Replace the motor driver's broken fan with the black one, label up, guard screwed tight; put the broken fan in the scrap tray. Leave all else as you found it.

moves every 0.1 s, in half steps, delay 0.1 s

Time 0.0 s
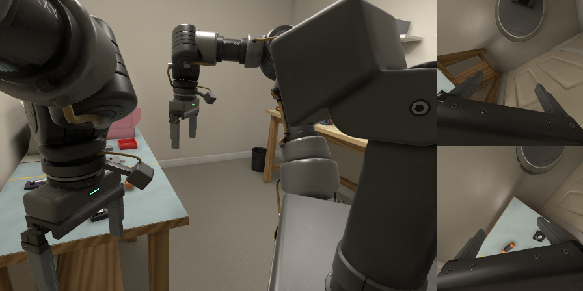C519 R475566430500600500469500405110e536500411 L454577323500600500469500405110e468493256

hold
R500498500 L500498500
R500490500e500492500 L500492500e500492500
R500482500e500482500 L500482500e500482500
R500474498e500472502 L500474498e500472500
R501466498e500466502 L500466498e500466500
R500458500e500460500 L500458500e500460500
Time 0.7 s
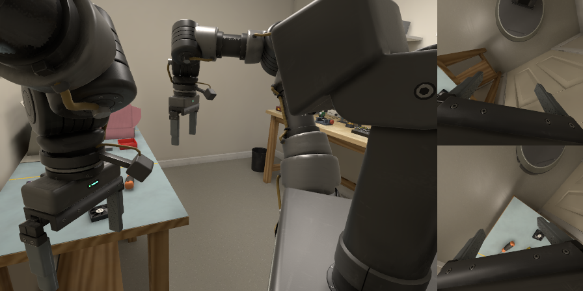C519 R475563430500600500469500405110e535497411 L454574323500600500469500405110e469490256

R500452500e499454496 L502452500e502456500
R500446500e498450492 L502446500e506454499
R500450498e499454496 L500450500e504454499
R500454498e500456498 L500454498e500456500
R500456500e500456500 L500456500e498456500
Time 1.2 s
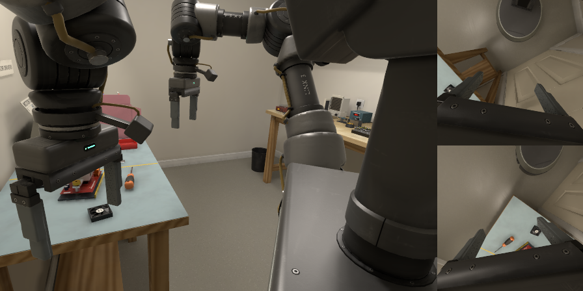C519 R475550430500600500469500405110e535485410 L454561323500600500469500405110e469478256

R500456502e500456500 L500456500e500456500
R500456500e500456500 L500456500e500456500
R500456500e500456500 L500456500e500456500
R500456500e500456502 L500458500e498456500
R500456500e500456502 L500456500e500456500
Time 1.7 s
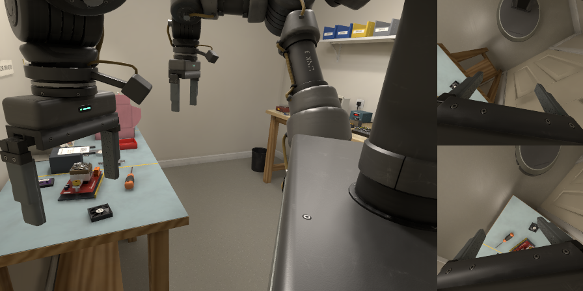C519 R475539430500600500469500405110e535473410 L454550323500600500469500405110e469467256

R500458500e500458502 L500458500e500458500
R500454500e500456498 L500454500e502456500
R501456498e500456500 L500458498e500458500
R501458498e502458501 L500458498e498458500
R500458500e500458500 L500458498e500458500
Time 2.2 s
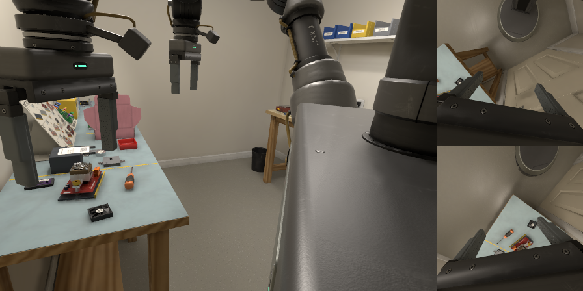C519 R475527430500600500469500405110e535462410 L454538323500600500469500405110e470455256

R498458500e500458500 L500456500e500456500
R500458500e500458500 L500458500e500458500
R500458500e500458502 L500460500e498458500
R500454500e500454498 L500454500e500456500
R500456498e500456500 L502456500e500456500
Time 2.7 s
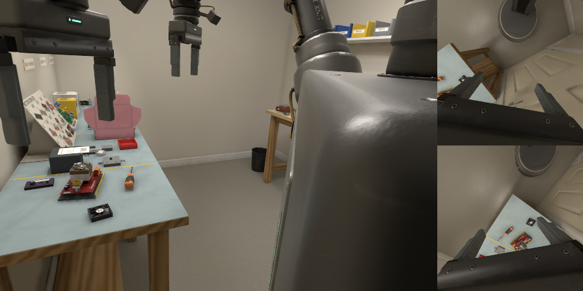C519 R475516430500600500469500405110e535451410 L453527323500600500469500405110e469444256

R501456498e500458502 L502458500e500456500
R502458500e500458502 L500458500e500456500
R500458500e500456500 L500456500e500456500
R500456500e500456500 L500456500e500456500
R500454500e500456500 L500456498e500456500
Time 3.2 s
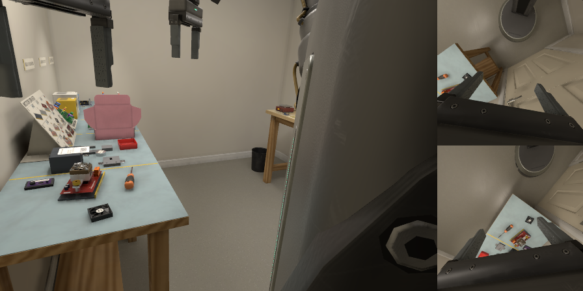C519 R475505430500600500469500405110e535440410 L454516323500600500469500405110e469433256

R500454500e500456500 L500456498e500456500
R500460498e500458502 L500460498e498458500
R500468498e502462508 L500466500e494460501
R500476500e504470507 L500476500e494468501
R500484500e501482504 L500484500e498480500
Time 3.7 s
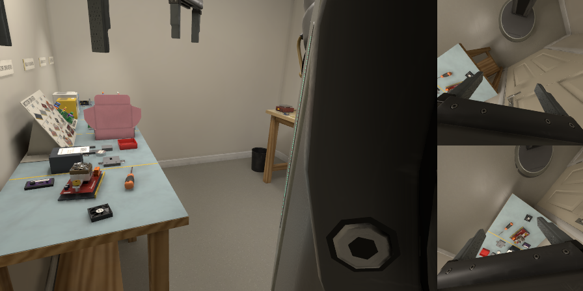C519 R475494430500600500469500405110e535428410 L454505322500600500469500405110e469421256

L500494500
hold
R500498500
hold
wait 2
R502498501
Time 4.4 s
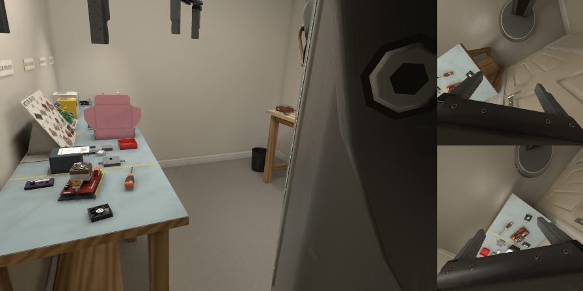C519 R475492430500600500469500405110e536426411 L454504323500600500469500405110e469419256

R509496510499504502500
R519496520498506507500
R530494532498510509500
R541496542496512511500e556510518
R549498550494516516500e569514521
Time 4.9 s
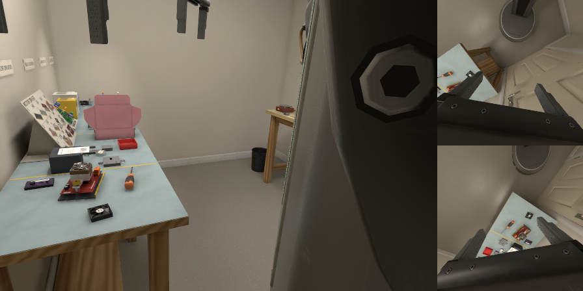C519 R479491435495600499464497407110e541428414 L453504323500600500469500405110e469419256

R556504554492518516500e579524528
R563512557490518519500e584536533
R565522556488518519500e591548536
R563534555487518522500e589560538
R558548552483518523500e586572541
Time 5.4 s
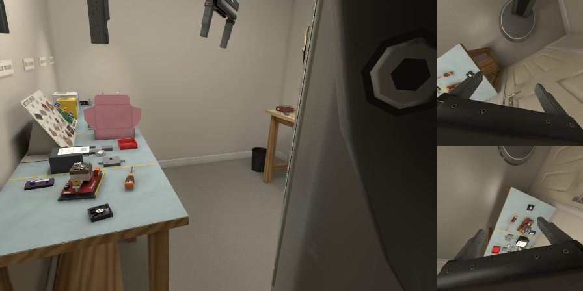C519 R495495449478597491452481414110e561435421 L454503323500600500469500405110e468419256

R550562544481516523500e580586543
R537574534478512522500e570596543
R520584522476508522500e555604542
R500588510476506520500
R479592499476502520500
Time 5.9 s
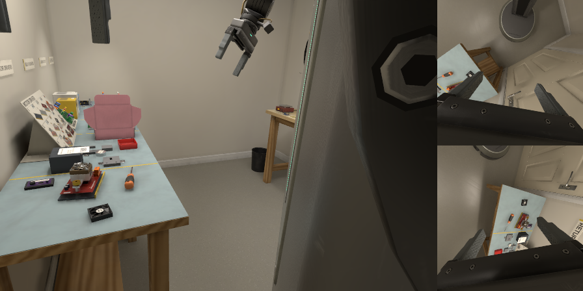C519 R504513459456587477449455427110e581458432 L454503323500600500469500405110e468419256

R459588485478496520500
R442584473480492519500e484606537
R427572462481488517500e470602536
R417562454485486514500e453592534
R411548447487484513500e443576528
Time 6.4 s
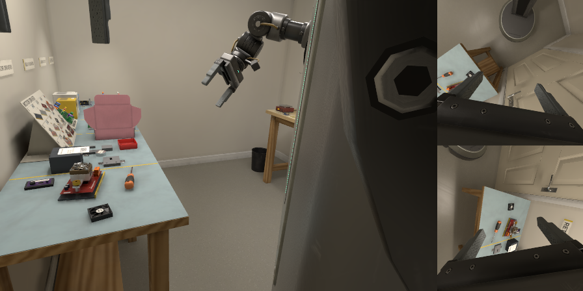C519 R491535453445572458463434435110e581487443 L454503323500600500469500405110e469419256

R410536441491482513500
R412524441492482510500
R416514440496482509500e432538516
R424508442498482509500e435522513
R434500448500484508500e443512510
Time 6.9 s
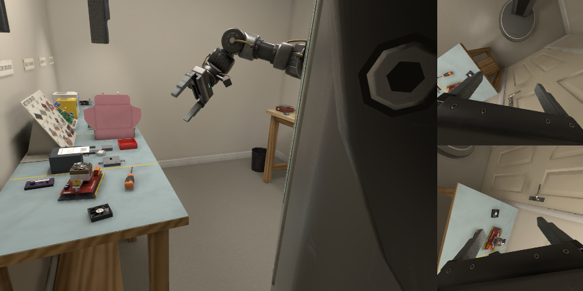C519 R468543438447563444480426435110e563504448 L453503323500600500469500405110e469419256

R446500453499486506500e448512506
R456496461501490504500e457508502
R466496469501492504500e466504504
R476496479500494502500e476498502
R489498490500496502500e488500501
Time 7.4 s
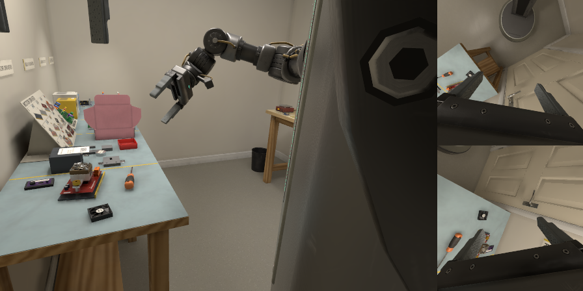C519 R455542428450561439491426434110e550506450 L453503323500600500469500405110e469419256

hold
hold
hold
B500500499
R500498498 B500500494
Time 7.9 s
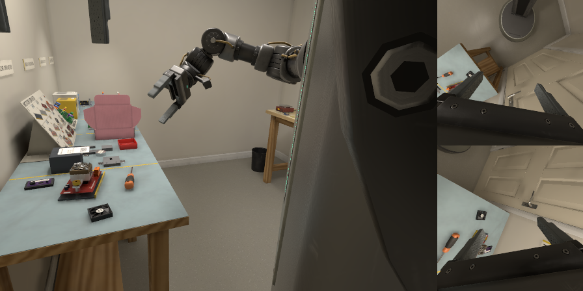C519 R455542427451561438492426433110e549506450 L454503323500600500469500405110e469419256

B500500485
B500500474
R505500503 B500500465
B500500457
L503500503 B500500448
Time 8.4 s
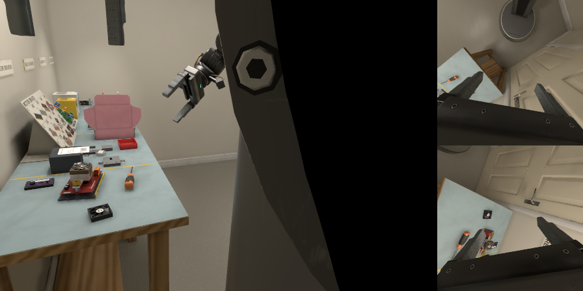C519 R466542434446561442486426434110e560506449 L457503330500600500462500408110e467419261

L502500501 B500500441
B500500434
R502500500 B500500428
R504500499500502500500 L502498500 B500500424
B500500420
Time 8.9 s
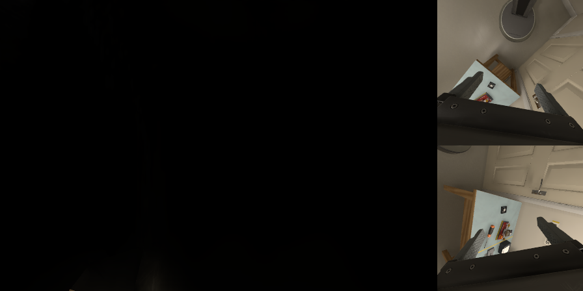C519 R503542448434561457471426439110e595506441 L469504349500600500441500419110e463419279

R502498500 B500500417
B500500417
B500500417
L500500498 B500500418
B500500419
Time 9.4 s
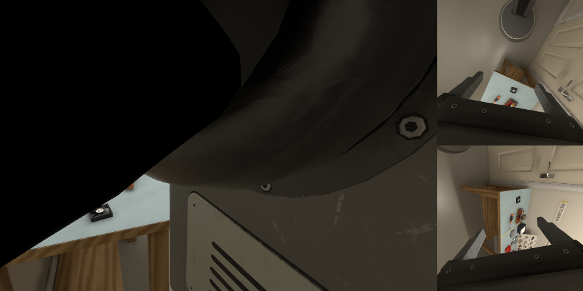C519 R553542453424561479454426451110e639506419 L491503369500600500420500440110e464419304

B500500422
B500500427
B500500432
B500500439
B500500447
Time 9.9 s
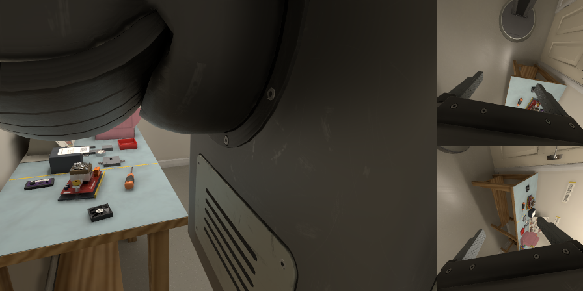C519 R597542444421561500443426465110e672506387 L515503380500600500407500464110e472419325

L496500499 B500500455
R496500501 B500500462
R496500501 B500500471
R496500501 B500500480
R496498501500498500500 B500500490
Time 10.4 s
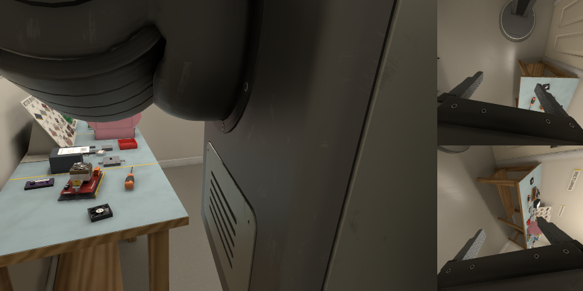C519 R619542435422561512438426474110e686506366 L529503383500600500402500478110e478419336

R494498501 L496500499 B502500496
B508500496
B516500490
B525500484
B532499479
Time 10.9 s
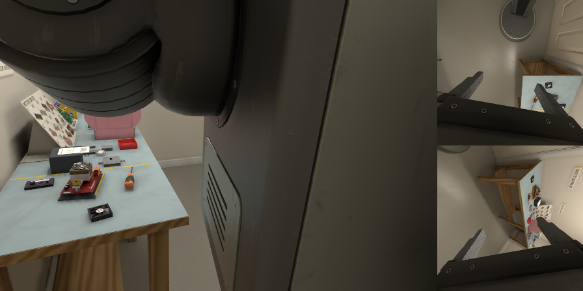C519 R621542436422561513438426475110e687506365 L530503387500600500402500481110e479419341

R503504505 L502502510 B539499475
B545499471
B552499468
B557498462
R501502504 B562498459
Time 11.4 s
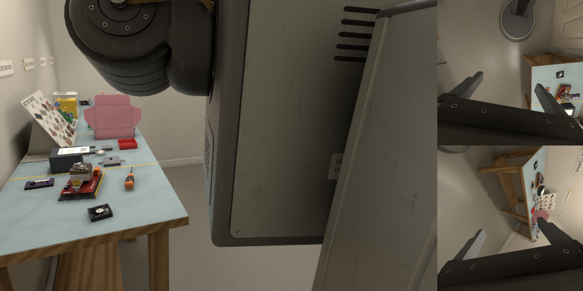C519 R632542449423561520436426481110e690506372 L536503408500600500401500490110e481419368

B567497457
B569497456
B571497454
L502500500 B573497455
B575497452
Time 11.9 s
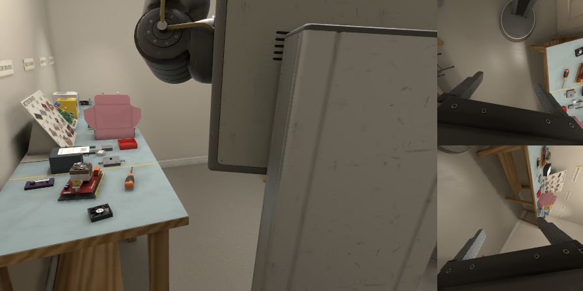C519 R654542470428561533433426492110e697506382 L552504447500600500400500507110e490419412

B575496452
B573496453
B570497456
B568497458
B565497459
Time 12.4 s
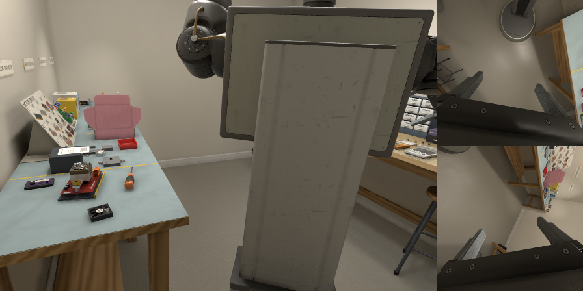C519 R679542487435561545433426504110e707506393 L575504481500600500403500525110e508419458

B560497462
B555498466
B549498470
B543498473
R497498497 B537499477
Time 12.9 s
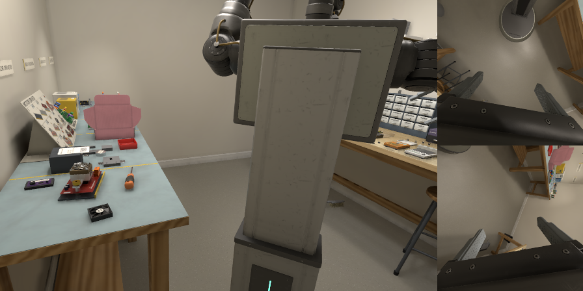C519 R700542496442561553434426513110e715506400 L597504505500600500407500538110e527419492

B529499483
R496498499 L495498497 B521499487
B514499490
hold
B502499501
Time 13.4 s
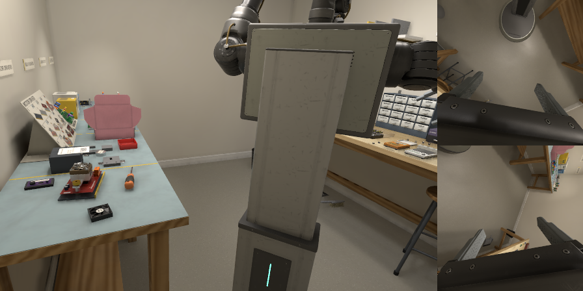C519 R709543500445561556435426516110e720506403 L606504514500600500409500542110e538419506

B501499505
B503499510
B505499517
B507500524
R499502506 L499502506 B508500531
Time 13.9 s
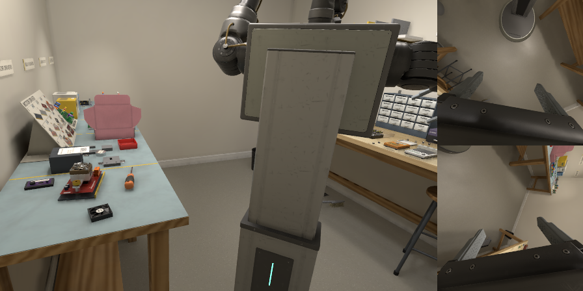C519 R707542506443561555434426514110e721506409 L603503516500600500408500539110e536419507

R497500505 B509500536
B511500540
B512500545
L498500500 B513500551
R499500502 B515500557
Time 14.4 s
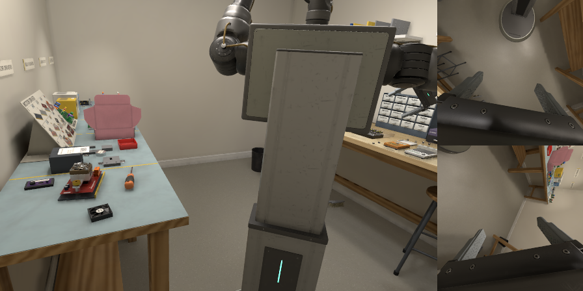C519 R697542531436561546433426505110e724506434 L592503526500600500403500526110e528419508

B516500561
B517501566
B518501571
R496498501 B520501574
B521501578
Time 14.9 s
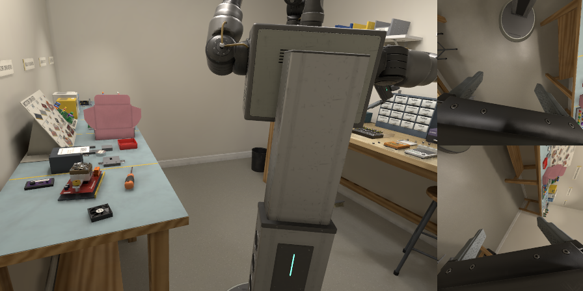C519 R676542563428561533434426492110e722506477 L575503538500600500400500507110e514419507

B521501582
B522502585
L496500499 B523502587
B523502590
B523502591
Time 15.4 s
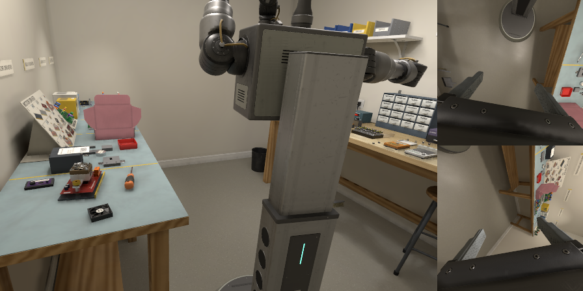C519 R633542604421561509439426472110e705506531 L544503550500600500403500476110e497419502

B524502592
R498498499 B525502593
B525503595
B525503595
B525503592
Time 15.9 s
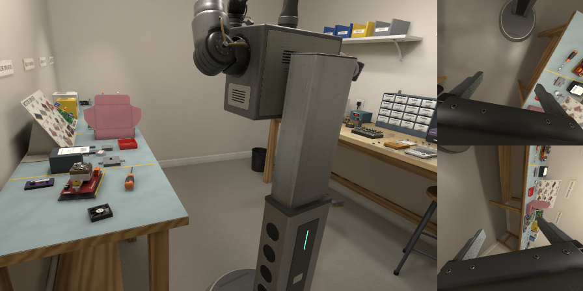C519 R576542631423561483452426454110e668506584 L510503550500600500416500446110e481419490

B525503591
B524503590
B524503588
B523503585
B523503585
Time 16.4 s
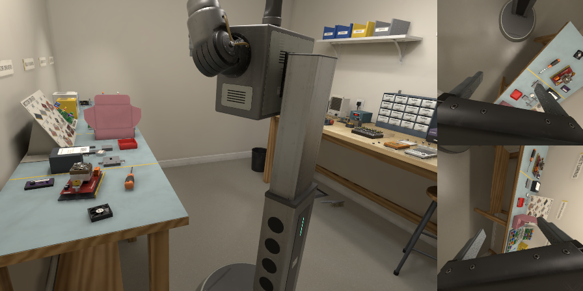C519 R513542637432561459469426440110e615506623 L476503540500600500438500421110e468419474

R500500498 B523503582
B522502578
B521502575
B520502574
B519502570
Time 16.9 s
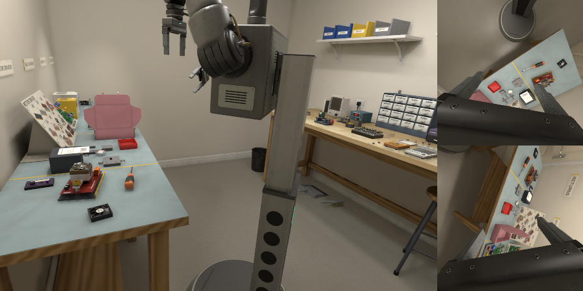C519 R457542625447561441488426434110e558506642 L451504521500600500464500407110e462419455

B518502566
B518502563
R502498500 B517502559
B515502554
B513502549
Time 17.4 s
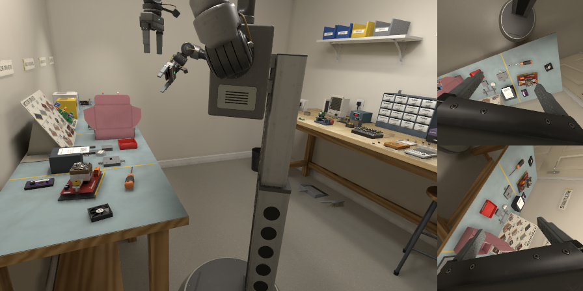C519 R416542604463561430504426433110e509506644 L434504501500600500487500401110e461419440

R504498501 L504498501 B512502546
B511502540
B510502536
B508501531
B506501525
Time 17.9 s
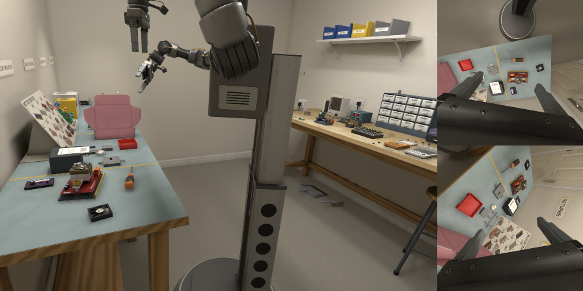C519 R393542586474561425514426434110e477506639 L427503487500600500502500400110e463419430

R504500501 B505501521
B504501516
R505498503 L502498501 B502501510
L500500502
hold
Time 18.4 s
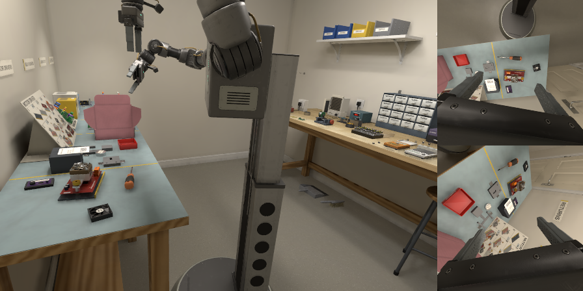C519 R386542578478561424518426435110e464506636 L425503482500600500508500400110e464419426

hold
hold
hold
hold
hold
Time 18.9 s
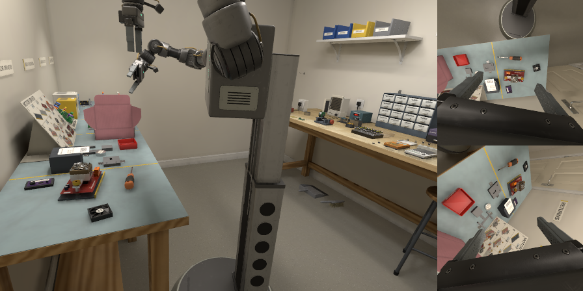C519 R386542578478561424518426435110e464506636 L425503482500600500508500400110e464419426

hold
R500500500
hold
hold
R506510480507494504460 B500500500
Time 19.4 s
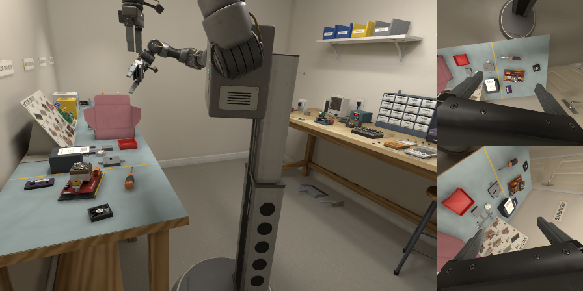C519 R386542578478561424518426435110e464506636 L425503482500600500508500400110e464419426

R513524460515488511460
R519542434523478519460
R524554418528472524460
R527560405533466525500
R528562403533464525500
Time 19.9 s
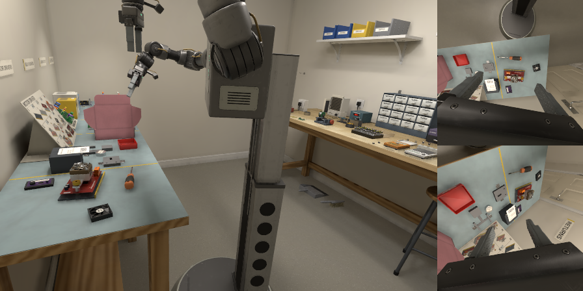C519 R390552564481571432539442428060e462508634 L425503482500600500508500400110e464419426

R528564401535462525500
R528564403534460523500
R530562400531458519500e414522440
R530560402531458517500e406518426
R530560402531458517500e401500415
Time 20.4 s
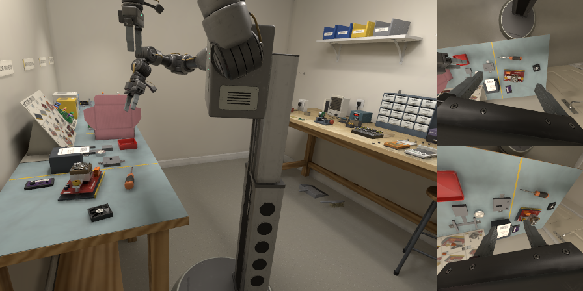C519 R398569538486586450573475437056e444515624 L425503482500600500508500400110e464419426

R528562403532456515500e399486403
R528560403531454511500e396474383
R530560400531452509500e400470366
R530560402529454508500e413470350
R530560402528452506500e426480337
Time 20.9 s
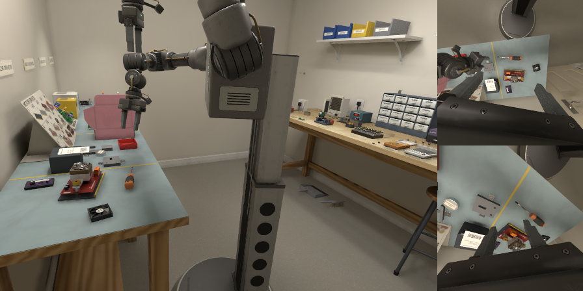C519 R405585512492595471595498469056e418512596 L425503482500600500508500400110e464419426

R530562402528450504500e441480329
R529558405527452502500e460492324
R528554409525454500500e479506334
R528550417522458499500
R522538437516468498500
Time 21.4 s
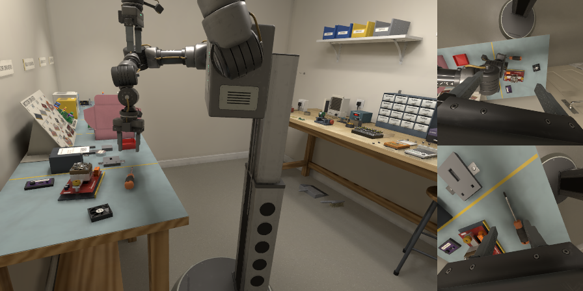C519 R412600488498600493599503512056e404509552 L425504481500600500508500400110e464419426

R514524457512478497500e506500422
R506512482e503490462
R501502494502496500500e501492487
hold
hold
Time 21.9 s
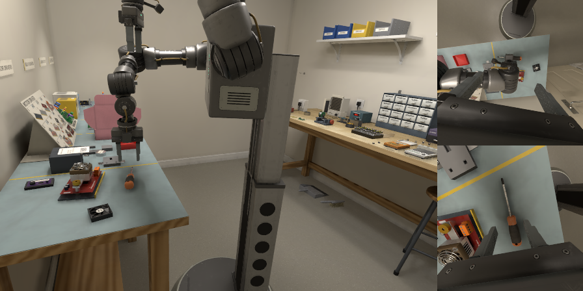C519 R415605480500600500597500526056e405510534 L425503482500600500508500400110e464419426

R505514486
R510528473
R511542471
R507550480498502500500
R506558490
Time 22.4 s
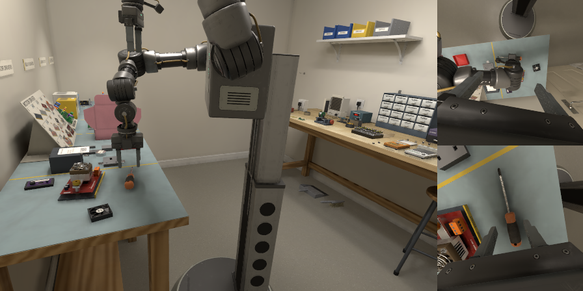C519 R416611475500600500597500525056e407514529 L425503481500600500508500400110e464419426

R501556498
R500546500
R500532500
R502516500
R500506500500500502460
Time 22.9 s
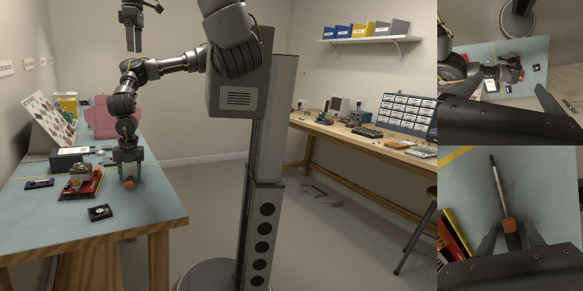C519 R417623475500600500597500525056e409524527 L425503482500600500508500400110e464419426

R500500500500500502460
R500500500500500500460
R500500500500500500460
R500500500500500500464
hold
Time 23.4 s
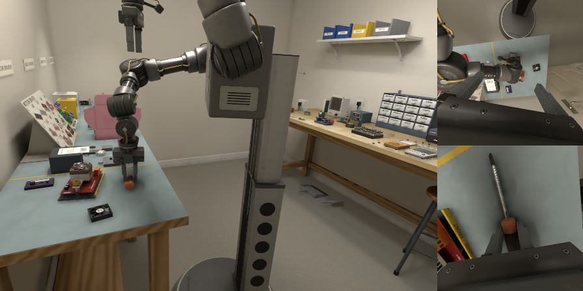C519 R417624475500600500597500525028e409524527 L425503482500600500508500400110e464419426

R500496500
R500476500
R498454500
R494438501498500499500e488452511
R488432501494500499500
R467418502485502499500
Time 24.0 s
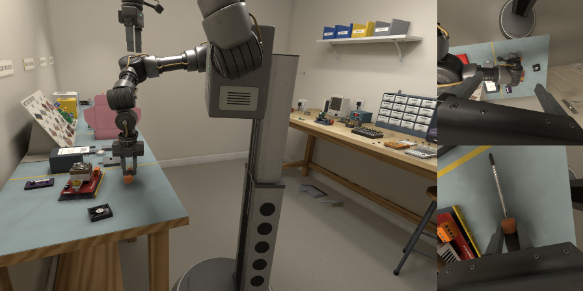C519 R416616475500600499597500525027e407519529 L425503482500600500508500400110e464419426

R448406504477504497500 L500500500500496500460
R434398508472504496500 L499498502504470499460
R430394507470504495500 L497498503508442500460
R428394507468506495500e500450595 L494498501512422497460
R427392505468506497500e506450585 L495496497512412497468
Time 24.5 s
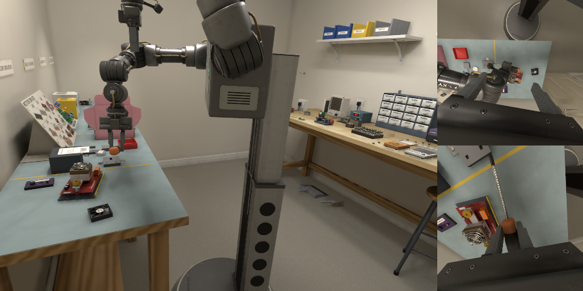C519 R403591476502598479598503522027e404505548 L425503482500600503528503404087e462420423

R431392504468504497500e510458576 L495496495513410495500
R432390506468504495500e512468567 L496496499513408493500
R434396516468504495500e514476569 L494496501514410488500
R443404528468506495500e518482576 L494496501513410487500
R483424547468506493500 L494496499513410485500
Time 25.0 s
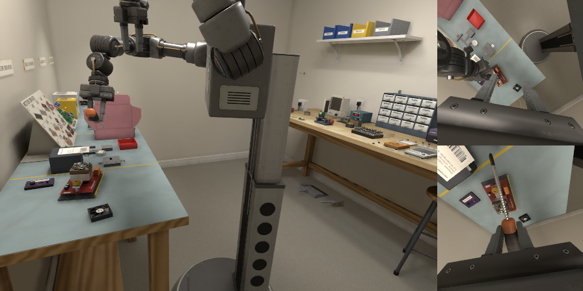C519 R385563478504588452599505516027e407494568 L423502482499599514589507455055e455424413

R530440557466504494500 L494496501513410485500
R570434543466504494500 L496496501514408482500
R591420519468504493500 L499494502514410480500
R599412503470502493500 L498494499515412478500e481524465
R600412497470502493500e545504567 L495496495515412476500
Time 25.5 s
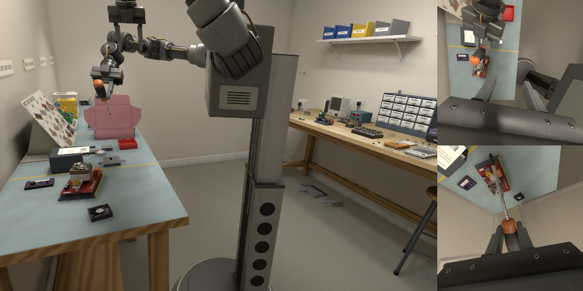C519 R393544489505570429599504510027e417498594 L421501482498597525594493534055e448431403

R594416498471502492500e543502560 L495496495514414474500
R587422502471500492500e541504552 L494496499516414472500
R566440503478500495500 L494496501515414470500
R548460501485500495500 L494496501515416468500
R524480498 L496496499513428470500
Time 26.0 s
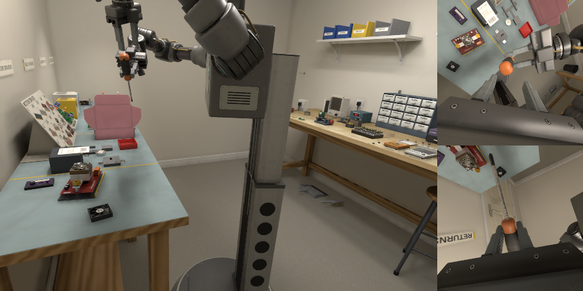C519 R415523489506550414600501508027e427498609 L420500482497593536538467587055e443438395

R507494496 L495496497510442475500
L497498497506466484500
hold
L500500502500498500500
hold
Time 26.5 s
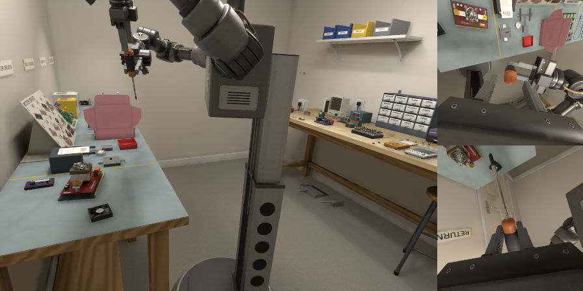C519 R418521489507548412600500508027e428498610 L419499481497590542493457590055e440442391

hold
L499516506
L499534515
L499550523e480518519
L498554527500502500500
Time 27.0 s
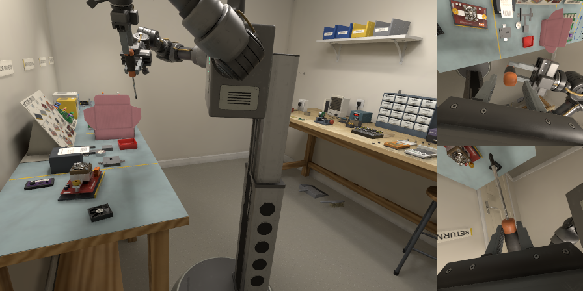C519 R419521489507548412600500508027e428498610 L419502482496591542492458590055e439444392

L500552525
L499542521
L499534515
L500524508500500500500
L501512504
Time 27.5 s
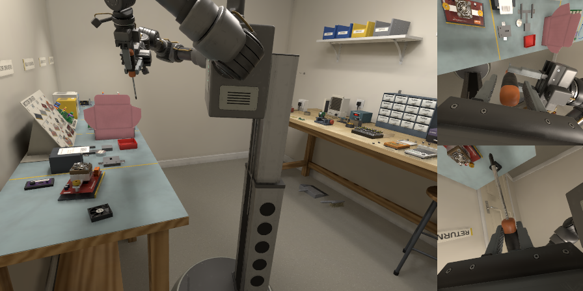C519 R418521489507548412600500508027e428498610 L418515489497591542493458590055e433449397

hold
hold
L502500500500500500460
L502500500500500500460
L500500500500500500460
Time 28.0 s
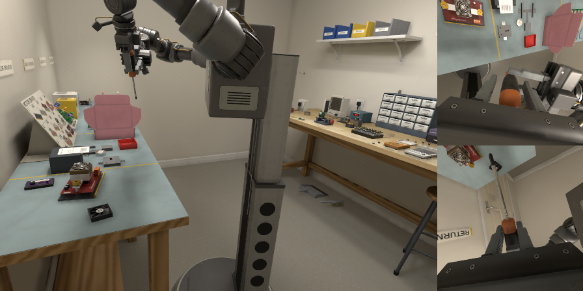C519 R418521489507548412600500508027e428498610 L418517489497591542493458590055e432450398

L500498500500500500460
hold
hold
R502500500500500500528
hold
R500500500
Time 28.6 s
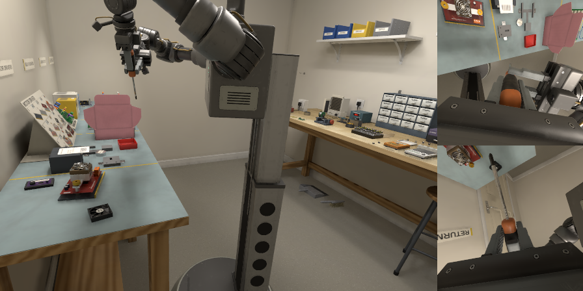C519 R418521489507547412600500508027e428498610 L418516489497591542493458590029e432450398

hold
R500498502
R500490516
R498480535
R497470556
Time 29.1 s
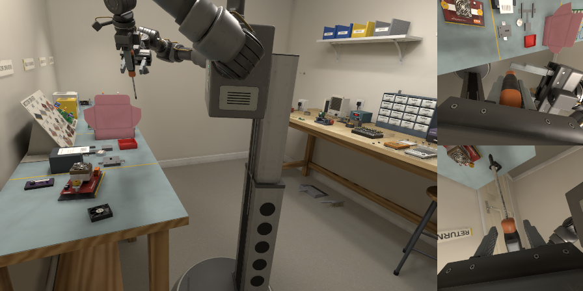C519 R418520490507548412600500508055e429498611 L418516489497591542493458590029e432450398

R496464569
R495460575
R496462569
R496470552
R496478536 L500500498
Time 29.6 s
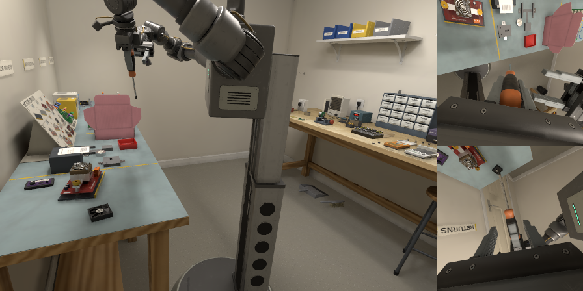C519 R417511507507547412600500508055e442495623 L419516490497591542493458590029e432450398

R498490517
R499496504
R500500500
hold
R500502502502498501500 L500502498499504502500
R496518517511494512500 L489516488494524510500
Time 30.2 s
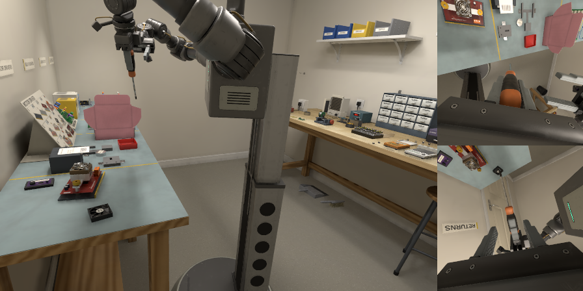C519 R416508512507547412600500508055e445495625 L418517489497591542493458590029e432450398

R492536535522488524500 L478532476490546519500
R485552551535480533500e497470495 L469546464488566526500
R484562561544472537500e489462488 L464550459487576530500
R483566568546466538500e486462485 L461554458485582530500
R483566568547464534500e481462480 L463554457484584528500
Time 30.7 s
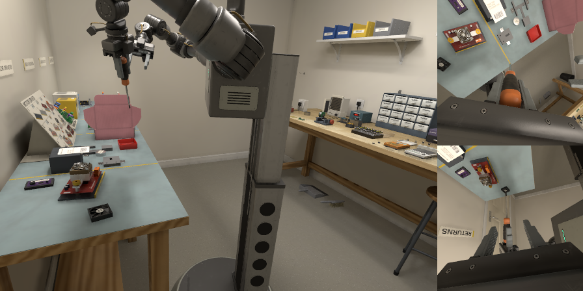C519 R414516520506564423597515520055e445489624 L414524484498593536532467589029e431451398

R482566572549462532500 L463554457484584527500
R482566572548460530500e481456474 L464554459483584525500e496500517
R482566572547458526500e485444473 L462554460482586521500e495500522
R482564572549456523500e486436466 L463554457484588518500e493502524
R482560572549454517500e482434459 L463552457485586516500
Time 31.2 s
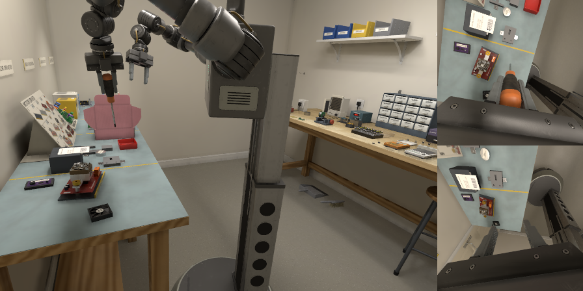C519 R410534538504590457577525559055e441479619 L404538473498597523590491543029e430452402

R484556570546456514500e481438455 L463552457485586516500
R485546559539464509500e482450459 L463552457484588512500
R490534544530474505500e483464463 L463554457484588510500
R495518524517486502500e491480478 L464554459485588508500e483526525
L464550461485586506500e482532521
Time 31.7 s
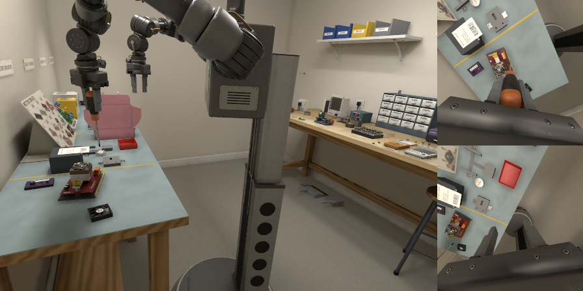C519 R405549556501600497545502589055e436466609 L393554461499600509591504459029e427455409

L469542466488574503500e485524524
L477532475490556500500
L488516484494532501500
hold
hold
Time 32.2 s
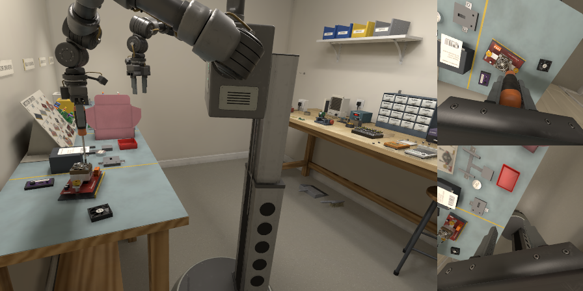C519 R405549557501600500543500590055e436464608 L386564453500600500554500416029e424460415

hold
hold
hold
L502510501
L505518503
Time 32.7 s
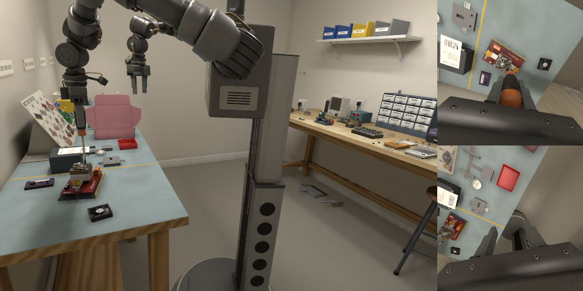C519 R405549557501600500543500590055e436464608 L386564453499600500554500416029e424460415

L505520503
L502514501
L500510500
L500508500500492500500
L500510500500452500500e490528482
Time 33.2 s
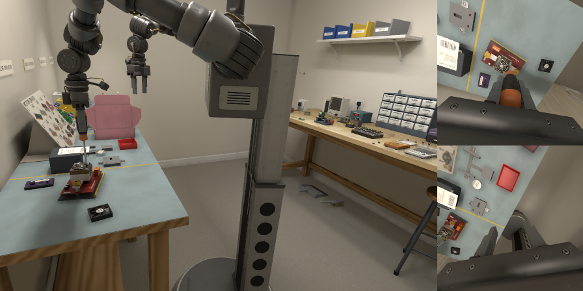C519 R405549557501600500543500590055e436464608 L386568454499600500554500416029e423463415

L500508500500408500500e485542471
L501508498502384500500e485542471
L501508498502378500500e488534476
L501508498502376500500e491532478
L502508500502378500500
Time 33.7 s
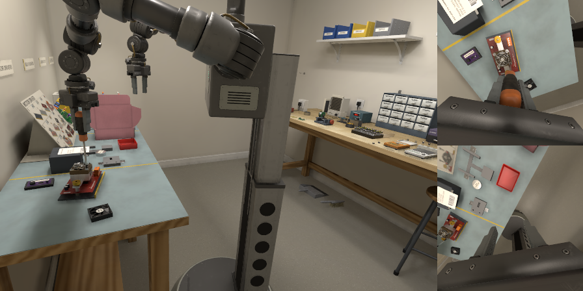C519 R405549557500600500543500590055e436464608 L386569454499600499599501487029e420470411

L502508500502378500500
L502506500502386500500
L502506500502426500500
L500506500501470498500
hold
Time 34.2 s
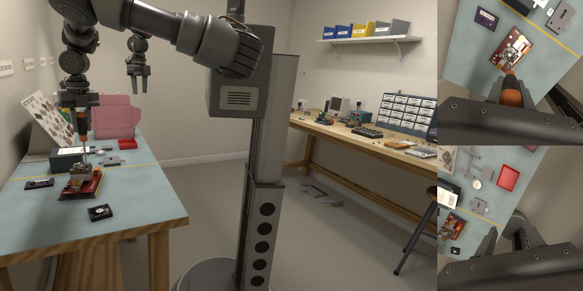C519 R405549557500600500543500590055e436464608 L387569454500600499574501567029e419476407

hold
L502506501500454500500
L502506500500408500500
L502506500502386500500e497512497
L500506500502384500500e500504498
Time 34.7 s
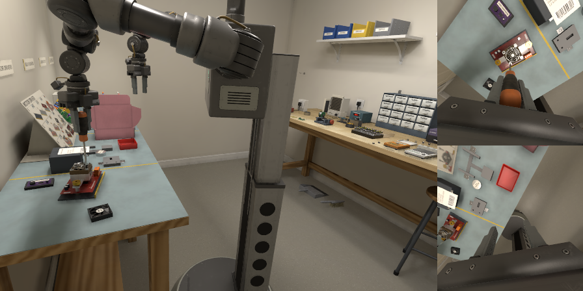C519 R405549557500600500543500590055e436465608 L387569454500600499540501592029e418479406

L500506500500382500500e500498502
L500506502500384500500
L500506502500384500500e499506496
L500506500501384498500e500504498
L500506500502382500500e500500500
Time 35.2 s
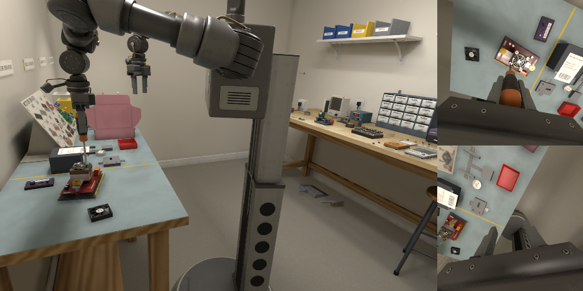C519 R405549557500600500543500590055e436464608 L387569454500600499441500581029e418479406

L500506500502382500500e500504498
L500506500500382500500e500500500
L500506500501382498500e498504500
L500506500501384498500e498504500
L500506500501386498500e498506500
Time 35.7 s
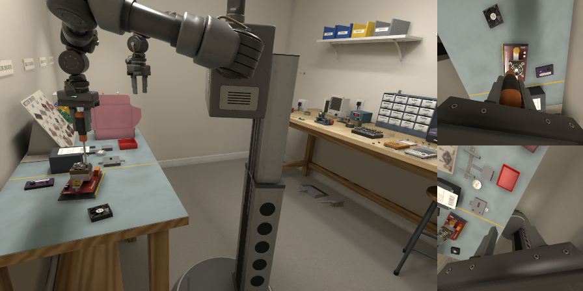C519 R406549557500600500543500590055e436464608 L386569454500600500401500488029e418479405

L500506502500384500500e500504500
L500506502500382500500e499506502
L500506500502384500500
L500506500502390500500
L500506500501430498500
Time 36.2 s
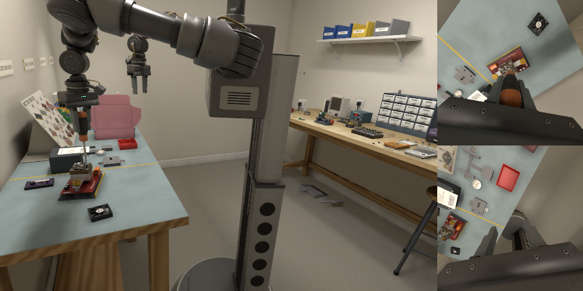C519 R406549557500600500543500590055e436464608 L386569454499600500460499408029e418480405

L500506500e500504498
L500506500502496500500
hold
L500504502
L500494500
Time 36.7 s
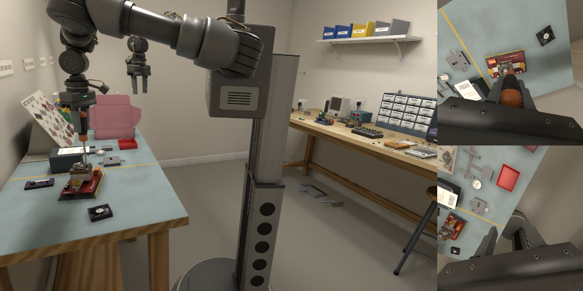C519 R406549557500600500543500590055e436465608 L386569454499600500480500402029e418481405

L500484500502508500500e506474501
L500484500500548500500e509460510
L502492501500594500500e508462515
L502498501500618500500e505478511
L502498500500622500500
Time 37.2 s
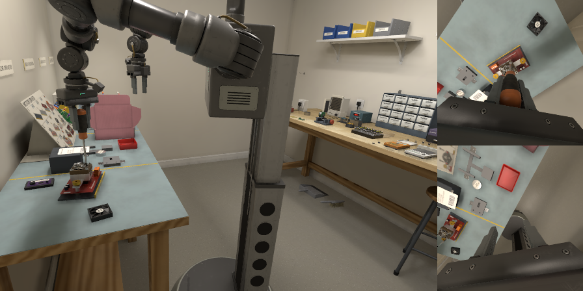C519 R405549557500600500543500590055e436464608 L386567454500600501440501420029e419475406

L500500500500622500500
L500500498500622500500
L502500500500620500500e507474519
L502500501500622500500
L502498500500622502500
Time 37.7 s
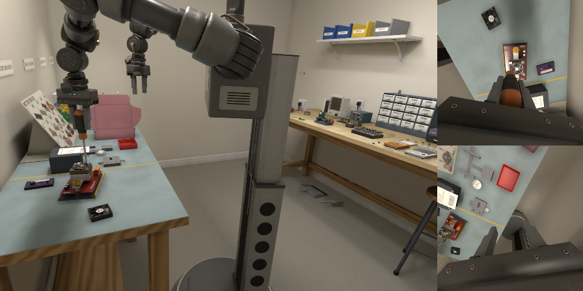C519 R405549557501600500543500590055e436464608 L386567454501600500401501516029e420470409

L501500498500622502500
L500500498500622500500e503492505
L500500500500620500500e499500506
L500500498500620500500e500500500
L502500500500622500500e500500500
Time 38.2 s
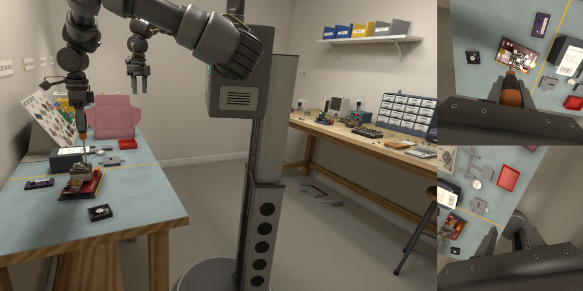C519 R405549557501600500543500590055e436465608 L386567454501600500469500595029e422466411

L502500500500622500500e500500500
L500500500500620500500e500502498
L500500498500620500500e500502498
L500500498500624500500e500500500
L500500498500622500500e500500498
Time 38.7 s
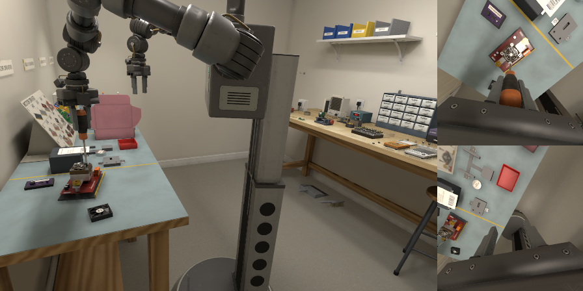C519 R405549557501600500543500590055e436465608 L387567454500600499571500571029e421467411

L500500500500620500500
L500502500500622500500e500500500
L498502500500612500500e499506496
L500506500500572500500
L500508500500520500500e494516493
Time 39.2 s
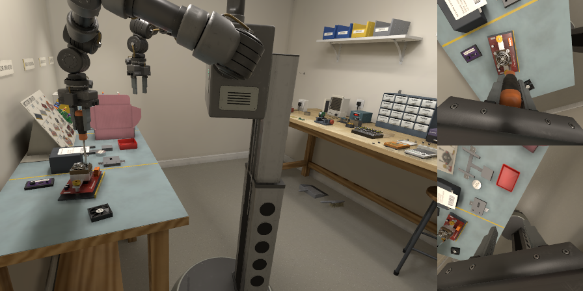C519 R405549557501600500543500590055e436465608 L386568454500600499597500475029e421467412

L502508500500458500500
L500506500500408500500
L502504500502384500500
L502504500502378500500
L502504500502376500500
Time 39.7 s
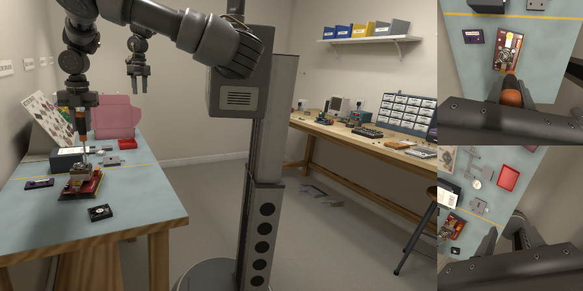C519 R405549557500600500543500590055e436465608 L386569454500600499594501534029e420472409

L500504500502376500500e494520493
L500504500500378500500
L502504501500376500500
L502504501500376500500e497516495
L500504500502378500500e499506496
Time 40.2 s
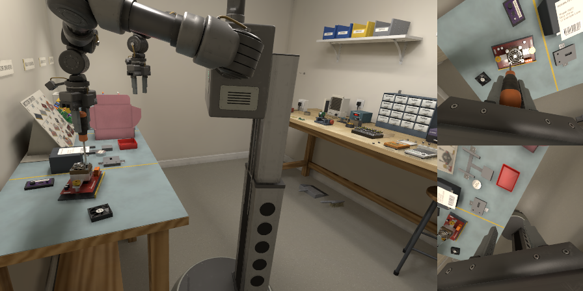C519 R405549557500600500543500590055e436464608 L387569454500600499513501599029e418478406

L500504500502378500500e500500500
L500504502500374500500e500504498
L500504502500376500500e499504502
L500504502500378500500e500504498
L500504500502376500500e500500500
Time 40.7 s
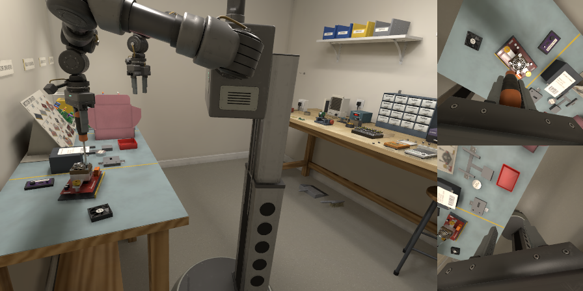C519 R405549557500600500543500590055e436465608 L387569454500600500418500557029e418479406

L498504500502376500500
L498504500502378500500e500502498
L498504500502378500500e500502498
L500504500500376500500e500498502
L500504502500378500500e500504498
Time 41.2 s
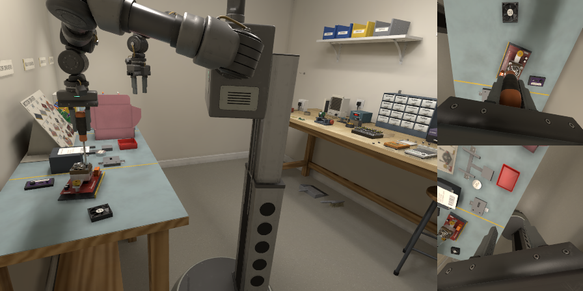C519 R405549557500600500543500590055e436464608 L386569454500600501412500453029e418479405

L500504500500376500500e500500500
L500504500502384500500e500502498
L500504500502426500500
L500504500
hold
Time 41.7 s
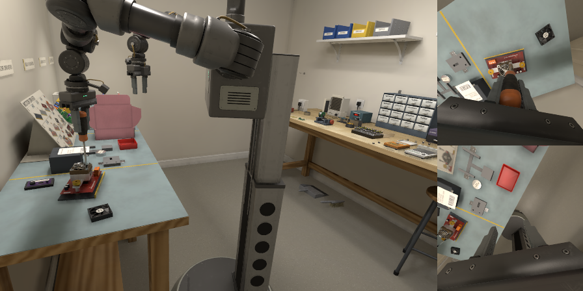C519 R405549557500600500543500590055e436465608 L386569454499600500479500402029e418479405

hold
L500492500
L500484500500506500500
L500484500500548500500
L502492501500592500500
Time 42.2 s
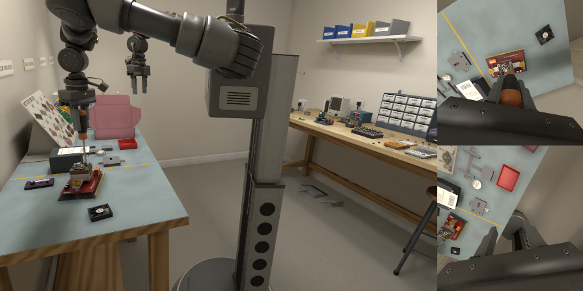C519 R405549557501600500543500590055e436465608 L386567454499600500475500403029e418478405

L502498501500616500500e507472511
L500500502500622500500
L500500500500622500500
L502500500500620500500e508472515
L502500500500622500500
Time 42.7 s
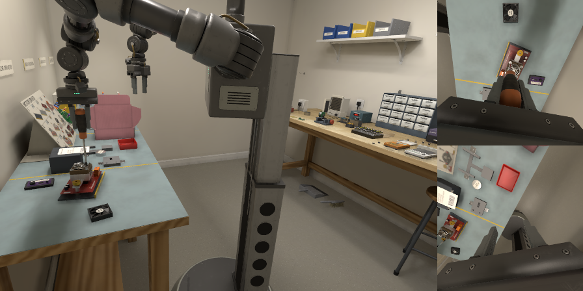C519 R405549557501600500543500590055e436464608 L386567454500600501404500473029e420472407

L502498500500622500500
L501500498500622500500
L500500498500620500500e505486511
L500500500500622500500e503494505
L500500500500622502500e502496501
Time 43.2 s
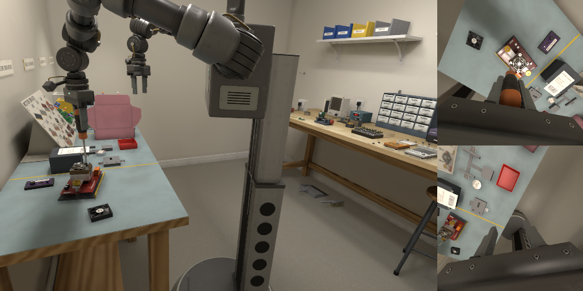C519 R405549557501600500543500590055e436464608 L387567454501600500432501573029e422466411

L501500498500622502500e500502498
L501500498500622500500
L500500498500622500500e500500498
L500498500500622500500e498504499
L500500500500622500500e499502496
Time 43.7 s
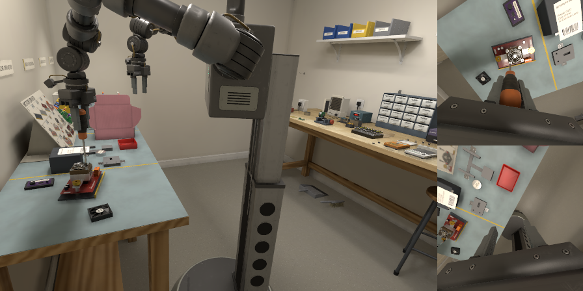C519 R405549557500600500543500590055e436465608 L386567454500600500534500594029e422466412

L500500500500622500500e500502500
L500500500500622500500e500500500
L500500500500622500500e500498502
L498502500500622500500e500500500
L500504500500614500500
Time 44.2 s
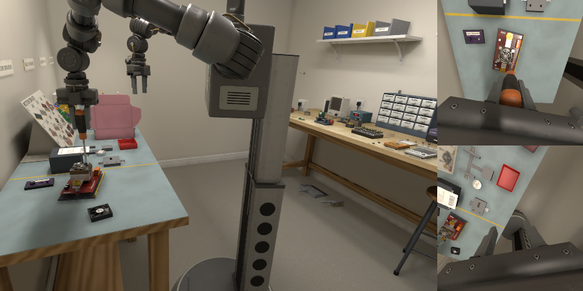C519 R405549557501600500543500590055e436464608 L386567454500600499599500513029e422466412

L500506498500574500500
L500506498500520500500
L500508500500456500500
L502506500500406500500
L502504500500384500500
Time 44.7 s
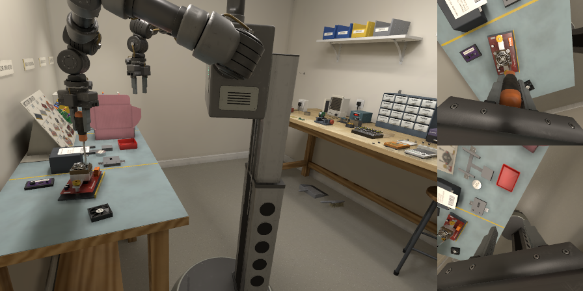C519 R405549557500600500543500590055e436465608 L386569454500600499600500492029e421467412

L502504500502378500500
L500504500502378500500
L500504500502376500500
L502504500500378500500e495522487
L502504501500378500500
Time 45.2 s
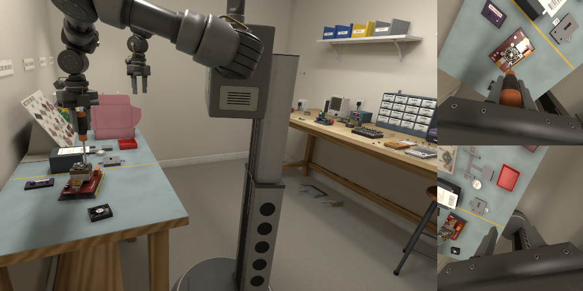C519 R405549557500600500543500590055e436465608 L386569453500600499553500585029e419475408

L500504502500378500500
L500504500500378500500e496522491
L500504500502380500500e499508494
L500504500502376500500e501498496
L500504502500378500500e500500500
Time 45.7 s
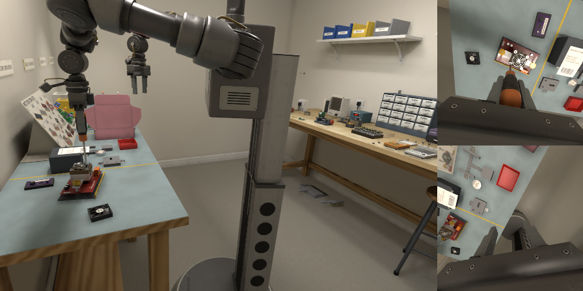C519 R405549557500600500543500590055e436465608 L386569454501600500450500586029e418479406

L500504502500378500500e500502500
L500504502500378500500e500504498
L500504500500376500500e500502498
L500504500502378500500e499504496
L498504500502378500500e500502498
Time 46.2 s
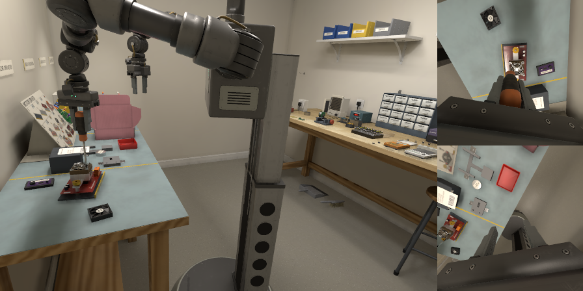C519 R405549557500600500543500590055e436464608 L386569454500600500400500494029e418478406

L498504500500378500500e500504498
L498504500500380500500e500502500
L500504500500378500500e500504498
L500504500500386500500
L500504500500426500500
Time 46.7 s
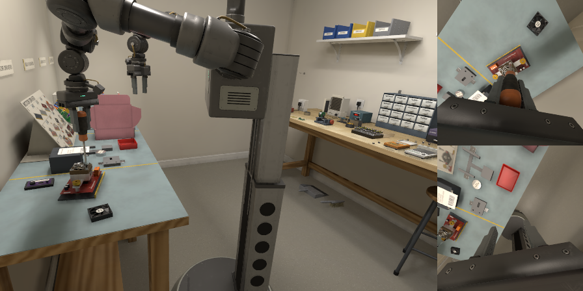C519 R405549557500600500543500590055e436465608 L386569454500600500458500409029e418479406

hold
L500504500502494500500
hold
hold
L500492500
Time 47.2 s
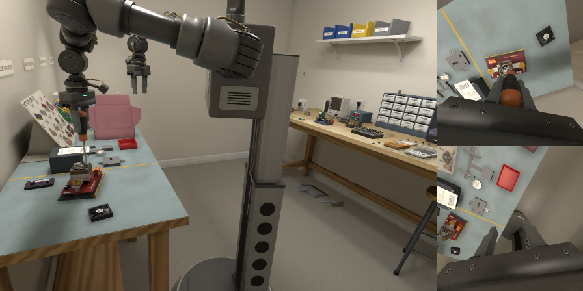C519 R405549557500600500543500590055e436465608 L386569454500600500481500402029e418481405

L500482500500510500500
L502484500500550500500e507474502
L502494501500594500500e506472509
L502498501500616500500
L500498502500620500500
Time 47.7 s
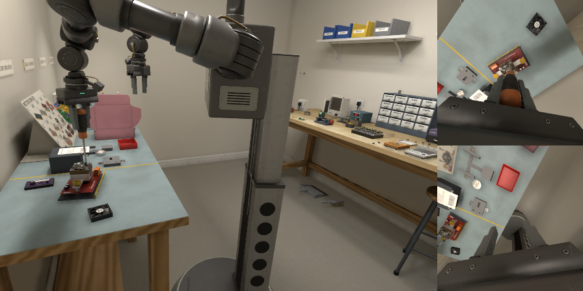C519 R405549557500600500543500590055e436465608 L386566454500600500440500420029e419477406

L500500500500620500500e507474511
L501500498500622500500
L502500500500620500500
L502500500500622500500e508474517
L502498500500622500500
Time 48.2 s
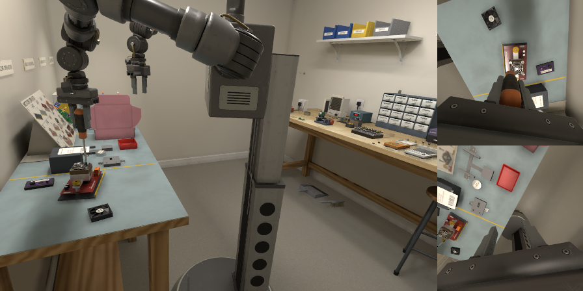C519 R405549557501600500543500590055e436464608 L386567454501600500401501516029e420471408

L502498500500622500500
L500500500500622500500e504486509
L500500498500620500500e500500500
L500500498500620500500
L501500498500622500500e501500498
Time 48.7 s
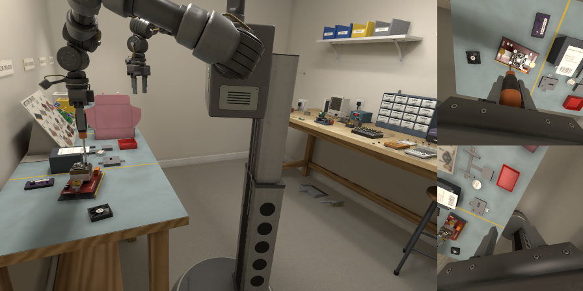C519 R405549557501600500543500590055e436464608 L387567454501600500469501595029e422466412

L500500500500622500500e500502498
L502502500502622500500e499502496
L500500498500620500500e500502498
L500500498500622500500
L500500500500622500500e500500500
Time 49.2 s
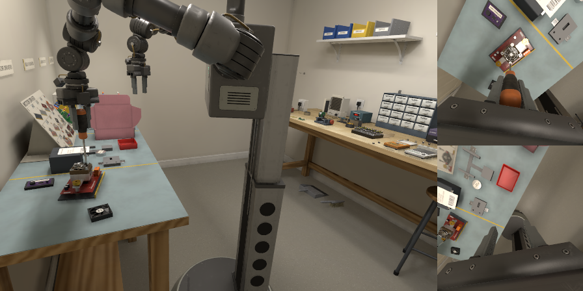C519 R405549557501600500543500590055e436465608 L386567454500600499570500571029e422466411

L500498500500622500500e499502496
L500502500500622500500e497506497
L498504500500616500500e498506499
L498506500500572500500
L500508500500520500500
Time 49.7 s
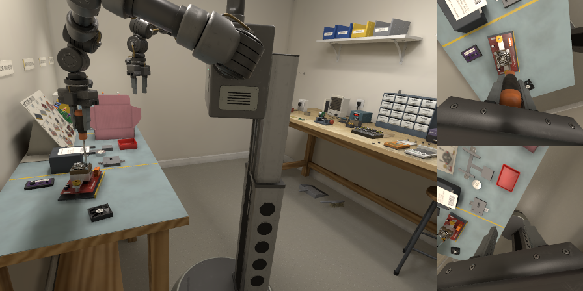C519 R405549557501600500543500590055e436464608 L386568454500600499597500475029e421467411

L502506500500456500500
L502506500500408500500
L502504500502384500500
L502502500502378500500
L500502500502378500500
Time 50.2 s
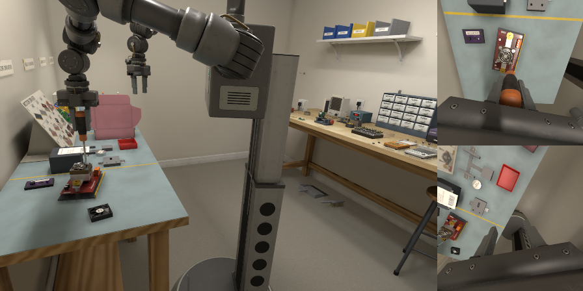C519 R405549557500600500543500590055e436465608 L386569454500600499594501535029e420471409

L500502500502378500500e493524489
L502502500500378500500
L502502501500378500500e496520491
L500502502500378500500
L500502500502380500500e499508494
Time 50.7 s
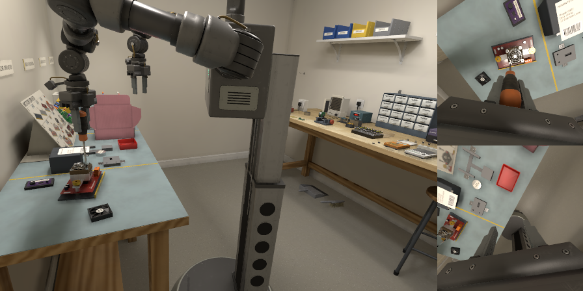C519 R405549557501600500543500590055e436465608 L387569454500600499512501599029e418477406

L500502500502378500500e500504492
L500502500500378500500e500500500
L500502502500378500500e499504502
L500502502500380500500e500500500
L500502502500380500500e500504498
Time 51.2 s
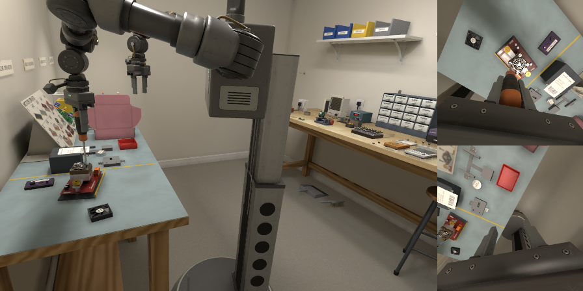C519 R405549557500600500543500590055e436464608 L387569454500600500417500556029e418479406

L500502500502380500500e500500500
L498502500502380500500e500498500
L498502500502378500500e500500500
L498502500500378500500e499504502
L500502500500380500500e500502500
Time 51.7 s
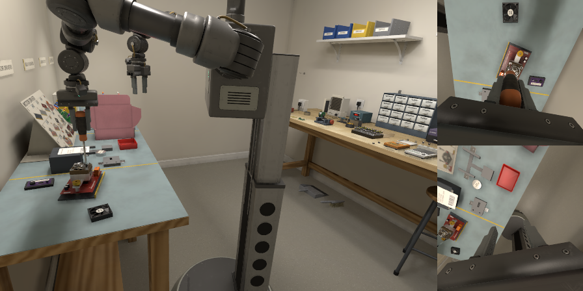C519 R405549557500600500543500590055e436464608 L386569454500600500412500452029e418478406

L500502500500378500500
L500502500500386500500e497512497
L500502500502426500500
L500502500502472500500
hold
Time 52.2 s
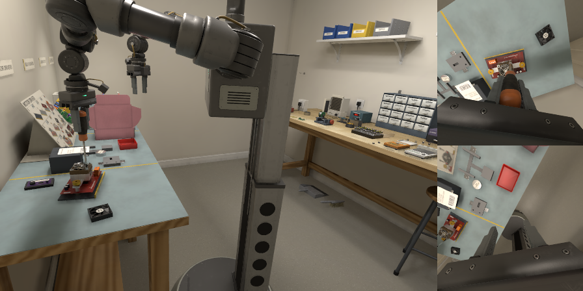C519 R405549557501600500543500590055e436464608 L386568454500600500480500402029e418480405

hold
L500492500
L500482500500510500500
L500482500500550500500e507474502
L502492500500594500500e507470511
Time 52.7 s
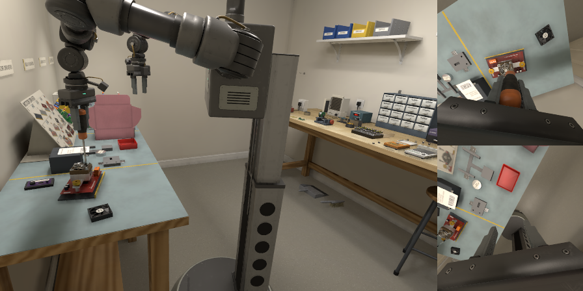C519 R405549557501600500543500590055e436464608 L386566454500600500475500403029e418479405

L502498501500616500500e507472511
L502500501500620500500
L500500500500620500500
L500500500500622500500e509470512
L500500500500622500500
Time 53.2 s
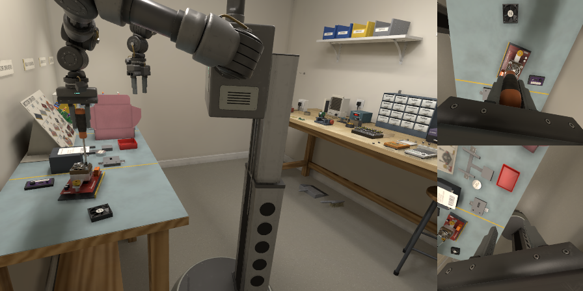C519 R405549557501600500543500590055e436464608 L386566454500600500404500473029e420473407

L502498500500622500500
L502498500500622500500
L502500500500622500500
L501502498500622500500e504490507
L500500498500622500500e501498498
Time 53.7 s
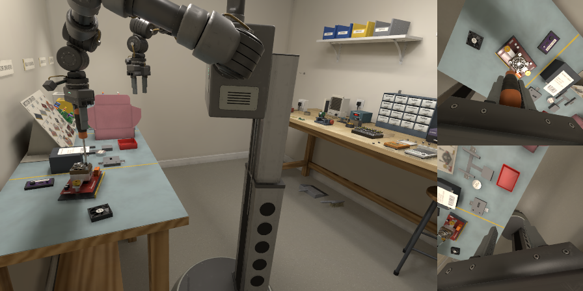C519 R405549557501600500543500590055e436464608 L387567454501600500432501573029e422466411

L500498498500622500500e499502496
L500500498500620500500
L502500500500622500500e500500500
L502500500500622500500e501502494
L500500500500622500500e499504496
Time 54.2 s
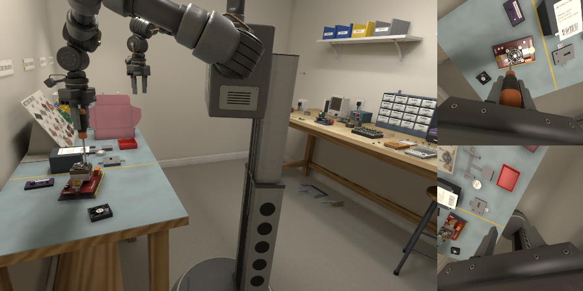C519 R405549557501600500543500590055e436464608 L387567454500600499534501594029e422466412

L498500499500622500500e500500500
L500500500500622500500
L500500500500622500500e500500500
L500500500500620500500e499506494
L500504500500612500500e497508495
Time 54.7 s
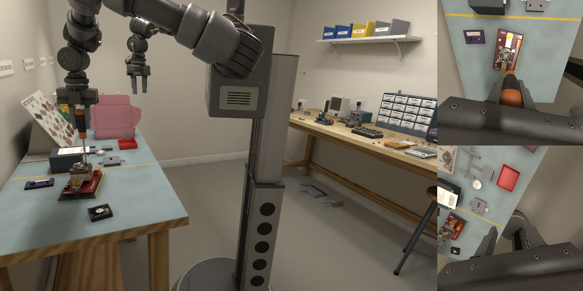C519 R405549557501600500543500590055e436464608 L386567454500600499599501513029e422465412

L500506500500574500500
L500508500500522500500
L500508500500456500500
L500506500500406500500
L500504500500384500500
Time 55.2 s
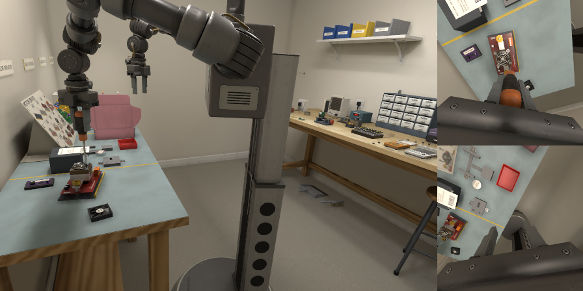C519 R405549557501600500543500590055e436464608 L386568454500600499600500492029e421468411

L502504500502380500500
L501502498502378500500
L502502500502376500500
L502502500500378500500e496518491
L502502501500376500500
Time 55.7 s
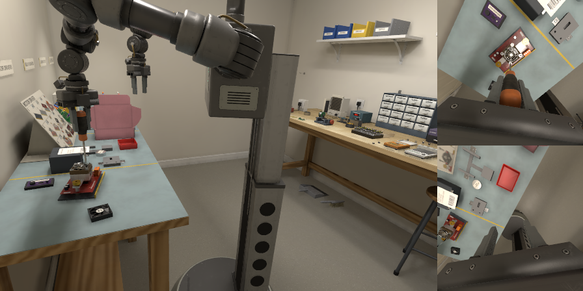C519 R405549557501600500543500590055e436464608 L386568454500600499553500585029e419475407

L500502502500378500500
L500502500502378500500e498510499
L500502500502376500500
L500502500500380500500e501498498
L500502502500378500500
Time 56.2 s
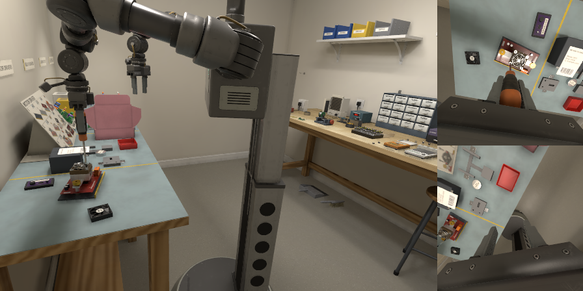C519 R405549557500600500543500590055e436465608 L386568454500600500449500586029e418479406

L500502502500378500500e500498500
L500502502500378500500e500500500
L500502500500380500500e502494500
L500502500500378500500e500504498
L498502500502378500500e500500500
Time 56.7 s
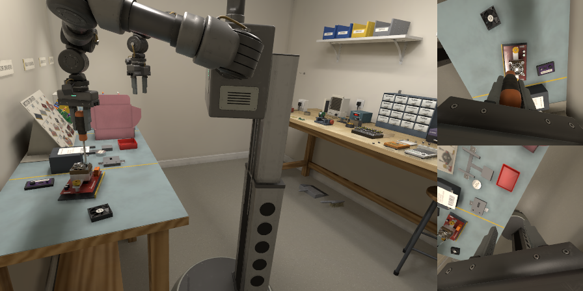C519 R405549557501600500543500590055e436465608 L386568454500600500400500494029e418478406

L498502500502378500500e500504498
L500502500500378500500e500500500
L500502500500378500500
L500502500500386500500e497516495
L500502500502428500500
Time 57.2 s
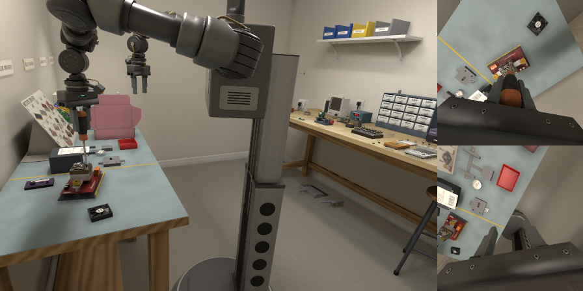C519 R405549557500600500543500590055e436464608 L386568454499600500459500409029e418479405

L500502500502470500500
L500502500
hold
L500500500500502500500
L500492500e503486503
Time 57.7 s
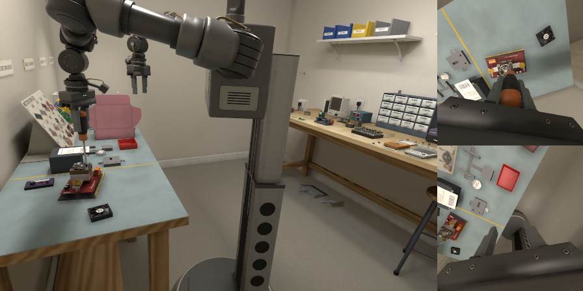C519 R405549557500600500543500590055e436465608 L386568454499600500481500402029e418481405

L500482500500510500500e507470504
L500482500500550500500e509462510
L502490501500594500500e509466510
L502498501500616500500e506480507
L502500500500620500500
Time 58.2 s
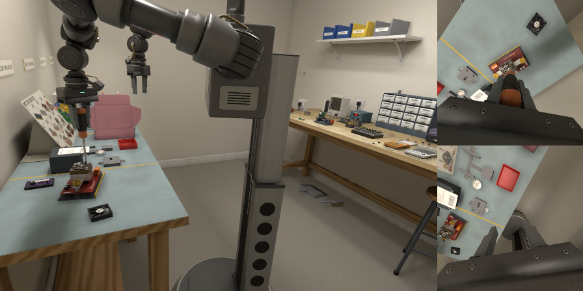C519 R405549557500600500543500590055e436464608 L386566454500600500449500414029e419474406

L500500500500622500500
L500500498500620500500
L502500500500620500500e508472517
L502500500500620500500
L502500500500622500500
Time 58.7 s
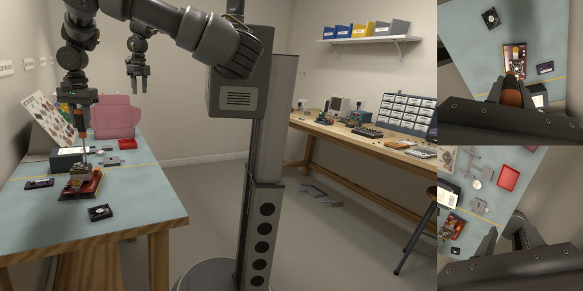C519 R405549557501600500543500590055e436465608 L386566454501600500401500516029e421469409

L500500500500622500500
L500500500500622502500e503492503
L501500498500620502500e499502496
L501500498500622500500
L500500498500622500500e500500500
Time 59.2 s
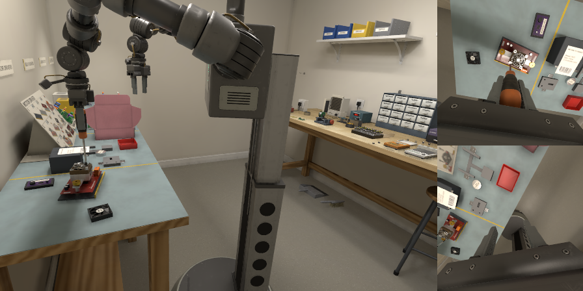C519 R405549557501600500543500590055e436464608 L387566454500600500459500591029e422466411

L500498500500622500500e497506497
L500500500500622500500e499504496
L500500498500622500500e500502500
L500500498500620500500
L500500500500622500500e500500500
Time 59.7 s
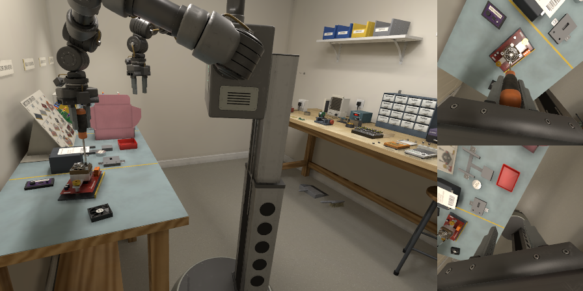C519 R405549557501600500543500590055e436465608 L386567453500600500571500571029e422466411

L500500500500622500500e497506497
L500502500500622500500e498504499
L500504500500614500500e498504499
L500506500500574500500
L500508500500520500500
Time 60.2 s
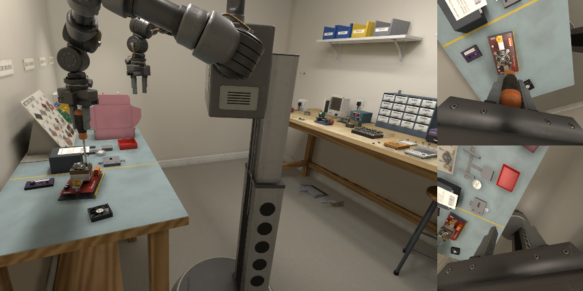C519 R405549557501600500543500590055e436464608 L386567454500600500597500475029e422466411

L500506500500456500500
L502504500500408500500
L502502500500384500500
L502502500502378500500
L502502500502378500500
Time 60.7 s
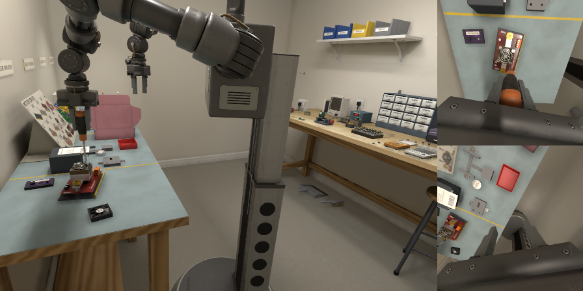C519 R405549557501600500543500590055e436464608 L386568454500600499594501534029e420471410

L502502500502378500500e495524487
L500502500500378500500
L500502502500378500500
L500502502500378500500e496516493
L500502500502378500500e499506494
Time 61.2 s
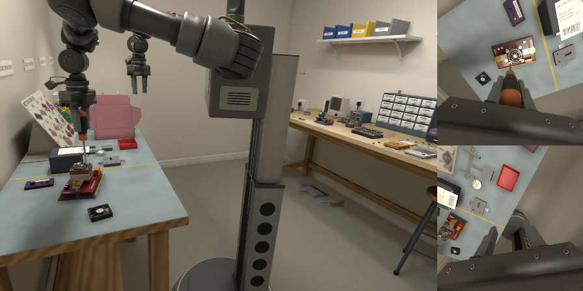C519 R405549557500600500543500590055e436465608 L387568454500600499512501599029e418477406

L500502500502378500500e499502496
L500502500500378500500e500502498
L500502502500380500500e500504498
L500502502500378500500e500502500
L500502502500378500500e500502500
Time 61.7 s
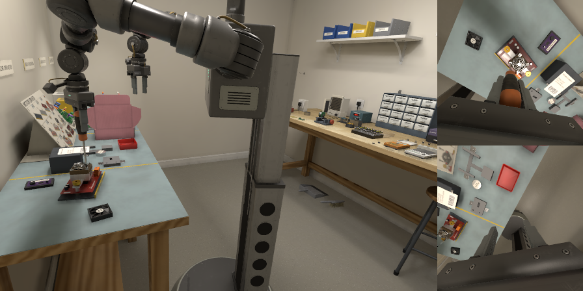C519 R405549557501600500543500590055e436465608 L386568454500600500418500557029e418478406

L500502500500376500500e500502498
L500502500500380500500e500502498
L500502500500380500500e500502498
L500502500500378500500e500502500
L498502500500378500500e500502500
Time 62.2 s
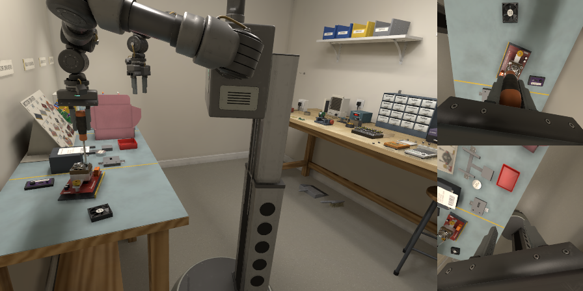C519 R405549557500600500543500590055e436464608 L386568454500600500412500452029e418478405

L500502498502378500500e499506496
L500502498502386500500e500500498
L500502500500426500500
L500502500500470500500
hold
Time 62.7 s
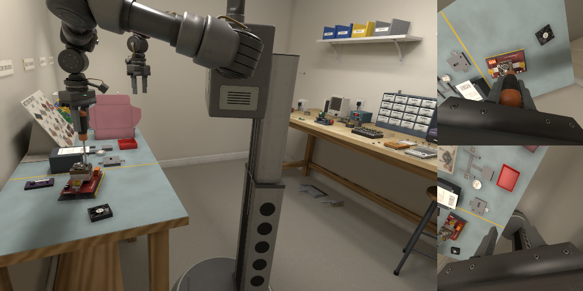C519 R405549557500600500543500590055e436464608 L386568454499600500480500402029e418478405

hold
L500492500
L500482500500510500500
L500482500500550500500
L500492500500594500500e507472511
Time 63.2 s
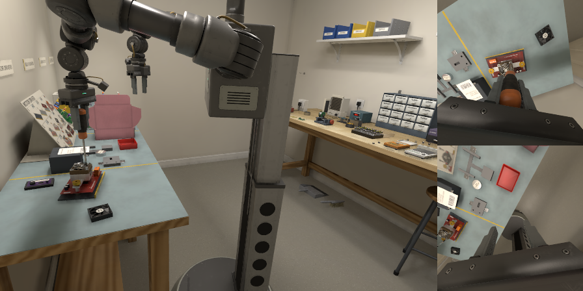C519 R405549557501600500543500590055e436464608 L386566454499600500475500403029e419477405

L502498500500616500500e507470513
L502498500500622500500
L502500500500622500500
L500500500500622500500e508474517
L500500500500620500500
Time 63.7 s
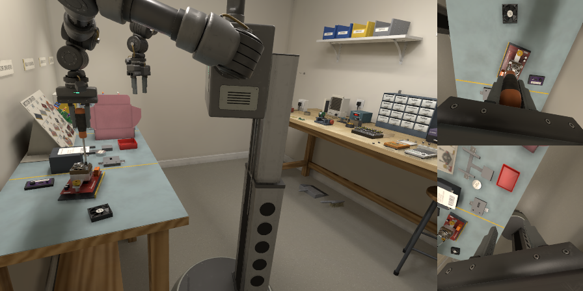C519 R405549557501600500543500590055e436464608 L386566454500600501404500473029e420471408

L500498500500620500500
L502498500500622500500
L502500500500622500500e504486509
L502500500500622500500e500498500
L501502498500622500500
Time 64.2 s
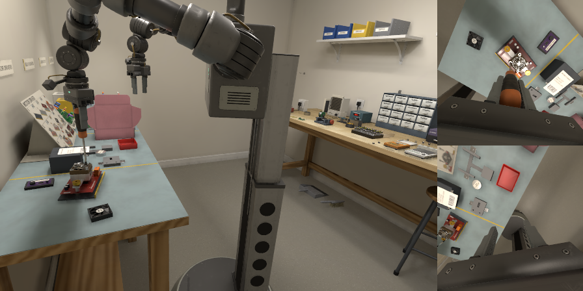C519 R405549557500600500543500590055e436464608 L386566454501600500432501573029e422466411

L500502498500620500500e500502500
L500500500500620500500e500502498
L500500500500620500500e500502498
L500498498500622500500e501498498
L500500498500622500500e501500498
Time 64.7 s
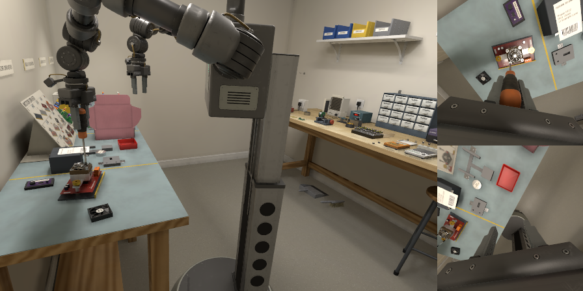C519 R405549557501600500543500590055e436464608 L386566454500600499534501594029e422466412

L500500498500620500500e501498498
L500500500500620500500e500500498
L500500500500622500500
L500502500500622500500e500502500
L500502500500612500500e497508497
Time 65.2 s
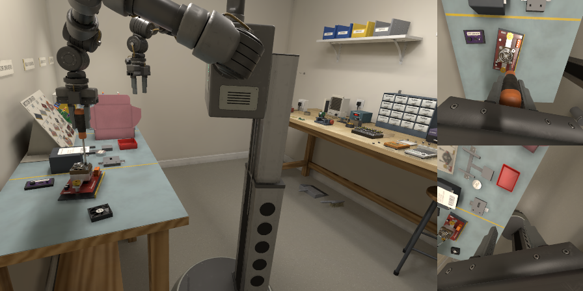C519 R405549557501600500543500590055e436464608 L386567453499600499599501513029e422465412

L500506500500572500500
L500508500500520500500e494516493
L500508500500456500500
L500506500500408500500
L500504500500384500500
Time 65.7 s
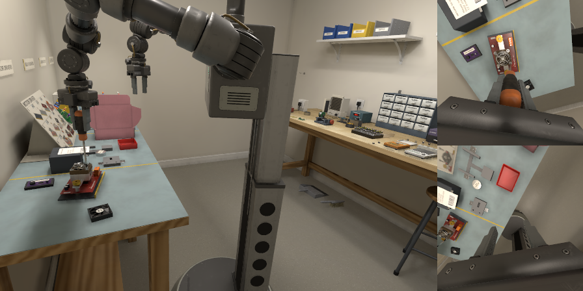C519 R405549557500600500543500590055e436465608 L386568454500600499600500493029e421469410

L502502500502378500500
L501502498502376500500
L502502500500378500500e496516491
L502502500500378500500
L500504502500380500500
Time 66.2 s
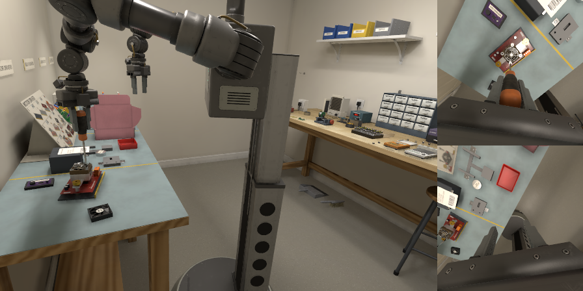C519 R405549557501600500543500590055e436465608 L386568453500600500553500585029e419475407

L500504500500378500500e498512492
L500504500500380500500
L500504500500378500500e500500500
L500504502500378500500e500500500
L500504502500380500500e500498502
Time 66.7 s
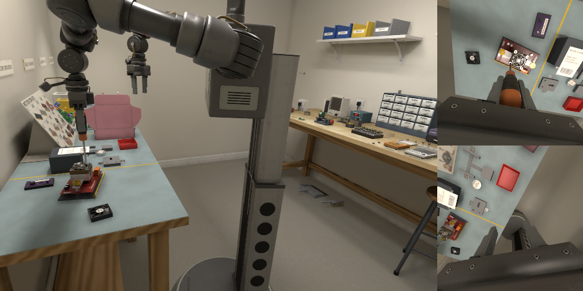C519 R405549557500600500543500590055e436464608 L386568454501600500449500586029e418478406

L500504502500378500500e500504498
L498504500500378500500e500502500
L498504500500380500500e500504498
L498504500500378500500e500502500
L500504500500378500500e500504498
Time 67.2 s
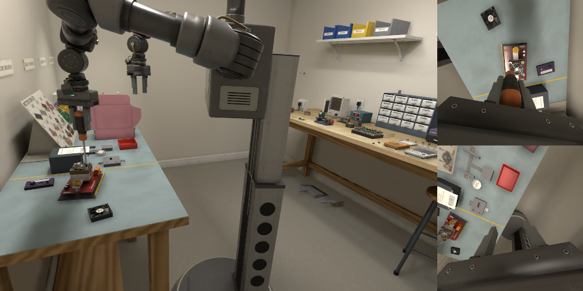C519 R405549557500600500543500590055e436465608 L386568454500600500400500494029e418478406

L500504500500380500500e500498500
L500504500500380500500
L498504500500378500500e500502500
L498504499500386500500e500502500
L500504498500426500500
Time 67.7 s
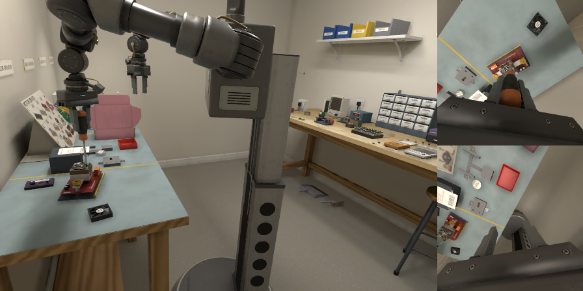C519 R405549557500600500543500590055e436465608 L386568454500600500459500409029e418479406

hold
hold
hold
L500502500500506500500
L500498500500512500500
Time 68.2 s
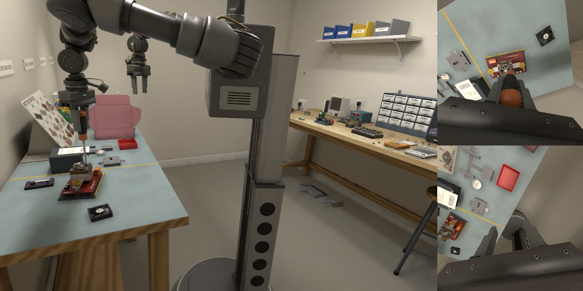C519 R405549557500600500543500590055e436465608 L386568454500600500480500402029e418479405

L500480500500514500500
L500462500500518500500
L497466503500542500500
L495482505500572500500e508470515
L493496506500588500500e507474519
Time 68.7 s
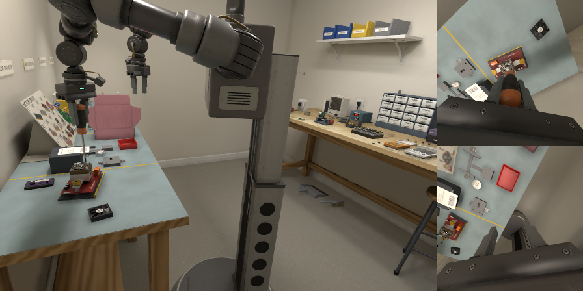C519 R405549557501600500543500590055e436464608 L386563454500600501456501410029e419475405

L491500506499592502500e505478519
L491502504500594502500e504482518
L491500504500594500500
L493498504500592500500
L491498506500592500500
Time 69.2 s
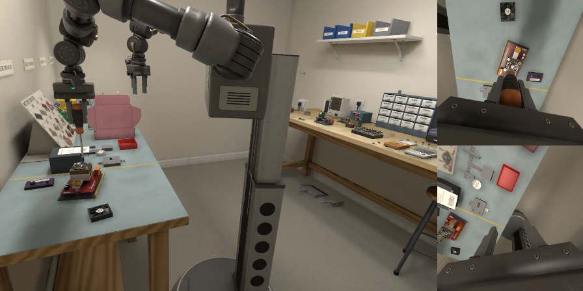C519 R405550557501600500543500590055e436465608 L383563455500600500407500465029e421469410

L491500506498592500500
L491502506499594502500e506480525
L491500506500592502500e505484519
L491498504500592500500e503494512
L493500504500592500500e498506507
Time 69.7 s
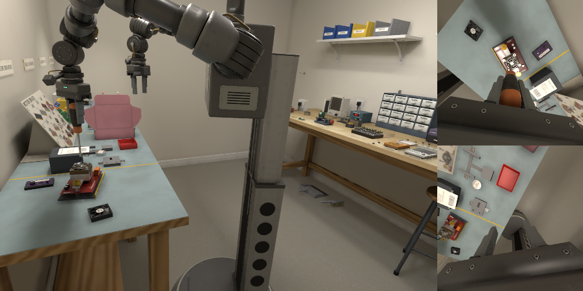C519 R405549557501600500543500590055e436464608 L381563457499600500411499546029e422465416

L493502504500592500500e498506507
L493502504500594500500e498506507
R500500500 L491500504500594500500e498502511
L491498506500594500500e498504511
L491498506498594500500e498506509
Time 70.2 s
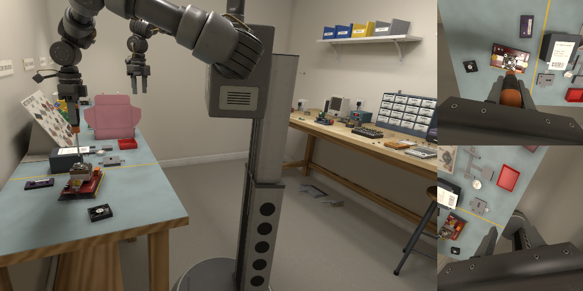C519 R405549557501600500543500590055e436464608 L379563458500600500483500599029e421466418

L493500506500592500500e498506509
L493500506500592500500e499504506
L491502504500594502500e500502508
L491500504500594502500e498504509
L491500504500592500500e498506509
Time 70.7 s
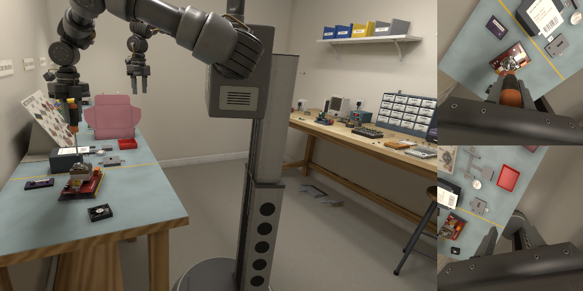C519 R405549557501600500543500590055e436465608 L377563460500600500555500583029e421468421

L493500506500594500500e498504511
L493500506500592500500e498506511
L491500504498592500500e496510511
L491502504498592500500e496512509
L493500506500594500500e498506509
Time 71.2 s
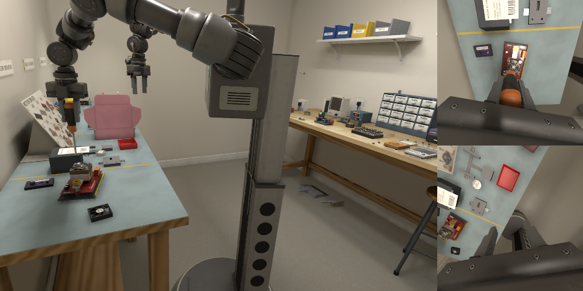C519 R405549557500600500543500590055e436465608 L374564461499600500600501507029e420469423

L493500506500594500500e498506509
L493500504500590500500e501500512
L493500504500580500500
L495498503500566500500
L497498503500538500500
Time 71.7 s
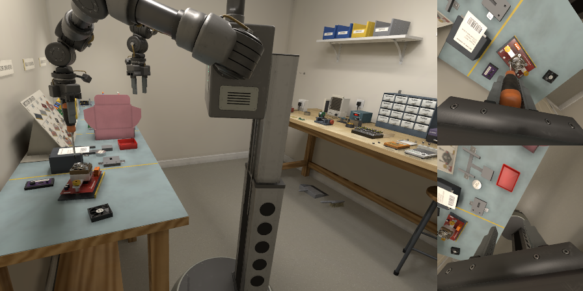C519 R405549557501600500543500590055e436465608 L372564462500600500575500434029e420470426

hold
L500500500500502500500
hold
L500500498
L500508498
L500518500
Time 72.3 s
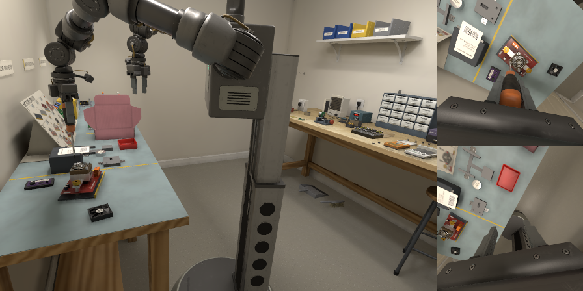C519 R405549557501600500543500590055e436465608 L371564463500600500568500426029e421469428

L500520500
L500516500
L500510500
L502508500500492500500
L502508500500452500500
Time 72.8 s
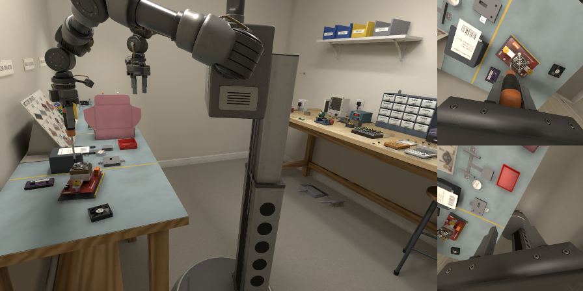C519 R405549557501600500543500590055e436465608 L371568463500600500568500426029e420472428

L500508500500408500500
L500506500500382500500
L500508500500380500500
L500508498502378501500
L500506498502378501500
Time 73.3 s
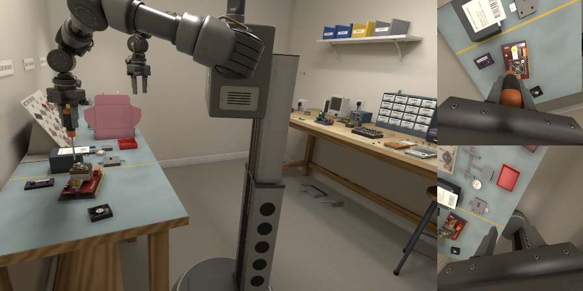C519 R405549557500600500543500590055e436465608 L372569463500600498600500494029e418478427

L500506498502376501500
L500506500502386500500e496518491
L500506500502426500500
L500506500500470500500
hold
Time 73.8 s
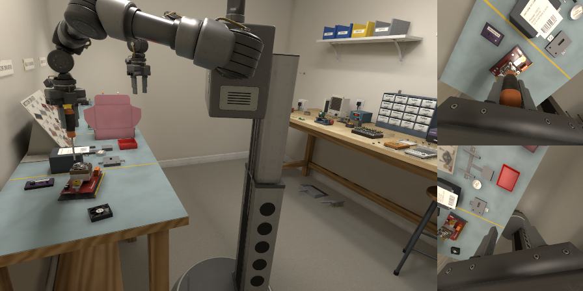C519 R405549557500600500543500590055e436464608 L372569462500600499563500578029e417482424

hold
L500506500500454500500e500502500
L500506500500408500500e500500500
L500506500500386500500e500502498
L500506500500384500500e499504496
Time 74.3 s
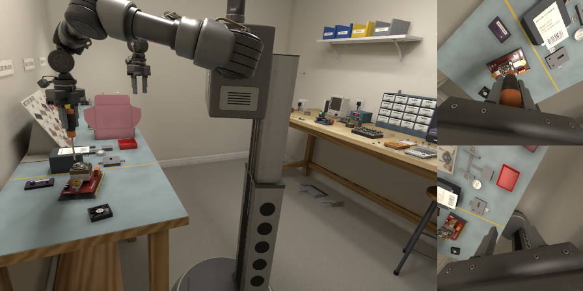C519 R406549557500600500543500590055e436465608 L372569462500600499533501595029e417482424

L500506500502382500500e498506499
L498506500502384500500e499506496
L498506500502384500500e499504496
L500506500500382500500e499504496
L499504502500382500500e499504496
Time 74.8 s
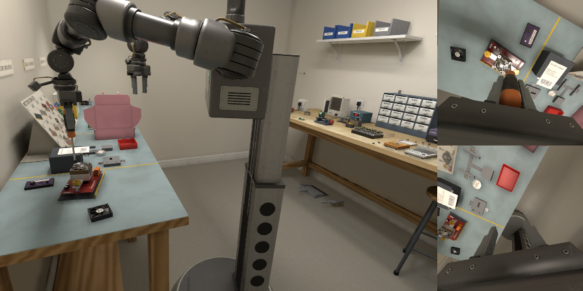C519 R406549557500600500543500590055e436465608 L372569462501600500435500576029e417483424

L498504500500384500500e499504496
L498504500502384500500e499502496
L498504500502382500500e500500498
L498504500500384500500e501498498
L498504500500384500500e500502498
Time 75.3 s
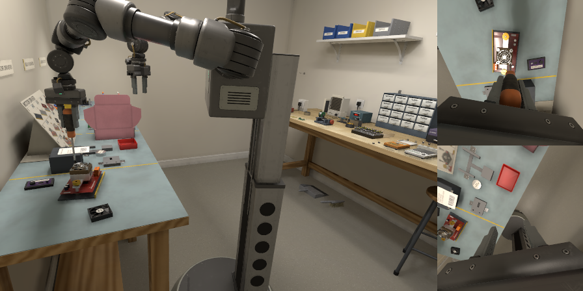C519 R405549557500600500543500590055e436465608 L372569463500600501402500481029e417483424

L498504500500384500500e499506496
L498504500500382500500e499506496
L498504500500384502500e499508494
L500504500500390502500
L498504499502428501500
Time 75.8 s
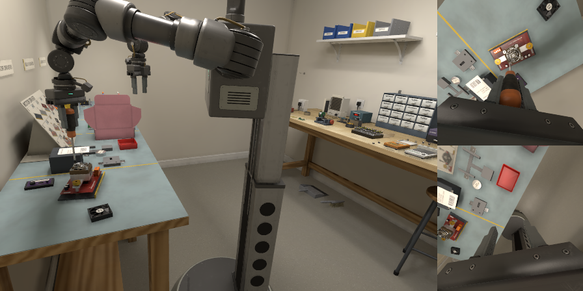C519 R405549557500600500543500590055e436464608 L372569463500600500466500406029e416483424

L498504499
hold
L498504500500500500500
hold
hold
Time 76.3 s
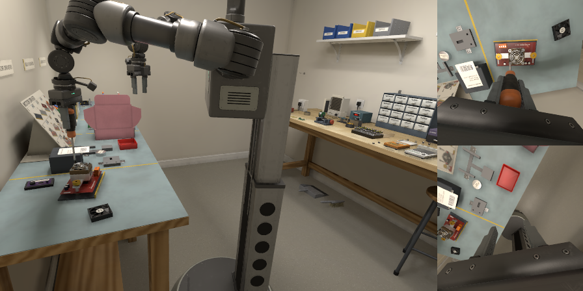C519 R405549557500600500543500590055e436464608 L372569462500600500498500400029e416485423

L500494500e502488500
L500484500500508502500e506470499
L500484500500550500500e509464502
L502492500500594500500
L502498501500616500500
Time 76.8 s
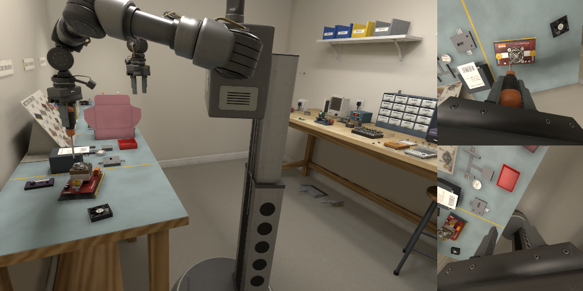C519 R405549557501600500543500590055e436465608 L371567462499600500484500401029e417481423

L500498500500620500500
L500500500500620500500
L500500500500620500500
L502500500500622500500e504486509
L502500500500622500500e502494501
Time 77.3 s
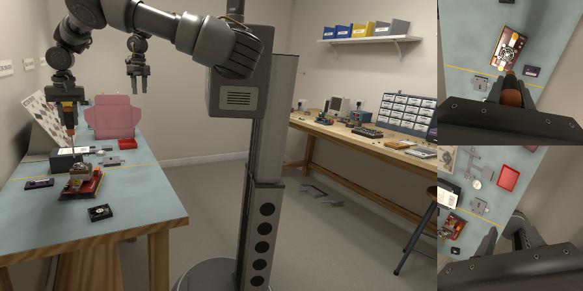C519 R405549557501600500543500590055e436464608 L371567463500600501406500466029e419475425

L502500500500622500500e500500500
L501500498500622500500e500500500
L500500498500622500500e500500502
L500500498500622500500e500502500
L502500500500622500500e500500500
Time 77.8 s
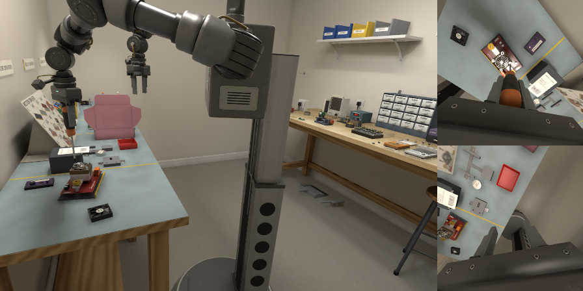C519 R405549557501600500543500590055e436465608 L372567462501600500427500569029e419474426

L502500500500622500500e501498498
L500500500500620500500e501500498
L500500498500620500500e500502498
L500500498500622500500e500500498
L500500498500620500500e500500500
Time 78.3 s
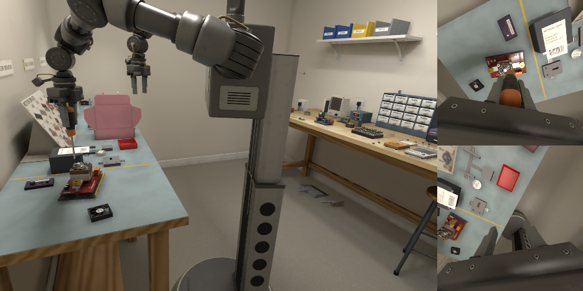C519 R405549557501600500543500590055e436464608 L372567462501600499528500596029e419475426

L500500500500622500500e500500500
L500500500500624500500e500500500
L500500500502622500500e500500498
L500504500500612500500e499504496
L500506500500572500500
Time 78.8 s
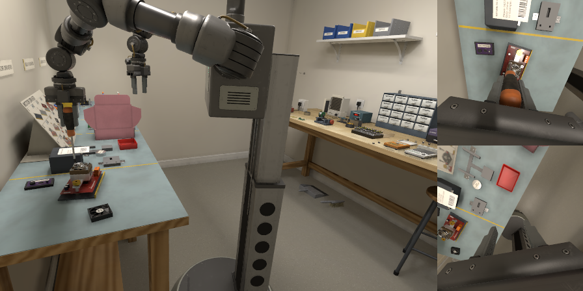C519 R405549557501600500543500590055e436465608 L372568462500600499598500519029e419475426

L500508500500520500500
L500506500500458500500
L500506500500408500500
L500506500500382500500
L502506500500378500500
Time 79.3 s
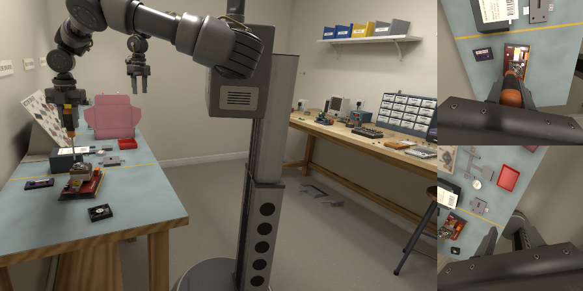C519 R405549557500600500543500590055e436464608 L372569462500600499598500520029e418478426

L502506500502376500500
L500506500502378500500e496516493
L500506500502376500500e499504496
L500504502500378500500e500504498
L500504502500376500500e499504496
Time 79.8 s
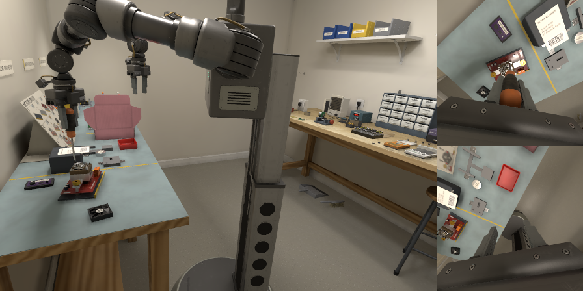C519 R405549557500600500543500590055e436465608 L372569462501600500528500596029e417482424

L500504502500376500500e500502498
L500504500500376500500e500502498
L500504500500378500500e500502498
L500504500500378500500e499504496
L498504500500378500500e500504498
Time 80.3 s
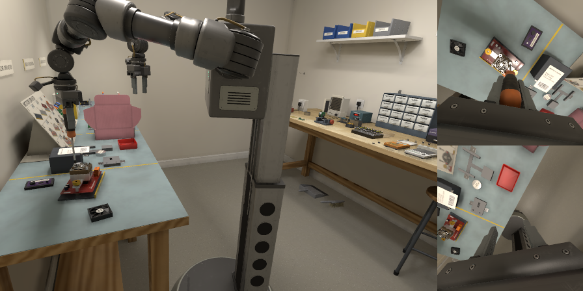C519 R405549557500600500543500590055e436464608 L372569462501600500427500568029e417483424

L498504500500376500500e500504498
L498504500500378500500e500500500
L498504500500378500500e500502498
L500504500500378500500e500502498
L500504500500378500500e500500500
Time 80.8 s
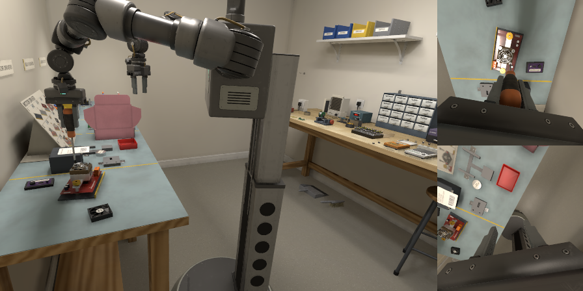C519 R405549557500600500543500590055e436464608 L372569463500600500406500466029e417483423

L498504500500378500500e500500502
L498504500500378500500e500506498
L500504500500384500500
L500504500500426500500
hold
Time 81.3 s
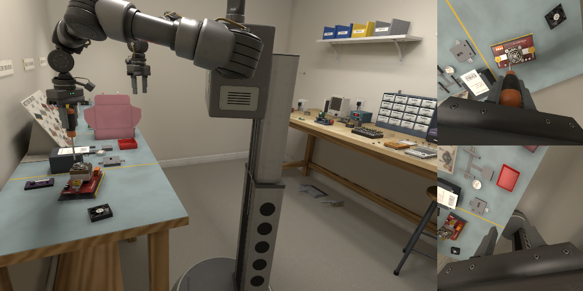C519 R405549557500600500543500590055e436465608 L372569463500600500484500401029e416484424

hold
hold
L500494500500498500500
L500484500500506500500e506474499
L500484500500548500500e509460504
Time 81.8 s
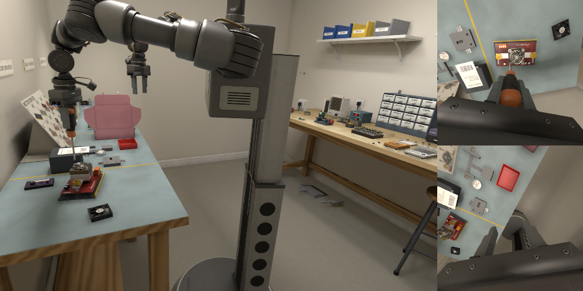C519 R405549557500600500543500590055e436465608 L371569463500600500498500400029e416485423

L502492500500594500500
L504498501500616500500
L502498500500620500500
L500502500500622500500
L500500500500620500500
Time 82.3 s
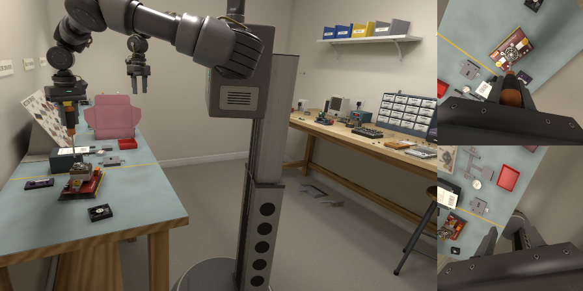C519 R405549557500600500543500590055e436464608 L372567463500600500429500430029e418477425

L502500500500622500500e505486505
L502498500500622500500e502496500
L502500500500622500500e500502498
L500500498500620500500e500500500
L500502498500622500500e501498498
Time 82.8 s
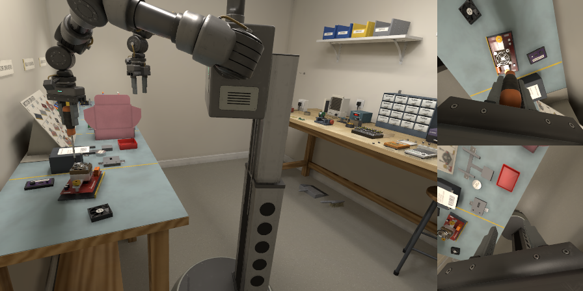C519 R405549557500600500543500590055e436464608 L372567463500600500405500531029e419474426

L500500500500622500500e500500502
L502500500500622500500e500500500
L502500500500622500500e500502498
L500500498500620500500e501500496
L500500498500620500500e500500500
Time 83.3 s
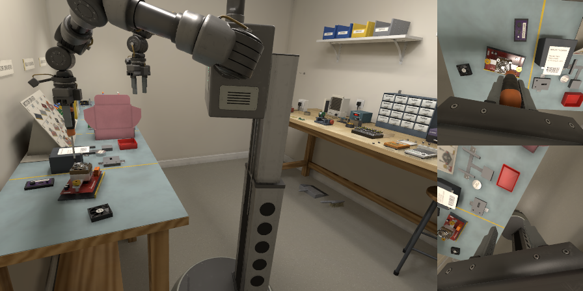C519 R405549557501600500543500590055e436464608 L372567462501600500484500599029e419474426

L500500498500622500500e500500500
L500500500500624500500e500500500
L500500500500624500500e500500500
L500500500500620500500e500500500
L500500500500622500500e500502498
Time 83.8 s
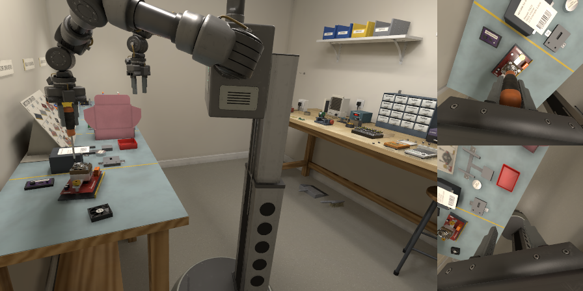C519 R405549557501600500543500590055e436464608 L372567462500600499580500559029e419474426

L500502500500612500500e500502498
L500506498500574500500
L500508498500520500500
L502508500500456500500
L500506500500408500500
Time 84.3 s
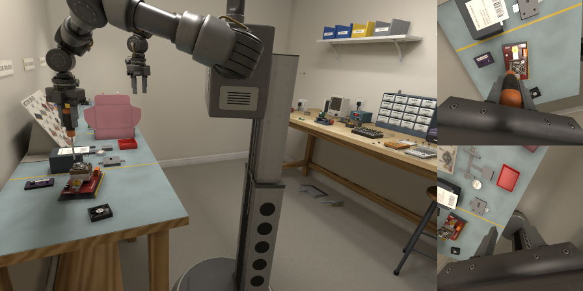C519 R405549557501600500543500590055e436464608 L372568462500600500599500489029e419475426

L500504500500384500500
L500504500500376500500
L500504500500376500500
L502504500502376500500e495518489
L502504500502376501500e498502492
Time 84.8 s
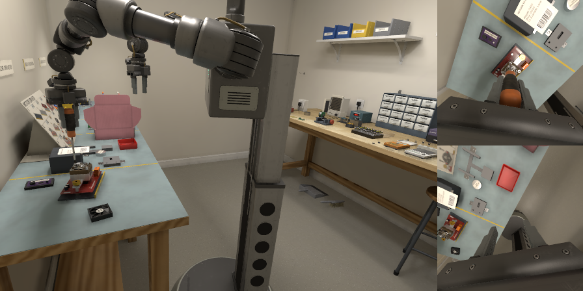C519 R405549557500600500543500590055e436464608 L372569462500600499566501575029e417482425

L500504500500376500500
L500504502500376500500e498508500
L500504500500376500500e500502498
L500504500500378500500e500496502
L500504500500378500500e500502500
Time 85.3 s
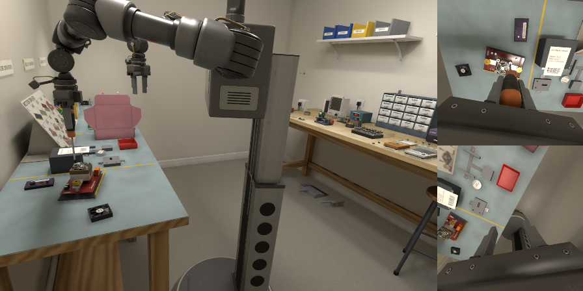C519 R405549557500600500543500590055e436464608 L372569462500600500463500593029e417483423

L500504500500376500500e500502498
L498504500500376500500e500504498
L498504500500376500500e500498502
L498504500500378500500e500504498
L498504500500378500500e500504498
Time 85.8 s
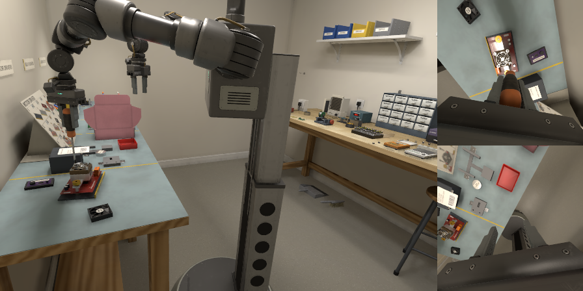C519 R405549557500600500543500590055e436464608 L372569463500600500400500510029e417482423

L498504500500376500500e500502500
L498504500500376500500e500500500
L500504500500378500500e500500500
L500504498500376500500e500504498
L500504498500386500500
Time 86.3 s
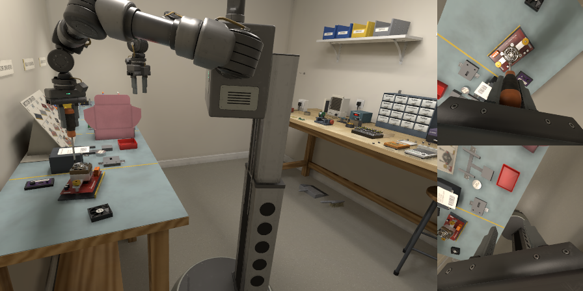C519 R405549557500600500543500590055e436464608 L372569463500600500446500416029e417482423

L500504500500424500500
hold
hold
hold
L500494500
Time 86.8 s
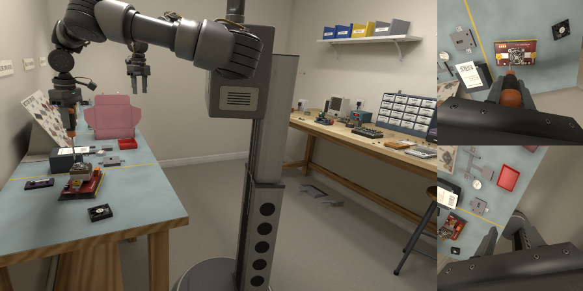C519 R405549557500600500543500590055e436465608 L372569463500600500497500400029e416484423

L500484500500508500500e505476503
L500484500500548500500e508462506
L502492500500592500500e508468506
L502498500500616500500
L500498500500622500500
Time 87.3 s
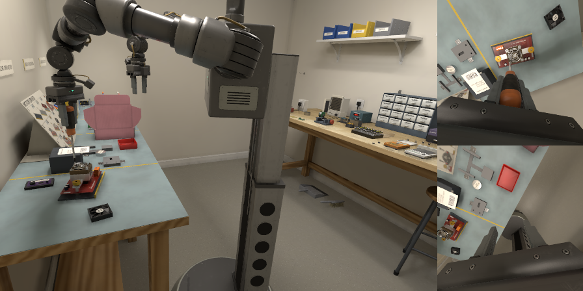C519 R405549557501600500543500590055e436464608 L372567463500600500465500406029e417479424

L500500500500622500500
L500500500500620500500
L502500500500620500500e503488505
L502498500500620500500e500496502
L501500498500620500500e500502498
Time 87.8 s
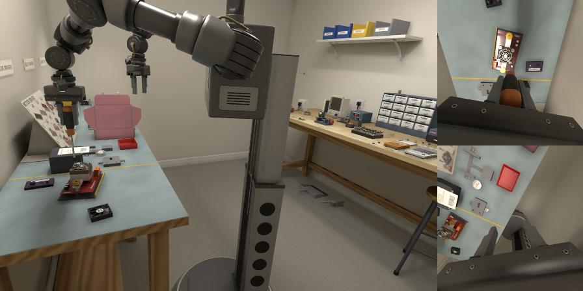C519 R405549557501600500543500590055e436465608 L372567463500600500401500488029e419474426

L501500498500622500500e500502500
L500502500500622500500e501500498
L500500500500622500500e500498502
L502500500500622500500e500500500
L502500500500620500500e500500502
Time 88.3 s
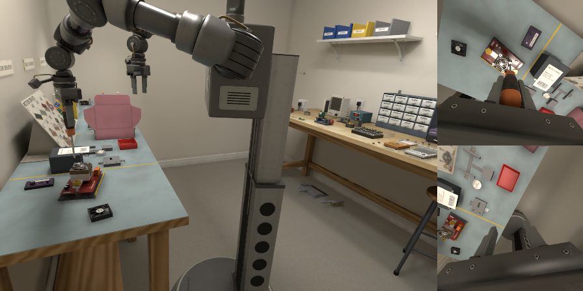C519 R405549557501600500543500590055e436464608 L372567462501600500444500583029e419474426

L500500498500620500500e500500502
L500500498500622500500e501498498
L500500498500620500500e500500500
L500500500500624500500e501498498
L500498500500622500500e500498500
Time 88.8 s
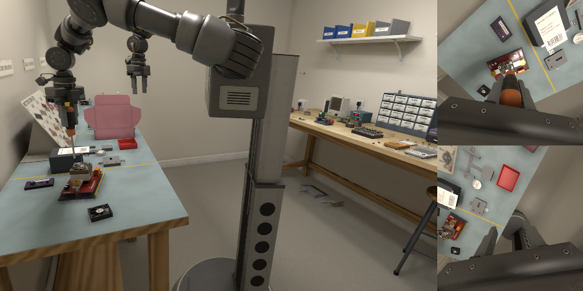C519 R405549557501600500543500590055e436464608 L372567462500600499547500588029e419474426

L500500500500622500500e501498496
L500502500500622500500e500502498
L500504498500616500500e498506499
L500506500500574500500
L500508500500520500500
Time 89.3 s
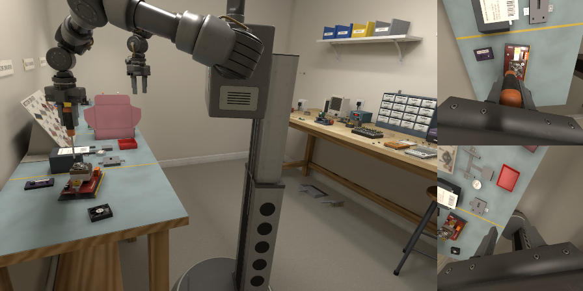C519 R405549557501600500543500590055e436464608 L372568462499600499600501500029e419475426

L502508500500456500500
L500506500500408500500
L500504498502384500500
L500504498502378500500
L500504500500376500500
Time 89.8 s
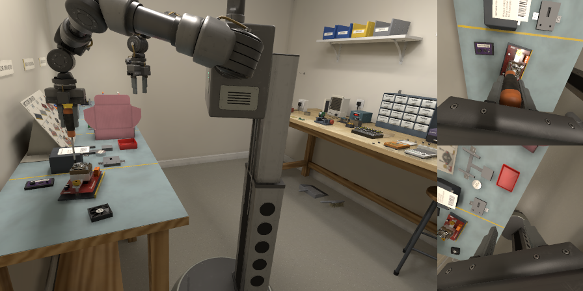C519 R405549557500600500543500590055e436464608 L372569462500600499595500530029e418479425

L500504500500376500500e497516495
L500504500500378500500e499506496
L500504500500376500500e500502498
L500504502500376500500e500500500
L500504500500376500500e500502498
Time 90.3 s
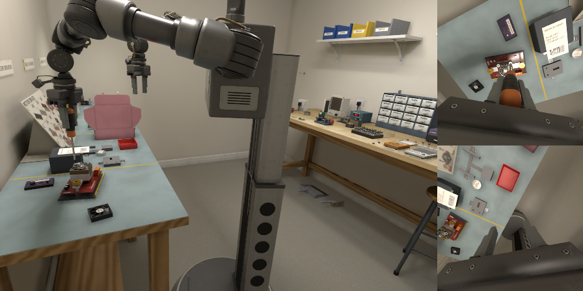C519 R406549557500600500543500590055e436464608 L372569462501600500507500600029e417482424

L500504500500376500500e500502498
L500504500500376500500e499504496
L500504500500378500500e498504500
L498504500500378500500e500502500
L498504500500376500500e500498502
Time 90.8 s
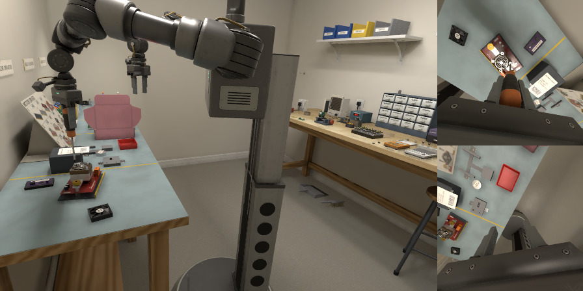C519 R405549557500600500543500590055e436464608 L372569462500600501414500551029e417483423

L498504500500376500500e499504502
L498504500500378500500e498506500
L498504500500378500500e500502500
L500504500500378500500e500498500
L500504500500378500500e500502498
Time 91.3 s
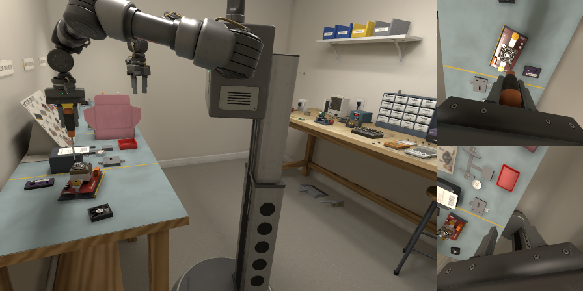C519 R405549557500600500543500590055e436465608 L372569463500600501415500447029e417483423

L500504498500378500500e500502498
L500504498500384500500
L500504500500426500500
L500504500500470500500
hold
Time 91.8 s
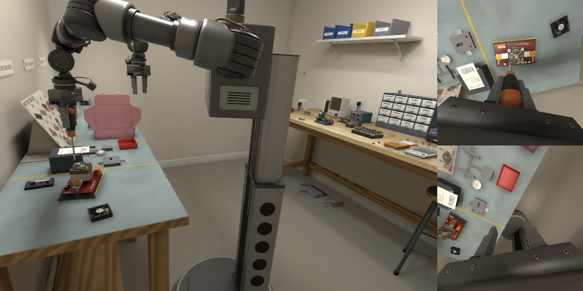C519 R405549557500600500543500590055e436464608 L372568463499600500495500400029e416484423

hold
L500492500
L498484500500508500500e505476505
L498484500500548500500e508464508
L502492500500594500500
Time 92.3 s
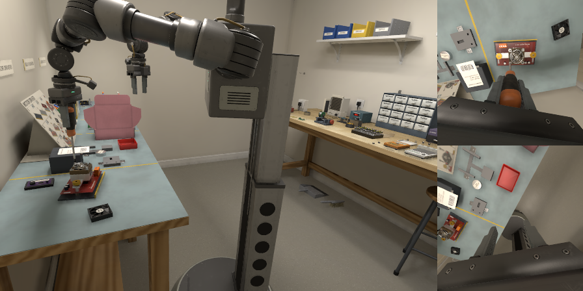C519 R405549557501600500543500590055e436464608 L371567462499600500496500400029e417482423

L504498501500616500500
L502500500500622500500
L500500500500622500500
L500500498500620500500
L502500500500620500500e504488507
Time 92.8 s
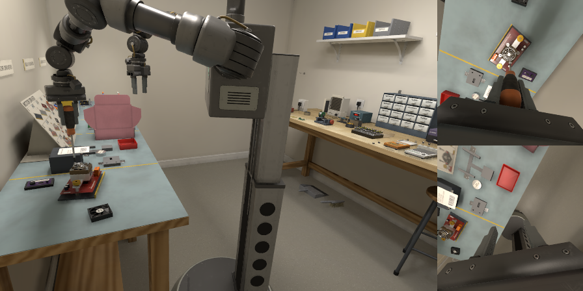C519 R405549557501600500543500590055e436464608 L372566463500600501415500447029e419475425

L502498500500620500500e500498502
L502500500500622500500e500502500
L500500500500622500500e500502500
L500500500500622500500e501500498
L500500500500622500500e502498500
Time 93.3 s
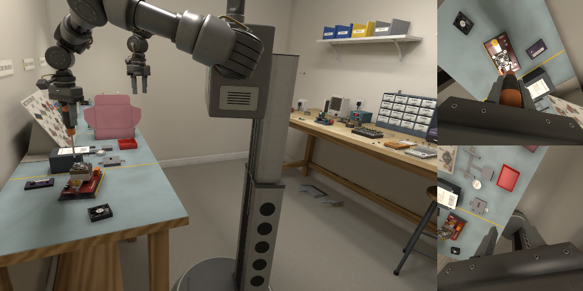C519 R405549557501600500543500590055e436464608 L372567462501600500414500551029e419474426

L501500498500620500500e500500502
L501500498500620500500e500500500
L500500498500622500500e501500496
L500500498500622500500e501498498
L500500500500620500500e501500496
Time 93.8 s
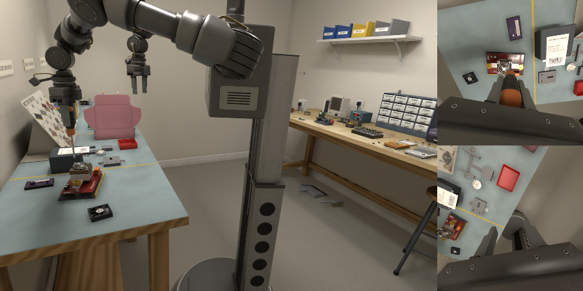C519 R405549557500600500543500590055e436464608 L372567462501600500506500600029e419474426

L500500500500622500500e501500496
L500500500500622500500e500502498
L500500500500622500500e500500500
L500502500500620500500e500500500
L500504500500614500500e500502498
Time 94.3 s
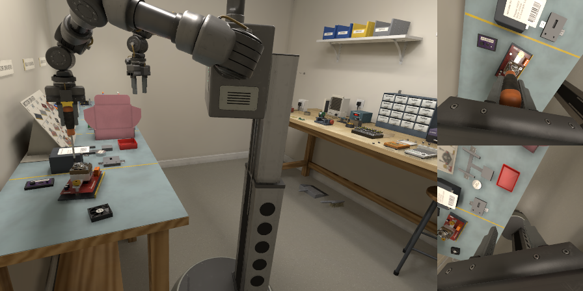C519 R405549557501600500543500590055e436464608 L372567462500600499591500541029e419474426

L500506500500574500500
L500508500500520500500
L500508500500456500500
L500506500500408500500
L500504500500384500500
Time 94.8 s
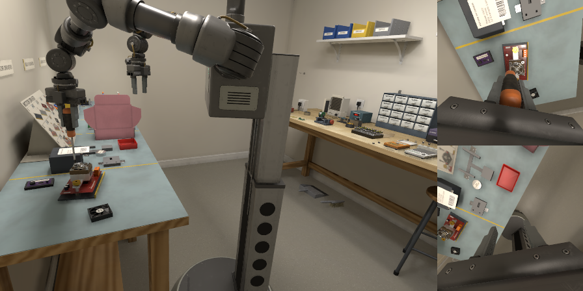C519 R405549557500600500543500590055e436464608 L372568462500600499600500501029e418476426

L500504498502378500500
L500504498502376500500
L502504500500374500500e497516488
L502504500500376500500e499504496
L500504500500376500500e500502498
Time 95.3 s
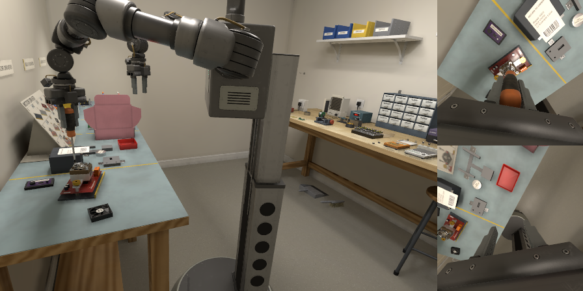C519 R405549557501600500543500590055e436464608 L372568462501600500548500588029e417482424

L500504500500378500500e498506500
L500504502500378500500e500500500
L500504500500378500500e500500500
L500504500500376500500e500502498
L498504500500376500500e500502498
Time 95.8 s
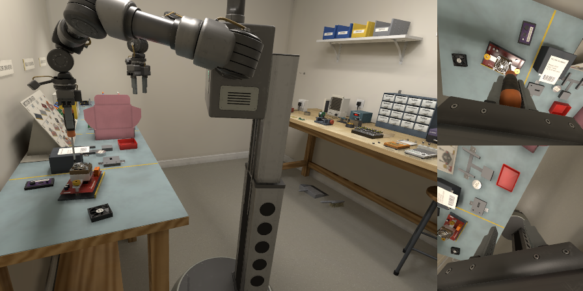C519 R405549557500600500543500590055e436465608 L372568462500600500444500583029e417482423

L498504500500376500500e500502498
L498504500500376500500e499504502
L498504500500378500500e500500500
L498504500500376500500e500502498
L500504500500376500500e500502498
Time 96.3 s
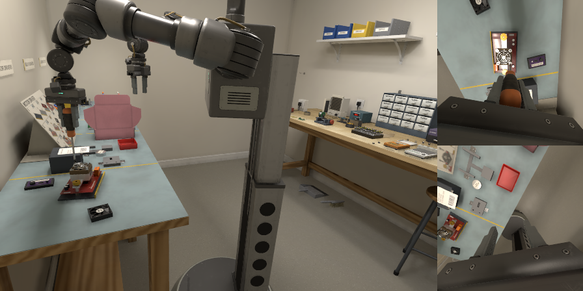C519 R405549557500600500543500590055e436465608 L372568463500600501401500489029e417482423

L500504498500378500500e499504496
L500504498500376500500e500502498
L500504498500376500500e498506500
L500504500500384500500
L500504500500424500500
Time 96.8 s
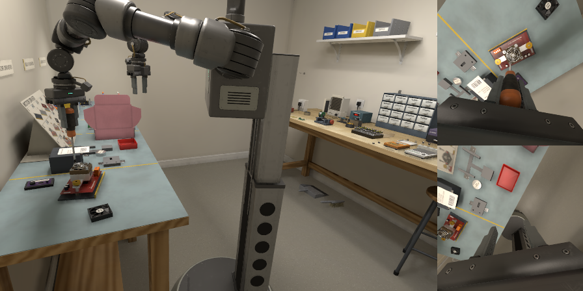C519 R405549557500600500543500590055e436464608 L372568462500600500465500406029e417482423

hold
hold
L500504500500498500500
hold
L500502500
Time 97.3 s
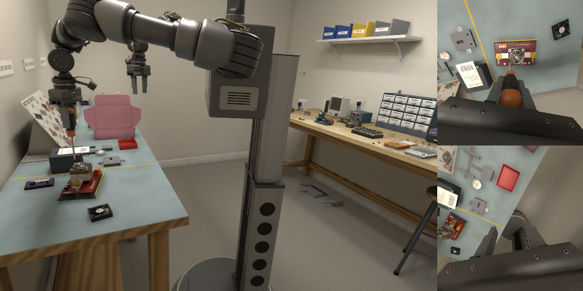C519 R405549557500600500543500590055e436464608 L372568462499600500497500400029e416484423

L500492500
L500484500500508500500
L500484500500548500500e505474505
L500492500500592500500e508468506
L502496500500618500500e508468508
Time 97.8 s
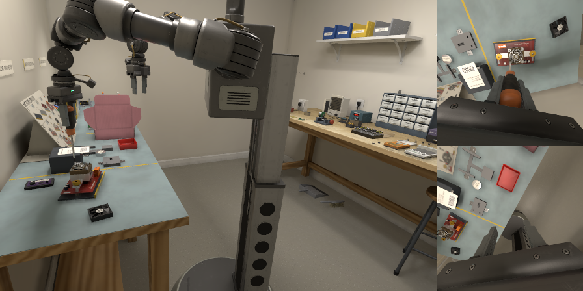C519 R405549557501600500543500590055e436464608 L371566463500600500485500401029e417482423

L502500501500622500500
L500500500500620500500
L500500500500622500500
L501500498500620500500
L502500500500622500500e503490503
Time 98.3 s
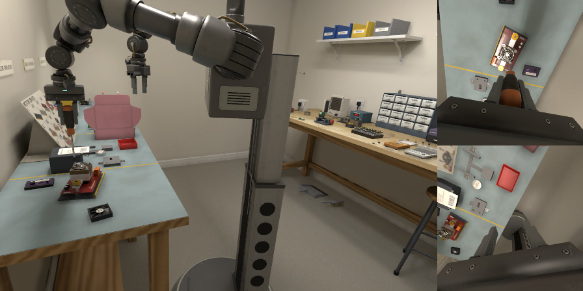C519 R405549557501600500543500590055e436465608 L371566463500600500406500467029e419475425

L502500500500622500500e500500500
L502500500500622500500e500502498
L500500498500620500500e500502500
L500500498500622500500e500500500
L502500500500620500500e501498498
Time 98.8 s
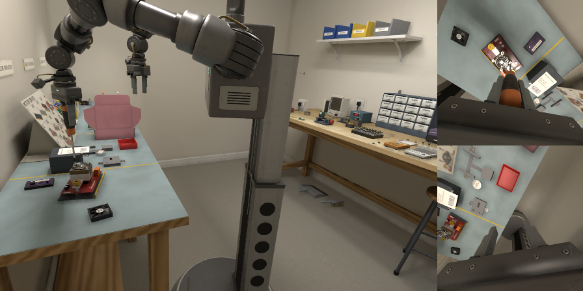C519 R405549557501600500543500590055e436464608 L372566462501600500428500569029e419474426

L502500500500620500500e501498498
L500500498500620500500e500500502
L500500498500620500500e500500500
L500500500500622500500e500502498
L500500500500622500500e500502498
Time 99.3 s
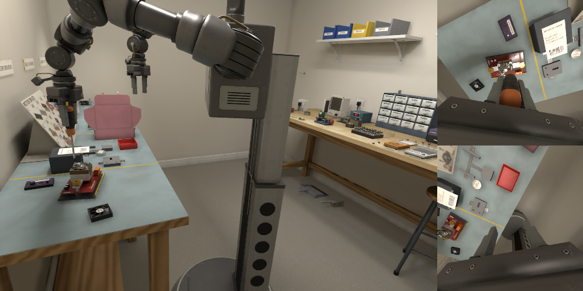C519 R405549557501600500543500590055e436464608 L372567462500600499527500596029e419474426

L500500500500624500500e500500500
L500500498500622500500e500498500
L500500500500622500500e500500500
L500502500500612500500e499504496
L500506500500574500500
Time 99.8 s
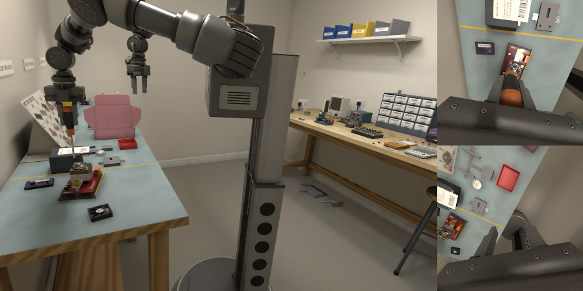C519 R405549557501600500543500590055e436464608 L372567462500600499598500520029e419474426

L500508500500520500500
L500508500500456500500
L500506500500408500500
L500504498500384500500
L500504498500378500500
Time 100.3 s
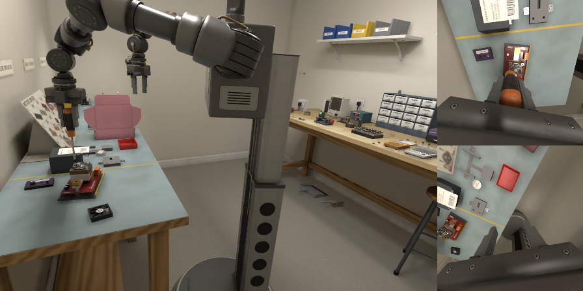C519 R405549557500600500543500590055e436464608 L372568462500600499598500520029e418477426

L500504498502376500500e493524489
L502504500500378502500e496516491
L502504500500378502500e498506492
L500504500500376500500e500504498
L498504500500376500500e500502500
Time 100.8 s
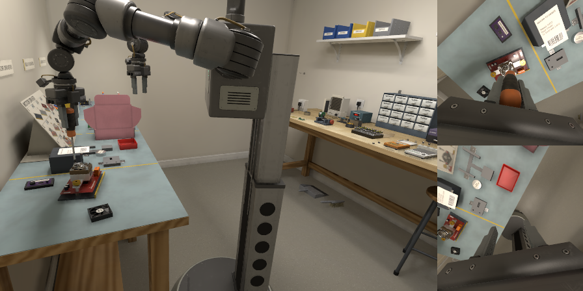C519 R405549557500600500543500590055e436465608 L372568462500600500528500596029e417482423

L500504502500378500500e500498500
L500504502500378500500e499502502
L498504500500378500500e498508500
L498504500500378500500e500504498
L498504500500376500500e500500500
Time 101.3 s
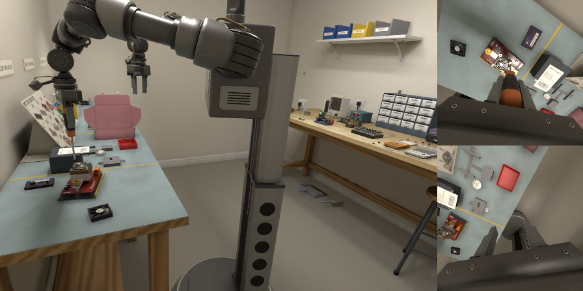C519 R405549557500600500543500590055e436465608 L372568462500600500427500569029e417482424

L498504500500378500500e500500500
L500504500500378500500e500502498
L500504500500378500500e500502498
L498504500500378500500e500502500
L498504500500378500500e500502500
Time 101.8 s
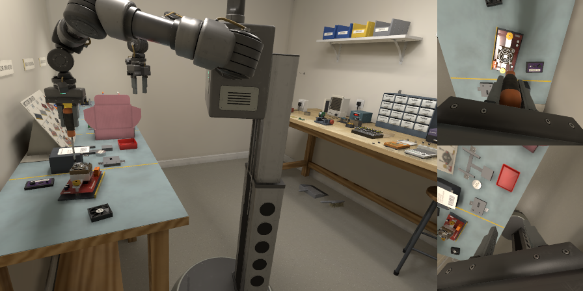C519 R405549557500600500543500590055e436465608 L372568463500600501406500466029e417482423

L500504500500378500500e500502498
L500504498500378500500e500500498
L500504498500384500500
L500504498500426500500
hold
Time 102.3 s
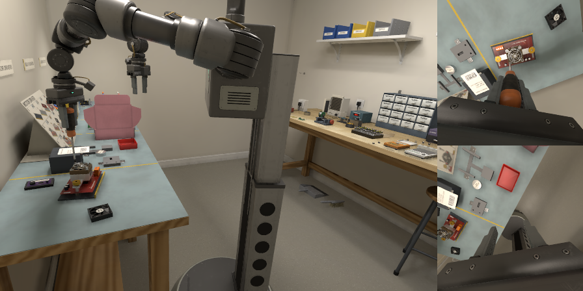C519 R405549557500600500543500590055e436464608 L372568462500600500485500401029e417483423

hold
L500504500
L500502500
L500492500
L500484500500508500500
L500484500500548500500
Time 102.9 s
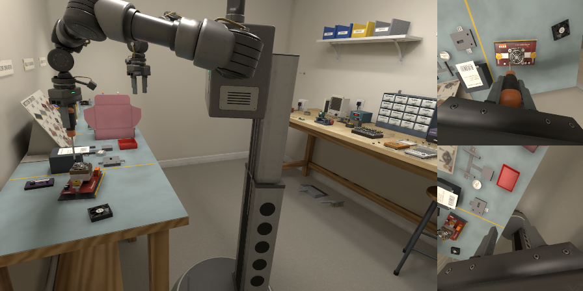C519 R405549557501600500543500590055e436465608 L371568462500600500497500400029e416483423

L502492501500592500500
L502496501500618500500e508470508
L502500501500622500500
L500500500500620500500
L500500500500620500500
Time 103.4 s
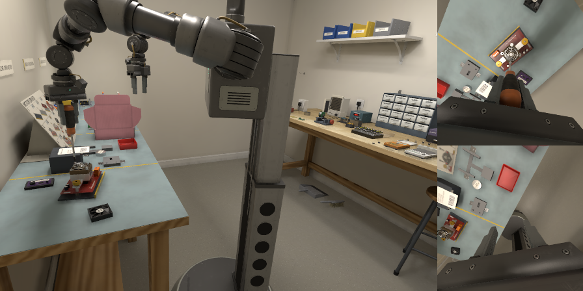C519 R405549557501600500543500590055e436465608 L372566463500600500428500430029e418477424

L501500498500622500500
L502500500500620500500e503490505
L502500500500620500500e500500500
L500500500500622500500e500502498
L500500498500622500500e500502498
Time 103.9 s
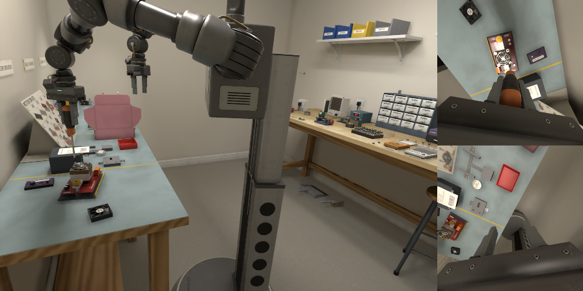C519 R405549557500600500543500590055e436464608 L372566463501600500405500531029e419474426

L500500498500622500500e501498498
L502500500500620500500e502498500
L502498500500622500500e500500500
L502500500500622500500e500500500
L500500498500622500500e500500498
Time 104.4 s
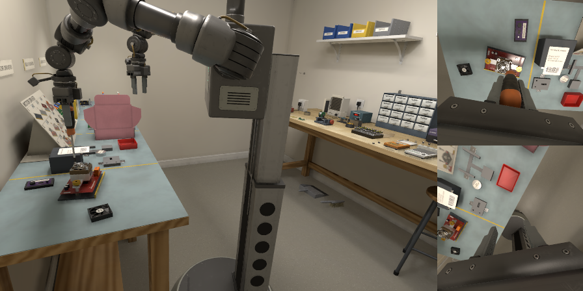C519 R405549557501600500543500590055e436465608 L372566462501600500484501599029e419474426

L500500498500622500500e500502498
L498500499502620500500e500500498
L500500500500622500500e500500500
L500500500500622500500e500500502
L500502500500622500500e500500500
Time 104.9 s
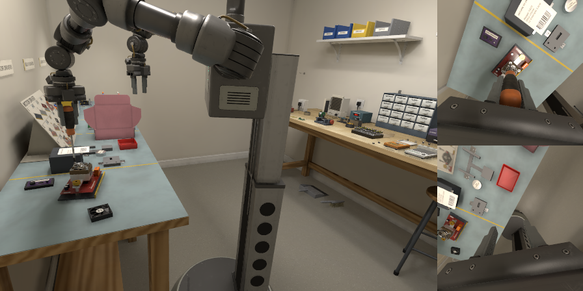C519 R405549557501600500543500590055e436464608 L372567462500600500580500560029e419474426

L500502500500614500500e499502502
L500506500500572500500
L500508500500520500500
L500508500500456500500
L502506500500408500500
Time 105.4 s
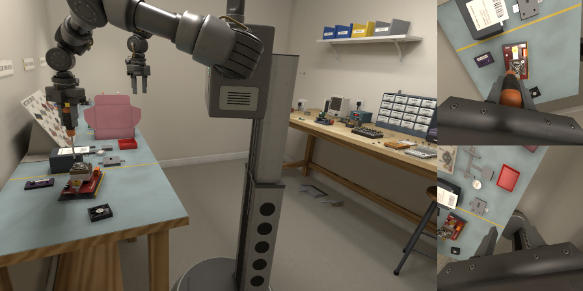C519 R405549557501600500543500590055e436465608 L372568462500600499599500489029e419475426

L502504500500384500500
L500504498502378500500
L500504498502376500500
L502504500500376500500e496516493
L500504500500378500500e500504498
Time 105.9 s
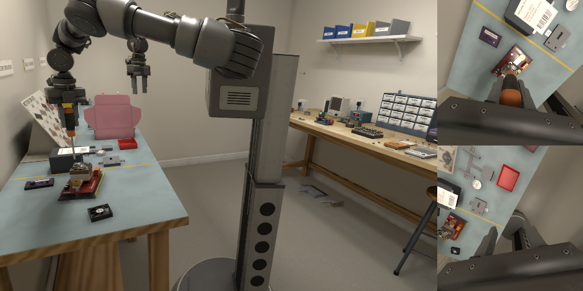C519 R405549557500600500543500590055e436465608 L372568462501600500565500576029e417482424

L500504500500380500500e500504498
L500504502500378500500e500504498
L500504502500376500500e500500498
L500504500500378500500e498504500
L500504500500378500500e500502498
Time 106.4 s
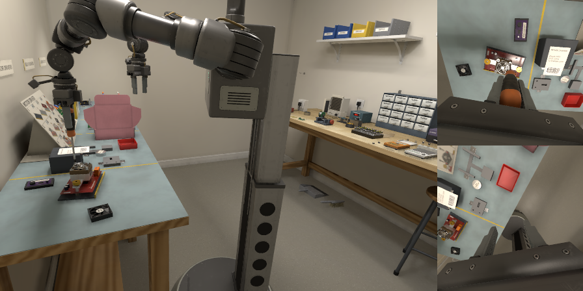C519 R405549557500600500543500590055e436465608 L372568462501600500463500593029e417482424

L500504500500378500500e500502498
L498504500500376500500e500500500
L498504500500378500500e500500500
L498504500500378500500e500502500
L500504500500378500500e499504496
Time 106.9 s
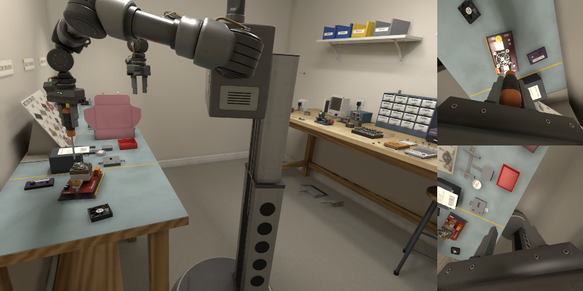C519 R405549557500600500543500590055e436464608 L372568463500600501400500509029e417482423

L500504500500376500500e499504496
L498504500500378500500e500500500
L498504500500378500500e500502502
L500504500500378500500e500504498
L500504500500386500500
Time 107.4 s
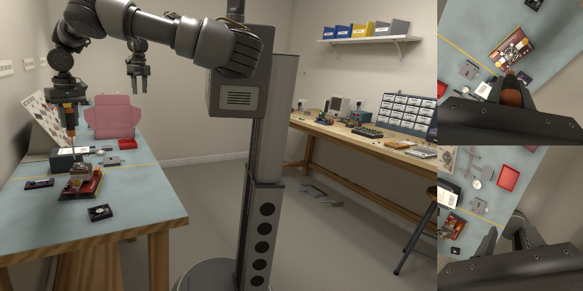C519 R405549557500600500543500590055e436464608 L372568462500600500446500416029e417482423

L498504499500426500500
L500504498500470500500
hold
L500504500
hold
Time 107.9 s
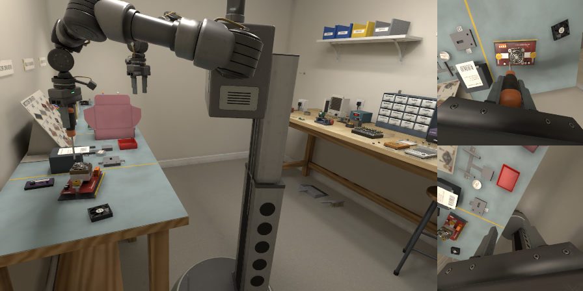C519 R405549557500600500543500590055e436464608 L372568462500600500497500400029e416484423

L500504500500506500500
L500500500500510500500
L501480498500510500500
L506458492500514500500e510456489
L525440467500536500500e518426457
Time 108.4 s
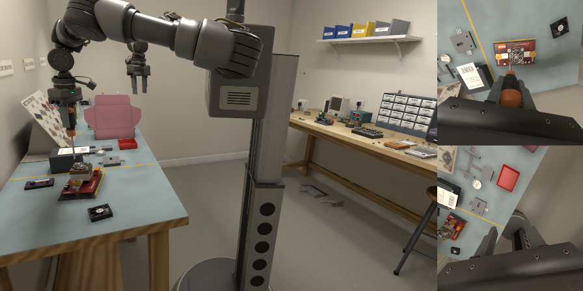C519 R405549557501600500543500590055e436465608 L372567462500600500492500400029e417483423

L547436439500564500500e524418420
L561434420500584500500e533420397
L565434412500592498500e542424400
L567434410500594498500e551426403
L565432412500596498500e560428407
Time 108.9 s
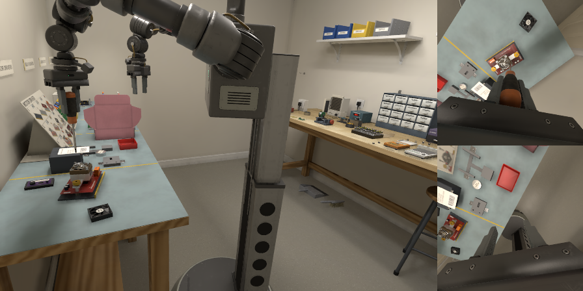C519 R405549557501600500543500590055e436465608 L383551448499600500440499420029e424464404

L566434416500594498500e566434414
L568432416500596498500
L568432414500594500500
L565432412500596500500
L567432410498596500500e590452431
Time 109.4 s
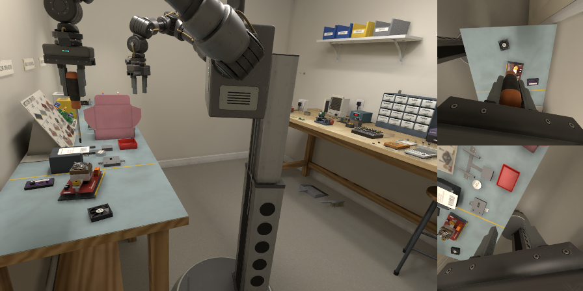C519 R405549557501600500543500590055e436464608 L400534426500600501400500492029e441447380

L565434412498594499500e594456438
L562436417498592499500e594464445
L558440426500586498500e587474450
L546452442500566500500
L531466458500546500500
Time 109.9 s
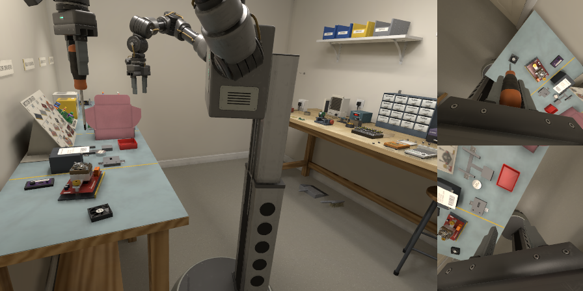C519 R405549557501600500543500590055e436465608 L415519406500600500422500563029e465437364

L515484478498524499500
L504494493
L499498502500502500500
L499498502
hold
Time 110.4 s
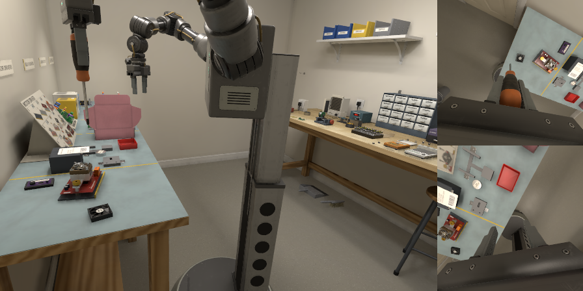C519 R405549557501600500543500590055e436464608 L421513398500600500443500582029e471436361

hold
hold
hold
L500500500
hold
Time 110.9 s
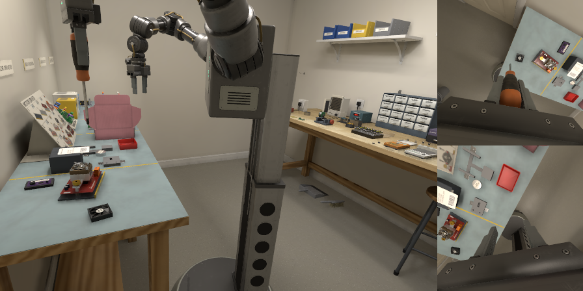C519 R405549557500600500543500590055e436464608 L421513398500600500443500582029e471436361

hold
hold
B500500504
B500500515
B500500531
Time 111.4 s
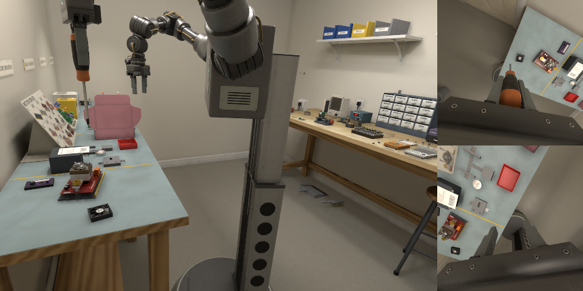C519 R405549557500600500542500591055e436464607 L421513397500600500443500582029e472436360

R499500496 L501500498 B500500547
R501498494500498500500 L502500493 B500500559
R500498492 L504500491 B500500567
R501498496 B500500572
B500500572
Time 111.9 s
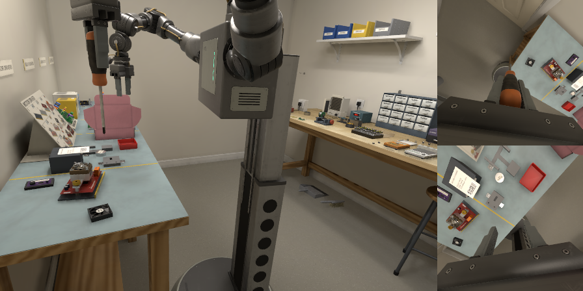C519 R393549532501600500523500597055e415465590 L440513379500600500428500569029e494436353

B500500568
L501498504 B500500560
B500500548
L499498502 B500500534
R499500504 B500500518
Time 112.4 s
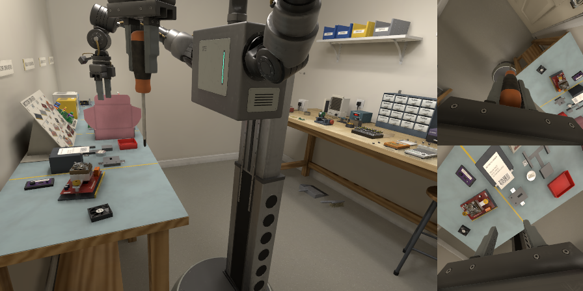C519 R386549502501600500501500600055e393464563 L466513364500600500414500552029e526436351

L497498505
R499500506
L497498505
hold
hold
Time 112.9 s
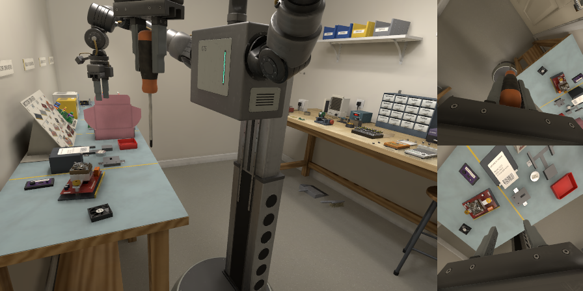C519 R385549501501600500499500600055e391465559 L467513363500600500413500550029e529436351

R501502496500500500467
R502518481500506500500e494498477
R501536463500514500500e485504454
R502560438500522500500e472520426
R503578417500528500500
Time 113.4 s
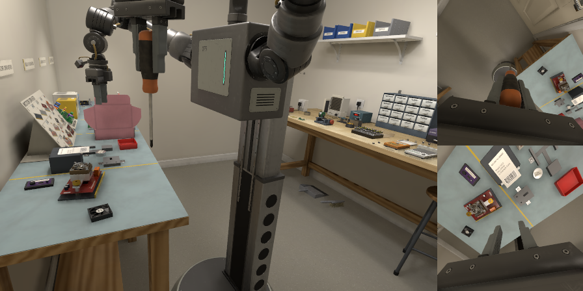C519 R385554495501600500506500600028e390465555 L467513363500600500413500550029e529436351

R504588406500530500500
R505590402500532502500
R505592402500532502500
R505590402499532502500
R504586406498532500500e498568398
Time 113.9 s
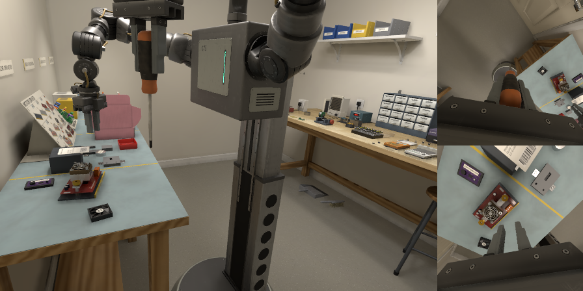C519 R386578471500600501533499594022e382478527 L467513363500600500413500550029e529436351

R504580415498530500500e506560406
R503562434499522502500
R501542454499514502500
R501520479498508500500
R501506496
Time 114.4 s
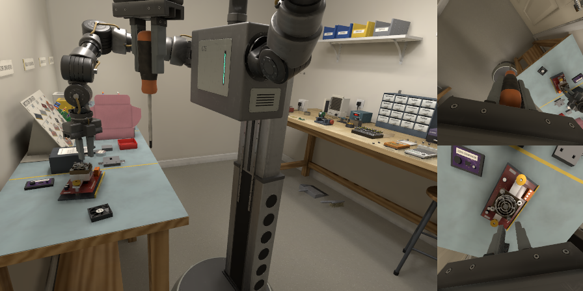C519 R387594453500600501551499586022e383492506 L467513363500600500413500550029e529436351

hold
hold
R498514500
R498528499
R500536500500498500500
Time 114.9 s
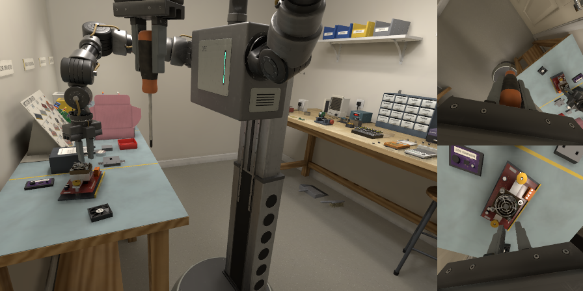C519 R387596453500600500552500585022e383494506 L467513363500600500413500550029e529436351

R500532500
R499526502
R500520502
R500510502
hold
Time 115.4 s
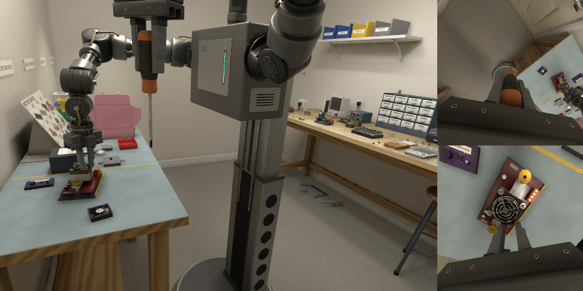C519 R387603453500600500551500586022e383499504 L467513363500600500413500550029e529436351

R500500500
R500500500500500500478
hold
hold
hold
hold
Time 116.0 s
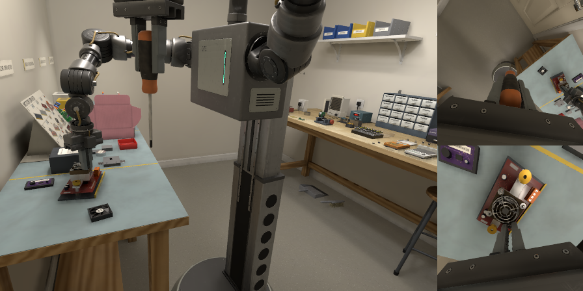C519 R387603453500600500551500586008e383500504 L467513363500600500413500550029e529436351

hold
R500498500
R500494500
R500490500
R500492500
hold
R500498502
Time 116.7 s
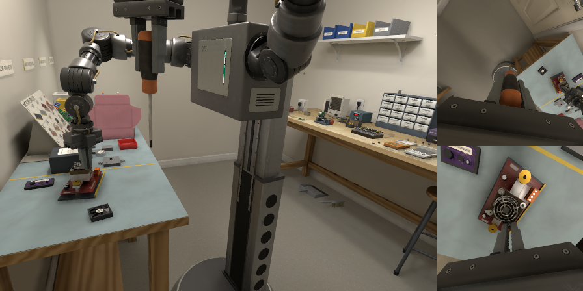C519 R387602453500600500551500586008e383499505 L467513363500600500413500550029e529436351

hold
R500496500
R500478500
R501458504
R503452528
R504460559
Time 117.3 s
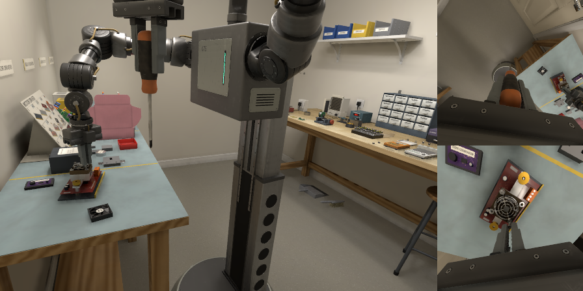C519 R387597454500600500551500586008e383496506 L467513363500600500413500550029e529436351

R504480596500502500500e486474586
R506498618
R506516626502502500500
R506532626502502500500
R508550617
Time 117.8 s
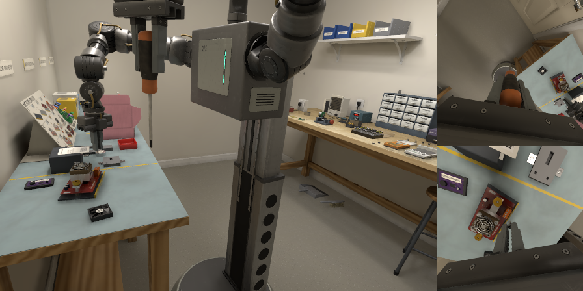C519 R388593478499600500552500585008e380491528 L467513363500600500413500550029e529436351

R508562609500502500500e507558607
R506566601500504500500e512560602
R504564594
R503548571e518538566
R503532547e516534550
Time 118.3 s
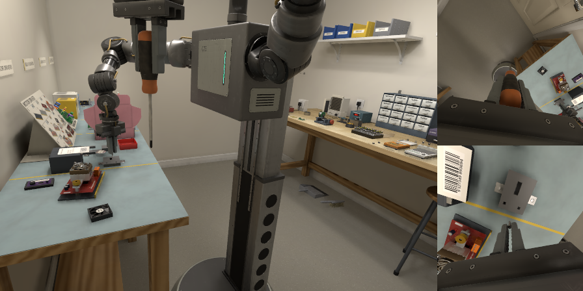C519 R390609506500600500554500584008e382504555 L467513363500600500413500550029e529436351

R501516522e511524528
hold
hold
hold
hold
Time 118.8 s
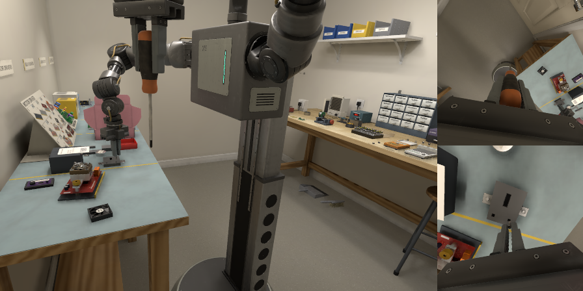C519 R390613512500600500554500584008e384509562 L467513363500600500413500550029e529436351

hold
R500508498
R499516496
R501520498
R502516500
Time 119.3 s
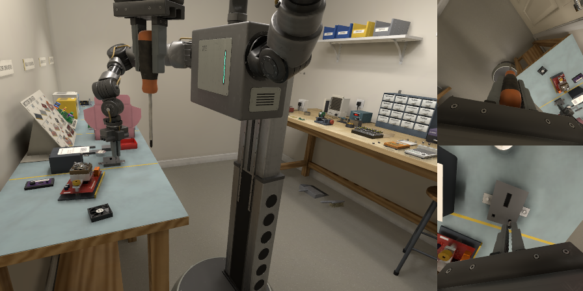C519 R390615512500600500554500584008e384510561 L467513363500600500413500550029e529436351

R500510500
hold
hold
hold
R500504502
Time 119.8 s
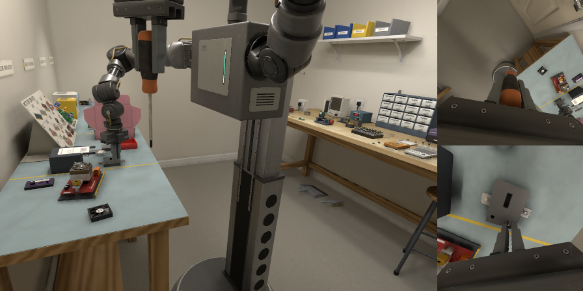C519 R390617511500600500554500584008e384511560 L467513363500600500413500550029e529436351

R500508502500500500514
R500508500
hold
R500500500
R500496500
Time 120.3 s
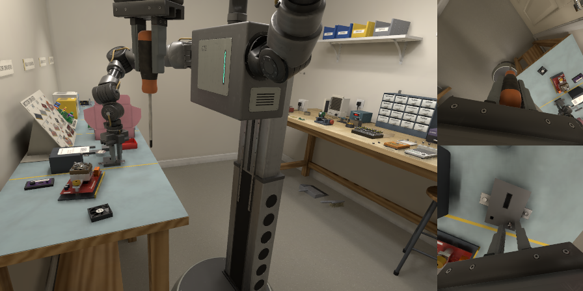C519 R390619511500600500554500584022e384512560 L467513363500600500413500550029e529436351

R500478498
R496456491
R484440461
R473432430
R466430407500498500500
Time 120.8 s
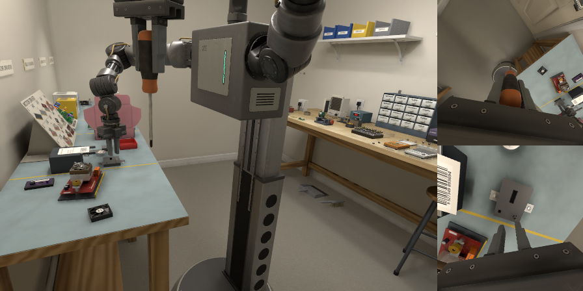C519 R388609506499600500554500584022e383508559 L467513363500600500413500550029e529436351

R461434398e483454412
R457444391502498500500e486460397
R457458389502496500500e491474393
R457476389e496486396
R461490396e502494399
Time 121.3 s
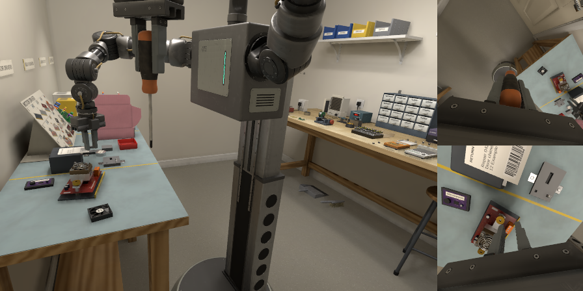C519 R377595479500600501552500585022e379498535 L467513363500600500413500550029e529436351

R468498417
R478500444498498500500
R489500472
hold
hold
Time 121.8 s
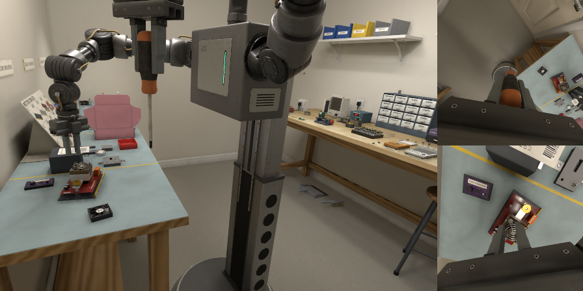C519 R371594463500600500551500586022e380498517 L467513363500600500413500550029e529436351

hold
R500514500500502500500
R500528500
R500534500
R500532502
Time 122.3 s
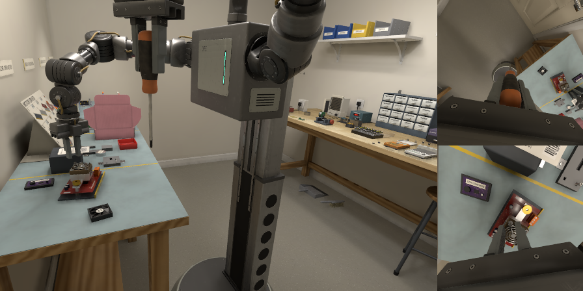C519 R371598463500600500552500585022e380500517 L467513363500600500413500550029e529436351

R499526502
R500520502
R500510500500502500500
hold
hold
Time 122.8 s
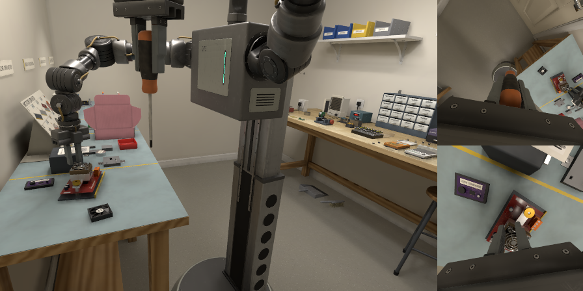C519 R371603463500600500553500585022e380504516 L467513363500600500413500550029e529436351

R502500500500500500478
hold
hold
hold
hold
hold
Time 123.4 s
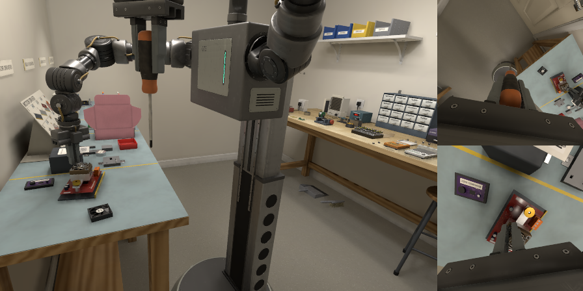C519 R371603463500600500553500585008e380504516 L467513363500600500413500550029e529436351

R500498502
R500494502
R500490502
R500490500
hold
hold
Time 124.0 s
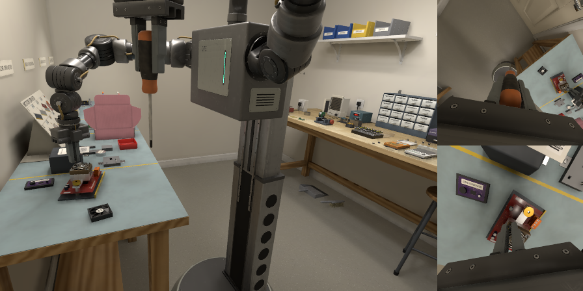C519 R371601463500600500553500585008e380503516 L467513363500600500413500550029e529436351

hold
R500478502
R501460506
R504464526
R511486553
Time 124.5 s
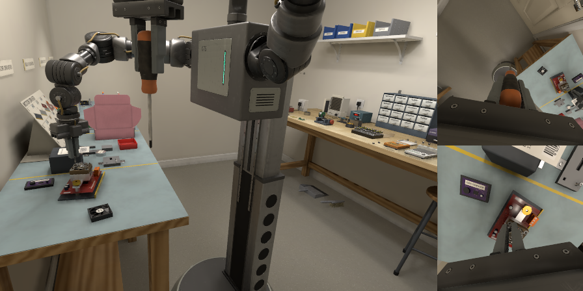C519 R371596464500600500553500585008e380500517 L467513363500600500413500550029e529436351

R514514585e494498578
R519540604
R521552614500502500500
R521554614
R520550608500502500500
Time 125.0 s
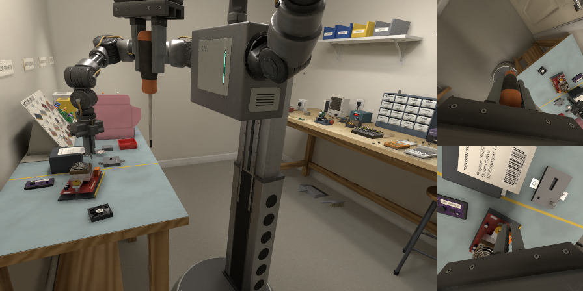C519 R375604488500600500554500584008e379502537 L467513363500600500413500550029e529436351

R519546596
R516534576
R511524553
R504510526
R502504508
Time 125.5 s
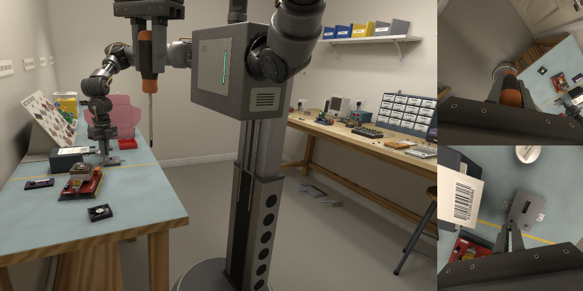C519 R379613508500600500554500584008e383508557 L467513363500600500413500550029e529436351

hold
hold
hold
hold
R498508500
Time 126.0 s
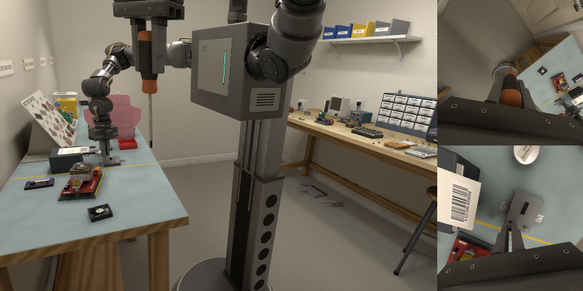C519 R379613508500600500554500584008e383508558 L467513363500600500413500550029e529436351

R498518500
R500520500
R500516500
hold
hold
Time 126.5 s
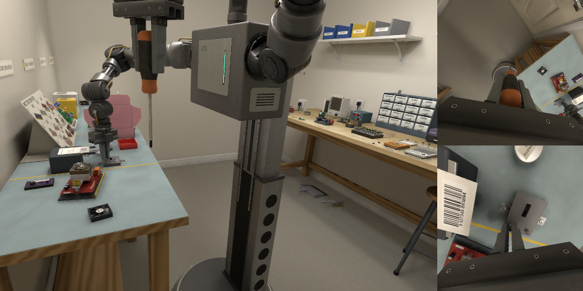C519 R379617508500600500554500584008e383511557 L467513363500600500413500550029e529436351

R502500500
hold
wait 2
R500504502e499498494
R500510502500500500514
hold
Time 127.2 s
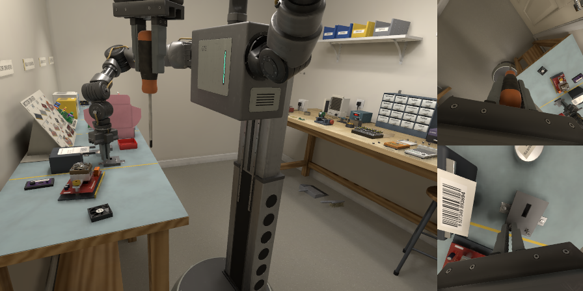C519 R379617508500600500554500584008e383511557 L467513363500600500413500550029e529436351

hold
hold
R500496498
R499478496500502500500
R500458490500506500540
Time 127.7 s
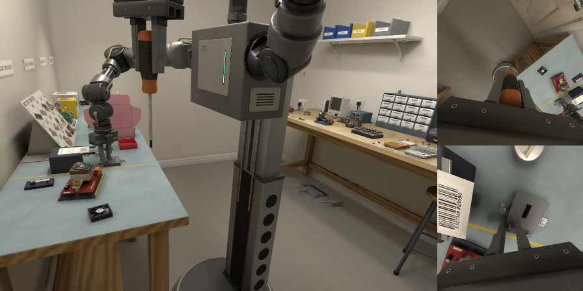C519 R379618508500600500554500584022e383511556 L467513363500600500413500550029e529436351

R500444467500518500540
R501442442500528500536
R500442424500536500500
R499444418500538500500e486468431
R500450416500538500500
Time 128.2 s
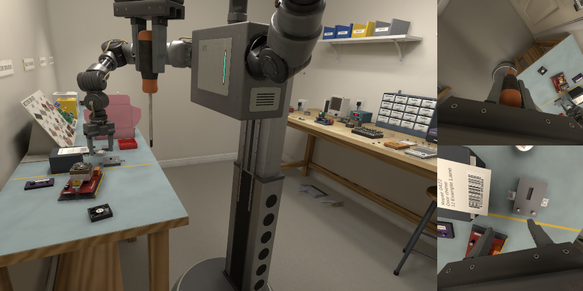C519 R379605498500600500568501573072e381505550 L467513363500600500413500550029e529436351

R500458416500538500500
R502470415501538498500
R499478412500538500500
R498488408500538500500
R498494408500536500500
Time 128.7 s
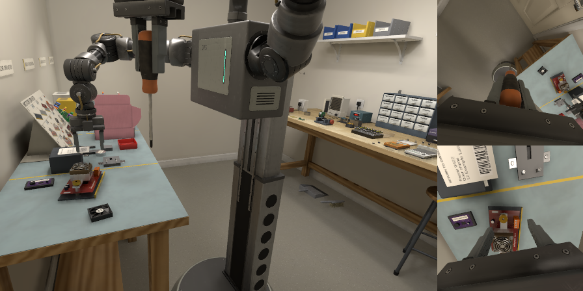C519 R379595475500600500589500545072e379500530 L467513363500600500413500550029e529436351

R500498424500530500500
R502500446500522500500
R500500473
R500498492e500492490
R500500502498500500500
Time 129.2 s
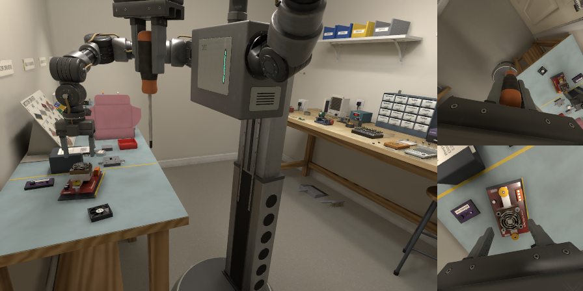C519 R379594458500600501597500523072e381502514 L467513363500600500413500550029e529436351

hold
R500500500
R500502500
R500514500
R500528500
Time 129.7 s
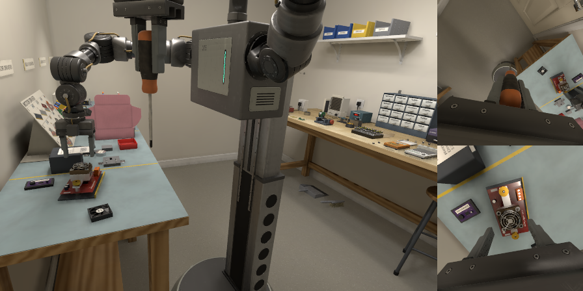C519 R379594458500600500597500523072e381501514 L467513363500600500413500550029e529436351

R502536500
R500534500
R500528500
R500520500
R502512500500498500500
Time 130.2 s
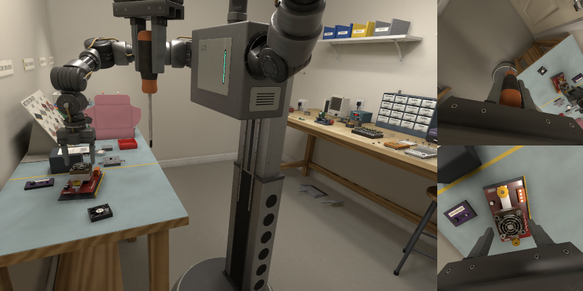C519 R379602458500600500597500523072e381506513 L467513363500600500413500550029e529436351

hold
hold
hold
R499498502500500500460
R499498502500500500460
R500500500500500500460
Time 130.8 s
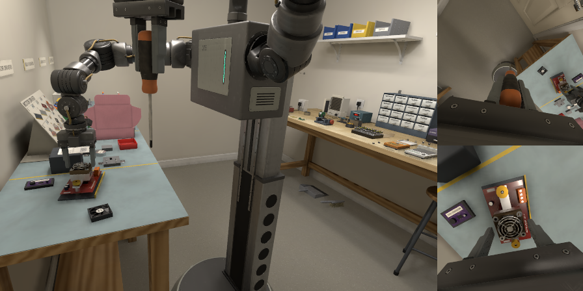C519 R379604458500600500597500524064e381507512 L467513363500600500413500550029e529436351

R502500500500500500460
R502500500500500500490
R500500500500500500490
R500500500500500500490
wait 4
R502480501
R511458504
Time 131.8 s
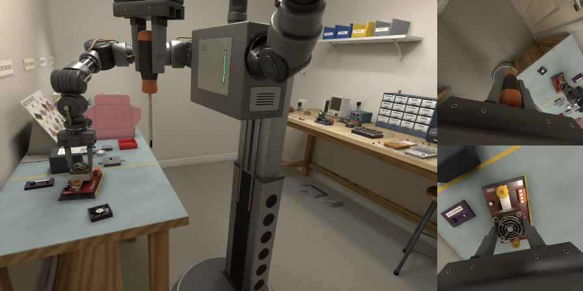C519 R379604458500600500597500524053e381507512 L467513363500600500413500550029e529436351

R543450508
R578462516
R599490519e500484500 Le500500502
R604524522e502494483
R595562520e506532474
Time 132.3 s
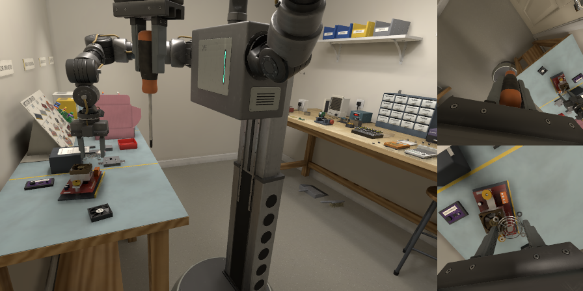C519 R393595461500600500597500524053e381502515 L467513363500600500413500550029e529436351

R580586518e508566475
R563590514
R544578510e512574489
R524564505e512566497
R509556504e510550500
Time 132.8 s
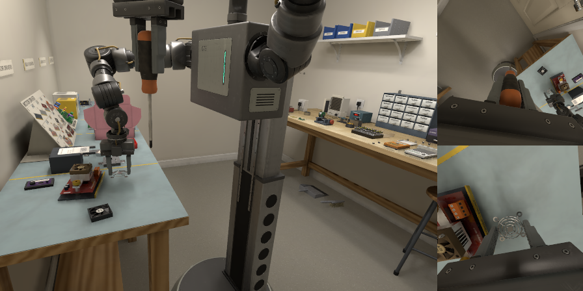C519 R412614465500600500597500524053e383516510 L467513363500600500413500550029e529436351

R502540501
R500526500
R500512500
R500504500
hold
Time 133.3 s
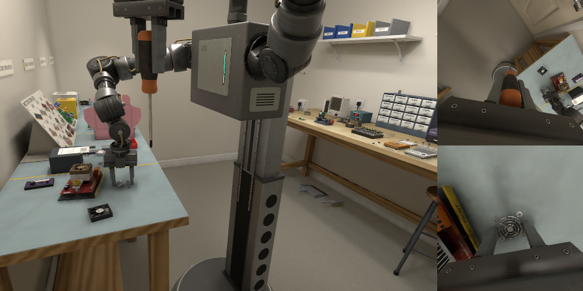C519 R413624465500600500597500524053e384524510 L467513363500600500413500550029e529436351

hold
R500500500500500502519
hold
hold
hold
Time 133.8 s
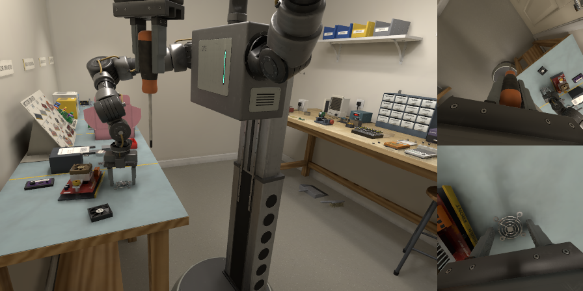C519 R413624465499600500597500524072e385524509 L467513363500600500413500550029e529436351

R500488500
R500466502
R500440500500500500508
R500416500
R489402498
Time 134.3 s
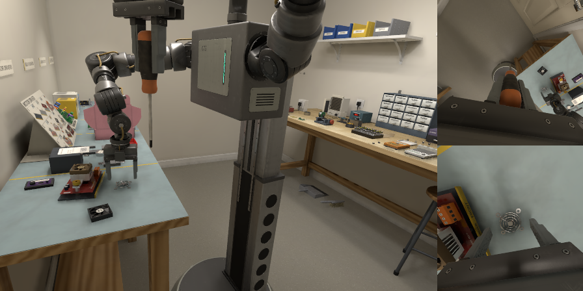C519 R413615465499600500597501524080e383520510 L467513363500600500413500550029e529436351

R472396494e488408511
R441414487500502498500e493402514 Le502500500
R407450481e496430517
R386482478e497466515
R384496478
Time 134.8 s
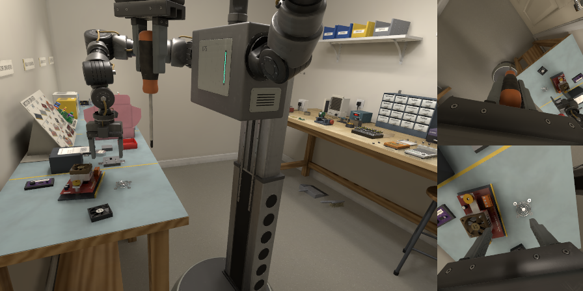C519 R399596462500600500597500523080e381499513 L468513363500600500413500550029e529436351

R400498479
R431502486
R459500491
hold
hold
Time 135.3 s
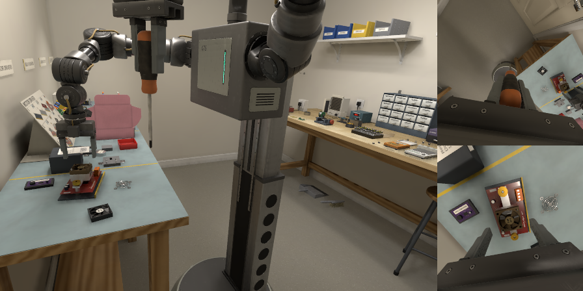C519 R379595458501600500597499523080e381498512 L467513363500600500413500550029e529436351

R500500500
hold
R500510500
R500526500
R500540500
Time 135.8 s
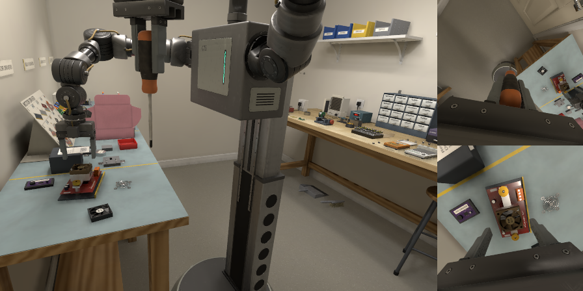C519 R379597458500600500597500523080e381498512 L467513363500600500413500550029e529436351

R500544502
R500538500
R500528500
R500518500
hold
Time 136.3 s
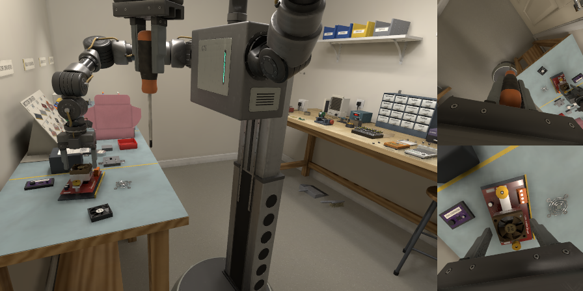C519 R379606458500600500597500523080e381505511 L467513363500600500413500550029e529436351

hold
hold
R500500500500498502460
R500500500500498502460
R502500500500500500460
R500498500500502500460
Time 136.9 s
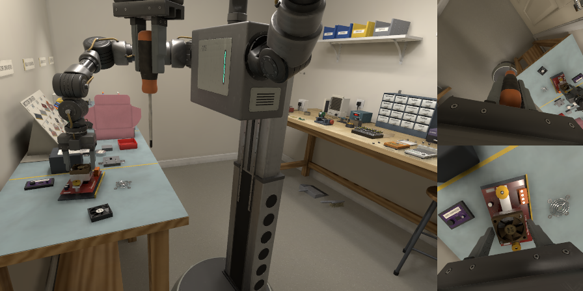C519 R379607458499600500597501524062e382506510 L467513363500600500413500550029e529436351

R500500500500500500490
R500500500500500500490
R500500502500500500490
hold
hold
hold
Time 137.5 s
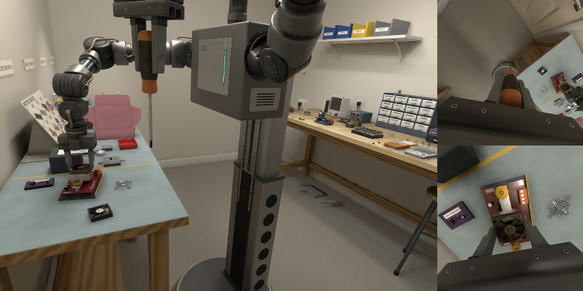C519 R379607458499600500597500524059e382506510 L467513363500600500413500550029e529436351

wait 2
R500478500
R501456504
R501448522500508500500e492458529
R501456549500516500500
R501474582500526498500
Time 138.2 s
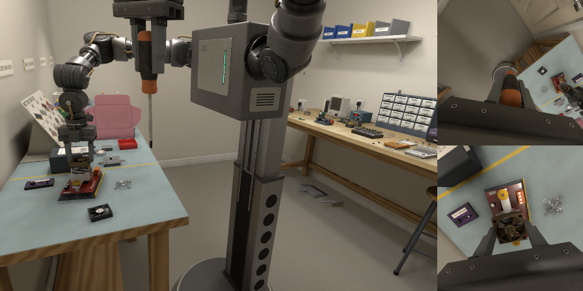C519 R379599461499600500598501520059e381501513 L467513363500600500413500550029e529436351

R502490604500534498500
R501500617500538500500
R502500619500538500500
R503500616500536498500e511496615
R503500615501536498500
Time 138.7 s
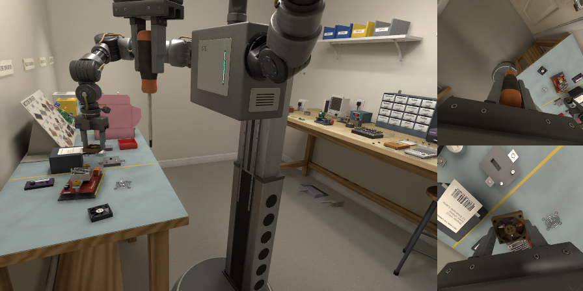C519 R379597489499600499599501489059e379499540 L467513363500600500413500550029e529436351

R503502615502538500500
R503506616500538500500
R503510615500538500500
R503514615500538500500
R503520615502538500500
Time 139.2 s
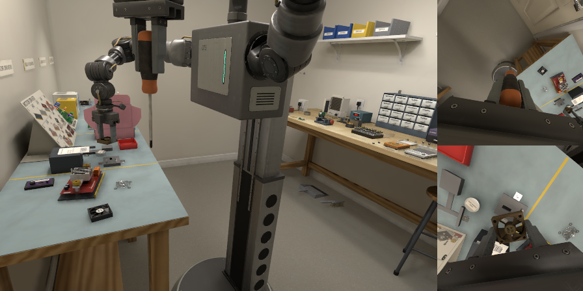C519 R380598518500600500590500457059e387500569 L467513363500600500413500550029e529436351

R502524613502536500500
R502526611500536500500
R502526611500538500500
R502528613500538500500
R502528611500536502500
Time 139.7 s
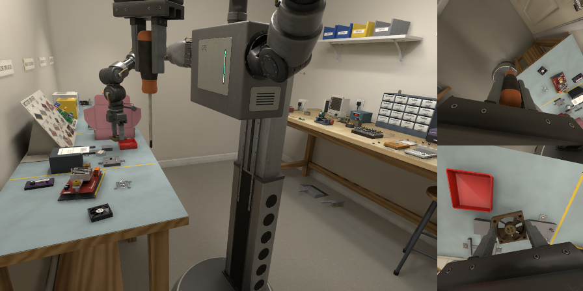C519 R380605548500600500571500429059e402504593 L467513363500600500413500550029e529436351

R503528606500536502500
R503524600500534500500
R503518580500526500500
R500512553502518500500
R500508527502510500500
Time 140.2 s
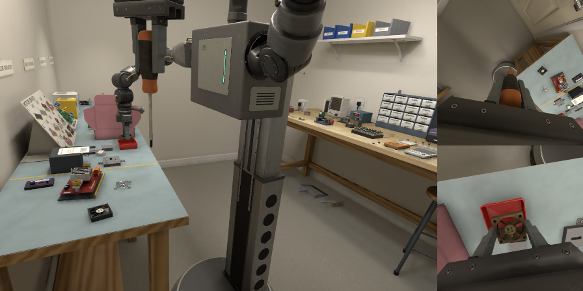C519 R381611572500600500548500412059e416506607 L467513363500600500413500550029e529436351

R500502508
hold
hold
hold
hold
R499516496
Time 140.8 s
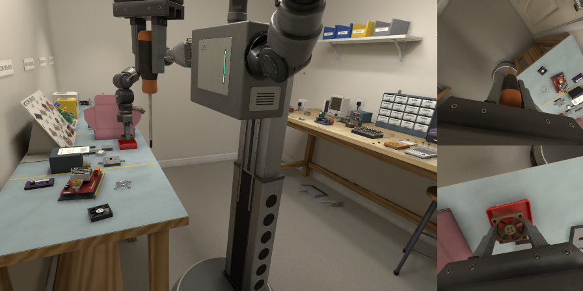C519 R381612575500600500545500411059e417506607 L467513363500600500413500550029e529436351

R497534495
R499542494
R500538498
R500530500
R500520502498500500510
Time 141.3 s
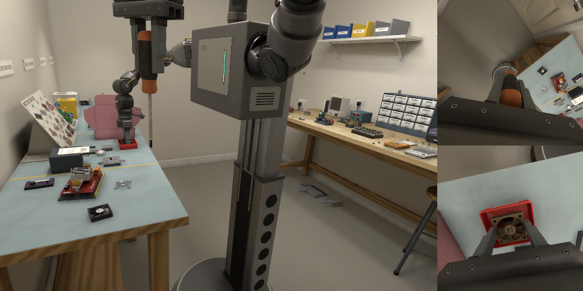C519 R381619574500600500546500411059e413508604 L467513363500600500413500550029e529436351

R502510500498500500508
hold
hold
hold
hold
R500478500
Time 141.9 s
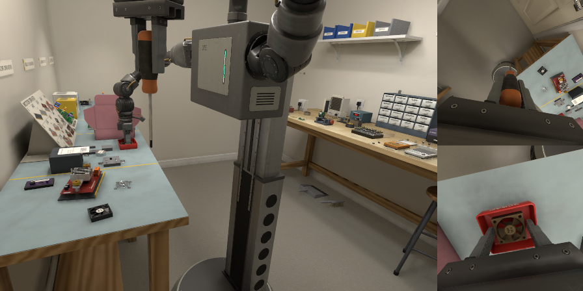C519 R381622574500600500546500411067e413509603 L467513363500600500413500550029e529436351

R501454498
R505444478
R509450453500500500513
R517466416500498500500
R522482388
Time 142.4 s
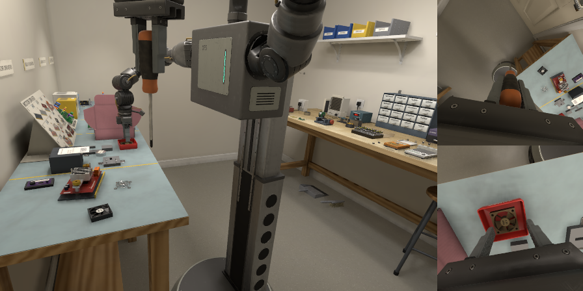C519 R382612569500600499545500411069e415506606 L467513363500600500413500550029e529436351

R525488373502496500500e428502433
R525488371e423502420
R525486371500496500500e422498406
R529488372498496499500
R528488370498496499500
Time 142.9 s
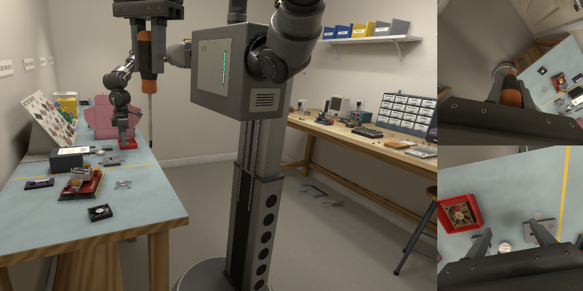C519 R388608538500600501548501412080e398507588 L467513363500600500413500550029e529436351

R527490372500496500500
R527490370500496500500
R527492370
R527494370500496498500e465500362
R527498372500496500500e475500362
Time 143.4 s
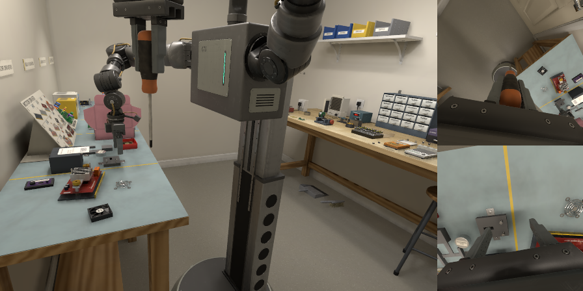C519 R395606504500600500551500414080e383509556 L467513363500600500413500550029e529436351

R527502370500496500500e487506361
R527506370500496500500e498512365
R527508372e510512368
R527510372498496500500e519514374
R527510372498496500500e528512376
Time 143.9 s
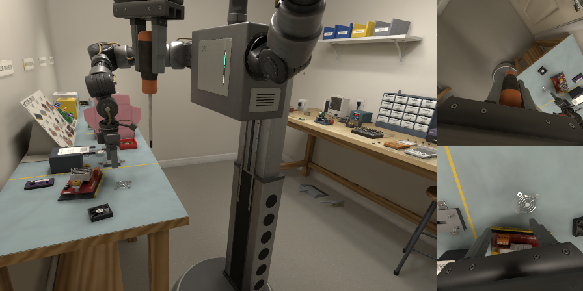C519 R402606470500600501554500416080e380510519 L467513363500600500413500550029e529436351

R525508373498496500500
R527508370500496500500
R525508373
R526510379498496500500
R524508387e561506403
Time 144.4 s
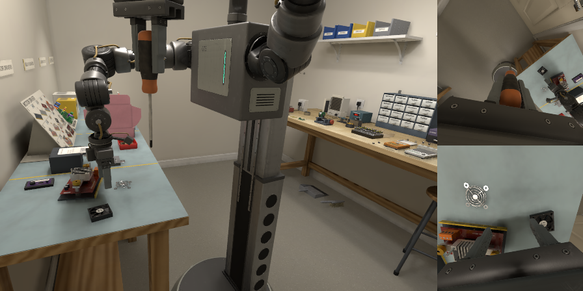C519 R409609436500600501556500417080e391514488 L467513363500600500413500550029e529436351

R518506413e554500423
R509502444499498502500
R504502472
hold
hold
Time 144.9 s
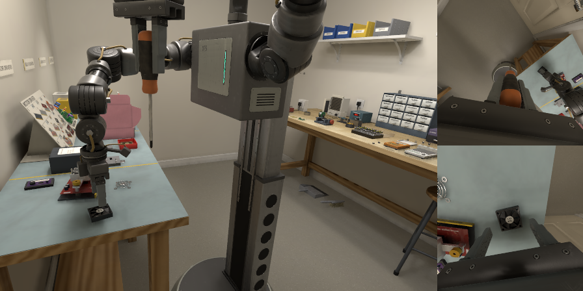C519 R413610416500600500558500419080e403515470 L467513363500600500413500550029e529436351

hold
hold
hold
R499518502
R497536503
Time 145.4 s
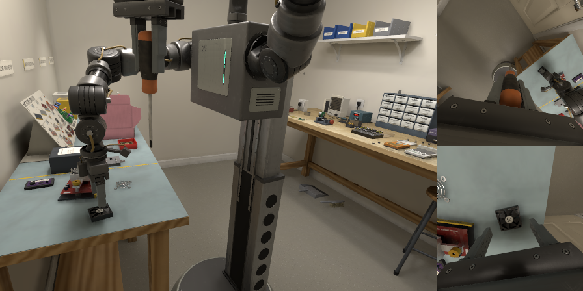C519 R413611416500600500558500419080e403515470 L467513363500600500413500550029e529436351

R497550503
R499548502
R500540502e510538500
R502526500500500500500e507532504
R502514500
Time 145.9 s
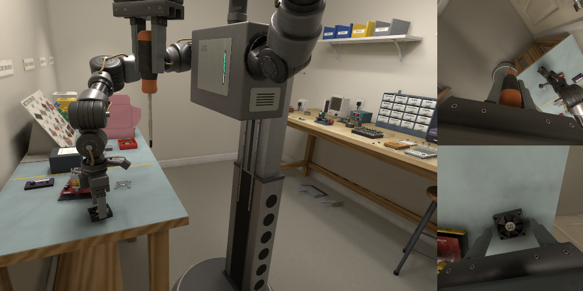C519 R412621417500600500558500419080e405523470 L467513363500600500413500550029e529436351

hold
hold
R500498500500500500460
R500498500500500500460
R500500500500500500460
R500500502500500500460
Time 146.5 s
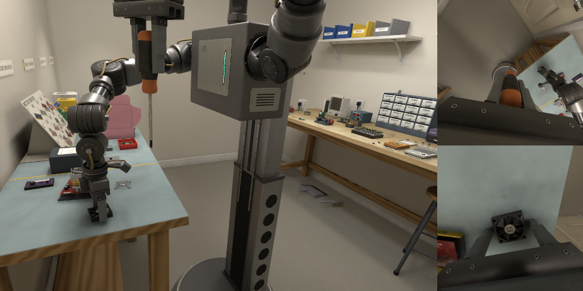C519 R412623417500600500558500419076e406526470 L467513363500600500413500550029e529436351

R500500502500500500460
R500500500500500500490
R500500500500500500490
R500500500500500500490
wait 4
R499478502
R496454507500494500500
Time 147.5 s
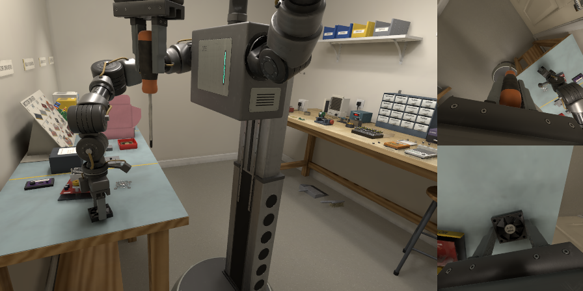C519 R412623417500600500558500419059e406526470 L467513363500600500413500550029e529436351

R481432523500478500500
R467420541500462500500
R455410554500448498500e445422554
R451406563501442498500e449412562
R445410571502436500500e453412569
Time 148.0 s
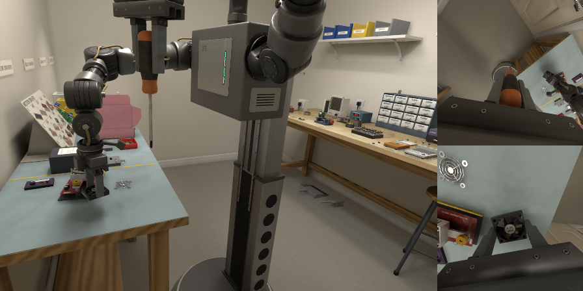C519 R406606424500600499576500435059e396512479 L467513363500600500413500550029e529436351

R440422576500432500500e460416575
R432454586500428500500e463434585
R427488591502430500500
R427520591502436500500
R435538579500444500500
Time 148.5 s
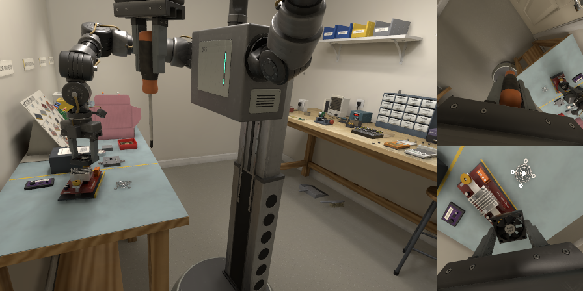C519 R390591444500600500600500490059e385494499 L467513363500600500413500550029e529437351

R451538561500458500500
R469526540500472500500
R486512518500486502500
hold
hold
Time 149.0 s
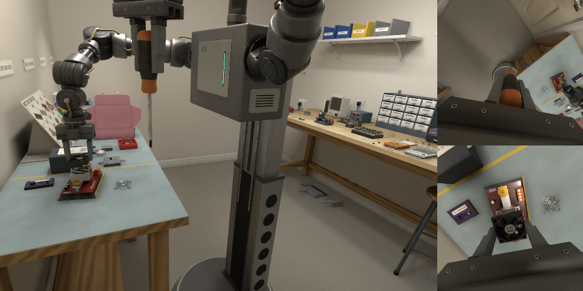C519 R379598458500600500597500524059e382497511 L467513363500600500413500550029e529437351

hold
R500510500
R500520498
R500522498
R500516500
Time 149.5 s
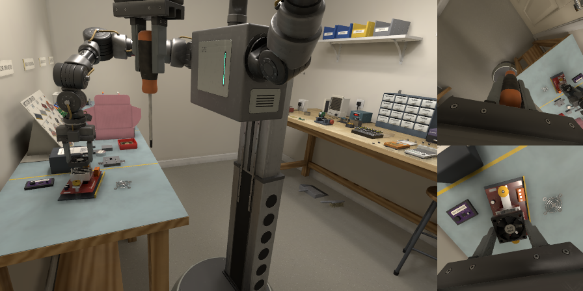C519 R379600458500600500597500524059e382498510 L467513363500600500413500550029e529437351

R500508500
R500504500
hold
hold
R500508500
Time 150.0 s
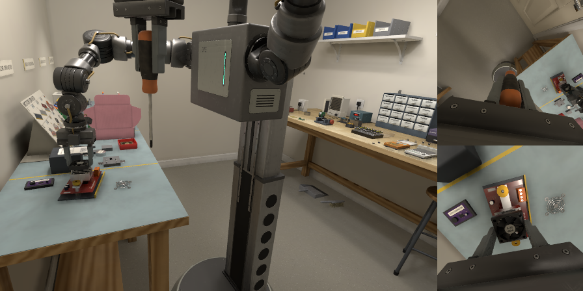C519 R379602458500600500597500524059e382500510 L467513363500600500413500550029e529437351

R500518500e499506494
R500522500
R500518500500500500519
R500510500
hold
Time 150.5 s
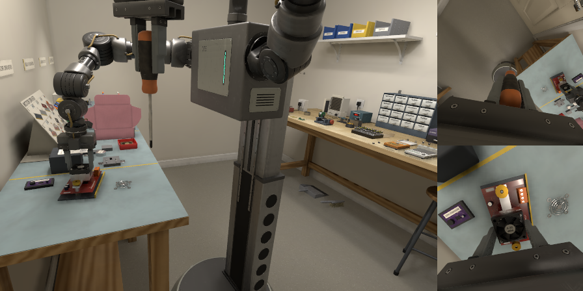C519 R379606458500600500597500524059e382502508 L467513363500600500413500550029e529436351

hold
R500496500
R500478500
R504458501500498500494
R522442505
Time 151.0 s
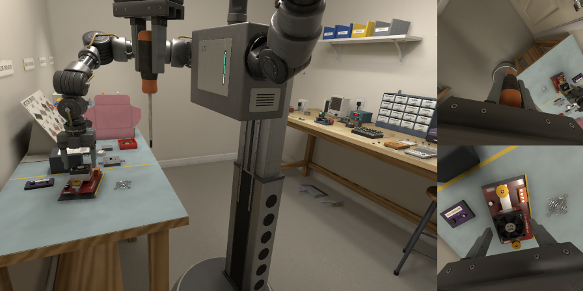C519 R379605458500600500597500524078e382502509 L467513363500600500413500550029e529436351

R546440512
R578452516
R604474522e501480504
R611512525e503508487
R598550522501502498500e503540477
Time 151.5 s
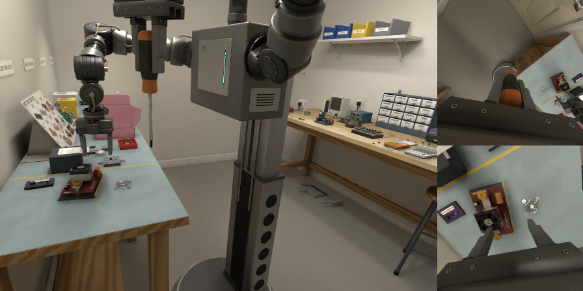C519 R397593462499600500597501524072e381493512 L467513363500600500413500550029e529436351

R576582517e502566473
R552594510
R530578507
R520552506
R511526504
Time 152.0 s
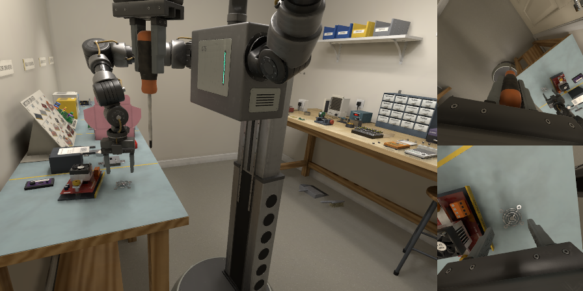C519 R412612465500600501597499524072e383508507 L467513363500600500413500550029e529436351

hold
hold
hold
R498516500
R500532500
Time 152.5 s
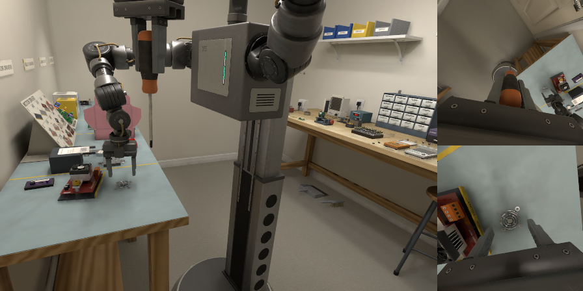C519 R413614465500600500597500524072e383511506 L467513363500600500413500550029e529436351

R500538502
R500534500
R500528500
R500522498
R500512500
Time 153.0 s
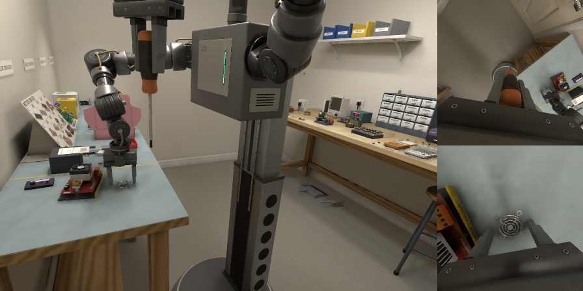C519 R413623465501600500597499524072e384518506 L467513363500600500413500550029e529436351

hold
hold
R500500502498500500460
R500500500498500500460
R500500500500500500460
R500500500500500500460
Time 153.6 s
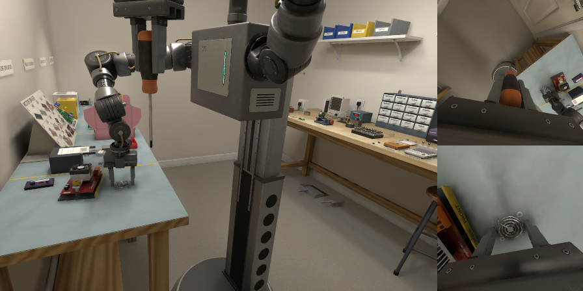C519 R413624465500600500597500524055e384519506 L467513363500600500413500550029e529436351

R500500500500500500490
R500500500500500500490
R500500500500500500490
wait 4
R500478500
R498454499e494460499
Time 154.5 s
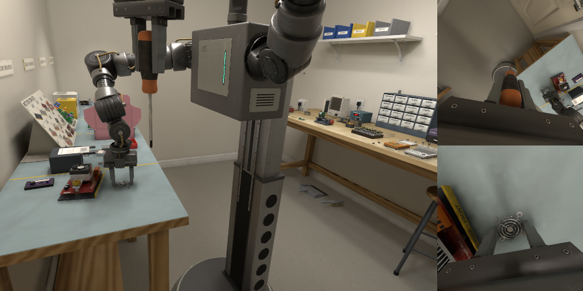C519 R413624465500600500597500524053e384519506 L467513363500600500413500550029e529436351

R485426497e491436504
R474408496e490422511
R463396492e492414516 Le498500500
R453396491
R426420485
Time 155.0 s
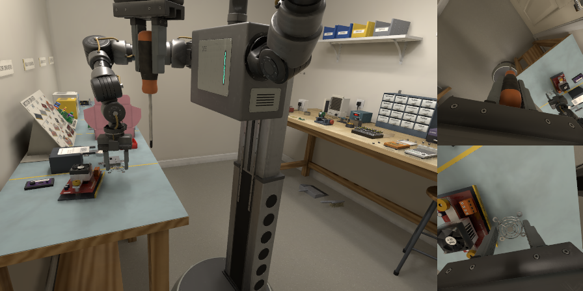C519 R408605464500600500597500524053e382503509 L467513363500600500413500550029e529436351

R403454482
R394492480
R403520480500500502500e502508489
R429532486
R454526490
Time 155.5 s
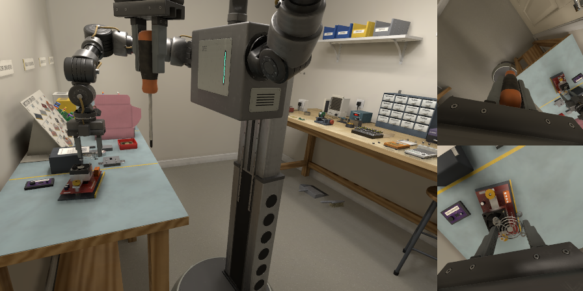C519 R385595459501600500597499524053e381495512 L467513363500600500413500550029e529436351

R478516495
hold
hold
hold
R500510502
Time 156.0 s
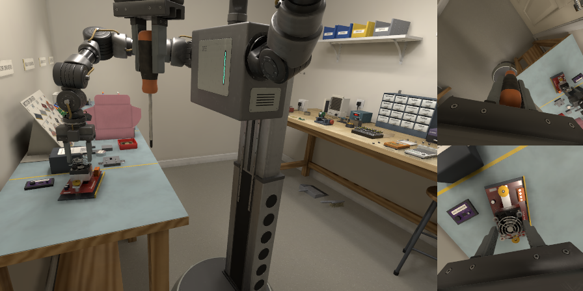C519 R379599458500600500597500524053e382497510 L467513363500600500413500550029e529436351

R500518502
R500518502
R500514500
R500512500
R500512500
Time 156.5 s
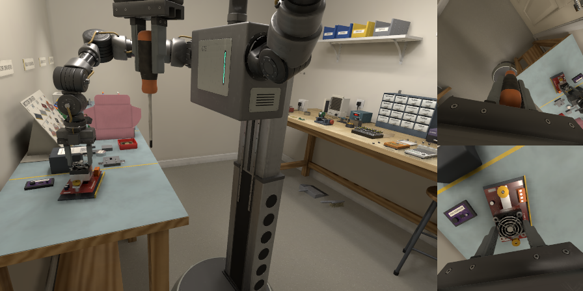C519 R379602458500600500597500524053e382500510 L467513363500600500413500550029e529436351

hold
hold
R500500500
hold
R500500500500500500517
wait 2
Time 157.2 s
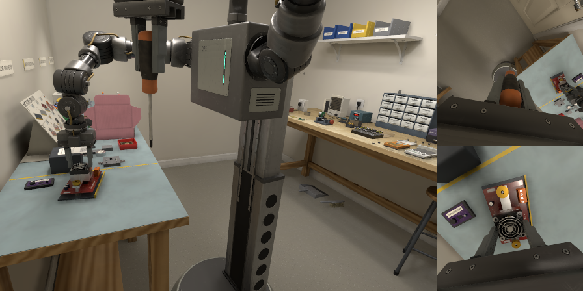C519 R379604458500600500597500524053e382501509 L467513363500600500413500550029e529436351

hold
hold
hold
R500496502
R500480502
R500464510500500500460
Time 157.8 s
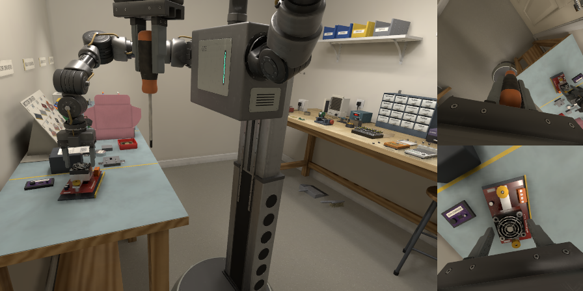C519 R379603458500600500597500524070e382501509 L467513363500600500413500550029e529436351

R502468543500500500460
R502482578500500500460e489478573
R502494604500502500461e488484597
R503498616e493492609
R502500621e499492615
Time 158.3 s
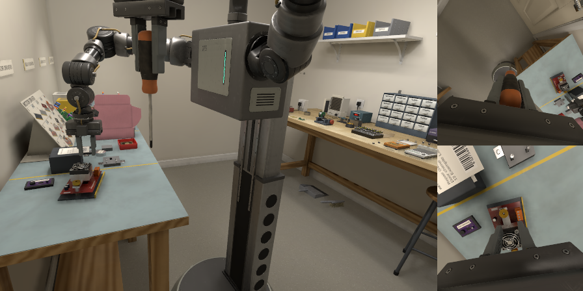C519 R379598475500600500597500523025e380495523 L467513363500600500413500550029e529436351

R502502619500502498500e507496614
R502512613e513520614
R504524604502502500500e516532603
R502544576
R501558545
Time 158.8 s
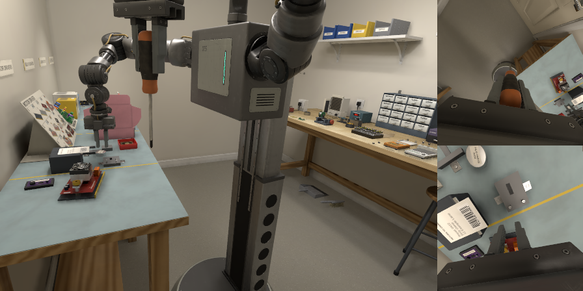C519 R380601504500600500598500522022e382498553 L467513363500600500413500550029e529436351

R501556520500502500500
R499542506
R500522500
hold
R502500500
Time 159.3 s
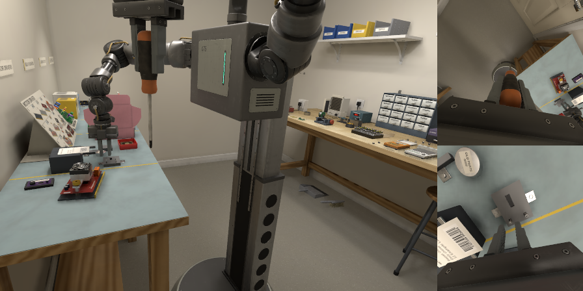C519 R380612508500600500598500521022e383506557 L467513363500600500413500550029e529436351

hold
R500502500
R499516504
R500528508
R500532508
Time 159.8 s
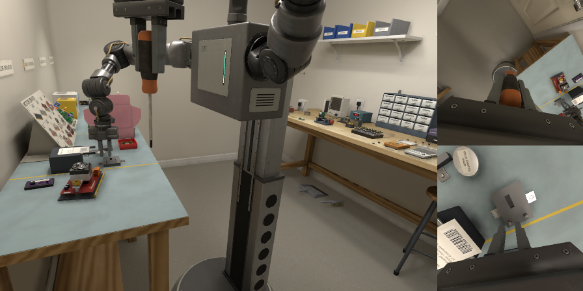C519 R380614508500600500598500521022e383507557 L467513363500600500413500550029e529436351

R499524502
R500514500
R500504500
hold
R502500500500500500478
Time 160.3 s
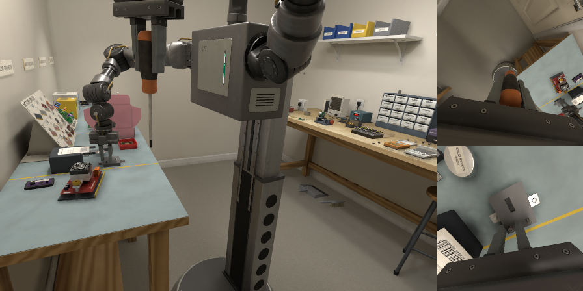C519 R380619509500600500598500521022e383510556 L467513363500600500413500550029e529436351

hold
hold
hold
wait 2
R500498500
R500492500
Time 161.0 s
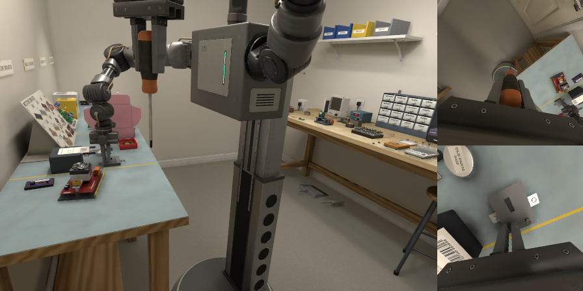C519 R380619509500600500598500521008e383510556 L467513363500600500413500550029e529436351

R500486500
R500482500
R500480500
R500480500
R500482502
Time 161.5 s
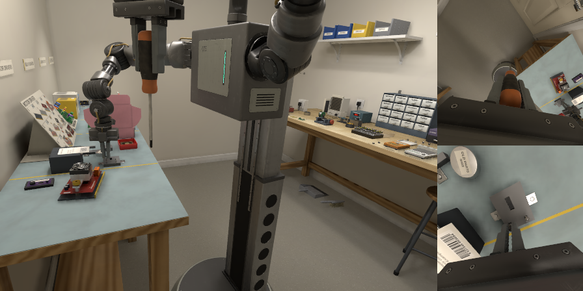C519 R380615509500600500598500521008e383508557 L467513363500600500413500550029e529436351

hold
R500496500
hold
hold
R496486482500490500500
R493472463500480500500
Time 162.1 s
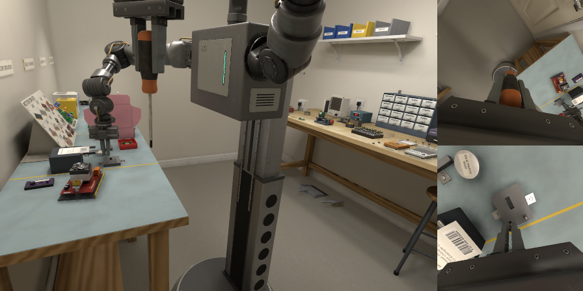C519 R380613509500600500598500521008e383507558 L467513363500600500413500550029e529436351

R489458447500470500500
R489454439500466500500
R486454433500464500500
R486458433500464500500
R488466433500464500500
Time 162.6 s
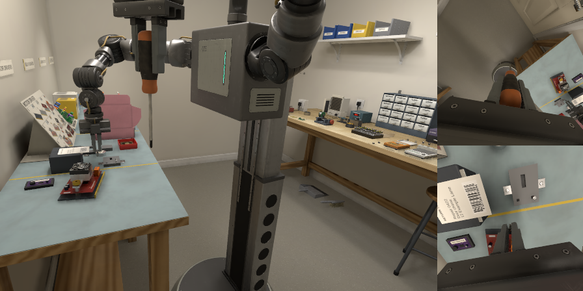C519 R377602494500600500588500548008e380501547 L467513363500600500413500550029e529436351

R485470430500464502500
R487476427500464500500
R486480425500464500500
R486488423500464500500
R484494426499466502500
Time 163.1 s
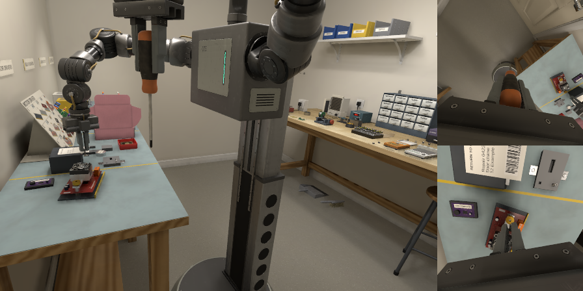C519 R373595475500600500568500574008e379496530 L467513363500600500413500550029e529436351

R487498435498470500500
R491500455500478500500
R496500476
hold
R500500500498500500500
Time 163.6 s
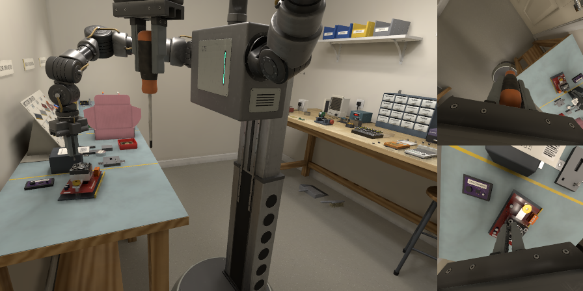C519 R371595463500600500552500585008e381496515 L467513363500600500413500550029e529436351

hold
hold
R498508500500502500500e501498496
R498518500
R498520500500502500500
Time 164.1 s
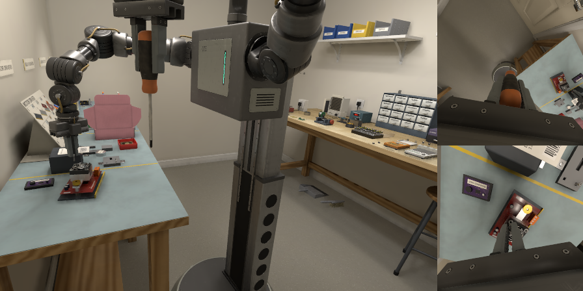C519 R371596463500600500552500585008e381496515 L467513363500600500413500550029e529436351

R500516502
R500512502
R500512502
hold
hold
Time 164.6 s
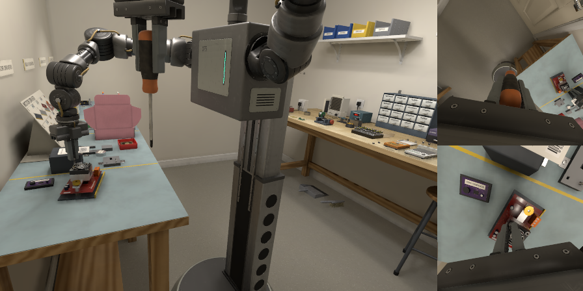C519 R370599463500600499553501585008e381498515 L467513363500600500413500550029e529436351

hold
R500506500
R500504500
R499504502
hold
hold
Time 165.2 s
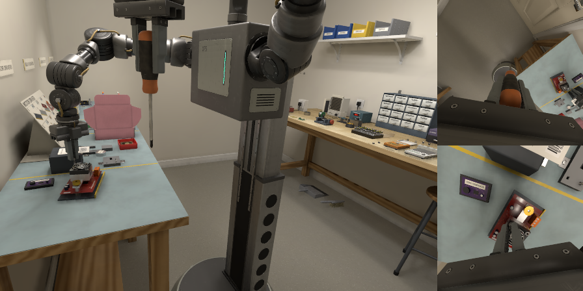C519 R370599463500600499553500585008e381498515 L467513363500600500413500550029e529436351

hold
hold
R500504500
R504504499
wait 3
R502504500
hold
R500504502
R501504504
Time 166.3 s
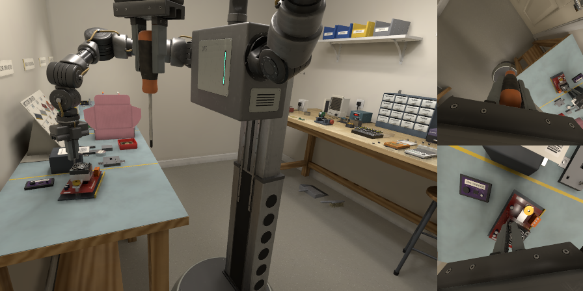C519 R371599463500600500553501585008e381498515 L467513363500600500413500550029e529436351

hold
hold
hold
hold
R500506500
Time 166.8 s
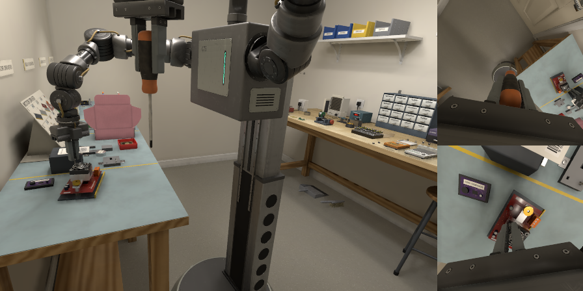C519 R371600463500600500553500585008e381498515 L467513363500600500413500550029e529436351

R500514500
R500518500
R500516500500500500512
hold
hold
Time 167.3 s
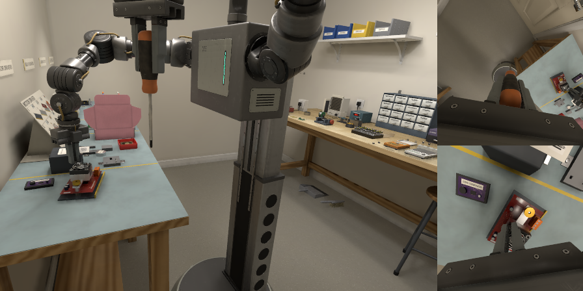C519 R371603463500600500553500585009e381500514 L467513363500600500413500550029e529436351

hold
R500496502
R500480502
R504466509
R517480543
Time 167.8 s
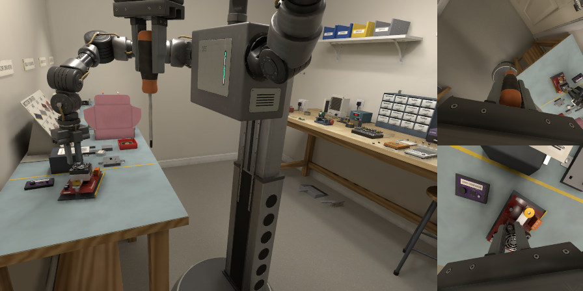C519 R371602463500600500553500585020e381500515 L467513363500600500413500550029e529436351

R530508581500502500503
R540528606
R542532613e499512597
R542534615e503512600
R543534611e510526602
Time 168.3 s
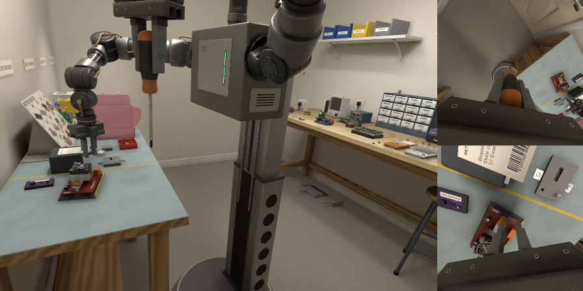C519 R378603483500600500554500584023e379500534 L467513363500600500413500550029e529436351

R541532603e517538605
R538530598502502500500
R528522575
R518516551
R508506525
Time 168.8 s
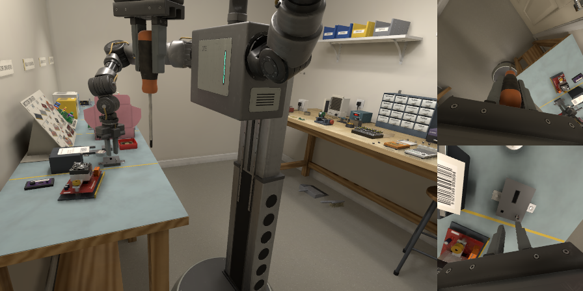C519 R388611509500600500554500584023e383506559 L467513363500600500413500550029e529436351

R504502507
hold
hold
R501516498
R503530497
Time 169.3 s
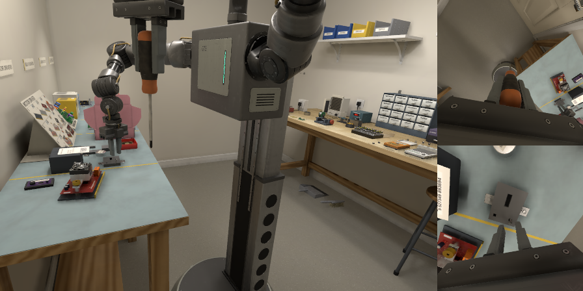C519 R389612512500600500554500584023e384507561 L467513363500600500413500550029e529436351

R503534497
R501526498
R502514500
hold
hold
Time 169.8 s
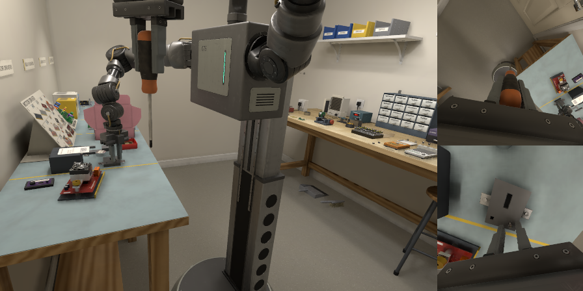C519 R390619511500600500554500584023e384511559 L467513363500600500413500550029e529436351

R500500500500500500477
hold
R500500500
hold
hold
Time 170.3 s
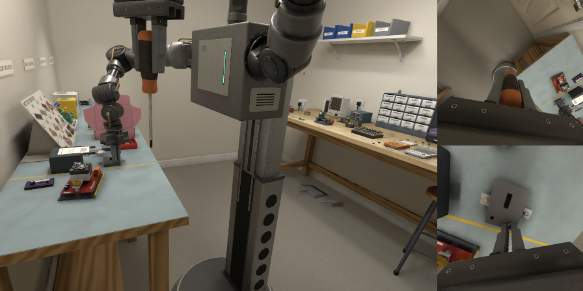C519 R390619511500600500554500584008e384511559 L467513363500600500413500550029e529436351

hold
R500496500
R500488500
R500482500
R500480500
R500482500
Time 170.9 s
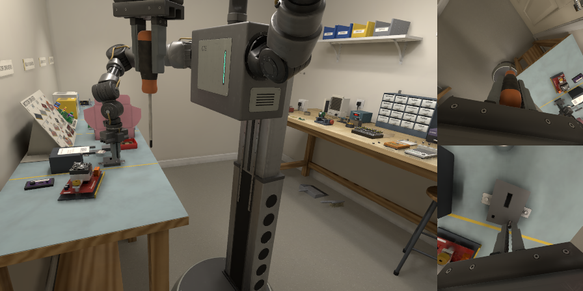C519 R390616511500600500554500584008e384510560 L467513363500600500413500550029e529436351

R500482500
R500486500
hold
hold
hold
R500482482
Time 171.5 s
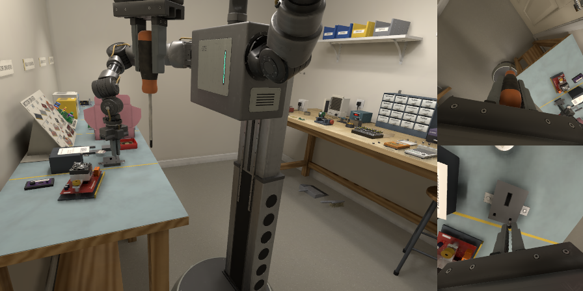C519 R390613511500600500554500584008e384508561 L467513363500600500413500550029e529436351

R498464457
R495442429e481460439
R495428409500498500500e483448420
R495424394e484450407
R496434388e489460402
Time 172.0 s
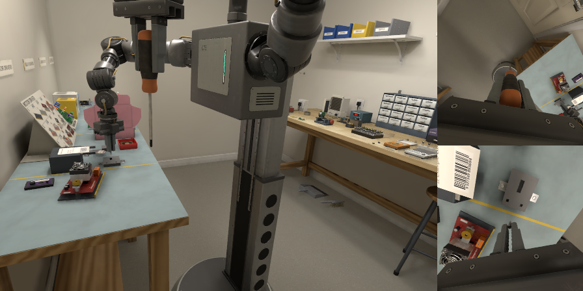C519 R389602498500600500554500584008e381501549 L467513363500600500413500550029e529436351

R493452378e494468388
R492476372e501484376
R493500376e508502379
R493514384
R495516409
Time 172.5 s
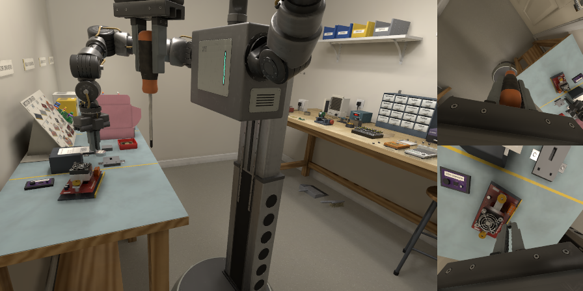C519 R387592467500600501554499584008e380495520 L467513363500600500413500550029e529436351

R498512441
R500506473
R501502494498498500500
R499500502
hold
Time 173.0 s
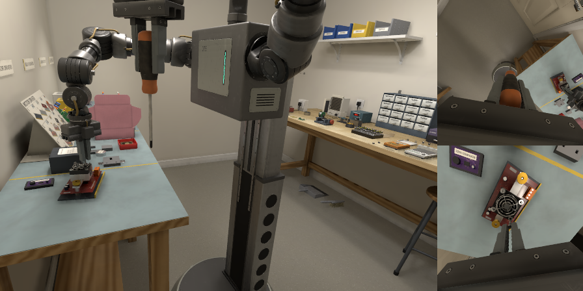C519 R387595453500600500554500584008e383498507 L467513363500600500413500550029e529436351

hold
hold
R500510502
R502518501500498500500
R502520501500496500500
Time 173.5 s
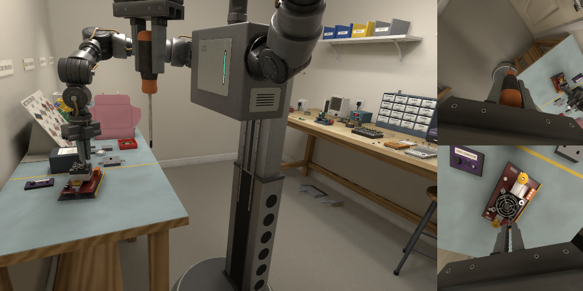C519 R386596453500600500553500585008e382498507 L467513363500600500413500550029e529436351

R500516502
R500512502
R500510500
R500506500
hold
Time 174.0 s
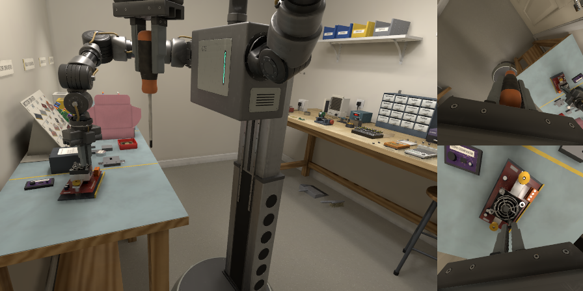C519 R387600453500600500552500586008e382501507 L467513363500600500413500550029e529436351

hold
R500512500
R500522500500500500512
R500518500
hold
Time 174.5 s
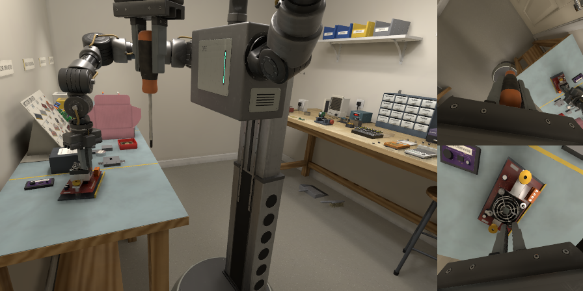C519 R387603453500600500552500586017e383503506 L467513363500600500413500550029e529436351

hold
R502496501
R500478502
R500456508500498500500
R499436531500490500500
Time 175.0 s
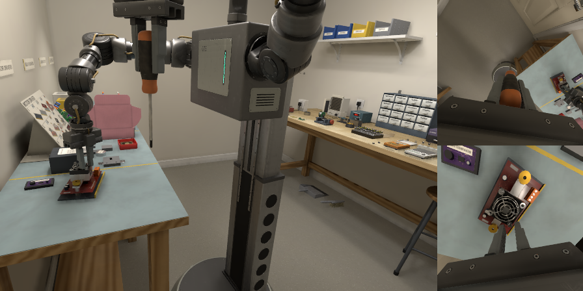C519 R387600453500600500551500586020e383502506 L467513363500600500413500550029e529436351

R499426556500482500500e491438558
R498418577500476500500e493428576
R498414587500472500500
R498410593500470500500
R497410591502470500500
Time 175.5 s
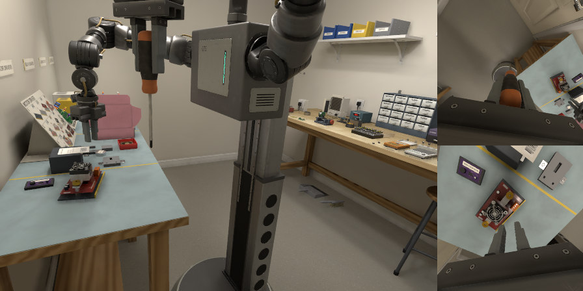C519 R386580470499600499534501594020e381487523 L467513363500600500413500550029e529436351

R497410591502470500500e520432600
R497408589502470500500e531422595
R498414585501472498500e536432592
R498422579501474498500e535452586
R498440562502480500500e529468569
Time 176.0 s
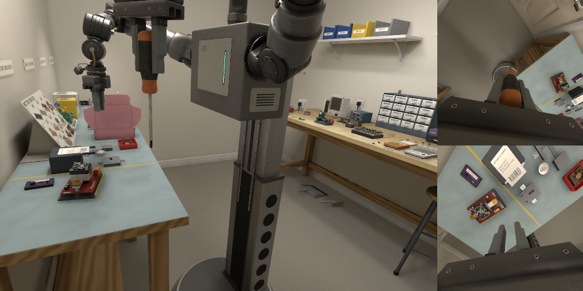C519 R385557493500600499509501600020e387469549 L467513363500600500413500550029e529436351

R498460542502486500500e522474542
R498480519e512484518
R499492504e505490505
Re502496500
R500500498500500500500
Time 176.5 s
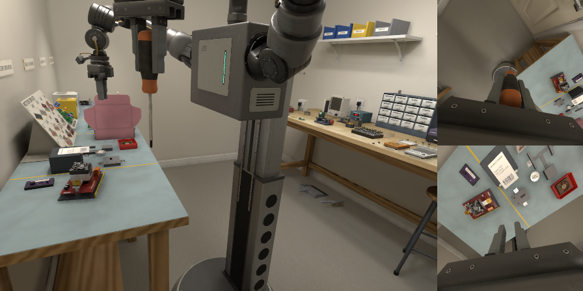C519 R385549501500600500500500600020e392463559 L467513363500600500413500550029e529436351

R500500500 B500500499
B500500492
B500500477
R500500502 B500500460
L497498505 B500500446
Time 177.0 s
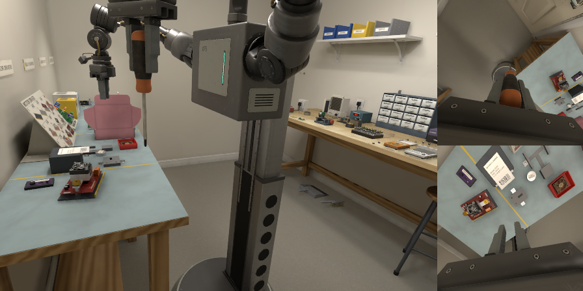C519 R386549506500600500504500600020e394463562 L462513365500600500416499554029e526436351

R499502506 L496498507 B500500436
R499502506 B500500430
B500500428
B500500430
R502498500 B500500437
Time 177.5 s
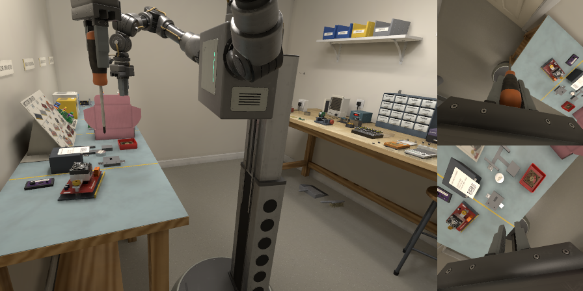C519 R395550539500600500528500596020e416463590 L435513384500600500431500573029e495436354

B500500448
B500500460
R499500496 B500500477
L501500496
R499498494 L502500493
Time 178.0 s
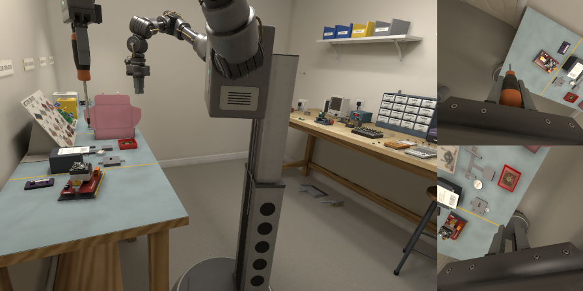C519 R405550557500600500542500591020e436464607 L421513398500600500443500582029e472436360

hold
hold
hold
hold
L490514519500480500500
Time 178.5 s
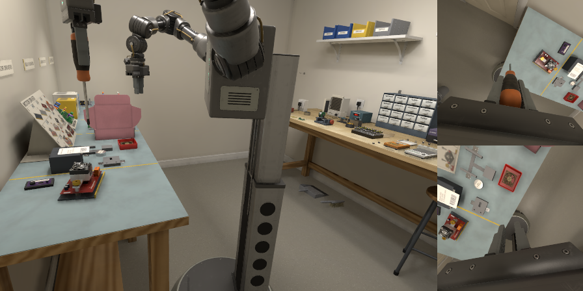C519 R404549556500600500542500591020e435463607 L422513397500600500442500582029e473436360

L478532536500458500500
L464552556500434500500
L453562571500418500500
L449568578500410500500e415528549
L450570582500406500500e415532557
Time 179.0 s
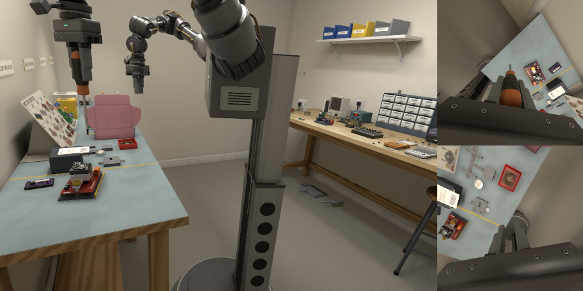C519 R404549556500600500542500591020e435463606 L414524409500600500410500543029e460440366

L452570581500406502500e417540559
L453570579500406502500e420546560
L451570580502404501500e421552566
L449572580502404501500e426558569
L449572580500406502500e433562572
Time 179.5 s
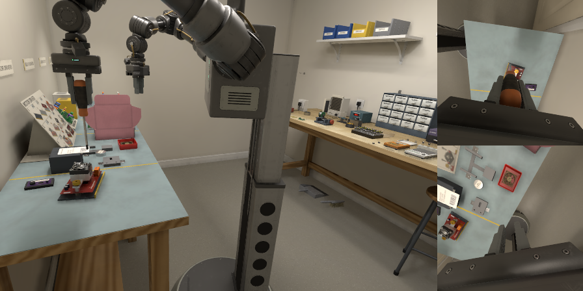C519 R405549556500600500542500591020e435463607 L401543431500600500408500460029e438451382

L449570580500406500500e438566577
L451568580500408500500e445566579
L454564573500414502500e456564572
L464550556500432502500
L476532537500452502500
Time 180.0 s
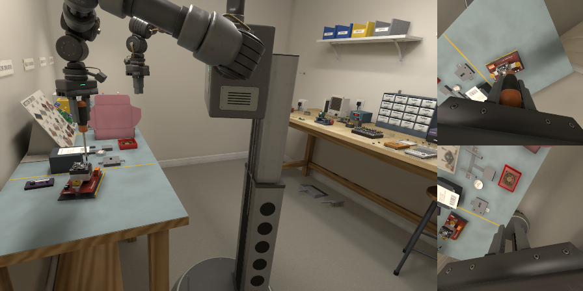C519 R404550556500600500542500591020e435463606 L388561451500600500465500406029e423468402

L488516517500474502500
L497504505
hold
hold
hold
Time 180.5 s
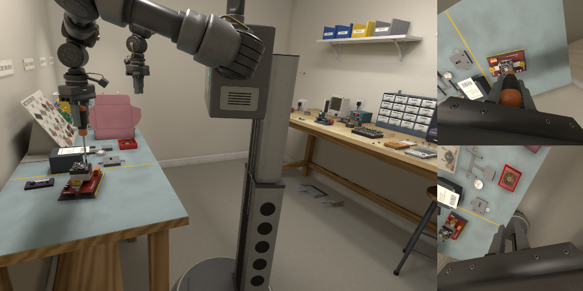C519 R405549556500600500542500591020e435463606 L386564454499600500480500402029e420473407

hold
L498500500
hold
hold
L500498500
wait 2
L501506496
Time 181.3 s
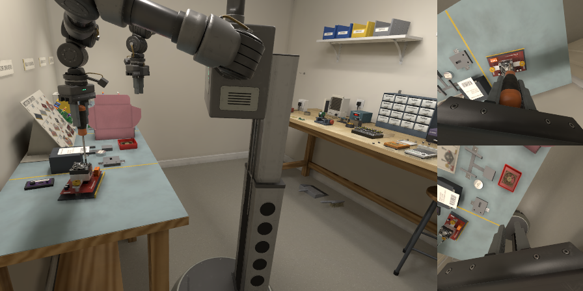C519 R404549556500600500542500591020e435463607 L386564455499600500480500402029e420473408

L502512493
L504514493
L503512495
L501510498
L500508500500506500500
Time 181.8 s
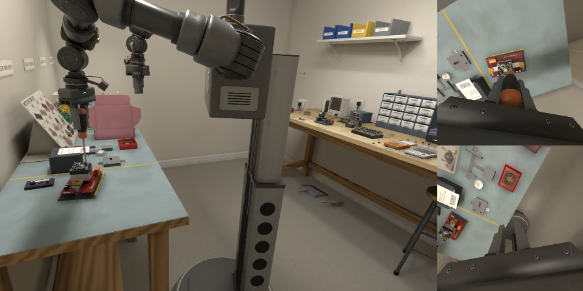C519 R404549556500600500542500591020e435463607 L386567453499600500480500402029e420475406

L500508502500548500500
L500508502500592500500e503484512
L502508500500616500500e506474517
L502508500500622500500e507474519
L502508500498622500500e507478519
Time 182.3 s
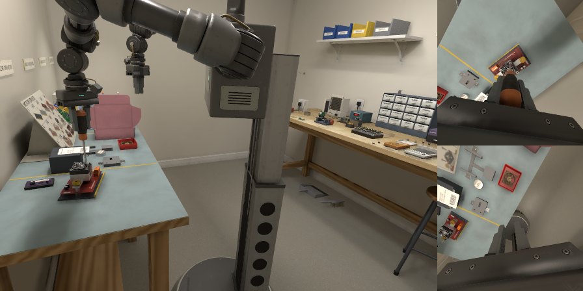C519 R405549556500600500542500591020e435463607 L386568454500600501433500426029e420472408

L500508500498622499500e506480523
L500508498498622499500e503492512
L501508498498616500500
L501506498500574500500
hold
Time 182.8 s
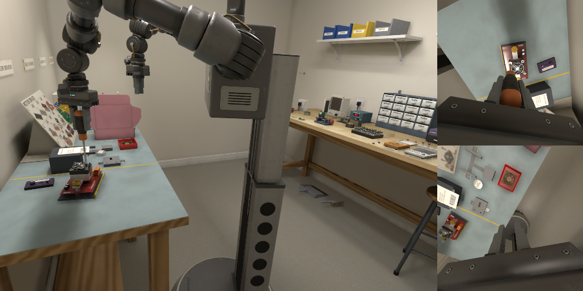C519 R405550556500600500542500591020e435463607 L386568454500600500401500515029e422467411

hold
hold
L500506500498548500500e496510499
L500506498500594500500e496510499
L500506498500614500500e498504500
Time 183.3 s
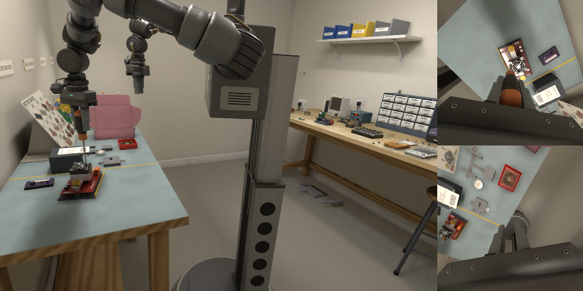C519 R405549556500600500542500591020e435463606 L386568454500600500411500547029e422467411

L500506498500616500500e498504500
L500506498500616500500
L500506498500618500500e498504500
L500506498500618500500e498508499
L500506498500616500500
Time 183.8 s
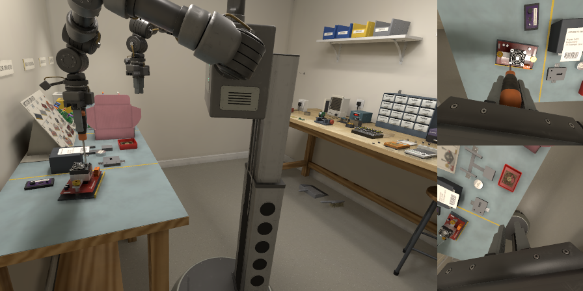C519 R405549556500600500542500591020e435463607 L386568454501600500495500600029e422467412

L500504498500616500500e498504500
L500504498500616500500
L500506498500618500500e498506499
L500506498500618500500e498506499
L500506500500618500500e498504500
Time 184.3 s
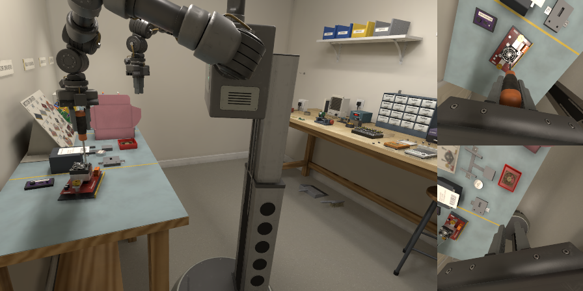C519 R405549556500600500542500591020e435463607 L386568453500600500584500554029e422467412

L498506500500616500500e498506499
L498506500500616500500e498506500
L498506500500618500500e500504498
L500506500500616500500
L500506500500608500500
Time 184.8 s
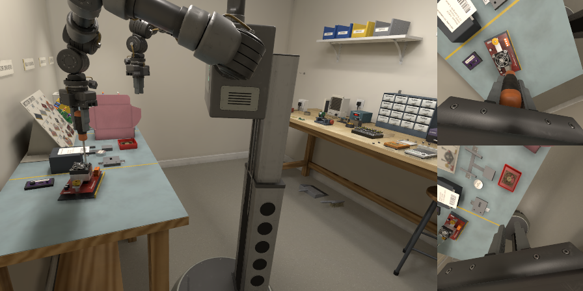C519 R405549556500600500542500591020e435463607 L386568453500600500589500454029e422468412

L500506500500570500500
hold
L500506500500506500500
hold
hold
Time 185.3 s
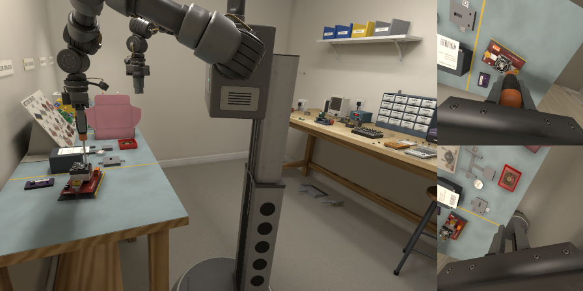C519 R405549556500600500542500591020e435463607 L386568454499600500554500416029e423465413

L500494500
L500486500500490500500
L500486500500450500500
L500492500500408500500
L502498500500384500500
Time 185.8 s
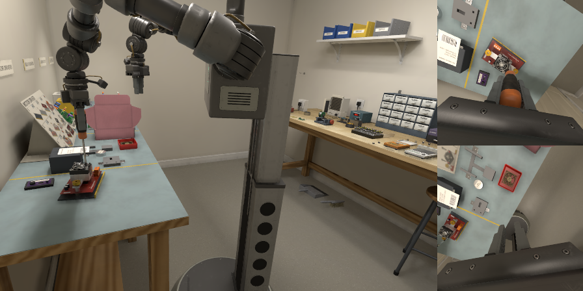C519 R404550556500600500542500591020e435463607 L386566454499600500565500424029e423465412

L501500498500378500500
L500500498500378500500
L500502500500380500500
L502500500500380500500
L502500501500380500500
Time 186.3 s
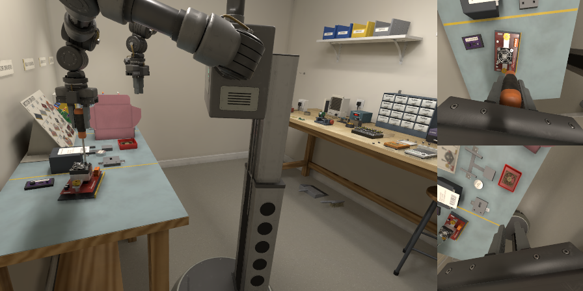C519 R404549556500600500542500591020e435463607 L386566453500600499598500521029e421472408

L502500501500378500500
L502500500500380500500e497510497
L500500500500380500500e500502498
L500500502500380500500e500498502
L502500501500378500500e500502500
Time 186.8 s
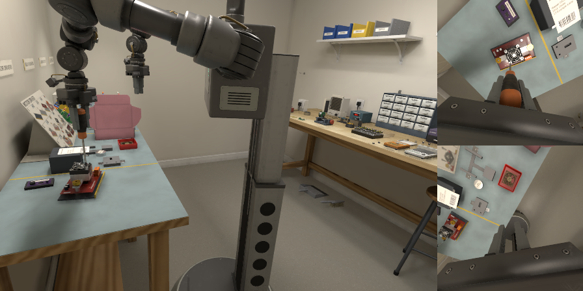C519 R404549556500600500542500591020e435463607 L386566453500600500527500596029e419476406

L500500500500378500500e500500500
L500500500500378500500e500502498
L500500500500378500500e500500500
L500500500500378500500e500502498
L500500500500378500500e500496502
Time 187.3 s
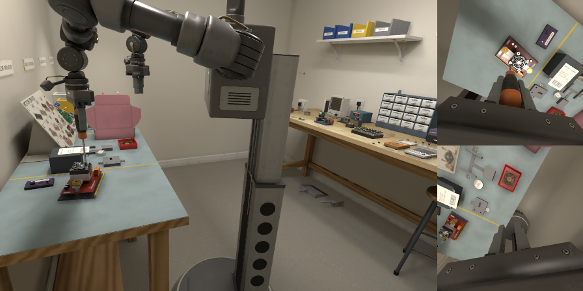C519 R404549556500600500542500591020e435463607 L386567454500600500427500568029e419477406

L500500500500378500500
L500500500500378500500e500500500
L500502500500378500500e500504498
L500504500500386500500
L500506500500426500500
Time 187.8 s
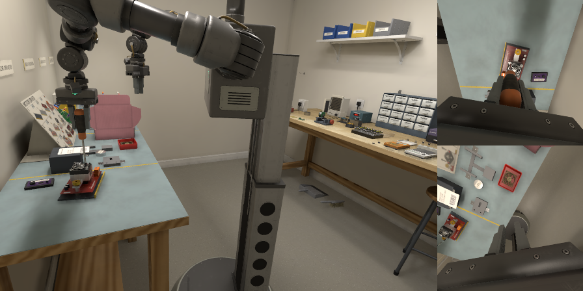C519 R404549556500600500542500591020e435463607 L386567454500600500406500466029e419477406

L500508500500480500500
L502508500500544500500
L502508500500592500500
L502506500500616500500
L500506500500622500500
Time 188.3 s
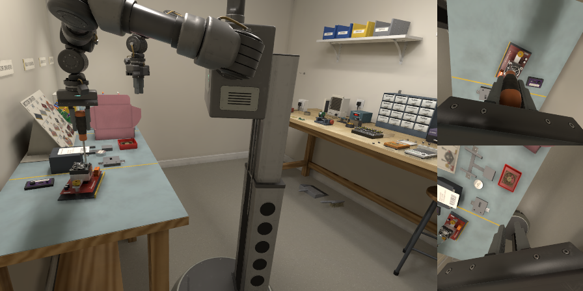C519 R405549556500600500542500591020e435463607 L386568454500600501406500466029e419479405

L500506498500624500500
L500506498500624500500e506474515
L500506500500622500500
L502506500498624500500
L502506500498624500500e508474517
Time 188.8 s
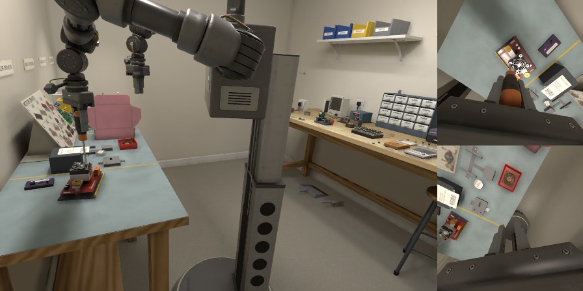C519 R405549556500600500542500591020e435463606 L386568454501600501426500567029e420473408

L500508498500624500500
L500508498500624500500e505486511
L500508498500624500500e500500502
L500508498500624500500e500502500
L498508499500624500500e498504500
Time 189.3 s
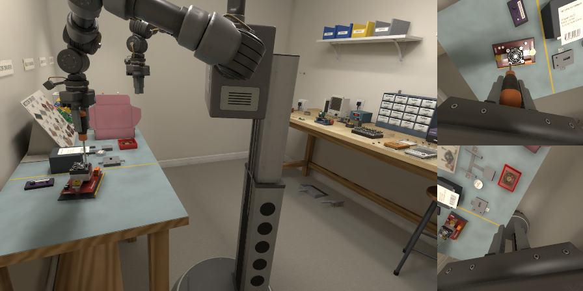C519 R405549556500600500542500591020e435463607 L387568454500600500526500596029e422468411

L498508499500622500500e499502502
L498508499500622500500e498504500
L498508499500624500500e497508497
L498508499500624500500e500502498
L498508499502624500500e500500500
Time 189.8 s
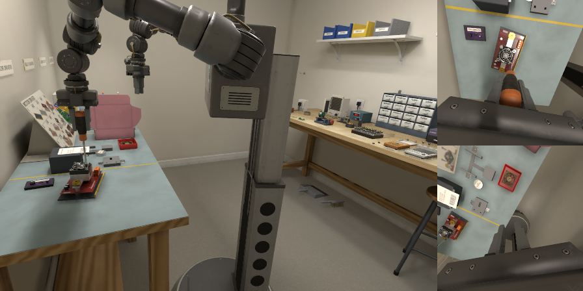C519 R405549556500600500542500591020e435463607 L386568453500600499598500521029e422468412

L500508500500624500500e500504498
L500508500500622500500
L500508500500614500500
L500508500500576500500
L500508500500530500500
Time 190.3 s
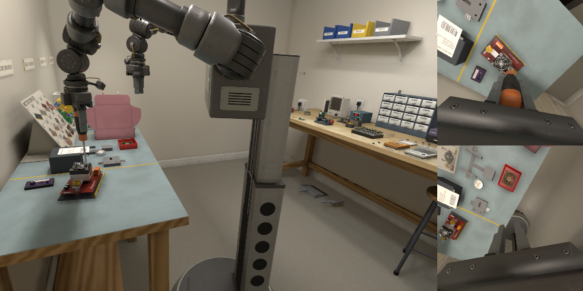C519 R405549556500600500542500591020e435463607 L386568453500600500565500424029e422466413

hold
hold
L500496500500502500500
L500486500500494500500
L500484500500452500500
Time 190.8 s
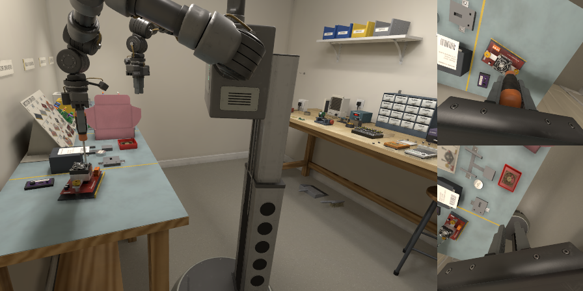C519 R405549556500600500542500591020e435464607 L386568453500600500555500416029e423465413

L500492500500406500500
L501500498500384500500
L501502498500380500500
L500500498500380500500
L502500500500378500500
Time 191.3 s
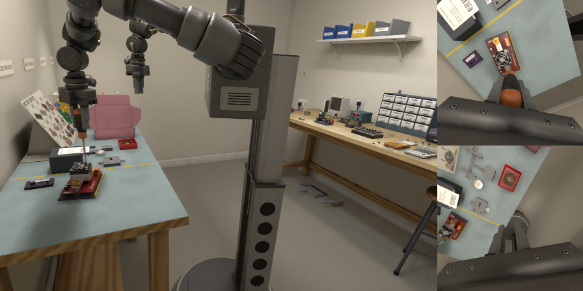C519 R405549556500600500542500591020e435463607 L386566453500600500597500477029e421469410

L502500500500378500500
L502500501500380500500
L502500501500378500500e494522491
L500500500500378500500e497514495
L500500500500378500500e500502498
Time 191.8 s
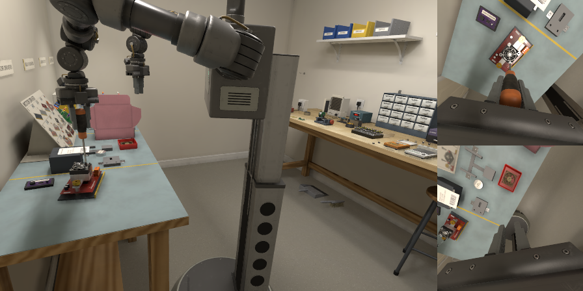C519 R404549556500600500542500591020e435463607 L386567453500600500565500576029e419476406

L500500500500378500500e500498502
L500500502498378500500e500500500
L502500501498378500500e499502502
L500500502500378500500e500500500
L500500500500380500500e501498498
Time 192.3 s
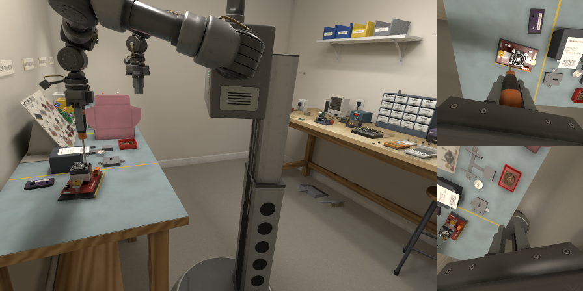C519 R404549556500600500542500591020e435463607 L386567454500600500462500592029e419477406

L500500500500380500500e500504498
L500500500500378500500e500502498
L500500500500378500500e500504498
L500500500500380500500e500496502
L500502500500378500500
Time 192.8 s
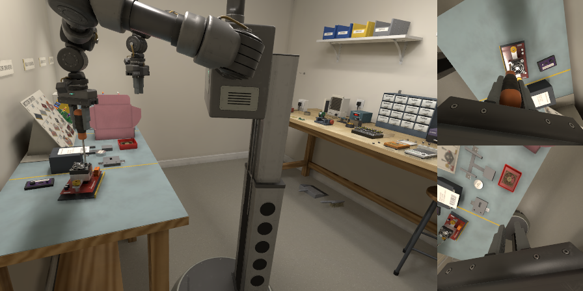C519 R404549556500600500542500591020e435463607 L386567454500600500400500509029e419477406

L500504500500386500500
L500508500500428500500
L500508500500480500500
L502508500500544500500
L502508500500594500500
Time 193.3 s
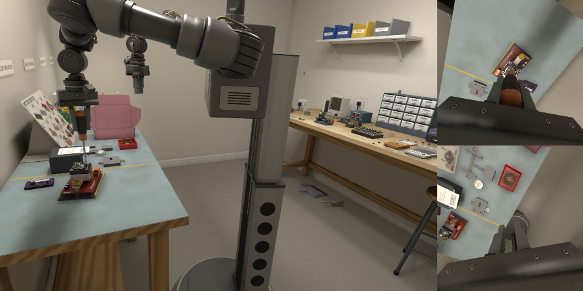C519 R404549556500600500542500591020e435463607 L386568454500600500421500439029e418481405

L502508500500618500500e504480509
L500508500500622500500e505474513
L500508498500622500500e506474515
L500508498500624500500
L500508498500624500500
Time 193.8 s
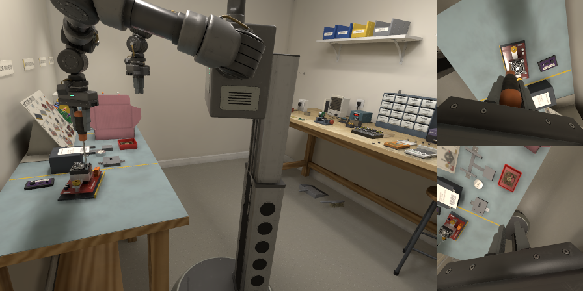C519 R405549556500600500542500591020e435463607 L386568454500600501404500529029e420475407

L500508500498624500500
L500508498498624500500
L500508498500624500500
L500508498500624500500
L500508498500622502500e501496504
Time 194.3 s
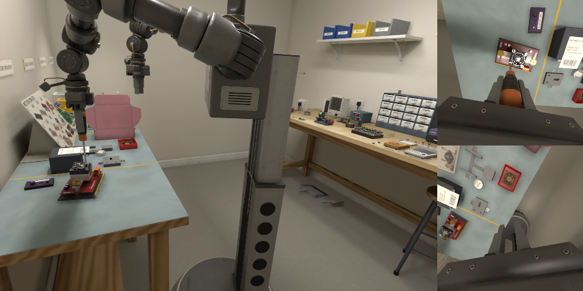C519 R405549556500600500542500591020e435463607 L386568454501600500483500599029e421469411

L500508498500624500500e500502498
L500508498500624500500e497508497
L498508499500624500500e498506499
L498508499500624500500e500504498
L498508499500626500500e500504498
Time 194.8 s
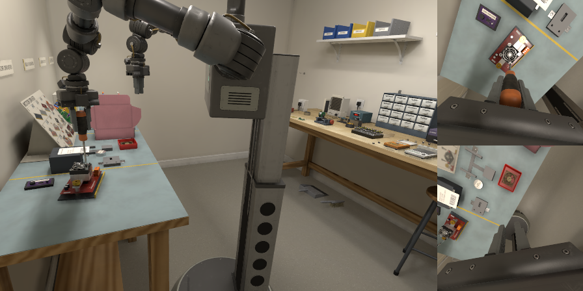C519 R405549556500600500542500591020e435463607 L386568454500600499572500569029e422468412

L498508499500626500500
L498508499500624500500e498504499
L498508500500624500500e497506497
L498508500500622500500
L500508500502616500500
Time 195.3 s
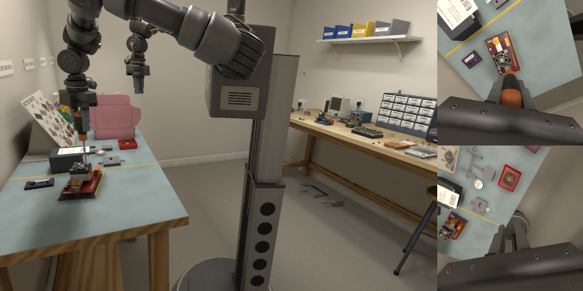C519 R405549556500600500542500591020e435463606 L386569453500600499590500457029e422468412

L500508500500574500500
L500508500500532500500
hold
hold
L500496498
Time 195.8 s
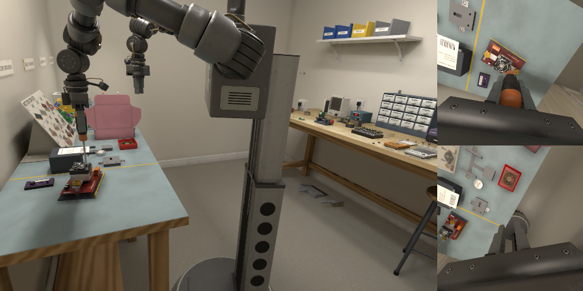C519 R405549556500600500542500591020e435463607 L386569454500600500554500416029e423465414

L500486500500492500500
L500486500500452500500
L502492500500408500500
L502498500500384500500
L501500498500380500500
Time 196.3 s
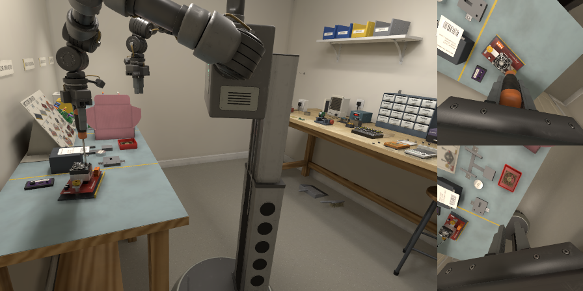C519 R404549556500600500542500591020e435463607 L386567454500600500579500439029e422466412

L500502498500378500500
L500502500500378500500
L502500500500380500500
L502500500500380500500
L502500501500378500500e494522493
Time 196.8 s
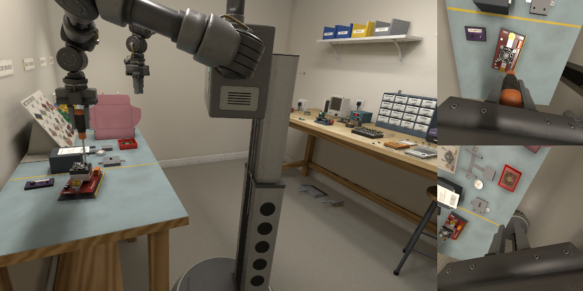C519 R404549556500600500542500591020e435463607 L386567453500600500591500541029e420473407

L502500501500380500500
L500500500498380500500e500502500
L500500500500380500500e500500500
L500500502500378500500e500498502
L502500501500380500500e498506500
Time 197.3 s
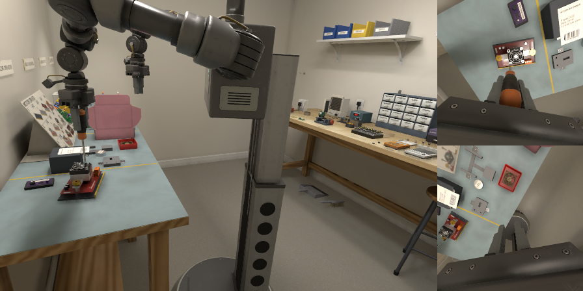C519 R404549556500600500542500591020e435463607 L386567453500600500505500600029e419477406

L500500500500378500500e500500500
L500500500500378500500e500496502
L500500500500378500500e500498502
L500500502500378500500e500500500
L500500500500378500500e500504498
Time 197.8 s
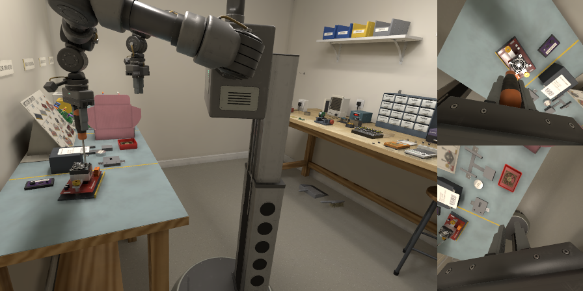C519 R404549556500600500542500591020e435463606 L386567454500600500414500550029e419477406

L500500500500378500500e500500500
L500502500500378500500e500504498
L500504500500386500500
L500506500500426500500
L500508498500478500500
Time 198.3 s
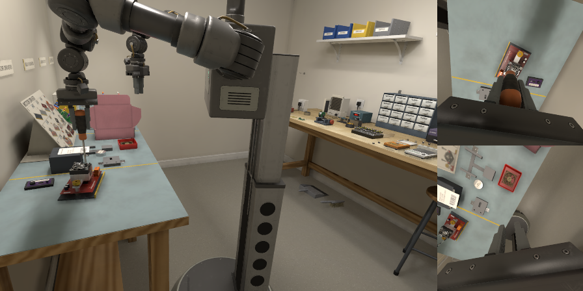C519 R404549556500600500542500591020e435463607 L386568454500600500414500448029e419479406

L500508500500544500500
L502510500500594500500
L502508500500616500500
L501508498500622500500
L500508498500624500500
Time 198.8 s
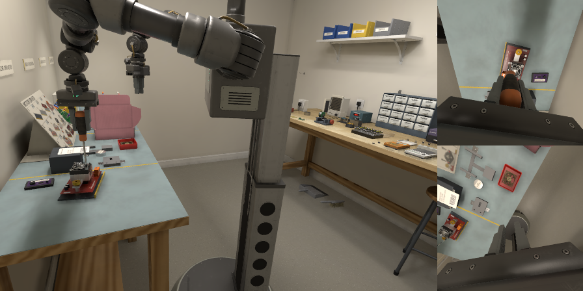C519 R405549556500600500542500591020e435463606 L386569454500600500401500486029e419478406

L500508498500626500500e506474517
L500508498498626500500e507470521
L502508500498622500500e507474521
L500508498498624500500e507476519
L500508498500624500500e506482515
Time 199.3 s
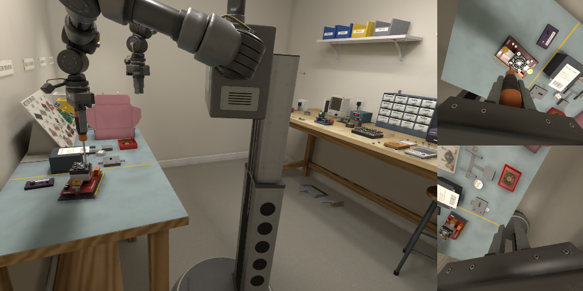C519 R405549556500600500542500591020e435463607 L386569454500600500443500582029e421471409

L500508498500624500500e502492510
L500508498500626500500e499500504
L500508498500624500500e498502500
L500508498500622500500e498506499
L498508499500624500500e498506500
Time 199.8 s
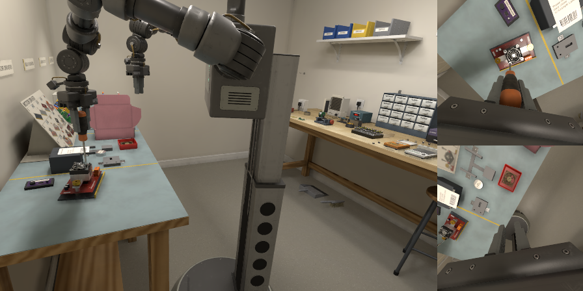C519 R405549556500600500542500591020e435463606 L386569454500600500537500593029e422468412

L498508499500624500500e500502500
L498508499500624500500e498504500
L500508498500622500500e500504498
L498508499500624500500e499504496
L498508500500624500500e500502500
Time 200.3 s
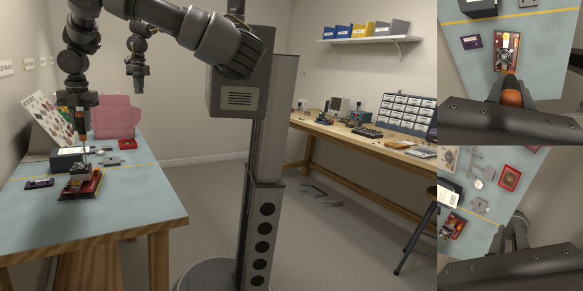C519 R405549556500600500542500591020e435463607 L386569453500600499600500499029e422468412

L498508500500624500500
L500508500500618500500
L500508500500576500500
L500508500500530500500
hold
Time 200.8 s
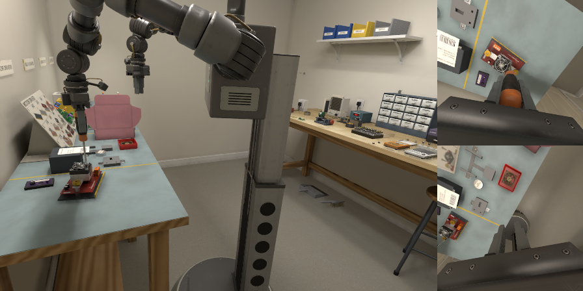C519 R405549556500600500542500591020e435463607 L386569453500600500556500417029e423465414

hold
L500496498
L500488500500494500500
L500486500500452500500
L500492500500408500500
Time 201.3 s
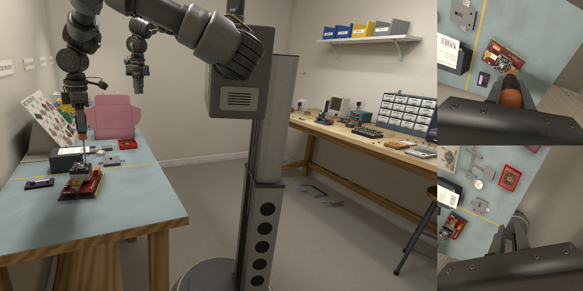C519 R404550556500600500542500591020e435464607 L386567453500600500559500419029e423465413

L502498500500386500500
L501502498500378500500
L500500498500378500500
L500500500500378500500
L502500500500380500500
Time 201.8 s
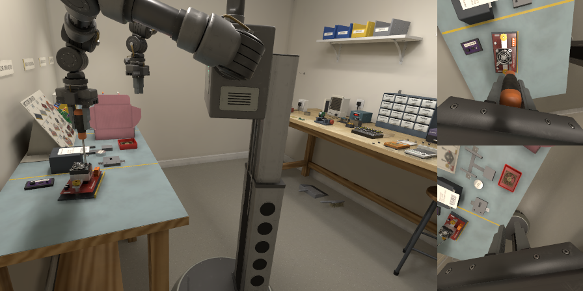C519 R404549556500600500542500591020e435463607 L386567453500600500600500510029e421471409

L502500500500378500500
L502500501500380500500e494522491
L502500501500378500500
L500502500500378500500e498508499
L500502500500376500500e500498502
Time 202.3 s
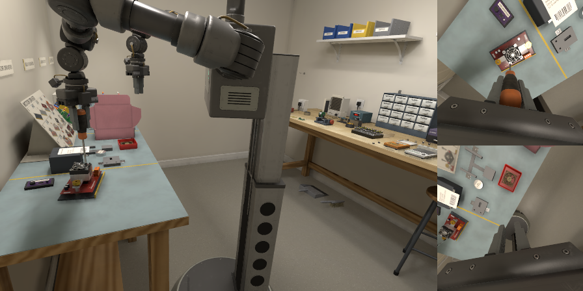C519 R404549556500600500542500591020e435463607 L386567453500600500537500593029e419477406

L502500501498378500500e501494504
L502500501500378500500e500500500
L500500502500378500500e500502500
L500500500500378500500e500504498
L500500500500378500500e500500500
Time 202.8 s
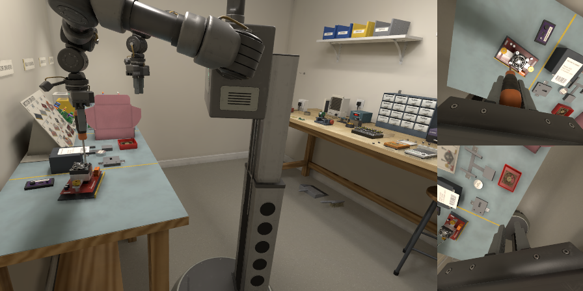C519 R405550556500600500542500591020e435463607 L386567454500600500434500575029e419477406

L500500500500378500500e500502498
L500500500500380500500e500502500
L500500500500378500500e500498502
L500502500500378500500e500500500
L500502500500388500500
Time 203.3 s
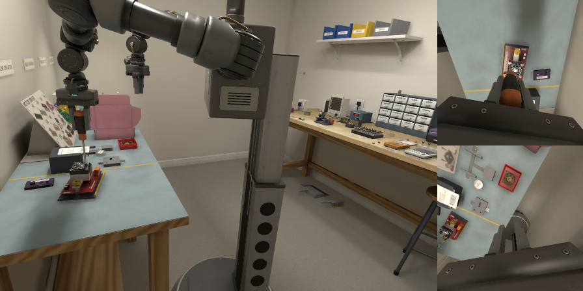C519 R404549556500600500542500591020e435464607 L386568454500600500403500476029e419478406

L500506500500428500500
L500508500500478500500
L500508498500542500500
L502508500500592500500
L502508500500618500500
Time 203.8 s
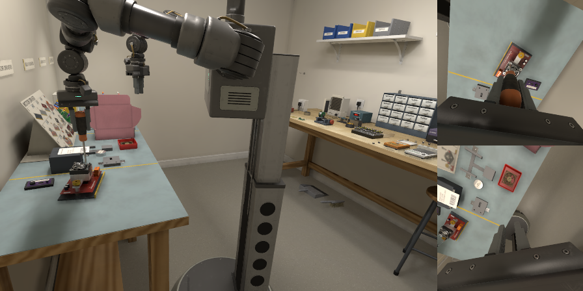C519 R405549556500600500542500591020e435463607 L386569454500600501410500456029e419480405

L502508500500624500500
L500508498500624498500
L500508498500624500500e505476519
L500508498500626500500e507472519
L502508500498626500500
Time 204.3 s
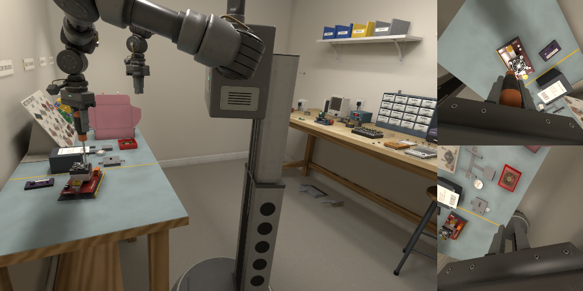C519 R405549556500600500542500591020e435463607 L386569454501600501419500559029e420474408

L501508498498624500500
L500508498500624500500
L500508498500622500500e502492508
L500508498500624500500e499504502
L500510498500624500500e498506500
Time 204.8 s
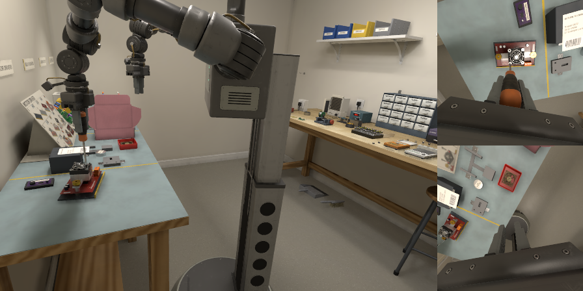C519 R405549556500600500542500591020e435463607 L386569454500600500515500599029e422468411

L500510498500624500500e498506500
L500510498500626500500e498506499
L498510499500626500500e498504500
L498510499500624500500e498506499
L498510499500624500500e500502500
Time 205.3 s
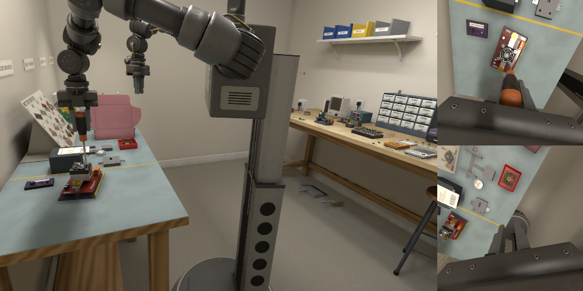C519 R405549556500600500542500591020e435463607 L386569453500600500595500532029e422468412

L498510499500626500500e500502500
L498510499500624500500e498504500
L498510500500624500500
L498510500500616500500
L500510500500576500500
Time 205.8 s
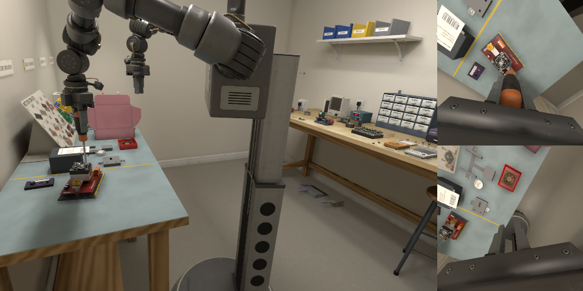C519 R405549556500600500542500591020e435463607 L386569453500600500572500430029e422467412

L500510500500530500500
hold
hold
L500498498
L500488498500494500500
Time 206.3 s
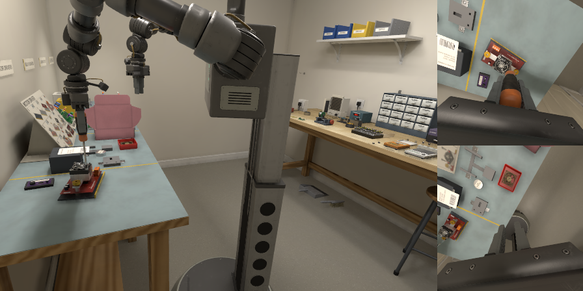C519 R405549556500600500542500591020e435463607 L386569453500600500555500416029e423465414

L500486498500454500500
L502492500500408500500
L502498501500384500500
L502500500500380500500
L500500498500380500500
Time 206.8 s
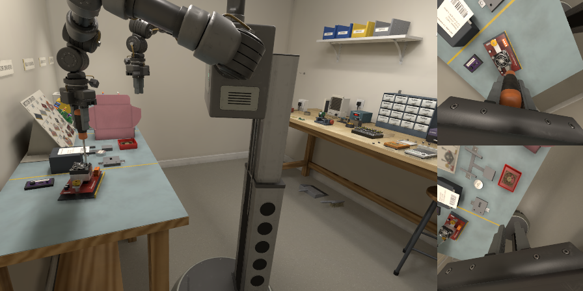C519 R405549556500600500542500591020e435463607 L386567453500600500594500467029e422468411

L500502500500380500500
L500502500500378500500
L502500500500378500500e495522489
L502500500500378500500
L502500501500380500500
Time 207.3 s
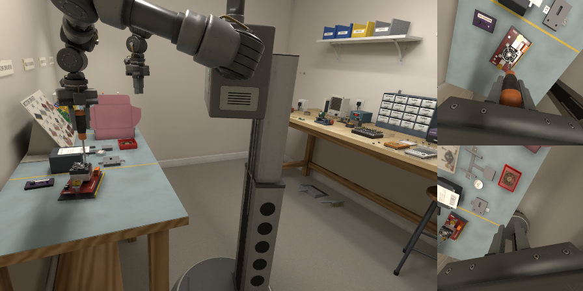C519 R404550556500600500542500591020e435463607 L386567453500600500573500569029e420475407

L502500500500380500500e498506499
L500500500498380500500
L500500502500378500500e500498502
L500502502500378500500
L500498500500380500500e500498500
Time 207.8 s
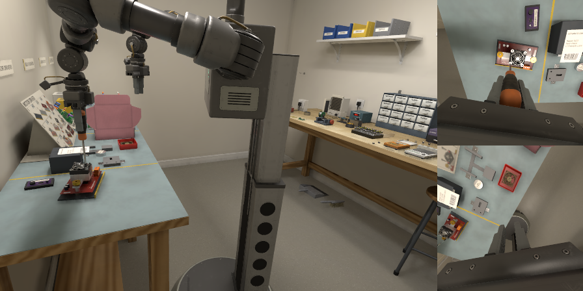C519 R404550556500600500542500591020e435463607 L386568453500600500473500596029e419478406

L502500500500380500500e500496502
L500500500500378500500e500496502
L500502502500378500500e500504498
L500498500500376500500e500500500
L500500500500378500500e500502500
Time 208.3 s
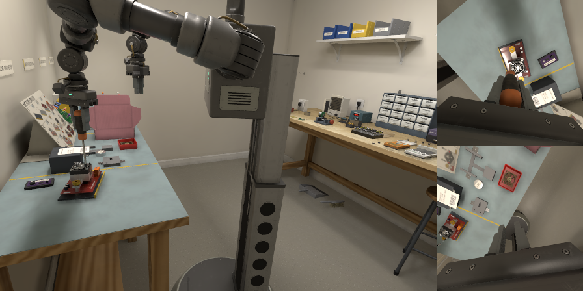C519 R404549556500600500542500591020e435463607 L386568454500600500402500520029e419478406

L500502500500378500500e500500500
L500504500500386500500
L500506500500426500500
L500508500500478500500
L500508498500544500500e501494504
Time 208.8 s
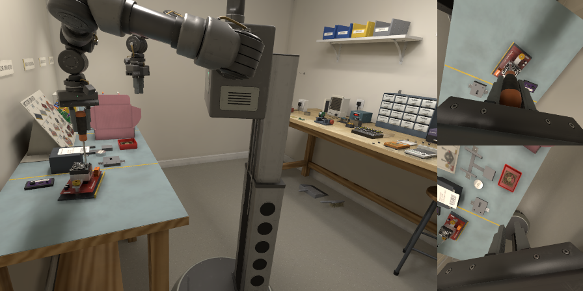C519 R404549556500600500542500591020e435463607 L386569454500600500421500438029e418480406

L502510500500594500500e504482507
L502508500500618500500e504482509
L502508500500624500500
L500508498500626498500
L500508498500626498500
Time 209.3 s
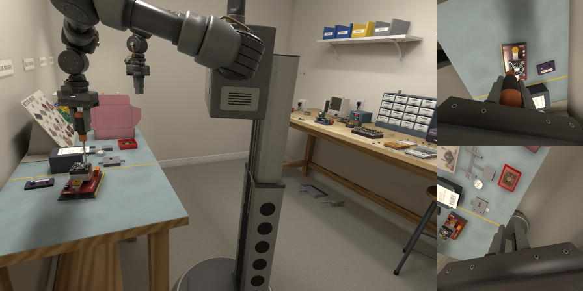C519 R405549556500600500542500591020e435464607 L386569454500600501402500519029e419476407

L501508498500622500500
L501508498499624502500e506474517
L501510498498624500500e507472521
L500510498498624500500e504484516
L500510498498624500500e502496508
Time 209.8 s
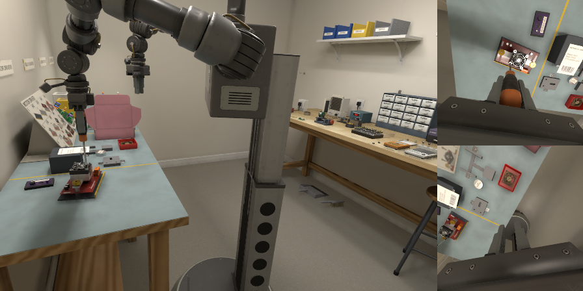C519 R405549556500600500542500591020e435463607 L387569454500600500472500596029e421469410

L497510497500624500500e499504502
L497510497500624500500e498506500
L497510497500624500500e498504500
L498510499500624500500e498506500
L498510499500624500500e498506500
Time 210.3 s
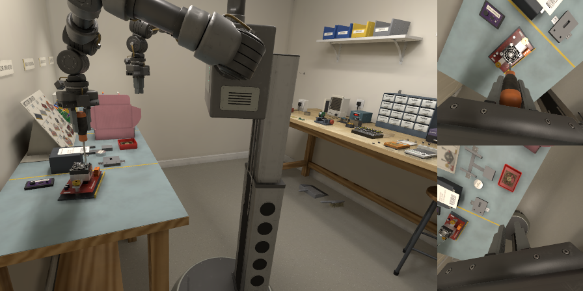C519 R405549556500600500542500591020e435463607 L386569453500600500572500569029e422468411

L498510499500624500500e498506500
L498510499500624500500e500502498
L498510499500624500500e498506499
L498510500500626500500e499502502
L498510500500624500500e502492510
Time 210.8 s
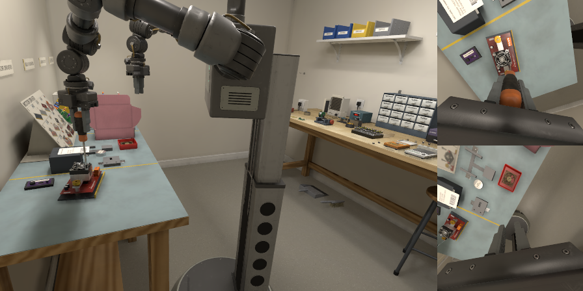C519 R405549556500600500542500591020e435463607 L386569453500600500594500467029e422468412

L500510500500616500500e506484515
L500510500500576500500e505488511
L500510500500532500500
hold
hold
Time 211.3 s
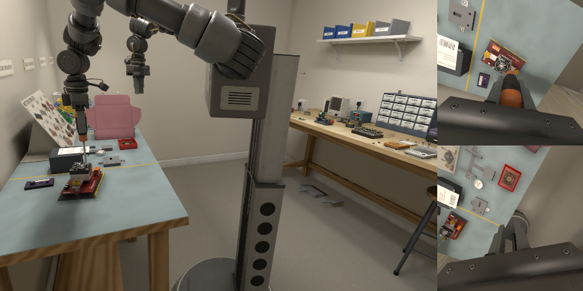C519 R405549556500600500542500591020e435463607 L386569454500600500554500416029e423465414

L500498498
L500488498500492500500
L500486498500452500500
L500492500500408500500
L502498500500384500500
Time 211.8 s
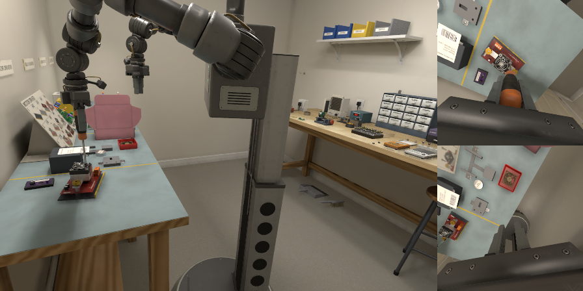C519 R404550556500600500542500591020e435463607 L386567453500600500572500431029e423465413

L502500500500380500500
L500500498500378500500
L500502500500380500500
L500500500500380500500
L502500500500380500500
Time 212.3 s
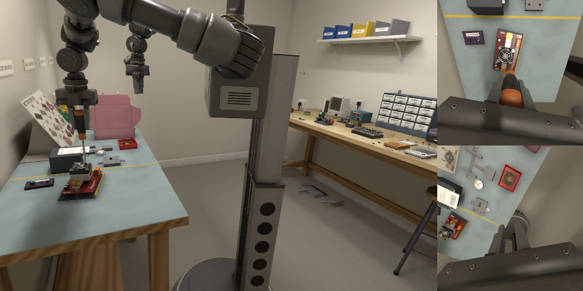C519 R404549556500600500542500591020e435463607 L386567453500600500595500531029e420472408

L502500500500378500500e495522489
L502500501500378500500
L502500500500380500500e498510499
L500500500500380500500e498506500
L500500502500378500500e500498502
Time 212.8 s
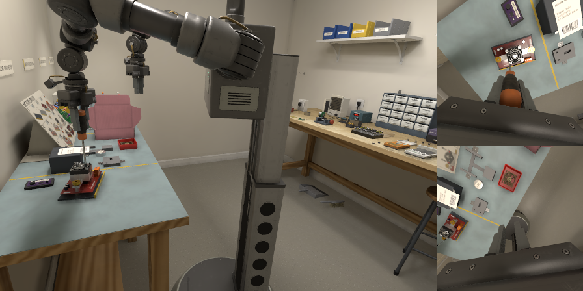C519 R404549556500600500542500591020e435463607 L386568453500600500516500599029e419477406

L502500501500378500500e499502502
L502500501500380500500e500496502
L500500500500380500500
L500500500500378500500e500500500
L500502500500378500500e500502500
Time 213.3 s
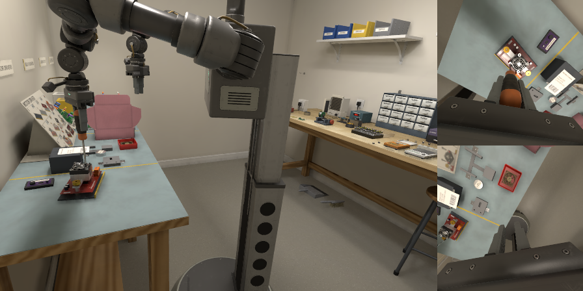C519 R404549556500600500542500591020e435463607 L386568454500600500420500560029e419478406

L500500500500378500500e501496504
L500500500500378500500e498506500
L500500500500378500500e499502502
L500504500500386500500e498506500
L500506498500426500500
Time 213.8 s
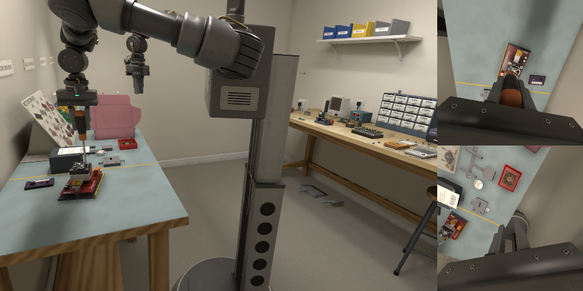C519 R404549556500600500542500591020e435463607 L386568454500600500410500456029e419478406

L500508500502480500500
L500508498500544500500
L502510500500594500500e503482512
L502508500500616500500e504482509
L502508500498622500500
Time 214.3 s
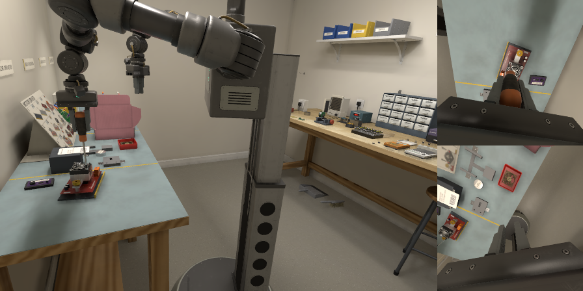C519 R405549556500600500542500591020e435463607 L386569454500600501403500476029e419478406

L500508498498624500500
L500508498500624498500
L500508498500624500500
L501508498498624500500e507474519
L500508498498626500500e507472521
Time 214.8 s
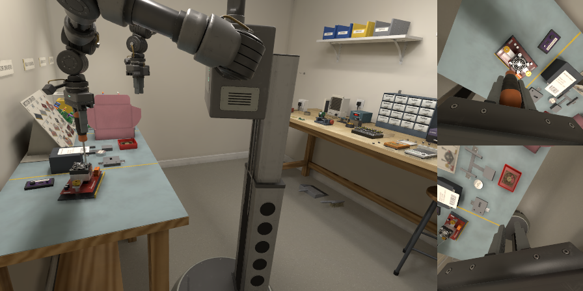C519 R405549556500600500542500591020e435464607 L386569454501600501433500575029e420473409

L500508498498624500500e503486514
L500508498498624500500e502494508
L499508496500624500500e500500502
L499508496500624500500e498506499
L499508496500624500500e498504500
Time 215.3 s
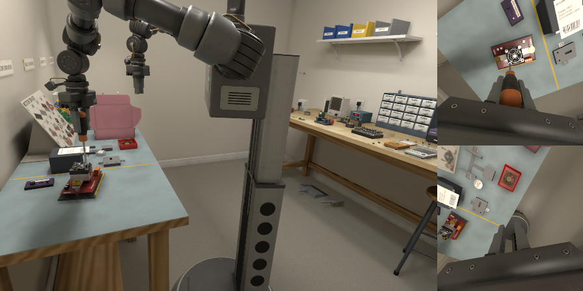C519 R405550556500600500542500591020e435463607 L386569453500600500536500593029e421468411

L498508499500624500500e499504502
L498508499500624500500e500502502
L498508499500624500500e499504502
L498508499500624500500e498504500
L498508499500626500500e498506499
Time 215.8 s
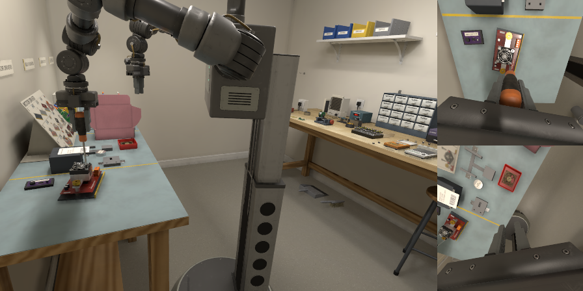C519 R405549556500600500542500591020e435463607 L386569453500600500599500511029e422468411

L500508500500624502500e501498504
L500508500500626502500
L498508500500618500500
L498508500500580500500
hold
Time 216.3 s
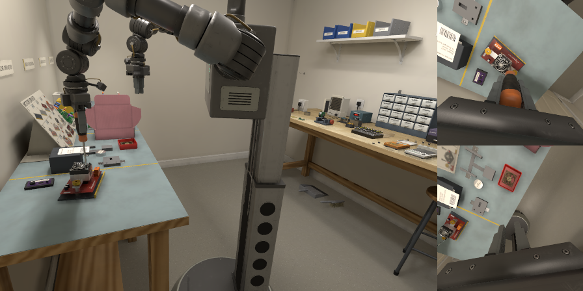C519 R405549556500600500542500591020e435463606 L386569453500600500561500420029e422466413

hold
L500508500500506500500
L500508500500504500500
L500506500500494500500
L500504500500486500500
L500504500500488500500
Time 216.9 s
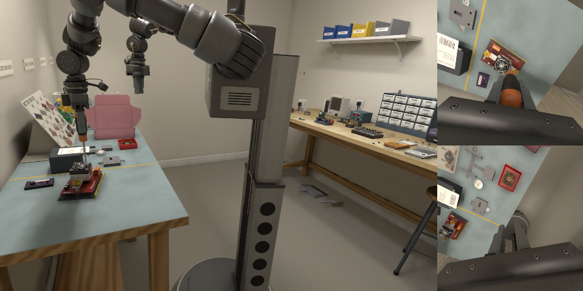C519 R405549556500600500542500591020e435463607 L386569453500600500557500418029e423465414

L500500500500494500500
L500484500500496500500
L500466500500488500500
L497468503500458500500
L495482503500428500500
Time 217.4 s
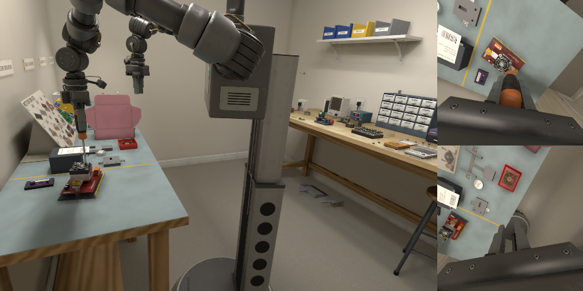C519 R404550556500600500542500591020e435463607 L386566453500600500565500424029e423464413

L493496506500412500500
L491500504500410502500
L491500504500408500500
L493500504500408500500
L493500506500406500500
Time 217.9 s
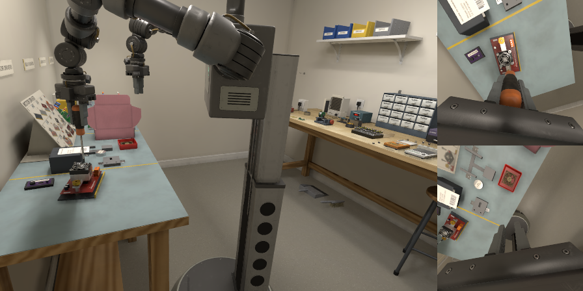C519 R404549556500600500542500591020e435463607 L384564454500600500598500479029e422468412

L493500506500406502500
L493498504500408502500
L493500504500408500500
L493500506500408500500
L491500506500408500500
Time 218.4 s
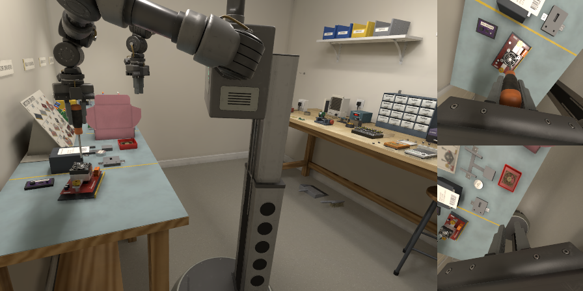C519 R404549556500600500542500591020e435463607 L382564456500600500575500566029e420474411

L493500506500408500500e498502511
L493500504500408500500e500496510
L493498504500406502500e501494512
L493500506500408500500e498504511
L493500506500408500500e499502513
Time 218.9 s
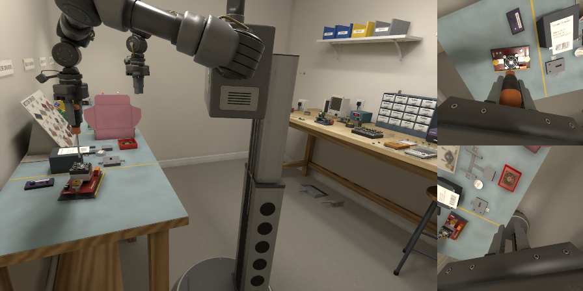C519 R404550556500600500542500591020e435463607 L380564457500600500501500600029e419476413

L493500506500408500500e498504511
L493500504500408500500e500500510
L493498504500408500500e498504511
L491498504500408502500e500500508
L493500506500408502500e498502511
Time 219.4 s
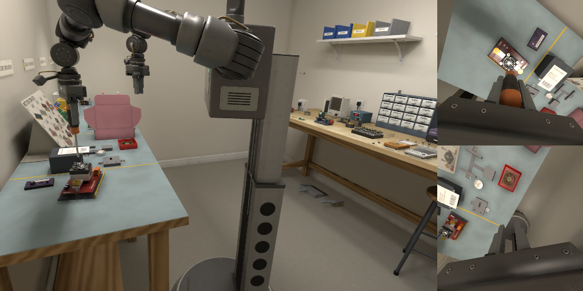C519 R404550556500600500542500591020e435463606 L378564459500600500427500568029e419477416

L493500506500406500500e501500512
L493500506500406500500e498506511
L491500504500406500500e500502510
L491498504500408500500e500502510
L493500504500408500500e500502510
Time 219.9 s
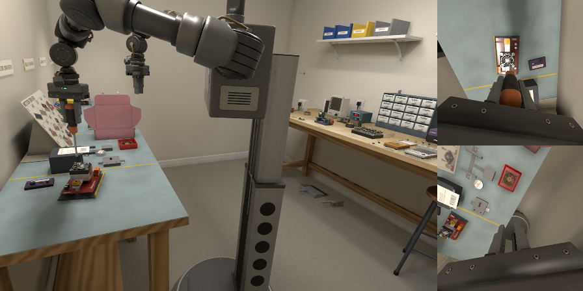C519 R404549556500600500542500591020e435463606 L375564460500600500400500491029e418477419

L493498506502406500500e498506509
L493500506502408500500e500504508
L493500506500406500500e500504510
L493500504500408500500e499504513
L493500506500410500500e498510509
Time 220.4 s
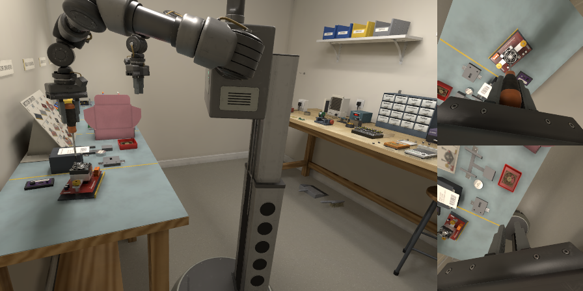C519 R404550556500600500542500591020e435463607 L373564461500600500440500420029e418478422

L493500504500420500500e498512507
L495500503500436502500
L496498501500462502500
L500498500500486500500
hold
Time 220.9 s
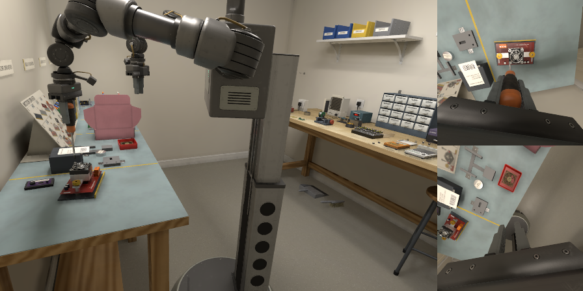C519 R404550556500600500542500591020e435463607 L372564463499600500498500400029e418481423

L502500500500500500500
hold
hold
L500506500
L498512500
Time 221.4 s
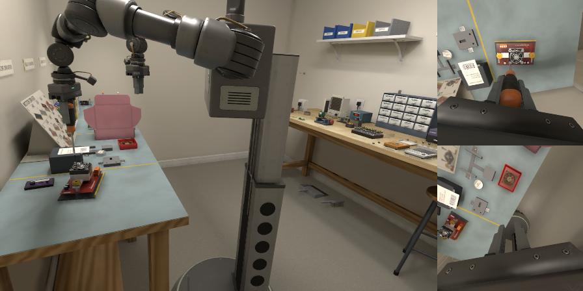C519 R404550556500600500542500591020e435463607 L372564462500600500499500400029e418481423

L498514500
L500512500
L500510500
L500508498500508500500
L502508500500548500500
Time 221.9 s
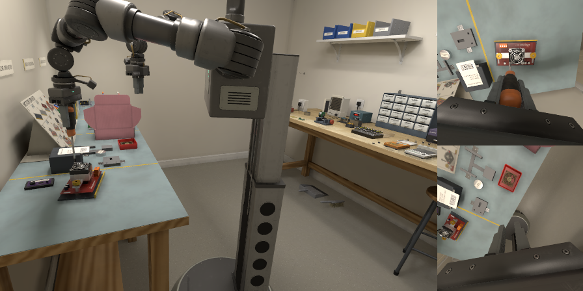C519 R404550556500600500542500591020e435463607 L371568462500600500499500400029e417483424

L502508500500592500500
L500508502500618500500e506476509
L500508502500622500500e507472513
L500508502498622500500e509472512
L500508502498622500500e506484509
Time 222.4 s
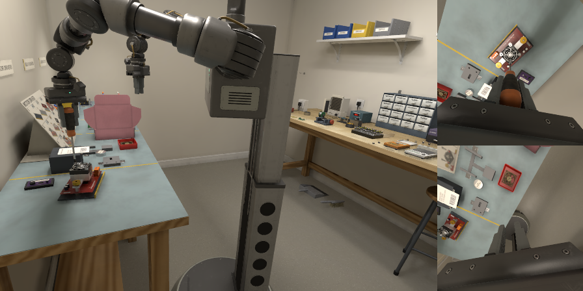C519 R405549556500600500542500591020e435463607 L372568462500600501431500428029e418479425

L500508500500622500500e501494506
L500508498500616500500e500498502
L500508498500574500500
L500508500500530500500
L500508500
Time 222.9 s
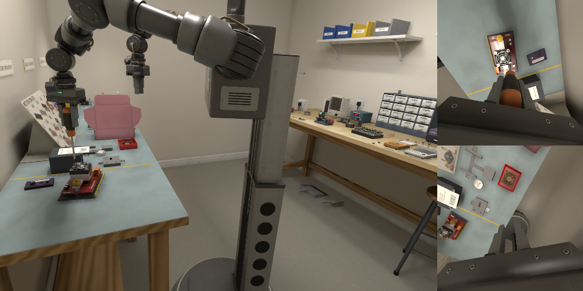C519 R405549556500600500542500591020e435463607 L372568463500600501401500517029e419475426

hold
L500508500500510500500
L500508500500548500500e498508499
L500508500500588500500e496510501
L500508498500612500500e498506499
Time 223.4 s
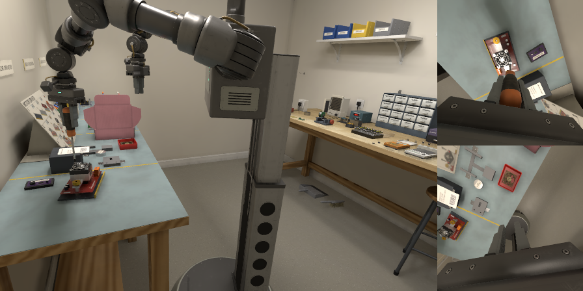C519 R405549556500600500542500591020e435463607 L372568463500600500408500539029e419475426

L500508498500616500500e498504500
L500508498500618500500e498506499
L500508498500618500500e499504496
L500508498500618500500e500504498
L500508498500616500500e500502500
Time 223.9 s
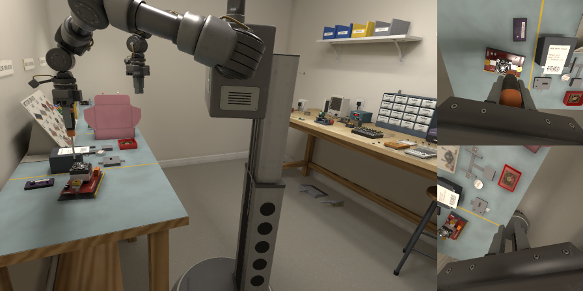C519 R405549556500600500542500591020e435463607 L372568462500600500487500599029e419476426

L500508498500618500500e498504500
L500508498500618500500e498504500
L500508498500618500500e498506500
L500508500500618500500e500504500
L498508500500618500500e500504498
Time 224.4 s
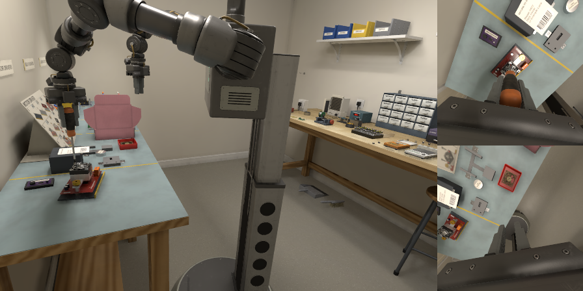C519 R405549556500600500542500591020e435463607 L372568462500600500579500561029e419476426

L498508500500618500500e499504502
L498508500500616500500e498504500
L498508500500618500500e500504498
L498508500500618500500e500500502
L498506500500610500500
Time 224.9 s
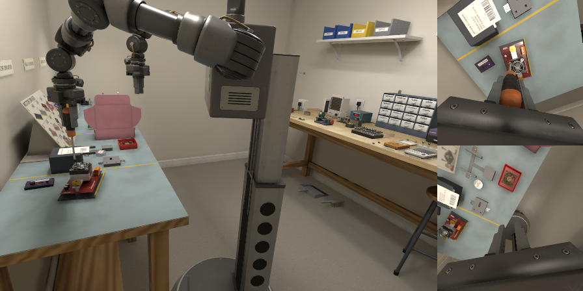C519 R405549556500600500542500591020e435463606 L372568462500600500593500463029e419476427

L500506500500572500500
hold
L500506500500506500500
hold
hold
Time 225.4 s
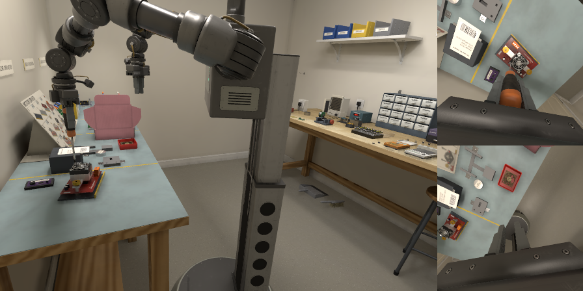C519 R405549556500600500542500591020e435463606 L372568462500600500569500428029e420474428

L500496500
L500486500500492500500
L500486500500450500500
L502494500500406500500
L502500500500384500500
L502500500500380500500
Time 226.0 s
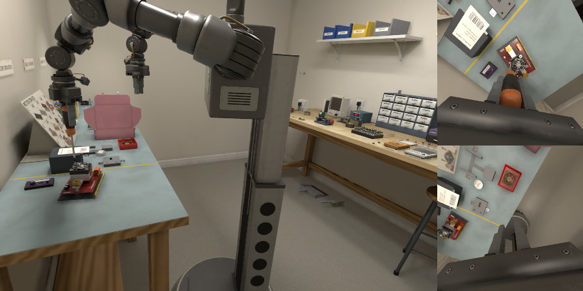C519 R404549556500600500542500591020e435463607 L372567462500600500589500454029e420475426

L500500500500380500500
L502500500500380500500
L502500500500380500500e495518495
L502500500500380500500e499504496
L500500500500378500500e500496502
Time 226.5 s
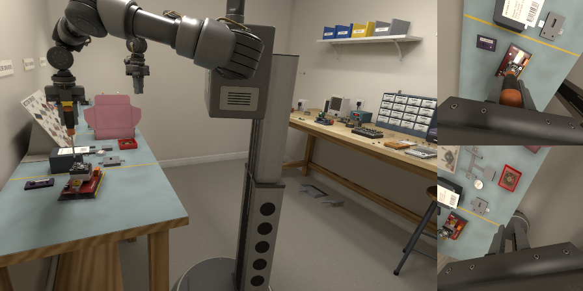C519 R404549556500600500542500591020e435463607 L372567462500600500582500557029e418481424

L500500502500380500500e501498498
L500500502500380500500e500500500
L502500500500378500500e500502498
L500500500500378500500e500500500
L500500500500380500500e500502500
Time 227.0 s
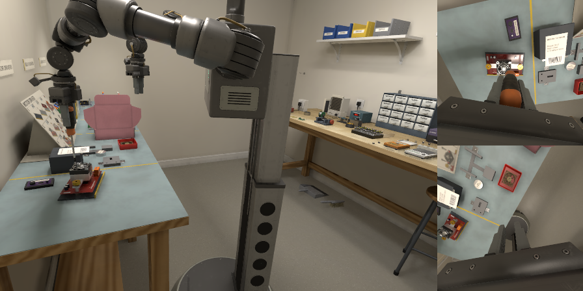C519 R404550556500600500542500591020e435463607 L372567462500600500486500599029e418481424

L500500500500378500500e500502498
L500500500500380500500e500502498
L500500500500378500500e500500500
L500500500500380500500e501496504
L500500500500378500500e500500502
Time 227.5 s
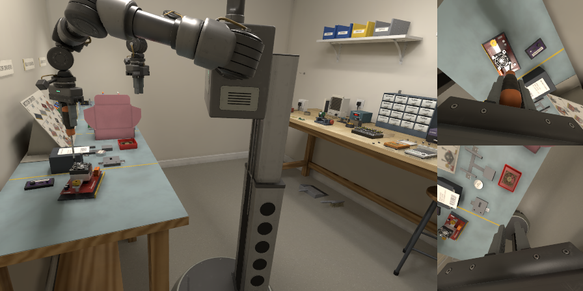C519 R404549556500600500542500591020e435463607 L372567462500600500406500534029e418481424

L500500500500380500500e500502500
L500502500500378500500e500502500
L500504500500386500500
L502506500500426500500
L500508500502478500500
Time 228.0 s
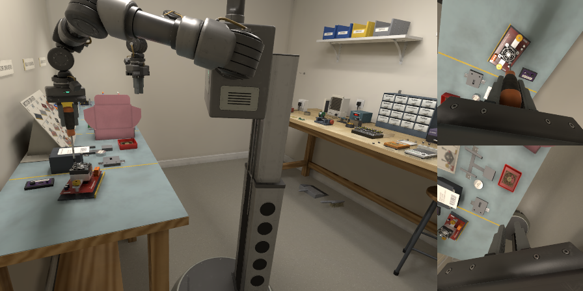C519 R404549556500600500542500591020e435463607 L371568463499600500426499433029e417482424

L500508500500544500500
L500508500500594500500
L502508500500618500500
L500508500500622500500
L500508500500624500500e507472513
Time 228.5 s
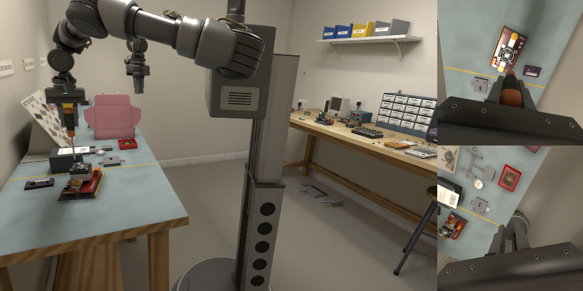C519 R405549556500600500542500591020e435463606 L372568463500600500405500468029e418481424

L500508500500624500500e507474513
L502508500498624500500e504488507
L502508500498624500500e500500502
L500508498500626500500e500502500
L500508498500624500500e500504498
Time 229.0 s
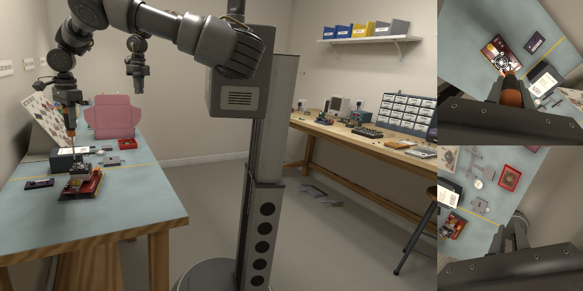C519 R405549556500600500542500591020e435463607 L372568463500600500428500569029e419476426

L500508498500624500500e498508499
L500508498500626500500e498506499
L500508498500624500500e500500498
L500508498500624500500e500502498
L498508499500624500500e499504502
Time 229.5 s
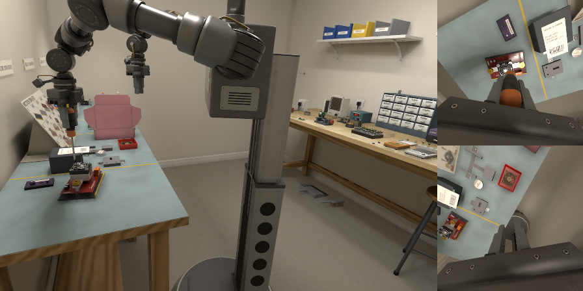C519 R405549556500600500542500591020e435463607 L372568462500600500529500596029e419476426

L498508499500624500500e499504502
L498508500500624500500e500504498
L500508500500622500500e498506500
L498508500500622500500e500502500
L498510500500626500500e500502500
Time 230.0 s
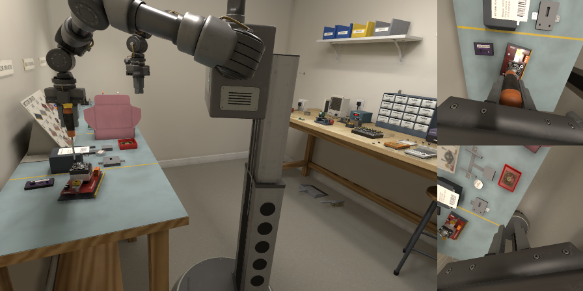C519 R405549556500600500542500591020e435463606 L372568462500600499598500518029e419476427

L498510500500624500500e501496506
L500510500500614500500
L500510500500576500500
L500508500500532500500
hold
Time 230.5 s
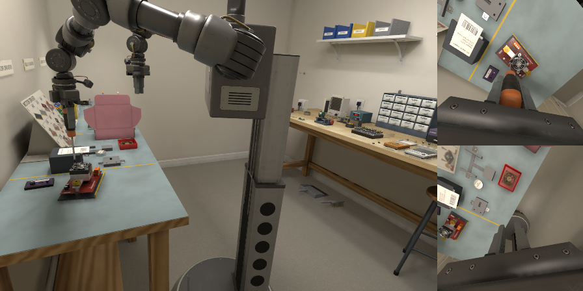C519 R405549556500600500542500591020e435463606 L372568462499600500571500430029e420473428

hold
L500498500
L500488500500492500500
L498486500500452500500
L500492498500408500500
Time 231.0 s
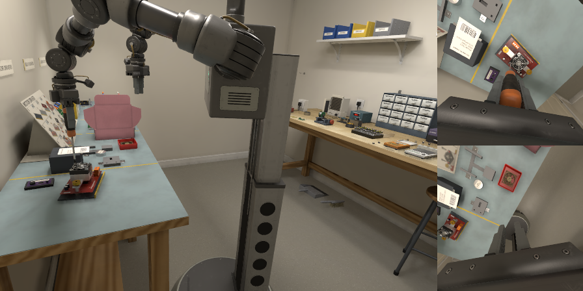C519 R404550556500600500542500591020e435463607 L372568462500600500570500429029e420473428

L502498500500384500500
L502500500500378500500
L502502500500380500500
L502502500500378500500
L500500500500380500500e495520495
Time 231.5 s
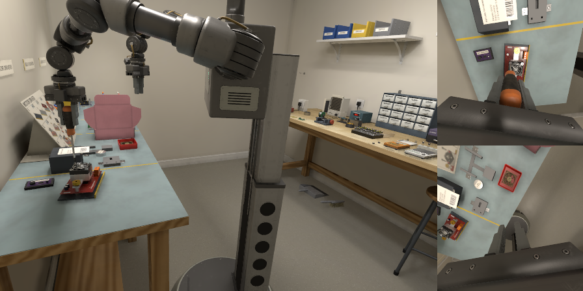C519 R404549556500600500542500591020e435463607 L372567462500600499598500518029e418479425

L502500500500380500500e499506496
L502498500500378500500e499502496
L502500500500380500500e500500498
L500500500500380500500e500498500
L500500500500378500500e500500500
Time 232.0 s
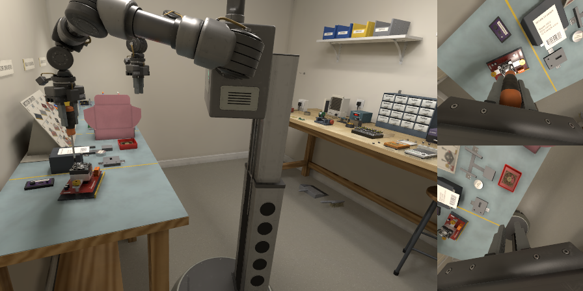C519 R404549556500600500542500591020e435463607 L372567462501600500530500595029e418481424

L500500502500378500500e500500500
L500500502500378500500e500502500
L500500500500378500500e500502498
L500500500500378500500e500502498
L500500500500378500500e499500504
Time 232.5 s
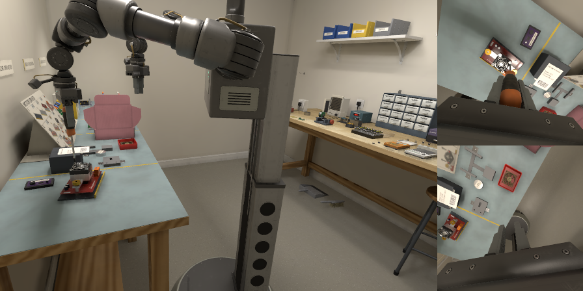C519 R404549556500600500542500591020e435463607 L372567463500600501429500570029e418481424

L500500500500376500500e499504502
L500500500500378500500e500500500
L500500500500378500500e500498502
L500500500500378500500e500500502
L500504500500386500500e500506498
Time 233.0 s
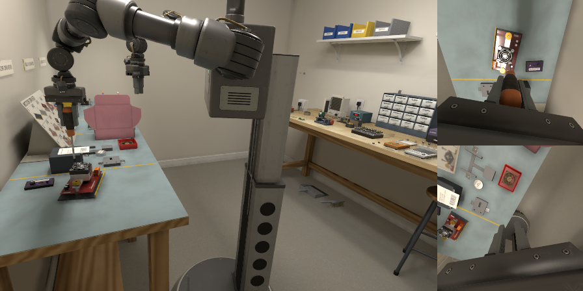C519 R404549556500600500542500591020e435463607 L371567463500600500405500469029e418482424

L500508500500426500500
L500508500500478500500
L500508500500544500500
L500508500500594500500
L500508500500618500500
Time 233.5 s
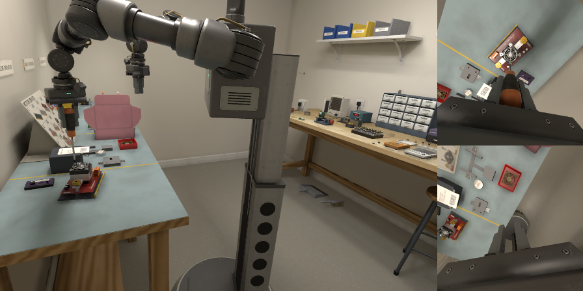C519 R405549556500600500542500591020e435463606 L372568463500600500426500433029e417482424

L500508500500624500500
L500508500500624500500
L500508500500624500500
L502510500500624500500e503490503
L502510500500624500500e500500500
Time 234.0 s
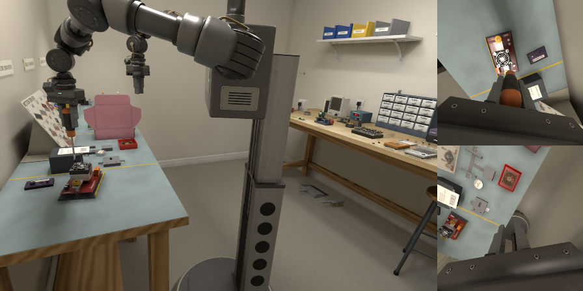C519 R405549556500600500542500591020e435463606 L372568463500600500405500532029e419477426

L500510498500626500500e500504498
L500510498500626500500e500504498
L500510498500624500500e500504498
L500510498500624500500e498506499
L500510498500624500500e498506499
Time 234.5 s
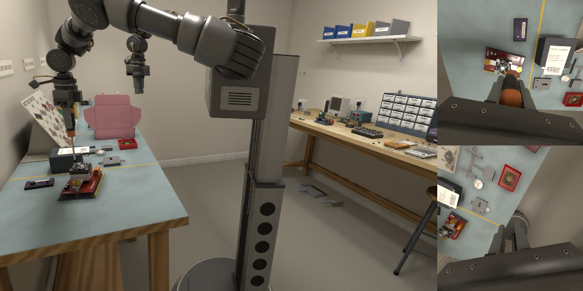C519 R405549556500600500542500591020e435463607 L372569462500600500486500599029e419476426

L498510499500624500500e498506500
L498510499500624500500e498508499
L498510499500624500500e497510497
L498510499500624500500e498508499
L498510499502624500500e498504500
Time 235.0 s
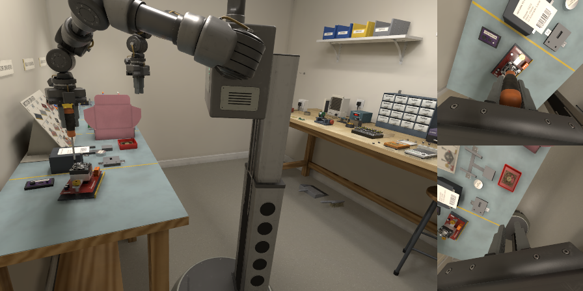C519 R405549556500600500542500591020e435463607 L372569462500600500575500567029e419476427

L498510500500624500500e500504498
L500510500500624500500e498506499
L498510500500626500500
L498510500502616500500
L500510500500576500500
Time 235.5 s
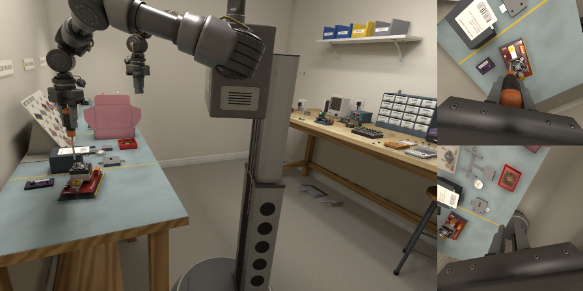C519 R405549556500600500542500591020e435463607 L372569462500600500589500455029e419476427

L500510500500532500500
hold
hold
L500498500
L500488500500494500500
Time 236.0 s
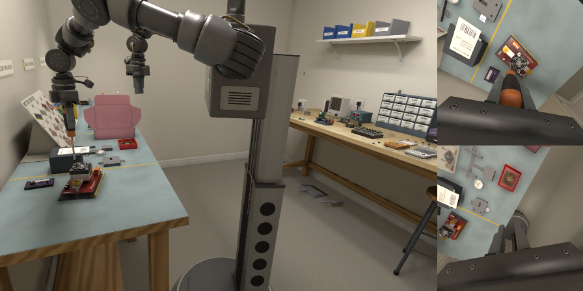C519 R405549556500600500542500591020e435463607 L371569462500600500569500428029e420474428

L500486500500452500500
L502492500500408500500
L502498500500384500500
L502500500500380500500
L500502498500378500500
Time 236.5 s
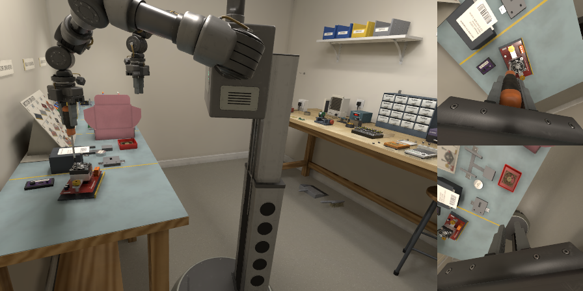C519 R405549556500600500542500591020e435463607 L372567462500600500597500474029e419476426

L500502498500380500500
L500500500500378500500e496520491
L502500501500378500500e498508499
L502500501500378500500e500500500
L502500501500380500500e500498500
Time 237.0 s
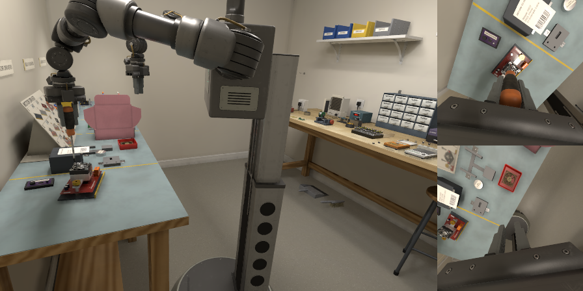C519 R404549556500600500542500591020e435463607 L372567462501600500567499574029e418481424

L502500500500378500500e498504500
L500500500500380500500e500502498
L500502500500378500500e500498502
L500500500500378500500e500498502
L500498500500378500500e500500500
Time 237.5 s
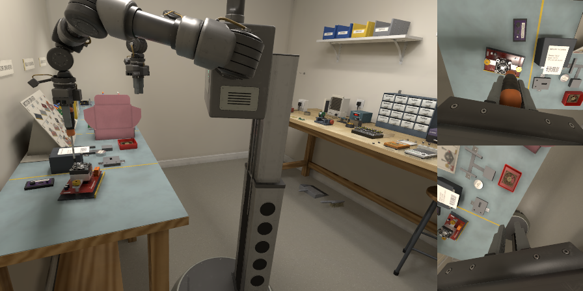C519 R404550556500600500542500591020e435463607 L372567462500600501465500594029e418481424

L500498500500378500500e500502498
L500500500500378500500e500500500
L500502500500378500500e500500502
L500500500500378500500e500500502
L500500500500380500500e500502500
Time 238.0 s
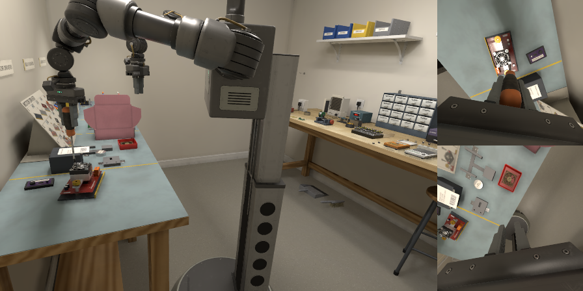C519 R404550556500600500542500591020e435463607 L371568463500600500401499512029e418482424

L500502500500378500500e499506502
L502504500500386500500e500502500
L500506500502428500500
L500506500500480500500
L500508500500542500500
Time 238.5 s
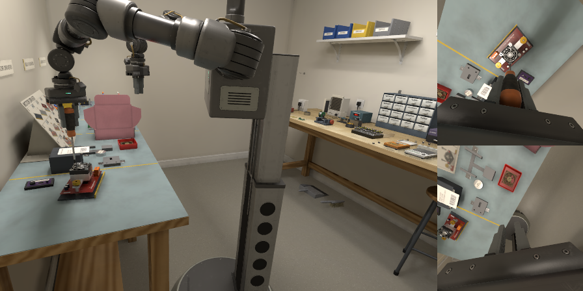C519 R404550556500600500542500591020e435463607 L372568463500600500433500426029e417482424

L500508500500592500500
L500510500500618500500
L500510500500624500500
L500510500500626500500
L500510500500624500500
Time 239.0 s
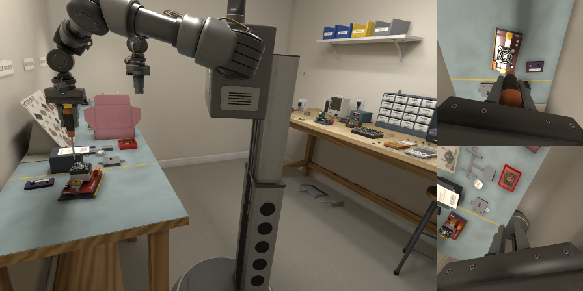C519 R405549556500600500542500591020e435463607 L372569463500600500401500489029e418479425

L500510500500624500500e502494501
L500510500500626500500e500504498
L500510500500624500500e499506496
L500510498500624500500e499504496
L500510498500622500500e499506494
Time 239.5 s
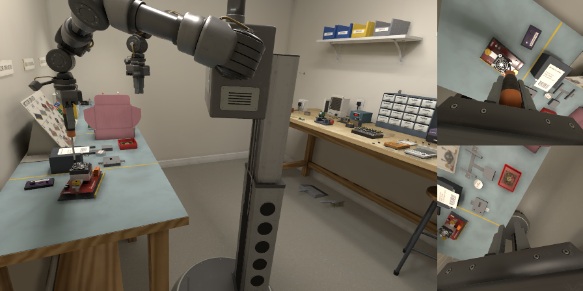C519 R405549556500600500542500591020e435463607 L372569463500600500446500584029e419476427

L500510498500624500500e497508497
L500510498500624500500e499506494
L498510499500624500500e500504498
L498510499500624500500e500504498
L498510499500624500500e500504498
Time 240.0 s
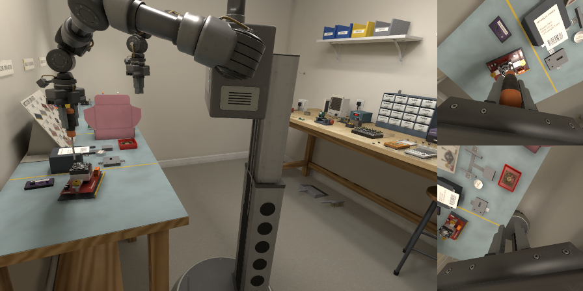C519 R405549556500600500542500591020e435463607 L372569462500600500549500587029e419477426

L498510499500624500500e499504496
L498510500500626500500e498508499
L498510500500626500500e499504502
L498510500500624500500e500502500
L498510500502624500500
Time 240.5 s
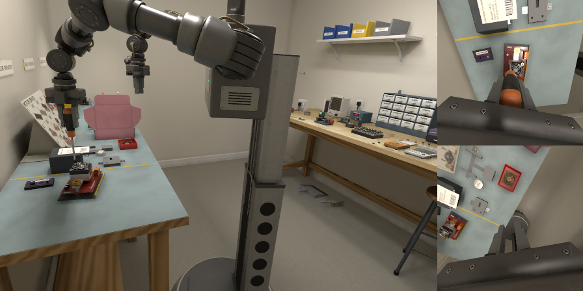C519 R405549556500600500542500591020e435463607 L372569462500600499600500496029e419477427

L498510500502616500500
L500510500500576500500
hold
L500510500500508500500
hold
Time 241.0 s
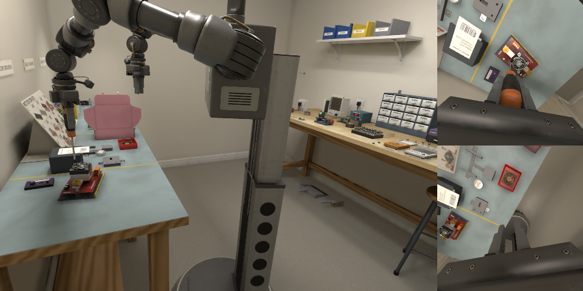C519 R405549556500600500542500591020e435463606 L372569462500600499570500428029e420473428

hold
L500498500
L498488500500494500500
L498488500500452500500
L502494500500406500500
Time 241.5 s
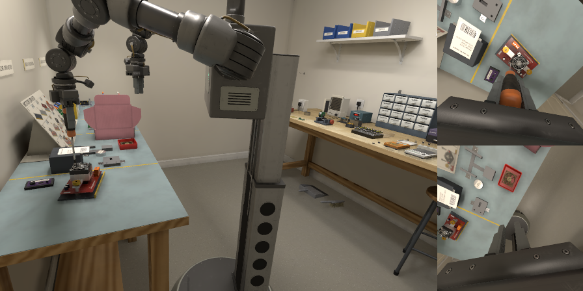C519 R404550556500600500542500591020e435463607 L371568462500600500570500429029e420473428

L503498497500384500500
L501498498500380500500
L500502498500380500500
L500502500500378500500
L502500501500378500500e494520493
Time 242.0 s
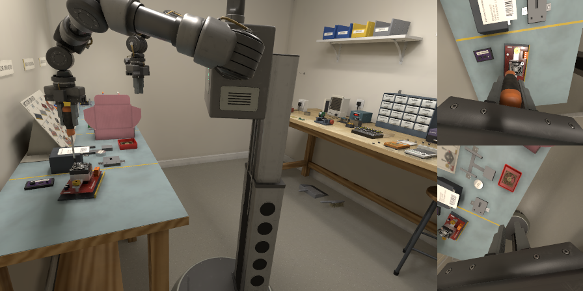C519 R404549556500600500542500591020e435463607 L372567462500600500598500517029e418479425

L502500501500378500500e499506494
L502500500500378500500
L502500500500378500500e500502498
L500500500500380500500e501496498
L500498500500378500500e500498500
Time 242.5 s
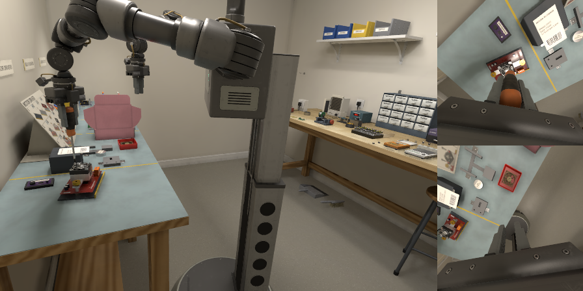C519 R405549556500600500542500591020e435463607 L372567462501600500540500592029e417482424

L500500502500378500500e500500500
L500502502500378500500e500502500
L500500500500380500500e500500500
L500500500500378500500e500500500
L500500500500376500500e500496502
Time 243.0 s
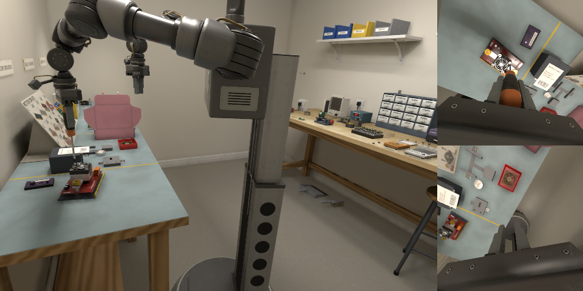C519 R404550556500600500542500591020e435463607 L372568463500600501429500571029e417482424

L500500500500378500500e500500500
L500500500500378500500e499504502
L500500500500380500500e500502500
L500502500500378500500e500500502
L500502500500386500500
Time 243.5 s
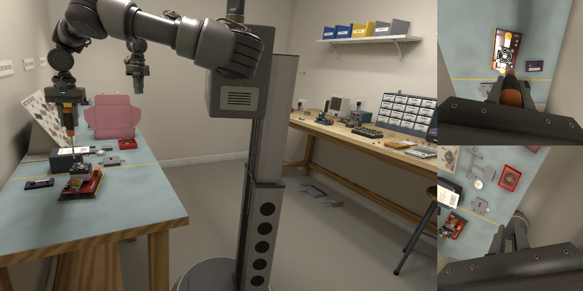C519 R404550556500600500542500591020e435463607 L371568463499600500405500469029e417482424

L502506500500426500500e498508500
L500508500500480500500
L500508500500544500500
L500510500500592500500
L500510500500618500500
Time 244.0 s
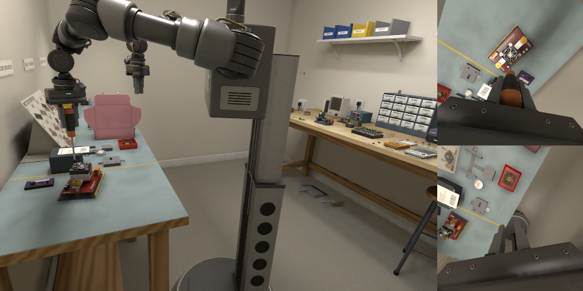C519 R405549556500600500542500591020e435463607 L371569463500600500426500433029e417483424

L500510500500624500500
L500510500500626500500
L500510500500624500500
L500510500500624500500e503494503
L500510500500626500500e500502500
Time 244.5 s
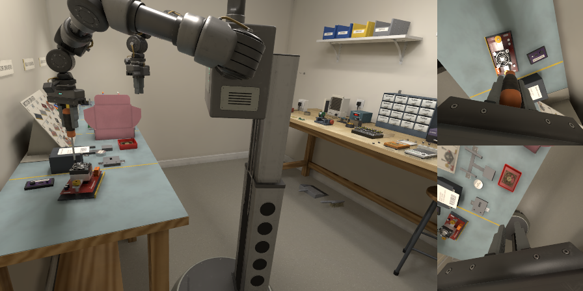C519 R405549556500600500542500591020e435463606 L372569463500600500405500532029e419477426

L500510498500626500500e498506499
L500510498500626500500e498506499
L500510498500624500500e499506496
L500510498500622500500e500504498
L498510499500624500500e498506500
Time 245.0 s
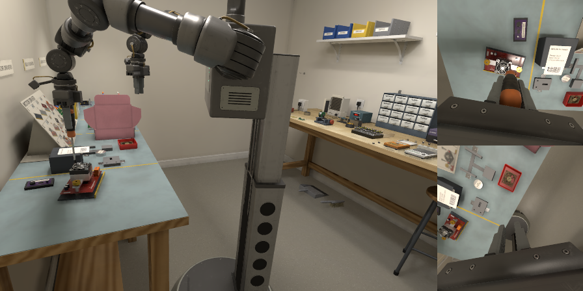C519 R405549556500600500542500591020e435463607 L372569463500600500475500597029e419477426

L498510499500624500500e498506500
L498510499500624500500e498506500
L498510499500624500500e500504498
L498510499500626500500e500504498
L498510500500626500500e500504498
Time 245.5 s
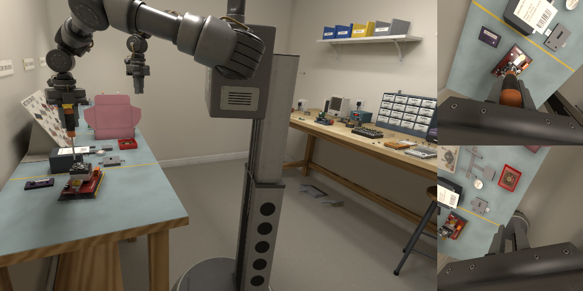C519 R405549556500600500542500591020e435463607 L372569462500600500581500558029e419477427

L498510500500624500500e498506500
L498510500500624500500e498506500
L498510500500622500500e500502498
L498510500500616500500
L498510500500576500500
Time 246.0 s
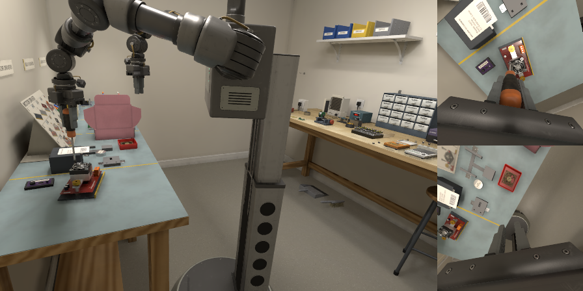C519 R405549556500600500542500591020e435463606 L372569462500600499589500455029e419476427

L500510500500532500500
hold
hold
L500500498
L500490498502494500500
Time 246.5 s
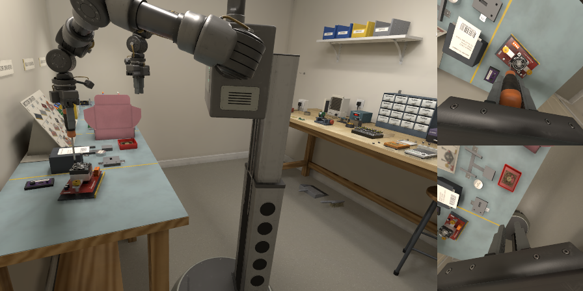C519 R405549556500600500542500591020e435463607 L372569462500600499569500428029e420475428

L500488498500454500500
L500492500500408500500
L502498501500384500500
L502500500500380500500
L500500498500378500500
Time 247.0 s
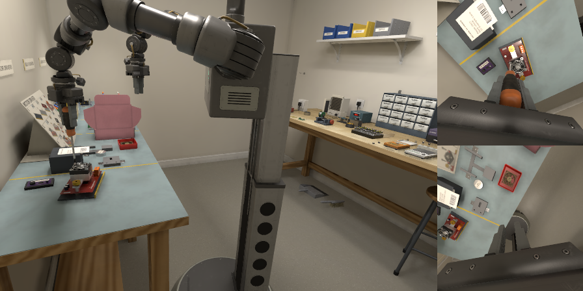C519 R405549556500600500542500591020e435463607 L371567462500600500596500474029e419477426

L500500500500378500500
L502500500500378500500e497514495
L502500500500378500500e500502498
L502500501500380500500e500500500
L502500501500378500500e500498500
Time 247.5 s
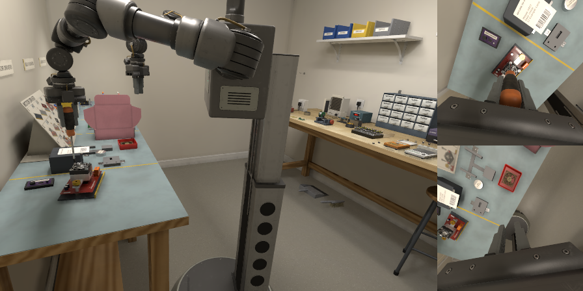C519 R404550556500600500542500591020e435463607 L372568462500600500567500574029e417482424

L500500500500378500500e500500500
L500500500500378500500e500502498
L500502500500378500500e500502500
L500500500500378500500e500500500
L500498502500380500500e500498502
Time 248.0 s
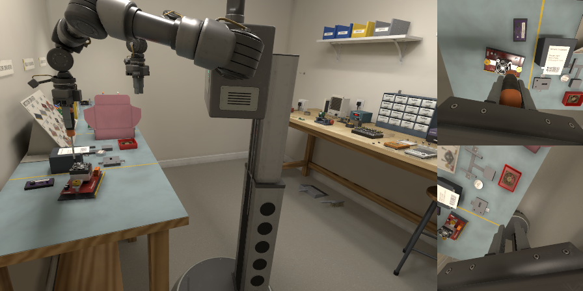C519 R404549556500600500542500591020e435463607 L372568462500600500465500594029e417482424

L500500500500378500500e499502502
L500500500500378500500e500500500
L500500500500380500500e500498502
L500500500500378500500e500500502
L502500500500378500500e500500500
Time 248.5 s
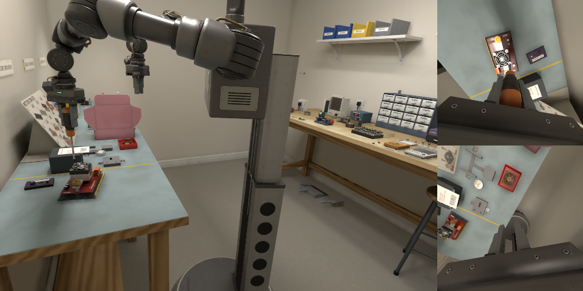C519 R404550556500600500542500591020e435463607 L371568463500600500401500512029e417482424

L502502500500378500500e498506500
L500502500500388500500e500502500
L500508500500428500500
L500508500500478500500
L500510500500544500500
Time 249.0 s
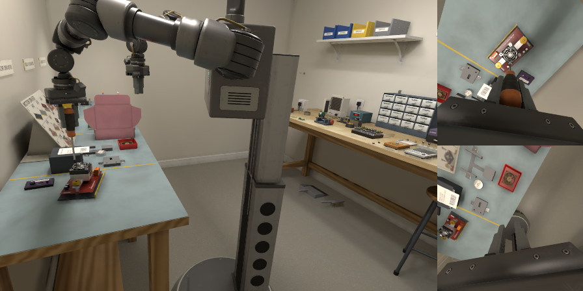C519 R404550556500600500542500591020e435463607 L371569463500600500433500426029e417483424

L500510500500594500500
L500510500500618500500
L500510500500624500500
L500510500500624500500
L500510500500624500500
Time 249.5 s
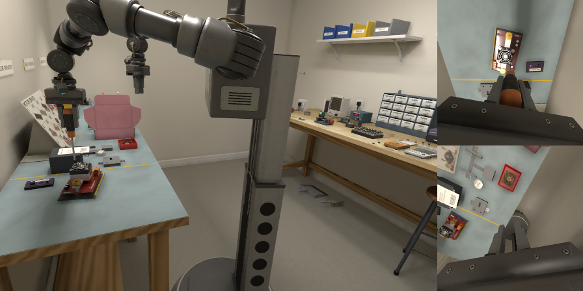C519 R405549556500600500542500591020e435463606 L372569463500600501401500489029e418479425

L500510500500624500500e501496506
L500510498500624500500e498506500
L500510498500624500500e498506499
L500510498500622500500e500504498
L500510498500626500500e499506496
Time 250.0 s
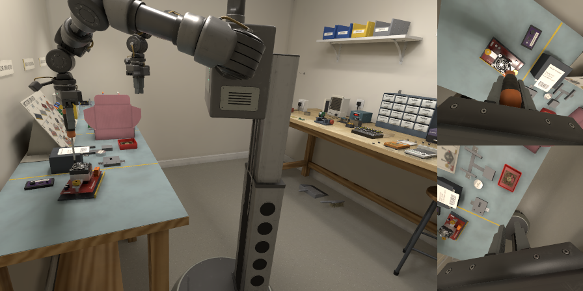C519 R405549556500600500542500591020e435463607 L372569463501600500445500583029e419477426

L500510498500624500500e499506496
L500512498500624500500e499506494
L498512499500624500500e498508500
L498512499500624500500e498506500
L498512499500624500500e500504498
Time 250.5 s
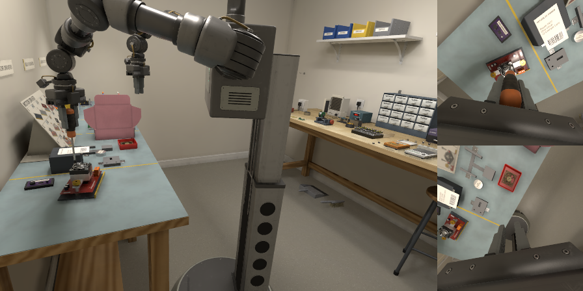C519 R405549556500600500542500591020e435463607 L372569462500600500540500592029e419477426

L498512499500624500500e500504498
L498512499500624500500e498508499
L498512500500624500500e498506500
L498512500500624500500e498506500
L498512500500626500500
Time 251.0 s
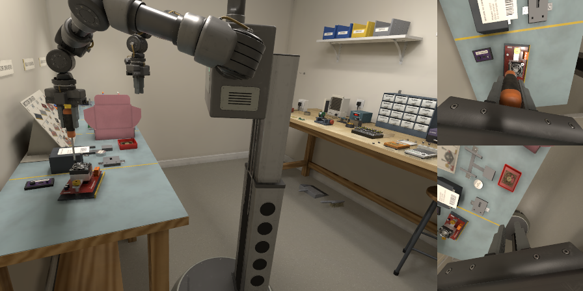C519 R405549556500600500542500591020e435463607 L372569462500600499600500497029e419477427

L498512500500616500500
L500512500500574500500
L500512500500530500500
hold
hold
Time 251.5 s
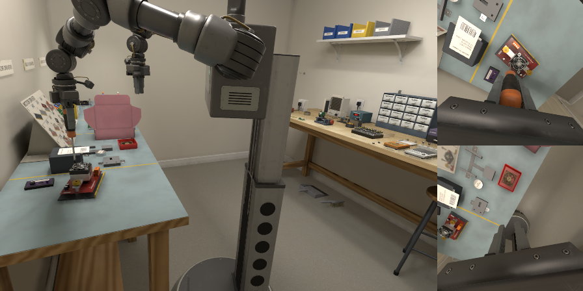C519 R405549556500600500542500591020e435463606 L372569462499600500570500428029e420474428

L498500499
L500490498500494500500
L500488500500454500500
L500492500500408500500
L502498500500386500500
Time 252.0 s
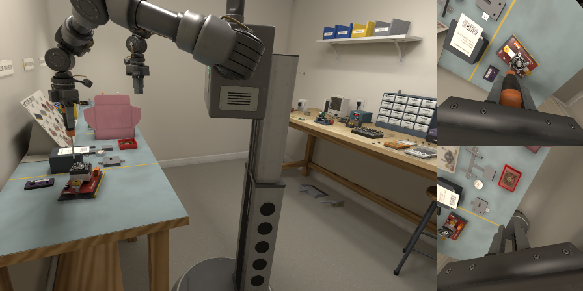C519 R404550556500600500542500591020e435463607 L371568462500600500578500438029e420473427

L502500500500380500500
L502500500500378500500
L502502500500378500500
L500500500500380500500e495520495
L502500500500380500500e498508499
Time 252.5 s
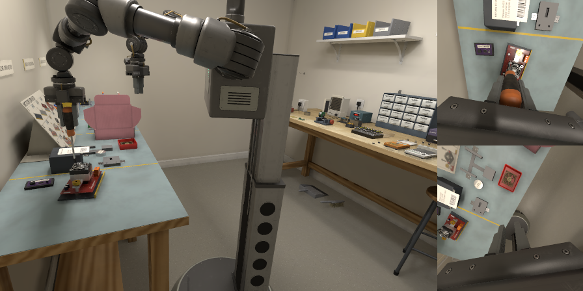C519 R404549556500600500542500591020e435463607 L372568462500600500592500539029e418481424

L502500500500378500500e499504496
L502500500500378500500e499502502
L500500500500378500500e500500500
L500500502500378500500e500498502
L500500500500378500500e500500500
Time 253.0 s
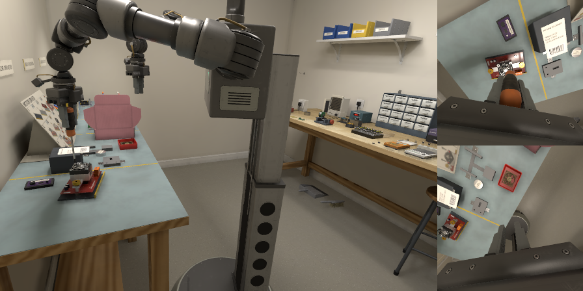C519 R404549556500600500542500591020e435463607 L372568462500600500508500600029e417482424

L500500500500378500500e500502498
L500500500500378500500e499502502
L500500500500378500500e500496502
L500500500500378500500e500500500
L500500500500378500500e500502500
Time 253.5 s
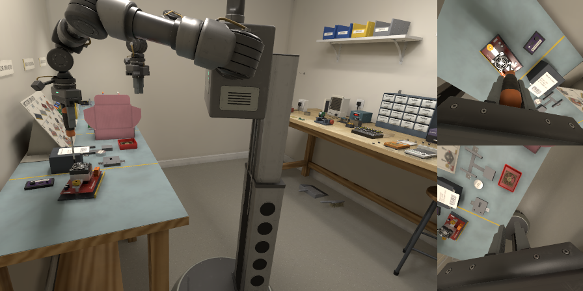C519 R404549556500600500542500591020e435463607 L371568462500600500415500553029e417482424

L500500500500378500500e500502500
L500500500500378500500e500498502
L500502500500380500500e500500502
L502504500500388500500
L500506500500426500500e498512499
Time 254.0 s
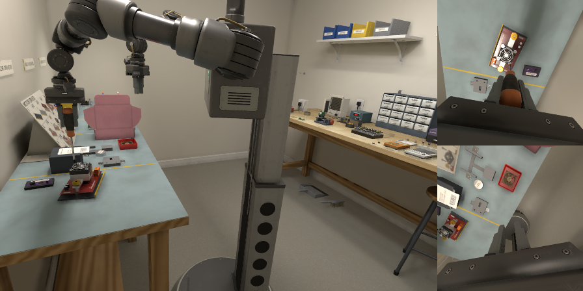C519 R404549556500600500542500591020e435463606 L371568463500600500414500449029e417482424

L500508500500478500500
L500508500500544500500
L500510500500594500500
L500510500500618500500
L500510500500624500500
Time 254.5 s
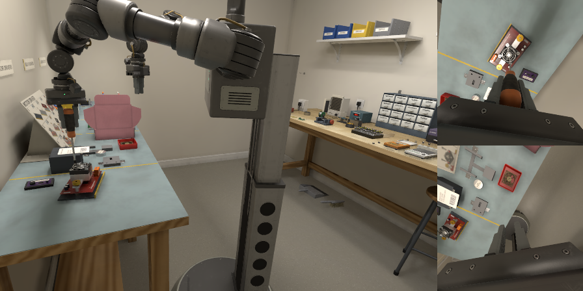C519 R405549556500600500542500591020e435463606 L372569463500600500414500448029e417482424

L500510500500624500500
L500510500500626500500
L500510500500624500500e503492503
L500510500500624502500e500500500
L500510498500624500500e500504498
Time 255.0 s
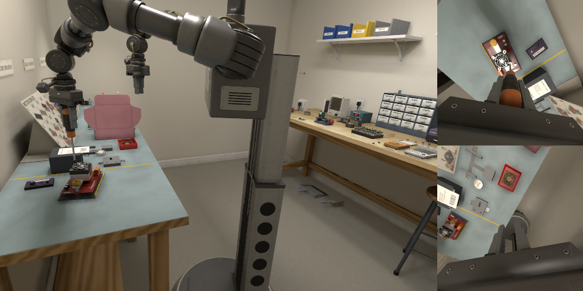C519 R405549556500600500542500591020e435463606 L372569463500600500415500552029e419477426

L500510498500626500500e500504498
L500510498500624500500e499504496
L500510498500624500500e498506500
L500510498500624500500e498506500
L498510499500624500500e498508500
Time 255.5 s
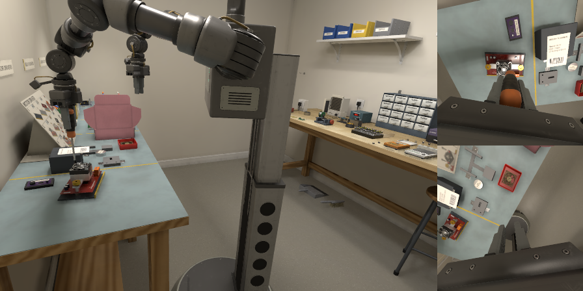C519 R405549556500600500542500591020e435463607 L372569462501600500507500600029e419477426

L498510499500626500500e500504498
L498510499500626500500e500502500
L498510499500624500500e500502500
L498510500500624500500e500504498
L498510500500626500500e500504498
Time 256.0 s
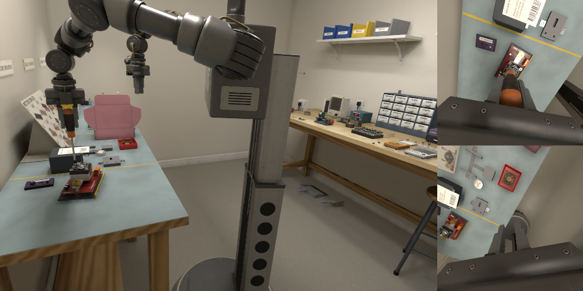C519 R405549556500600500542500591020e435463607 L372569462501600500592500540029e419477427

L498510500500626500500e500504498
L498510500500626500500e500502500
L498510500500620500500e503494503
L500510500500580500500
L500510500500536500500
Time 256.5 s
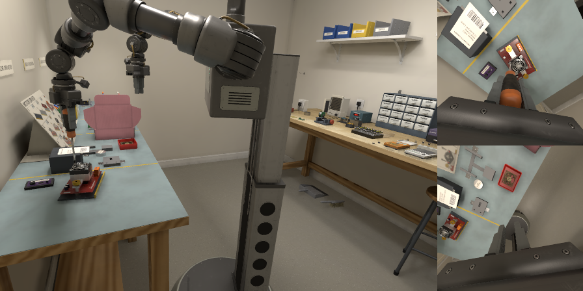C519 R405549556500600500542500591020e435463606 L371569462500600500579500439029e419476427

hold
hold
L500508500500496500500
L500506500500488500500
L500506500500488500500
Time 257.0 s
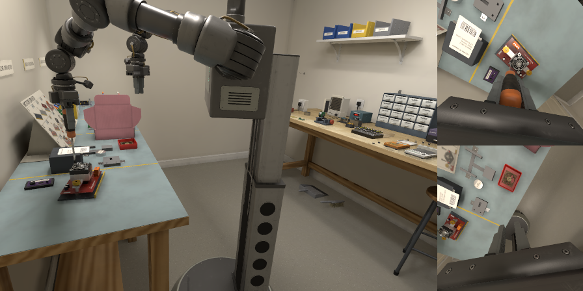C519 R405549556500600500542500591020e435463607 L371569462500600500572500430029e420475427

L500504500
L502486501500498500500
L507464504502492501500
L524444513506466501500
R503496495498502500538 L544438522512440499500
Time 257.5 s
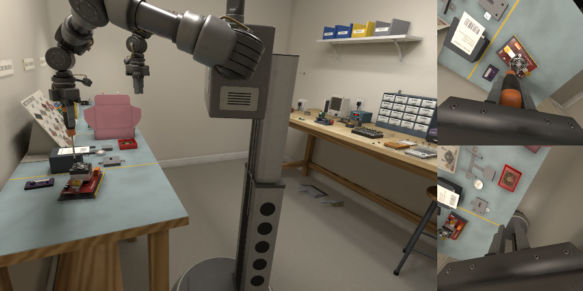C519 R404550556500600500542500591020e435463607 L372566463500600500577500437029e420473426

R507484478487512499500 L556438530516422496500
R513470458476524495500 L561438531517414494500
R517458440465536492500 L561438533517412492500
R518448428456542488500 L562438535518412488500
R521444423453544483500 L562440537517412486500
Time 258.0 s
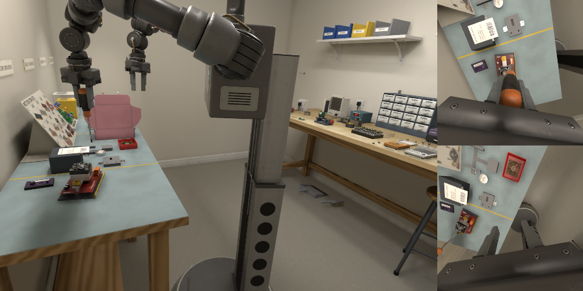C519 R406544548502599485556512582055e438465610 L385550470498599513600502499029e422467412

R521442423452544479500 L562440535517414484500
R520440421453544474500e525530535 L562440535518414481500
R520440421452542472500e524530531 L559440533520414479500e513482470
R520438421453538468500 L561440531519414475500e517472475
R521436423452536464500 L563438532518416473500e514478480
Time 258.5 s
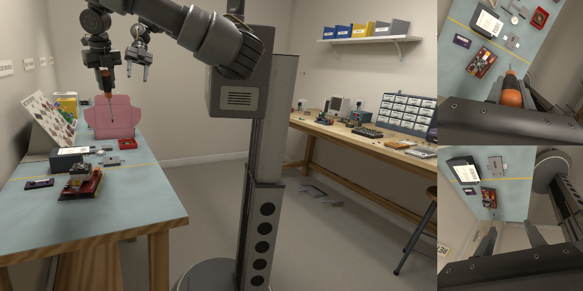C519 R411529528505583445586525545058e445471619 L401534479497596527571483568029e424464402

R519436425454532462500 L562440535520418471500e508488484
R518438428454530462500 L557442534519420469500
R515448441461524466500 L547452526516434472500
R511464458473516474500 L533466517511454479500
R507480476484506485500 L519482510505474488500
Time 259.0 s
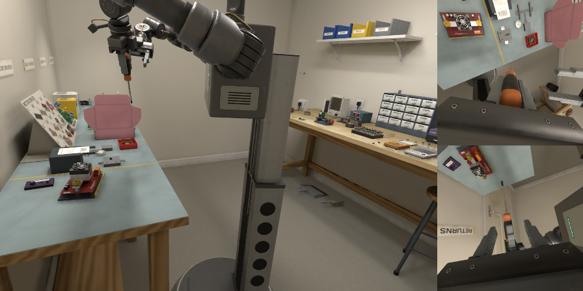C519 R416513510507554416599506512058e446480624 L416519487496592540504460592029e427461398

R502492489493502496500
hold
hold
hold
R502500500
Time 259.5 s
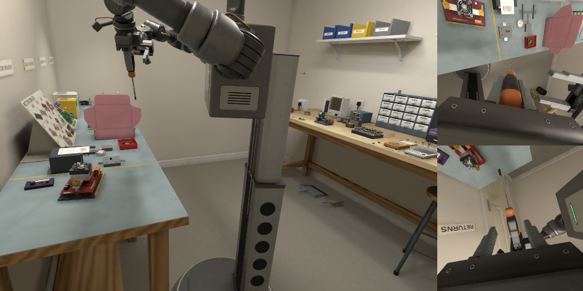C519 R417511507508547412600500509058e446482624 L418517489496591542492458590029e427460398

hold
R501500498 L502500500
hold
R502500500
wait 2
R502510481
R503520462
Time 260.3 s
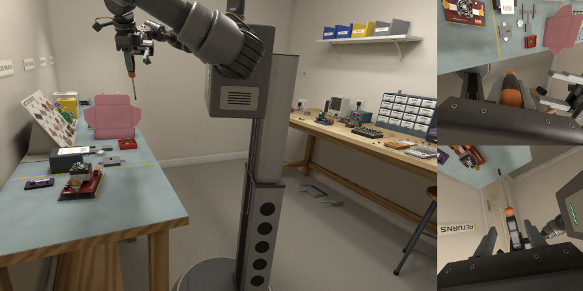C519 R417511507508547412600500509058e446482624 L419517489496591542492458590029e427460398

R505530445
R505534437
R504532439
R504526450e460498462
R504520464
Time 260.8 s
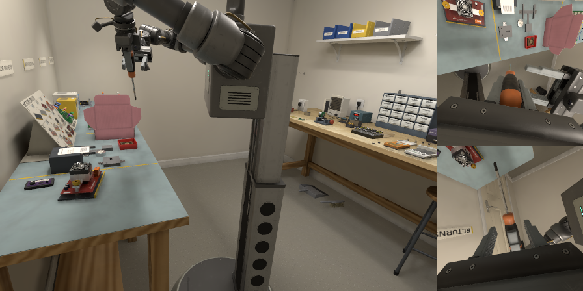C519 R418517495508548412600500509058e435483615 L419517488496591542492458590029e427460398

R505514476
R503506487
hold
hold
R500500502500500500460
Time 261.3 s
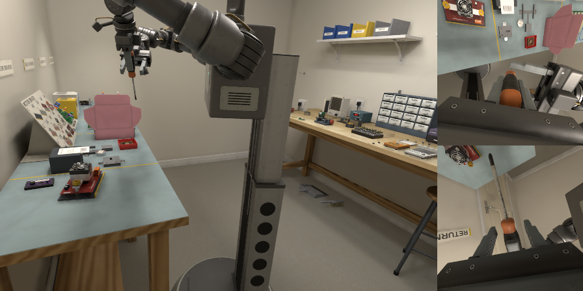C519 R419521488508547412600500509058e430483610 L419517489496591542492458590029e427460398

R500500502500500500460
R500500500500500500460
R500500500500500500460
R500500500500500500465
hold
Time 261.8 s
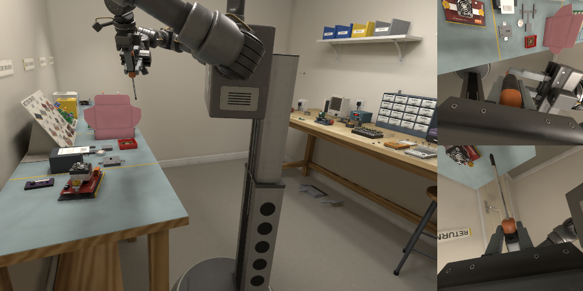C519 R419521488508547412600500509028e430483610 L419517489496591542492458590029e427460398

hold
hold
L500498498500498500526
hold
hold
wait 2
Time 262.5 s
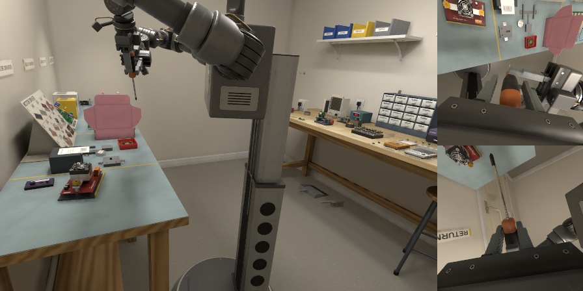C519 R419521488508548412600500509027e430483611 L419517488496591542491458590055e427460398

hold
L501490496
L503472487
L502448475
L504426466e540448468
R501512496505500503500 L507412459e553432465
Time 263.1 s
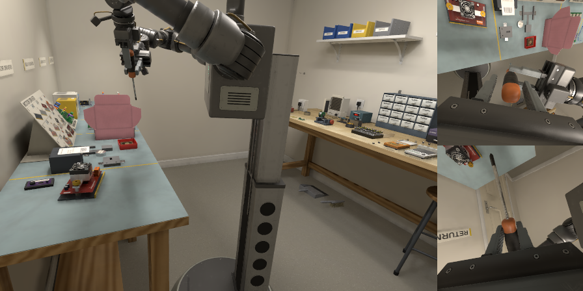C519 R418521488508547412600500509027e430483611 L419512486496591542491458590055e429457396

R500538492513498503500 L507410459e554438467
R501568487524498505500 L504424464
R498594484532498507500 L502446473
R496606482537496508500e449488424 L498468484e524476490
R496612482537496508500e446488412 L498486492e515484494
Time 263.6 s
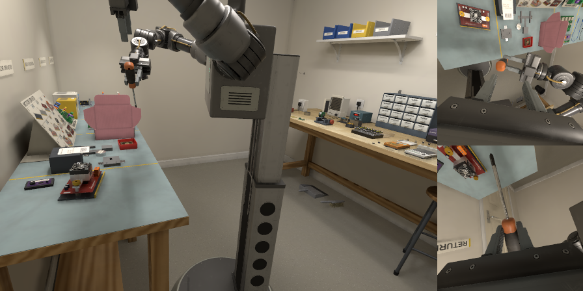C519 R419534486507560420599502511027e424482603 L420491477496591542491458590055e441444389

R498612482539496507500 Le505494497
R500608484539496507500
R500608484539496507500
R499608486537496508500
R499608486537496508500e466518376
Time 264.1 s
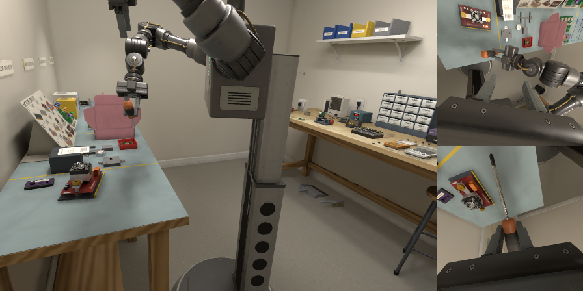C519 R418563481506584446599504516027e411482577 L420490476496591542491458590055e443442388

R499606486539496507500
R498606484538494505500
R498604484538494505500
R499604486538496505500
R499602486536496506500e510552370 L500500502
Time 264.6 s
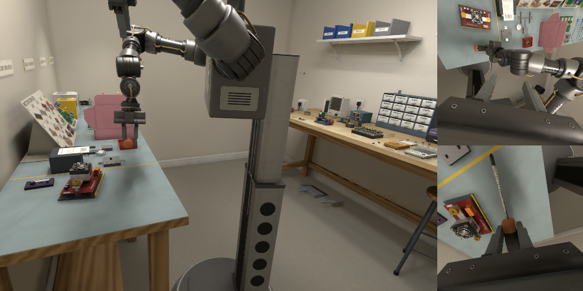C519 R417591477503597477598502522027e404490544 L420490476496591542491458590055e443442388

R499596488530496505500
R498582492519496504500e513570433
R500572498511498502500e508574473
R500562502e505570497
R501550504e505558503
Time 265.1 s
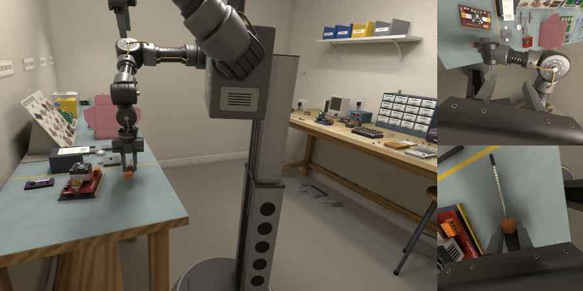C519 R417615475500600500597500525027e407507522 L420490475496591542491458590055e443442388

R500536502e504542507
R500522500e503530503
hold
hold
hold
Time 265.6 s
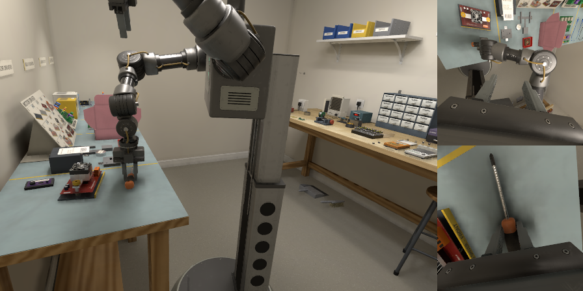C519 R417623475500600500597500526027e408517523 L420490476496591542491458590055e442442388

hold
hold
R500502498500500500529
hold
hold
hold
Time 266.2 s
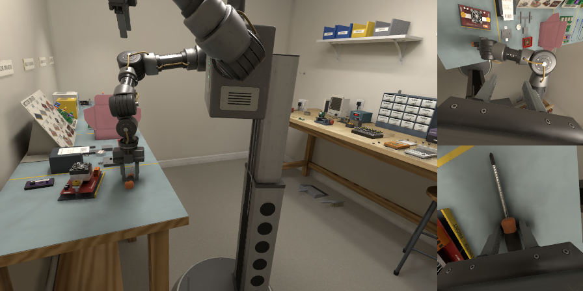C519 R417624475500600500597500526046e408517523 L420490476496591542491458590055e443442388

hold
R502498501
R502494501
R500476500
R500454500
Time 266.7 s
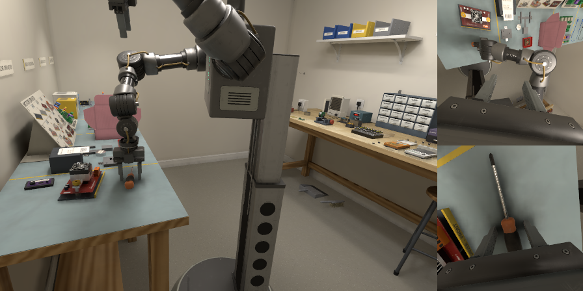C519 R417623475500600500597500525056e408517523 L420490476496591542491458590055e443442388

R500428500
R500414500
R500406500e494424510
R500410500
R500426500
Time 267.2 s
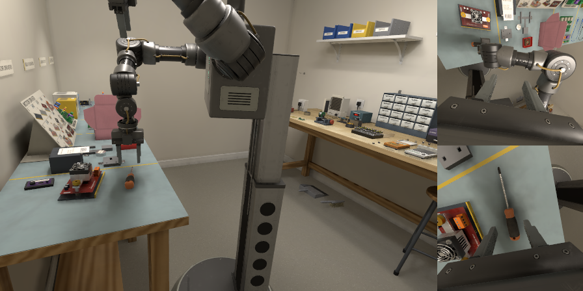C519 R417603475500600500597500525056e406503525 L420490476496591542491458590055e443442388

R502448500
R500476502
R500492500
hold
hold
hold
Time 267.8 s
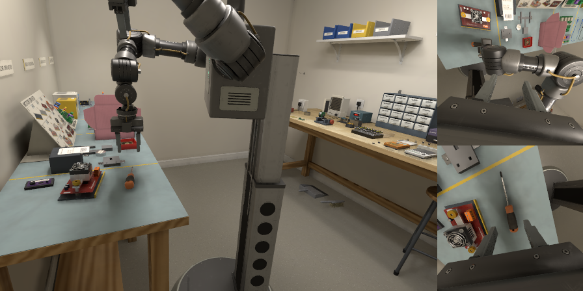C519 R417594475500600500597500525056e406494527 L420490476496591542491458590055e443442388

R500500500
hold
R498500500
hold
hold
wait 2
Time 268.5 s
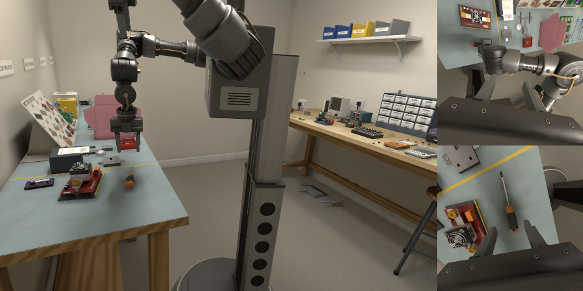C519 R417594475500600500597500525056e406494527 L420490476496591542491458590055e443442388

hold
hold
hold
hold
hold
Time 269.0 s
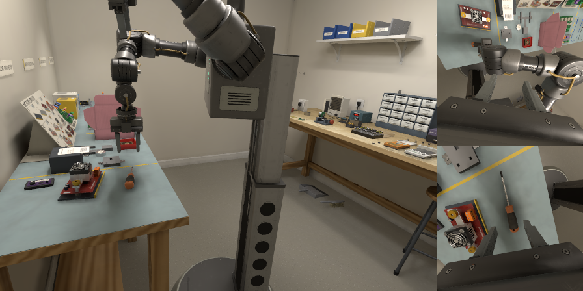C519 R417594475500600500597500525056e406494527 L420490476496591542491458590055e443442388

done
